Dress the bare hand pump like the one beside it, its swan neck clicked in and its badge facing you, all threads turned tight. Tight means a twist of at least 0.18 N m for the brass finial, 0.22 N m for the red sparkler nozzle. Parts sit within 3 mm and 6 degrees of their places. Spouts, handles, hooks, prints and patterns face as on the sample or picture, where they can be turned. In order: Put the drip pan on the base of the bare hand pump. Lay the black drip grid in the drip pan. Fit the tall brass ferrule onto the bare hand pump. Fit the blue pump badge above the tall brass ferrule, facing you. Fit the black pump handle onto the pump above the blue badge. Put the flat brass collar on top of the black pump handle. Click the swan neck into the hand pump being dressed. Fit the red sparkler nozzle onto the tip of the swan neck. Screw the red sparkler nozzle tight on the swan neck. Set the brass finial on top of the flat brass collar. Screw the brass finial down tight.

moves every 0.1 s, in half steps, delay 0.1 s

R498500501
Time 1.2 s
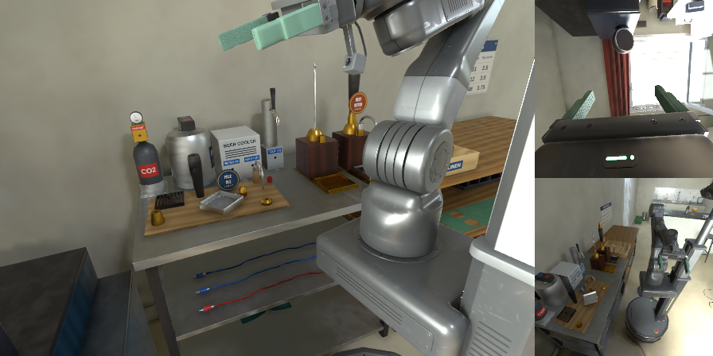C523 R491497343413529459543503410110e613464420

R498504501e500504500
R498512501e500514500
R498526501e498526501
R498538501e500538500
R498548501e504542493
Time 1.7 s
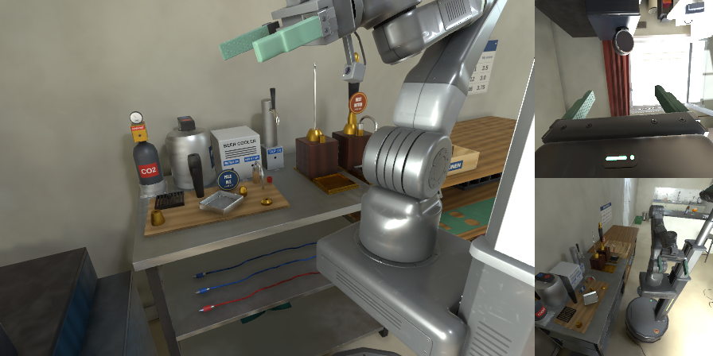C523 R491501343413529459543503410110e613466419

R498556499e512540478
R499552498e506540486
R500544500e501542498
R498540501e500540500
R498542501e499540498
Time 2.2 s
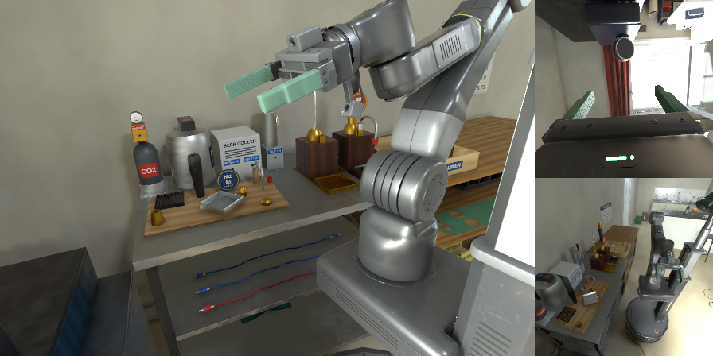C523 R491514343413529459543503410110e615478417

R498540499e497542503
R498542501e498542501
R498542501e500542500
R500542500e499542502
R498540499e497542503
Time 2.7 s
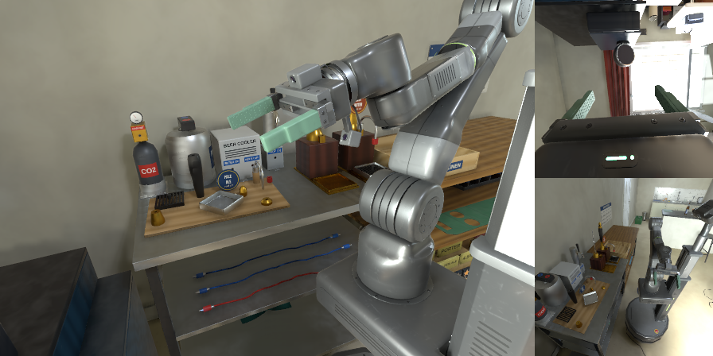C523 R491525343413529459543503410110e615489416

R498542501e498542501
R498542501e500542500
R500538500e495544510
R498528501e489544524
R498514501e491528517
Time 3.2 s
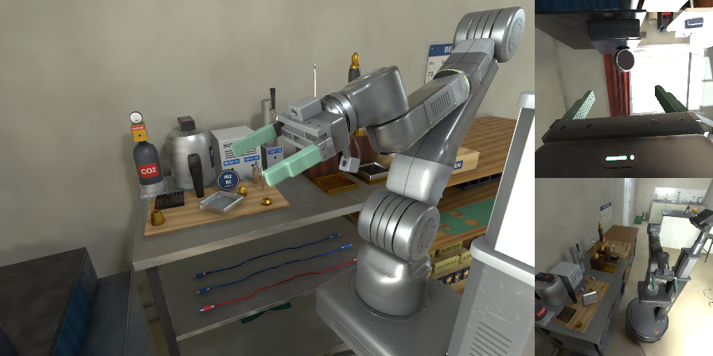C523 R491536343413529459543503410110e614500417

hold
hold
hold
hold
R497494505492508494500
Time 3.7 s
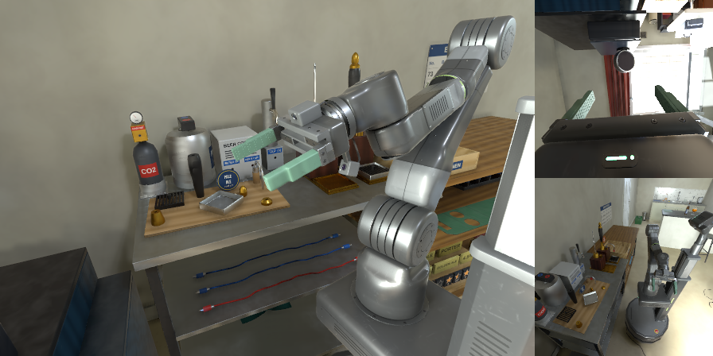C523 R491537343413529459543503410110e613504420

R494488508484514488494
R491482511479520486500
R491480513476524484491
R492478515476524484500
R492480515474524485494
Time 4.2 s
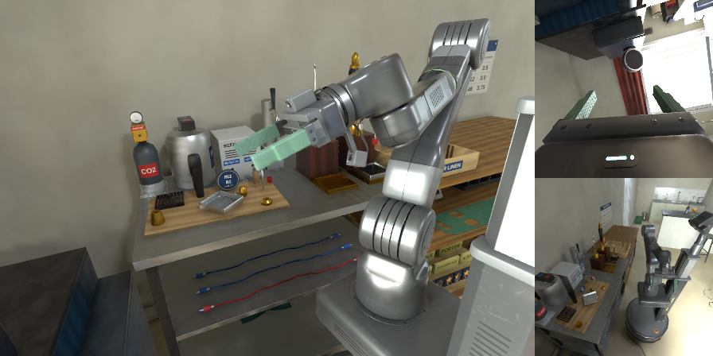C523 R489532346411533468528483405101e606504427

R490484516474524485500
R490486516474524485497
R491486517474524485500
R491488519475526487497
R489490520475526487500
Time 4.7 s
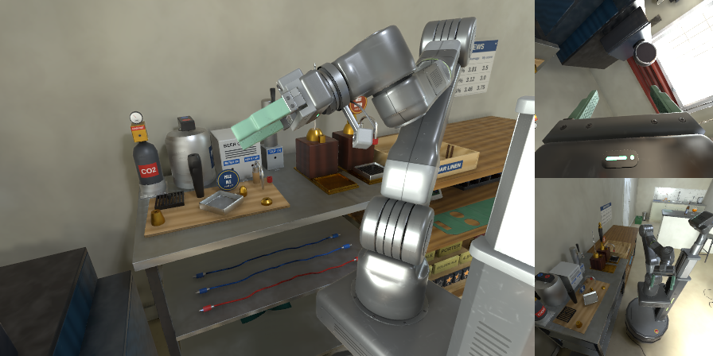C523 R487528350410539479503458409092e601502429

R489492520476526489497
R491494524476526489500
R489494524474526489497
R489498524474526489500
R489500526474526491496
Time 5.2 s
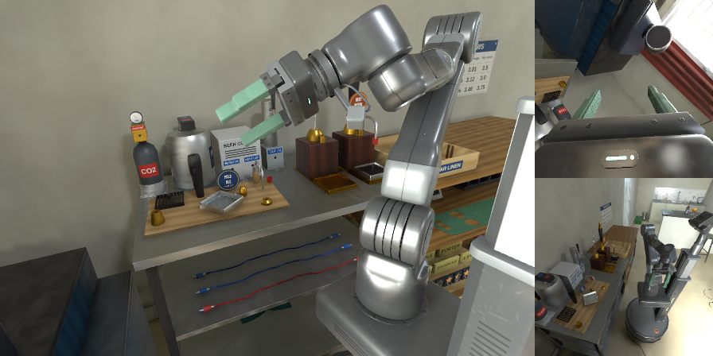C523 R485526356412546491477439424086e600500426

R488502529474526491500
R488502529474526491497
R488504529476528491500
R488506529477528492497
R487508531475528493500
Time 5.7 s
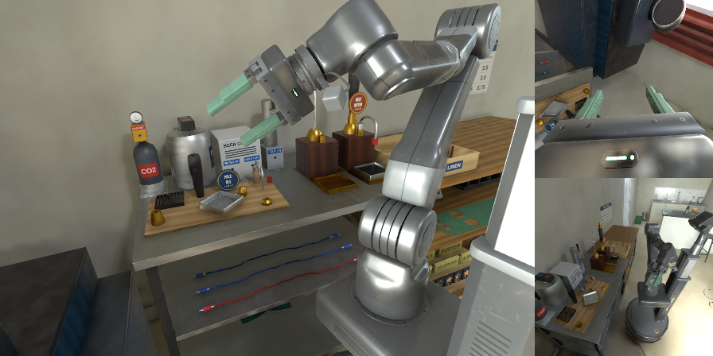C523 R482527363415552501455427449076e604498419

R487510533475528495497
R485512534475528495500
R486514536475528495497
R486514536475528495500
R486516536475528495497
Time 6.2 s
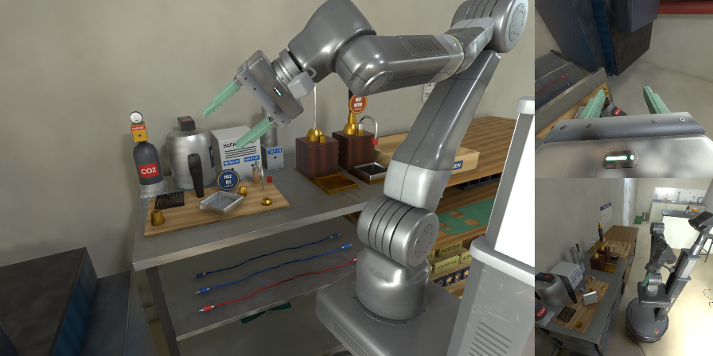C523 R478530372419558509441421481070e607495408

R484518538475530495500
R485520540476530497497
R485522540477530499500
R485522540477530499497
R484524543476530497500
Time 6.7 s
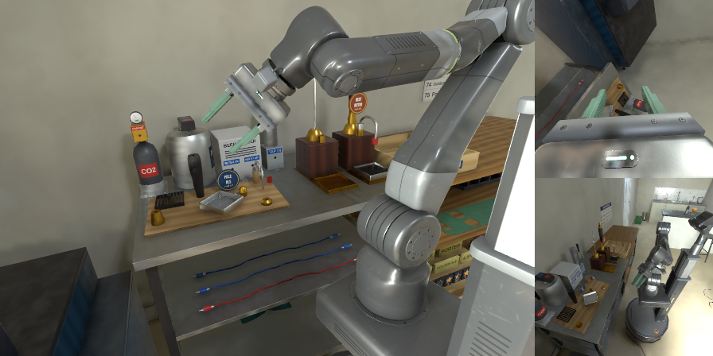C523 R474535383425564517438423515061e607492396

R484526543476530497497
R484528545477530499500
R484530545477530501497
R483532547477530501500
R483532547477530501497
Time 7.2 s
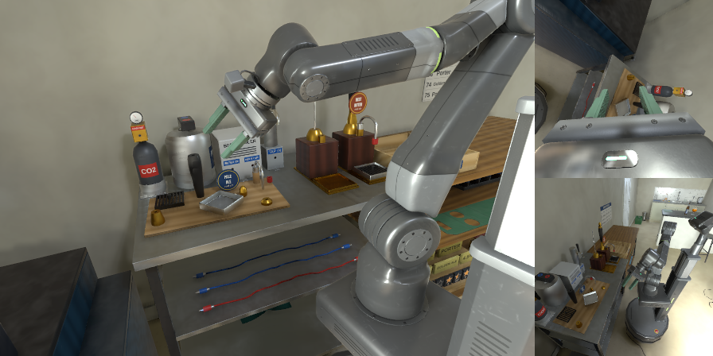C523 R470543394431569522446431548055e601488384

R481534548477530501500
R482536550479530500497
R482538550479532500500
R482538550479532500497
R482540551477532501500
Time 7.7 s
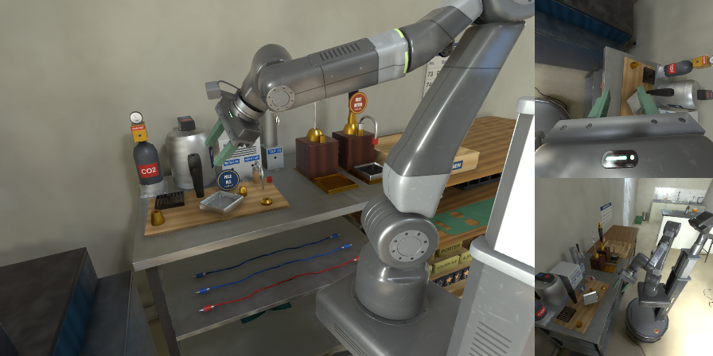C523 R465552407438574526464444575046e589483376

R481542554478532503497
R481544554480532502500
R481546554480532502497
R479546554480532502500
R480548556480532502497
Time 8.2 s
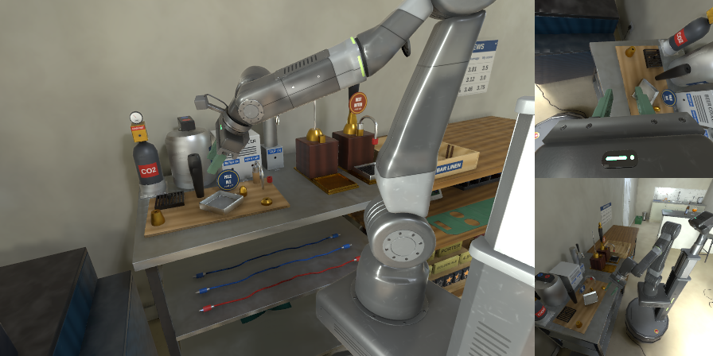C523 R459564421445579527490461591040e571480374

R480548556480532504500
R480550558482532503497
R480552558482532503500
R478554559480532504497
R479556561480532504500
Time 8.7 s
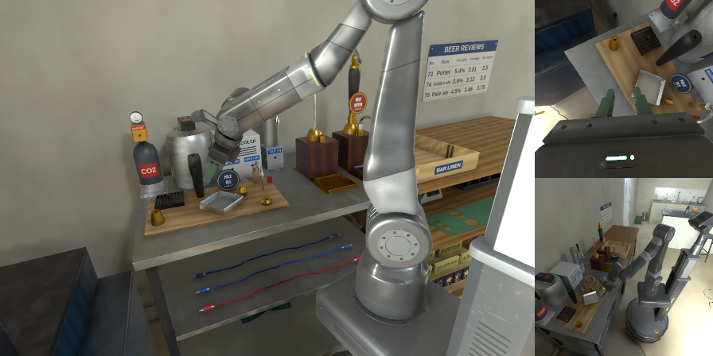C523 R453578437451582528519478596031e551480379

R479556563482532503497
R479556561482534503500
R478558559483532505500
R482564551485526505500
R487566540489520503500
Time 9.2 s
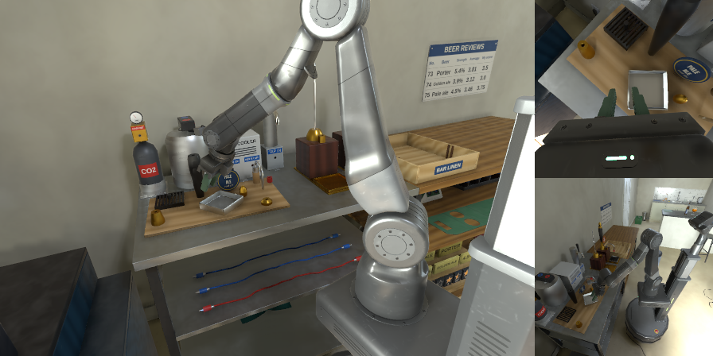C523 R447594453456586527547496588028e530485390

R494552521494512502500
R500536506
R502516499500502500500
hold
hold
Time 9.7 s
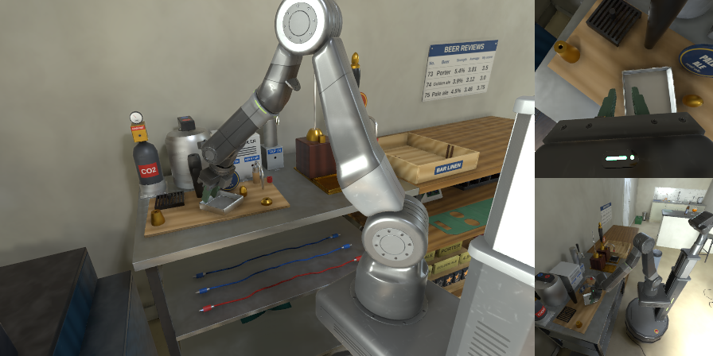C523 R445605457458587527554500584028e520490397

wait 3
R504498499
hold
hold
R502498499
hold
hold
R500508500
R499518498500498500500
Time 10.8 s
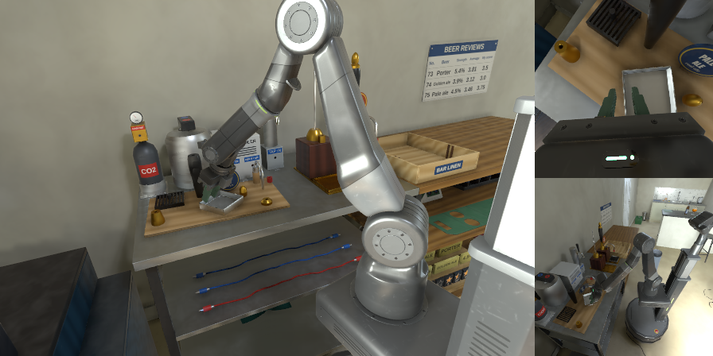C523 R445604457458587527554500584028e520490397

R498530499
R496536501
R497532503
R499522502
R500512500
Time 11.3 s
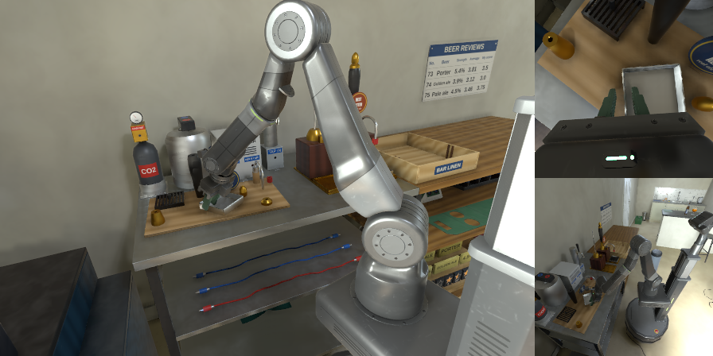C523 R444612457458587526553500585028e515493400

hold
hold
R502496499500498500472
hold
R502498499
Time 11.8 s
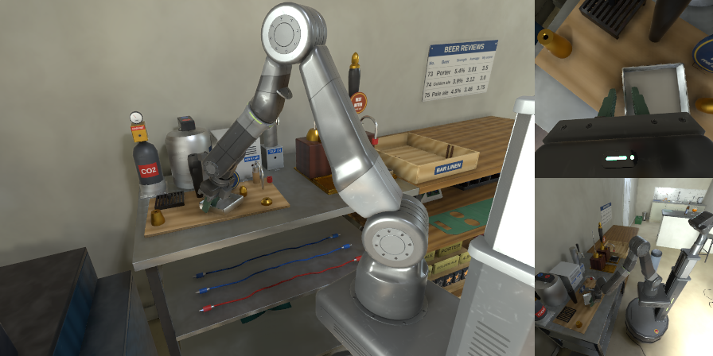C523 R444614457458587526553500585028e513493400

hold
R502498499
R502492499
R502482499
R502466499
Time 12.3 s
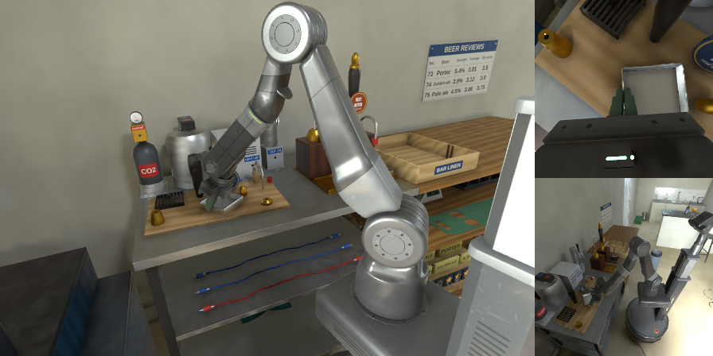C523 R444613457458587526552500585002e514493400

R502458499
R502462499
R502474499
R502486499
hold
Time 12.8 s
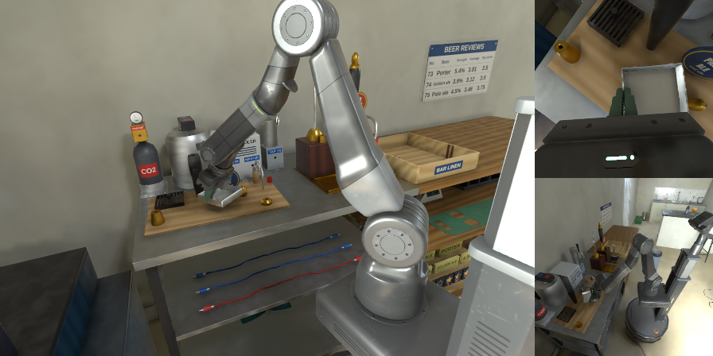C523 R444605457458587526552500585002e519490398

hold
hold
R504486499
R512474498502502499500
R537468497502506499500
R566470497500510500500
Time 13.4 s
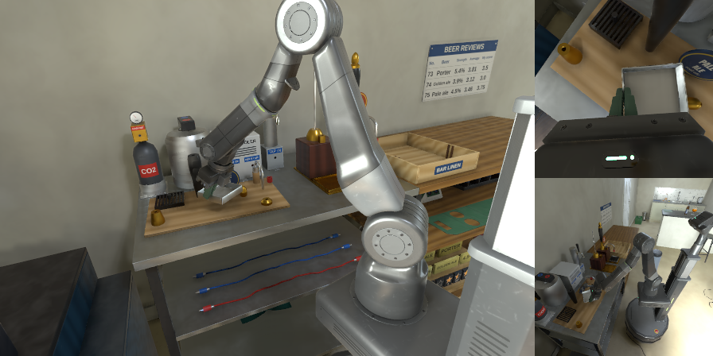C523 R445602457458587526553500585002e521489397

R593472495500514500500
R609478494500518500500
R613482493502518499500
R613484495502518499500
R613486501500520500500
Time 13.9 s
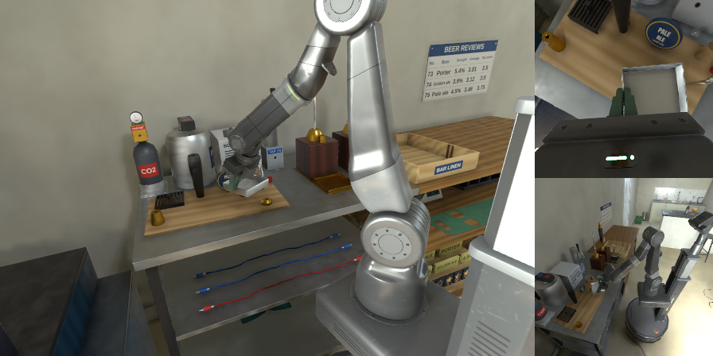C523 R468596456461587532564500577002e538483390

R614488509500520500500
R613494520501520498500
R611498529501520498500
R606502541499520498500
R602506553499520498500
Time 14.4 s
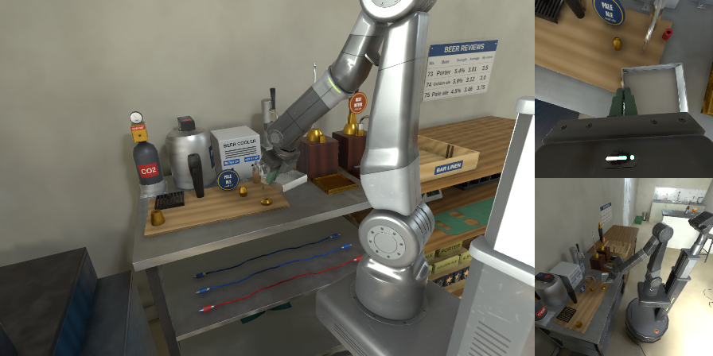C523 R498594460467586538576500565002e554480382

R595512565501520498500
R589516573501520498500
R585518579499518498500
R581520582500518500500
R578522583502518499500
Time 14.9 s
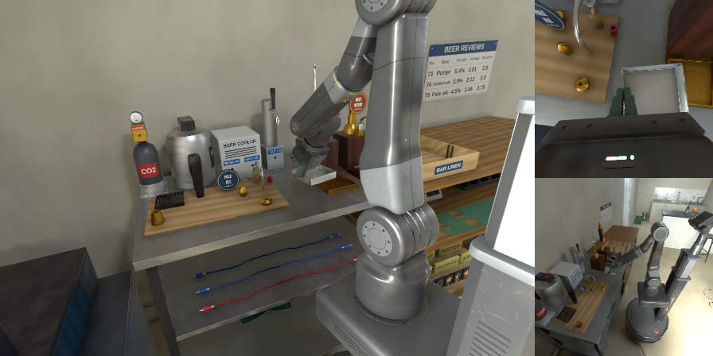C523 R522598477475587543586500551002e553480389

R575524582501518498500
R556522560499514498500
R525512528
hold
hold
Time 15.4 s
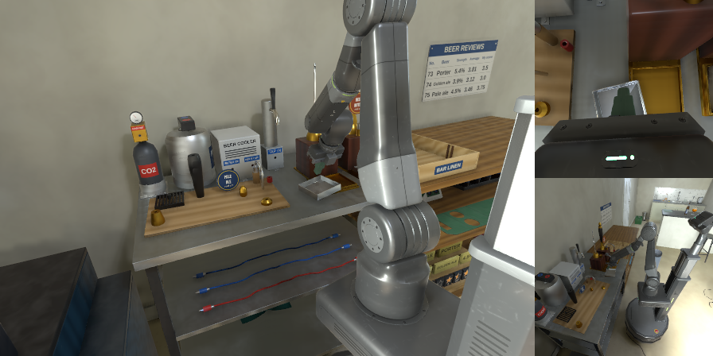C523 R538603493480587545592500539000e552483404

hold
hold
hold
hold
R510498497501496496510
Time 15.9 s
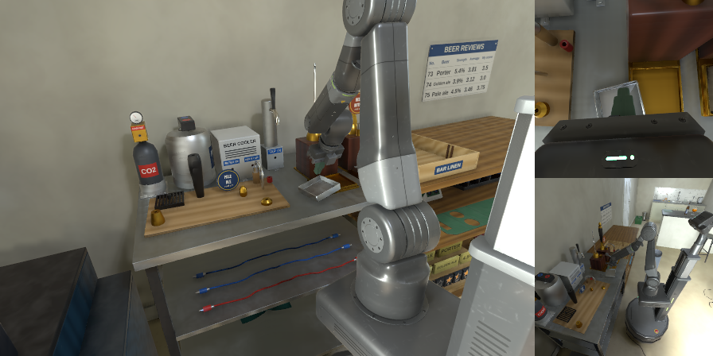C523 R538603493481587545592500539000e552483404

R521498494501492491519
R534496490504488484500
R543498489504484480524
R538510493505484482500
R527524498504488486500
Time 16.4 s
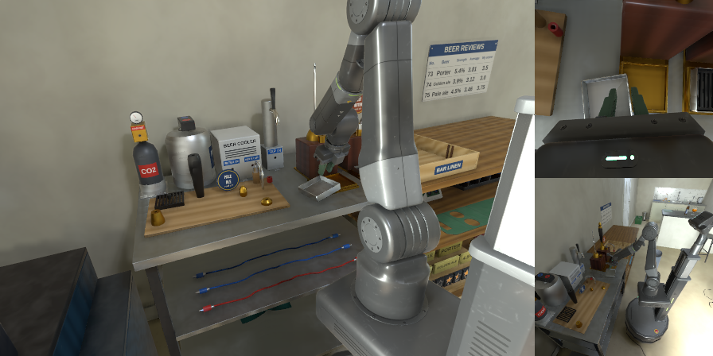C523 R545603492487588546587488548026e553483402

R513532502501494491500
R504534505
R499528504
R499520502
R498510501
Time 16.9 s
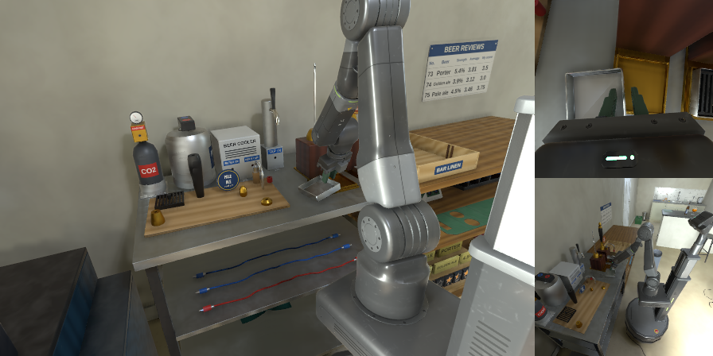C523 R548611493489588546584483552026e552485409

hold
hold
R502498499500500500474
hold
hold
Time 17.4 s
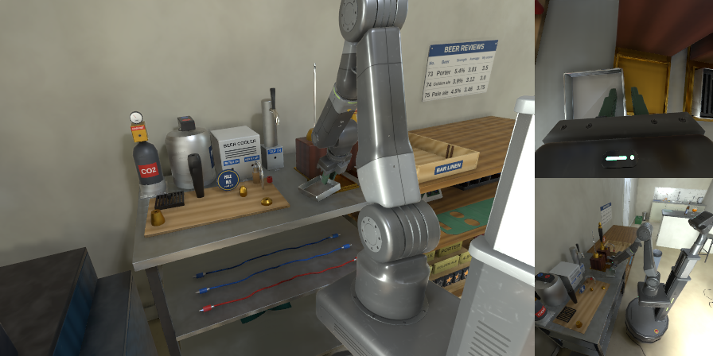C523 R548612493489588546584483552022e551486411

hold
R499498498
R499488498
R499478498
R499472498
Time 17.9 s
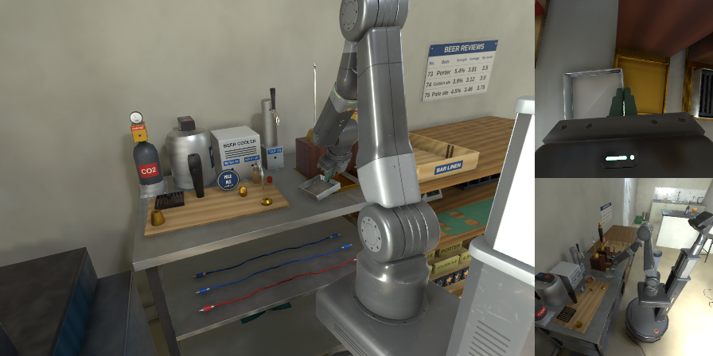C523 R548610493489588546584483552002e552485410

R499472498
R499482498
hold
hold
hold
R499498498
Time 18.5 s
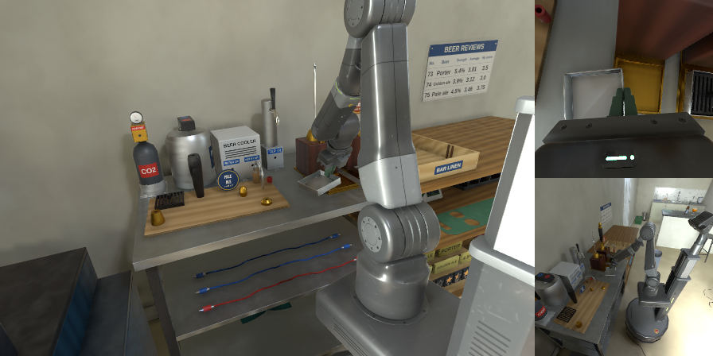C523 R548606493489588547584483552002e553484406

R498498499
hold
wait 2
R499488498501500502500
R504480501501502502500
R521478513500506506500
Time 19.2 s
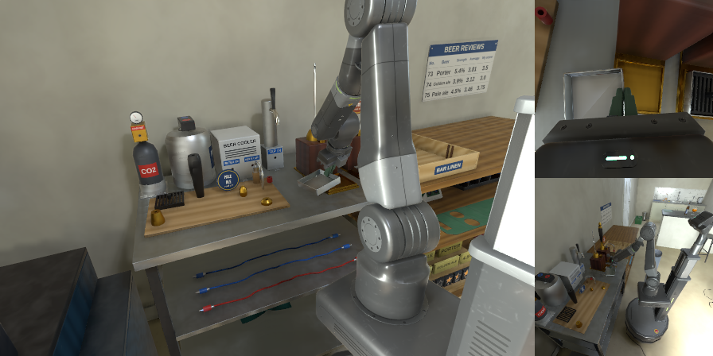C523 R547605493489588547584483551002e553484405

R540482528497512511500
R560492545496516516500
R571506554495520518500
R567518549495520516500
R551524537498514513500
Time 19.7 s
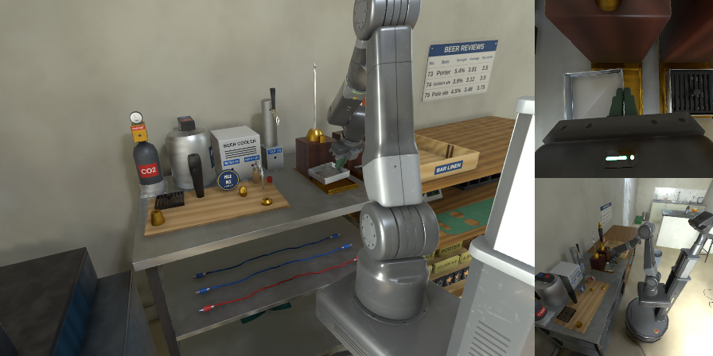C523 R561604503484588546592496540002e558485411

R529524518500508506500
R510520505
R501510498
hold
hold
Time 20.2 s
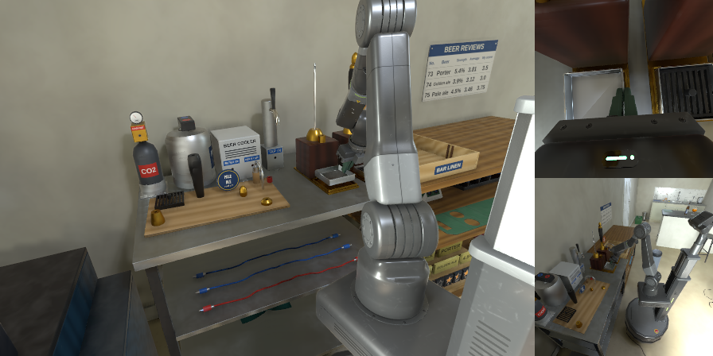C523 R566609507483587546594499535002e561489420

hold
hold
R498504501499500502500
R498510501
R500516500
R501518498501500502500
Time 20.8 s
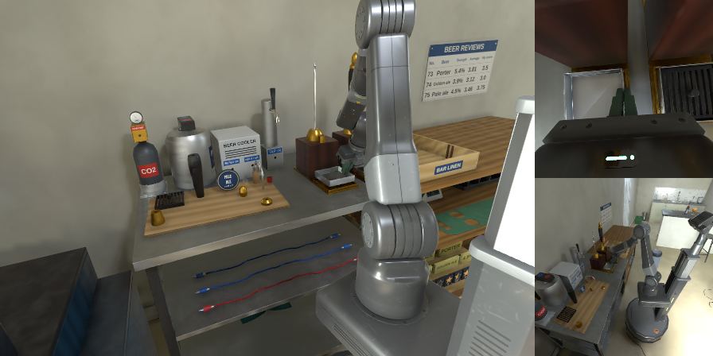C523 R566611508483587545594500535002e561489421

R499518498
R499512498
R499506498
hold
hold
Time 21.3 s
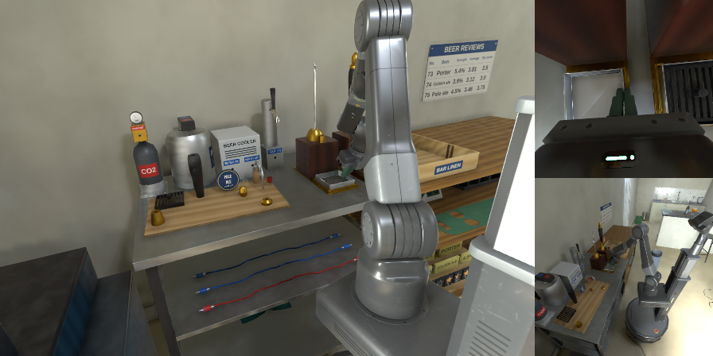C523 R567615508482587545594501535002e561491424

R498500499502500499515
hold
hold
R499500498
hold
hold
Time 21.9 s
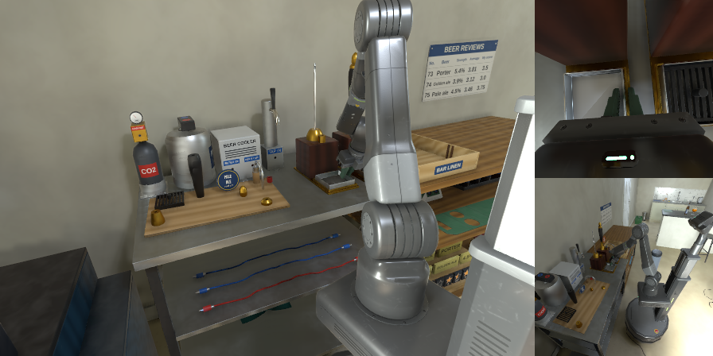C523 R566615508483587546594500535017e561491424

R499496498
R499484496
R500470492
R493450485
R483438480
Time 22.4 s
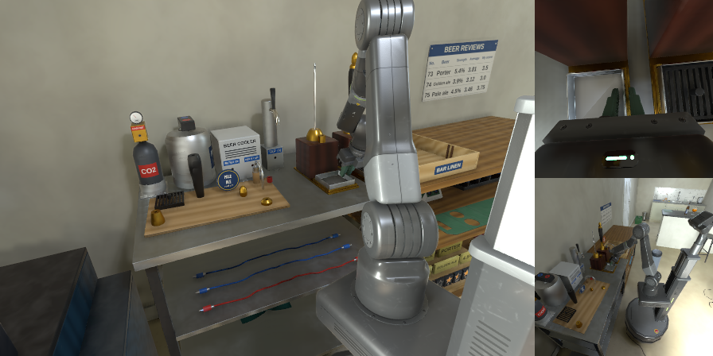C523 R567612507482587546594501535017e561489421

R451446471500498500500
R421464466500496500503
R403478463500496500500
R398484462500496500505
R397488463
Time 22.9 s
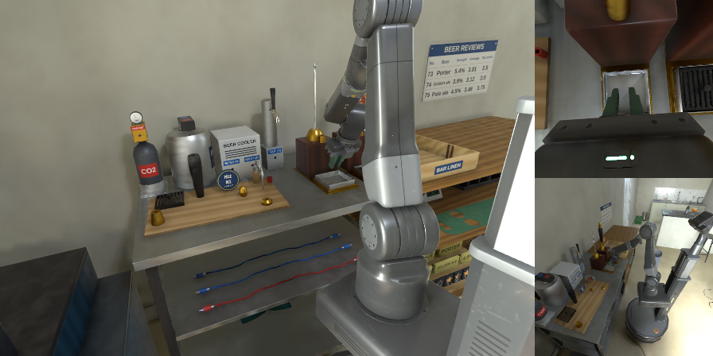C523 R552600499482587545593500537020e556484407

R396488461501496502500
R397488463501496502500
R397488463500496500504
R397488463500496500500
R397486463501496502500
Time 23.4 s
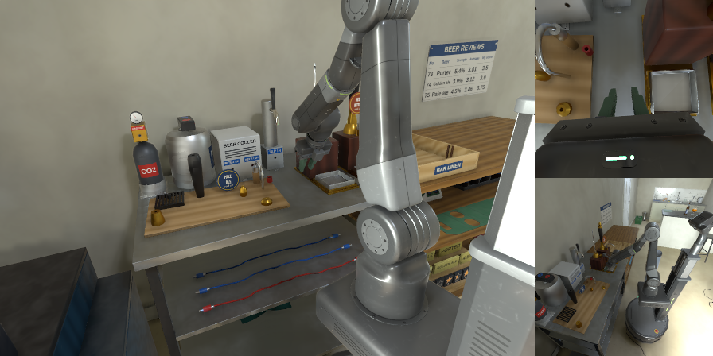C523 R524597489481587545592500540026e550482398

R398488462501496502500
R398488462501496502503
R397488463499496502500
R397488464499496502500
R397490464500496500500
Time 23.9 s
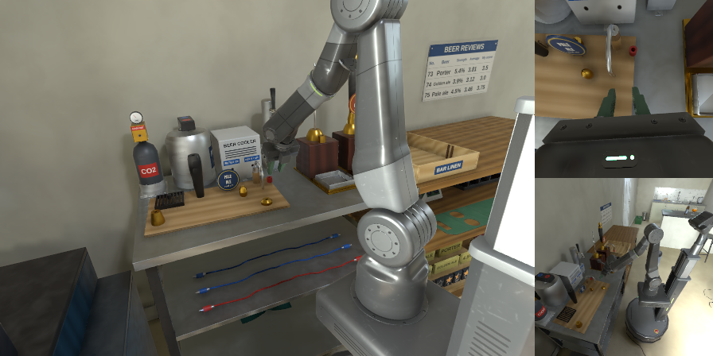C523 R496594479479587545590500543029e544482394

R397488463500496500503
R398488462501496502500
R399488464501496502500
R398490468
R396492473498496501503
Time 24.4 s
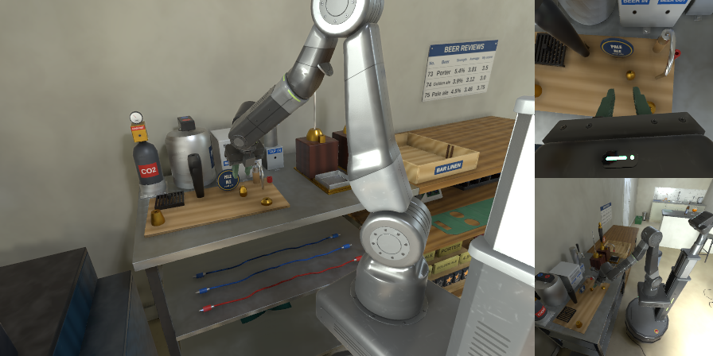C523 R469591469477587544589500546032e534484393

R393496485499494502500
R392500495501496502500
R394506507500496500500
R396510515500496500500
R400514528501496502500
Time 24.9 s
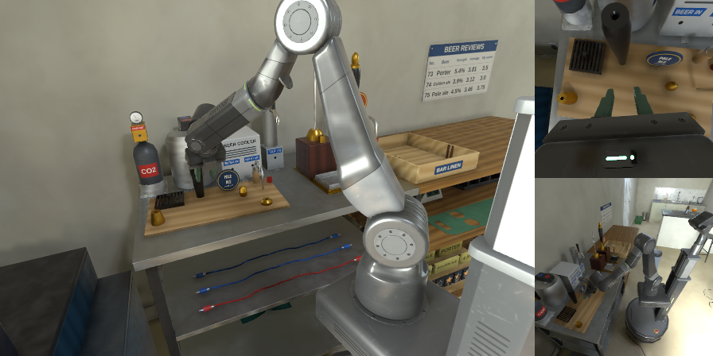C523 R440591466476587543587500549035e517491396

R402516536
R404518542501498502500
R406520541501496502500
R423528536
R444534528
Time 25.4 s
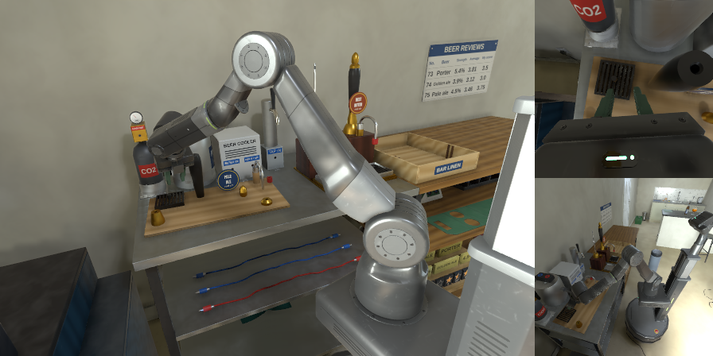C523 R413596475474587543586500551035e497505404

R469532516
R491526505
R502514499
R502504499
hold
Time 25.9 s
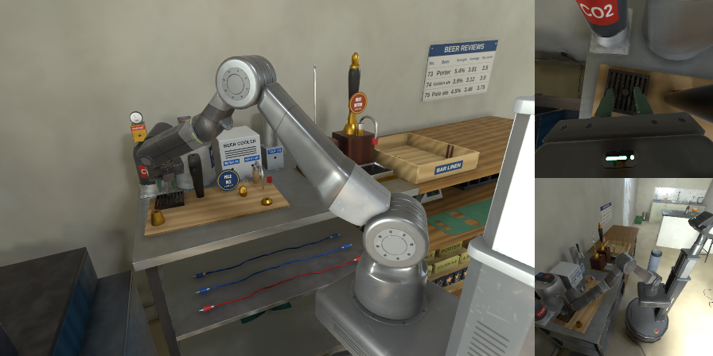C523 R404604478474587543586500551035e489513407

hold
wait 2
R504496501
R506496500
hold
hold
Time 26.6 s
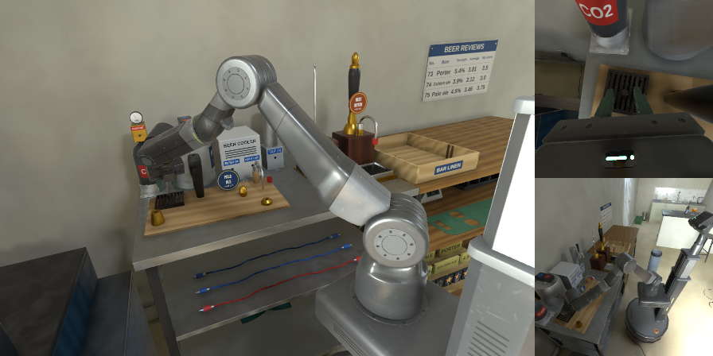C523 R405604479474587543586501552035e489513407

R502498499
hold
R502502499
R501510502
R499522504
R498530507
R498530507
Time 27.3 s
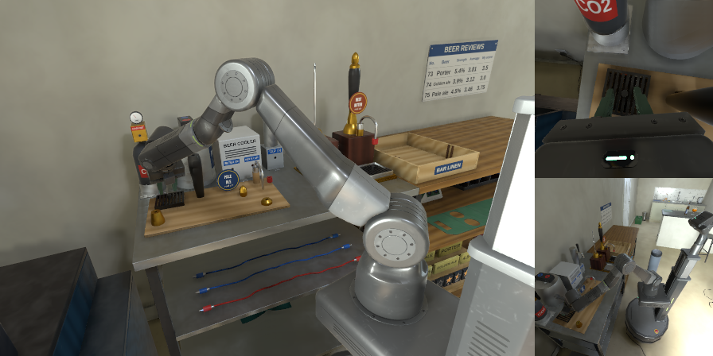C523 R404607479474587543586500552035e488514408

R499524504
R501514502
R502504501
hold
hold
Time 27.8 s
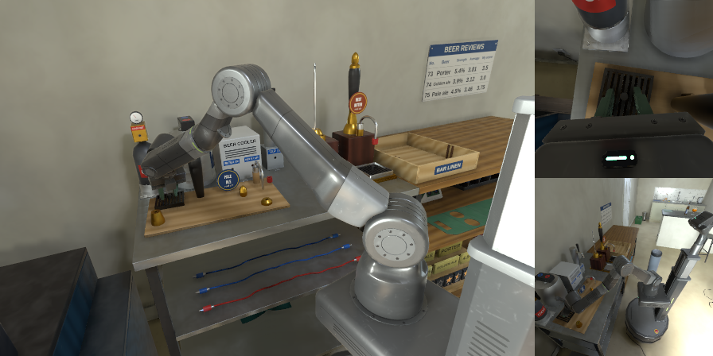C523 R404612480474587543586500552035e486517410

R501498498502498499465
hold
R502498499500500500500
hold
hold
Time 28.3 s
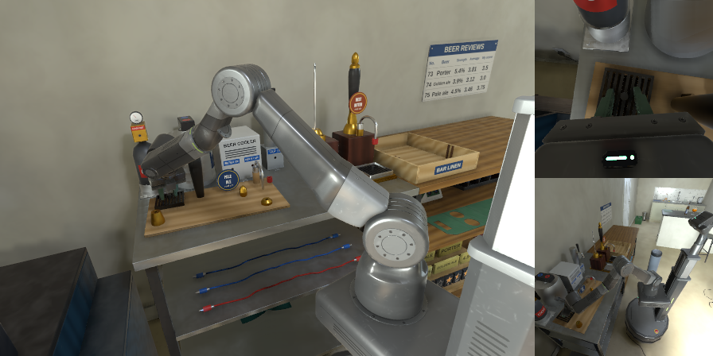C523 R404612480474586543585500552032e485517409

hold
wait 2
R502494499
R502486499
R502474499
R502460499
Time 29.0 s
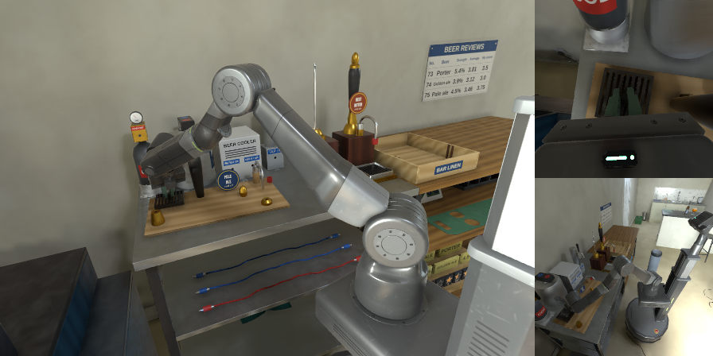C523 R404611480474586543585500552013e486517409

R502458499
R502468499
R504484499
R502492499
R502496499
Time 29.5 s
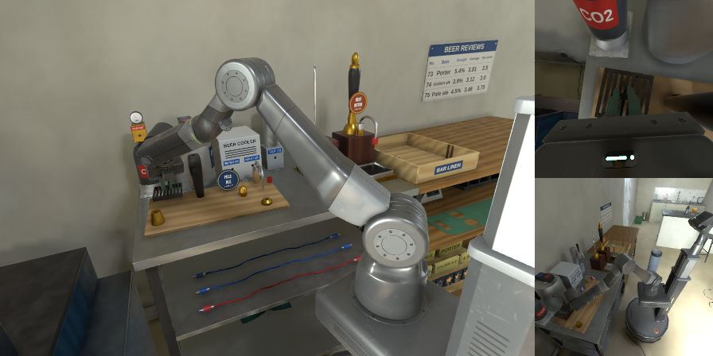C523 R404604480474586543585500552013e488514408

hold
hold
R503484497
R506472492
R516462470
R530462447
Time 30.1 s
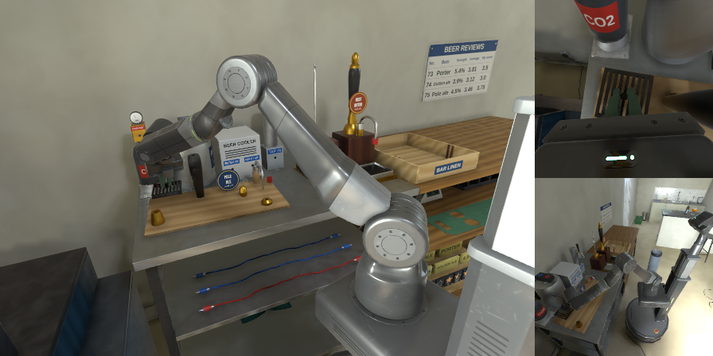C523 R404600479474586543585500552013e489513407

R540460425500498500500
R548464412
R559472413500498500500
R572482422500496500500
R585494436
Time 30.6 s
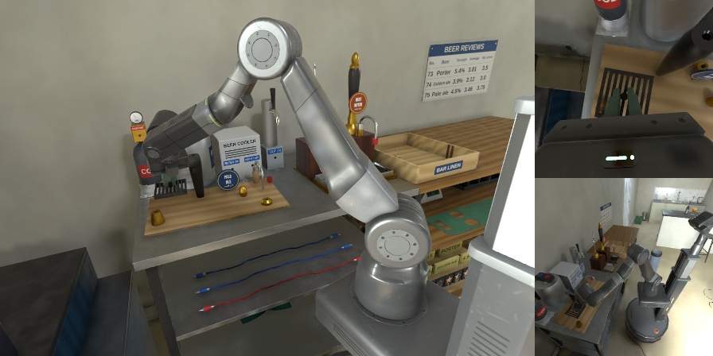C523 R417591459473586543585500553013e502499396

R596504452499498498500
R604516470499498498500
R607522482
R608522490500498500500
R608520498
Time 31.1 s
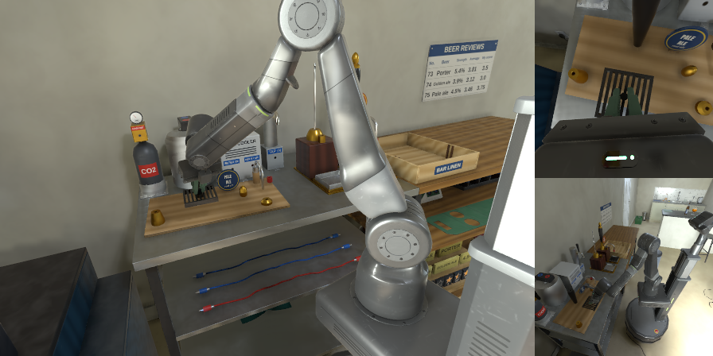C523 R443595449472586542583500555013e520488389

R609518507500498500500
R609514515
R606510526
R605506535
R601504542500500500500
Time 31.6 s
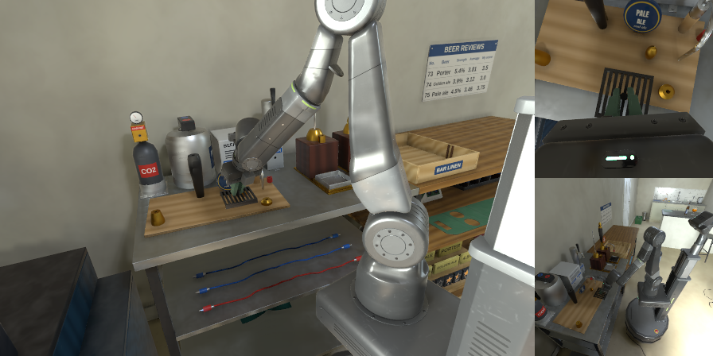C523 R472599454471586542582500557013e536483389

R599500549
R596496554
R594496555499498498500
R595496557
R595496557
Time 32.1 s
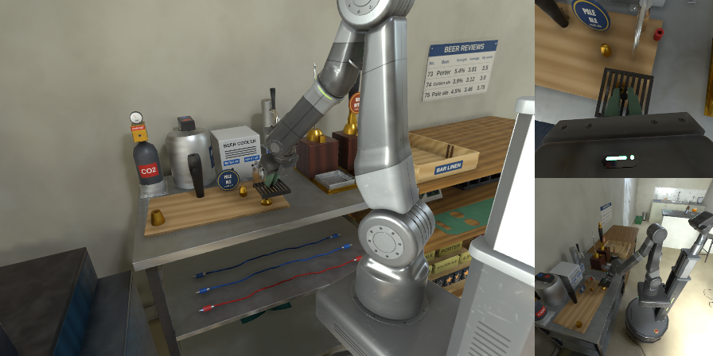C523 R497599467470586541582501558013e546481389

R595496557
R595496557
R595498557
R595498557
R595498557
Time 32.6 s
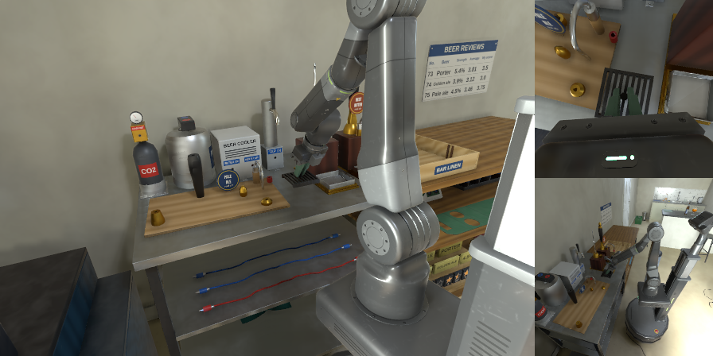C523 R523598483470586541582500558013e552481394

R594498555
R594498555502498499500
R594498553
R581504546
R564514537
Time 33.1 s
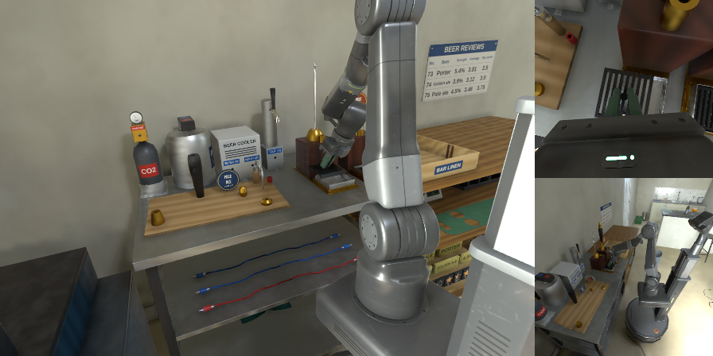C523 R548598498470586541581500559013e557483405

R538520522
R515522508
R502514499
hold
R499498498
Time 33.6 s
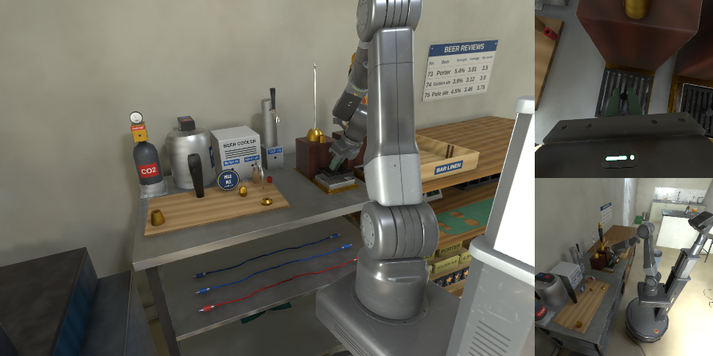C523 R555603502470586541581500559013e560486413

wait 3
R498498499
hold
R498500499
hold
hold
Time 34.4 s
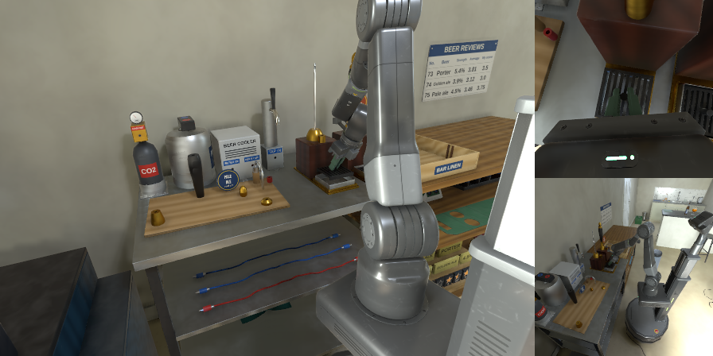C523 R554603502470586541581500559013e559486413

hold
R499504496
R499512496
R499518498
R499520498
R501522498
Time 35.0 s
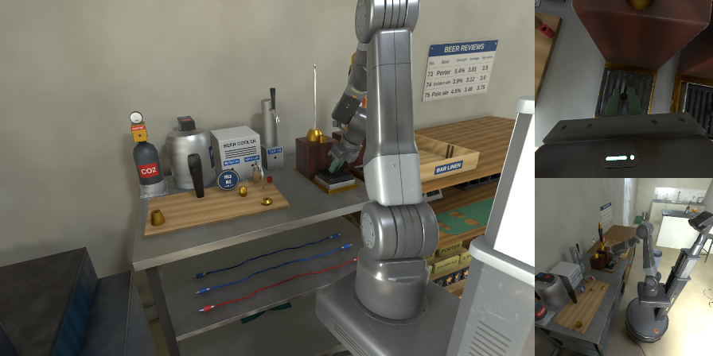C523 R554606502470586541581500559013e559487415

R501522498
R499520498
R499516498
R499508498
hold
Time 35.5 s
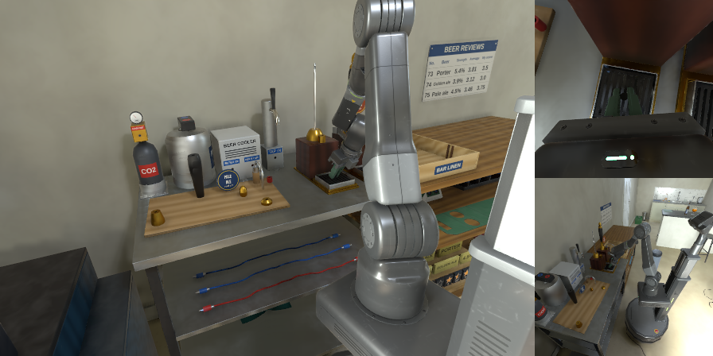C523 R554612502470586541581500559013e559488419

hold
R499498498500500500516
hold
hold
hold
hold
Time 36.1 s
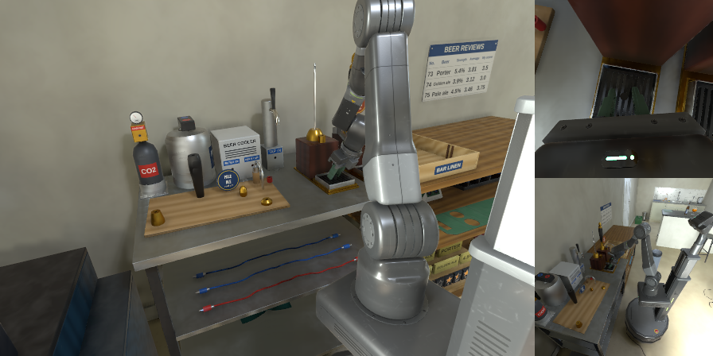C523 R554612502470586541581500559029e559488419

hold
R499492498
R503480495
R498462488500498500500
R488446481500496500500
R461446474501494502503
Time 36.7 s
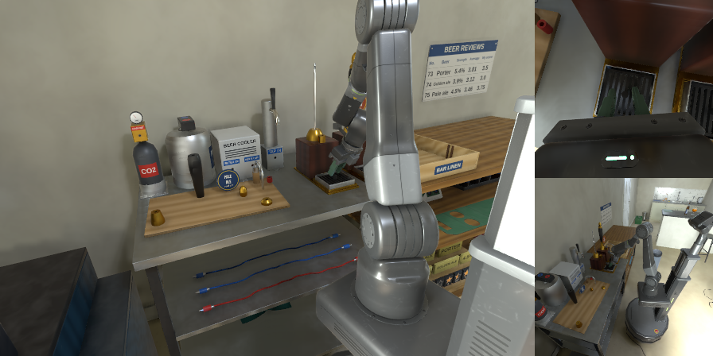C523 R554606500470586541580500559029e560487415

R427466466501488504500
R403486463503484503505
R394494461503484503500
R392494460501484504503
R392496460501484504500
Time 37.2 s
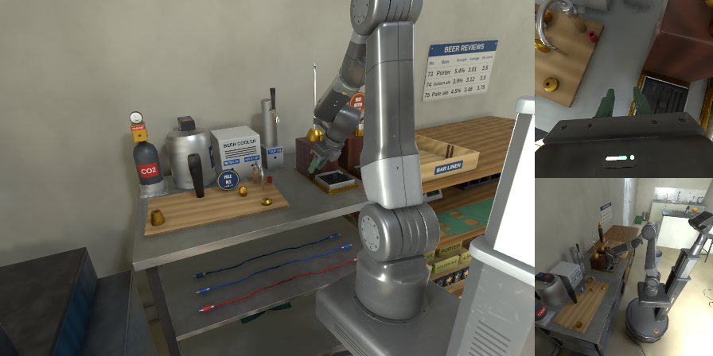C523 R532600491463585538573501568037e555483404

R394496459501482504500
R394496459501482504500
R394496459501484504505
R392496460503484503500
R394494459503482503500
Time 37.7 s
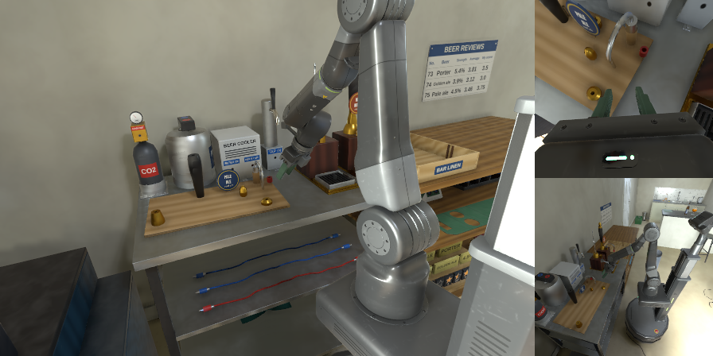C523 R503599480456583533562501578042e549483399

R394494461501482504500
R394496461501484504505
R394496461501484504500
R394494459502482506500
R394494459502482506500
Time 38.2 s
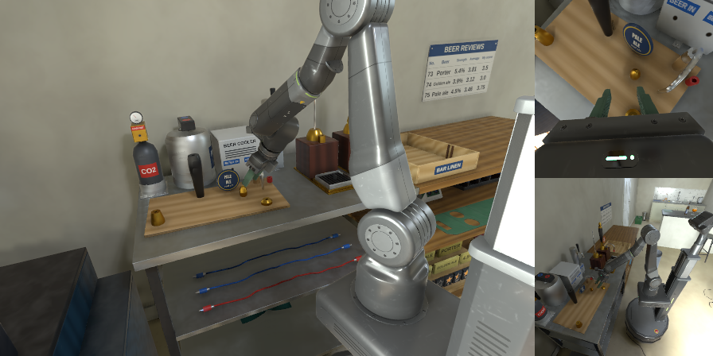C523 R475598469449582527549501587047e541483397

R394496461501484504505
R394496461501484504500
R394496459501484504500
R395494459503482503500
R396494461503482503505
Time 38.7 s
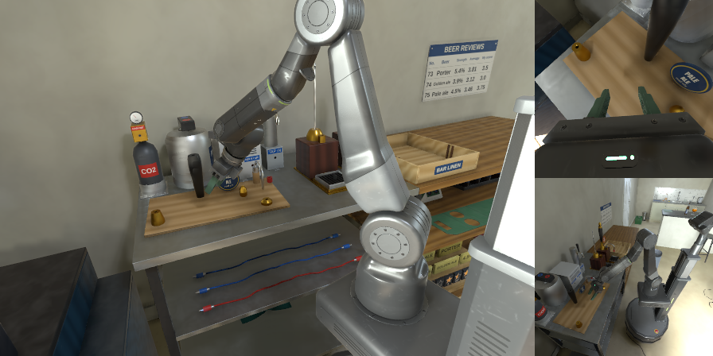C523 R446597458443580520535501594052e529486397

R396496461501484504500
R396496461502484506500
R396494461502484506500
R407500463501484504504
R424514469501486504500
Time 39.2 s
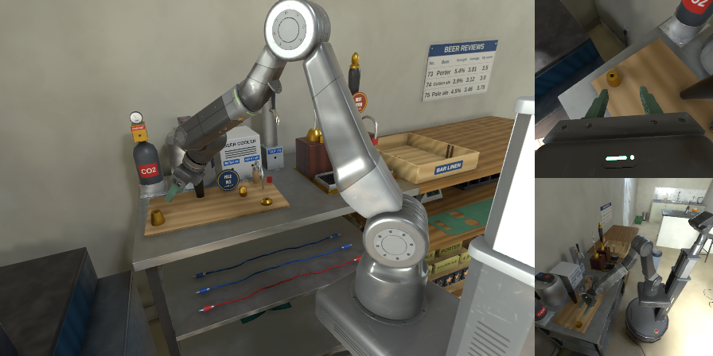C523 R418596448438577513520500598061e515492397

R450522480
R478526490501496502500
R497518497
R502508501
hold
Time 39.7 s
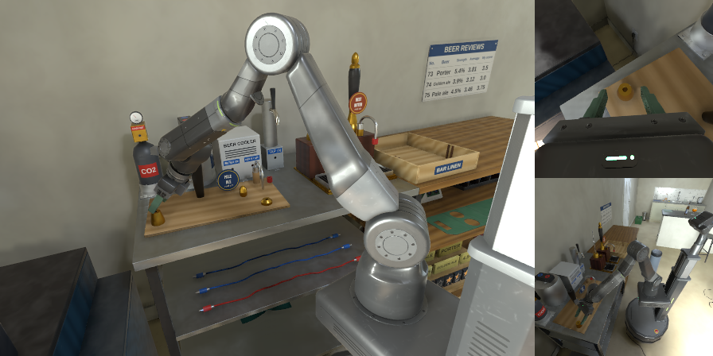C523 R408602444437577510515500599061e506497398

hold
hold
hold
R504496499
R506496498
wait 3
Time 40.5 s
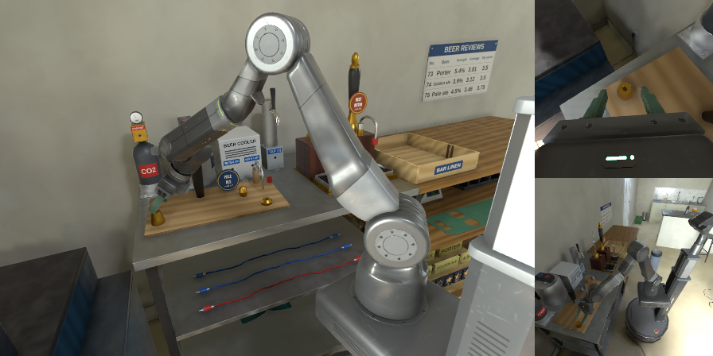C523 R409602444436577510515500599061e506497398

R500508500
R496518501
R490532503
R487540504
R486540502
R490534501
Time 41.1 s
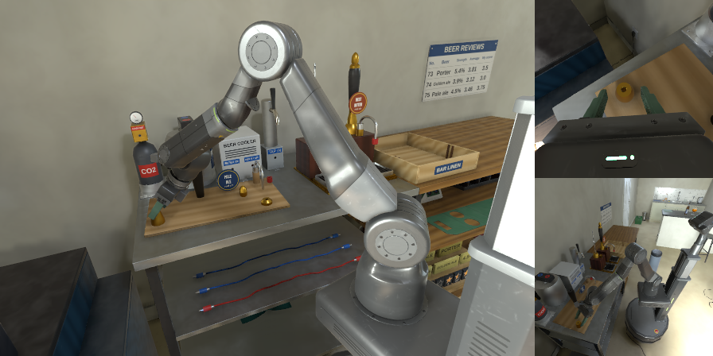C523 R407609444436577510515500599061e501501400

R494524502
R496518501
R498508501500502500500
hold
hold
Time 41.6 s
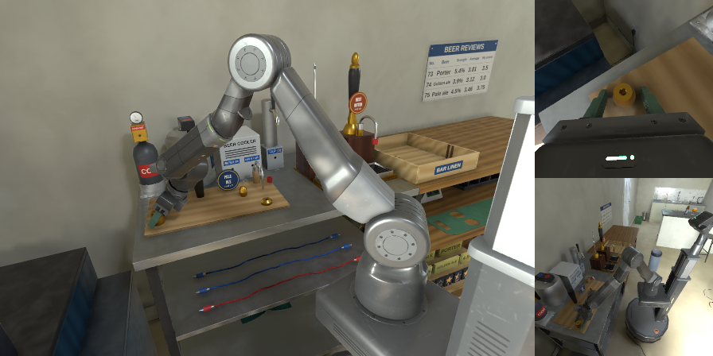C523 R404615445437577510515500599061e496504401

R502498499500500500460
R502498499500500500460
R502498499500500500460
R504496499500500500460
R504496499501500502490
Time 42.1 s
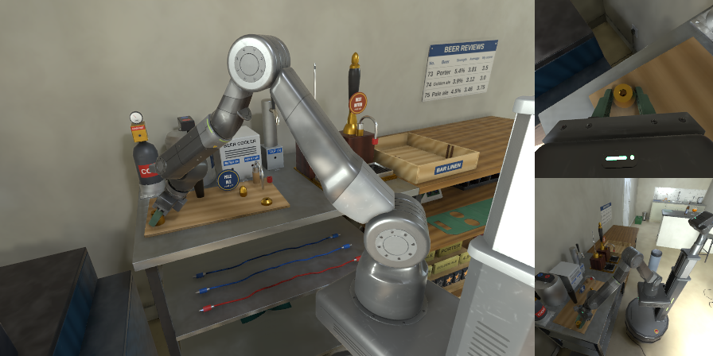C523 R404615445437577510516500599041e496504401

R502496499501500502490
R502496499500500500490
R502488499
R502478499
R502464499
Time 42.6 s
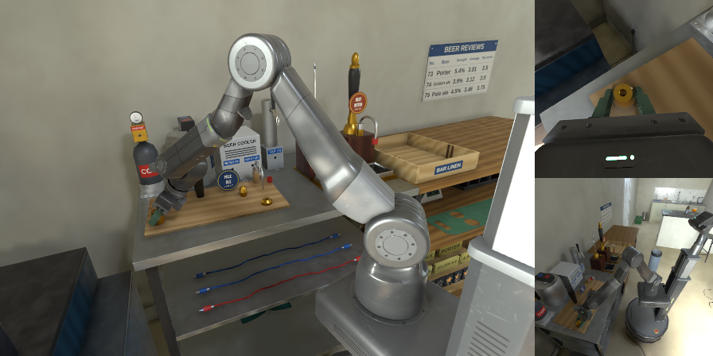C523 R404614445437577510516500599041e497504401

R502454499
R502456499
R504470499
R502484499
hold
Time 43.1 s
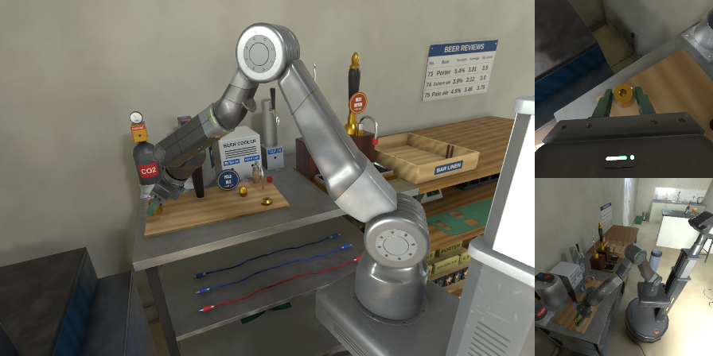C523 R404605445437577510516500599041e501500399

hold
hold
R506484500
R510470505
R528454517500506500500
R547444532501512502500
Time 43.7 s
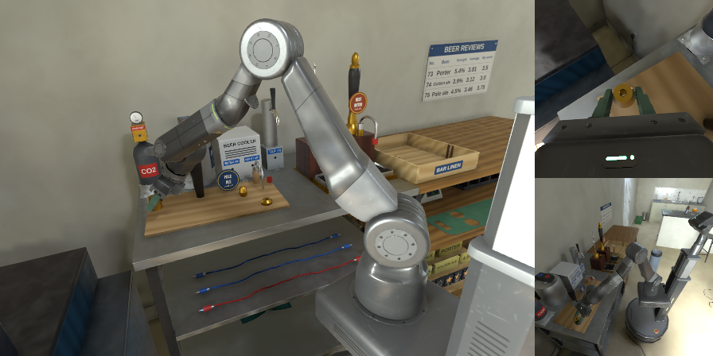C523 R405602446437577510516500599041e503499399

R567436542501516502500
R578436549500520500500
R581436555500520500500
R581438555500520500500
R583438554500520500500
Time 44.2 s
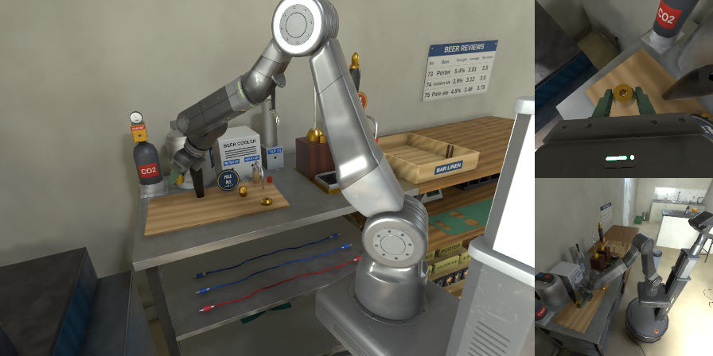C523 R424585458439576520532500595041e518490397

R581438553500522500500
R583438552500522500500
R583438552502520499500
R583438554502520499500
R581438555500522500500
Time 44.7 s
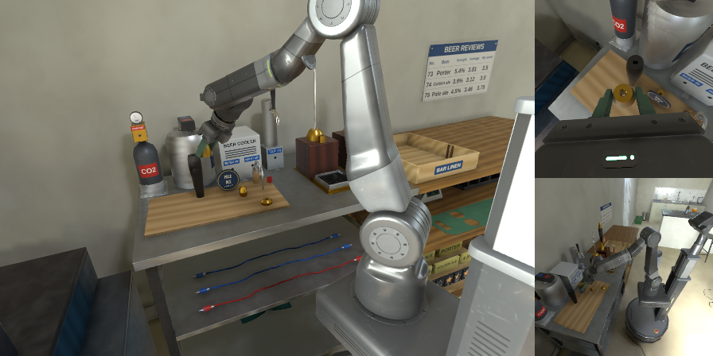C523 R445569473444577532549500587041e534484394

R581436555500522500500
R581436553500520500500
R583438552500520500500
R583438552502520499500
R581438553502520499500
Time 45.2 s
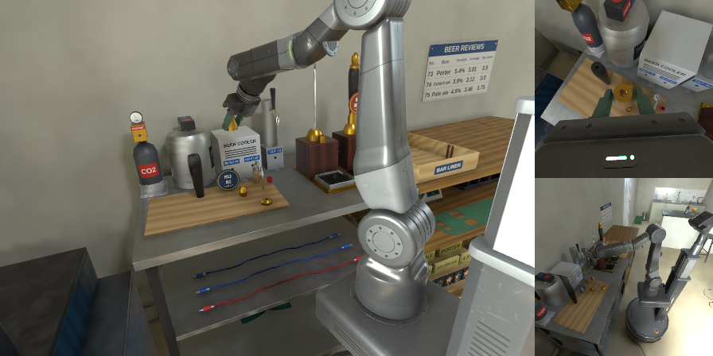C523 R467553488451577541565501576041e545482391

R581438553500522500500
R583438552500522500500
R583438552500520500500
R581438553502520499500
R581440553502520499500
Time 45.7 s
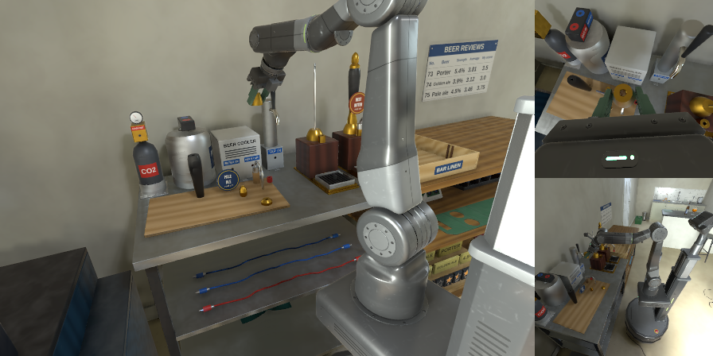C523 R489537502459577550578501563041e551481389

R582440550500520500500
R583440552500522500500
R583440552500522500500
R585442552502522499500
R587444553502522499500
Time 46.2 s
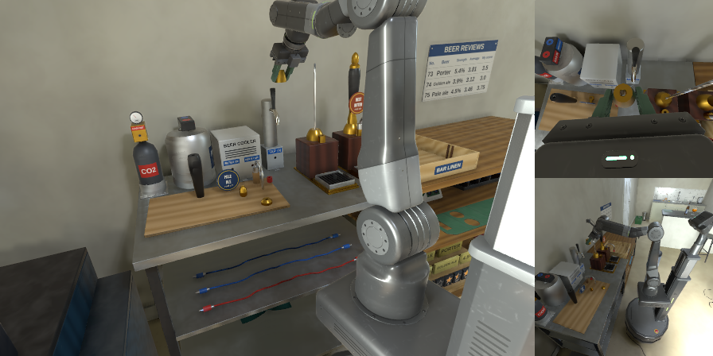C523 R511521517470577557589501546041e552481394

R587448553500522500500
R588450555500522500500
R587452553502522499500
R582458550502520499500
R572466543502518499500
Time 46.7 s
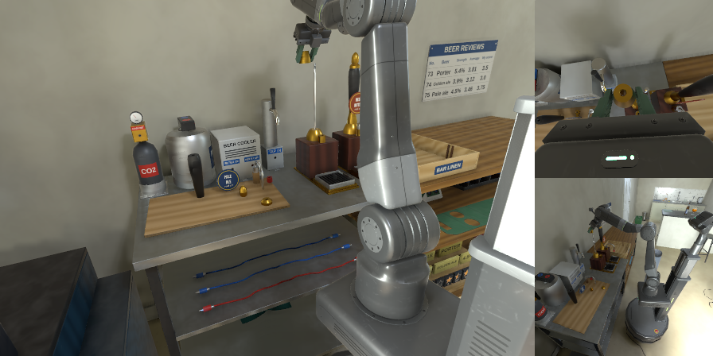C523 R534508532482577562596500528041e552484405

R546488526500512500500
R519506509
R504508499
hold
hold
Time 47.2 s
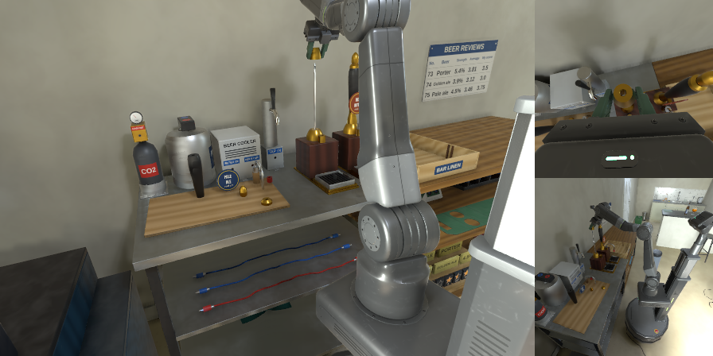C523 R542507538486577563598500521041e553486411

hold
hold
hold
R499498496
R496498495
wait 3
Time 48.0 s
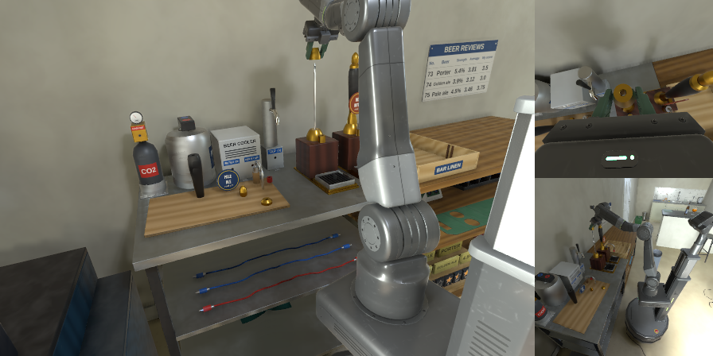C523 R542507537486577563598500521041e553486411

hold
R501502496
R501506498
R501508498
R499510498
R499508496501500498500
R499508496
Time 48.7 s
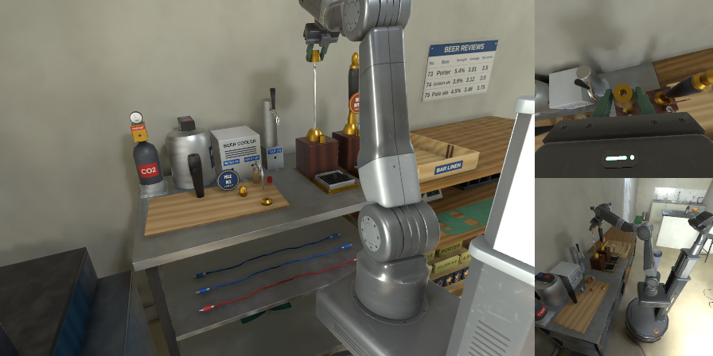C523 R542509537486577563598500521041e553485410

R501508496
R501504496
R501500496
hold
hold
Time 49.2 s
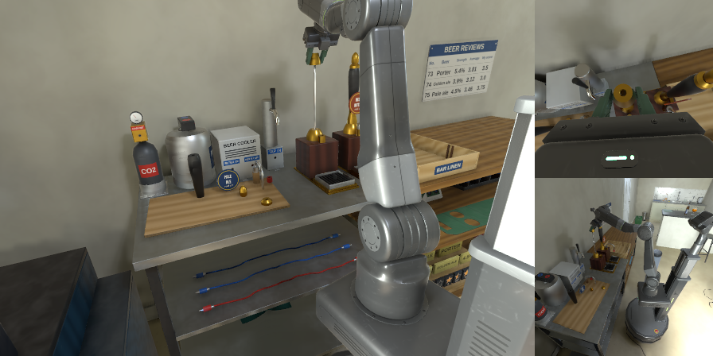C523 R542511537487577563598499521041e553485410

hold
R501508498
R501524498
R499548498
R499568496
R499580496
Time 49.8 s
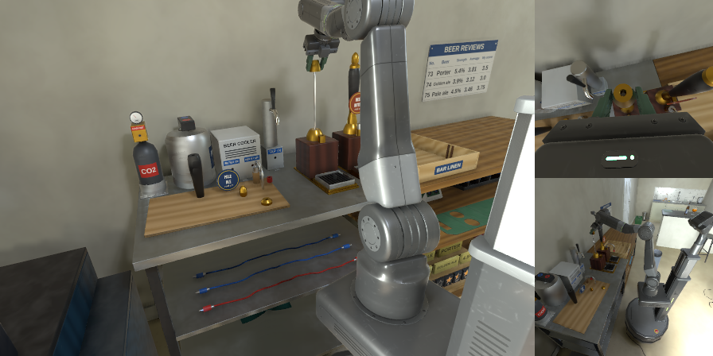C523 R542519537487576563598499521041e553485409

R501584496
R501586496
R501586498
R499584498
R499584496
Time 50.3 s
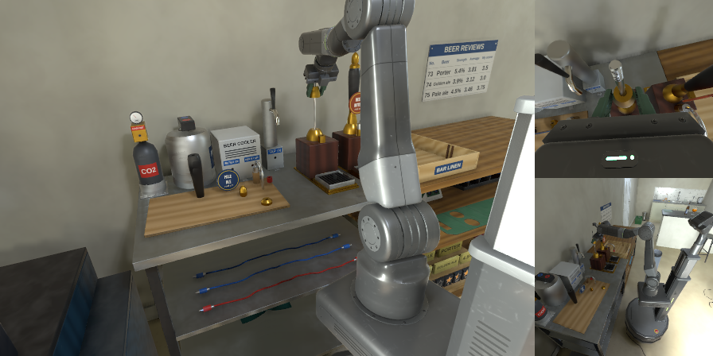C523 R542543537487576563598499521041e553485408

R501584496
R501584496
R501580498
R499570498
R499548496
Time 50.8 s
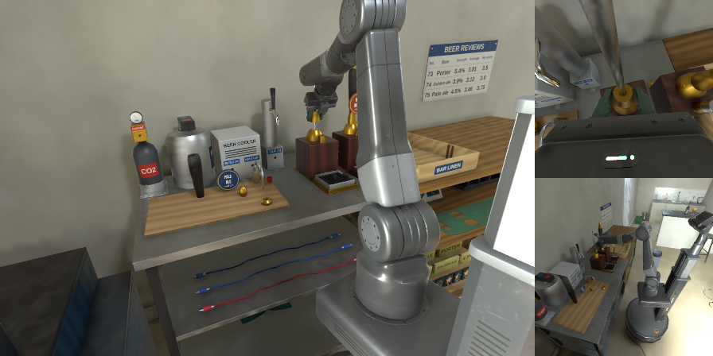C523 R542566537487576563598499521041e552486413

R499530496
R501512496
hold
hold
R499498498500500500515
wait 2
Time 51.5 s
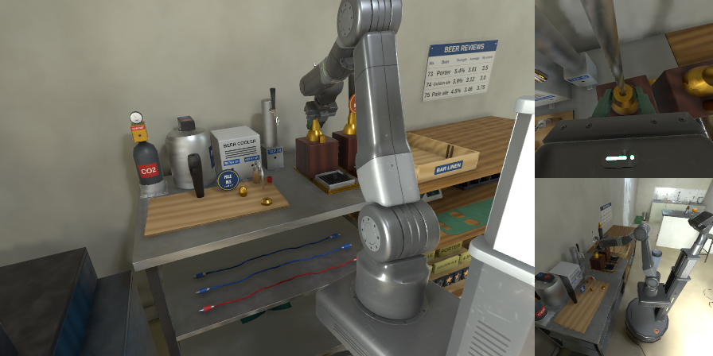C523 R542572537487576563598499521041e551488416

hold
hold
hold
R501496491
R504492480
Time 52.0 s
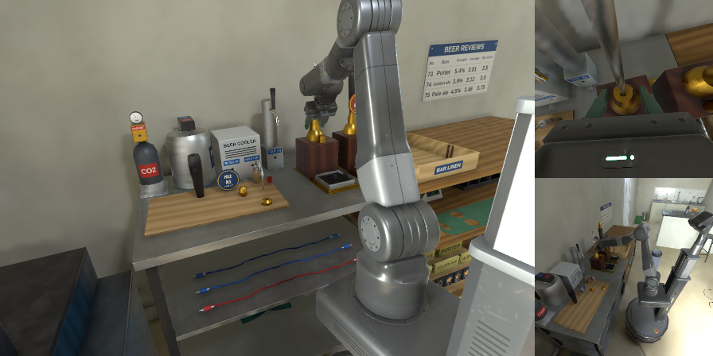C523 R542572537487577563598499521056e551488416

R507486462
R510480443
R494480433498500501504
R465490433
R433504445496498499510
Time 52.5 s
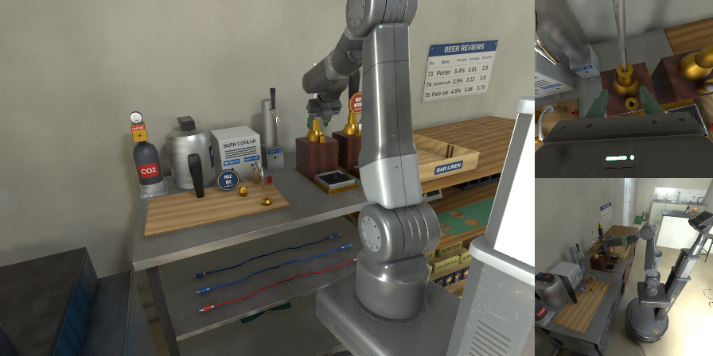C523 R542568525487577563598500521056e553484406

R412512458495498497500
R402518467495496497508
R399520470496496499500
R399520470494496500505
R399520470493496498500
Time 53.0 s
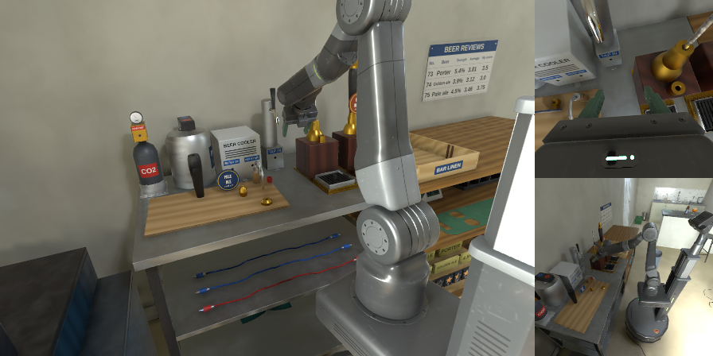C523 R517572514487580559597499523077e549483401

R399520470495496497506
R399520470496496499500
R401518470494496500506
R401518470494496500500
R401518470496498499506
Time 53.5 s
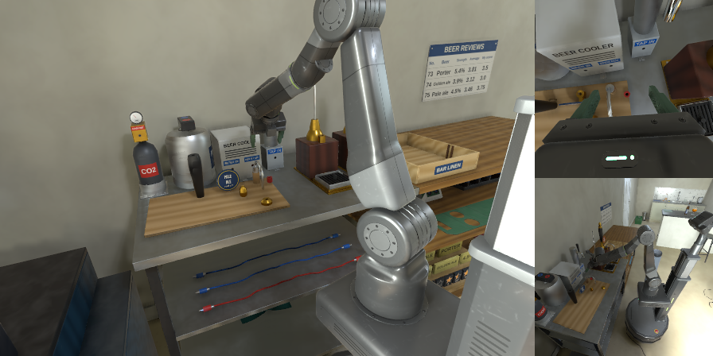C523 R490578506487583554596498526089e539485403

R401520470496496499500
R399520470494496500506
R401518470494496500500
R412524472496496499503
R431532479498498499500
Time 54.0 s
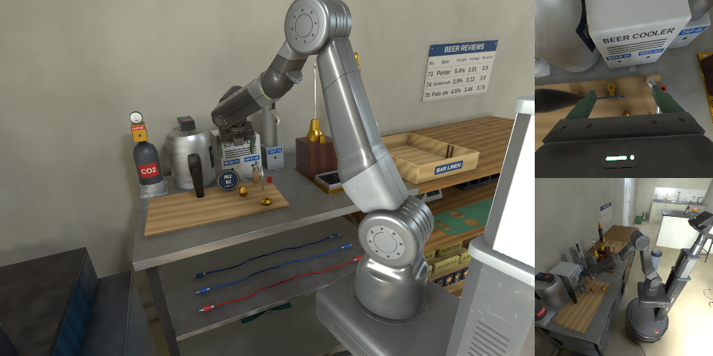C523 R463583498486586550596498529104e525490406

R456536486498498499500
R481530493
R499520496
hold
R502500499
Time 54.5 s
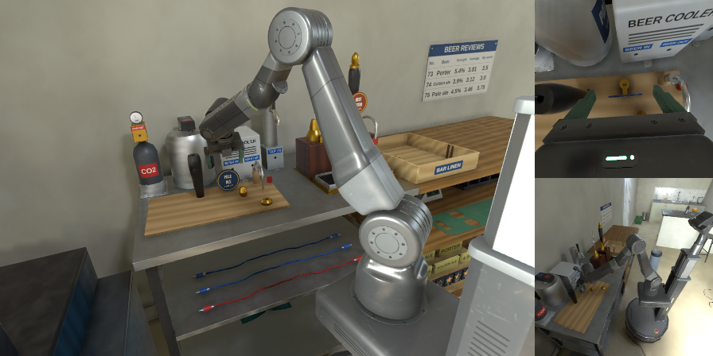C523 R455591496487587548595498530104e517494409

hold
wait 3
R504498501
hold
hold
hold
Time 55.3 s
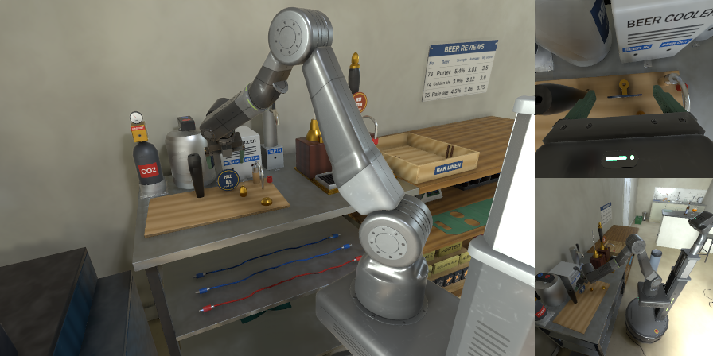C523 R455591496487586548595498530104e517494409

R502508499
R502520499
R502536499
R502544499501500502500
R502546499
R502540499
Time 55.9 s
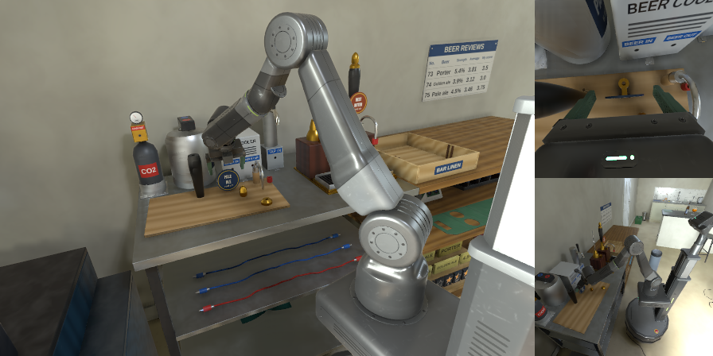C523 R455598496486586548595498530104e514496411

R502534499
R502528499
R503524497
R501518498
R502510499
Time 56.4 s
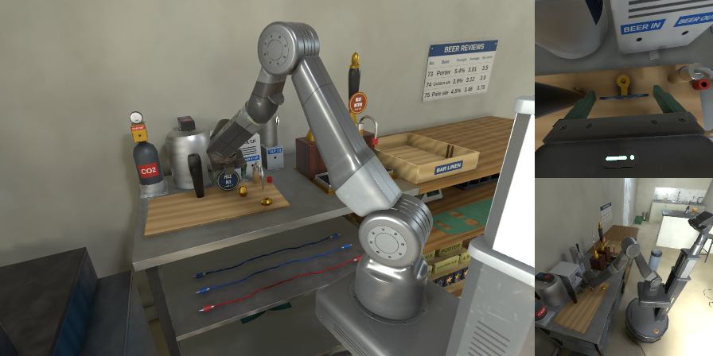C523 R455607496486586548595498530104e511499414

hold
hold
R502498499500500500460
R502498499500500500460
R502498499500500500460
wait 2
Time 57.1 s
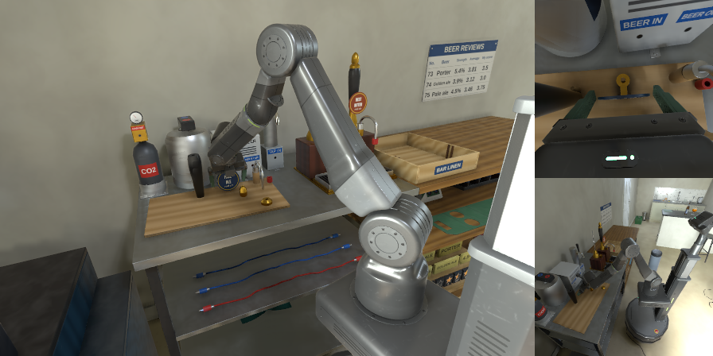C523 R456609496486586548595498530104e510500415

R501498498500500500460
R501496498500500500490
R502490499500500500490
R502480499500500500490
R502464499
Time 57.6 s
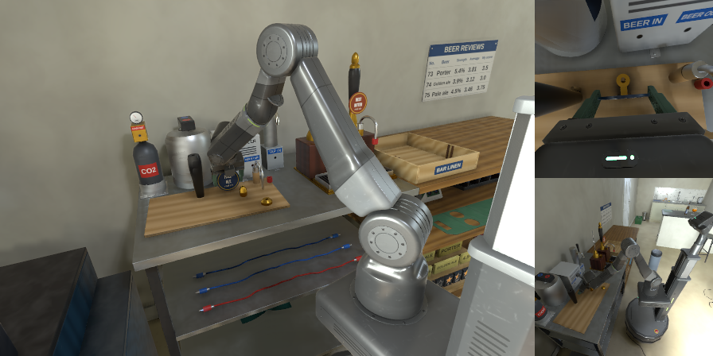C523 R455608496486586548595498530085e511500414

R501454498
R501458498
R502472499
R502486499
hold
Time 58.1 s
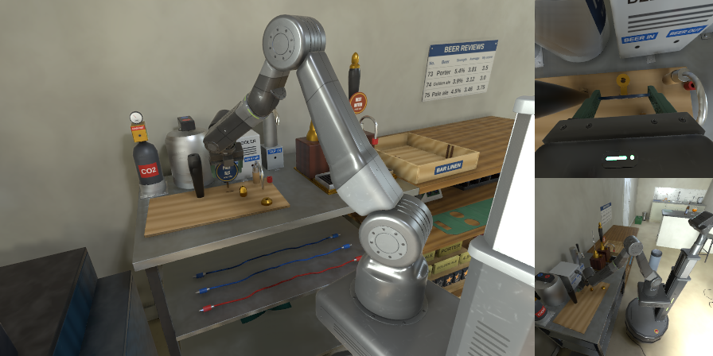C523 R456599496486587548595498530085e514497411

hold
R502486499
R507470502
R523448508
R540432513
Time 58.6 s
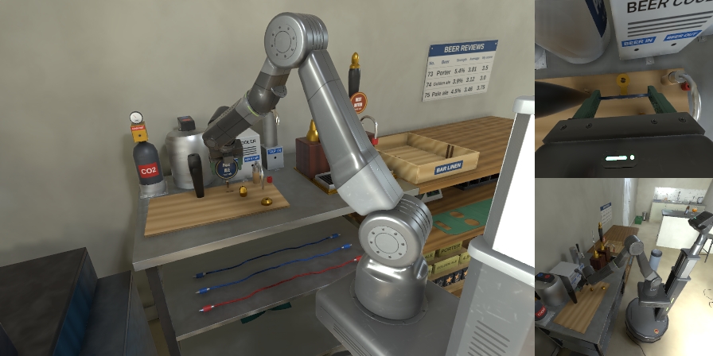C523 R456596496486587548595498530085e516496410

R556420519
R565416522
R570414525
R568414525500498500500
R568416523
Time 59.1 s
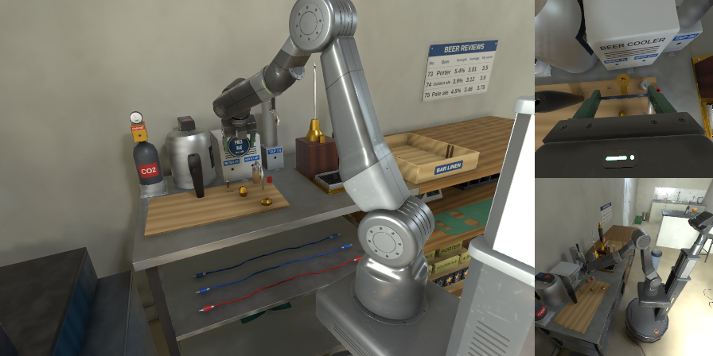C523 R470576502486587548595498530085e529489406

R568416523
R570416523500500500500
R570416523
R570416525500498500500
R568416525
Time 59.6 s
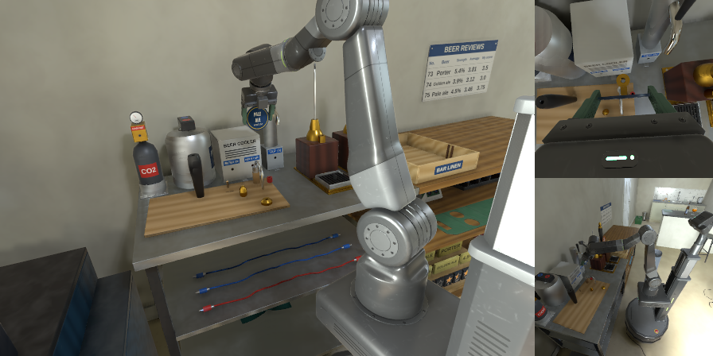C523 R488553508485587548595499532085e540484401

R568416523
R568416523
R568416523
R570416523500498500500
R570416523
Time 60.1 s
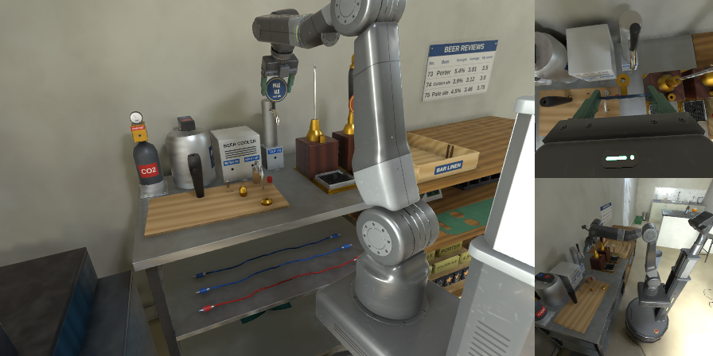C523 R506531515485587547595499533085e546483401

R568418523
R568420525
R573422526502500499500
R579428526502498499500
R584438529
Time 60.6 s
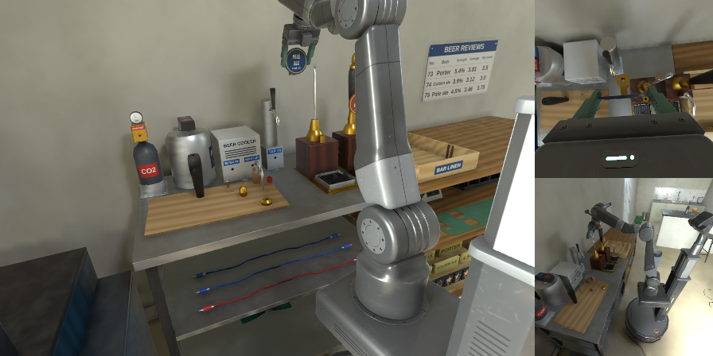C523 R525510523484587547594499534085e549485407

R582452529500498500500
R572466524
R546486513
R518504505
R504508499
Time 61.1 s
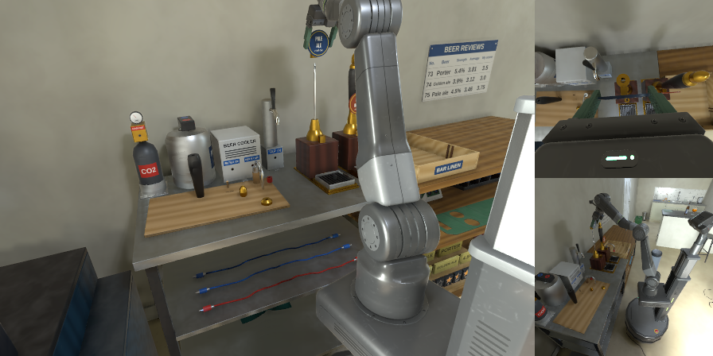C523 R544499530483587547594499535085e553489419

hold
hold
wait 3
R499498496
R496498495
hold
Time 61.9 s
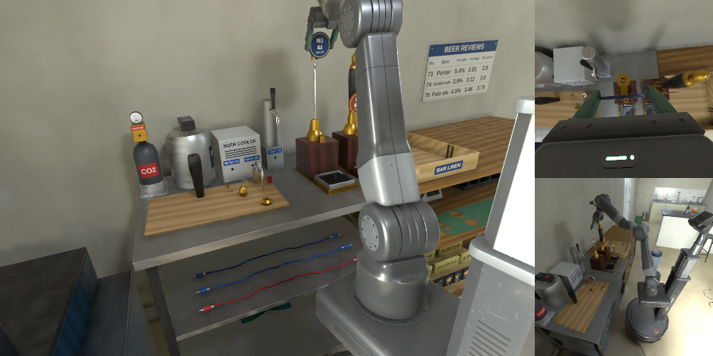C523 R544500530483587547594499535085e553488418

hold
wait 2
R501502498
R501506496
R501508496
R501510496
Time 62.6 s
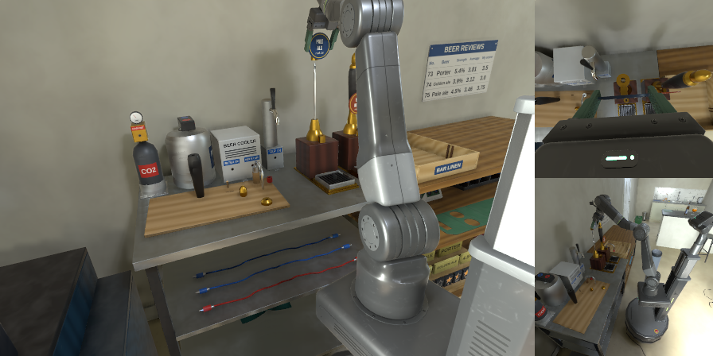C523 R544501530483587547594499535085e553488417

R501510498
R501508498
R501508496
R499506496
R499504496
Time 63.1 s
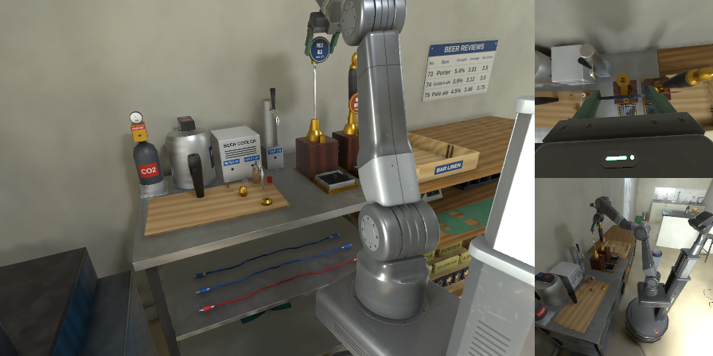C523 R544504530483587547594499535085e553487416

hold
hold
hold
R501508498
R501524496
R499548496
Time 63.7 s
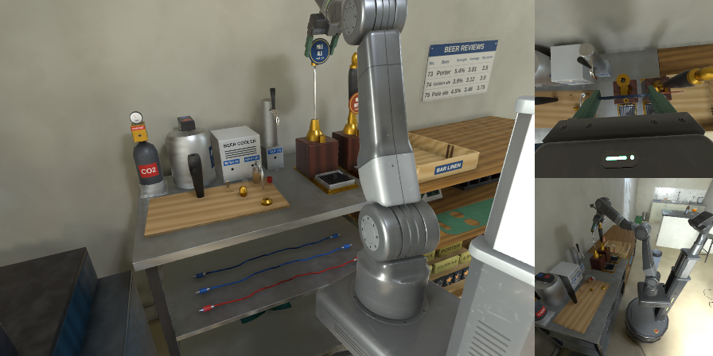C523 R544506530483587547594499535085e553487415

R499568496
R499580498
R501582498
R501584498
R501584496
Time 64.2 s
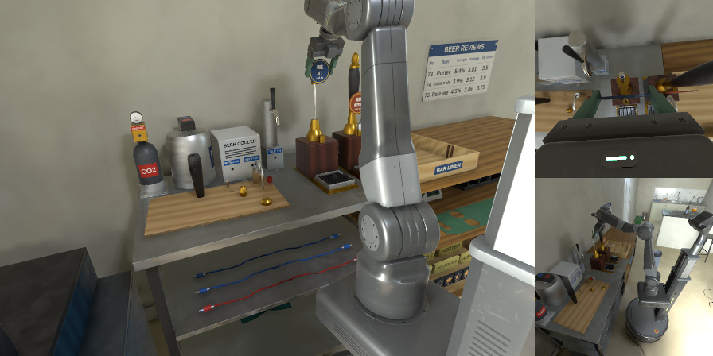C523 R544524530483587547594499535085e554485410

R499584496502500499500
R499584496
R499580496
R499570498
R499550498
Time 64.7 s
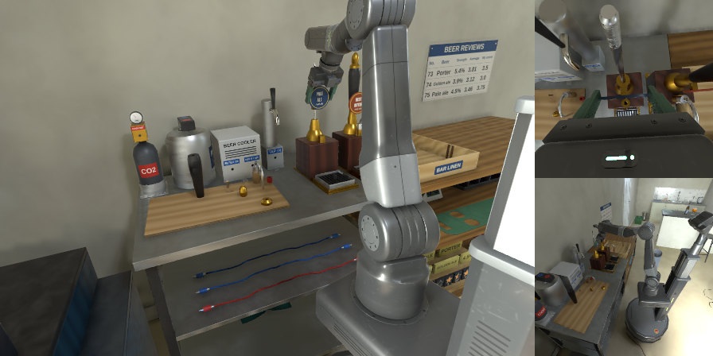C523 R544547530483586548594498535085e554485409

R501530498
R501512496
hold
hold
hold
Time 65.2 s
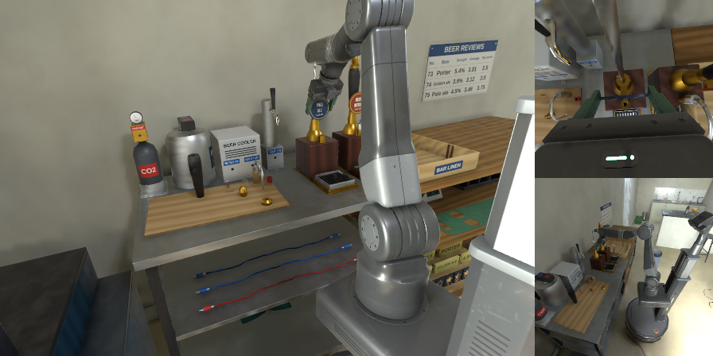C523 R544555529483586548594498535085e554485410

R499498498500500500516
hold
hold
hold
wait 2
R502496493
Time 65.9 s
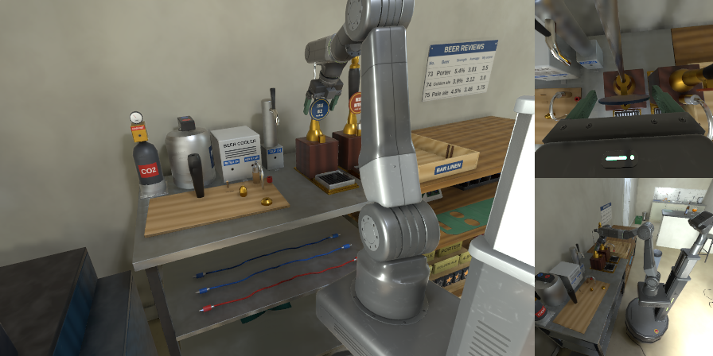C523 R544555529483586548594498535101e554485411

R505490484
R508482466
R511474447500498500500
R491478438501496502497
R455490443503492503500
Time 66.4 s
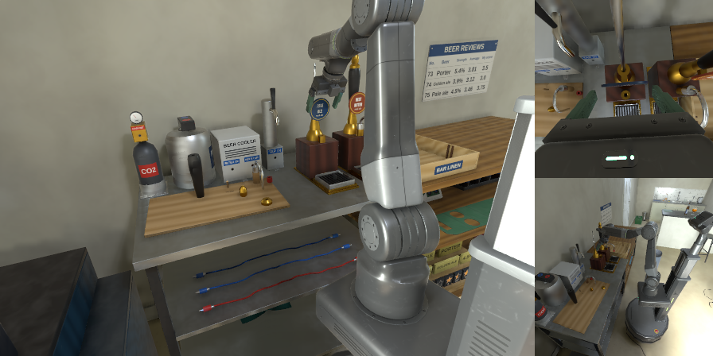C523 R546551521483586548593499536101e556483404

R421506455503488503500
R405516464503484503500
R399520470506484505494
R397522471506484505500
R397522471506484505497
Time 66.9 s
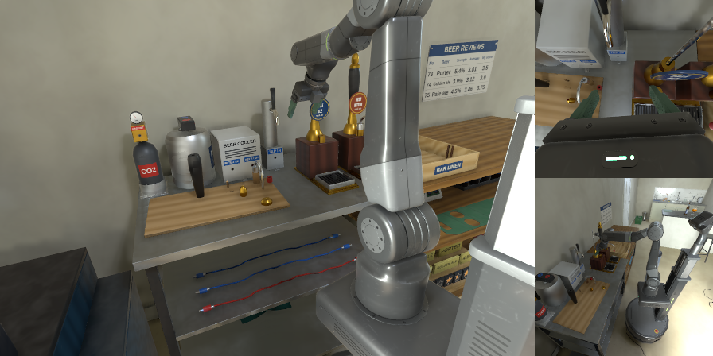C523 R524554511474583549588500547092e554481394

R397522471504486505500
R397522471504486507497
R399522470506484506500
R399520470506484505500
R399520470506484505500
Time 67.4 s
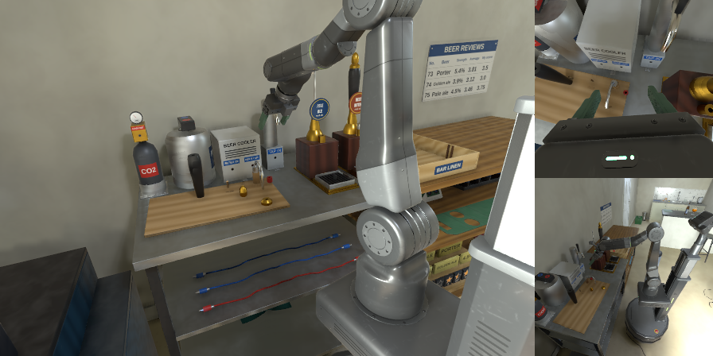C523 R496560503464580548581501559086e550481393

R397520471506484505495
R399522470504484505500
R399522470504484505497
R399520470506484506500
R399520470506484506497
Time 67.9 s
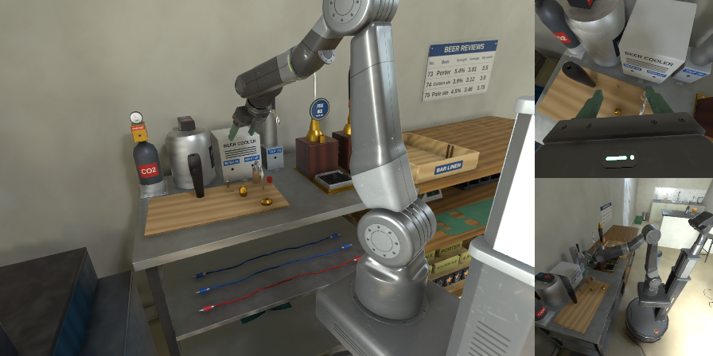C523 R469566495454576546572501570078e542483396

R401522470506486505500
R399520470506486505497
R398520468504484505500
R410526473504486505500
R431534479504488505500
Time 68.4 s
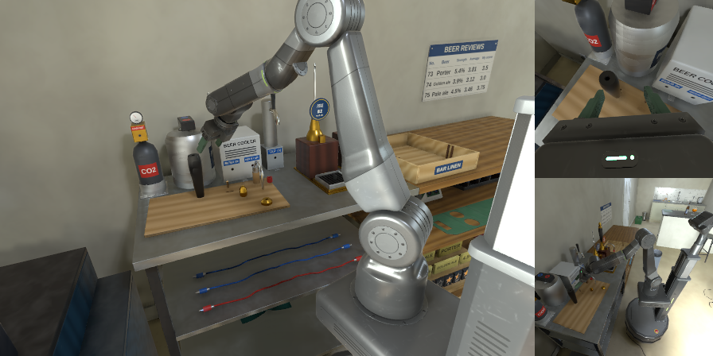C523 R441572487445572542562501579072e529487400

R456536486503492503500
R481530493
R496520495
hold
hold
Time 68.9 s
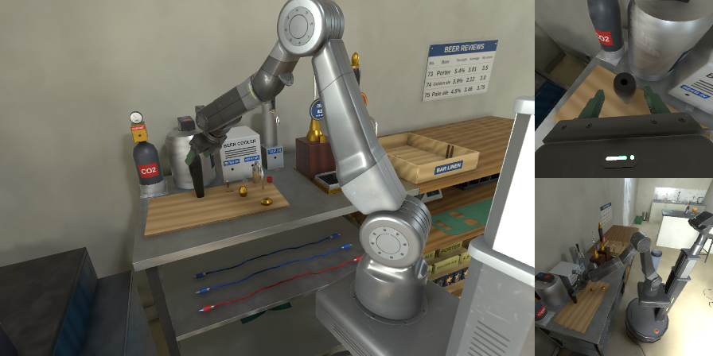C523 R433580484442571541558500581072e521490403

hold
hold
hold
R505498503
hold
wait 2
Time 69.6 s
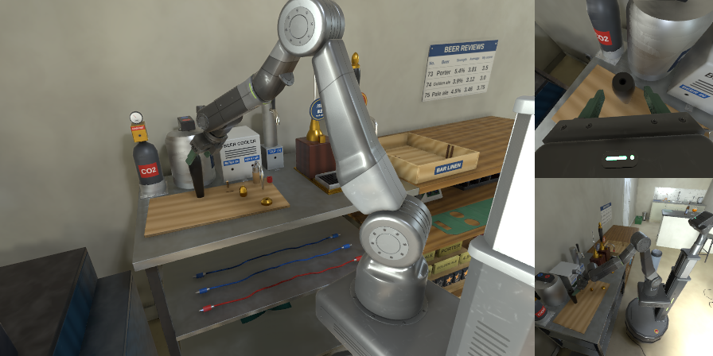C523 R433580485442571541558500581072e521491403

R498506501
R493518504
R486532510
R483538513
R483536512
R486530510
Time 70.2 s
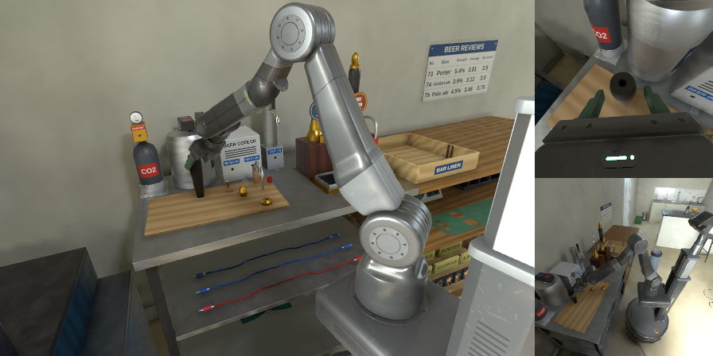C523 R431587487442571541558500581072e517494407

R490524507
R494516506
R497508503
R500502500
hold
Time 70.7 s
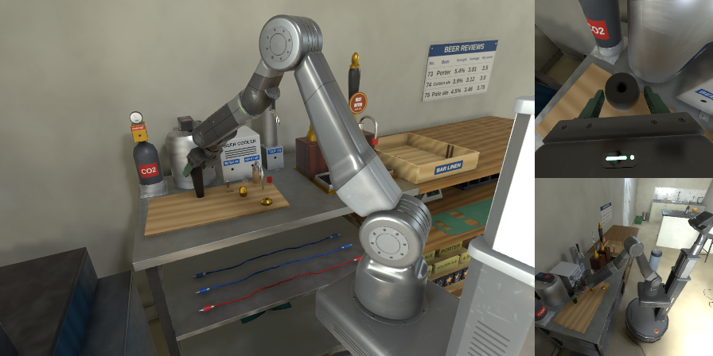C523 R427593489442571541558500581072e512497410

R503498497500500500460
R502498499500500500460
R502498499500500500460
hold
R502498499500500500460
R502498499500500500490
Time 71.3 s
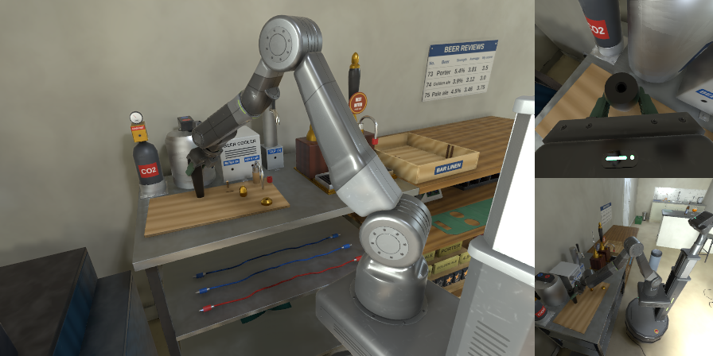C523 R427593489442571541558500581046e512497410

R502496499501500502490
R502488499501500502490
R502478499
R502462499
R501452498
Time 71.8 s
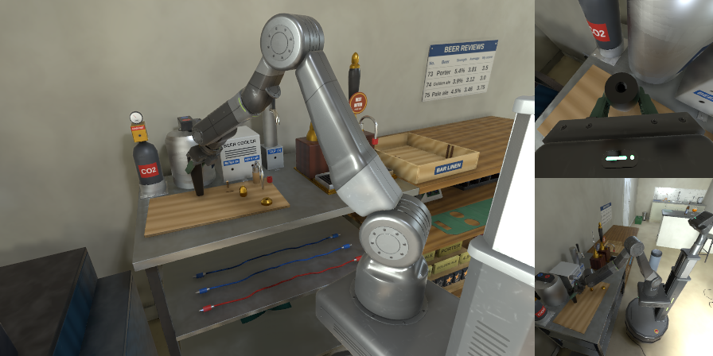C523 R427590489442571541558500581046e513496409

R503458497
R502472499
R502486501
R502494499
hold
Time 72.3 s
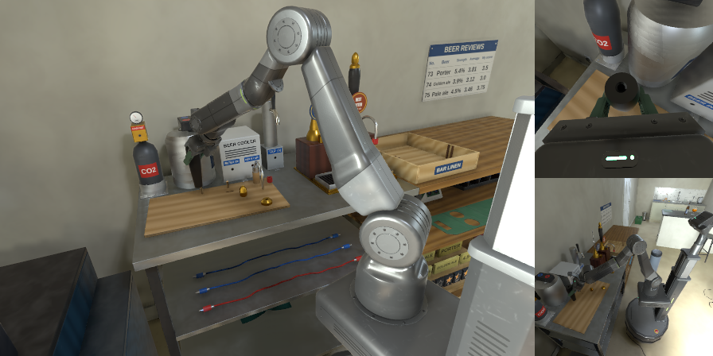C523 R427583489442570541558500581046e516494407

hold
R504486499
R507472502
R524452509500506500500
R543438516500512500500
R561430523500516500500
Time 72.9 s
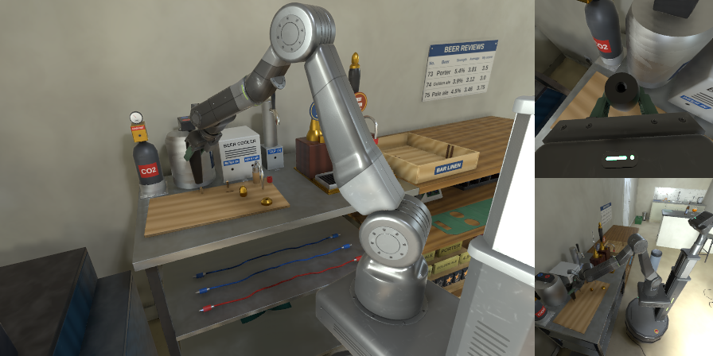C523 R429578490443571542559500581046e519492406

R572428530500518500500
R577428533500520500500
R578428535502522499500
R577428533502522499500
R577428533500522500500
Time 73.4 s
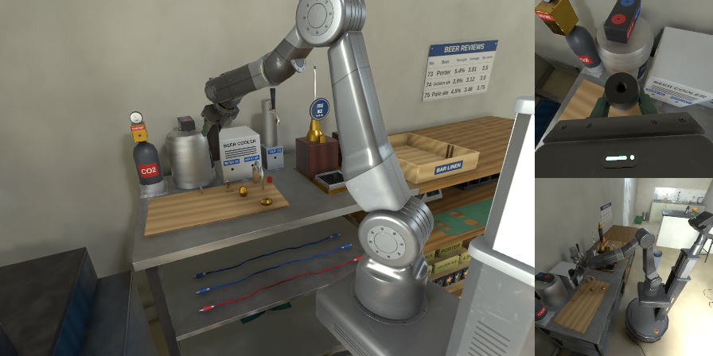C523 R447559498451571551572500569046e531486401

R578428531500522500500
R578426531500522500500
R578428531500520500500
R579428532500520500500
R579430532502522499500
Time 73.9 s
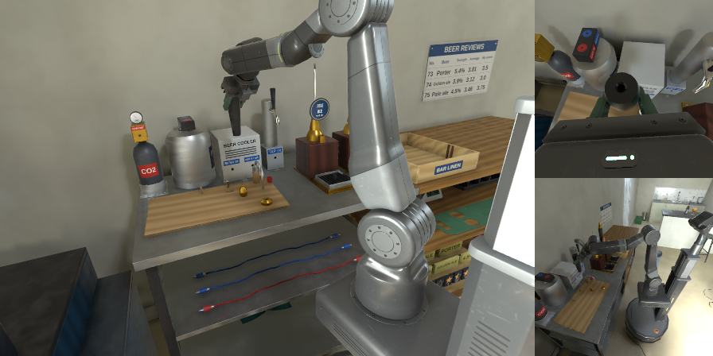C523 R468540507462571559584501554046e541483397

R579430532502522499500
R581432532500522500500
R581432532500522500500
R581432532502522499500
R581432532502522499500
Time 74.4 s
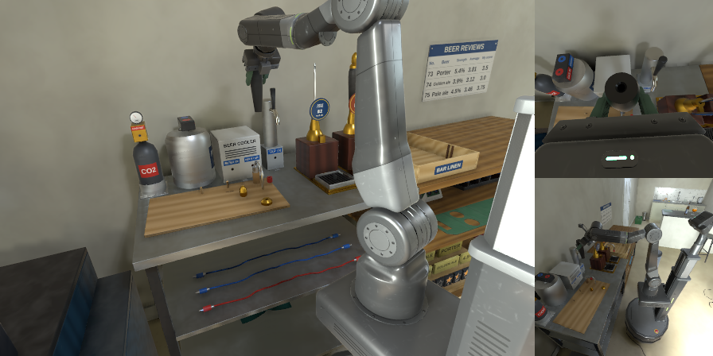C523 R489522516474571566593500536046e546482396

R583434531500524500500
R583436533500524500500
R583436533500522500500
R585436533500522500500
R585436531502524499500
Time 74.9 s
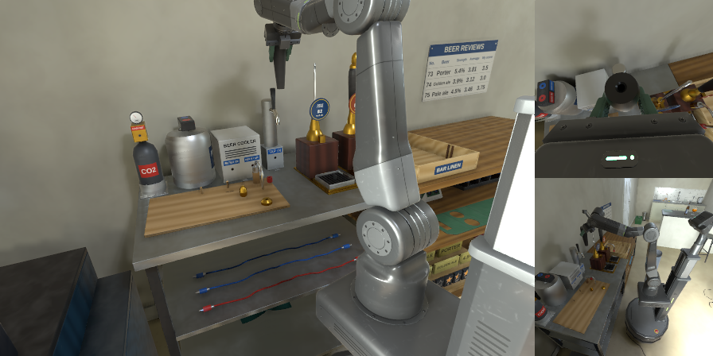C523 R511505526488571570599500516046e547483400

R583436531502524499500
R583436531500522500500
R583438531500522500500
R577446527502522499500
R565456522502518499500
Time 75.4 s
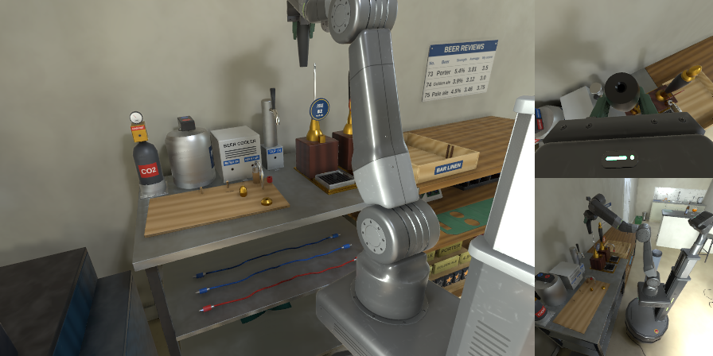C523 R533488535503571570600501495046e546487412

R540480513502512499500
R516502504
R503506497
hold
hold
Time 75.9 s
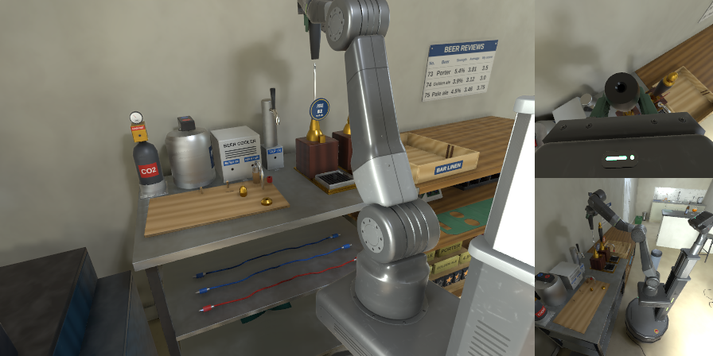C523 R543484539510570570599500486046e547489419

hold
hold
hold
R498498494
R496498495
hold
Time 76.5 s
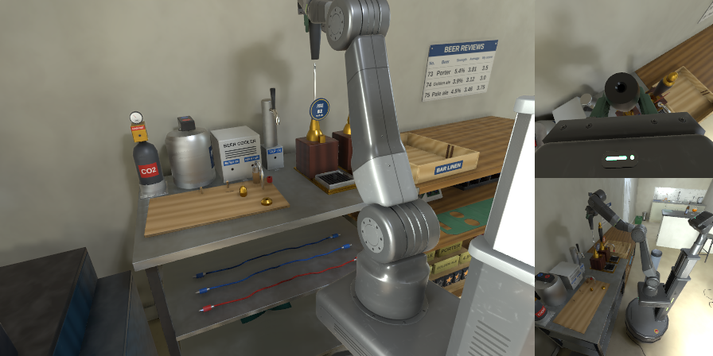C523 R543484539510570570599500486046e547489418

hold
hold
hold
R501500498
R501504498
R501506498
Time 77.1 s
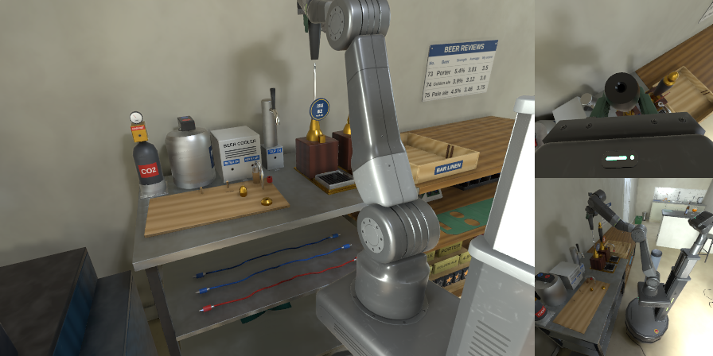C523 R542485539510570570599500486046e546489418

R501506498
R501506498498500501500
R501508498
R501508498
R501506496
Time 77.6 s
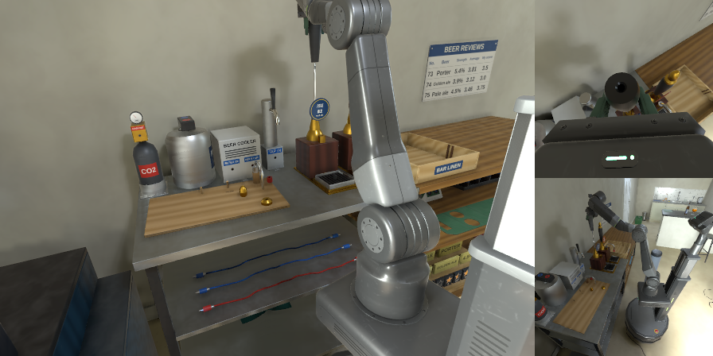C523 R542487539510571570599500486046e547489418

R499504496
R499506496
hold
hold
hold
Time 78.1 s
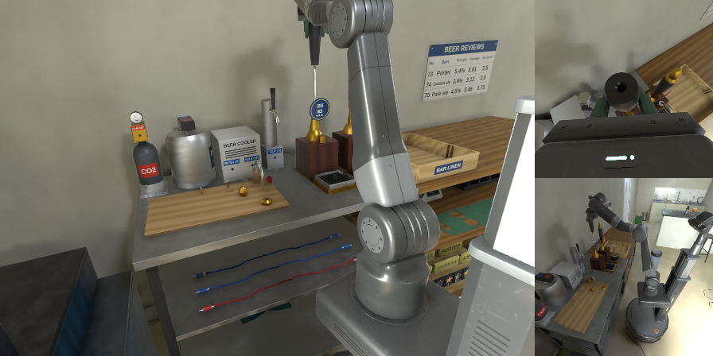C523 R542489539510571570599500486046e547488416

hold
R501508498
R501522498
R501542496
R499560496
R499574496
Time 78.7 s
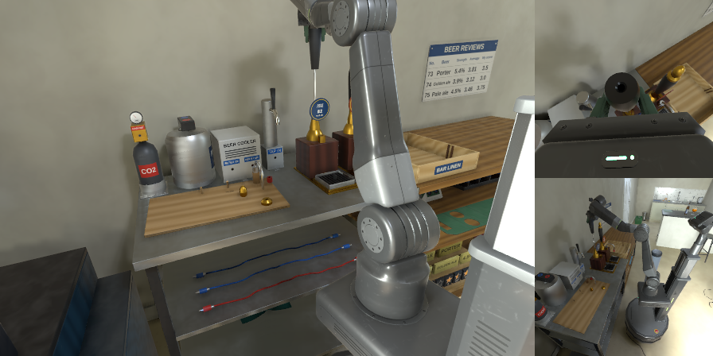C523 R543494539510571570599500486046e548487413

R499578496
R501578496
R501580496
R501580498
R501576498
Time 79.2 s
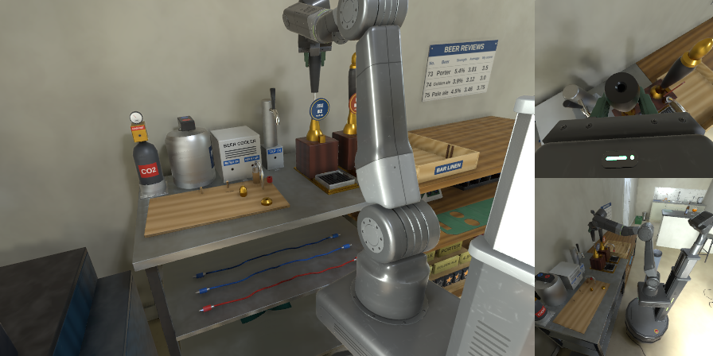C523 R542516539510571570599500486046e550485408

R501572498
R499564498
R501546498
R501528496
R501510496
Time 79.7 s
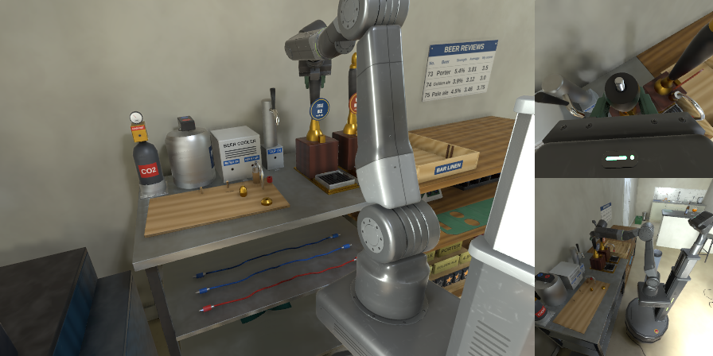C523 R542534539510571570599500486046e550485407

hold
hold
R499500498500500500514
hold
hold
hold
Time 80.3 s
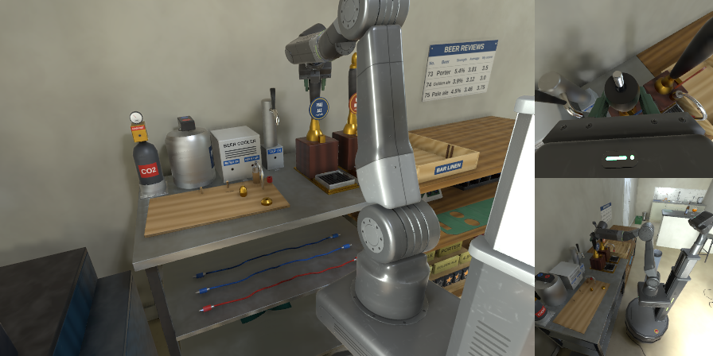C523 R542536539510571570599500486059e550485407

hold
hold
R500494492
R498490480
R494482460
R490476438
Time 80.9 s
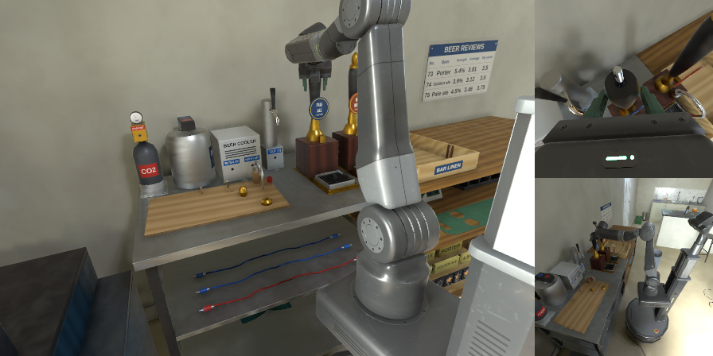C523 R542535536510571570599500486060e551484406

R481486424500494500500
R467512420498484499500
R456542424493474498500
R447566430491468497500
R445576435493466496500
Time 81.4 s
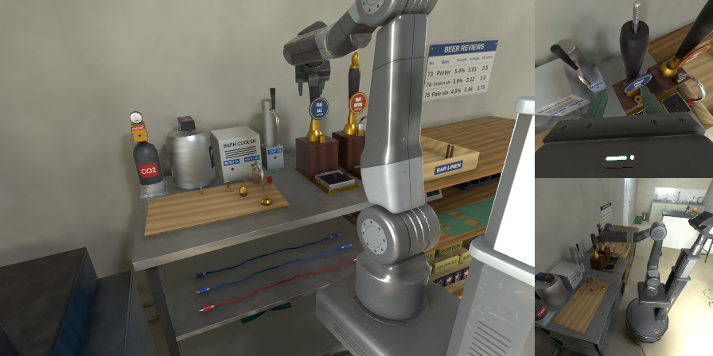C523 R534538517501573569600499500060e555481390

R445578437493466498500
R445578435491464499500
R445580435491464497500
R445580435493464496500
R445578435493464498500
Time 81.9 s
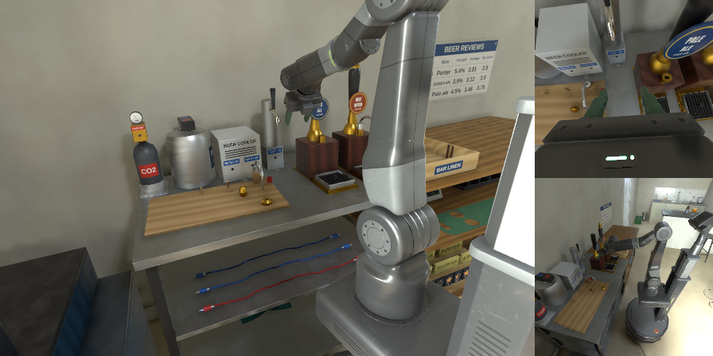C523 R519560500483577561595496532060e557480383

R445578435491464499500
R445578435491466497500
R445578435491466497500
R446578433491464499500
R446580433491464499500
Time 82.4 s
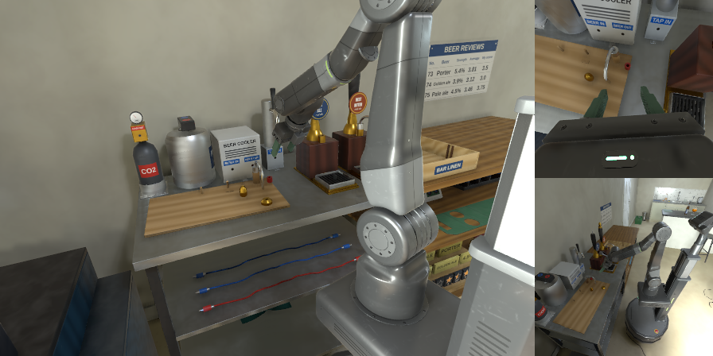C523 R505581482467582547579497561060e555480385

R449578434493464496500
R452578439493468496500
R461576449493474498500
R475564466496482499500
R487546485
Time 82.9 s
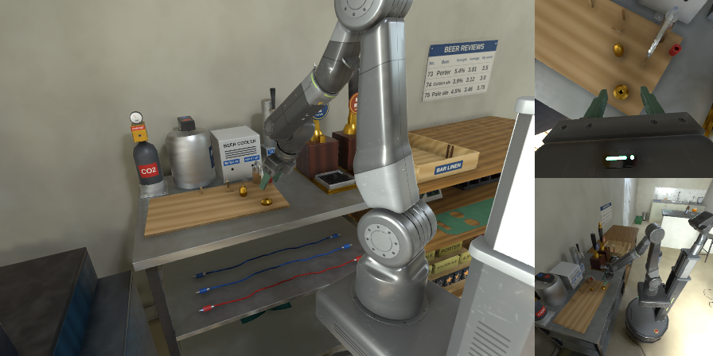C523 R493602467459586531559499581060e546482392

R496526495
R502510499
R502500499
R502498499500498500500
hold
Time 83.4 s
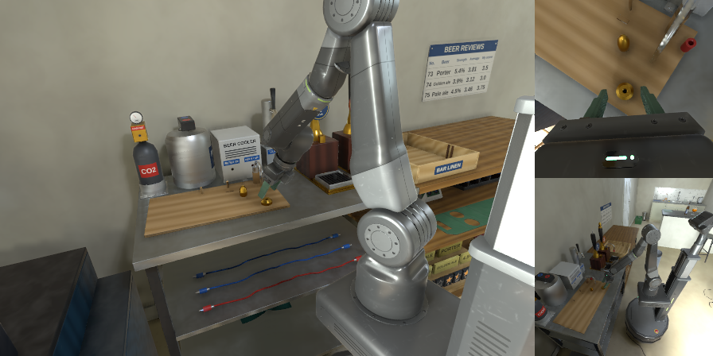C523 R492607466458586530558500582060e542483397

hold
hold
hold
R500500500
R501500502
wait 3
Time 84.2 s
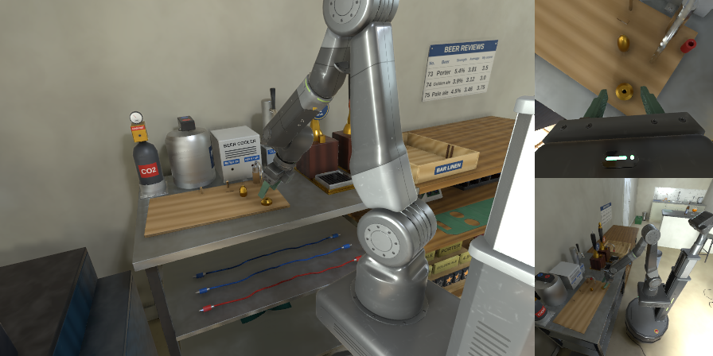C523 R492607466458586530557500582060e542483397

R498508501
R497520503
R493530504
R492534507
R491530505
R495522504500502500500
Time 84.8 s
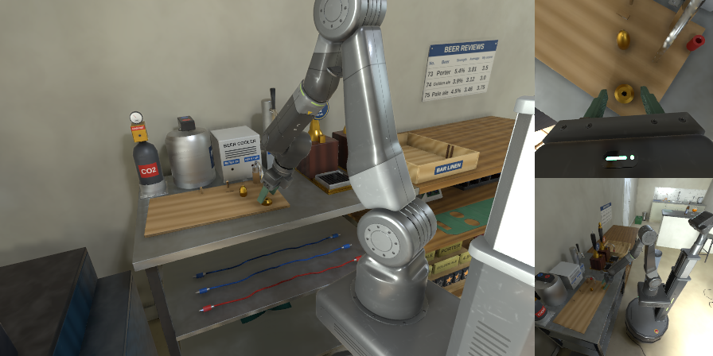C523 R490613467458586529557500582060e538485402

R498510501
R500502500
hold
R500498500500500500460
R500498500500500500460
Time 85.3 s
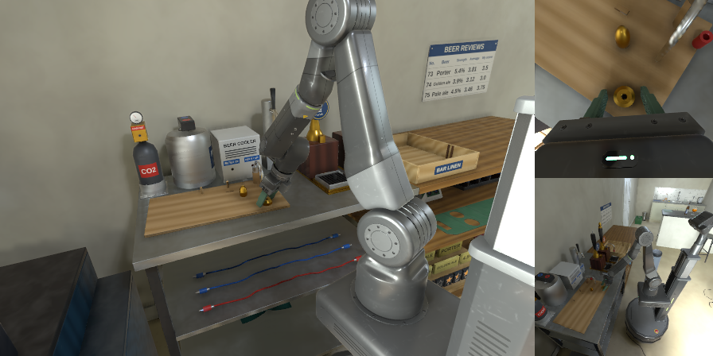C523 R490616468458586530558500582060e535487405

R502498499500500500460
hold
R501500498500500500460
R499500498500500500490
R499496498500500500490
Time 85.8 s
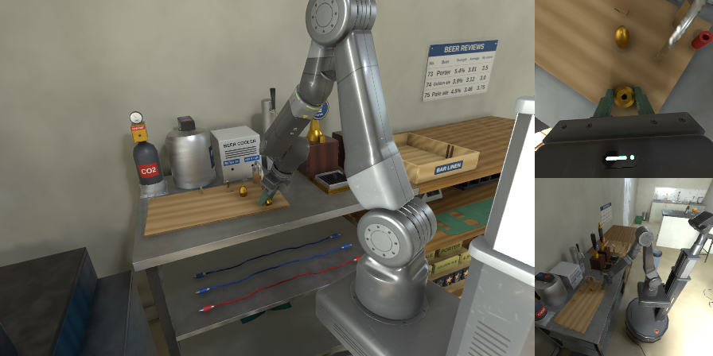C523 R490616468458586530558500582038e535486405

R500488500501500502490
R502476499
R502462499500500500500
R501460498
R500470500
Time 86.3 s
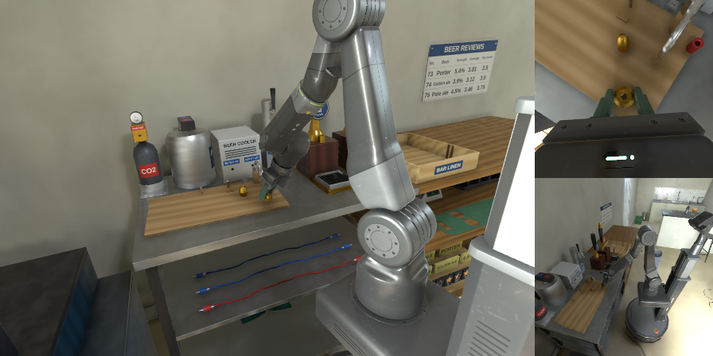C523 R490610468458586530558500582038e538485401

R500484500
R500492500
hold
hold
R502486499
R504472501
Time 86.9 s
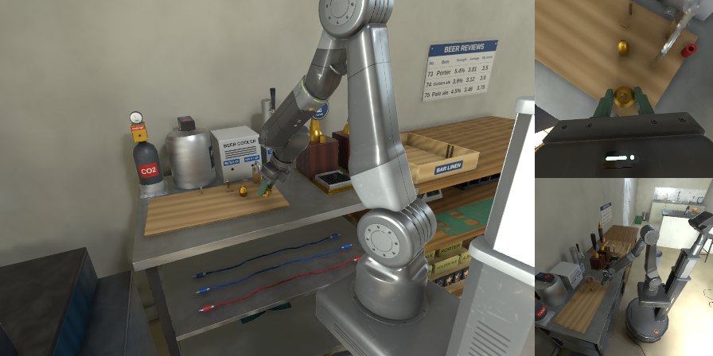C523 R490607468458586530558500582038e540484398

R514450512500504500500
R526432523500510500500
R538420535500514500500
R546416540500516500500
R549414546500518500500
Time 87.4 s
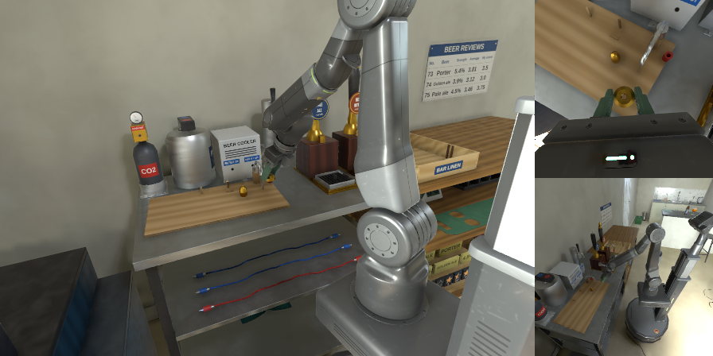C523 R494593472460586532563500578038e549481391

R549412546500518500500
R548412546502518499500
R548414546502518499500
R547414544500518500500
R547414544500518500500
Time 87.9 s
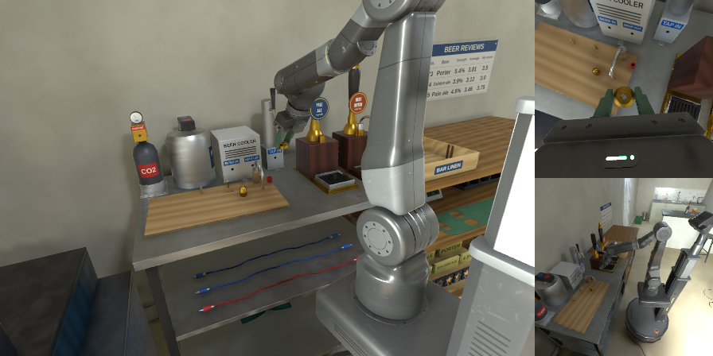C523 R507570485465586538575500567038e556480384

R547414544502518499500
R549414544502518499500
R549414544500518500500
R548414546500518500500
R547414544500518500500
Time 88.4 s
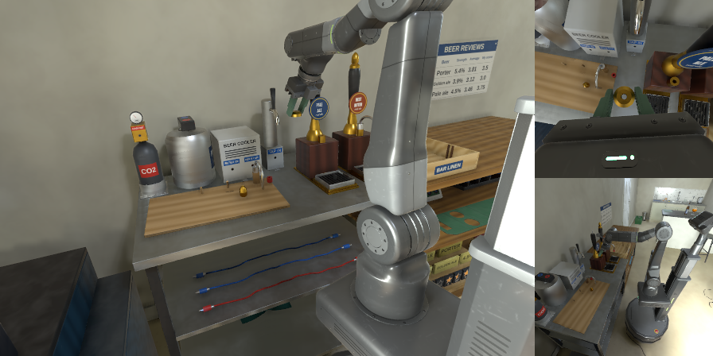C523 R520547497472586543585500553038e558480383

R547414544500518500500
R548416548502518499500
R545418553502518499500
R540424561500518500500
R534430571500518500500
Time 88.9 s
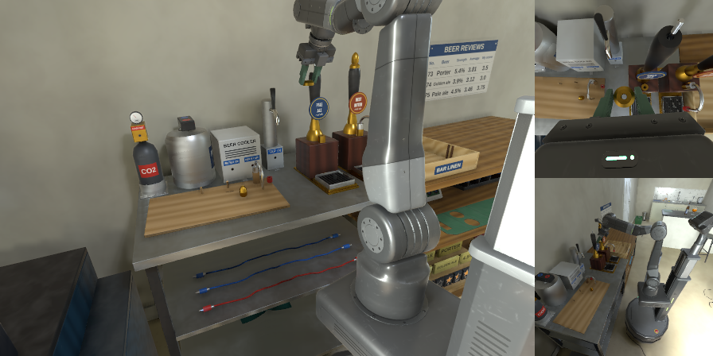C523 R533524510480586547592500539038e556481391

R531438581502516499500
R526444584502516499500
R523452581500514500500
R517462570502512499500
R511484543502508501500
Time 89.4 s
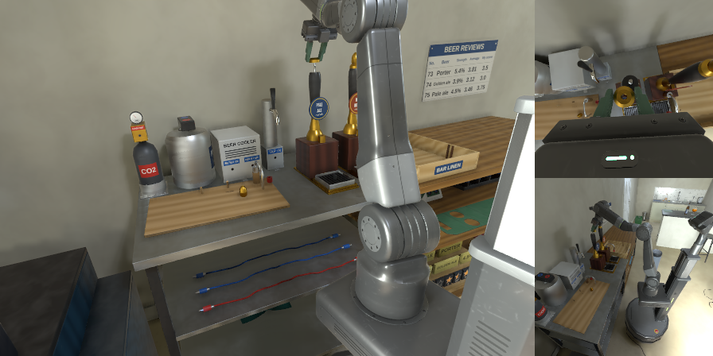C523 R540508532487586549597500524038e551487415

R505502515
R502506499
hold
hold
hold
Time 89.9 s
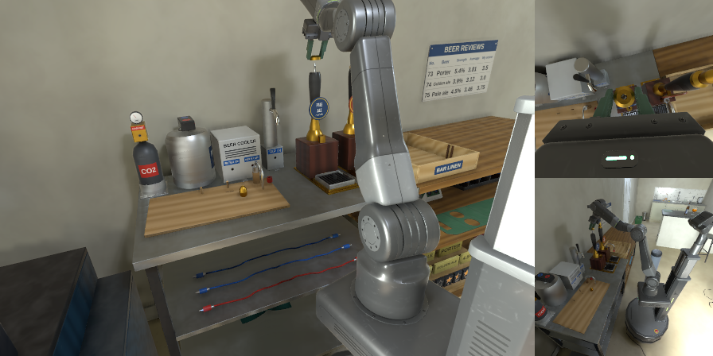C523 R542508538489586550598501521038e551490421

hold
hold
R498496494
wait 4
R499502496
R499506496
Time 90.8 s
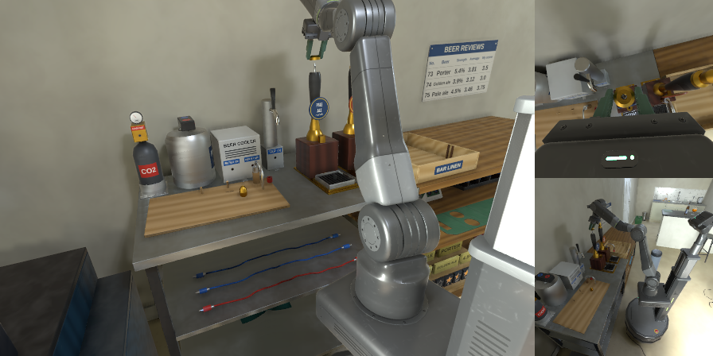C523 R542508537489586550598501521038e551490421

R499508498501502498500
R499508498
R499508496
R501508496
R501506498
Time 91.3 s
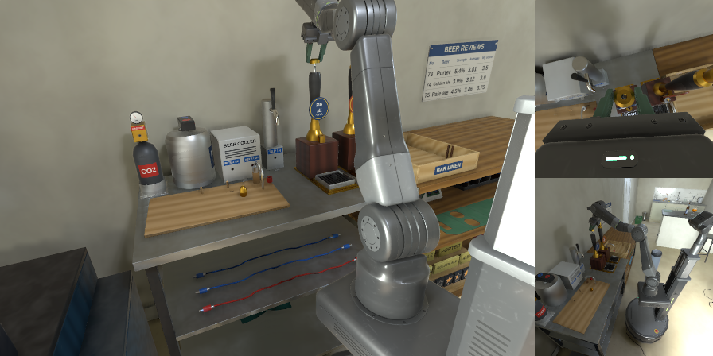C523 R541510537490586551598499520038e551489420

R501506498
R501504498
hold
hold
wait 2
R499510496
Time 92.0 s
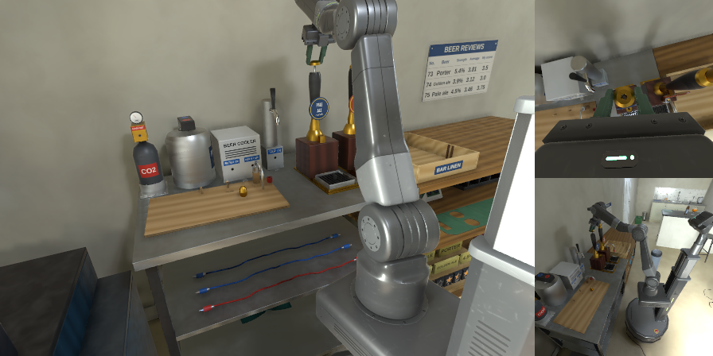C523 R542512538490586551598499520038e551489419

R499524496
R501528496
R501524496
hold
R499502496
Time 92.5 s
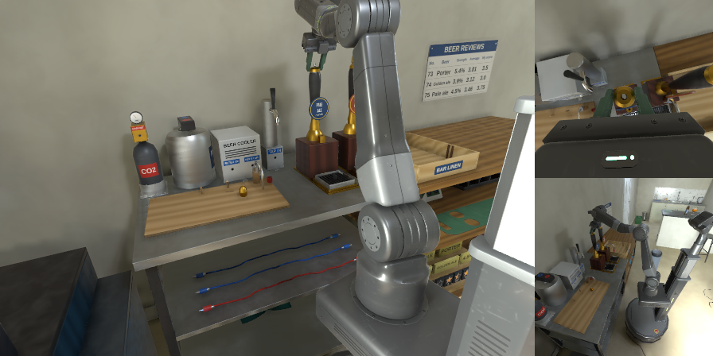C523 R542518537490586551598499520038e551488417

hold
hold
R501500498500500500515
hold
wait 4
R500494492
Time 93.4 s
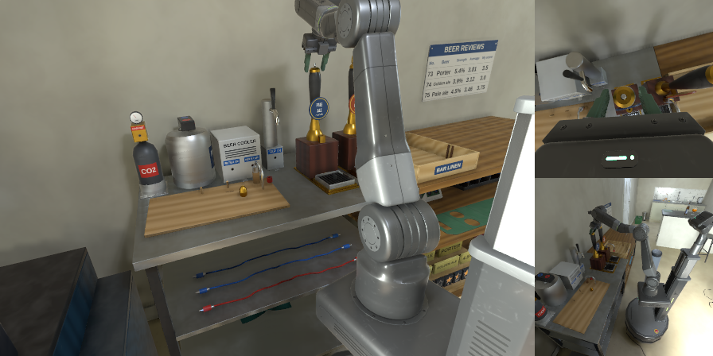C523 R542518537490586551598500520053e551488417

R501488483
R504480465
R507470448
R495480441500498500500
R472512448
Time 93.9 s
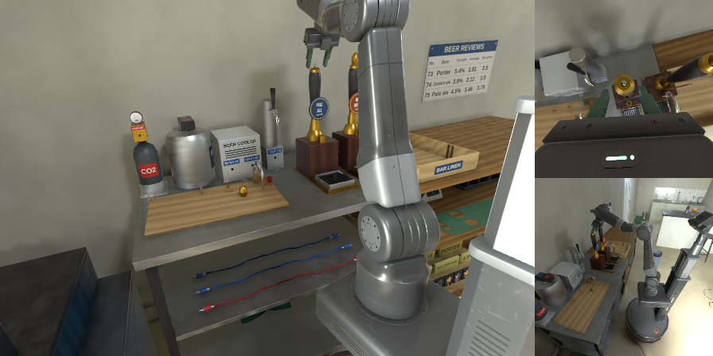C523 R543514530490585551598499520053e552486411

R449544463500498500496
R436562476502496501500
R430570484502496501494
R430574484
R428574484500496500500
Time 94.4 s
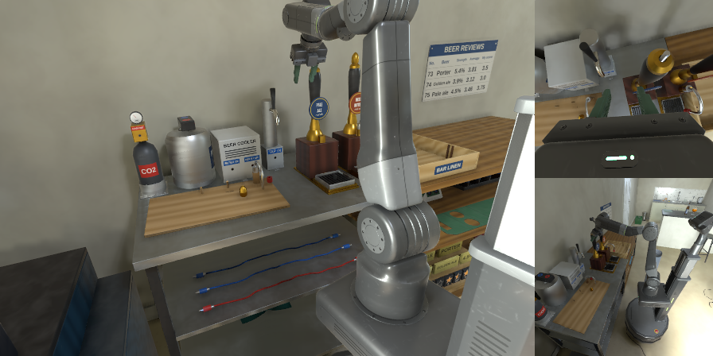C523 R528528522488585552597500523047e552483401

R428574484
R428574484501496502495
R430574484502496501500
R430574484
R430574484500496500500
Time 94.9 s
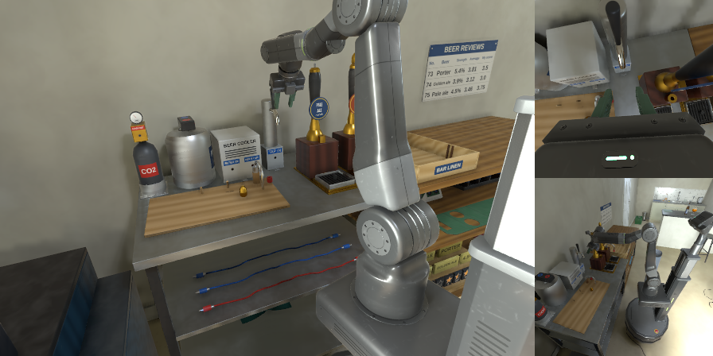C523 R509548518487584552597499526042e547483401

R429574486500496500496
R431572486502496501500
R430574484502496501497
R430574484
R437574486501498502500
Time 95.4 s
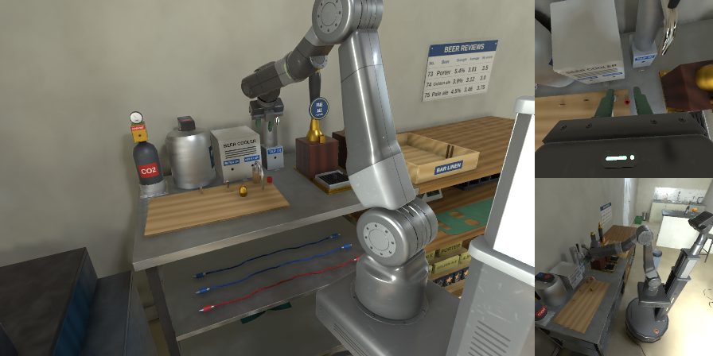C523 R490569514485584552596499529035e538486406

R453570489
R472558492500498500500
R488540495
R497522497
R501508498
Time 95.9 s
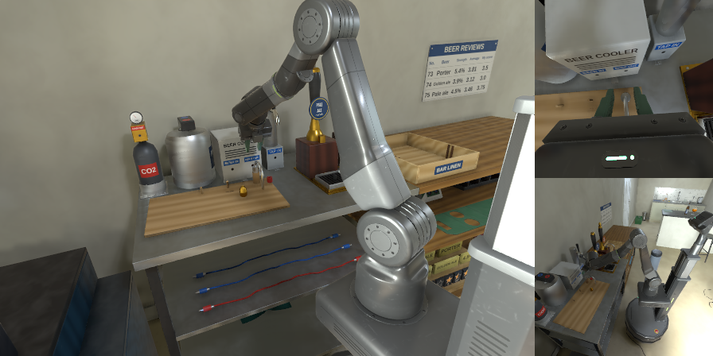C523 R480584512484584552595499530035e530490412

hold
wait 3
R502498499
R502498501
R504498501
hold
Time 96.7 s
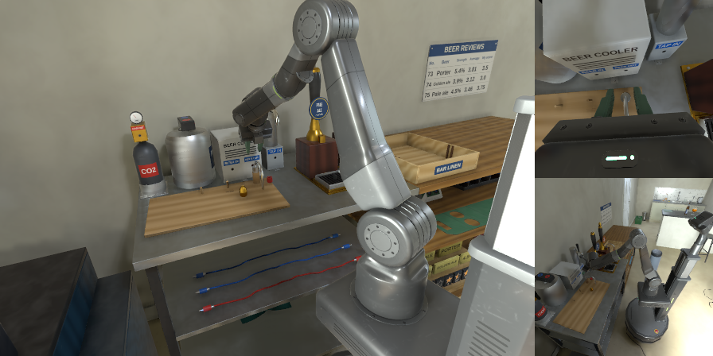C523 R480585512484584552595499530035e529491412

hold
hold
R500508500
R499520498
R499534498
R501540498501500502500
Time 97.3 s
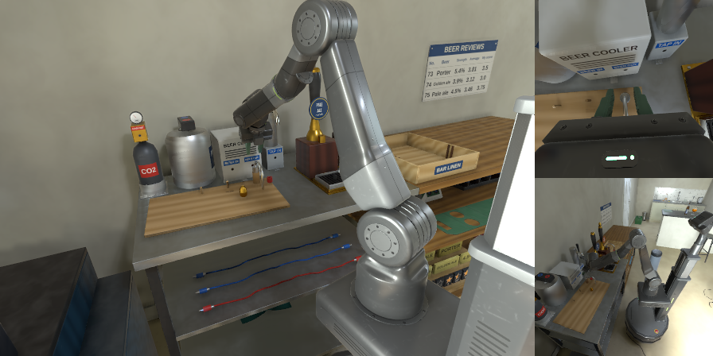C523 R481587512484584552595499530035e529491413

R502540499
R502536499
R501528498
R501520498
hold
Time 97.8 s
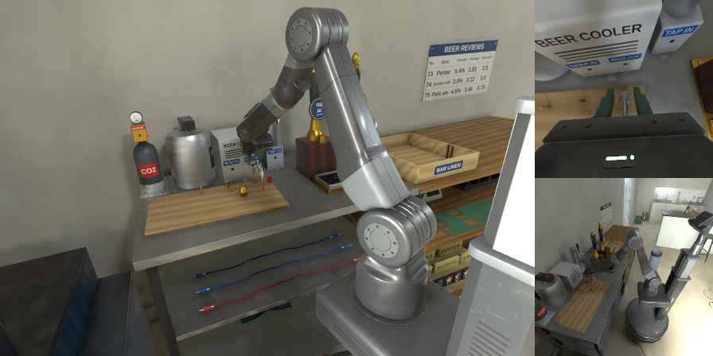C523 R480597512484584552595500530035e526494417

R500502500
hold
R501500498500500500465
R501498498
hold
hold
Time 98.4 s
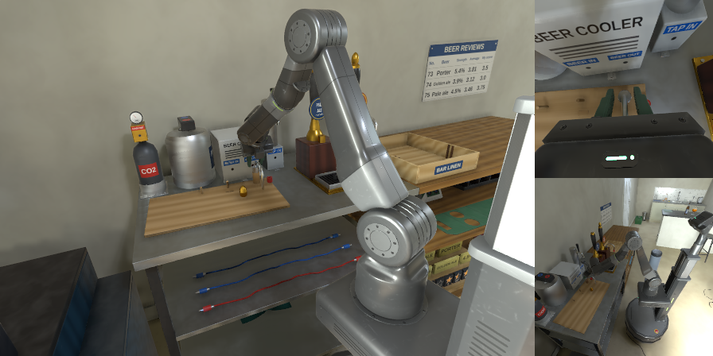C523 R480599512484584552595500530031e525494418

hold
hold
R502494499
R502484499
R502468499
R501452498
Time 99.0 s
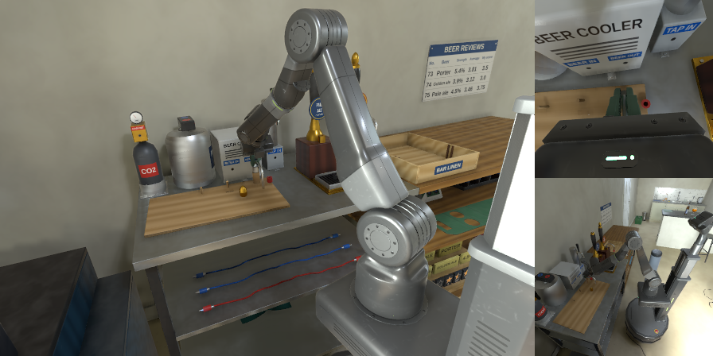C523 R480597512484584552595500530010e526494417

R501450498
R499460498
R500476500
hold
R502496499
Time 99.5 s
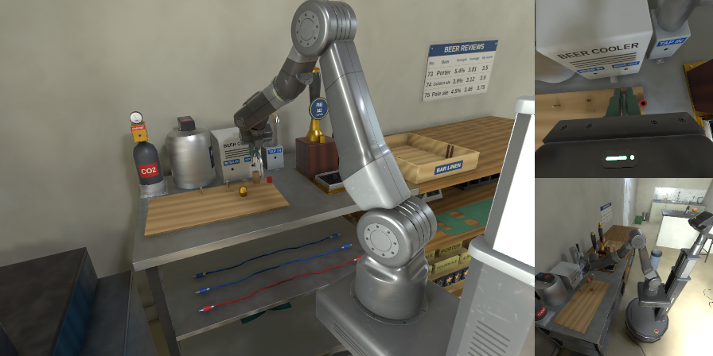C523 R480588512484584552595500530010e529491413

hold
hold
R503486497
R510474497
R531462493500498500500
R557458489
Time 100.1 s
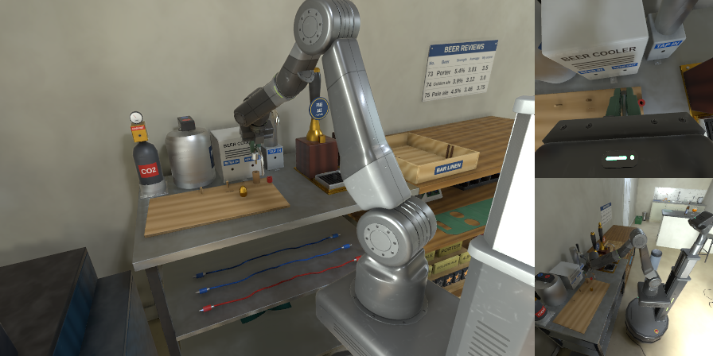C523 R482584512484584552595500530010e530490412

R581458486498498499500
R596460485
R603462487498498499500
R603462489498498499500
R602460498496500499500
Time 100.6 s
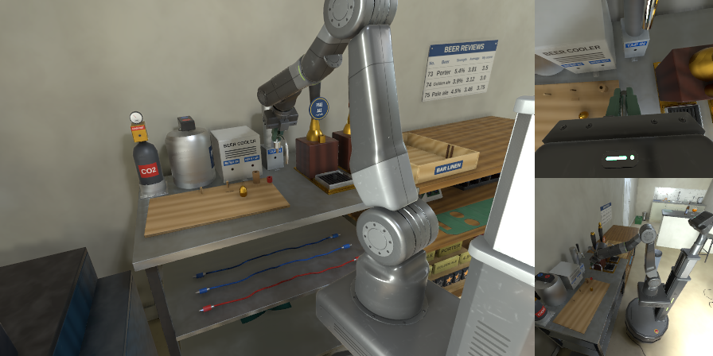C523 R505574509483584551595500532010e543484403

R602458511496500499500
R597458525498498499500
R594460534498498499500
R591460543498498499500
R585462547498498499500
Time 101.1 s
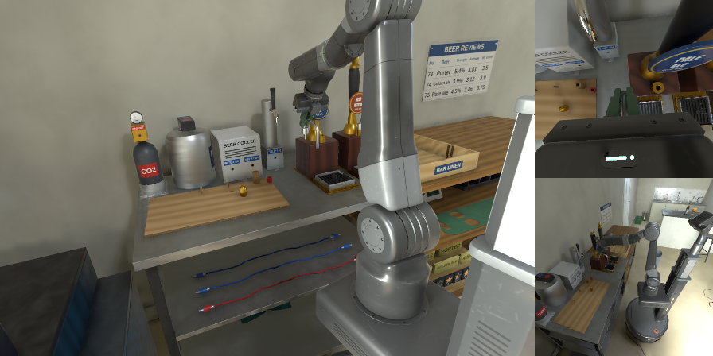C523 R531563515482586548594501534010e552482399

R574472544
R559486534499500498500
R535504519
R514516506
R502512499500500500500
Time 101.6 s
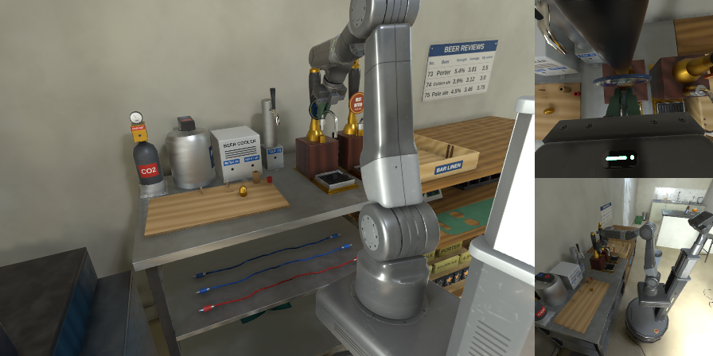C523 R546560525482587547594500535010e555484407

hold
hold
R499498496
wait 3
R497498497
hold
hold
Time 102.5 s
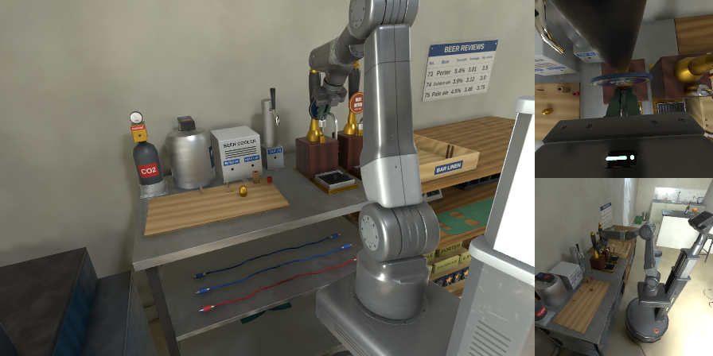C523 R546561525482587547594501535010e555484408

hold
R499500498
R499504498
R501508498
R501508498
R499508498
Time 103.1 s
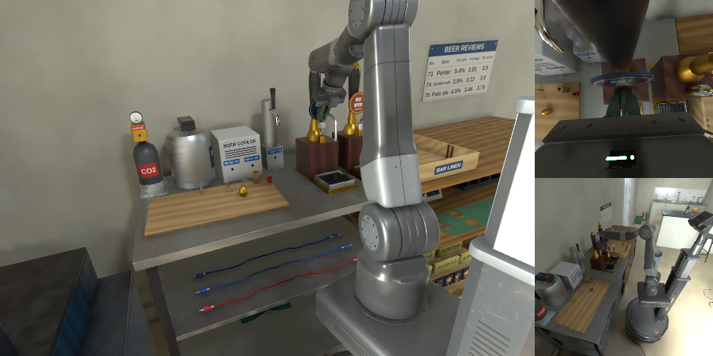C523 R546562525482587547594501535010e555484408

R499510496
R499510496
R501510498
R499510498
R499510498
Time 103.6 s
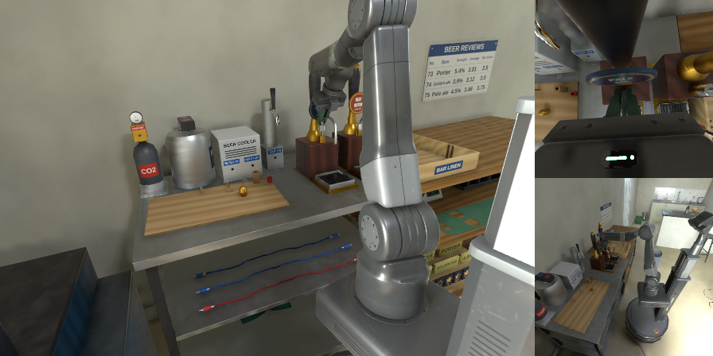C523 R546565524482587547594501535010e555485409

R499508498
R499510498
R499510496
R499508496
R499504498
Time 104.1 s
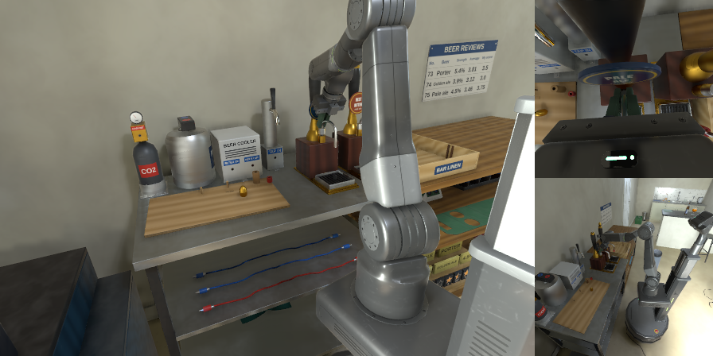C523 R546569524482587547594501535010e555485410

hold
hold
hold
R499502498
R499508498
R499512496
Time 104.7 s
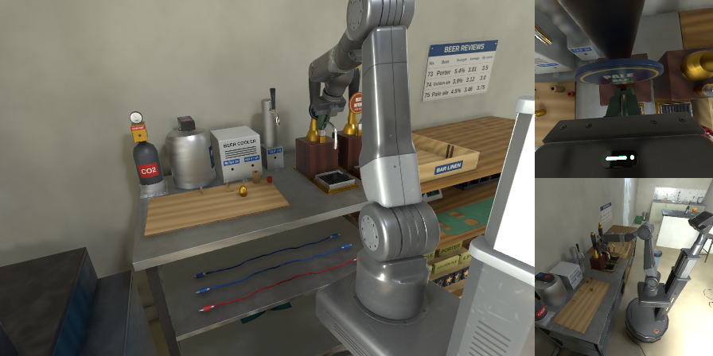C523 R546570525482587547594500535010e555485410

R499518498498500501500
R499522498
R499528498
R499532498
R499536498
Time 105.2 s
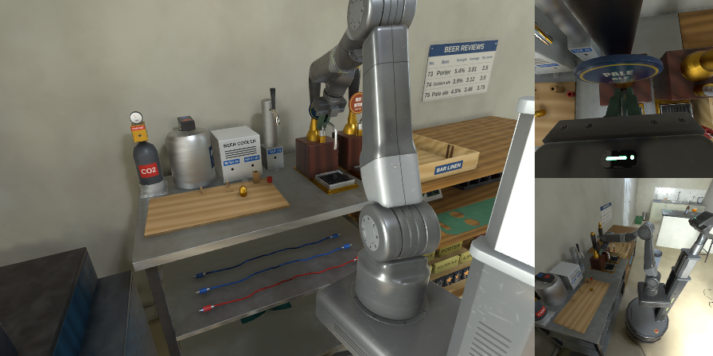C523 R546570524482586548594500535010e555485410

hold
R498534499
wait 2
R499528498
R499522498
R499516498
R499508498
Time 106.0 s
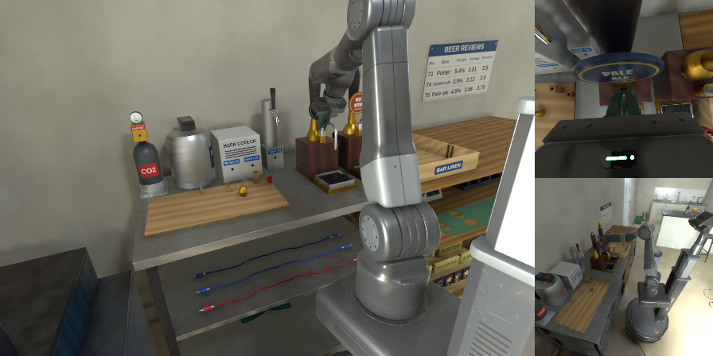C523 R546570524482586548594500535010e555485410

R499502498
R499496498
hold
hold
R499498498500500500500
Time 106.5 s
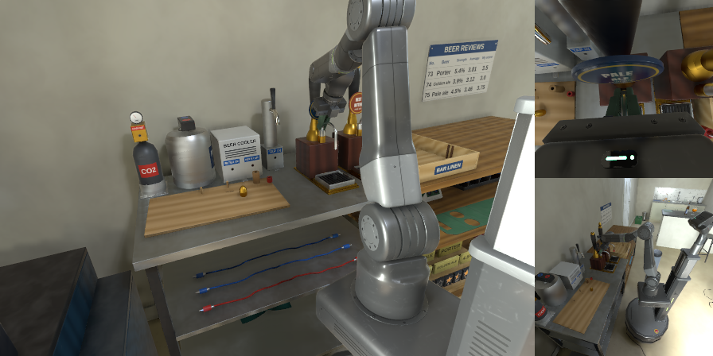C523 R546570524482586547594501535010e555485410

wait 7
R499498498500500500514
hold
hold
hold
hold
hold
hold
R501492496
R501480491
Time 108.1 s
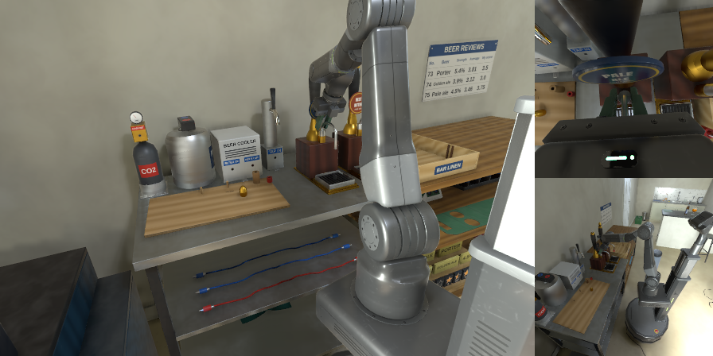C523 R546570524482587547594501535024e555485410

R504460484
R507444475500500500503
R495450470500496500500
R475474472502490501505
R449510478503484503500
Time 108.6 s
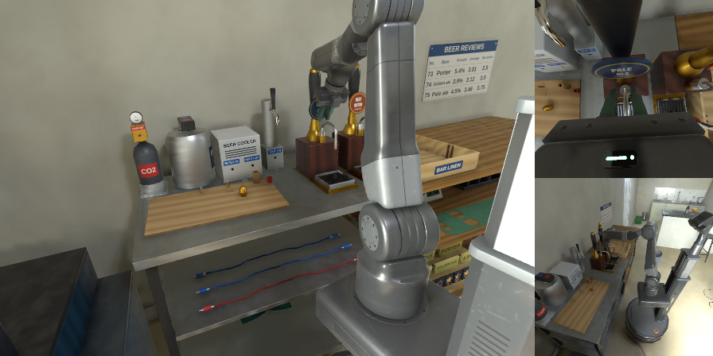C523 R547560520481586547593501536024e556483404

R430544482506478505504
R420564485506476505500
R418568483506476505503
R418566483507476504500
R419564483507476504503
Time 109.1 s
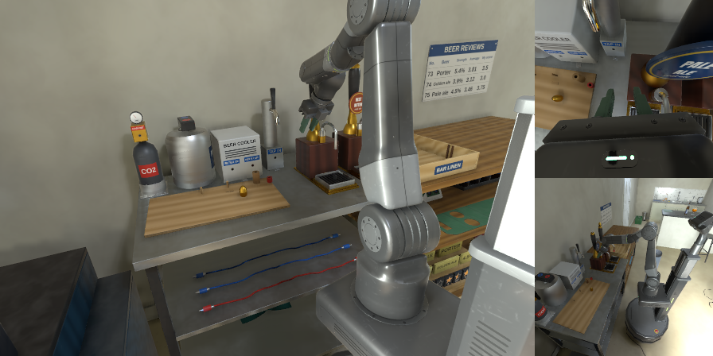C523 R529571515470584546585502553034e553483404

R420566485507476504500
R420566485506476505503
R419566483506476505500
R421566482506474506500
R433564485506478505500
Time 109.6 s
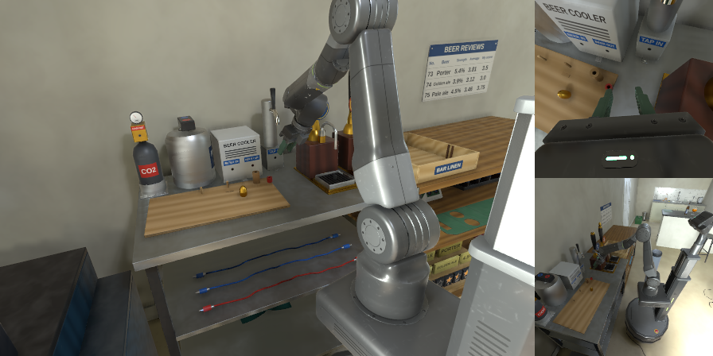C523 R507589511457580543571501570040e546487412

R447562489505484503500
R468552491503490503500
R486538496
R499520498
R501506498
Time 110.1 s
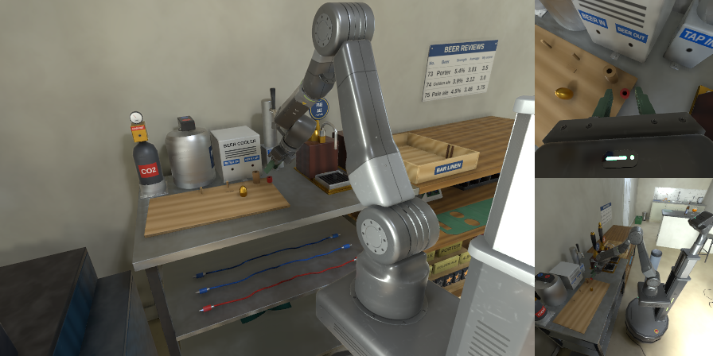C523 R495605509449577539561500579040e540492422

hold
hold
R500500500
R498510501
R494520502
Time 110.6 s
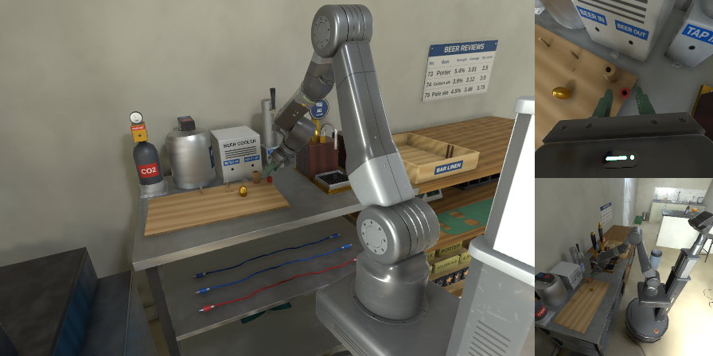C523 R495606509449577539561500579040e540492423

R493530504
R492536507
R494532506
R495522504
R498510499
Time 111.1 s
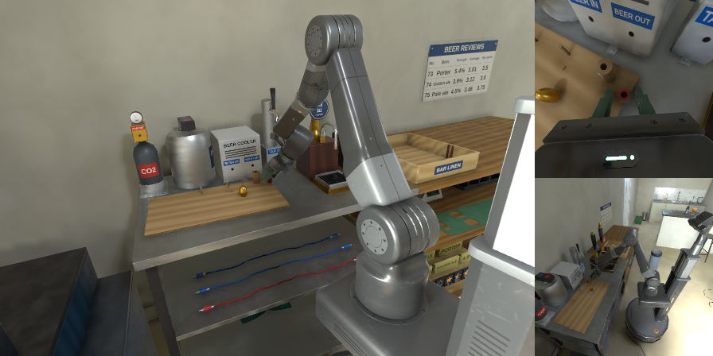C523 R493614510449577539561500579040e537496429

R499502498
hold
R502498499502500499460
hold
R499498498
hold
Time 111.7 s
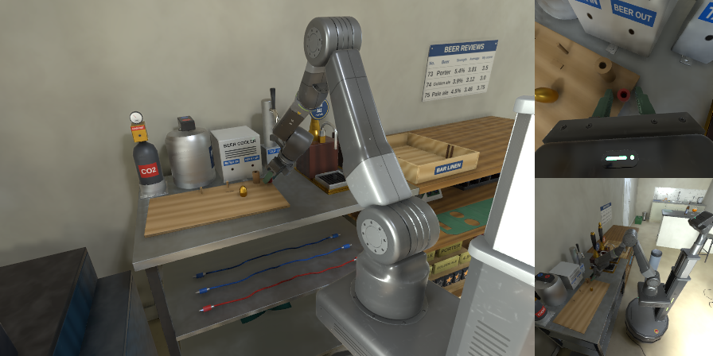C523 R493615511449577540561500579040e536497430

hold
hold
hold
R501492498
R501482498
R499468498
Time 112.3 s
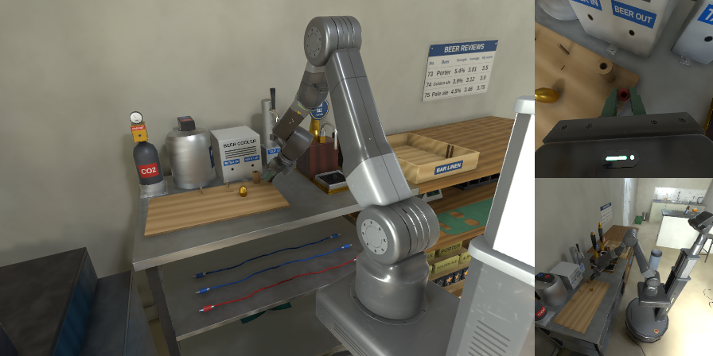C523 R493614510449577540561500579021e536497429

R500460500
R499466498
R501476498
R502488499
hold
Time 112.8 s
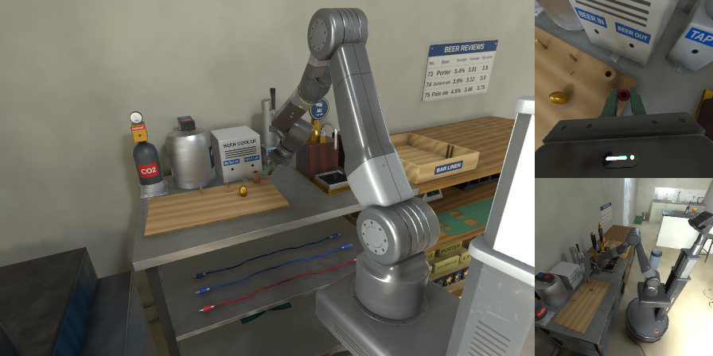C523 R493607510449577540561500579021e538494424

hold
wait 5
R501486498
R503468497
R510442491500508500500
R516420485500516500500
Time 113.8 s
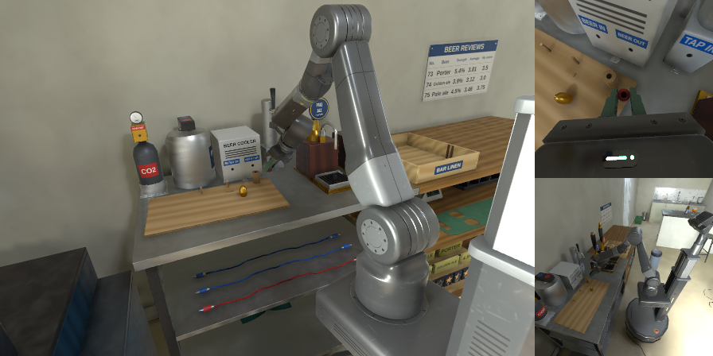C523 R493602510450577540562500579021e539492422

R523404480500520500500
R527398477500524500500
R530396474500526500500
R530398474500528500500
R533410477500532500500
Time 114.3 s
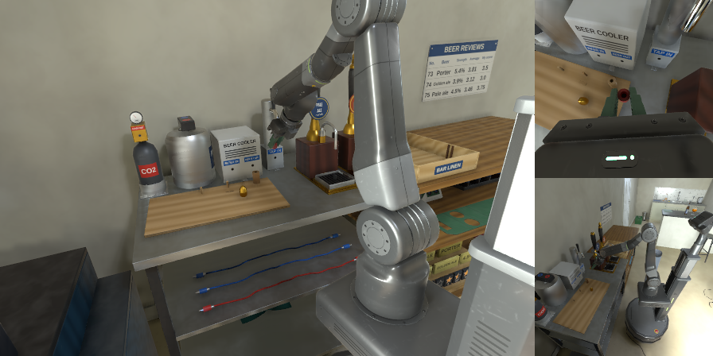C523 R500576505459577549577500564021e547484402

R534426481500536500500
R534446488500538500500
R533464492500538500500
R532480495500538500500
R532490495500540500500
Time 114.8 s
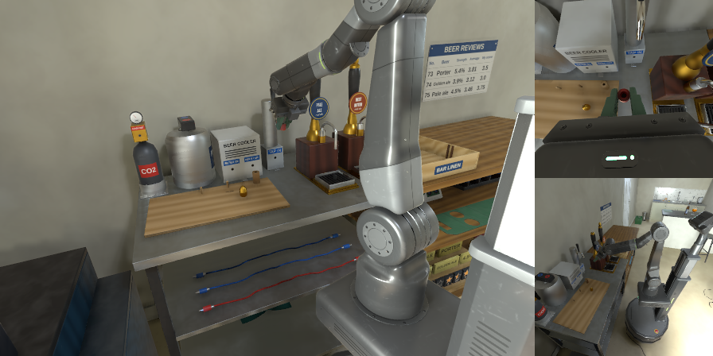C523 R509560501477577560593500536021e553480388

R532498496501540502500
R530502497501538502500
R530508497500538500500
R531512499500538500500
R529514499500538500500
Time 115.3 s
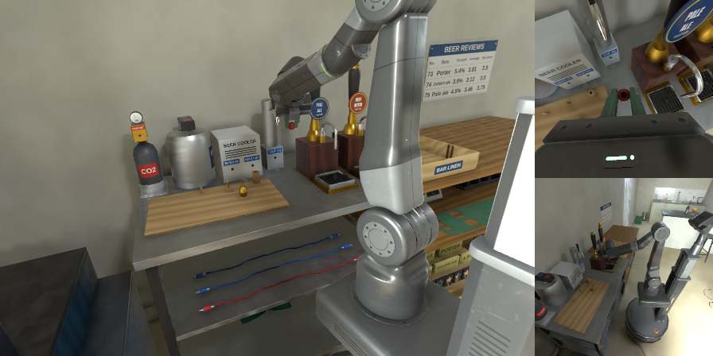C523 R517561500500577564600500501021e553480387

R529516499500538500500
R529520499500538500500
R529522499500538500500
R529524498500538500500
R529526498500538500500
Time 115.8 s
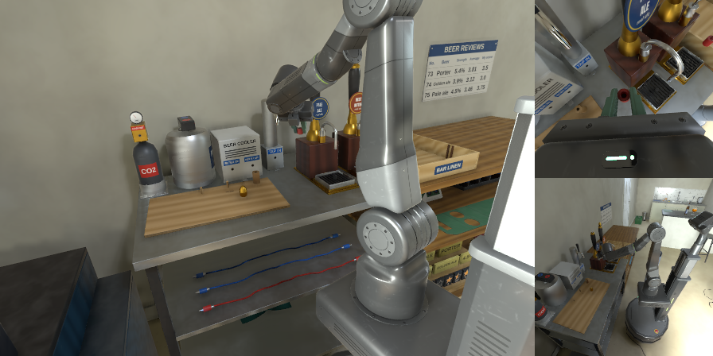C523 R525566501522577560594500466021e550481392

R529526499500538500500
R529526499500538500500
R527528498500538500500
R526528496500538500500
R528528496500538500500
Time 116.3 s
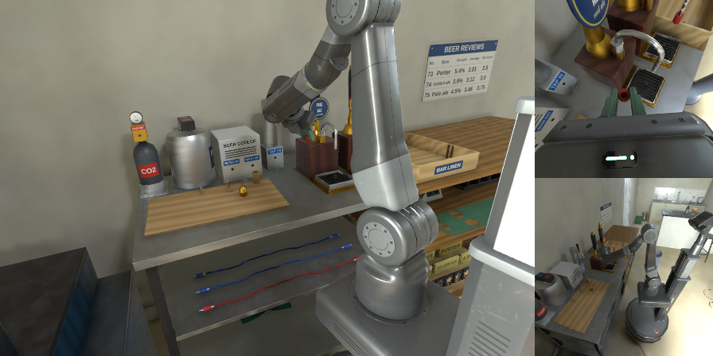C523 R532574500541577549576500435021e544483400

R529526498500538500500
R527528498499538498500
R526528496500538500500
R528528496500538500500
R530526495500538500500
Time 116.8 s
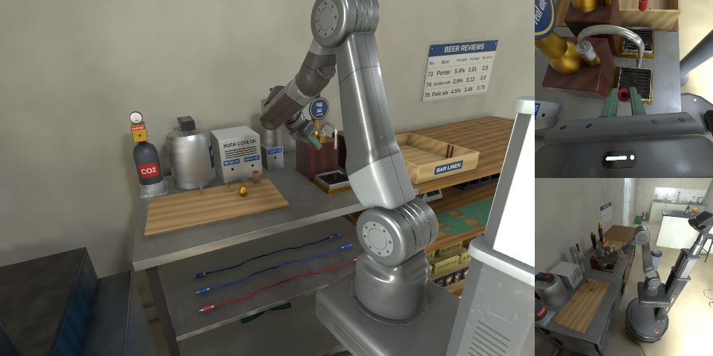C523 R540582500556577531549500413021e538487410

R537526497500538500500
R544524499500536500500
R552522501500530500500
R557516501500522500500
R549508502500512500500
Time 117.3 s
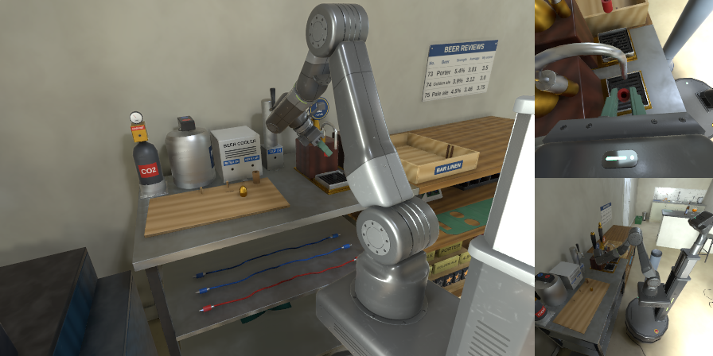C523 R551588500563577512519500402021e537492421

R534502502
R516498499
R506498498
hold
hold
hold
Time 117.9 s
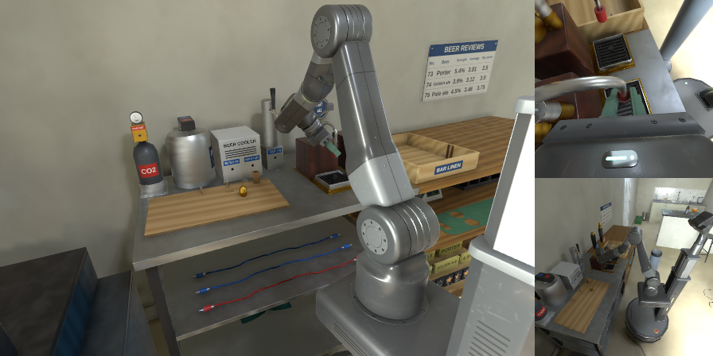C523 R557589501563577510516500401021e539492423

R499494498
R499490496501502502500
R501490496
R501490498
R500490500
R499490498
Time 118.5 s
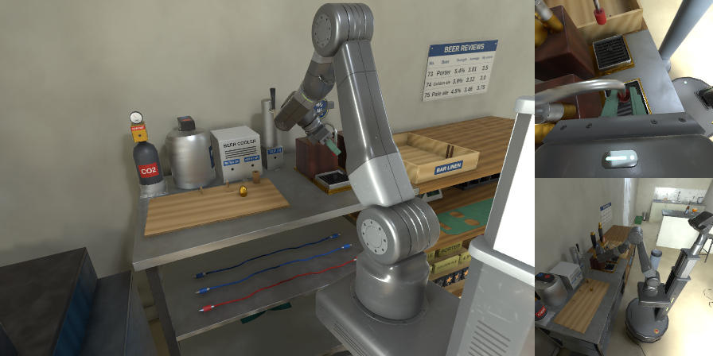C523 R557587501563577509515500401021e540492422

hold
R501496498
hold
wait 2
R499494498
hold
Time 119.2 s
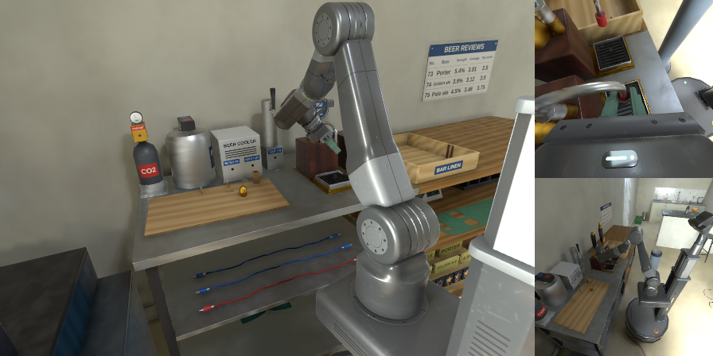C523 R557586501563577509515500401021e540491421

R501494498500498500500
R500496500500488500500
R500496500500474500500
R501496502501456502500
R499496502500442500500
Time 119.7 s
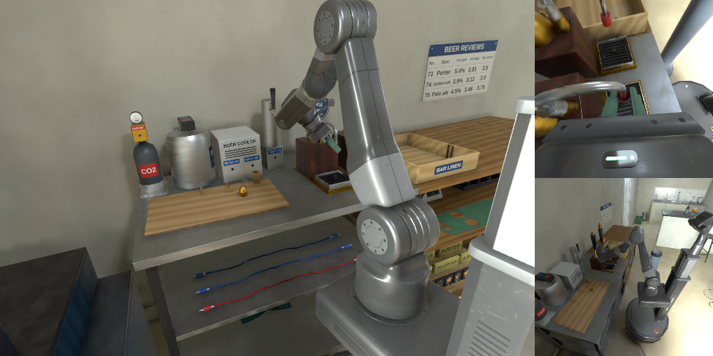C523 R557586501562577515524500403021e541490419

R499496502500436500500
R499496502500434500500
R499496502500432500500
R498496501500432500500
R498496501500432500500
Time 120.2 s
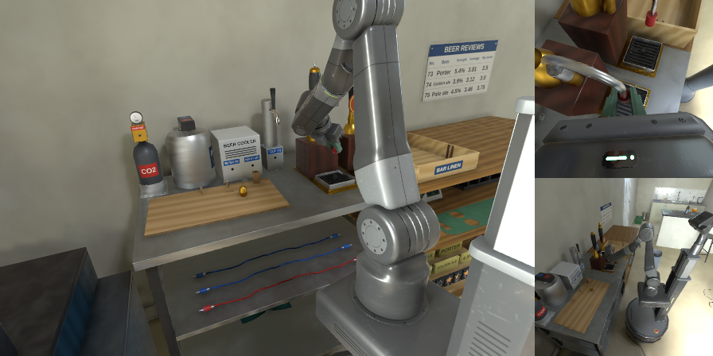C523 R557586502543577547574500433021e549484405

R498496501500434500500
R498496501500440500500
R498498499500448500500
R498498499501456502500
R499498498500462500500
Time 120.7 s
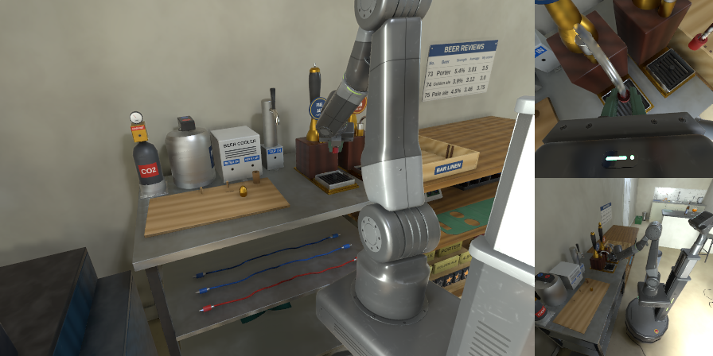C523 R556586502510578562599500485021e556482396

R499498498500468500500
R499498498500470500500
R501498498500470500500
R499498498500470500500
R499498498500464500500
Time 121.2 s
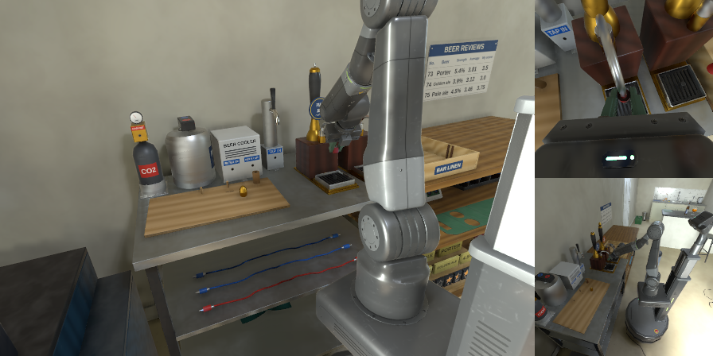C523 R555585502490578562599500517021e557481394

R499498498500458500500
R499498496500450500500
R497498497500440500500
R497498497500434500500
R499498496500432500500
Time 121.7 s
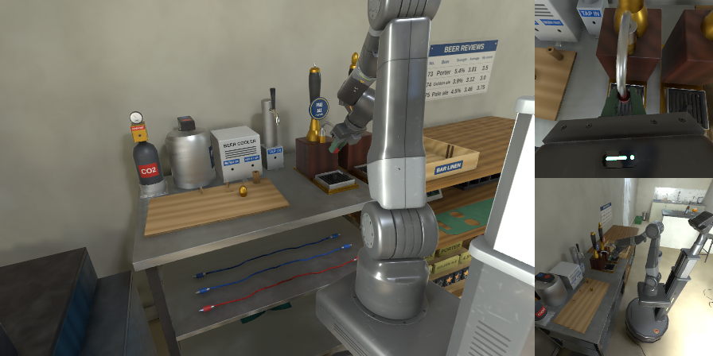C523 R554585502465577553583500556021e561482399

R499498496500432500500
R498498494500432500500
R498498494500430500500
R498498494500430500500
R500498494498432501500
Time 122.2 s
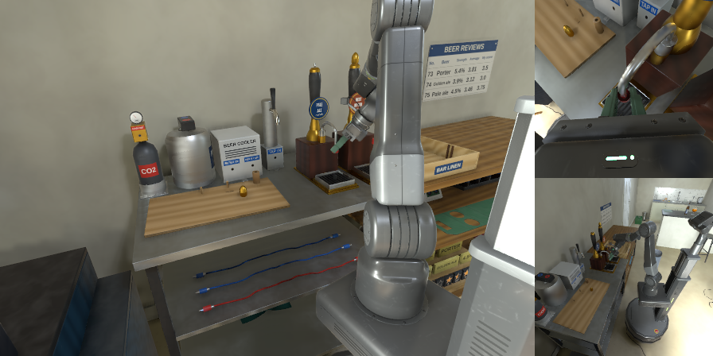C523 R554585501441577522534500594021e566487414

R501498496498436501500
R501498496500446500500
R501498496500460500500
R501500498500478500500
R501502498
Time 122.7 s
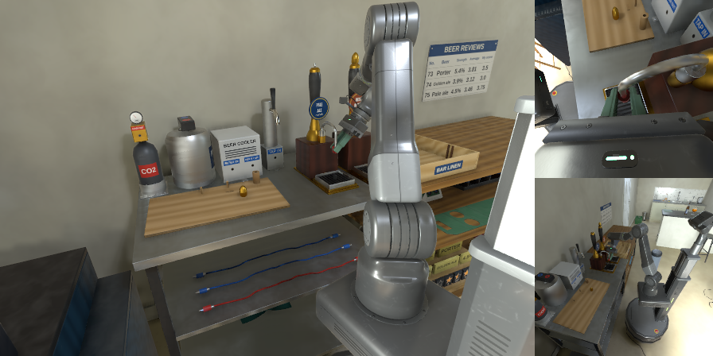C523 R554585500438577489481500598021e567493429

hold
hold
R499498498
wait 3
R499498498500500500515
hold
hold
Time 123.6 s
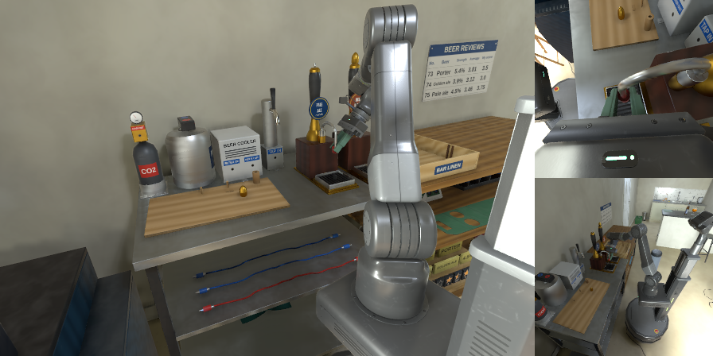C523 R554585500438577486478500598021e567494430

hold
R501500496500502500500
R501500498499510498500
R502498499499522498500
R500498500500542500500
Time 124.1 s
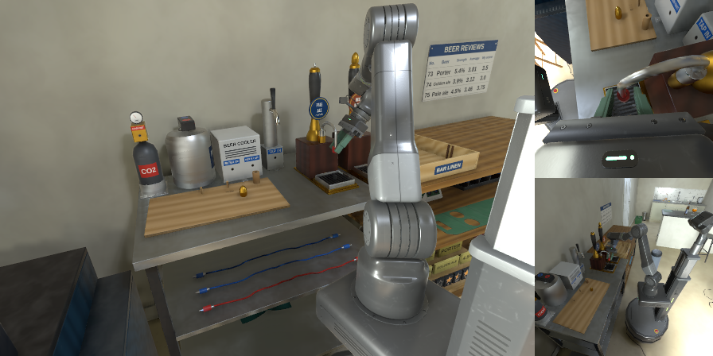C523 R554585501438577490483500599036e567493429

R498498501500558500500
R498498501500572500500
R501498502500580500500
R502498501500584500500
R502498501500584500500
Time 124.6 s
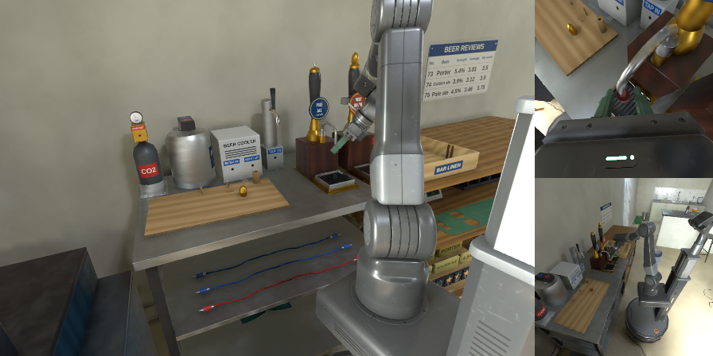C523 R554585501443577527543500590036e566487414

R502498501500582500500
R502498501499580498500
R502498501499570498500
R502498501502556499500
R504500501502546499500
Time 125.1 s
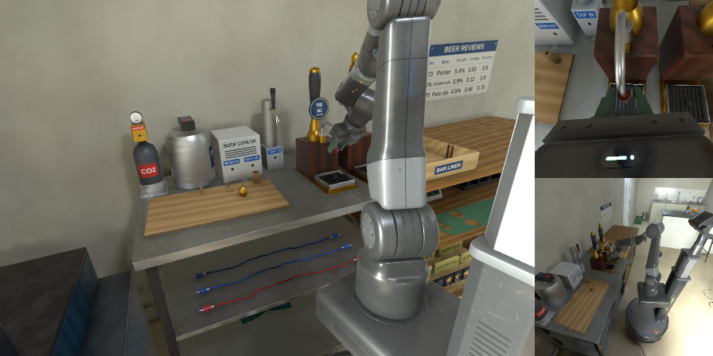C523 R555585502474578557591500541036e560481397

R502500501500540500500
R501498502500534500500
R502498499500530500500
R502498499500530500500
R502500499500530500500
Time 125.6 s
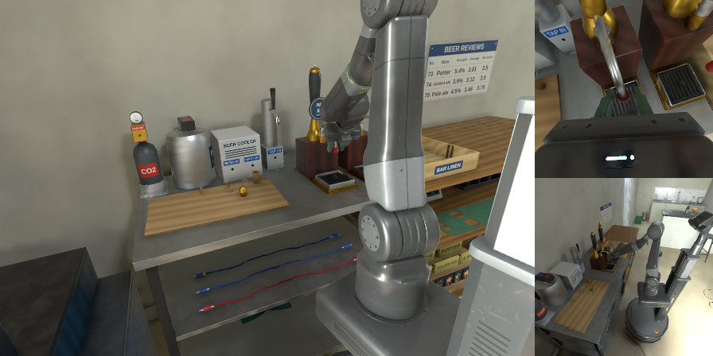C523 R555585502494578562600500509036e557481394

R502500499502532499500
R502498499502540499500
R502498499501552502500
R504498499502564501500
R506498498502576499500
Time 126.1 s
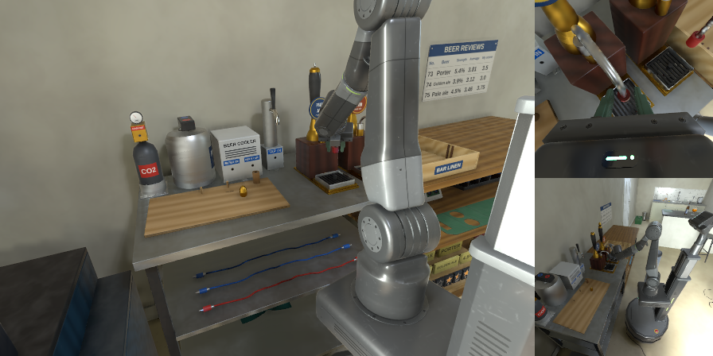C523 R556585502518578560596500471036e555482397

R506498498500584500500
R503500497500586500500
R503500495500584500500
R503500495500576500500
R503500495500566500500
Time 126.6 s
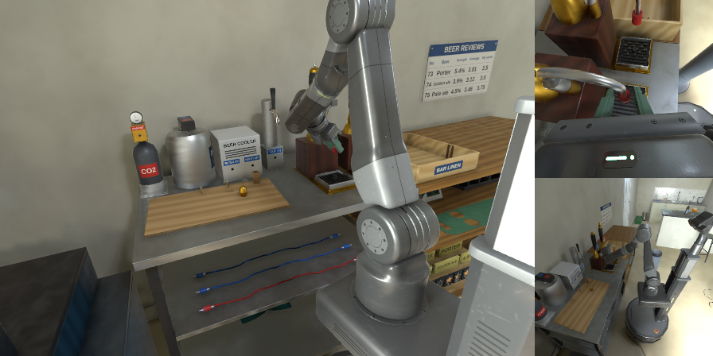C523 R557585502555578531550500413036e545486410

R501498496500550500500
R501498496500534500465
R501498496500516500500
hold
hold
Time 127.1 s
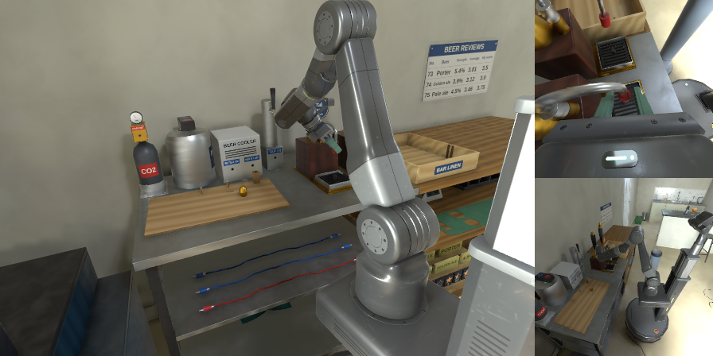C523 R557585501562578512518500402036e541491420

R501500498500500500500
hold
R502500499500498500500
R500500500500488500500
R500500500500476500500
R501500502500458500500
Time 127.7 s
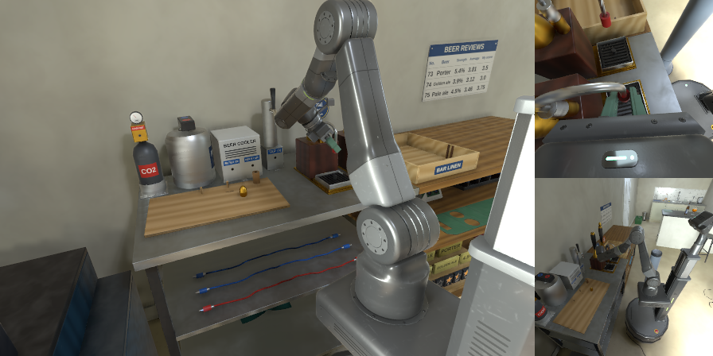C523 R557585501562577513521500402021e541490419

R501500502500442500500
R501500502500436500500
R499500502500434500500
R499500502500432500500
R499500502500432500500
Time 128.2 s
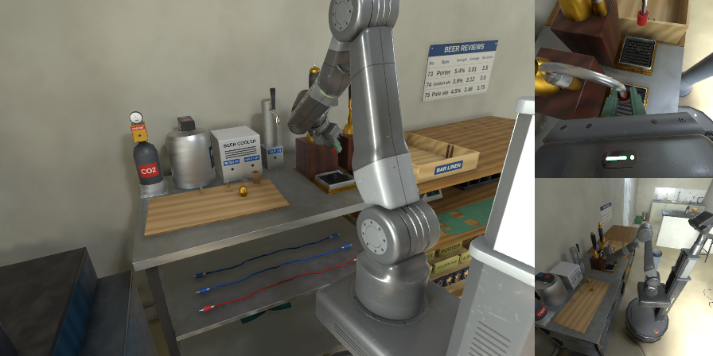C523 R557585502547577542566500425021e547485407

R498500501500432500500
R498500501500434500500
R498500501500440500500
R498500501500446500500
R500500500500454500500
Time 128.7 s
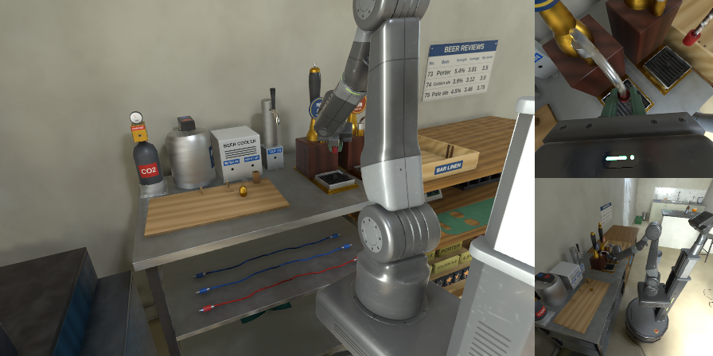C523 R556585502514577562598500478021e555482397

R500500500500464500500
R502500499500470500500
R502500499500472500500
R501500498500470500500
R499500498498468501500
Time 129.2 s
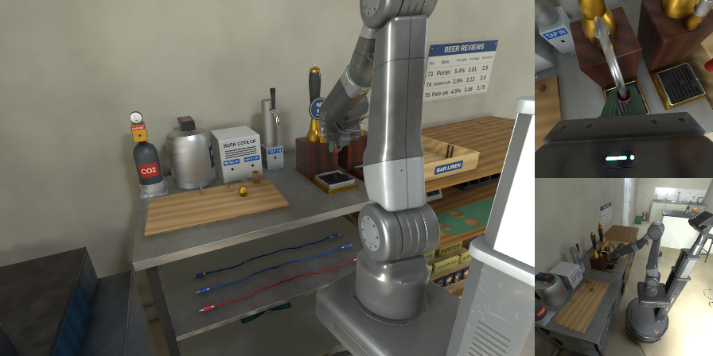C523 R555585502492577563599500513021e557481394

R499500498498464501500
R499500498500458500500
R499500498498448501500
R497500497498438501500
R497500497500434500500
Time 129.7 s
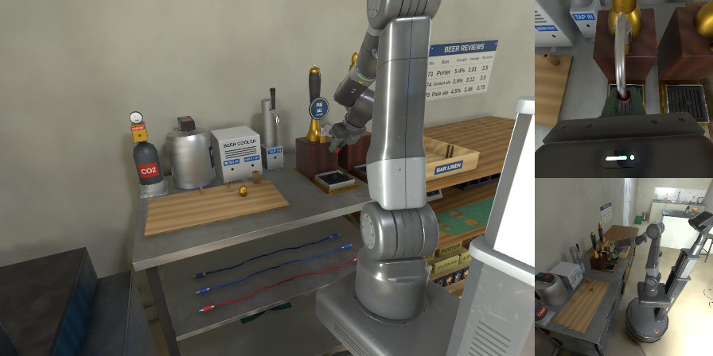C523 R555585502469577555587500549021e560482397

R499500496500432500500
R499500496500432500500
R499500496500432500500
R499500496500432500500
R501500496500432500500
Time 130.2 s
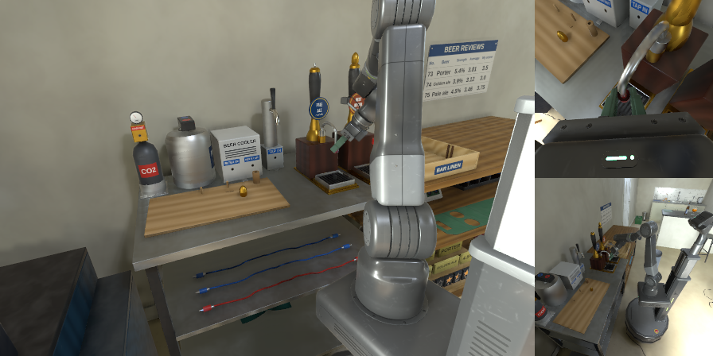C523 R554585501443577527542500591021e565486412

R501500496500434500500
R501500496500438500500
R501500496500450500500
R501500496500464500500
R501500498500480500500
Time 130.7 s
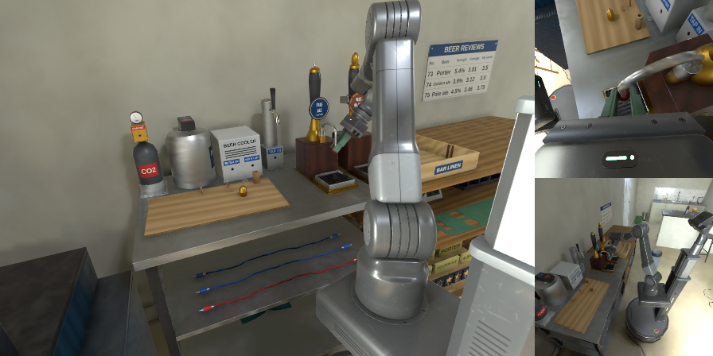C523 R554585500437577492487500599021e567493427

hold
hold
R499498498
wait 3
R499498498500500500515
hold
hold
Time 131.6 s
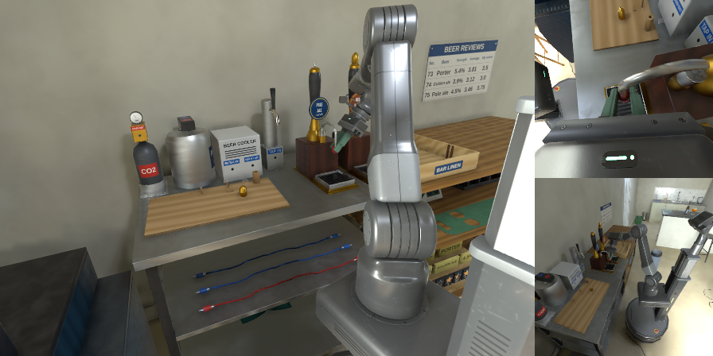C523 R554585500438577486478500598021e567494430

hold
hold
R499500498500508500500
R501500498500520500500
R502498499500536500500
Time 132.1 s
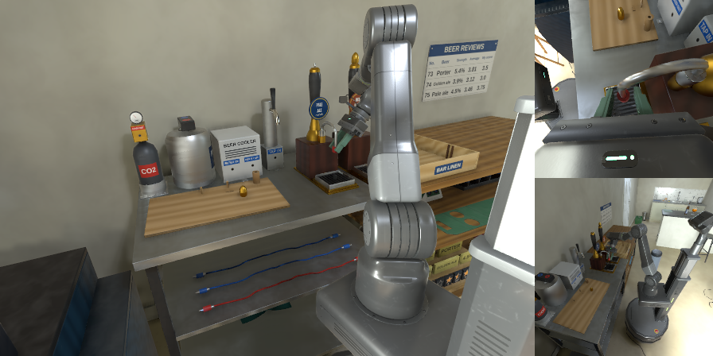C523 R554585500438577487480500598036e567494429

R500498500500552500500
R498498501499568498500
R499498502499578498500
R501498502502584499500
R502498501502584499500
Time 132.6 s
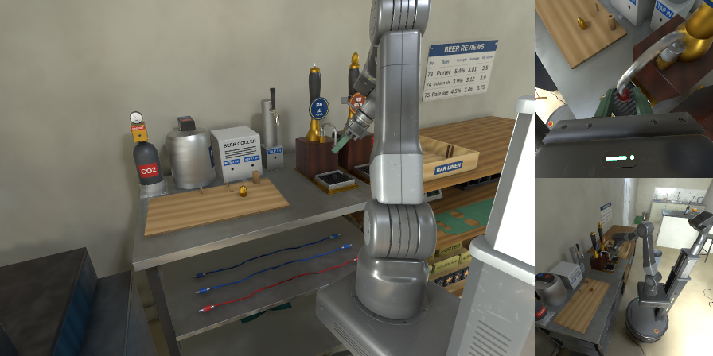C523 R554585501440578519531501595036e566487415

R502498501500582500500
R503498503500580500500
R502498501499572498500
R504498501499562498500
R502498501502550499500
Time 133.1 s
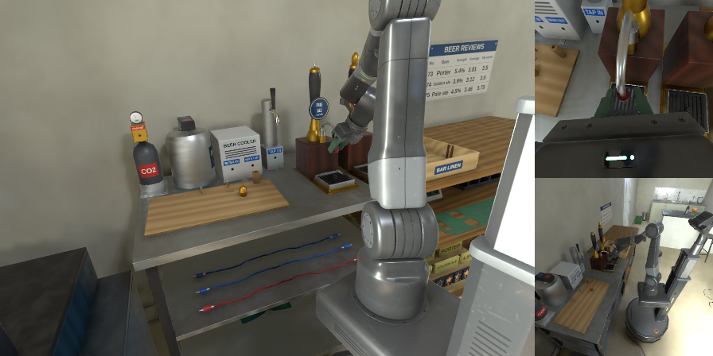C523 R555585502469578555587500549036e560482397

R502500501502542501500
R502500499500536500500
R502498499500532500500
R502498499500530500500
R502498499500530500500
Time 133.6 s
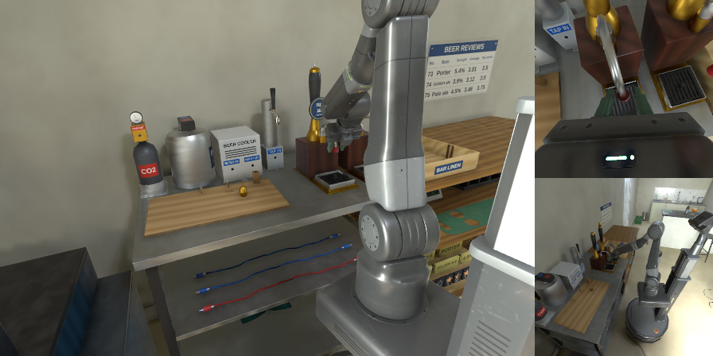C523 R555585502492578562599500514036e557481394

R502500501502532499500
R501498502502536501500
R502500499501548502500
R504500499500562500500
R504498499502574499500
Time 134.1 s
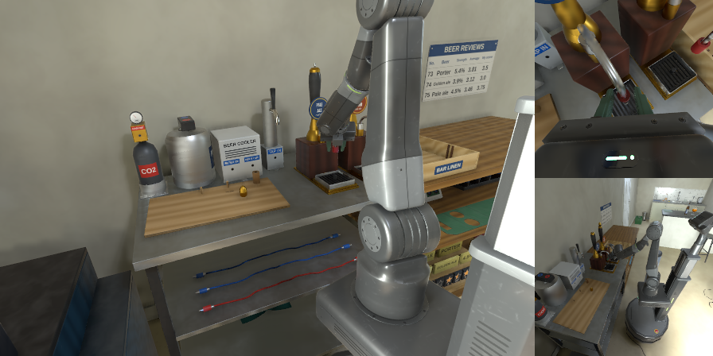C523 R556585502512578562598500480036e555482396

R506498498502582499500
R505498496500584500500
R503500495500584500500
R503500495500580500500
R503500495500570500500
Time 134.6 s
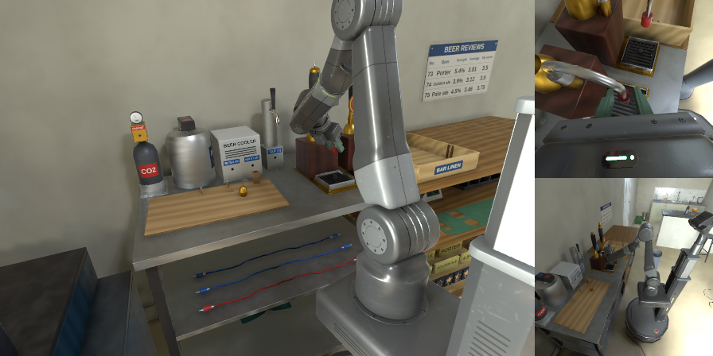C523 R557585502551577538559500420036e546486409

R503498495500554500500
R501498496500538500464
R501498496500522500500
hold
hold
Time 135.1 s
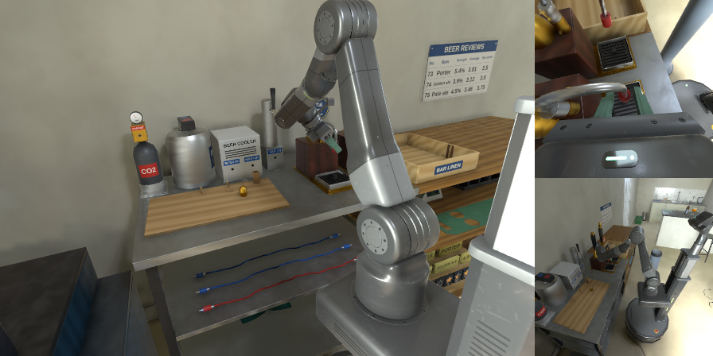C523 R557585501562577512518500402036e541491420

hold
hold
hold
R500500500500490500500
R500500500500480500500
R501500502500462500500
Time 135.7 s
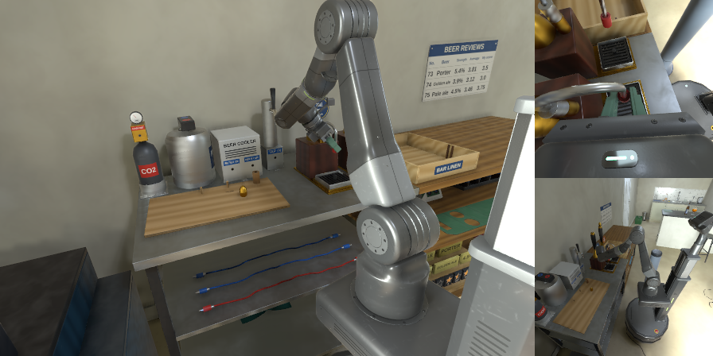C523 R557585501562577514522500403021e541490419

R501500502500446500500
R501498502500438500500
R499498502500434500500
R499498502500432500500
R499498502500432500500
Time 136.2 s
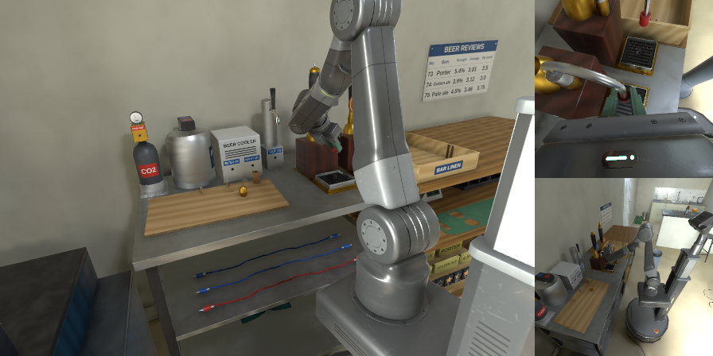C523 R557585502546577543569500427021e547485408

R498498501500434500500
R498500501500434500500
R498500501500438500500
R498500499500444500500
R499500498500452500500
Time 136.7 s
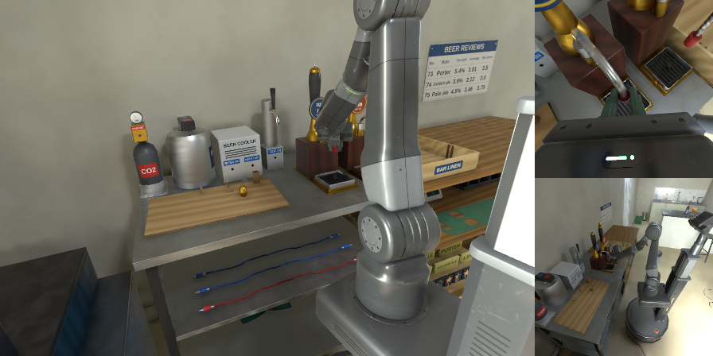C523 R556585502513578562598500480021e555482397

R500500500500460500500
R502500499500468500500
R502500499500472500500
R501500498500472500500
R501500498500470500500
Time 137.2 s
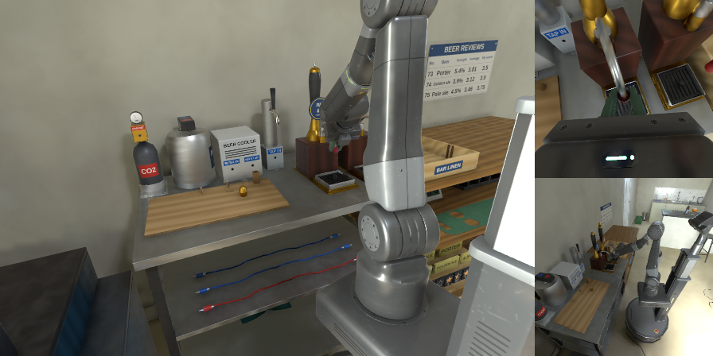C523 R555585502491577563599500514021e557481394

R499500498500464500500
R499500498498458501500
R499500498498450501500
R499500496500442500500
R499500496500436500500
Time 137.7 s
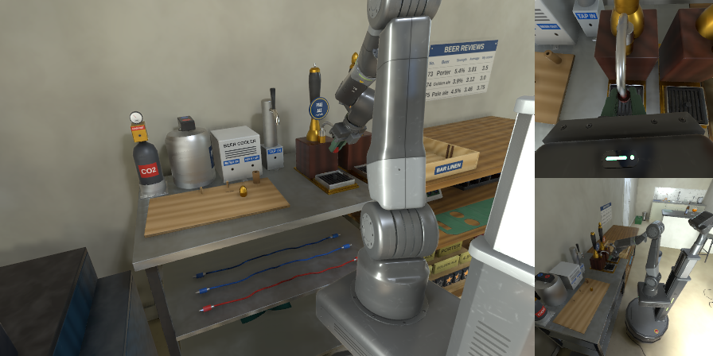C523 R555585502468577554586500551021e560481396

R499500496500434500500
R499500496500432500500
R499500496500432500500
R499500496500432500500
R501498496500432500500
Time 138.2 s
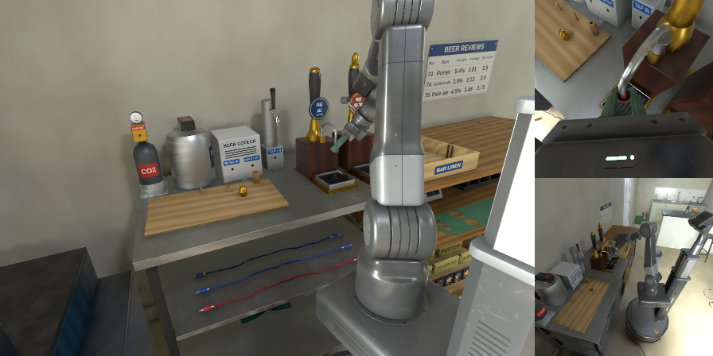C523 R554585501442577526540500592021e565485410

R501498496500432500500
R501500496500434500500
R501500496500446500500
R501500496500460500500
R501500498500476500500
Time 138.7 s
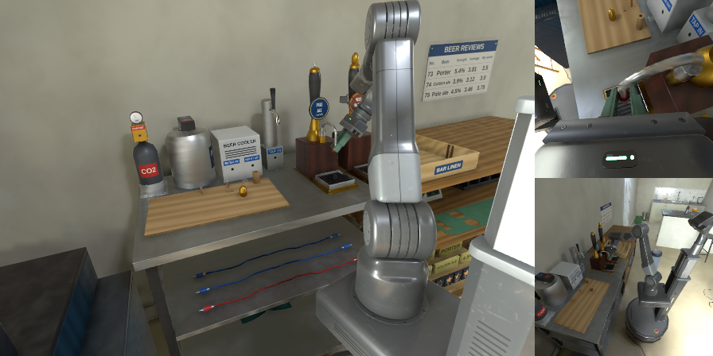C523 R554585500437577491485500599021e567492426

hold
hold
R499498498
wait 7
R499498498500500500515
hold
hold
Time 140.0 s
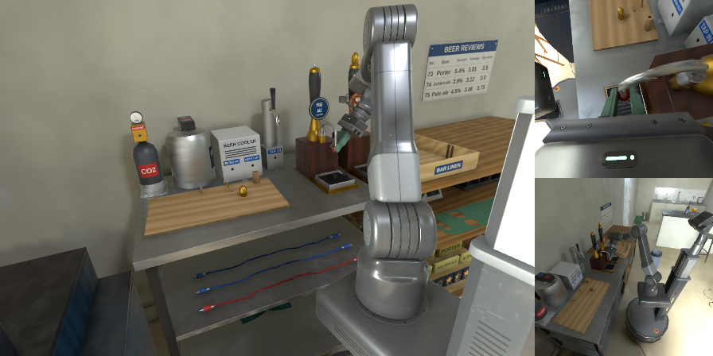C523 R554585500438577486478500598021e567494429

hold
hold
R499500498500508500500
R500500500500520500500
R500498500500540500500
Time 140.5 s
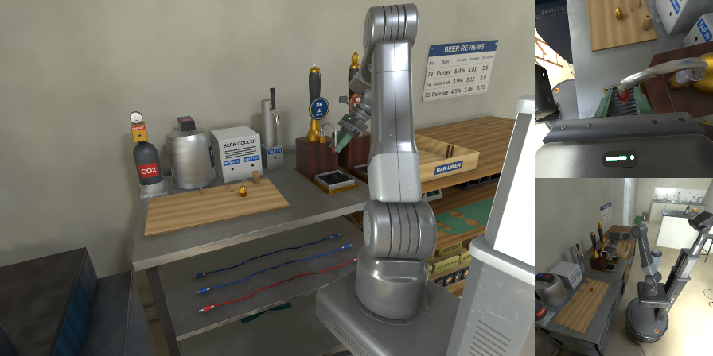C523 R554585500437577489482500598036e567494429

R500498500500560500500
R500498500500576500500
R501498502500586500500
R501496504499590498500
R503498503499590498500
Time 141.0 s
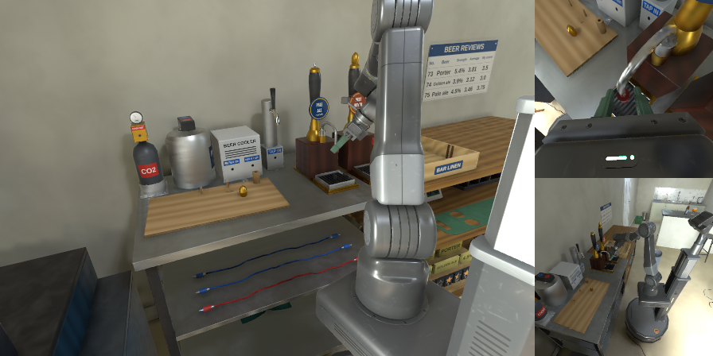C523 R554585501443577528545501589036e566486414

R502498501502586499500
R504500501502578499500
R504498501499568498500
R502498501499556498500
R502498501502546499500
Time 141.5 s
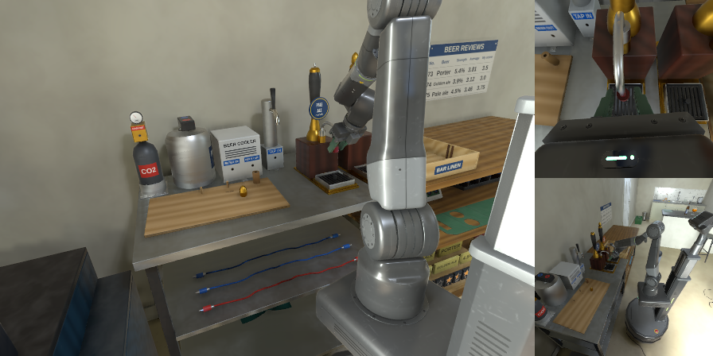C523 R555585502476578558592500538036e560481396

R502500501502540501500
R502498501501536502500
R500498500500532500500
R502498499500532500500
R502500499500534500500
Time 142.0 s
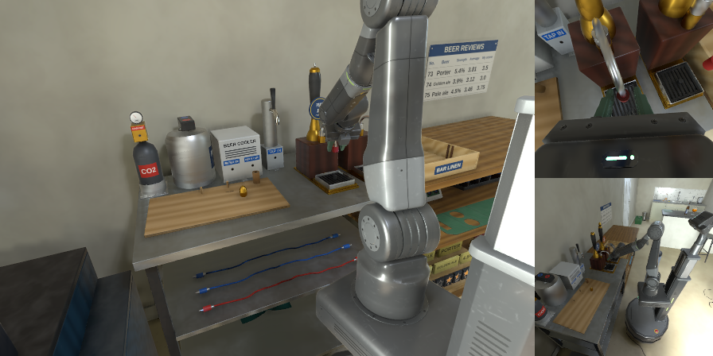C523 R555585502497578563600500506036e557481394

R502500499500542500500
R502498499502552499500
R504498501502562499500
R506498498502576501500
R506498498502588501500
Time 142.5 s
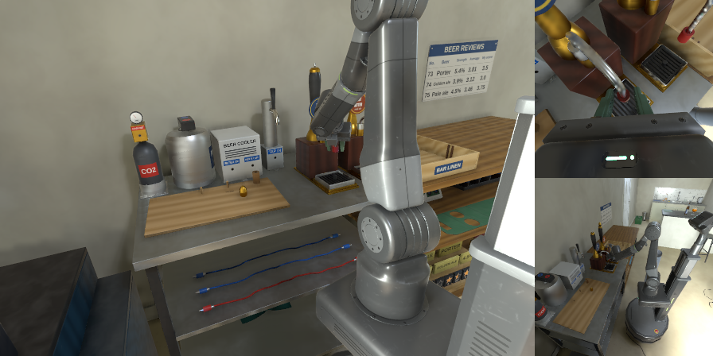C523 R556585502526578557592499460036e554482398

R503498497500592500500
R503500495500588500500
R502500493500580500500
R502500493500568500500
R501500496500548500500
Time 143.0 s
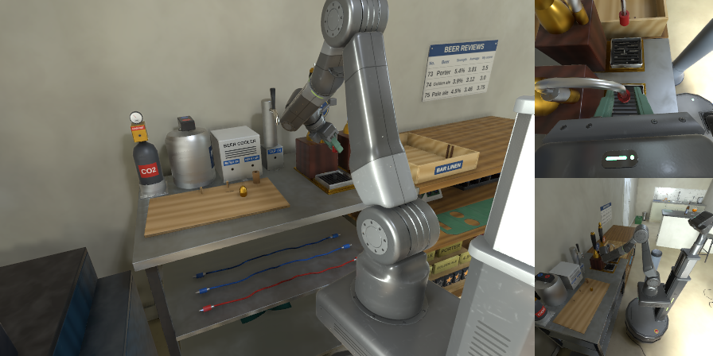C523 R557585501559578523536500407036e544488413

R501498498500528500464
R501498498500512500500
R501498498
hold
hold
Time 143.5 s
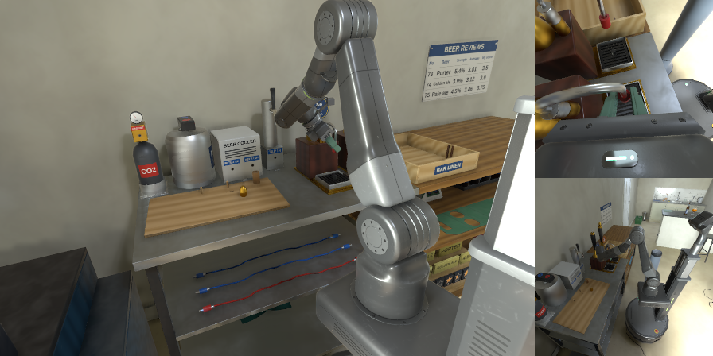C523 R557585501562577512518500402021e541491420

R499498498500500500500
R500498500500494500500
R500498500500484500500
R500498500500468500500
R501498502500450500500
R499498502500438500500
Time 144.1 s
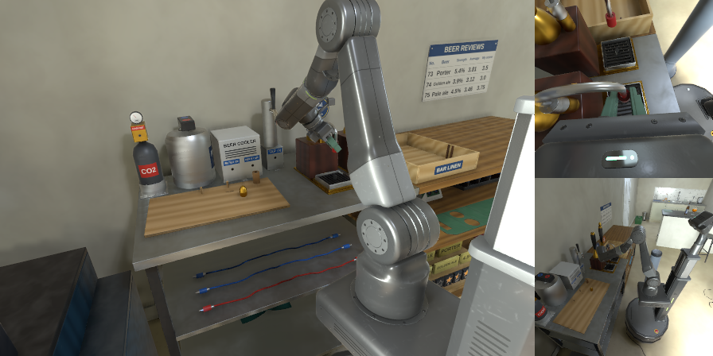C523 R557585501560577519530500405021e542489417

R499498502500434500500
R499498502500432500500
R499498502500432500500
R498498501500432500500
R498498501500432500500
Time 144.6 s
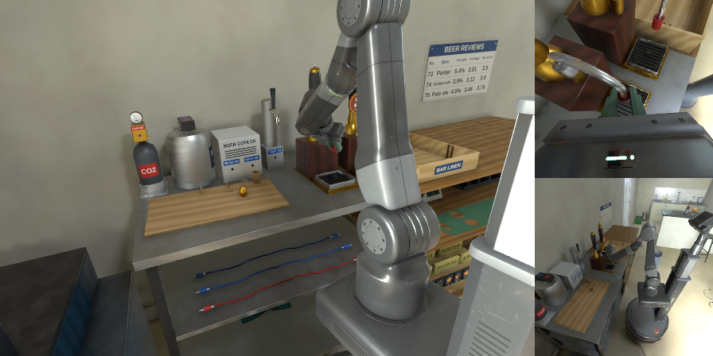C523 R556585502538577551580500440021e550483403

R498498501500434500500
R498500499500442500500
R498500499500452500500
R499498498500460500500
R499498498500466500500
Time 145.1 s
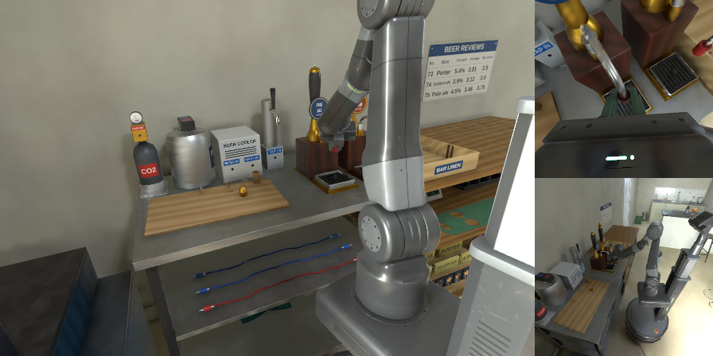C523 R556585502505577563600500492021e556481395

R501500498500470500500
R501500498500470500500
R501500498500468500500
R499500498500464500500
R499500498500458500500
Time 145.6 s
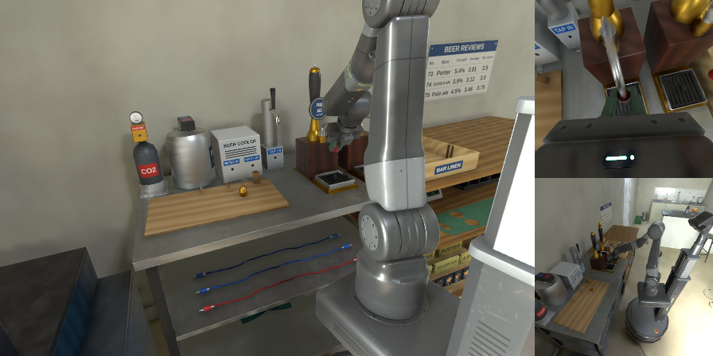C523 R555585502485577562597500523021e558481394

R499500496498448501500
R497500497500440500500
R497498497500434500500
R497498497500430500500
R499498496500430500500
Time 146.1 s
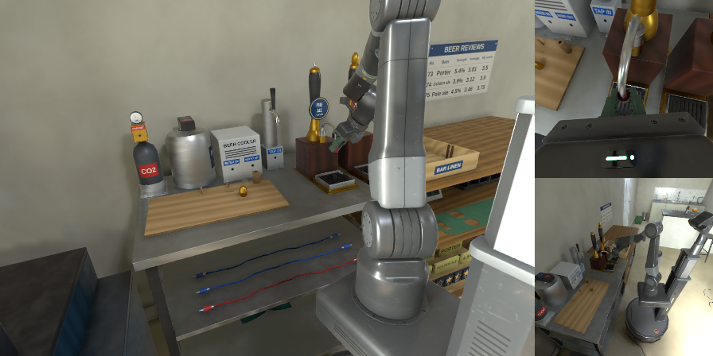C523 R554585502458577547574500567021e562482401

R498498494500432500500
R498498494500436500500
R499498496500444500500
R501498496500454500500
R501498496500464500500
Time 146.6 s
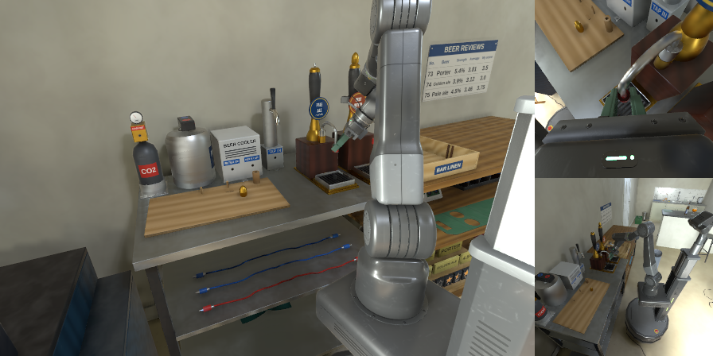C523 R554584501438577515524500597021e567488417

R501498496500470500500
R501498496500470500500
R501498496500470500500
R499498496499472498500
R499498496499472498500
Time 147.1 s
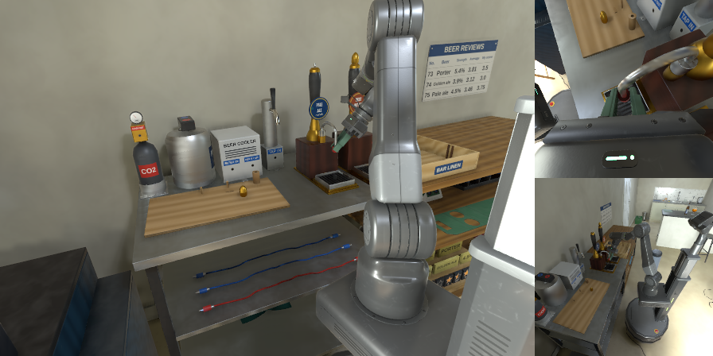C523 R554584500436577498496500600021e568491425

R499498496500474500500
R499498498500480500500
hold
hold
R499498498500498500516
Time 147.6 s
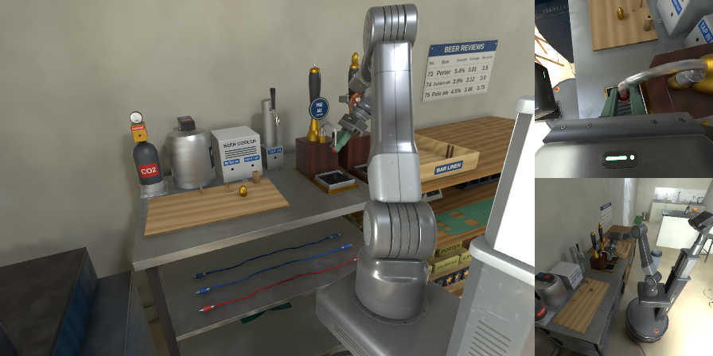C523 R554584500438577487479500598021e567494429

hold
hold
hold
hold
hold
hold
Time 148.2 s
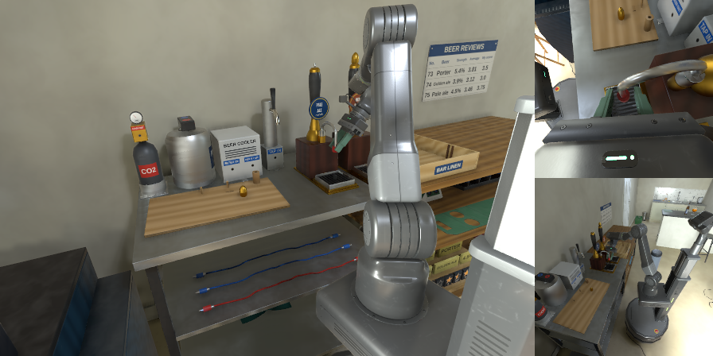C523 R554584500438577486478500598037e567494429

hold
hold
hold
R499500496
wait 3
R511494501
R526488503
R544484499499502498500
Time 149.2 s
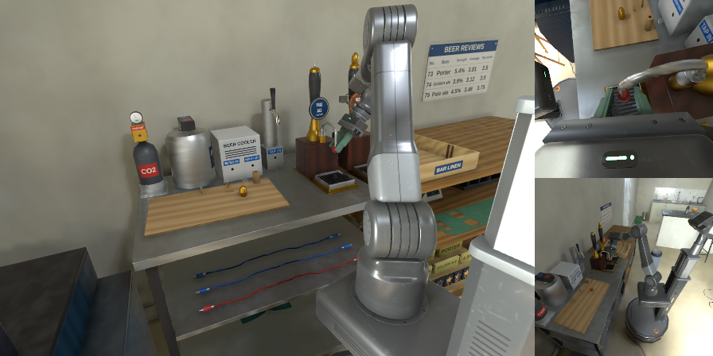C523 R555584500438577486478500598037e568494430

R549480489499504496505
R525482457498510492500
R489486422497516489509
R461490407497520484500
R444496412497522482500
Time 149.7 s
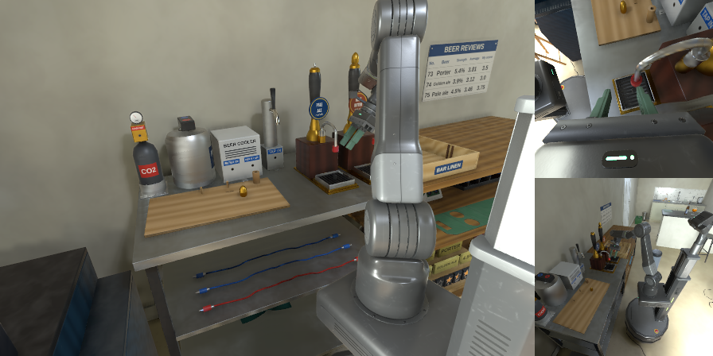C523 R561580493441580489485503599046e568489421

R425504433494526481500
R409510457494528479500
R400516480494528479500
R395520499494526481503
R394522509494526481500
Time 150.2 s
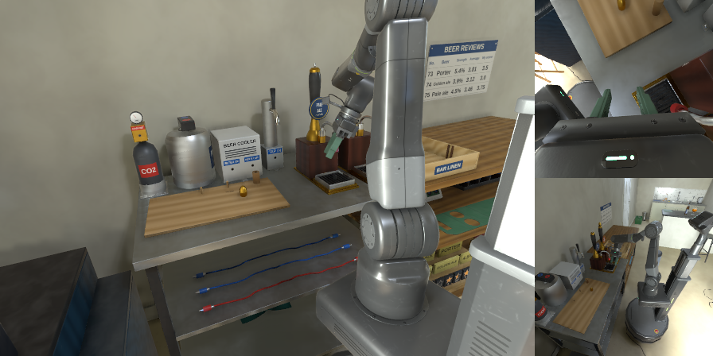C523 R541582477455589498510508599046e559482399

R395522511494526481500
R397520511494526481500
R396520509495528483500
R396520509495528483500
R396520509495528483500
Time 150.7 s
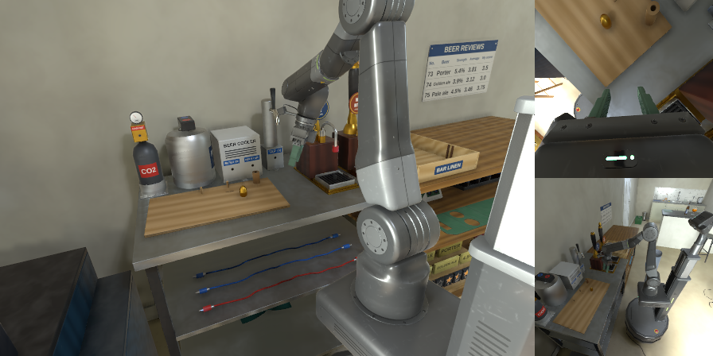C523 R513588480472596502535509593049e548483402

R396520509494526481500
R396520509494526481500
R398520508495528483500
R402522507497526482500
R416528505497522484500
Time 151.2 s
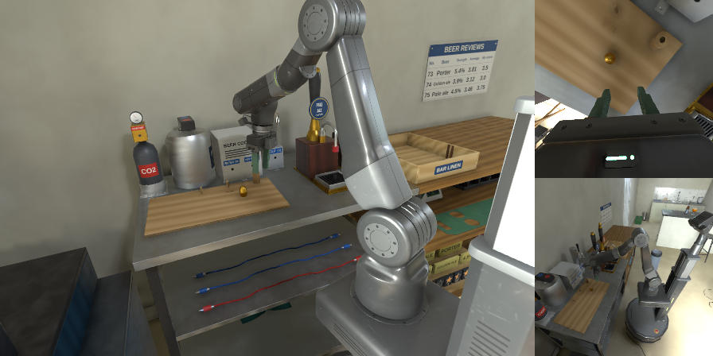C523 R485594482491600501558505581049e530490411

R434534503497518489500
R465534502
R487528500499504498500
R499514498
R502506499
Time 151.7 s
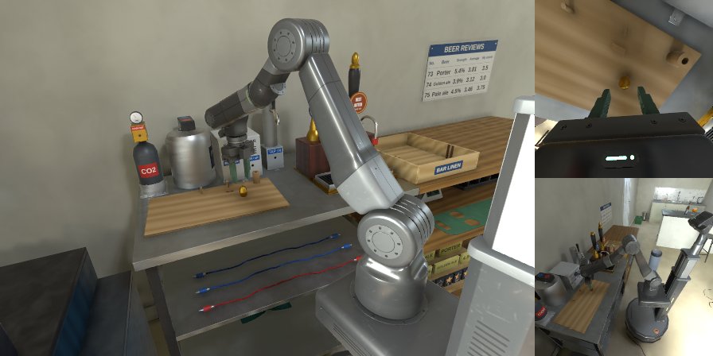C523 R470602483500600500569500573049e516498417

hold
R502498499
hold
hold
R504498499
R504498501
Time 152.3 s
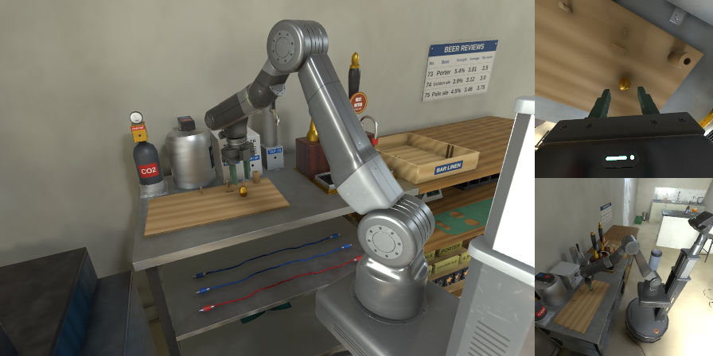C523 R470603483500600500569500572049e516498418

hold
hold
hold
R502508499
R502518499
R502532499
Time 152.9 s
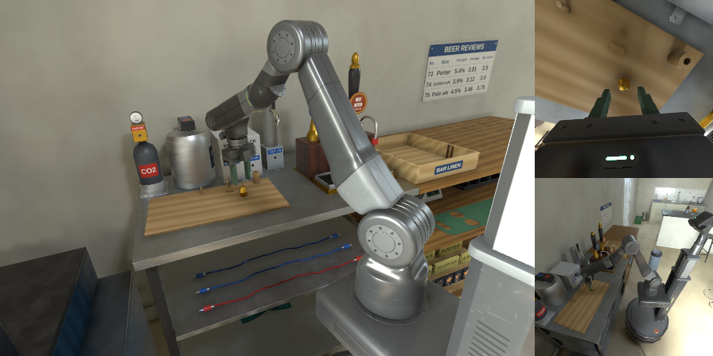C523 R470604483500600500569500572049e516498418

R501540498501500502500
R501540498
R502534499
R502526499
R502520499
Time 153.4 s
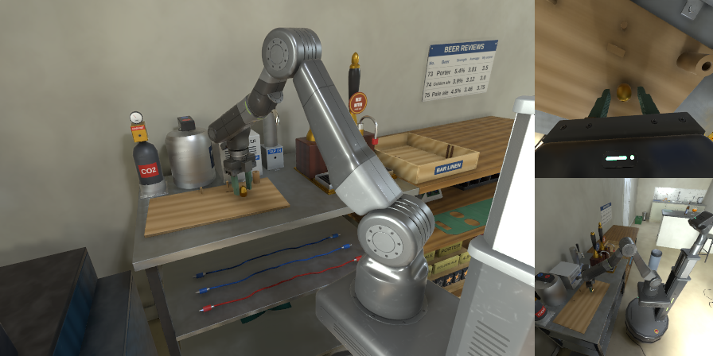C523 R470614483500600500569500572049e513501421

R502510499
hold
hold
R501498498500500500460
R501498498500500500460
R502498499500500500460
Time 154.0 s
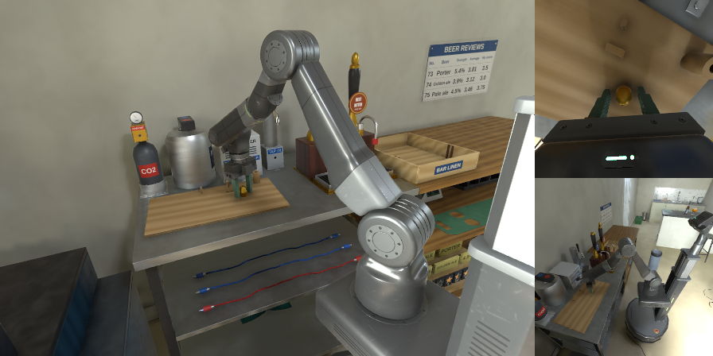C523 R470616483500600500569500572049e512502422

hold
R500498500500500500464
hold
R501494498
R501488498
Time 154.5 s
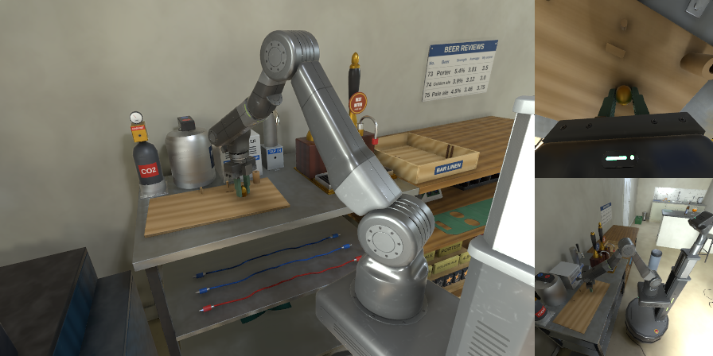C523 R470616483500600500569500572027e512502422

R502476499
R502462499
R502460499
R502468499
R500482500
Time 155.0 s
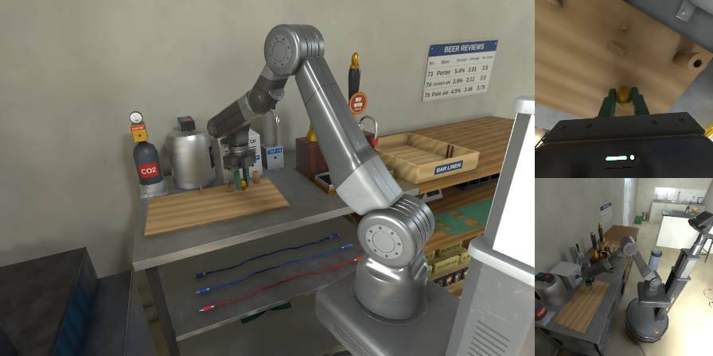C523 R470609483500600500569500572027e514500419

hold
hold
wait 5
R502496499
R502488499e500490500
R502476499e500476500
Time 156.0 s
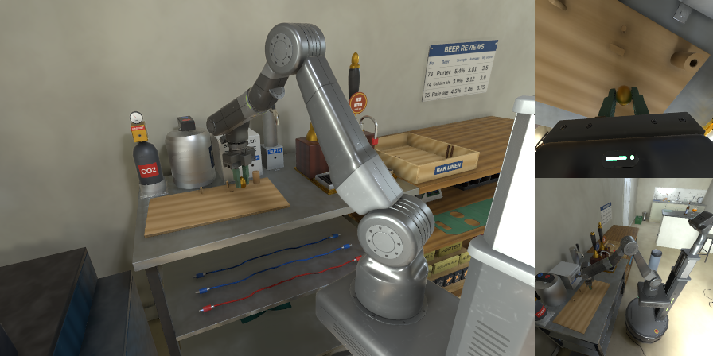C523 R470607483500600500569500572027e515499419

R501464498e500464500
R501454498e502458499
R502444499e503454497
R502446499e503454497
R502454499e500458500
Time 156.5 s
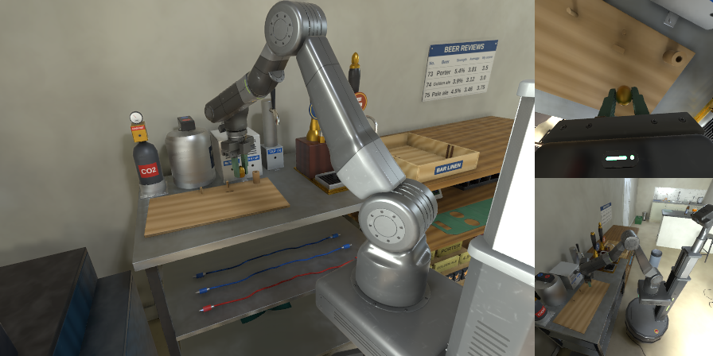C523 R470596483500600500569500572027e515490418

R501458498e500460500
R502460499e500460500
R502458499e500460500
R502460499e500460500
R501458498e500460500
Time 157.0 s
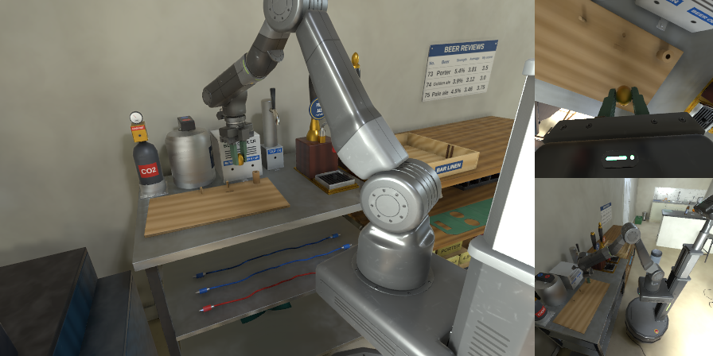C523 R470585483500600500569500572027e516479418

R501456498e500458500
R502456499e500458500
R502458499e500460500
R502460499e500462500
R501460498e500462500
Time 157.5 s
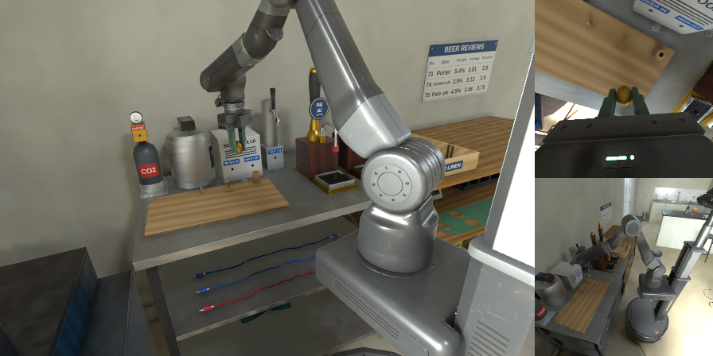C523 R470574483500600500569500572027e516468418

R501460498e498462501
R502458499e500460500
R502462499e499460502
R502470499e495462506
R502482499e497478503
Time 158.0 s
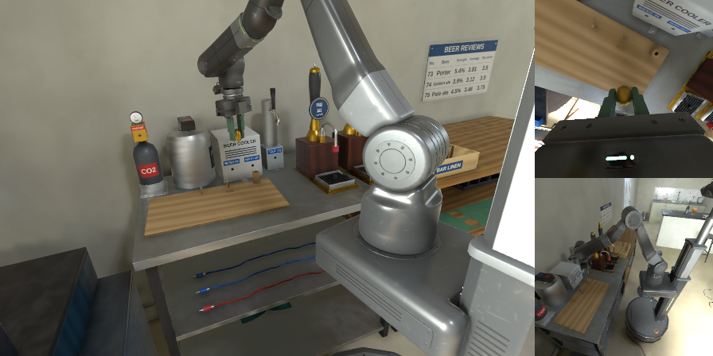C523 R470564483500600500569500572027e515457418

hold
hold
R501496498
hold
hold
R502486499
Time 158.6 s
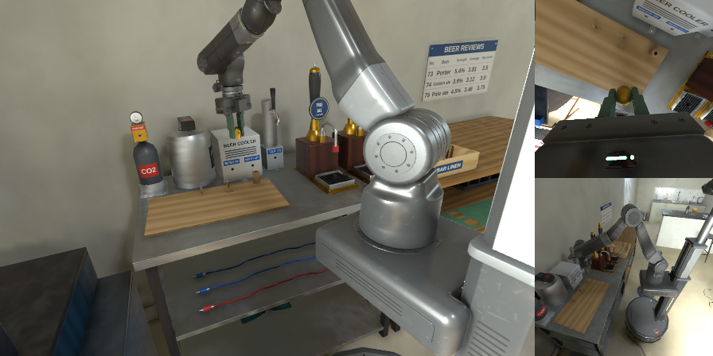C523 R470563483500600500569500572027e515455419

R507472502
R521458513
R536446522
R553440536500502500500
R566438545
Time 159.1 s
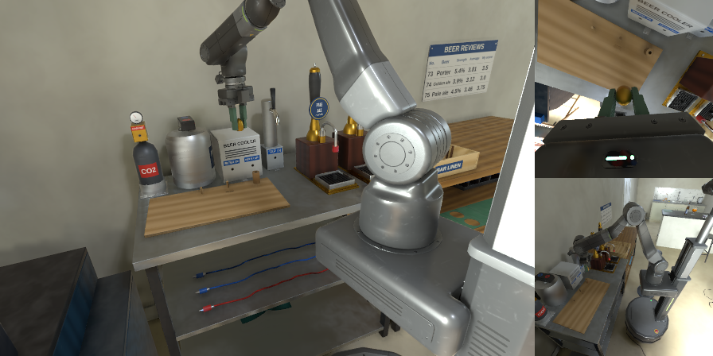C523 R474555486500600500569500572027e519452418

R571440547500502500500
R568438546500502500500
R568438546
R571440547499502498500
R571442549499504498500
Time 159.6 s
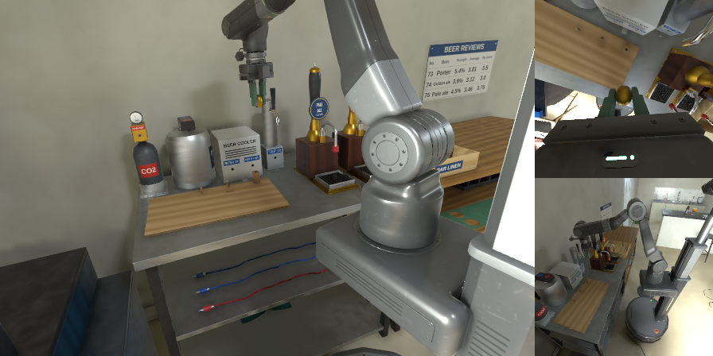C523 R491539499499600499570501571027e529449420

R571444549
R571446549502502499500
R573446549502502499500
R573448549500502500500
R573450549500502500500
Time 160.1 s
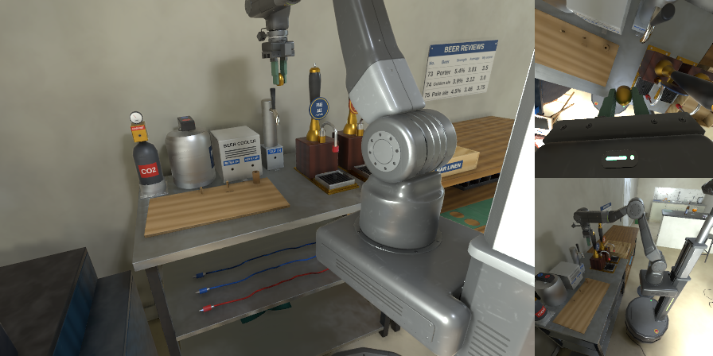C523 R510524513500600500572500570027e536450425

R574452551500502500500
R576452550500504500500
R576454552
R574456551501502498500
R566462545501502498500
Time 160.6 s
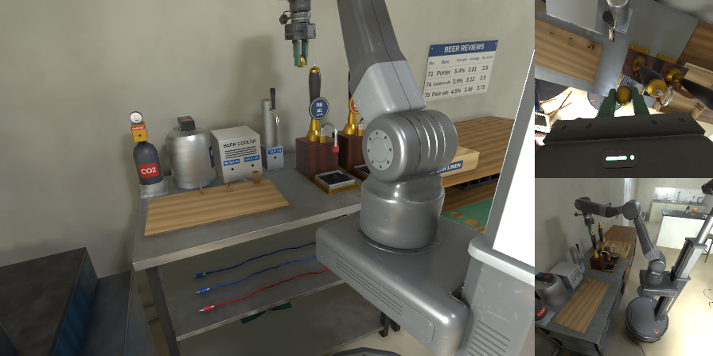C523 R530512527499600499573501568027e542454436

R555472536
R536490521
R514506506
R502508499
hold
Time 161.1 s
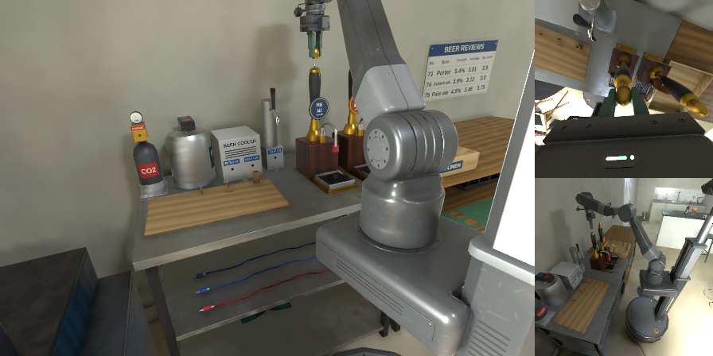C523 R542507536500600499574500567027e546460444

hold
R499496496
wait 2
R498496494
R496496495
hold
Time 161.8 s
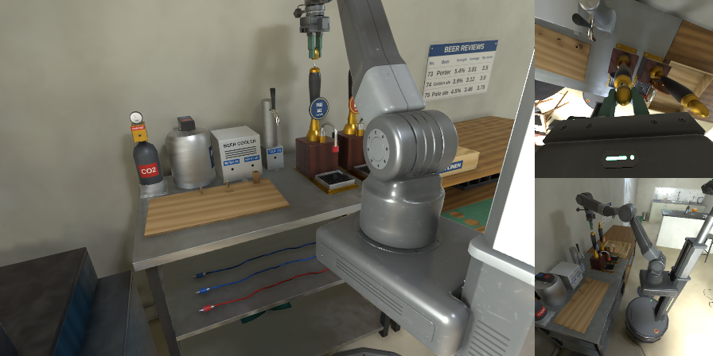C523 R542507536501600499574500567027e546460444

R499498496
hold
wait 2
R499502496
R501506496501502502500
R501508496
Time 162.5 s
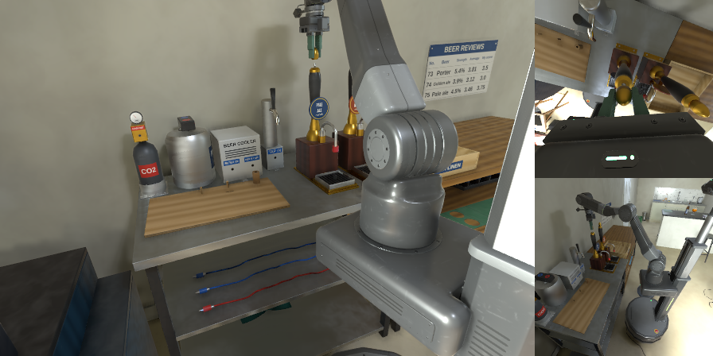C523 R542508536501600499574500567027e545460444

R501508498
R499508498
R499508496
R499508496
R499506496
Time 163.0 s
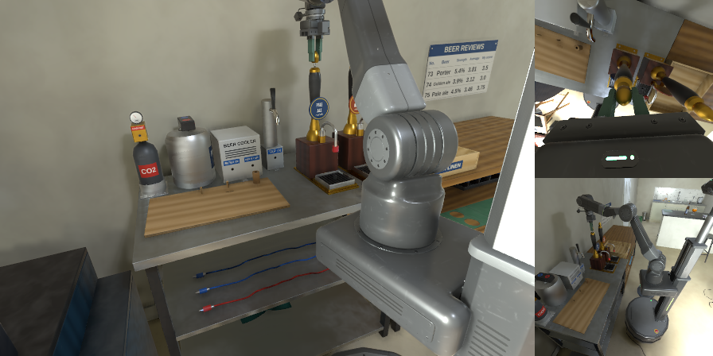C523 R542511536500600500575501567027e546459443

R499508496
R499508496
R499506498
R501504498
hold
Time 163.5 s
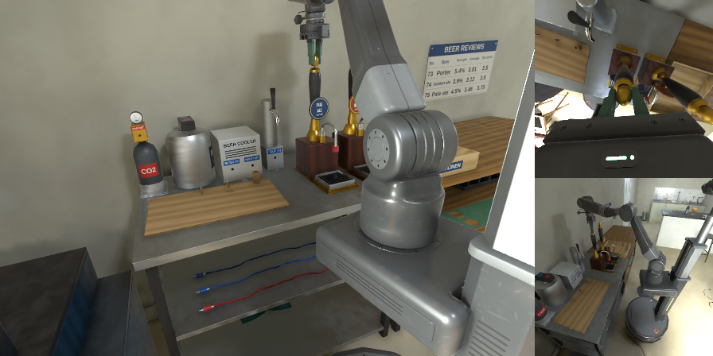C523 R542513535500600500575501567027e546459443

hold
R499498496500524500500
R499498496500552500500
R499498496500576500500
R501498496500590500500
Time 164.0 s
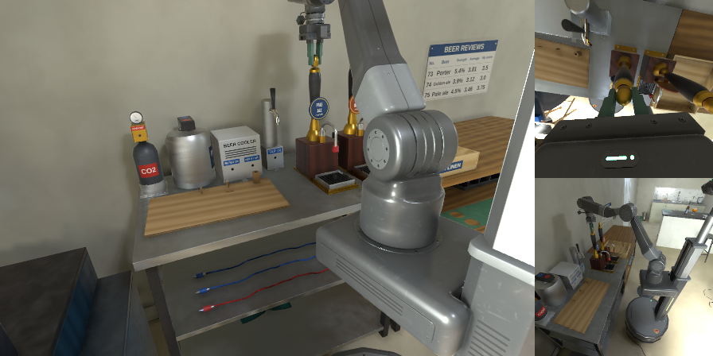C523 R542514535500600500585500552027e546459443

R501498498500598500500
R501498498500600500500
R501498498500600500500
R501498498500600500500
R501498498500600500500
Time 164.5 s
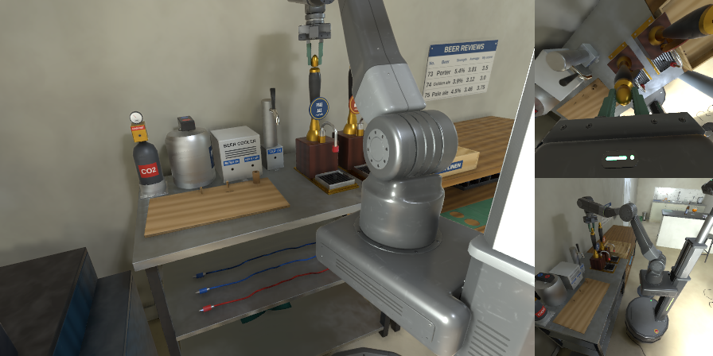C523 R542514535500600500594500467027e546459443

R501498498500600500500
R501498496500600500500
R501498496500600500500
R501498496500600500500
R501498496500600500500
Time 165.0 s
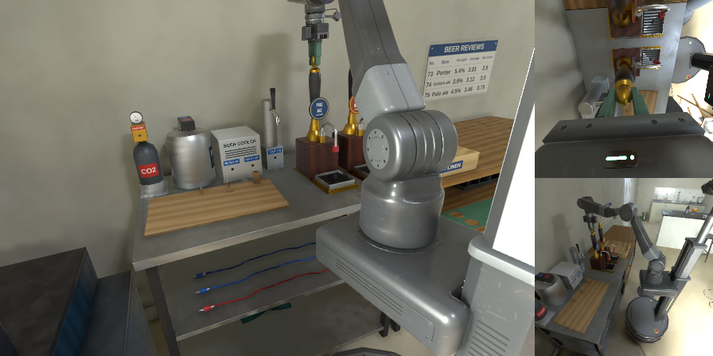C523 R542514536500600500530500405027e546459442

R501498496500600500500
R501498496500596500500
R501498496500582500500
R501498496500564500500
R501498496500538500500
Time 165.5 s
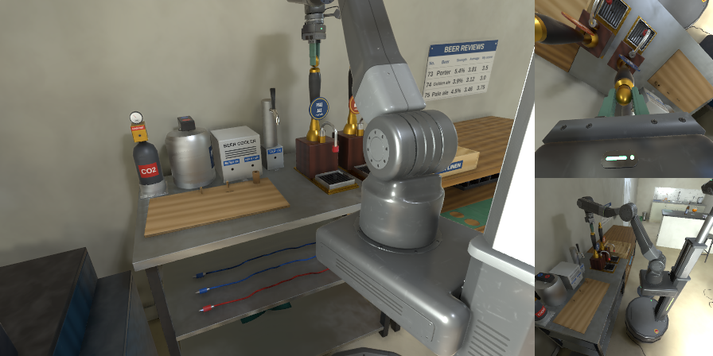C523 R542514536500600500447500415027e546459442

hold
hold
hold
R501498496500500500513
hold
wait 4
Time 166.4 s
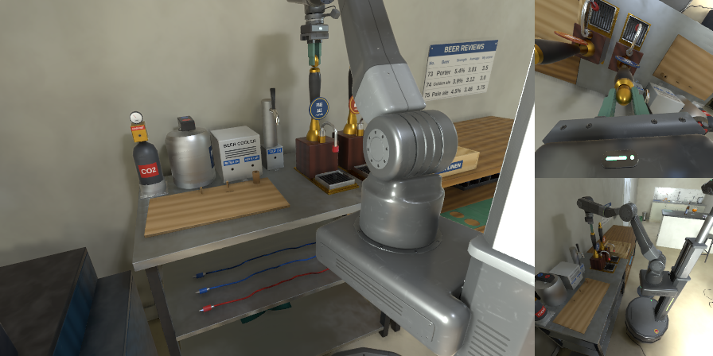C523 R542514536500600500433500426027e546459443

hold
R501498496500498500500
R499498498500484500500
R499498498500462500500
R499498496500436500500
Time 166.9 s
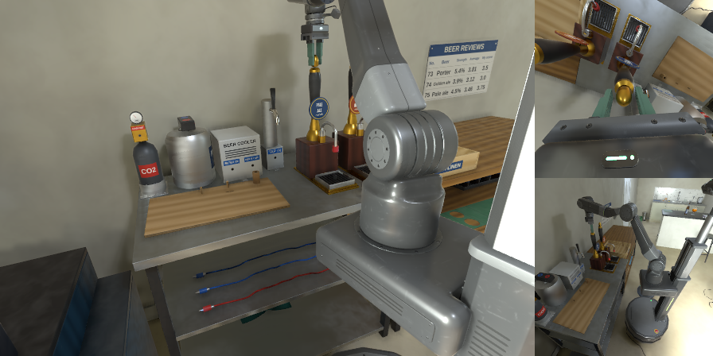C523 R542514535500600500436500423040e546459443

R499498496500414500500
R499498496500400500500
R499498498500396500500
R499498498500398500500
R501498498500398500500
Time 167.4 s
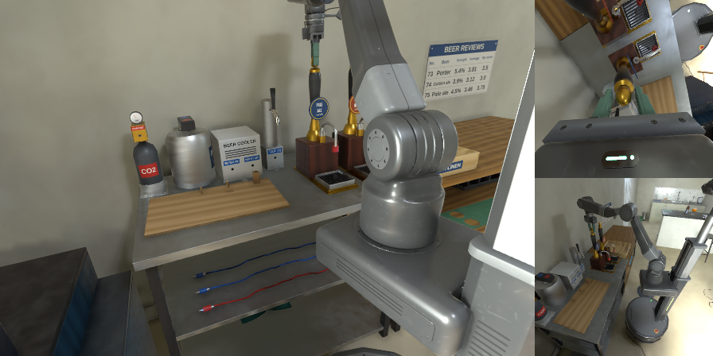C523 R542514535500600500509500400040e546459443

R501498496500396500500
R499498496500396500500
R499498496500398500500
R499498496500398500500
R499498496500398500500
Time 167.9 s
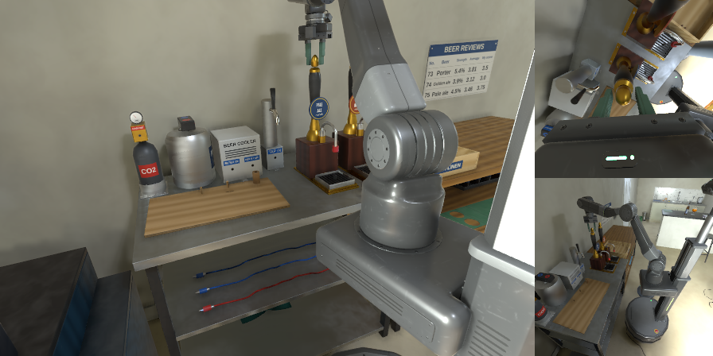C523 R542514535500600500586500449040e546459443

R499498498500396500500
R499498498500396500500
R499498498500398500500
R501498496502398499500
R501498496502396499500
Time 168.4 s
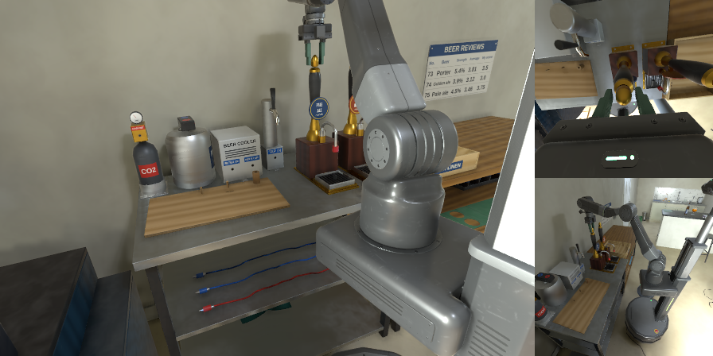C523 R542513536500600500591500541040e546459443

R499496496500396500500
R499498498500398500500
R499500498500398500500
R501498496500396500500
R499496496500396500500
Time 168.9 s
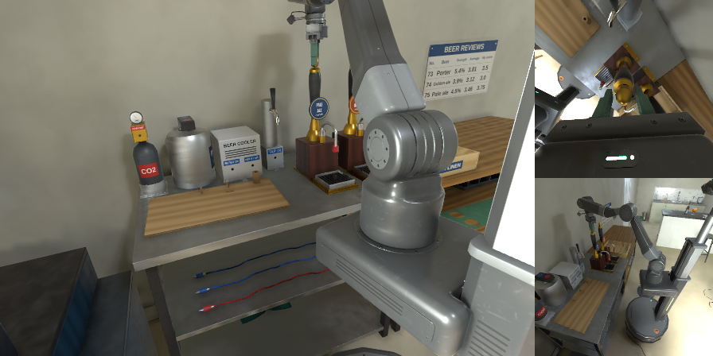C523 R542514536500600500519500598040e546459443

R499498496500398500500
R499498498500398500500
R499498498502396499500
R499498496502396499500
R501498496500398500500
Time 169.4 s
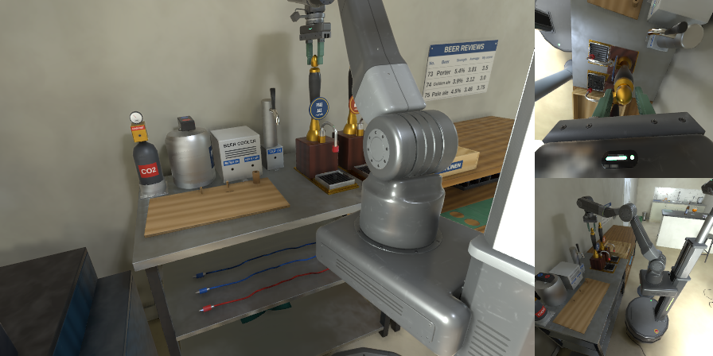C523 R542513536500600500431500572040e546459443

R501498498500406500500
R499498498500422500500
R499498496500448500500
R499498496500476500500
hold
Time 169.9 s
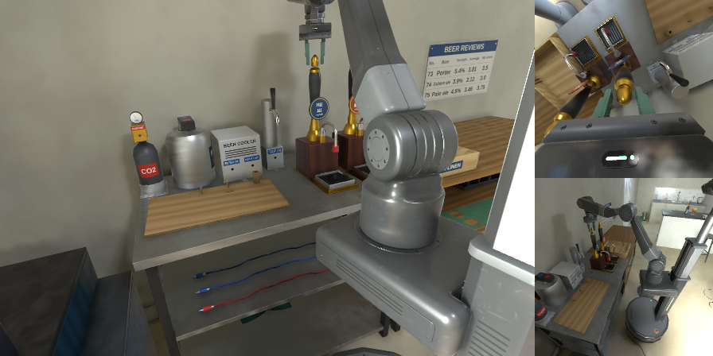C523 R542513535500600500400500504040e546459443

hold
R499498498500502500460
hold
hold
R501498496
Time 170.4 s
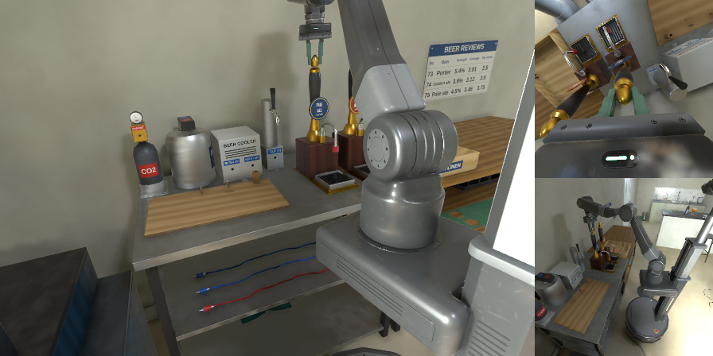C523 R542513536500600500400500502028e546459443

hold
hold
R501498496500514500500
R501498496500538500500
R501498496500564500500
R501498496500586500500
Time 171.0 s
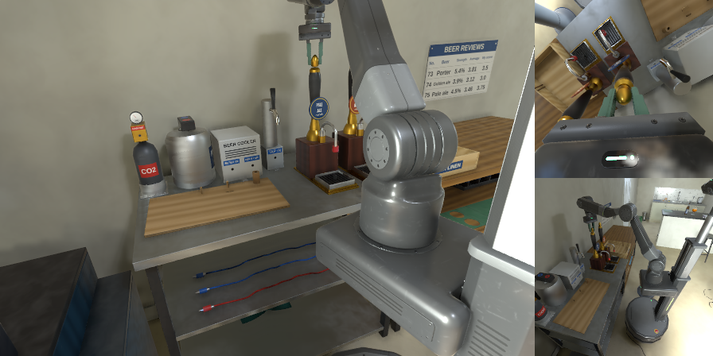C523 R542513536500600500402500521027e546459443

R501498496500600500500
R501498496500604500500
R501498496500604500500
R501498496500604500500
R501498496500604500500
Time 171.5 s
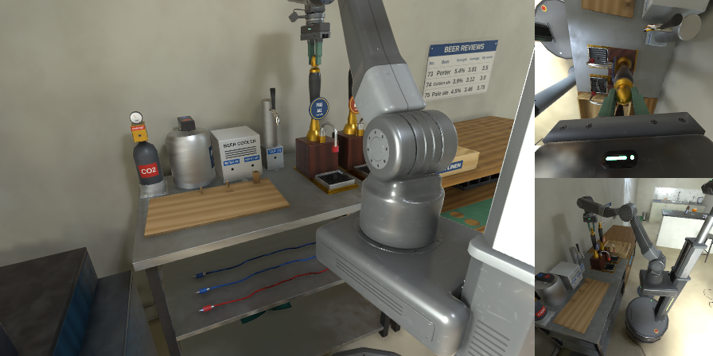C523 R542513536500600500456500590027e546459443

R501498496500604500500
R501498496500604500500
R501498496500604500500
R501498496500604500500
R501498496500606500500
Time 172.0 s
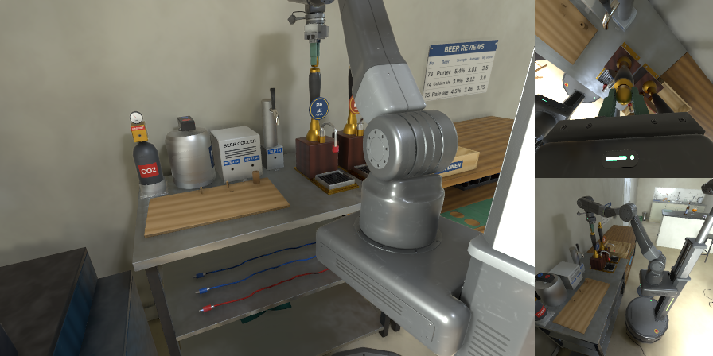C523 R542513536499600500548500588027e546459443

R501498496500606500500
R501498496500604500500
R501498496500604500500
R501498496500604500500
R501498496500604500500
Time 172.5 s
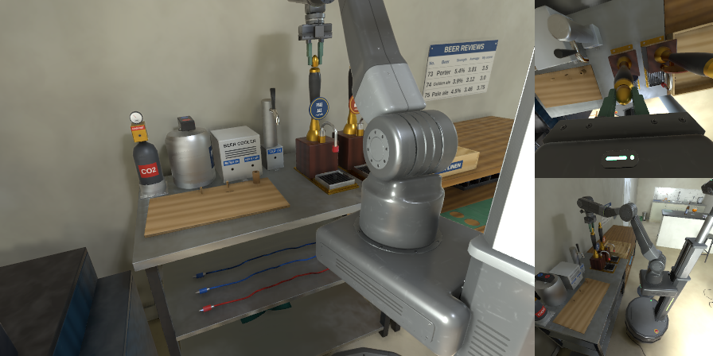C523 R542513536500600500599500512027e546459442

R501498496500604500500
R501498496500604500500
R501498496500604500500
R501498496500604500500
R501498496500604500500
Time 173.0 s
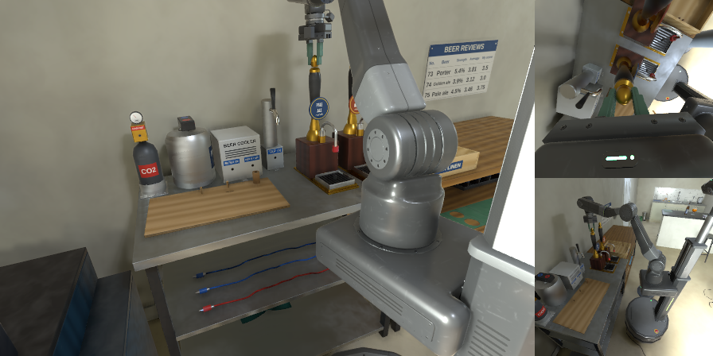C523 R542513536500600501567500426027e546459442

R501498496500606500500
R501498496500606500500
R501498496500604500500
R501498496500604500500
R501498496500596500500
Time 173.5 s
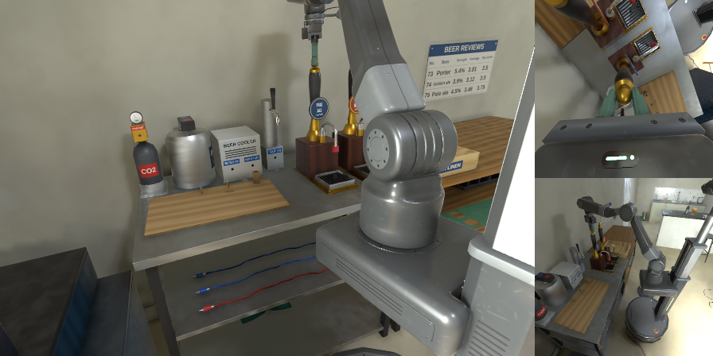C523 R542514536501600500478500402027e546459443

R501498496501580502500
R501498496501554502500
R501498496500524500500
hold
hold
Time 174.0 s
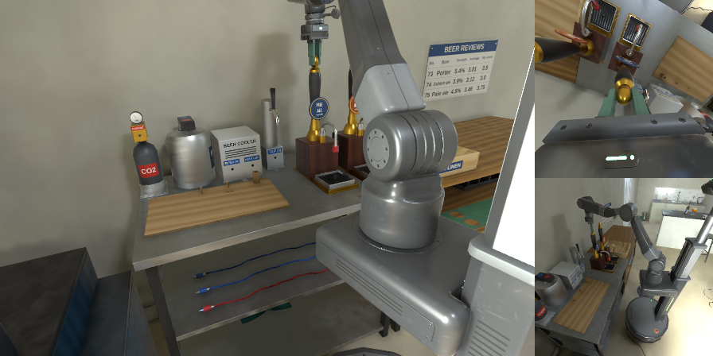C523 R542514536500600500434500425027e546459443

R501498496500502500513
hold
hold
hold
hold
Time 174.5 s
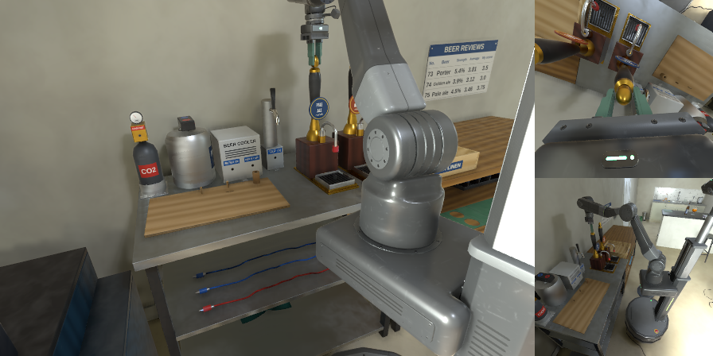C523 R542514536500600500433500425040e546459443

hold
R499500498500494500500
R499498498500472500500
R499498496500446500500
R499498496500418500500
R499498496500400500500
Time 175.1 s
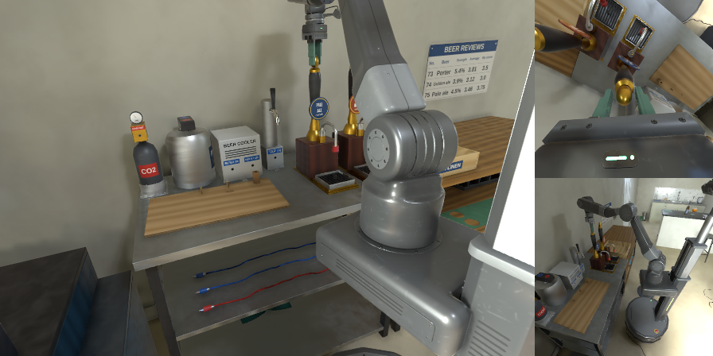C523 R542514536500600500450500413040e546459443

R499498498500392500500
R501498498500388500500
R501498496500388500500
R499498496500390500500
R499498496500390500500
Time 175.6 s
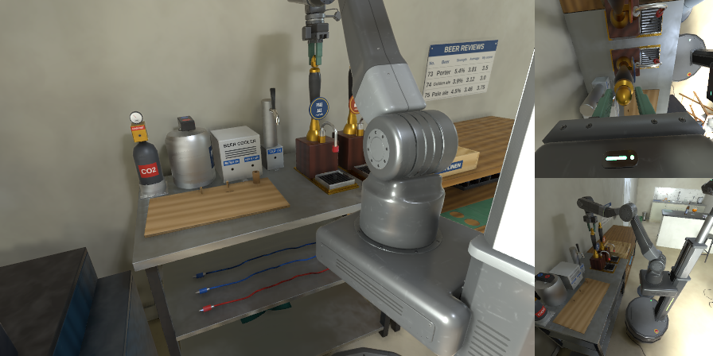C523 R542514535500600500544500410040e546459443

R499498498500390500500
R499498498500390500500
R499498496500390500500
R499500496500388500500
R501498496502388499500
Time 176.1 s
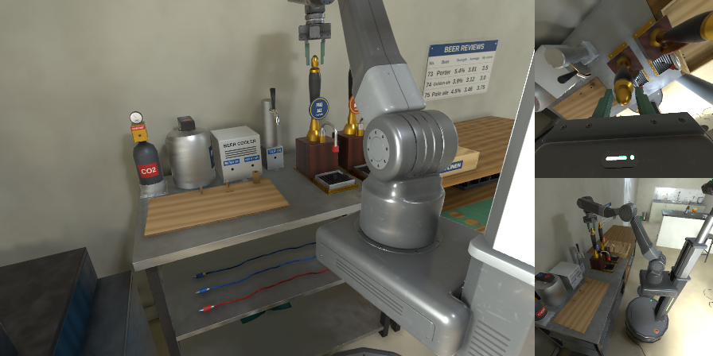C523 R542514536500600500600500491040e546459443

R501498498500390500500
R499498496500390500500
R499500498500390500500
R499498496500390500500
R499496496500390500500
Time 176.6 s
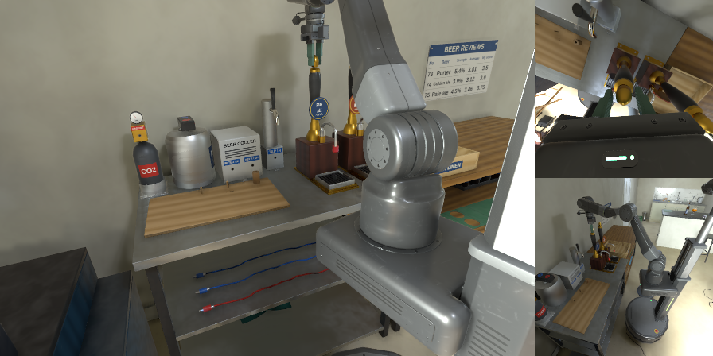C523 R542514536500600500559500580040e546459443

R499498496500388500500
R499498498500388500500
R501498498500390500500
R501498498500390500500
R501498496501390502500
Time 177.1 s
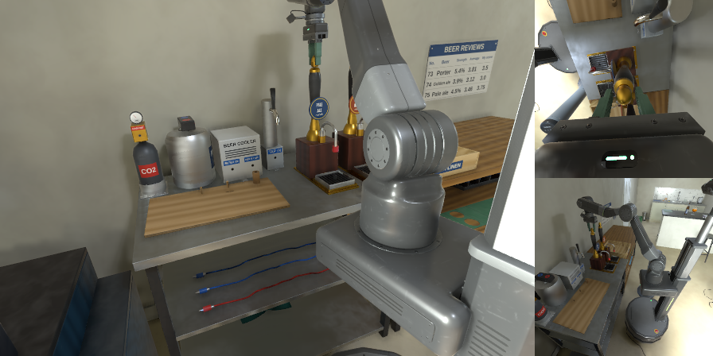C523 R542514536500600499462501592040e546459443

R499498496501390502500
R499498496502392499500
R499498498502406499500
R499498496500428500500
R499498498500460500500
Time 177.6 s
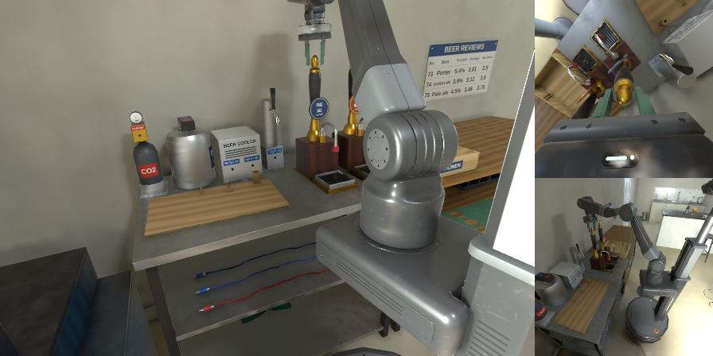C523 R542514535500600500402500521040e546459443

hold
hold
R501498496500500500460
hold
hold
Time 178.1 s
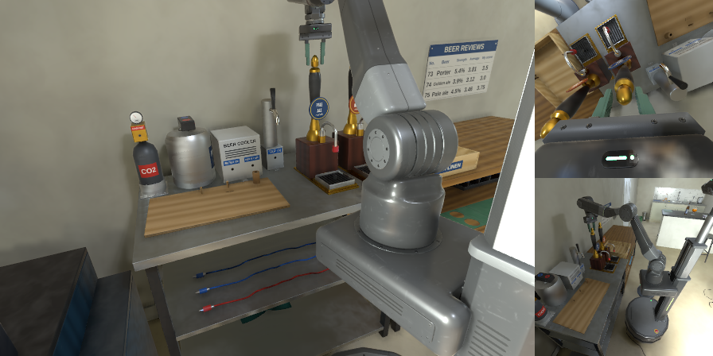C523 R542514535500600500400500503040e546459443

hold
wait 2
R501498498500504500500
R501498498500526500500
R501498498500552500500
R501498498500578500500
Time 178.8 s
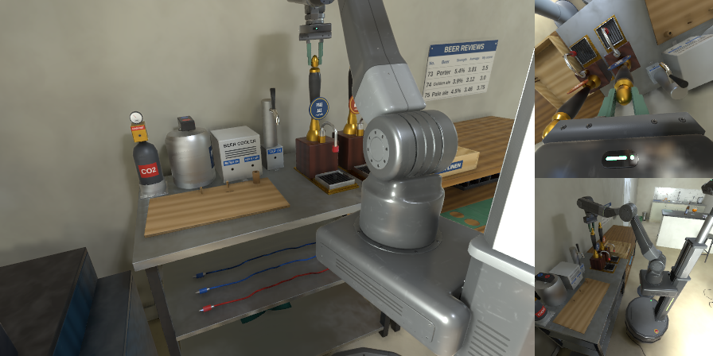C523 R542514535500600500401500510027e546459443

R501498498500594500500
R501498498500602500500
R501498498500604500500
R501498498500604500500
R501498496500604500500
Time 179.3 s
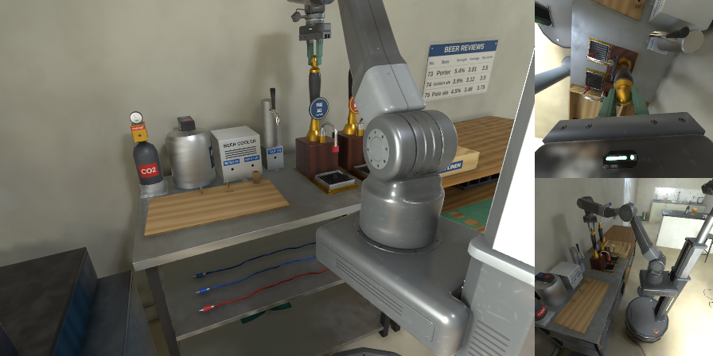C523 R542514536500600500441500581027e546459443

R501500496500604500500
R501500496500604500500
R501500496500604500500
R501500496500604500500
R501500496500604500500
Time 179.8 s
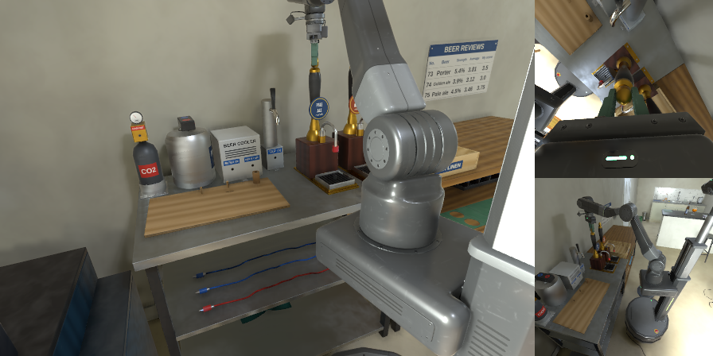C523 R542514536500600500532500595027e546459443

R501500496500604500500
R501500496500604500500
R501500496500602500500
R501500496500602500500
R501500496500604500500
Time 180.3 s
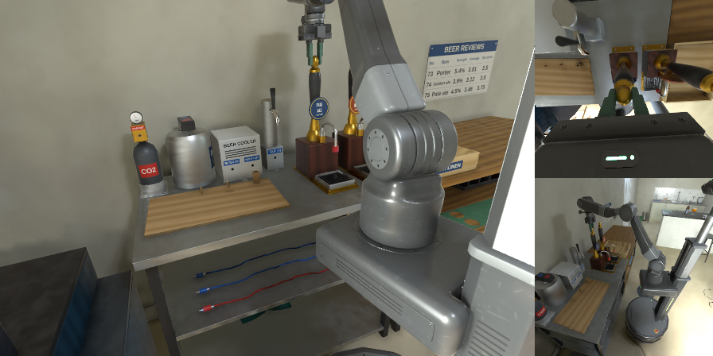C523 R542514536500600500596500529027e546459443

R501500496500604500500
R501500496500604500500
R501500496500604500500
R501500496500604500500
R501500496500604500500
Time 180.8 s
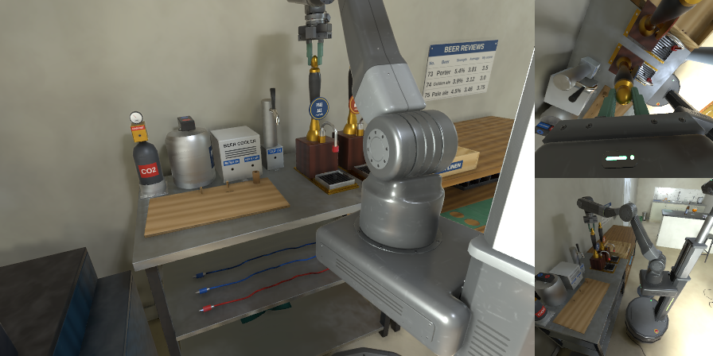C523 R542514536500600500579500439027e546459443

R501500496500604500500
R501500496500604500500
R499500496500604500500
R499500496500604500500
R499500496500600500500
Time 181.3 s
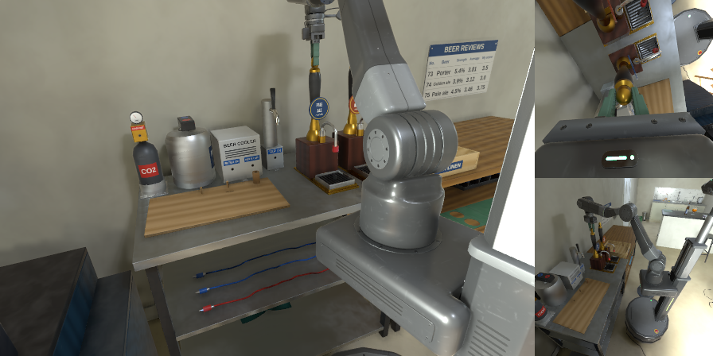C523 R542514536500600500496500400027e546459443

R499500496500586500500
R501500496500566500500
R501500496500538500500
hold
hold
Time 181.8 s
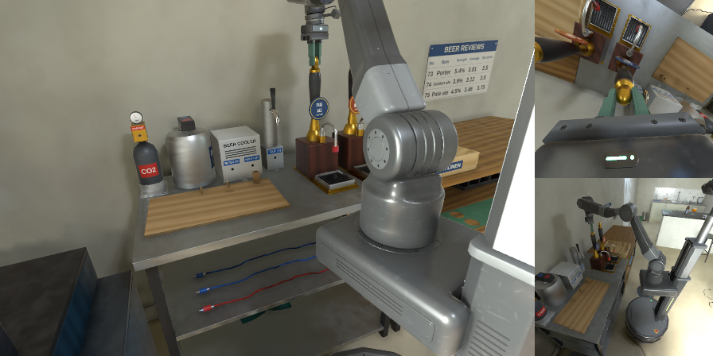C523 R542514535500600500434500425027e546459443

hold
R499498496500500500500
hold
hold
hold
R499498496500500500500
hold
hold
hold
R499498496500500500513
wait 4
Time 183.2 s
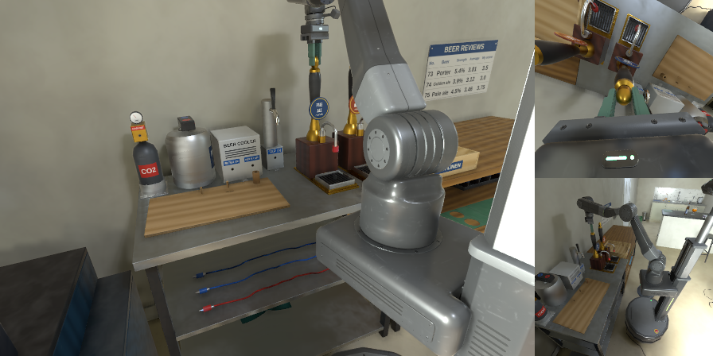C523 R542514535500600500432500426038e546459443

hold
R501498498500494500500
R501498498500470500500
R501500498502444499500
R499500498502422499500
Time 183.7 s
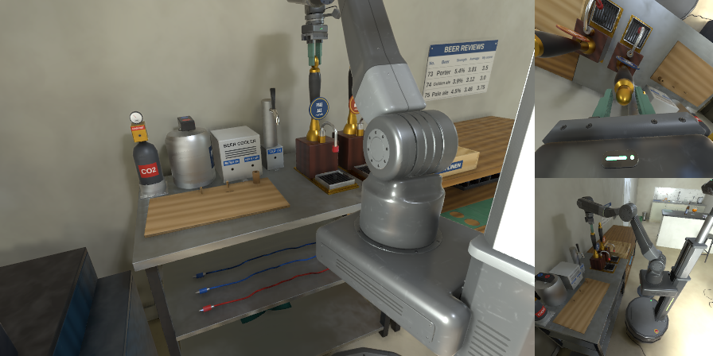C523 R542514536500600500444500417040e546459443

R499498496500406500500
R499498496500398500500
R501498496500396500500
R501498496500398500500
R499498498500398500500
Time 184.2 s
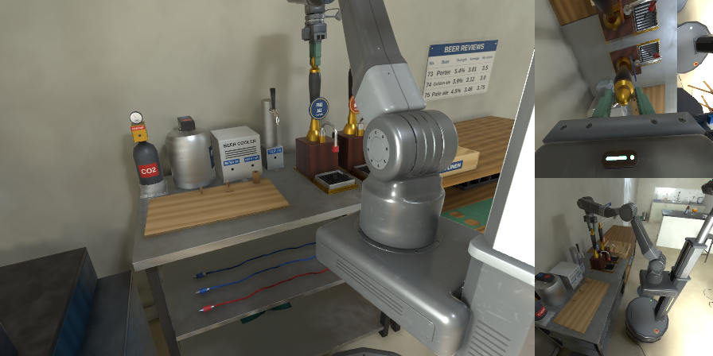C523 R542514535500600500529500404040e546459442

R499498498500396500500
R499498498500396500500
R499498496500398500500
R499498496500398500500
R499498496500396500500
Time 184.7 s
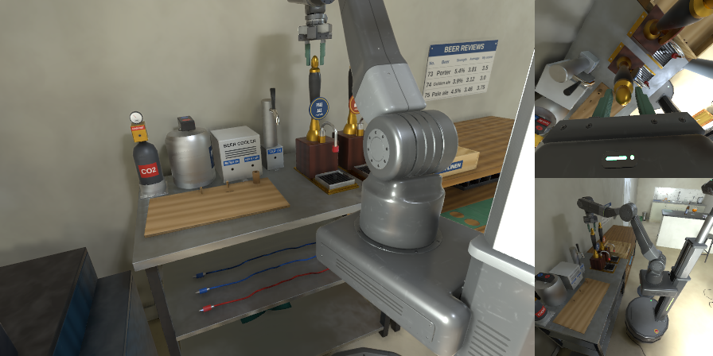C523 R542514535500600500595500468040e546459443

R501498498500396500500
R501498498500398500500
R499498496500398500500
R499498496500396500500
R499498496502396499500
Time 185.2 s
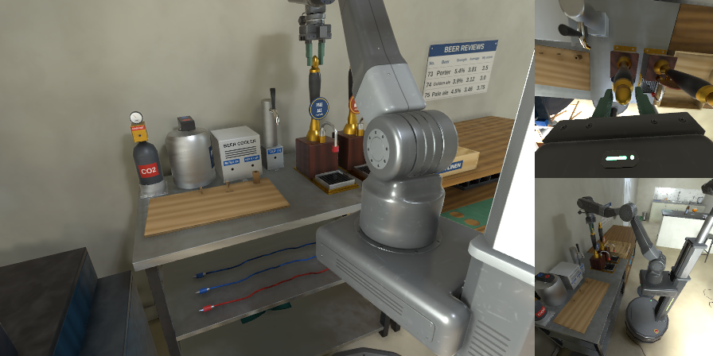C523 R542514535499600500581501559040e546459443

R499498498502398499500
R499498496500398500500
R499500496500398500500
R501498498500396500500
R501498498500396500500
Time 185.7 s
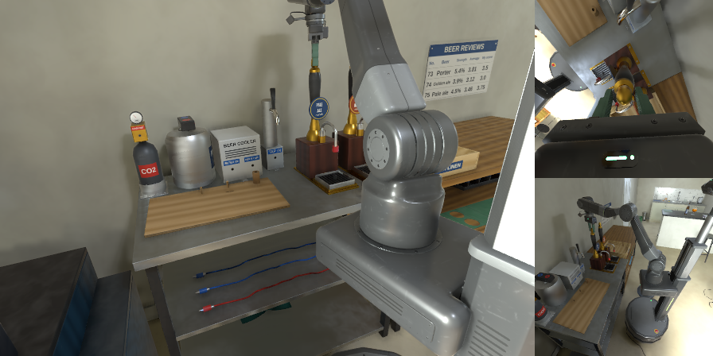C523 R542514535500600500499500600040e546459443

R499498498500398500500
R499498496502398499500
R499498496502396499500
R499498496500396500500
R499498498500402500500
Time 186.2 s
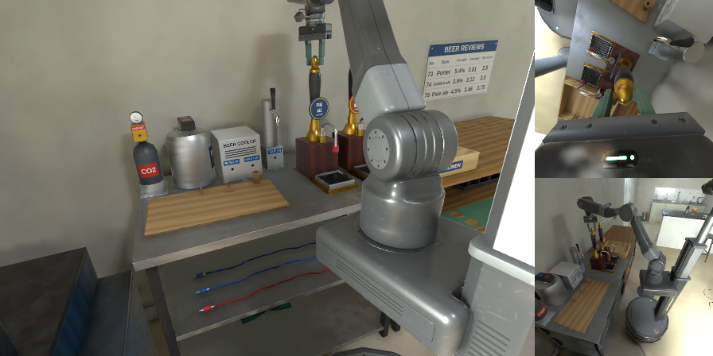C523 R542514535500600500417500556040e546459443

R499498498500416500500
R501498496500436500500
R501498496500464500500
hold
hold
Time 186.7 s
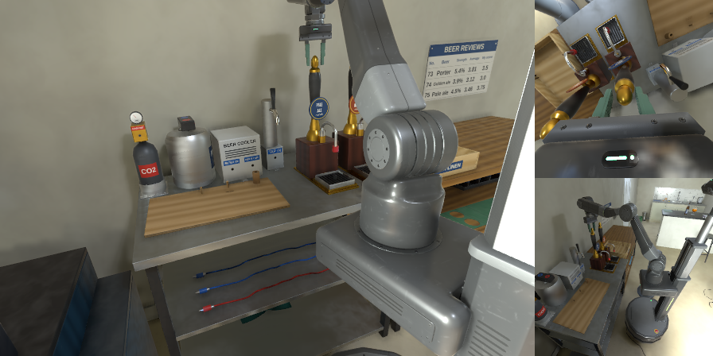C523 R542514535500600500400500502040e546459443

R499498498500502500460
hold
hold
R499498496
hold
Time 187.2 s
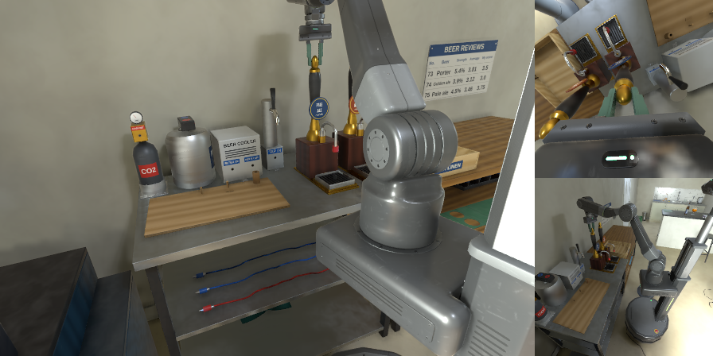C523 R542514536500600499400500503027e546459443

hold
R501498496500506500500
R501498496500528500500
R501498496500556500500
R501498496502582499500
R501498496502600499500
R501498496500608500500
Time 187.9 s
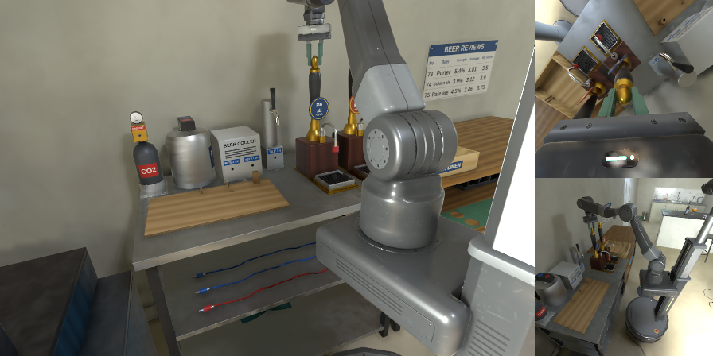C523 R542514536500600500408500539027e546459443

R501498496500608500500
R501498496500608500500
R501498496500610500500
R501498496500610500500
R501498496500610500500
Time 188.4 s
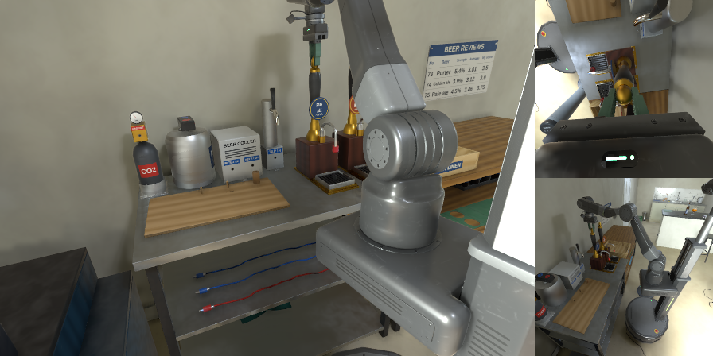C523 R542514536500600500482500598027e546459443

R501498496500608500500
R501498496500608500500
R501498496500610500500
R501498496500610500500
R501498496500608500500
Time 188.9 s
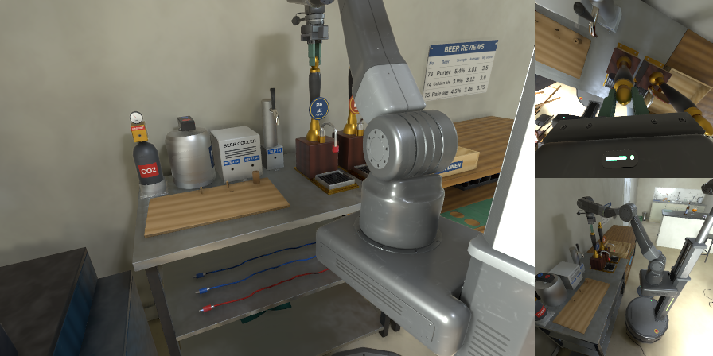C523 R542514536500600500573500569027e546459443

R501498496500608500500
R501498496500610500500
R501498496500610500500
R501498496500608500500
R501498496500608500500
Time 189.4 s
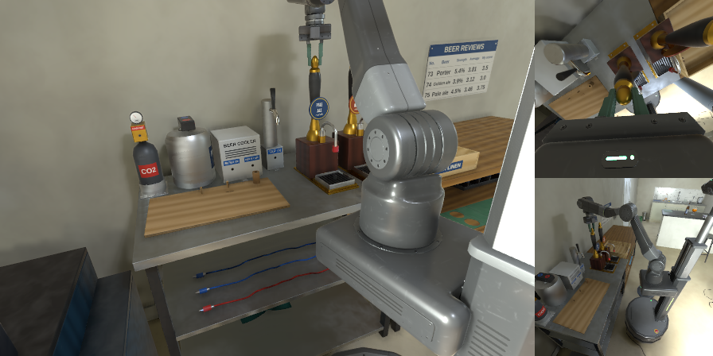C523 R542514536500600500597500476027e546459443

R501498496500610500500
R501500496500610500500
R501500496500608500500
R501500496500604500500
R501498496500590500500
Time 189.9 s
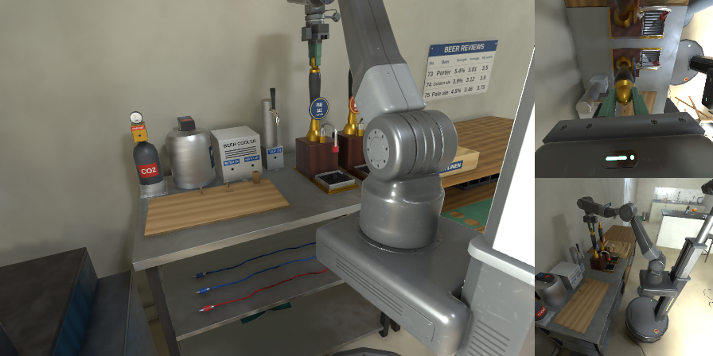C523 R542514536500600500533500406027e546459443

R501498496500572500500
R501498496500556500500
R501498496500544500500
R501498496500540500500
R499498496500540500500
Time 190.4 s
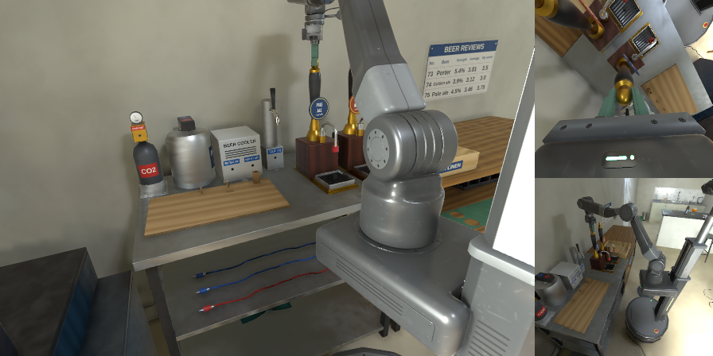C523 R542514536500600500473500404027e546459443

R499498496500540500500
R499498496500540500500
R499498496500540500500
R501498496500538500500
R501498498500524500500
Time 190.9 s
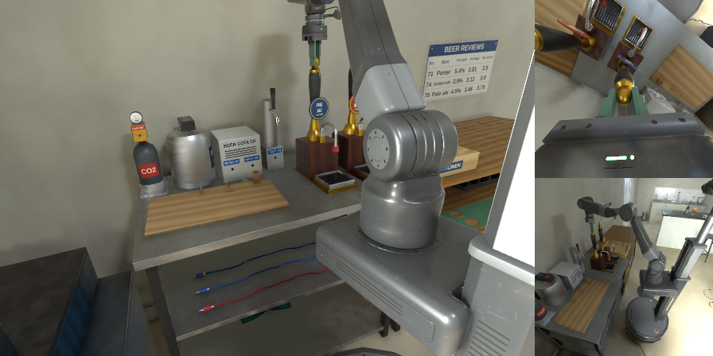C523 R542514535500600500442500419027e546459443

hold
R499498498
hold
R499498498500504500515
hold
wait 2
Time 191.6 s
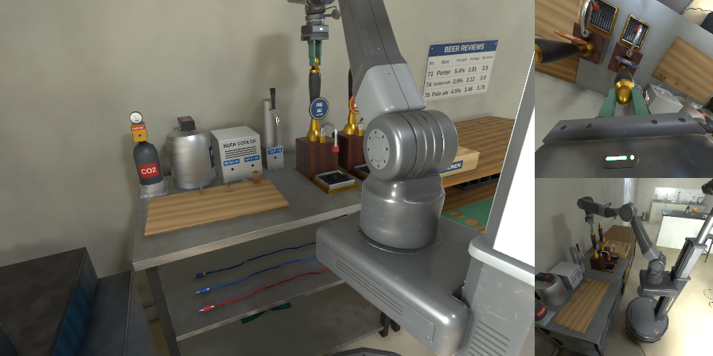C523 R542514535500600500434500425027e546459443

hold
hold
R499496496
R499486496
R501472496
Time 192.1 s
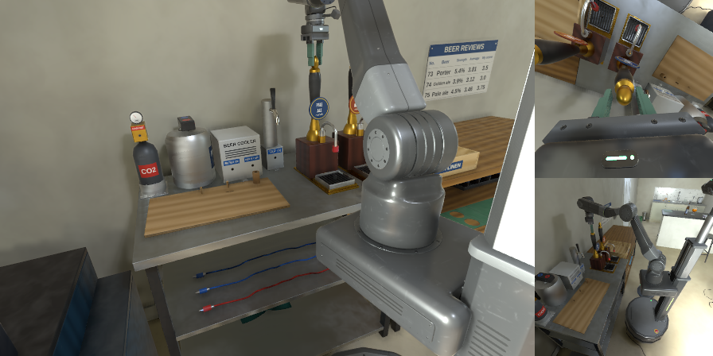C523 R542514536500600500433500426042e546459443

R502452493
R504438484502500499500
R512446459509500501500
R523464432514500504500
R531478411516500505500
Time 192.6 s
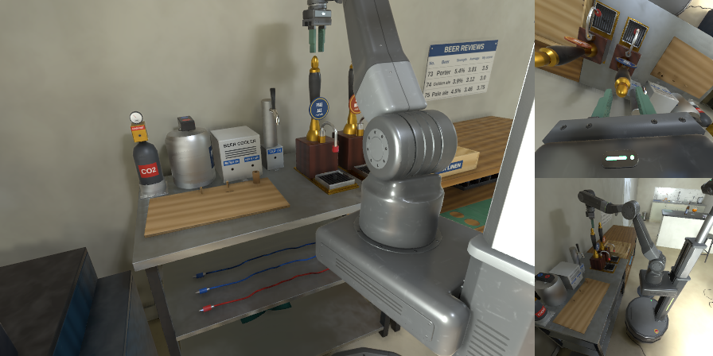C523 R544502530499600504433502426042e547455438

R531492409517500507500
R529498416516500505500
R526498427514500504500
R517498447509500503500
R508498466505500503500
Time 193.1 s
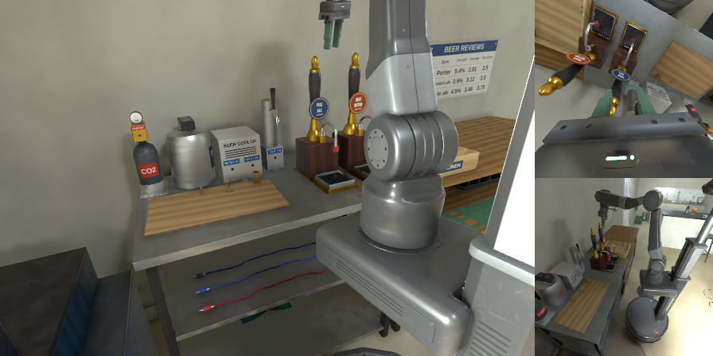C523 R552500509494598518433509427042e555440408

R504500484
hold
hold
hold
hold
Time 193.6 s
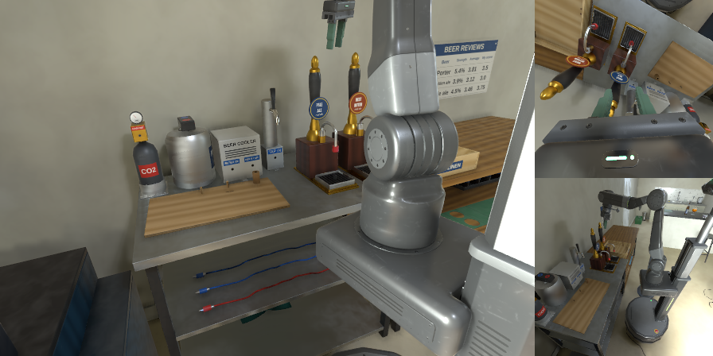C523 R553500506493598519433510427042e556438402

R499498498
hold
R500500500
hold
hold
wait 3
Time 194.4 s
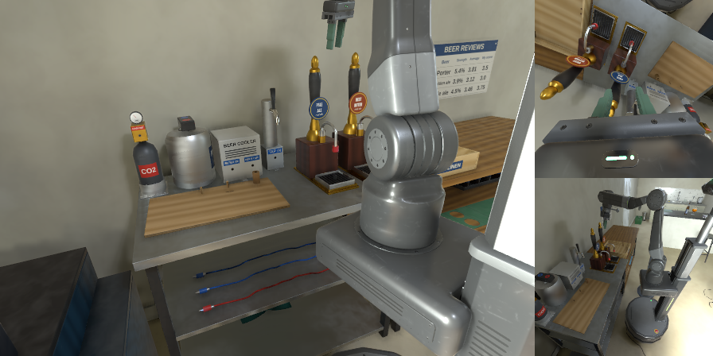C523 R553500507493598519433509427042e556438403

hold
hold
hold
hold
hold
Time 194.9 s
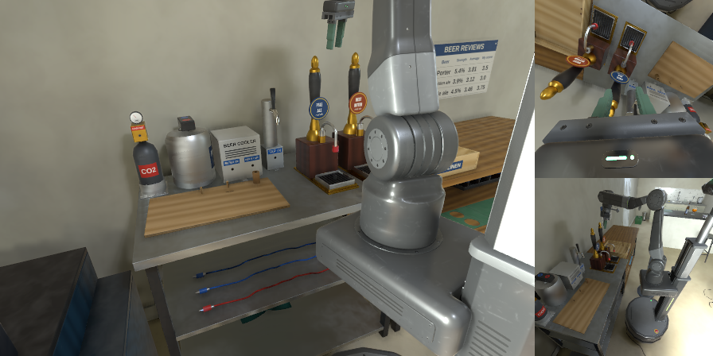C523 R553500507493598519433510427042e556438403

done
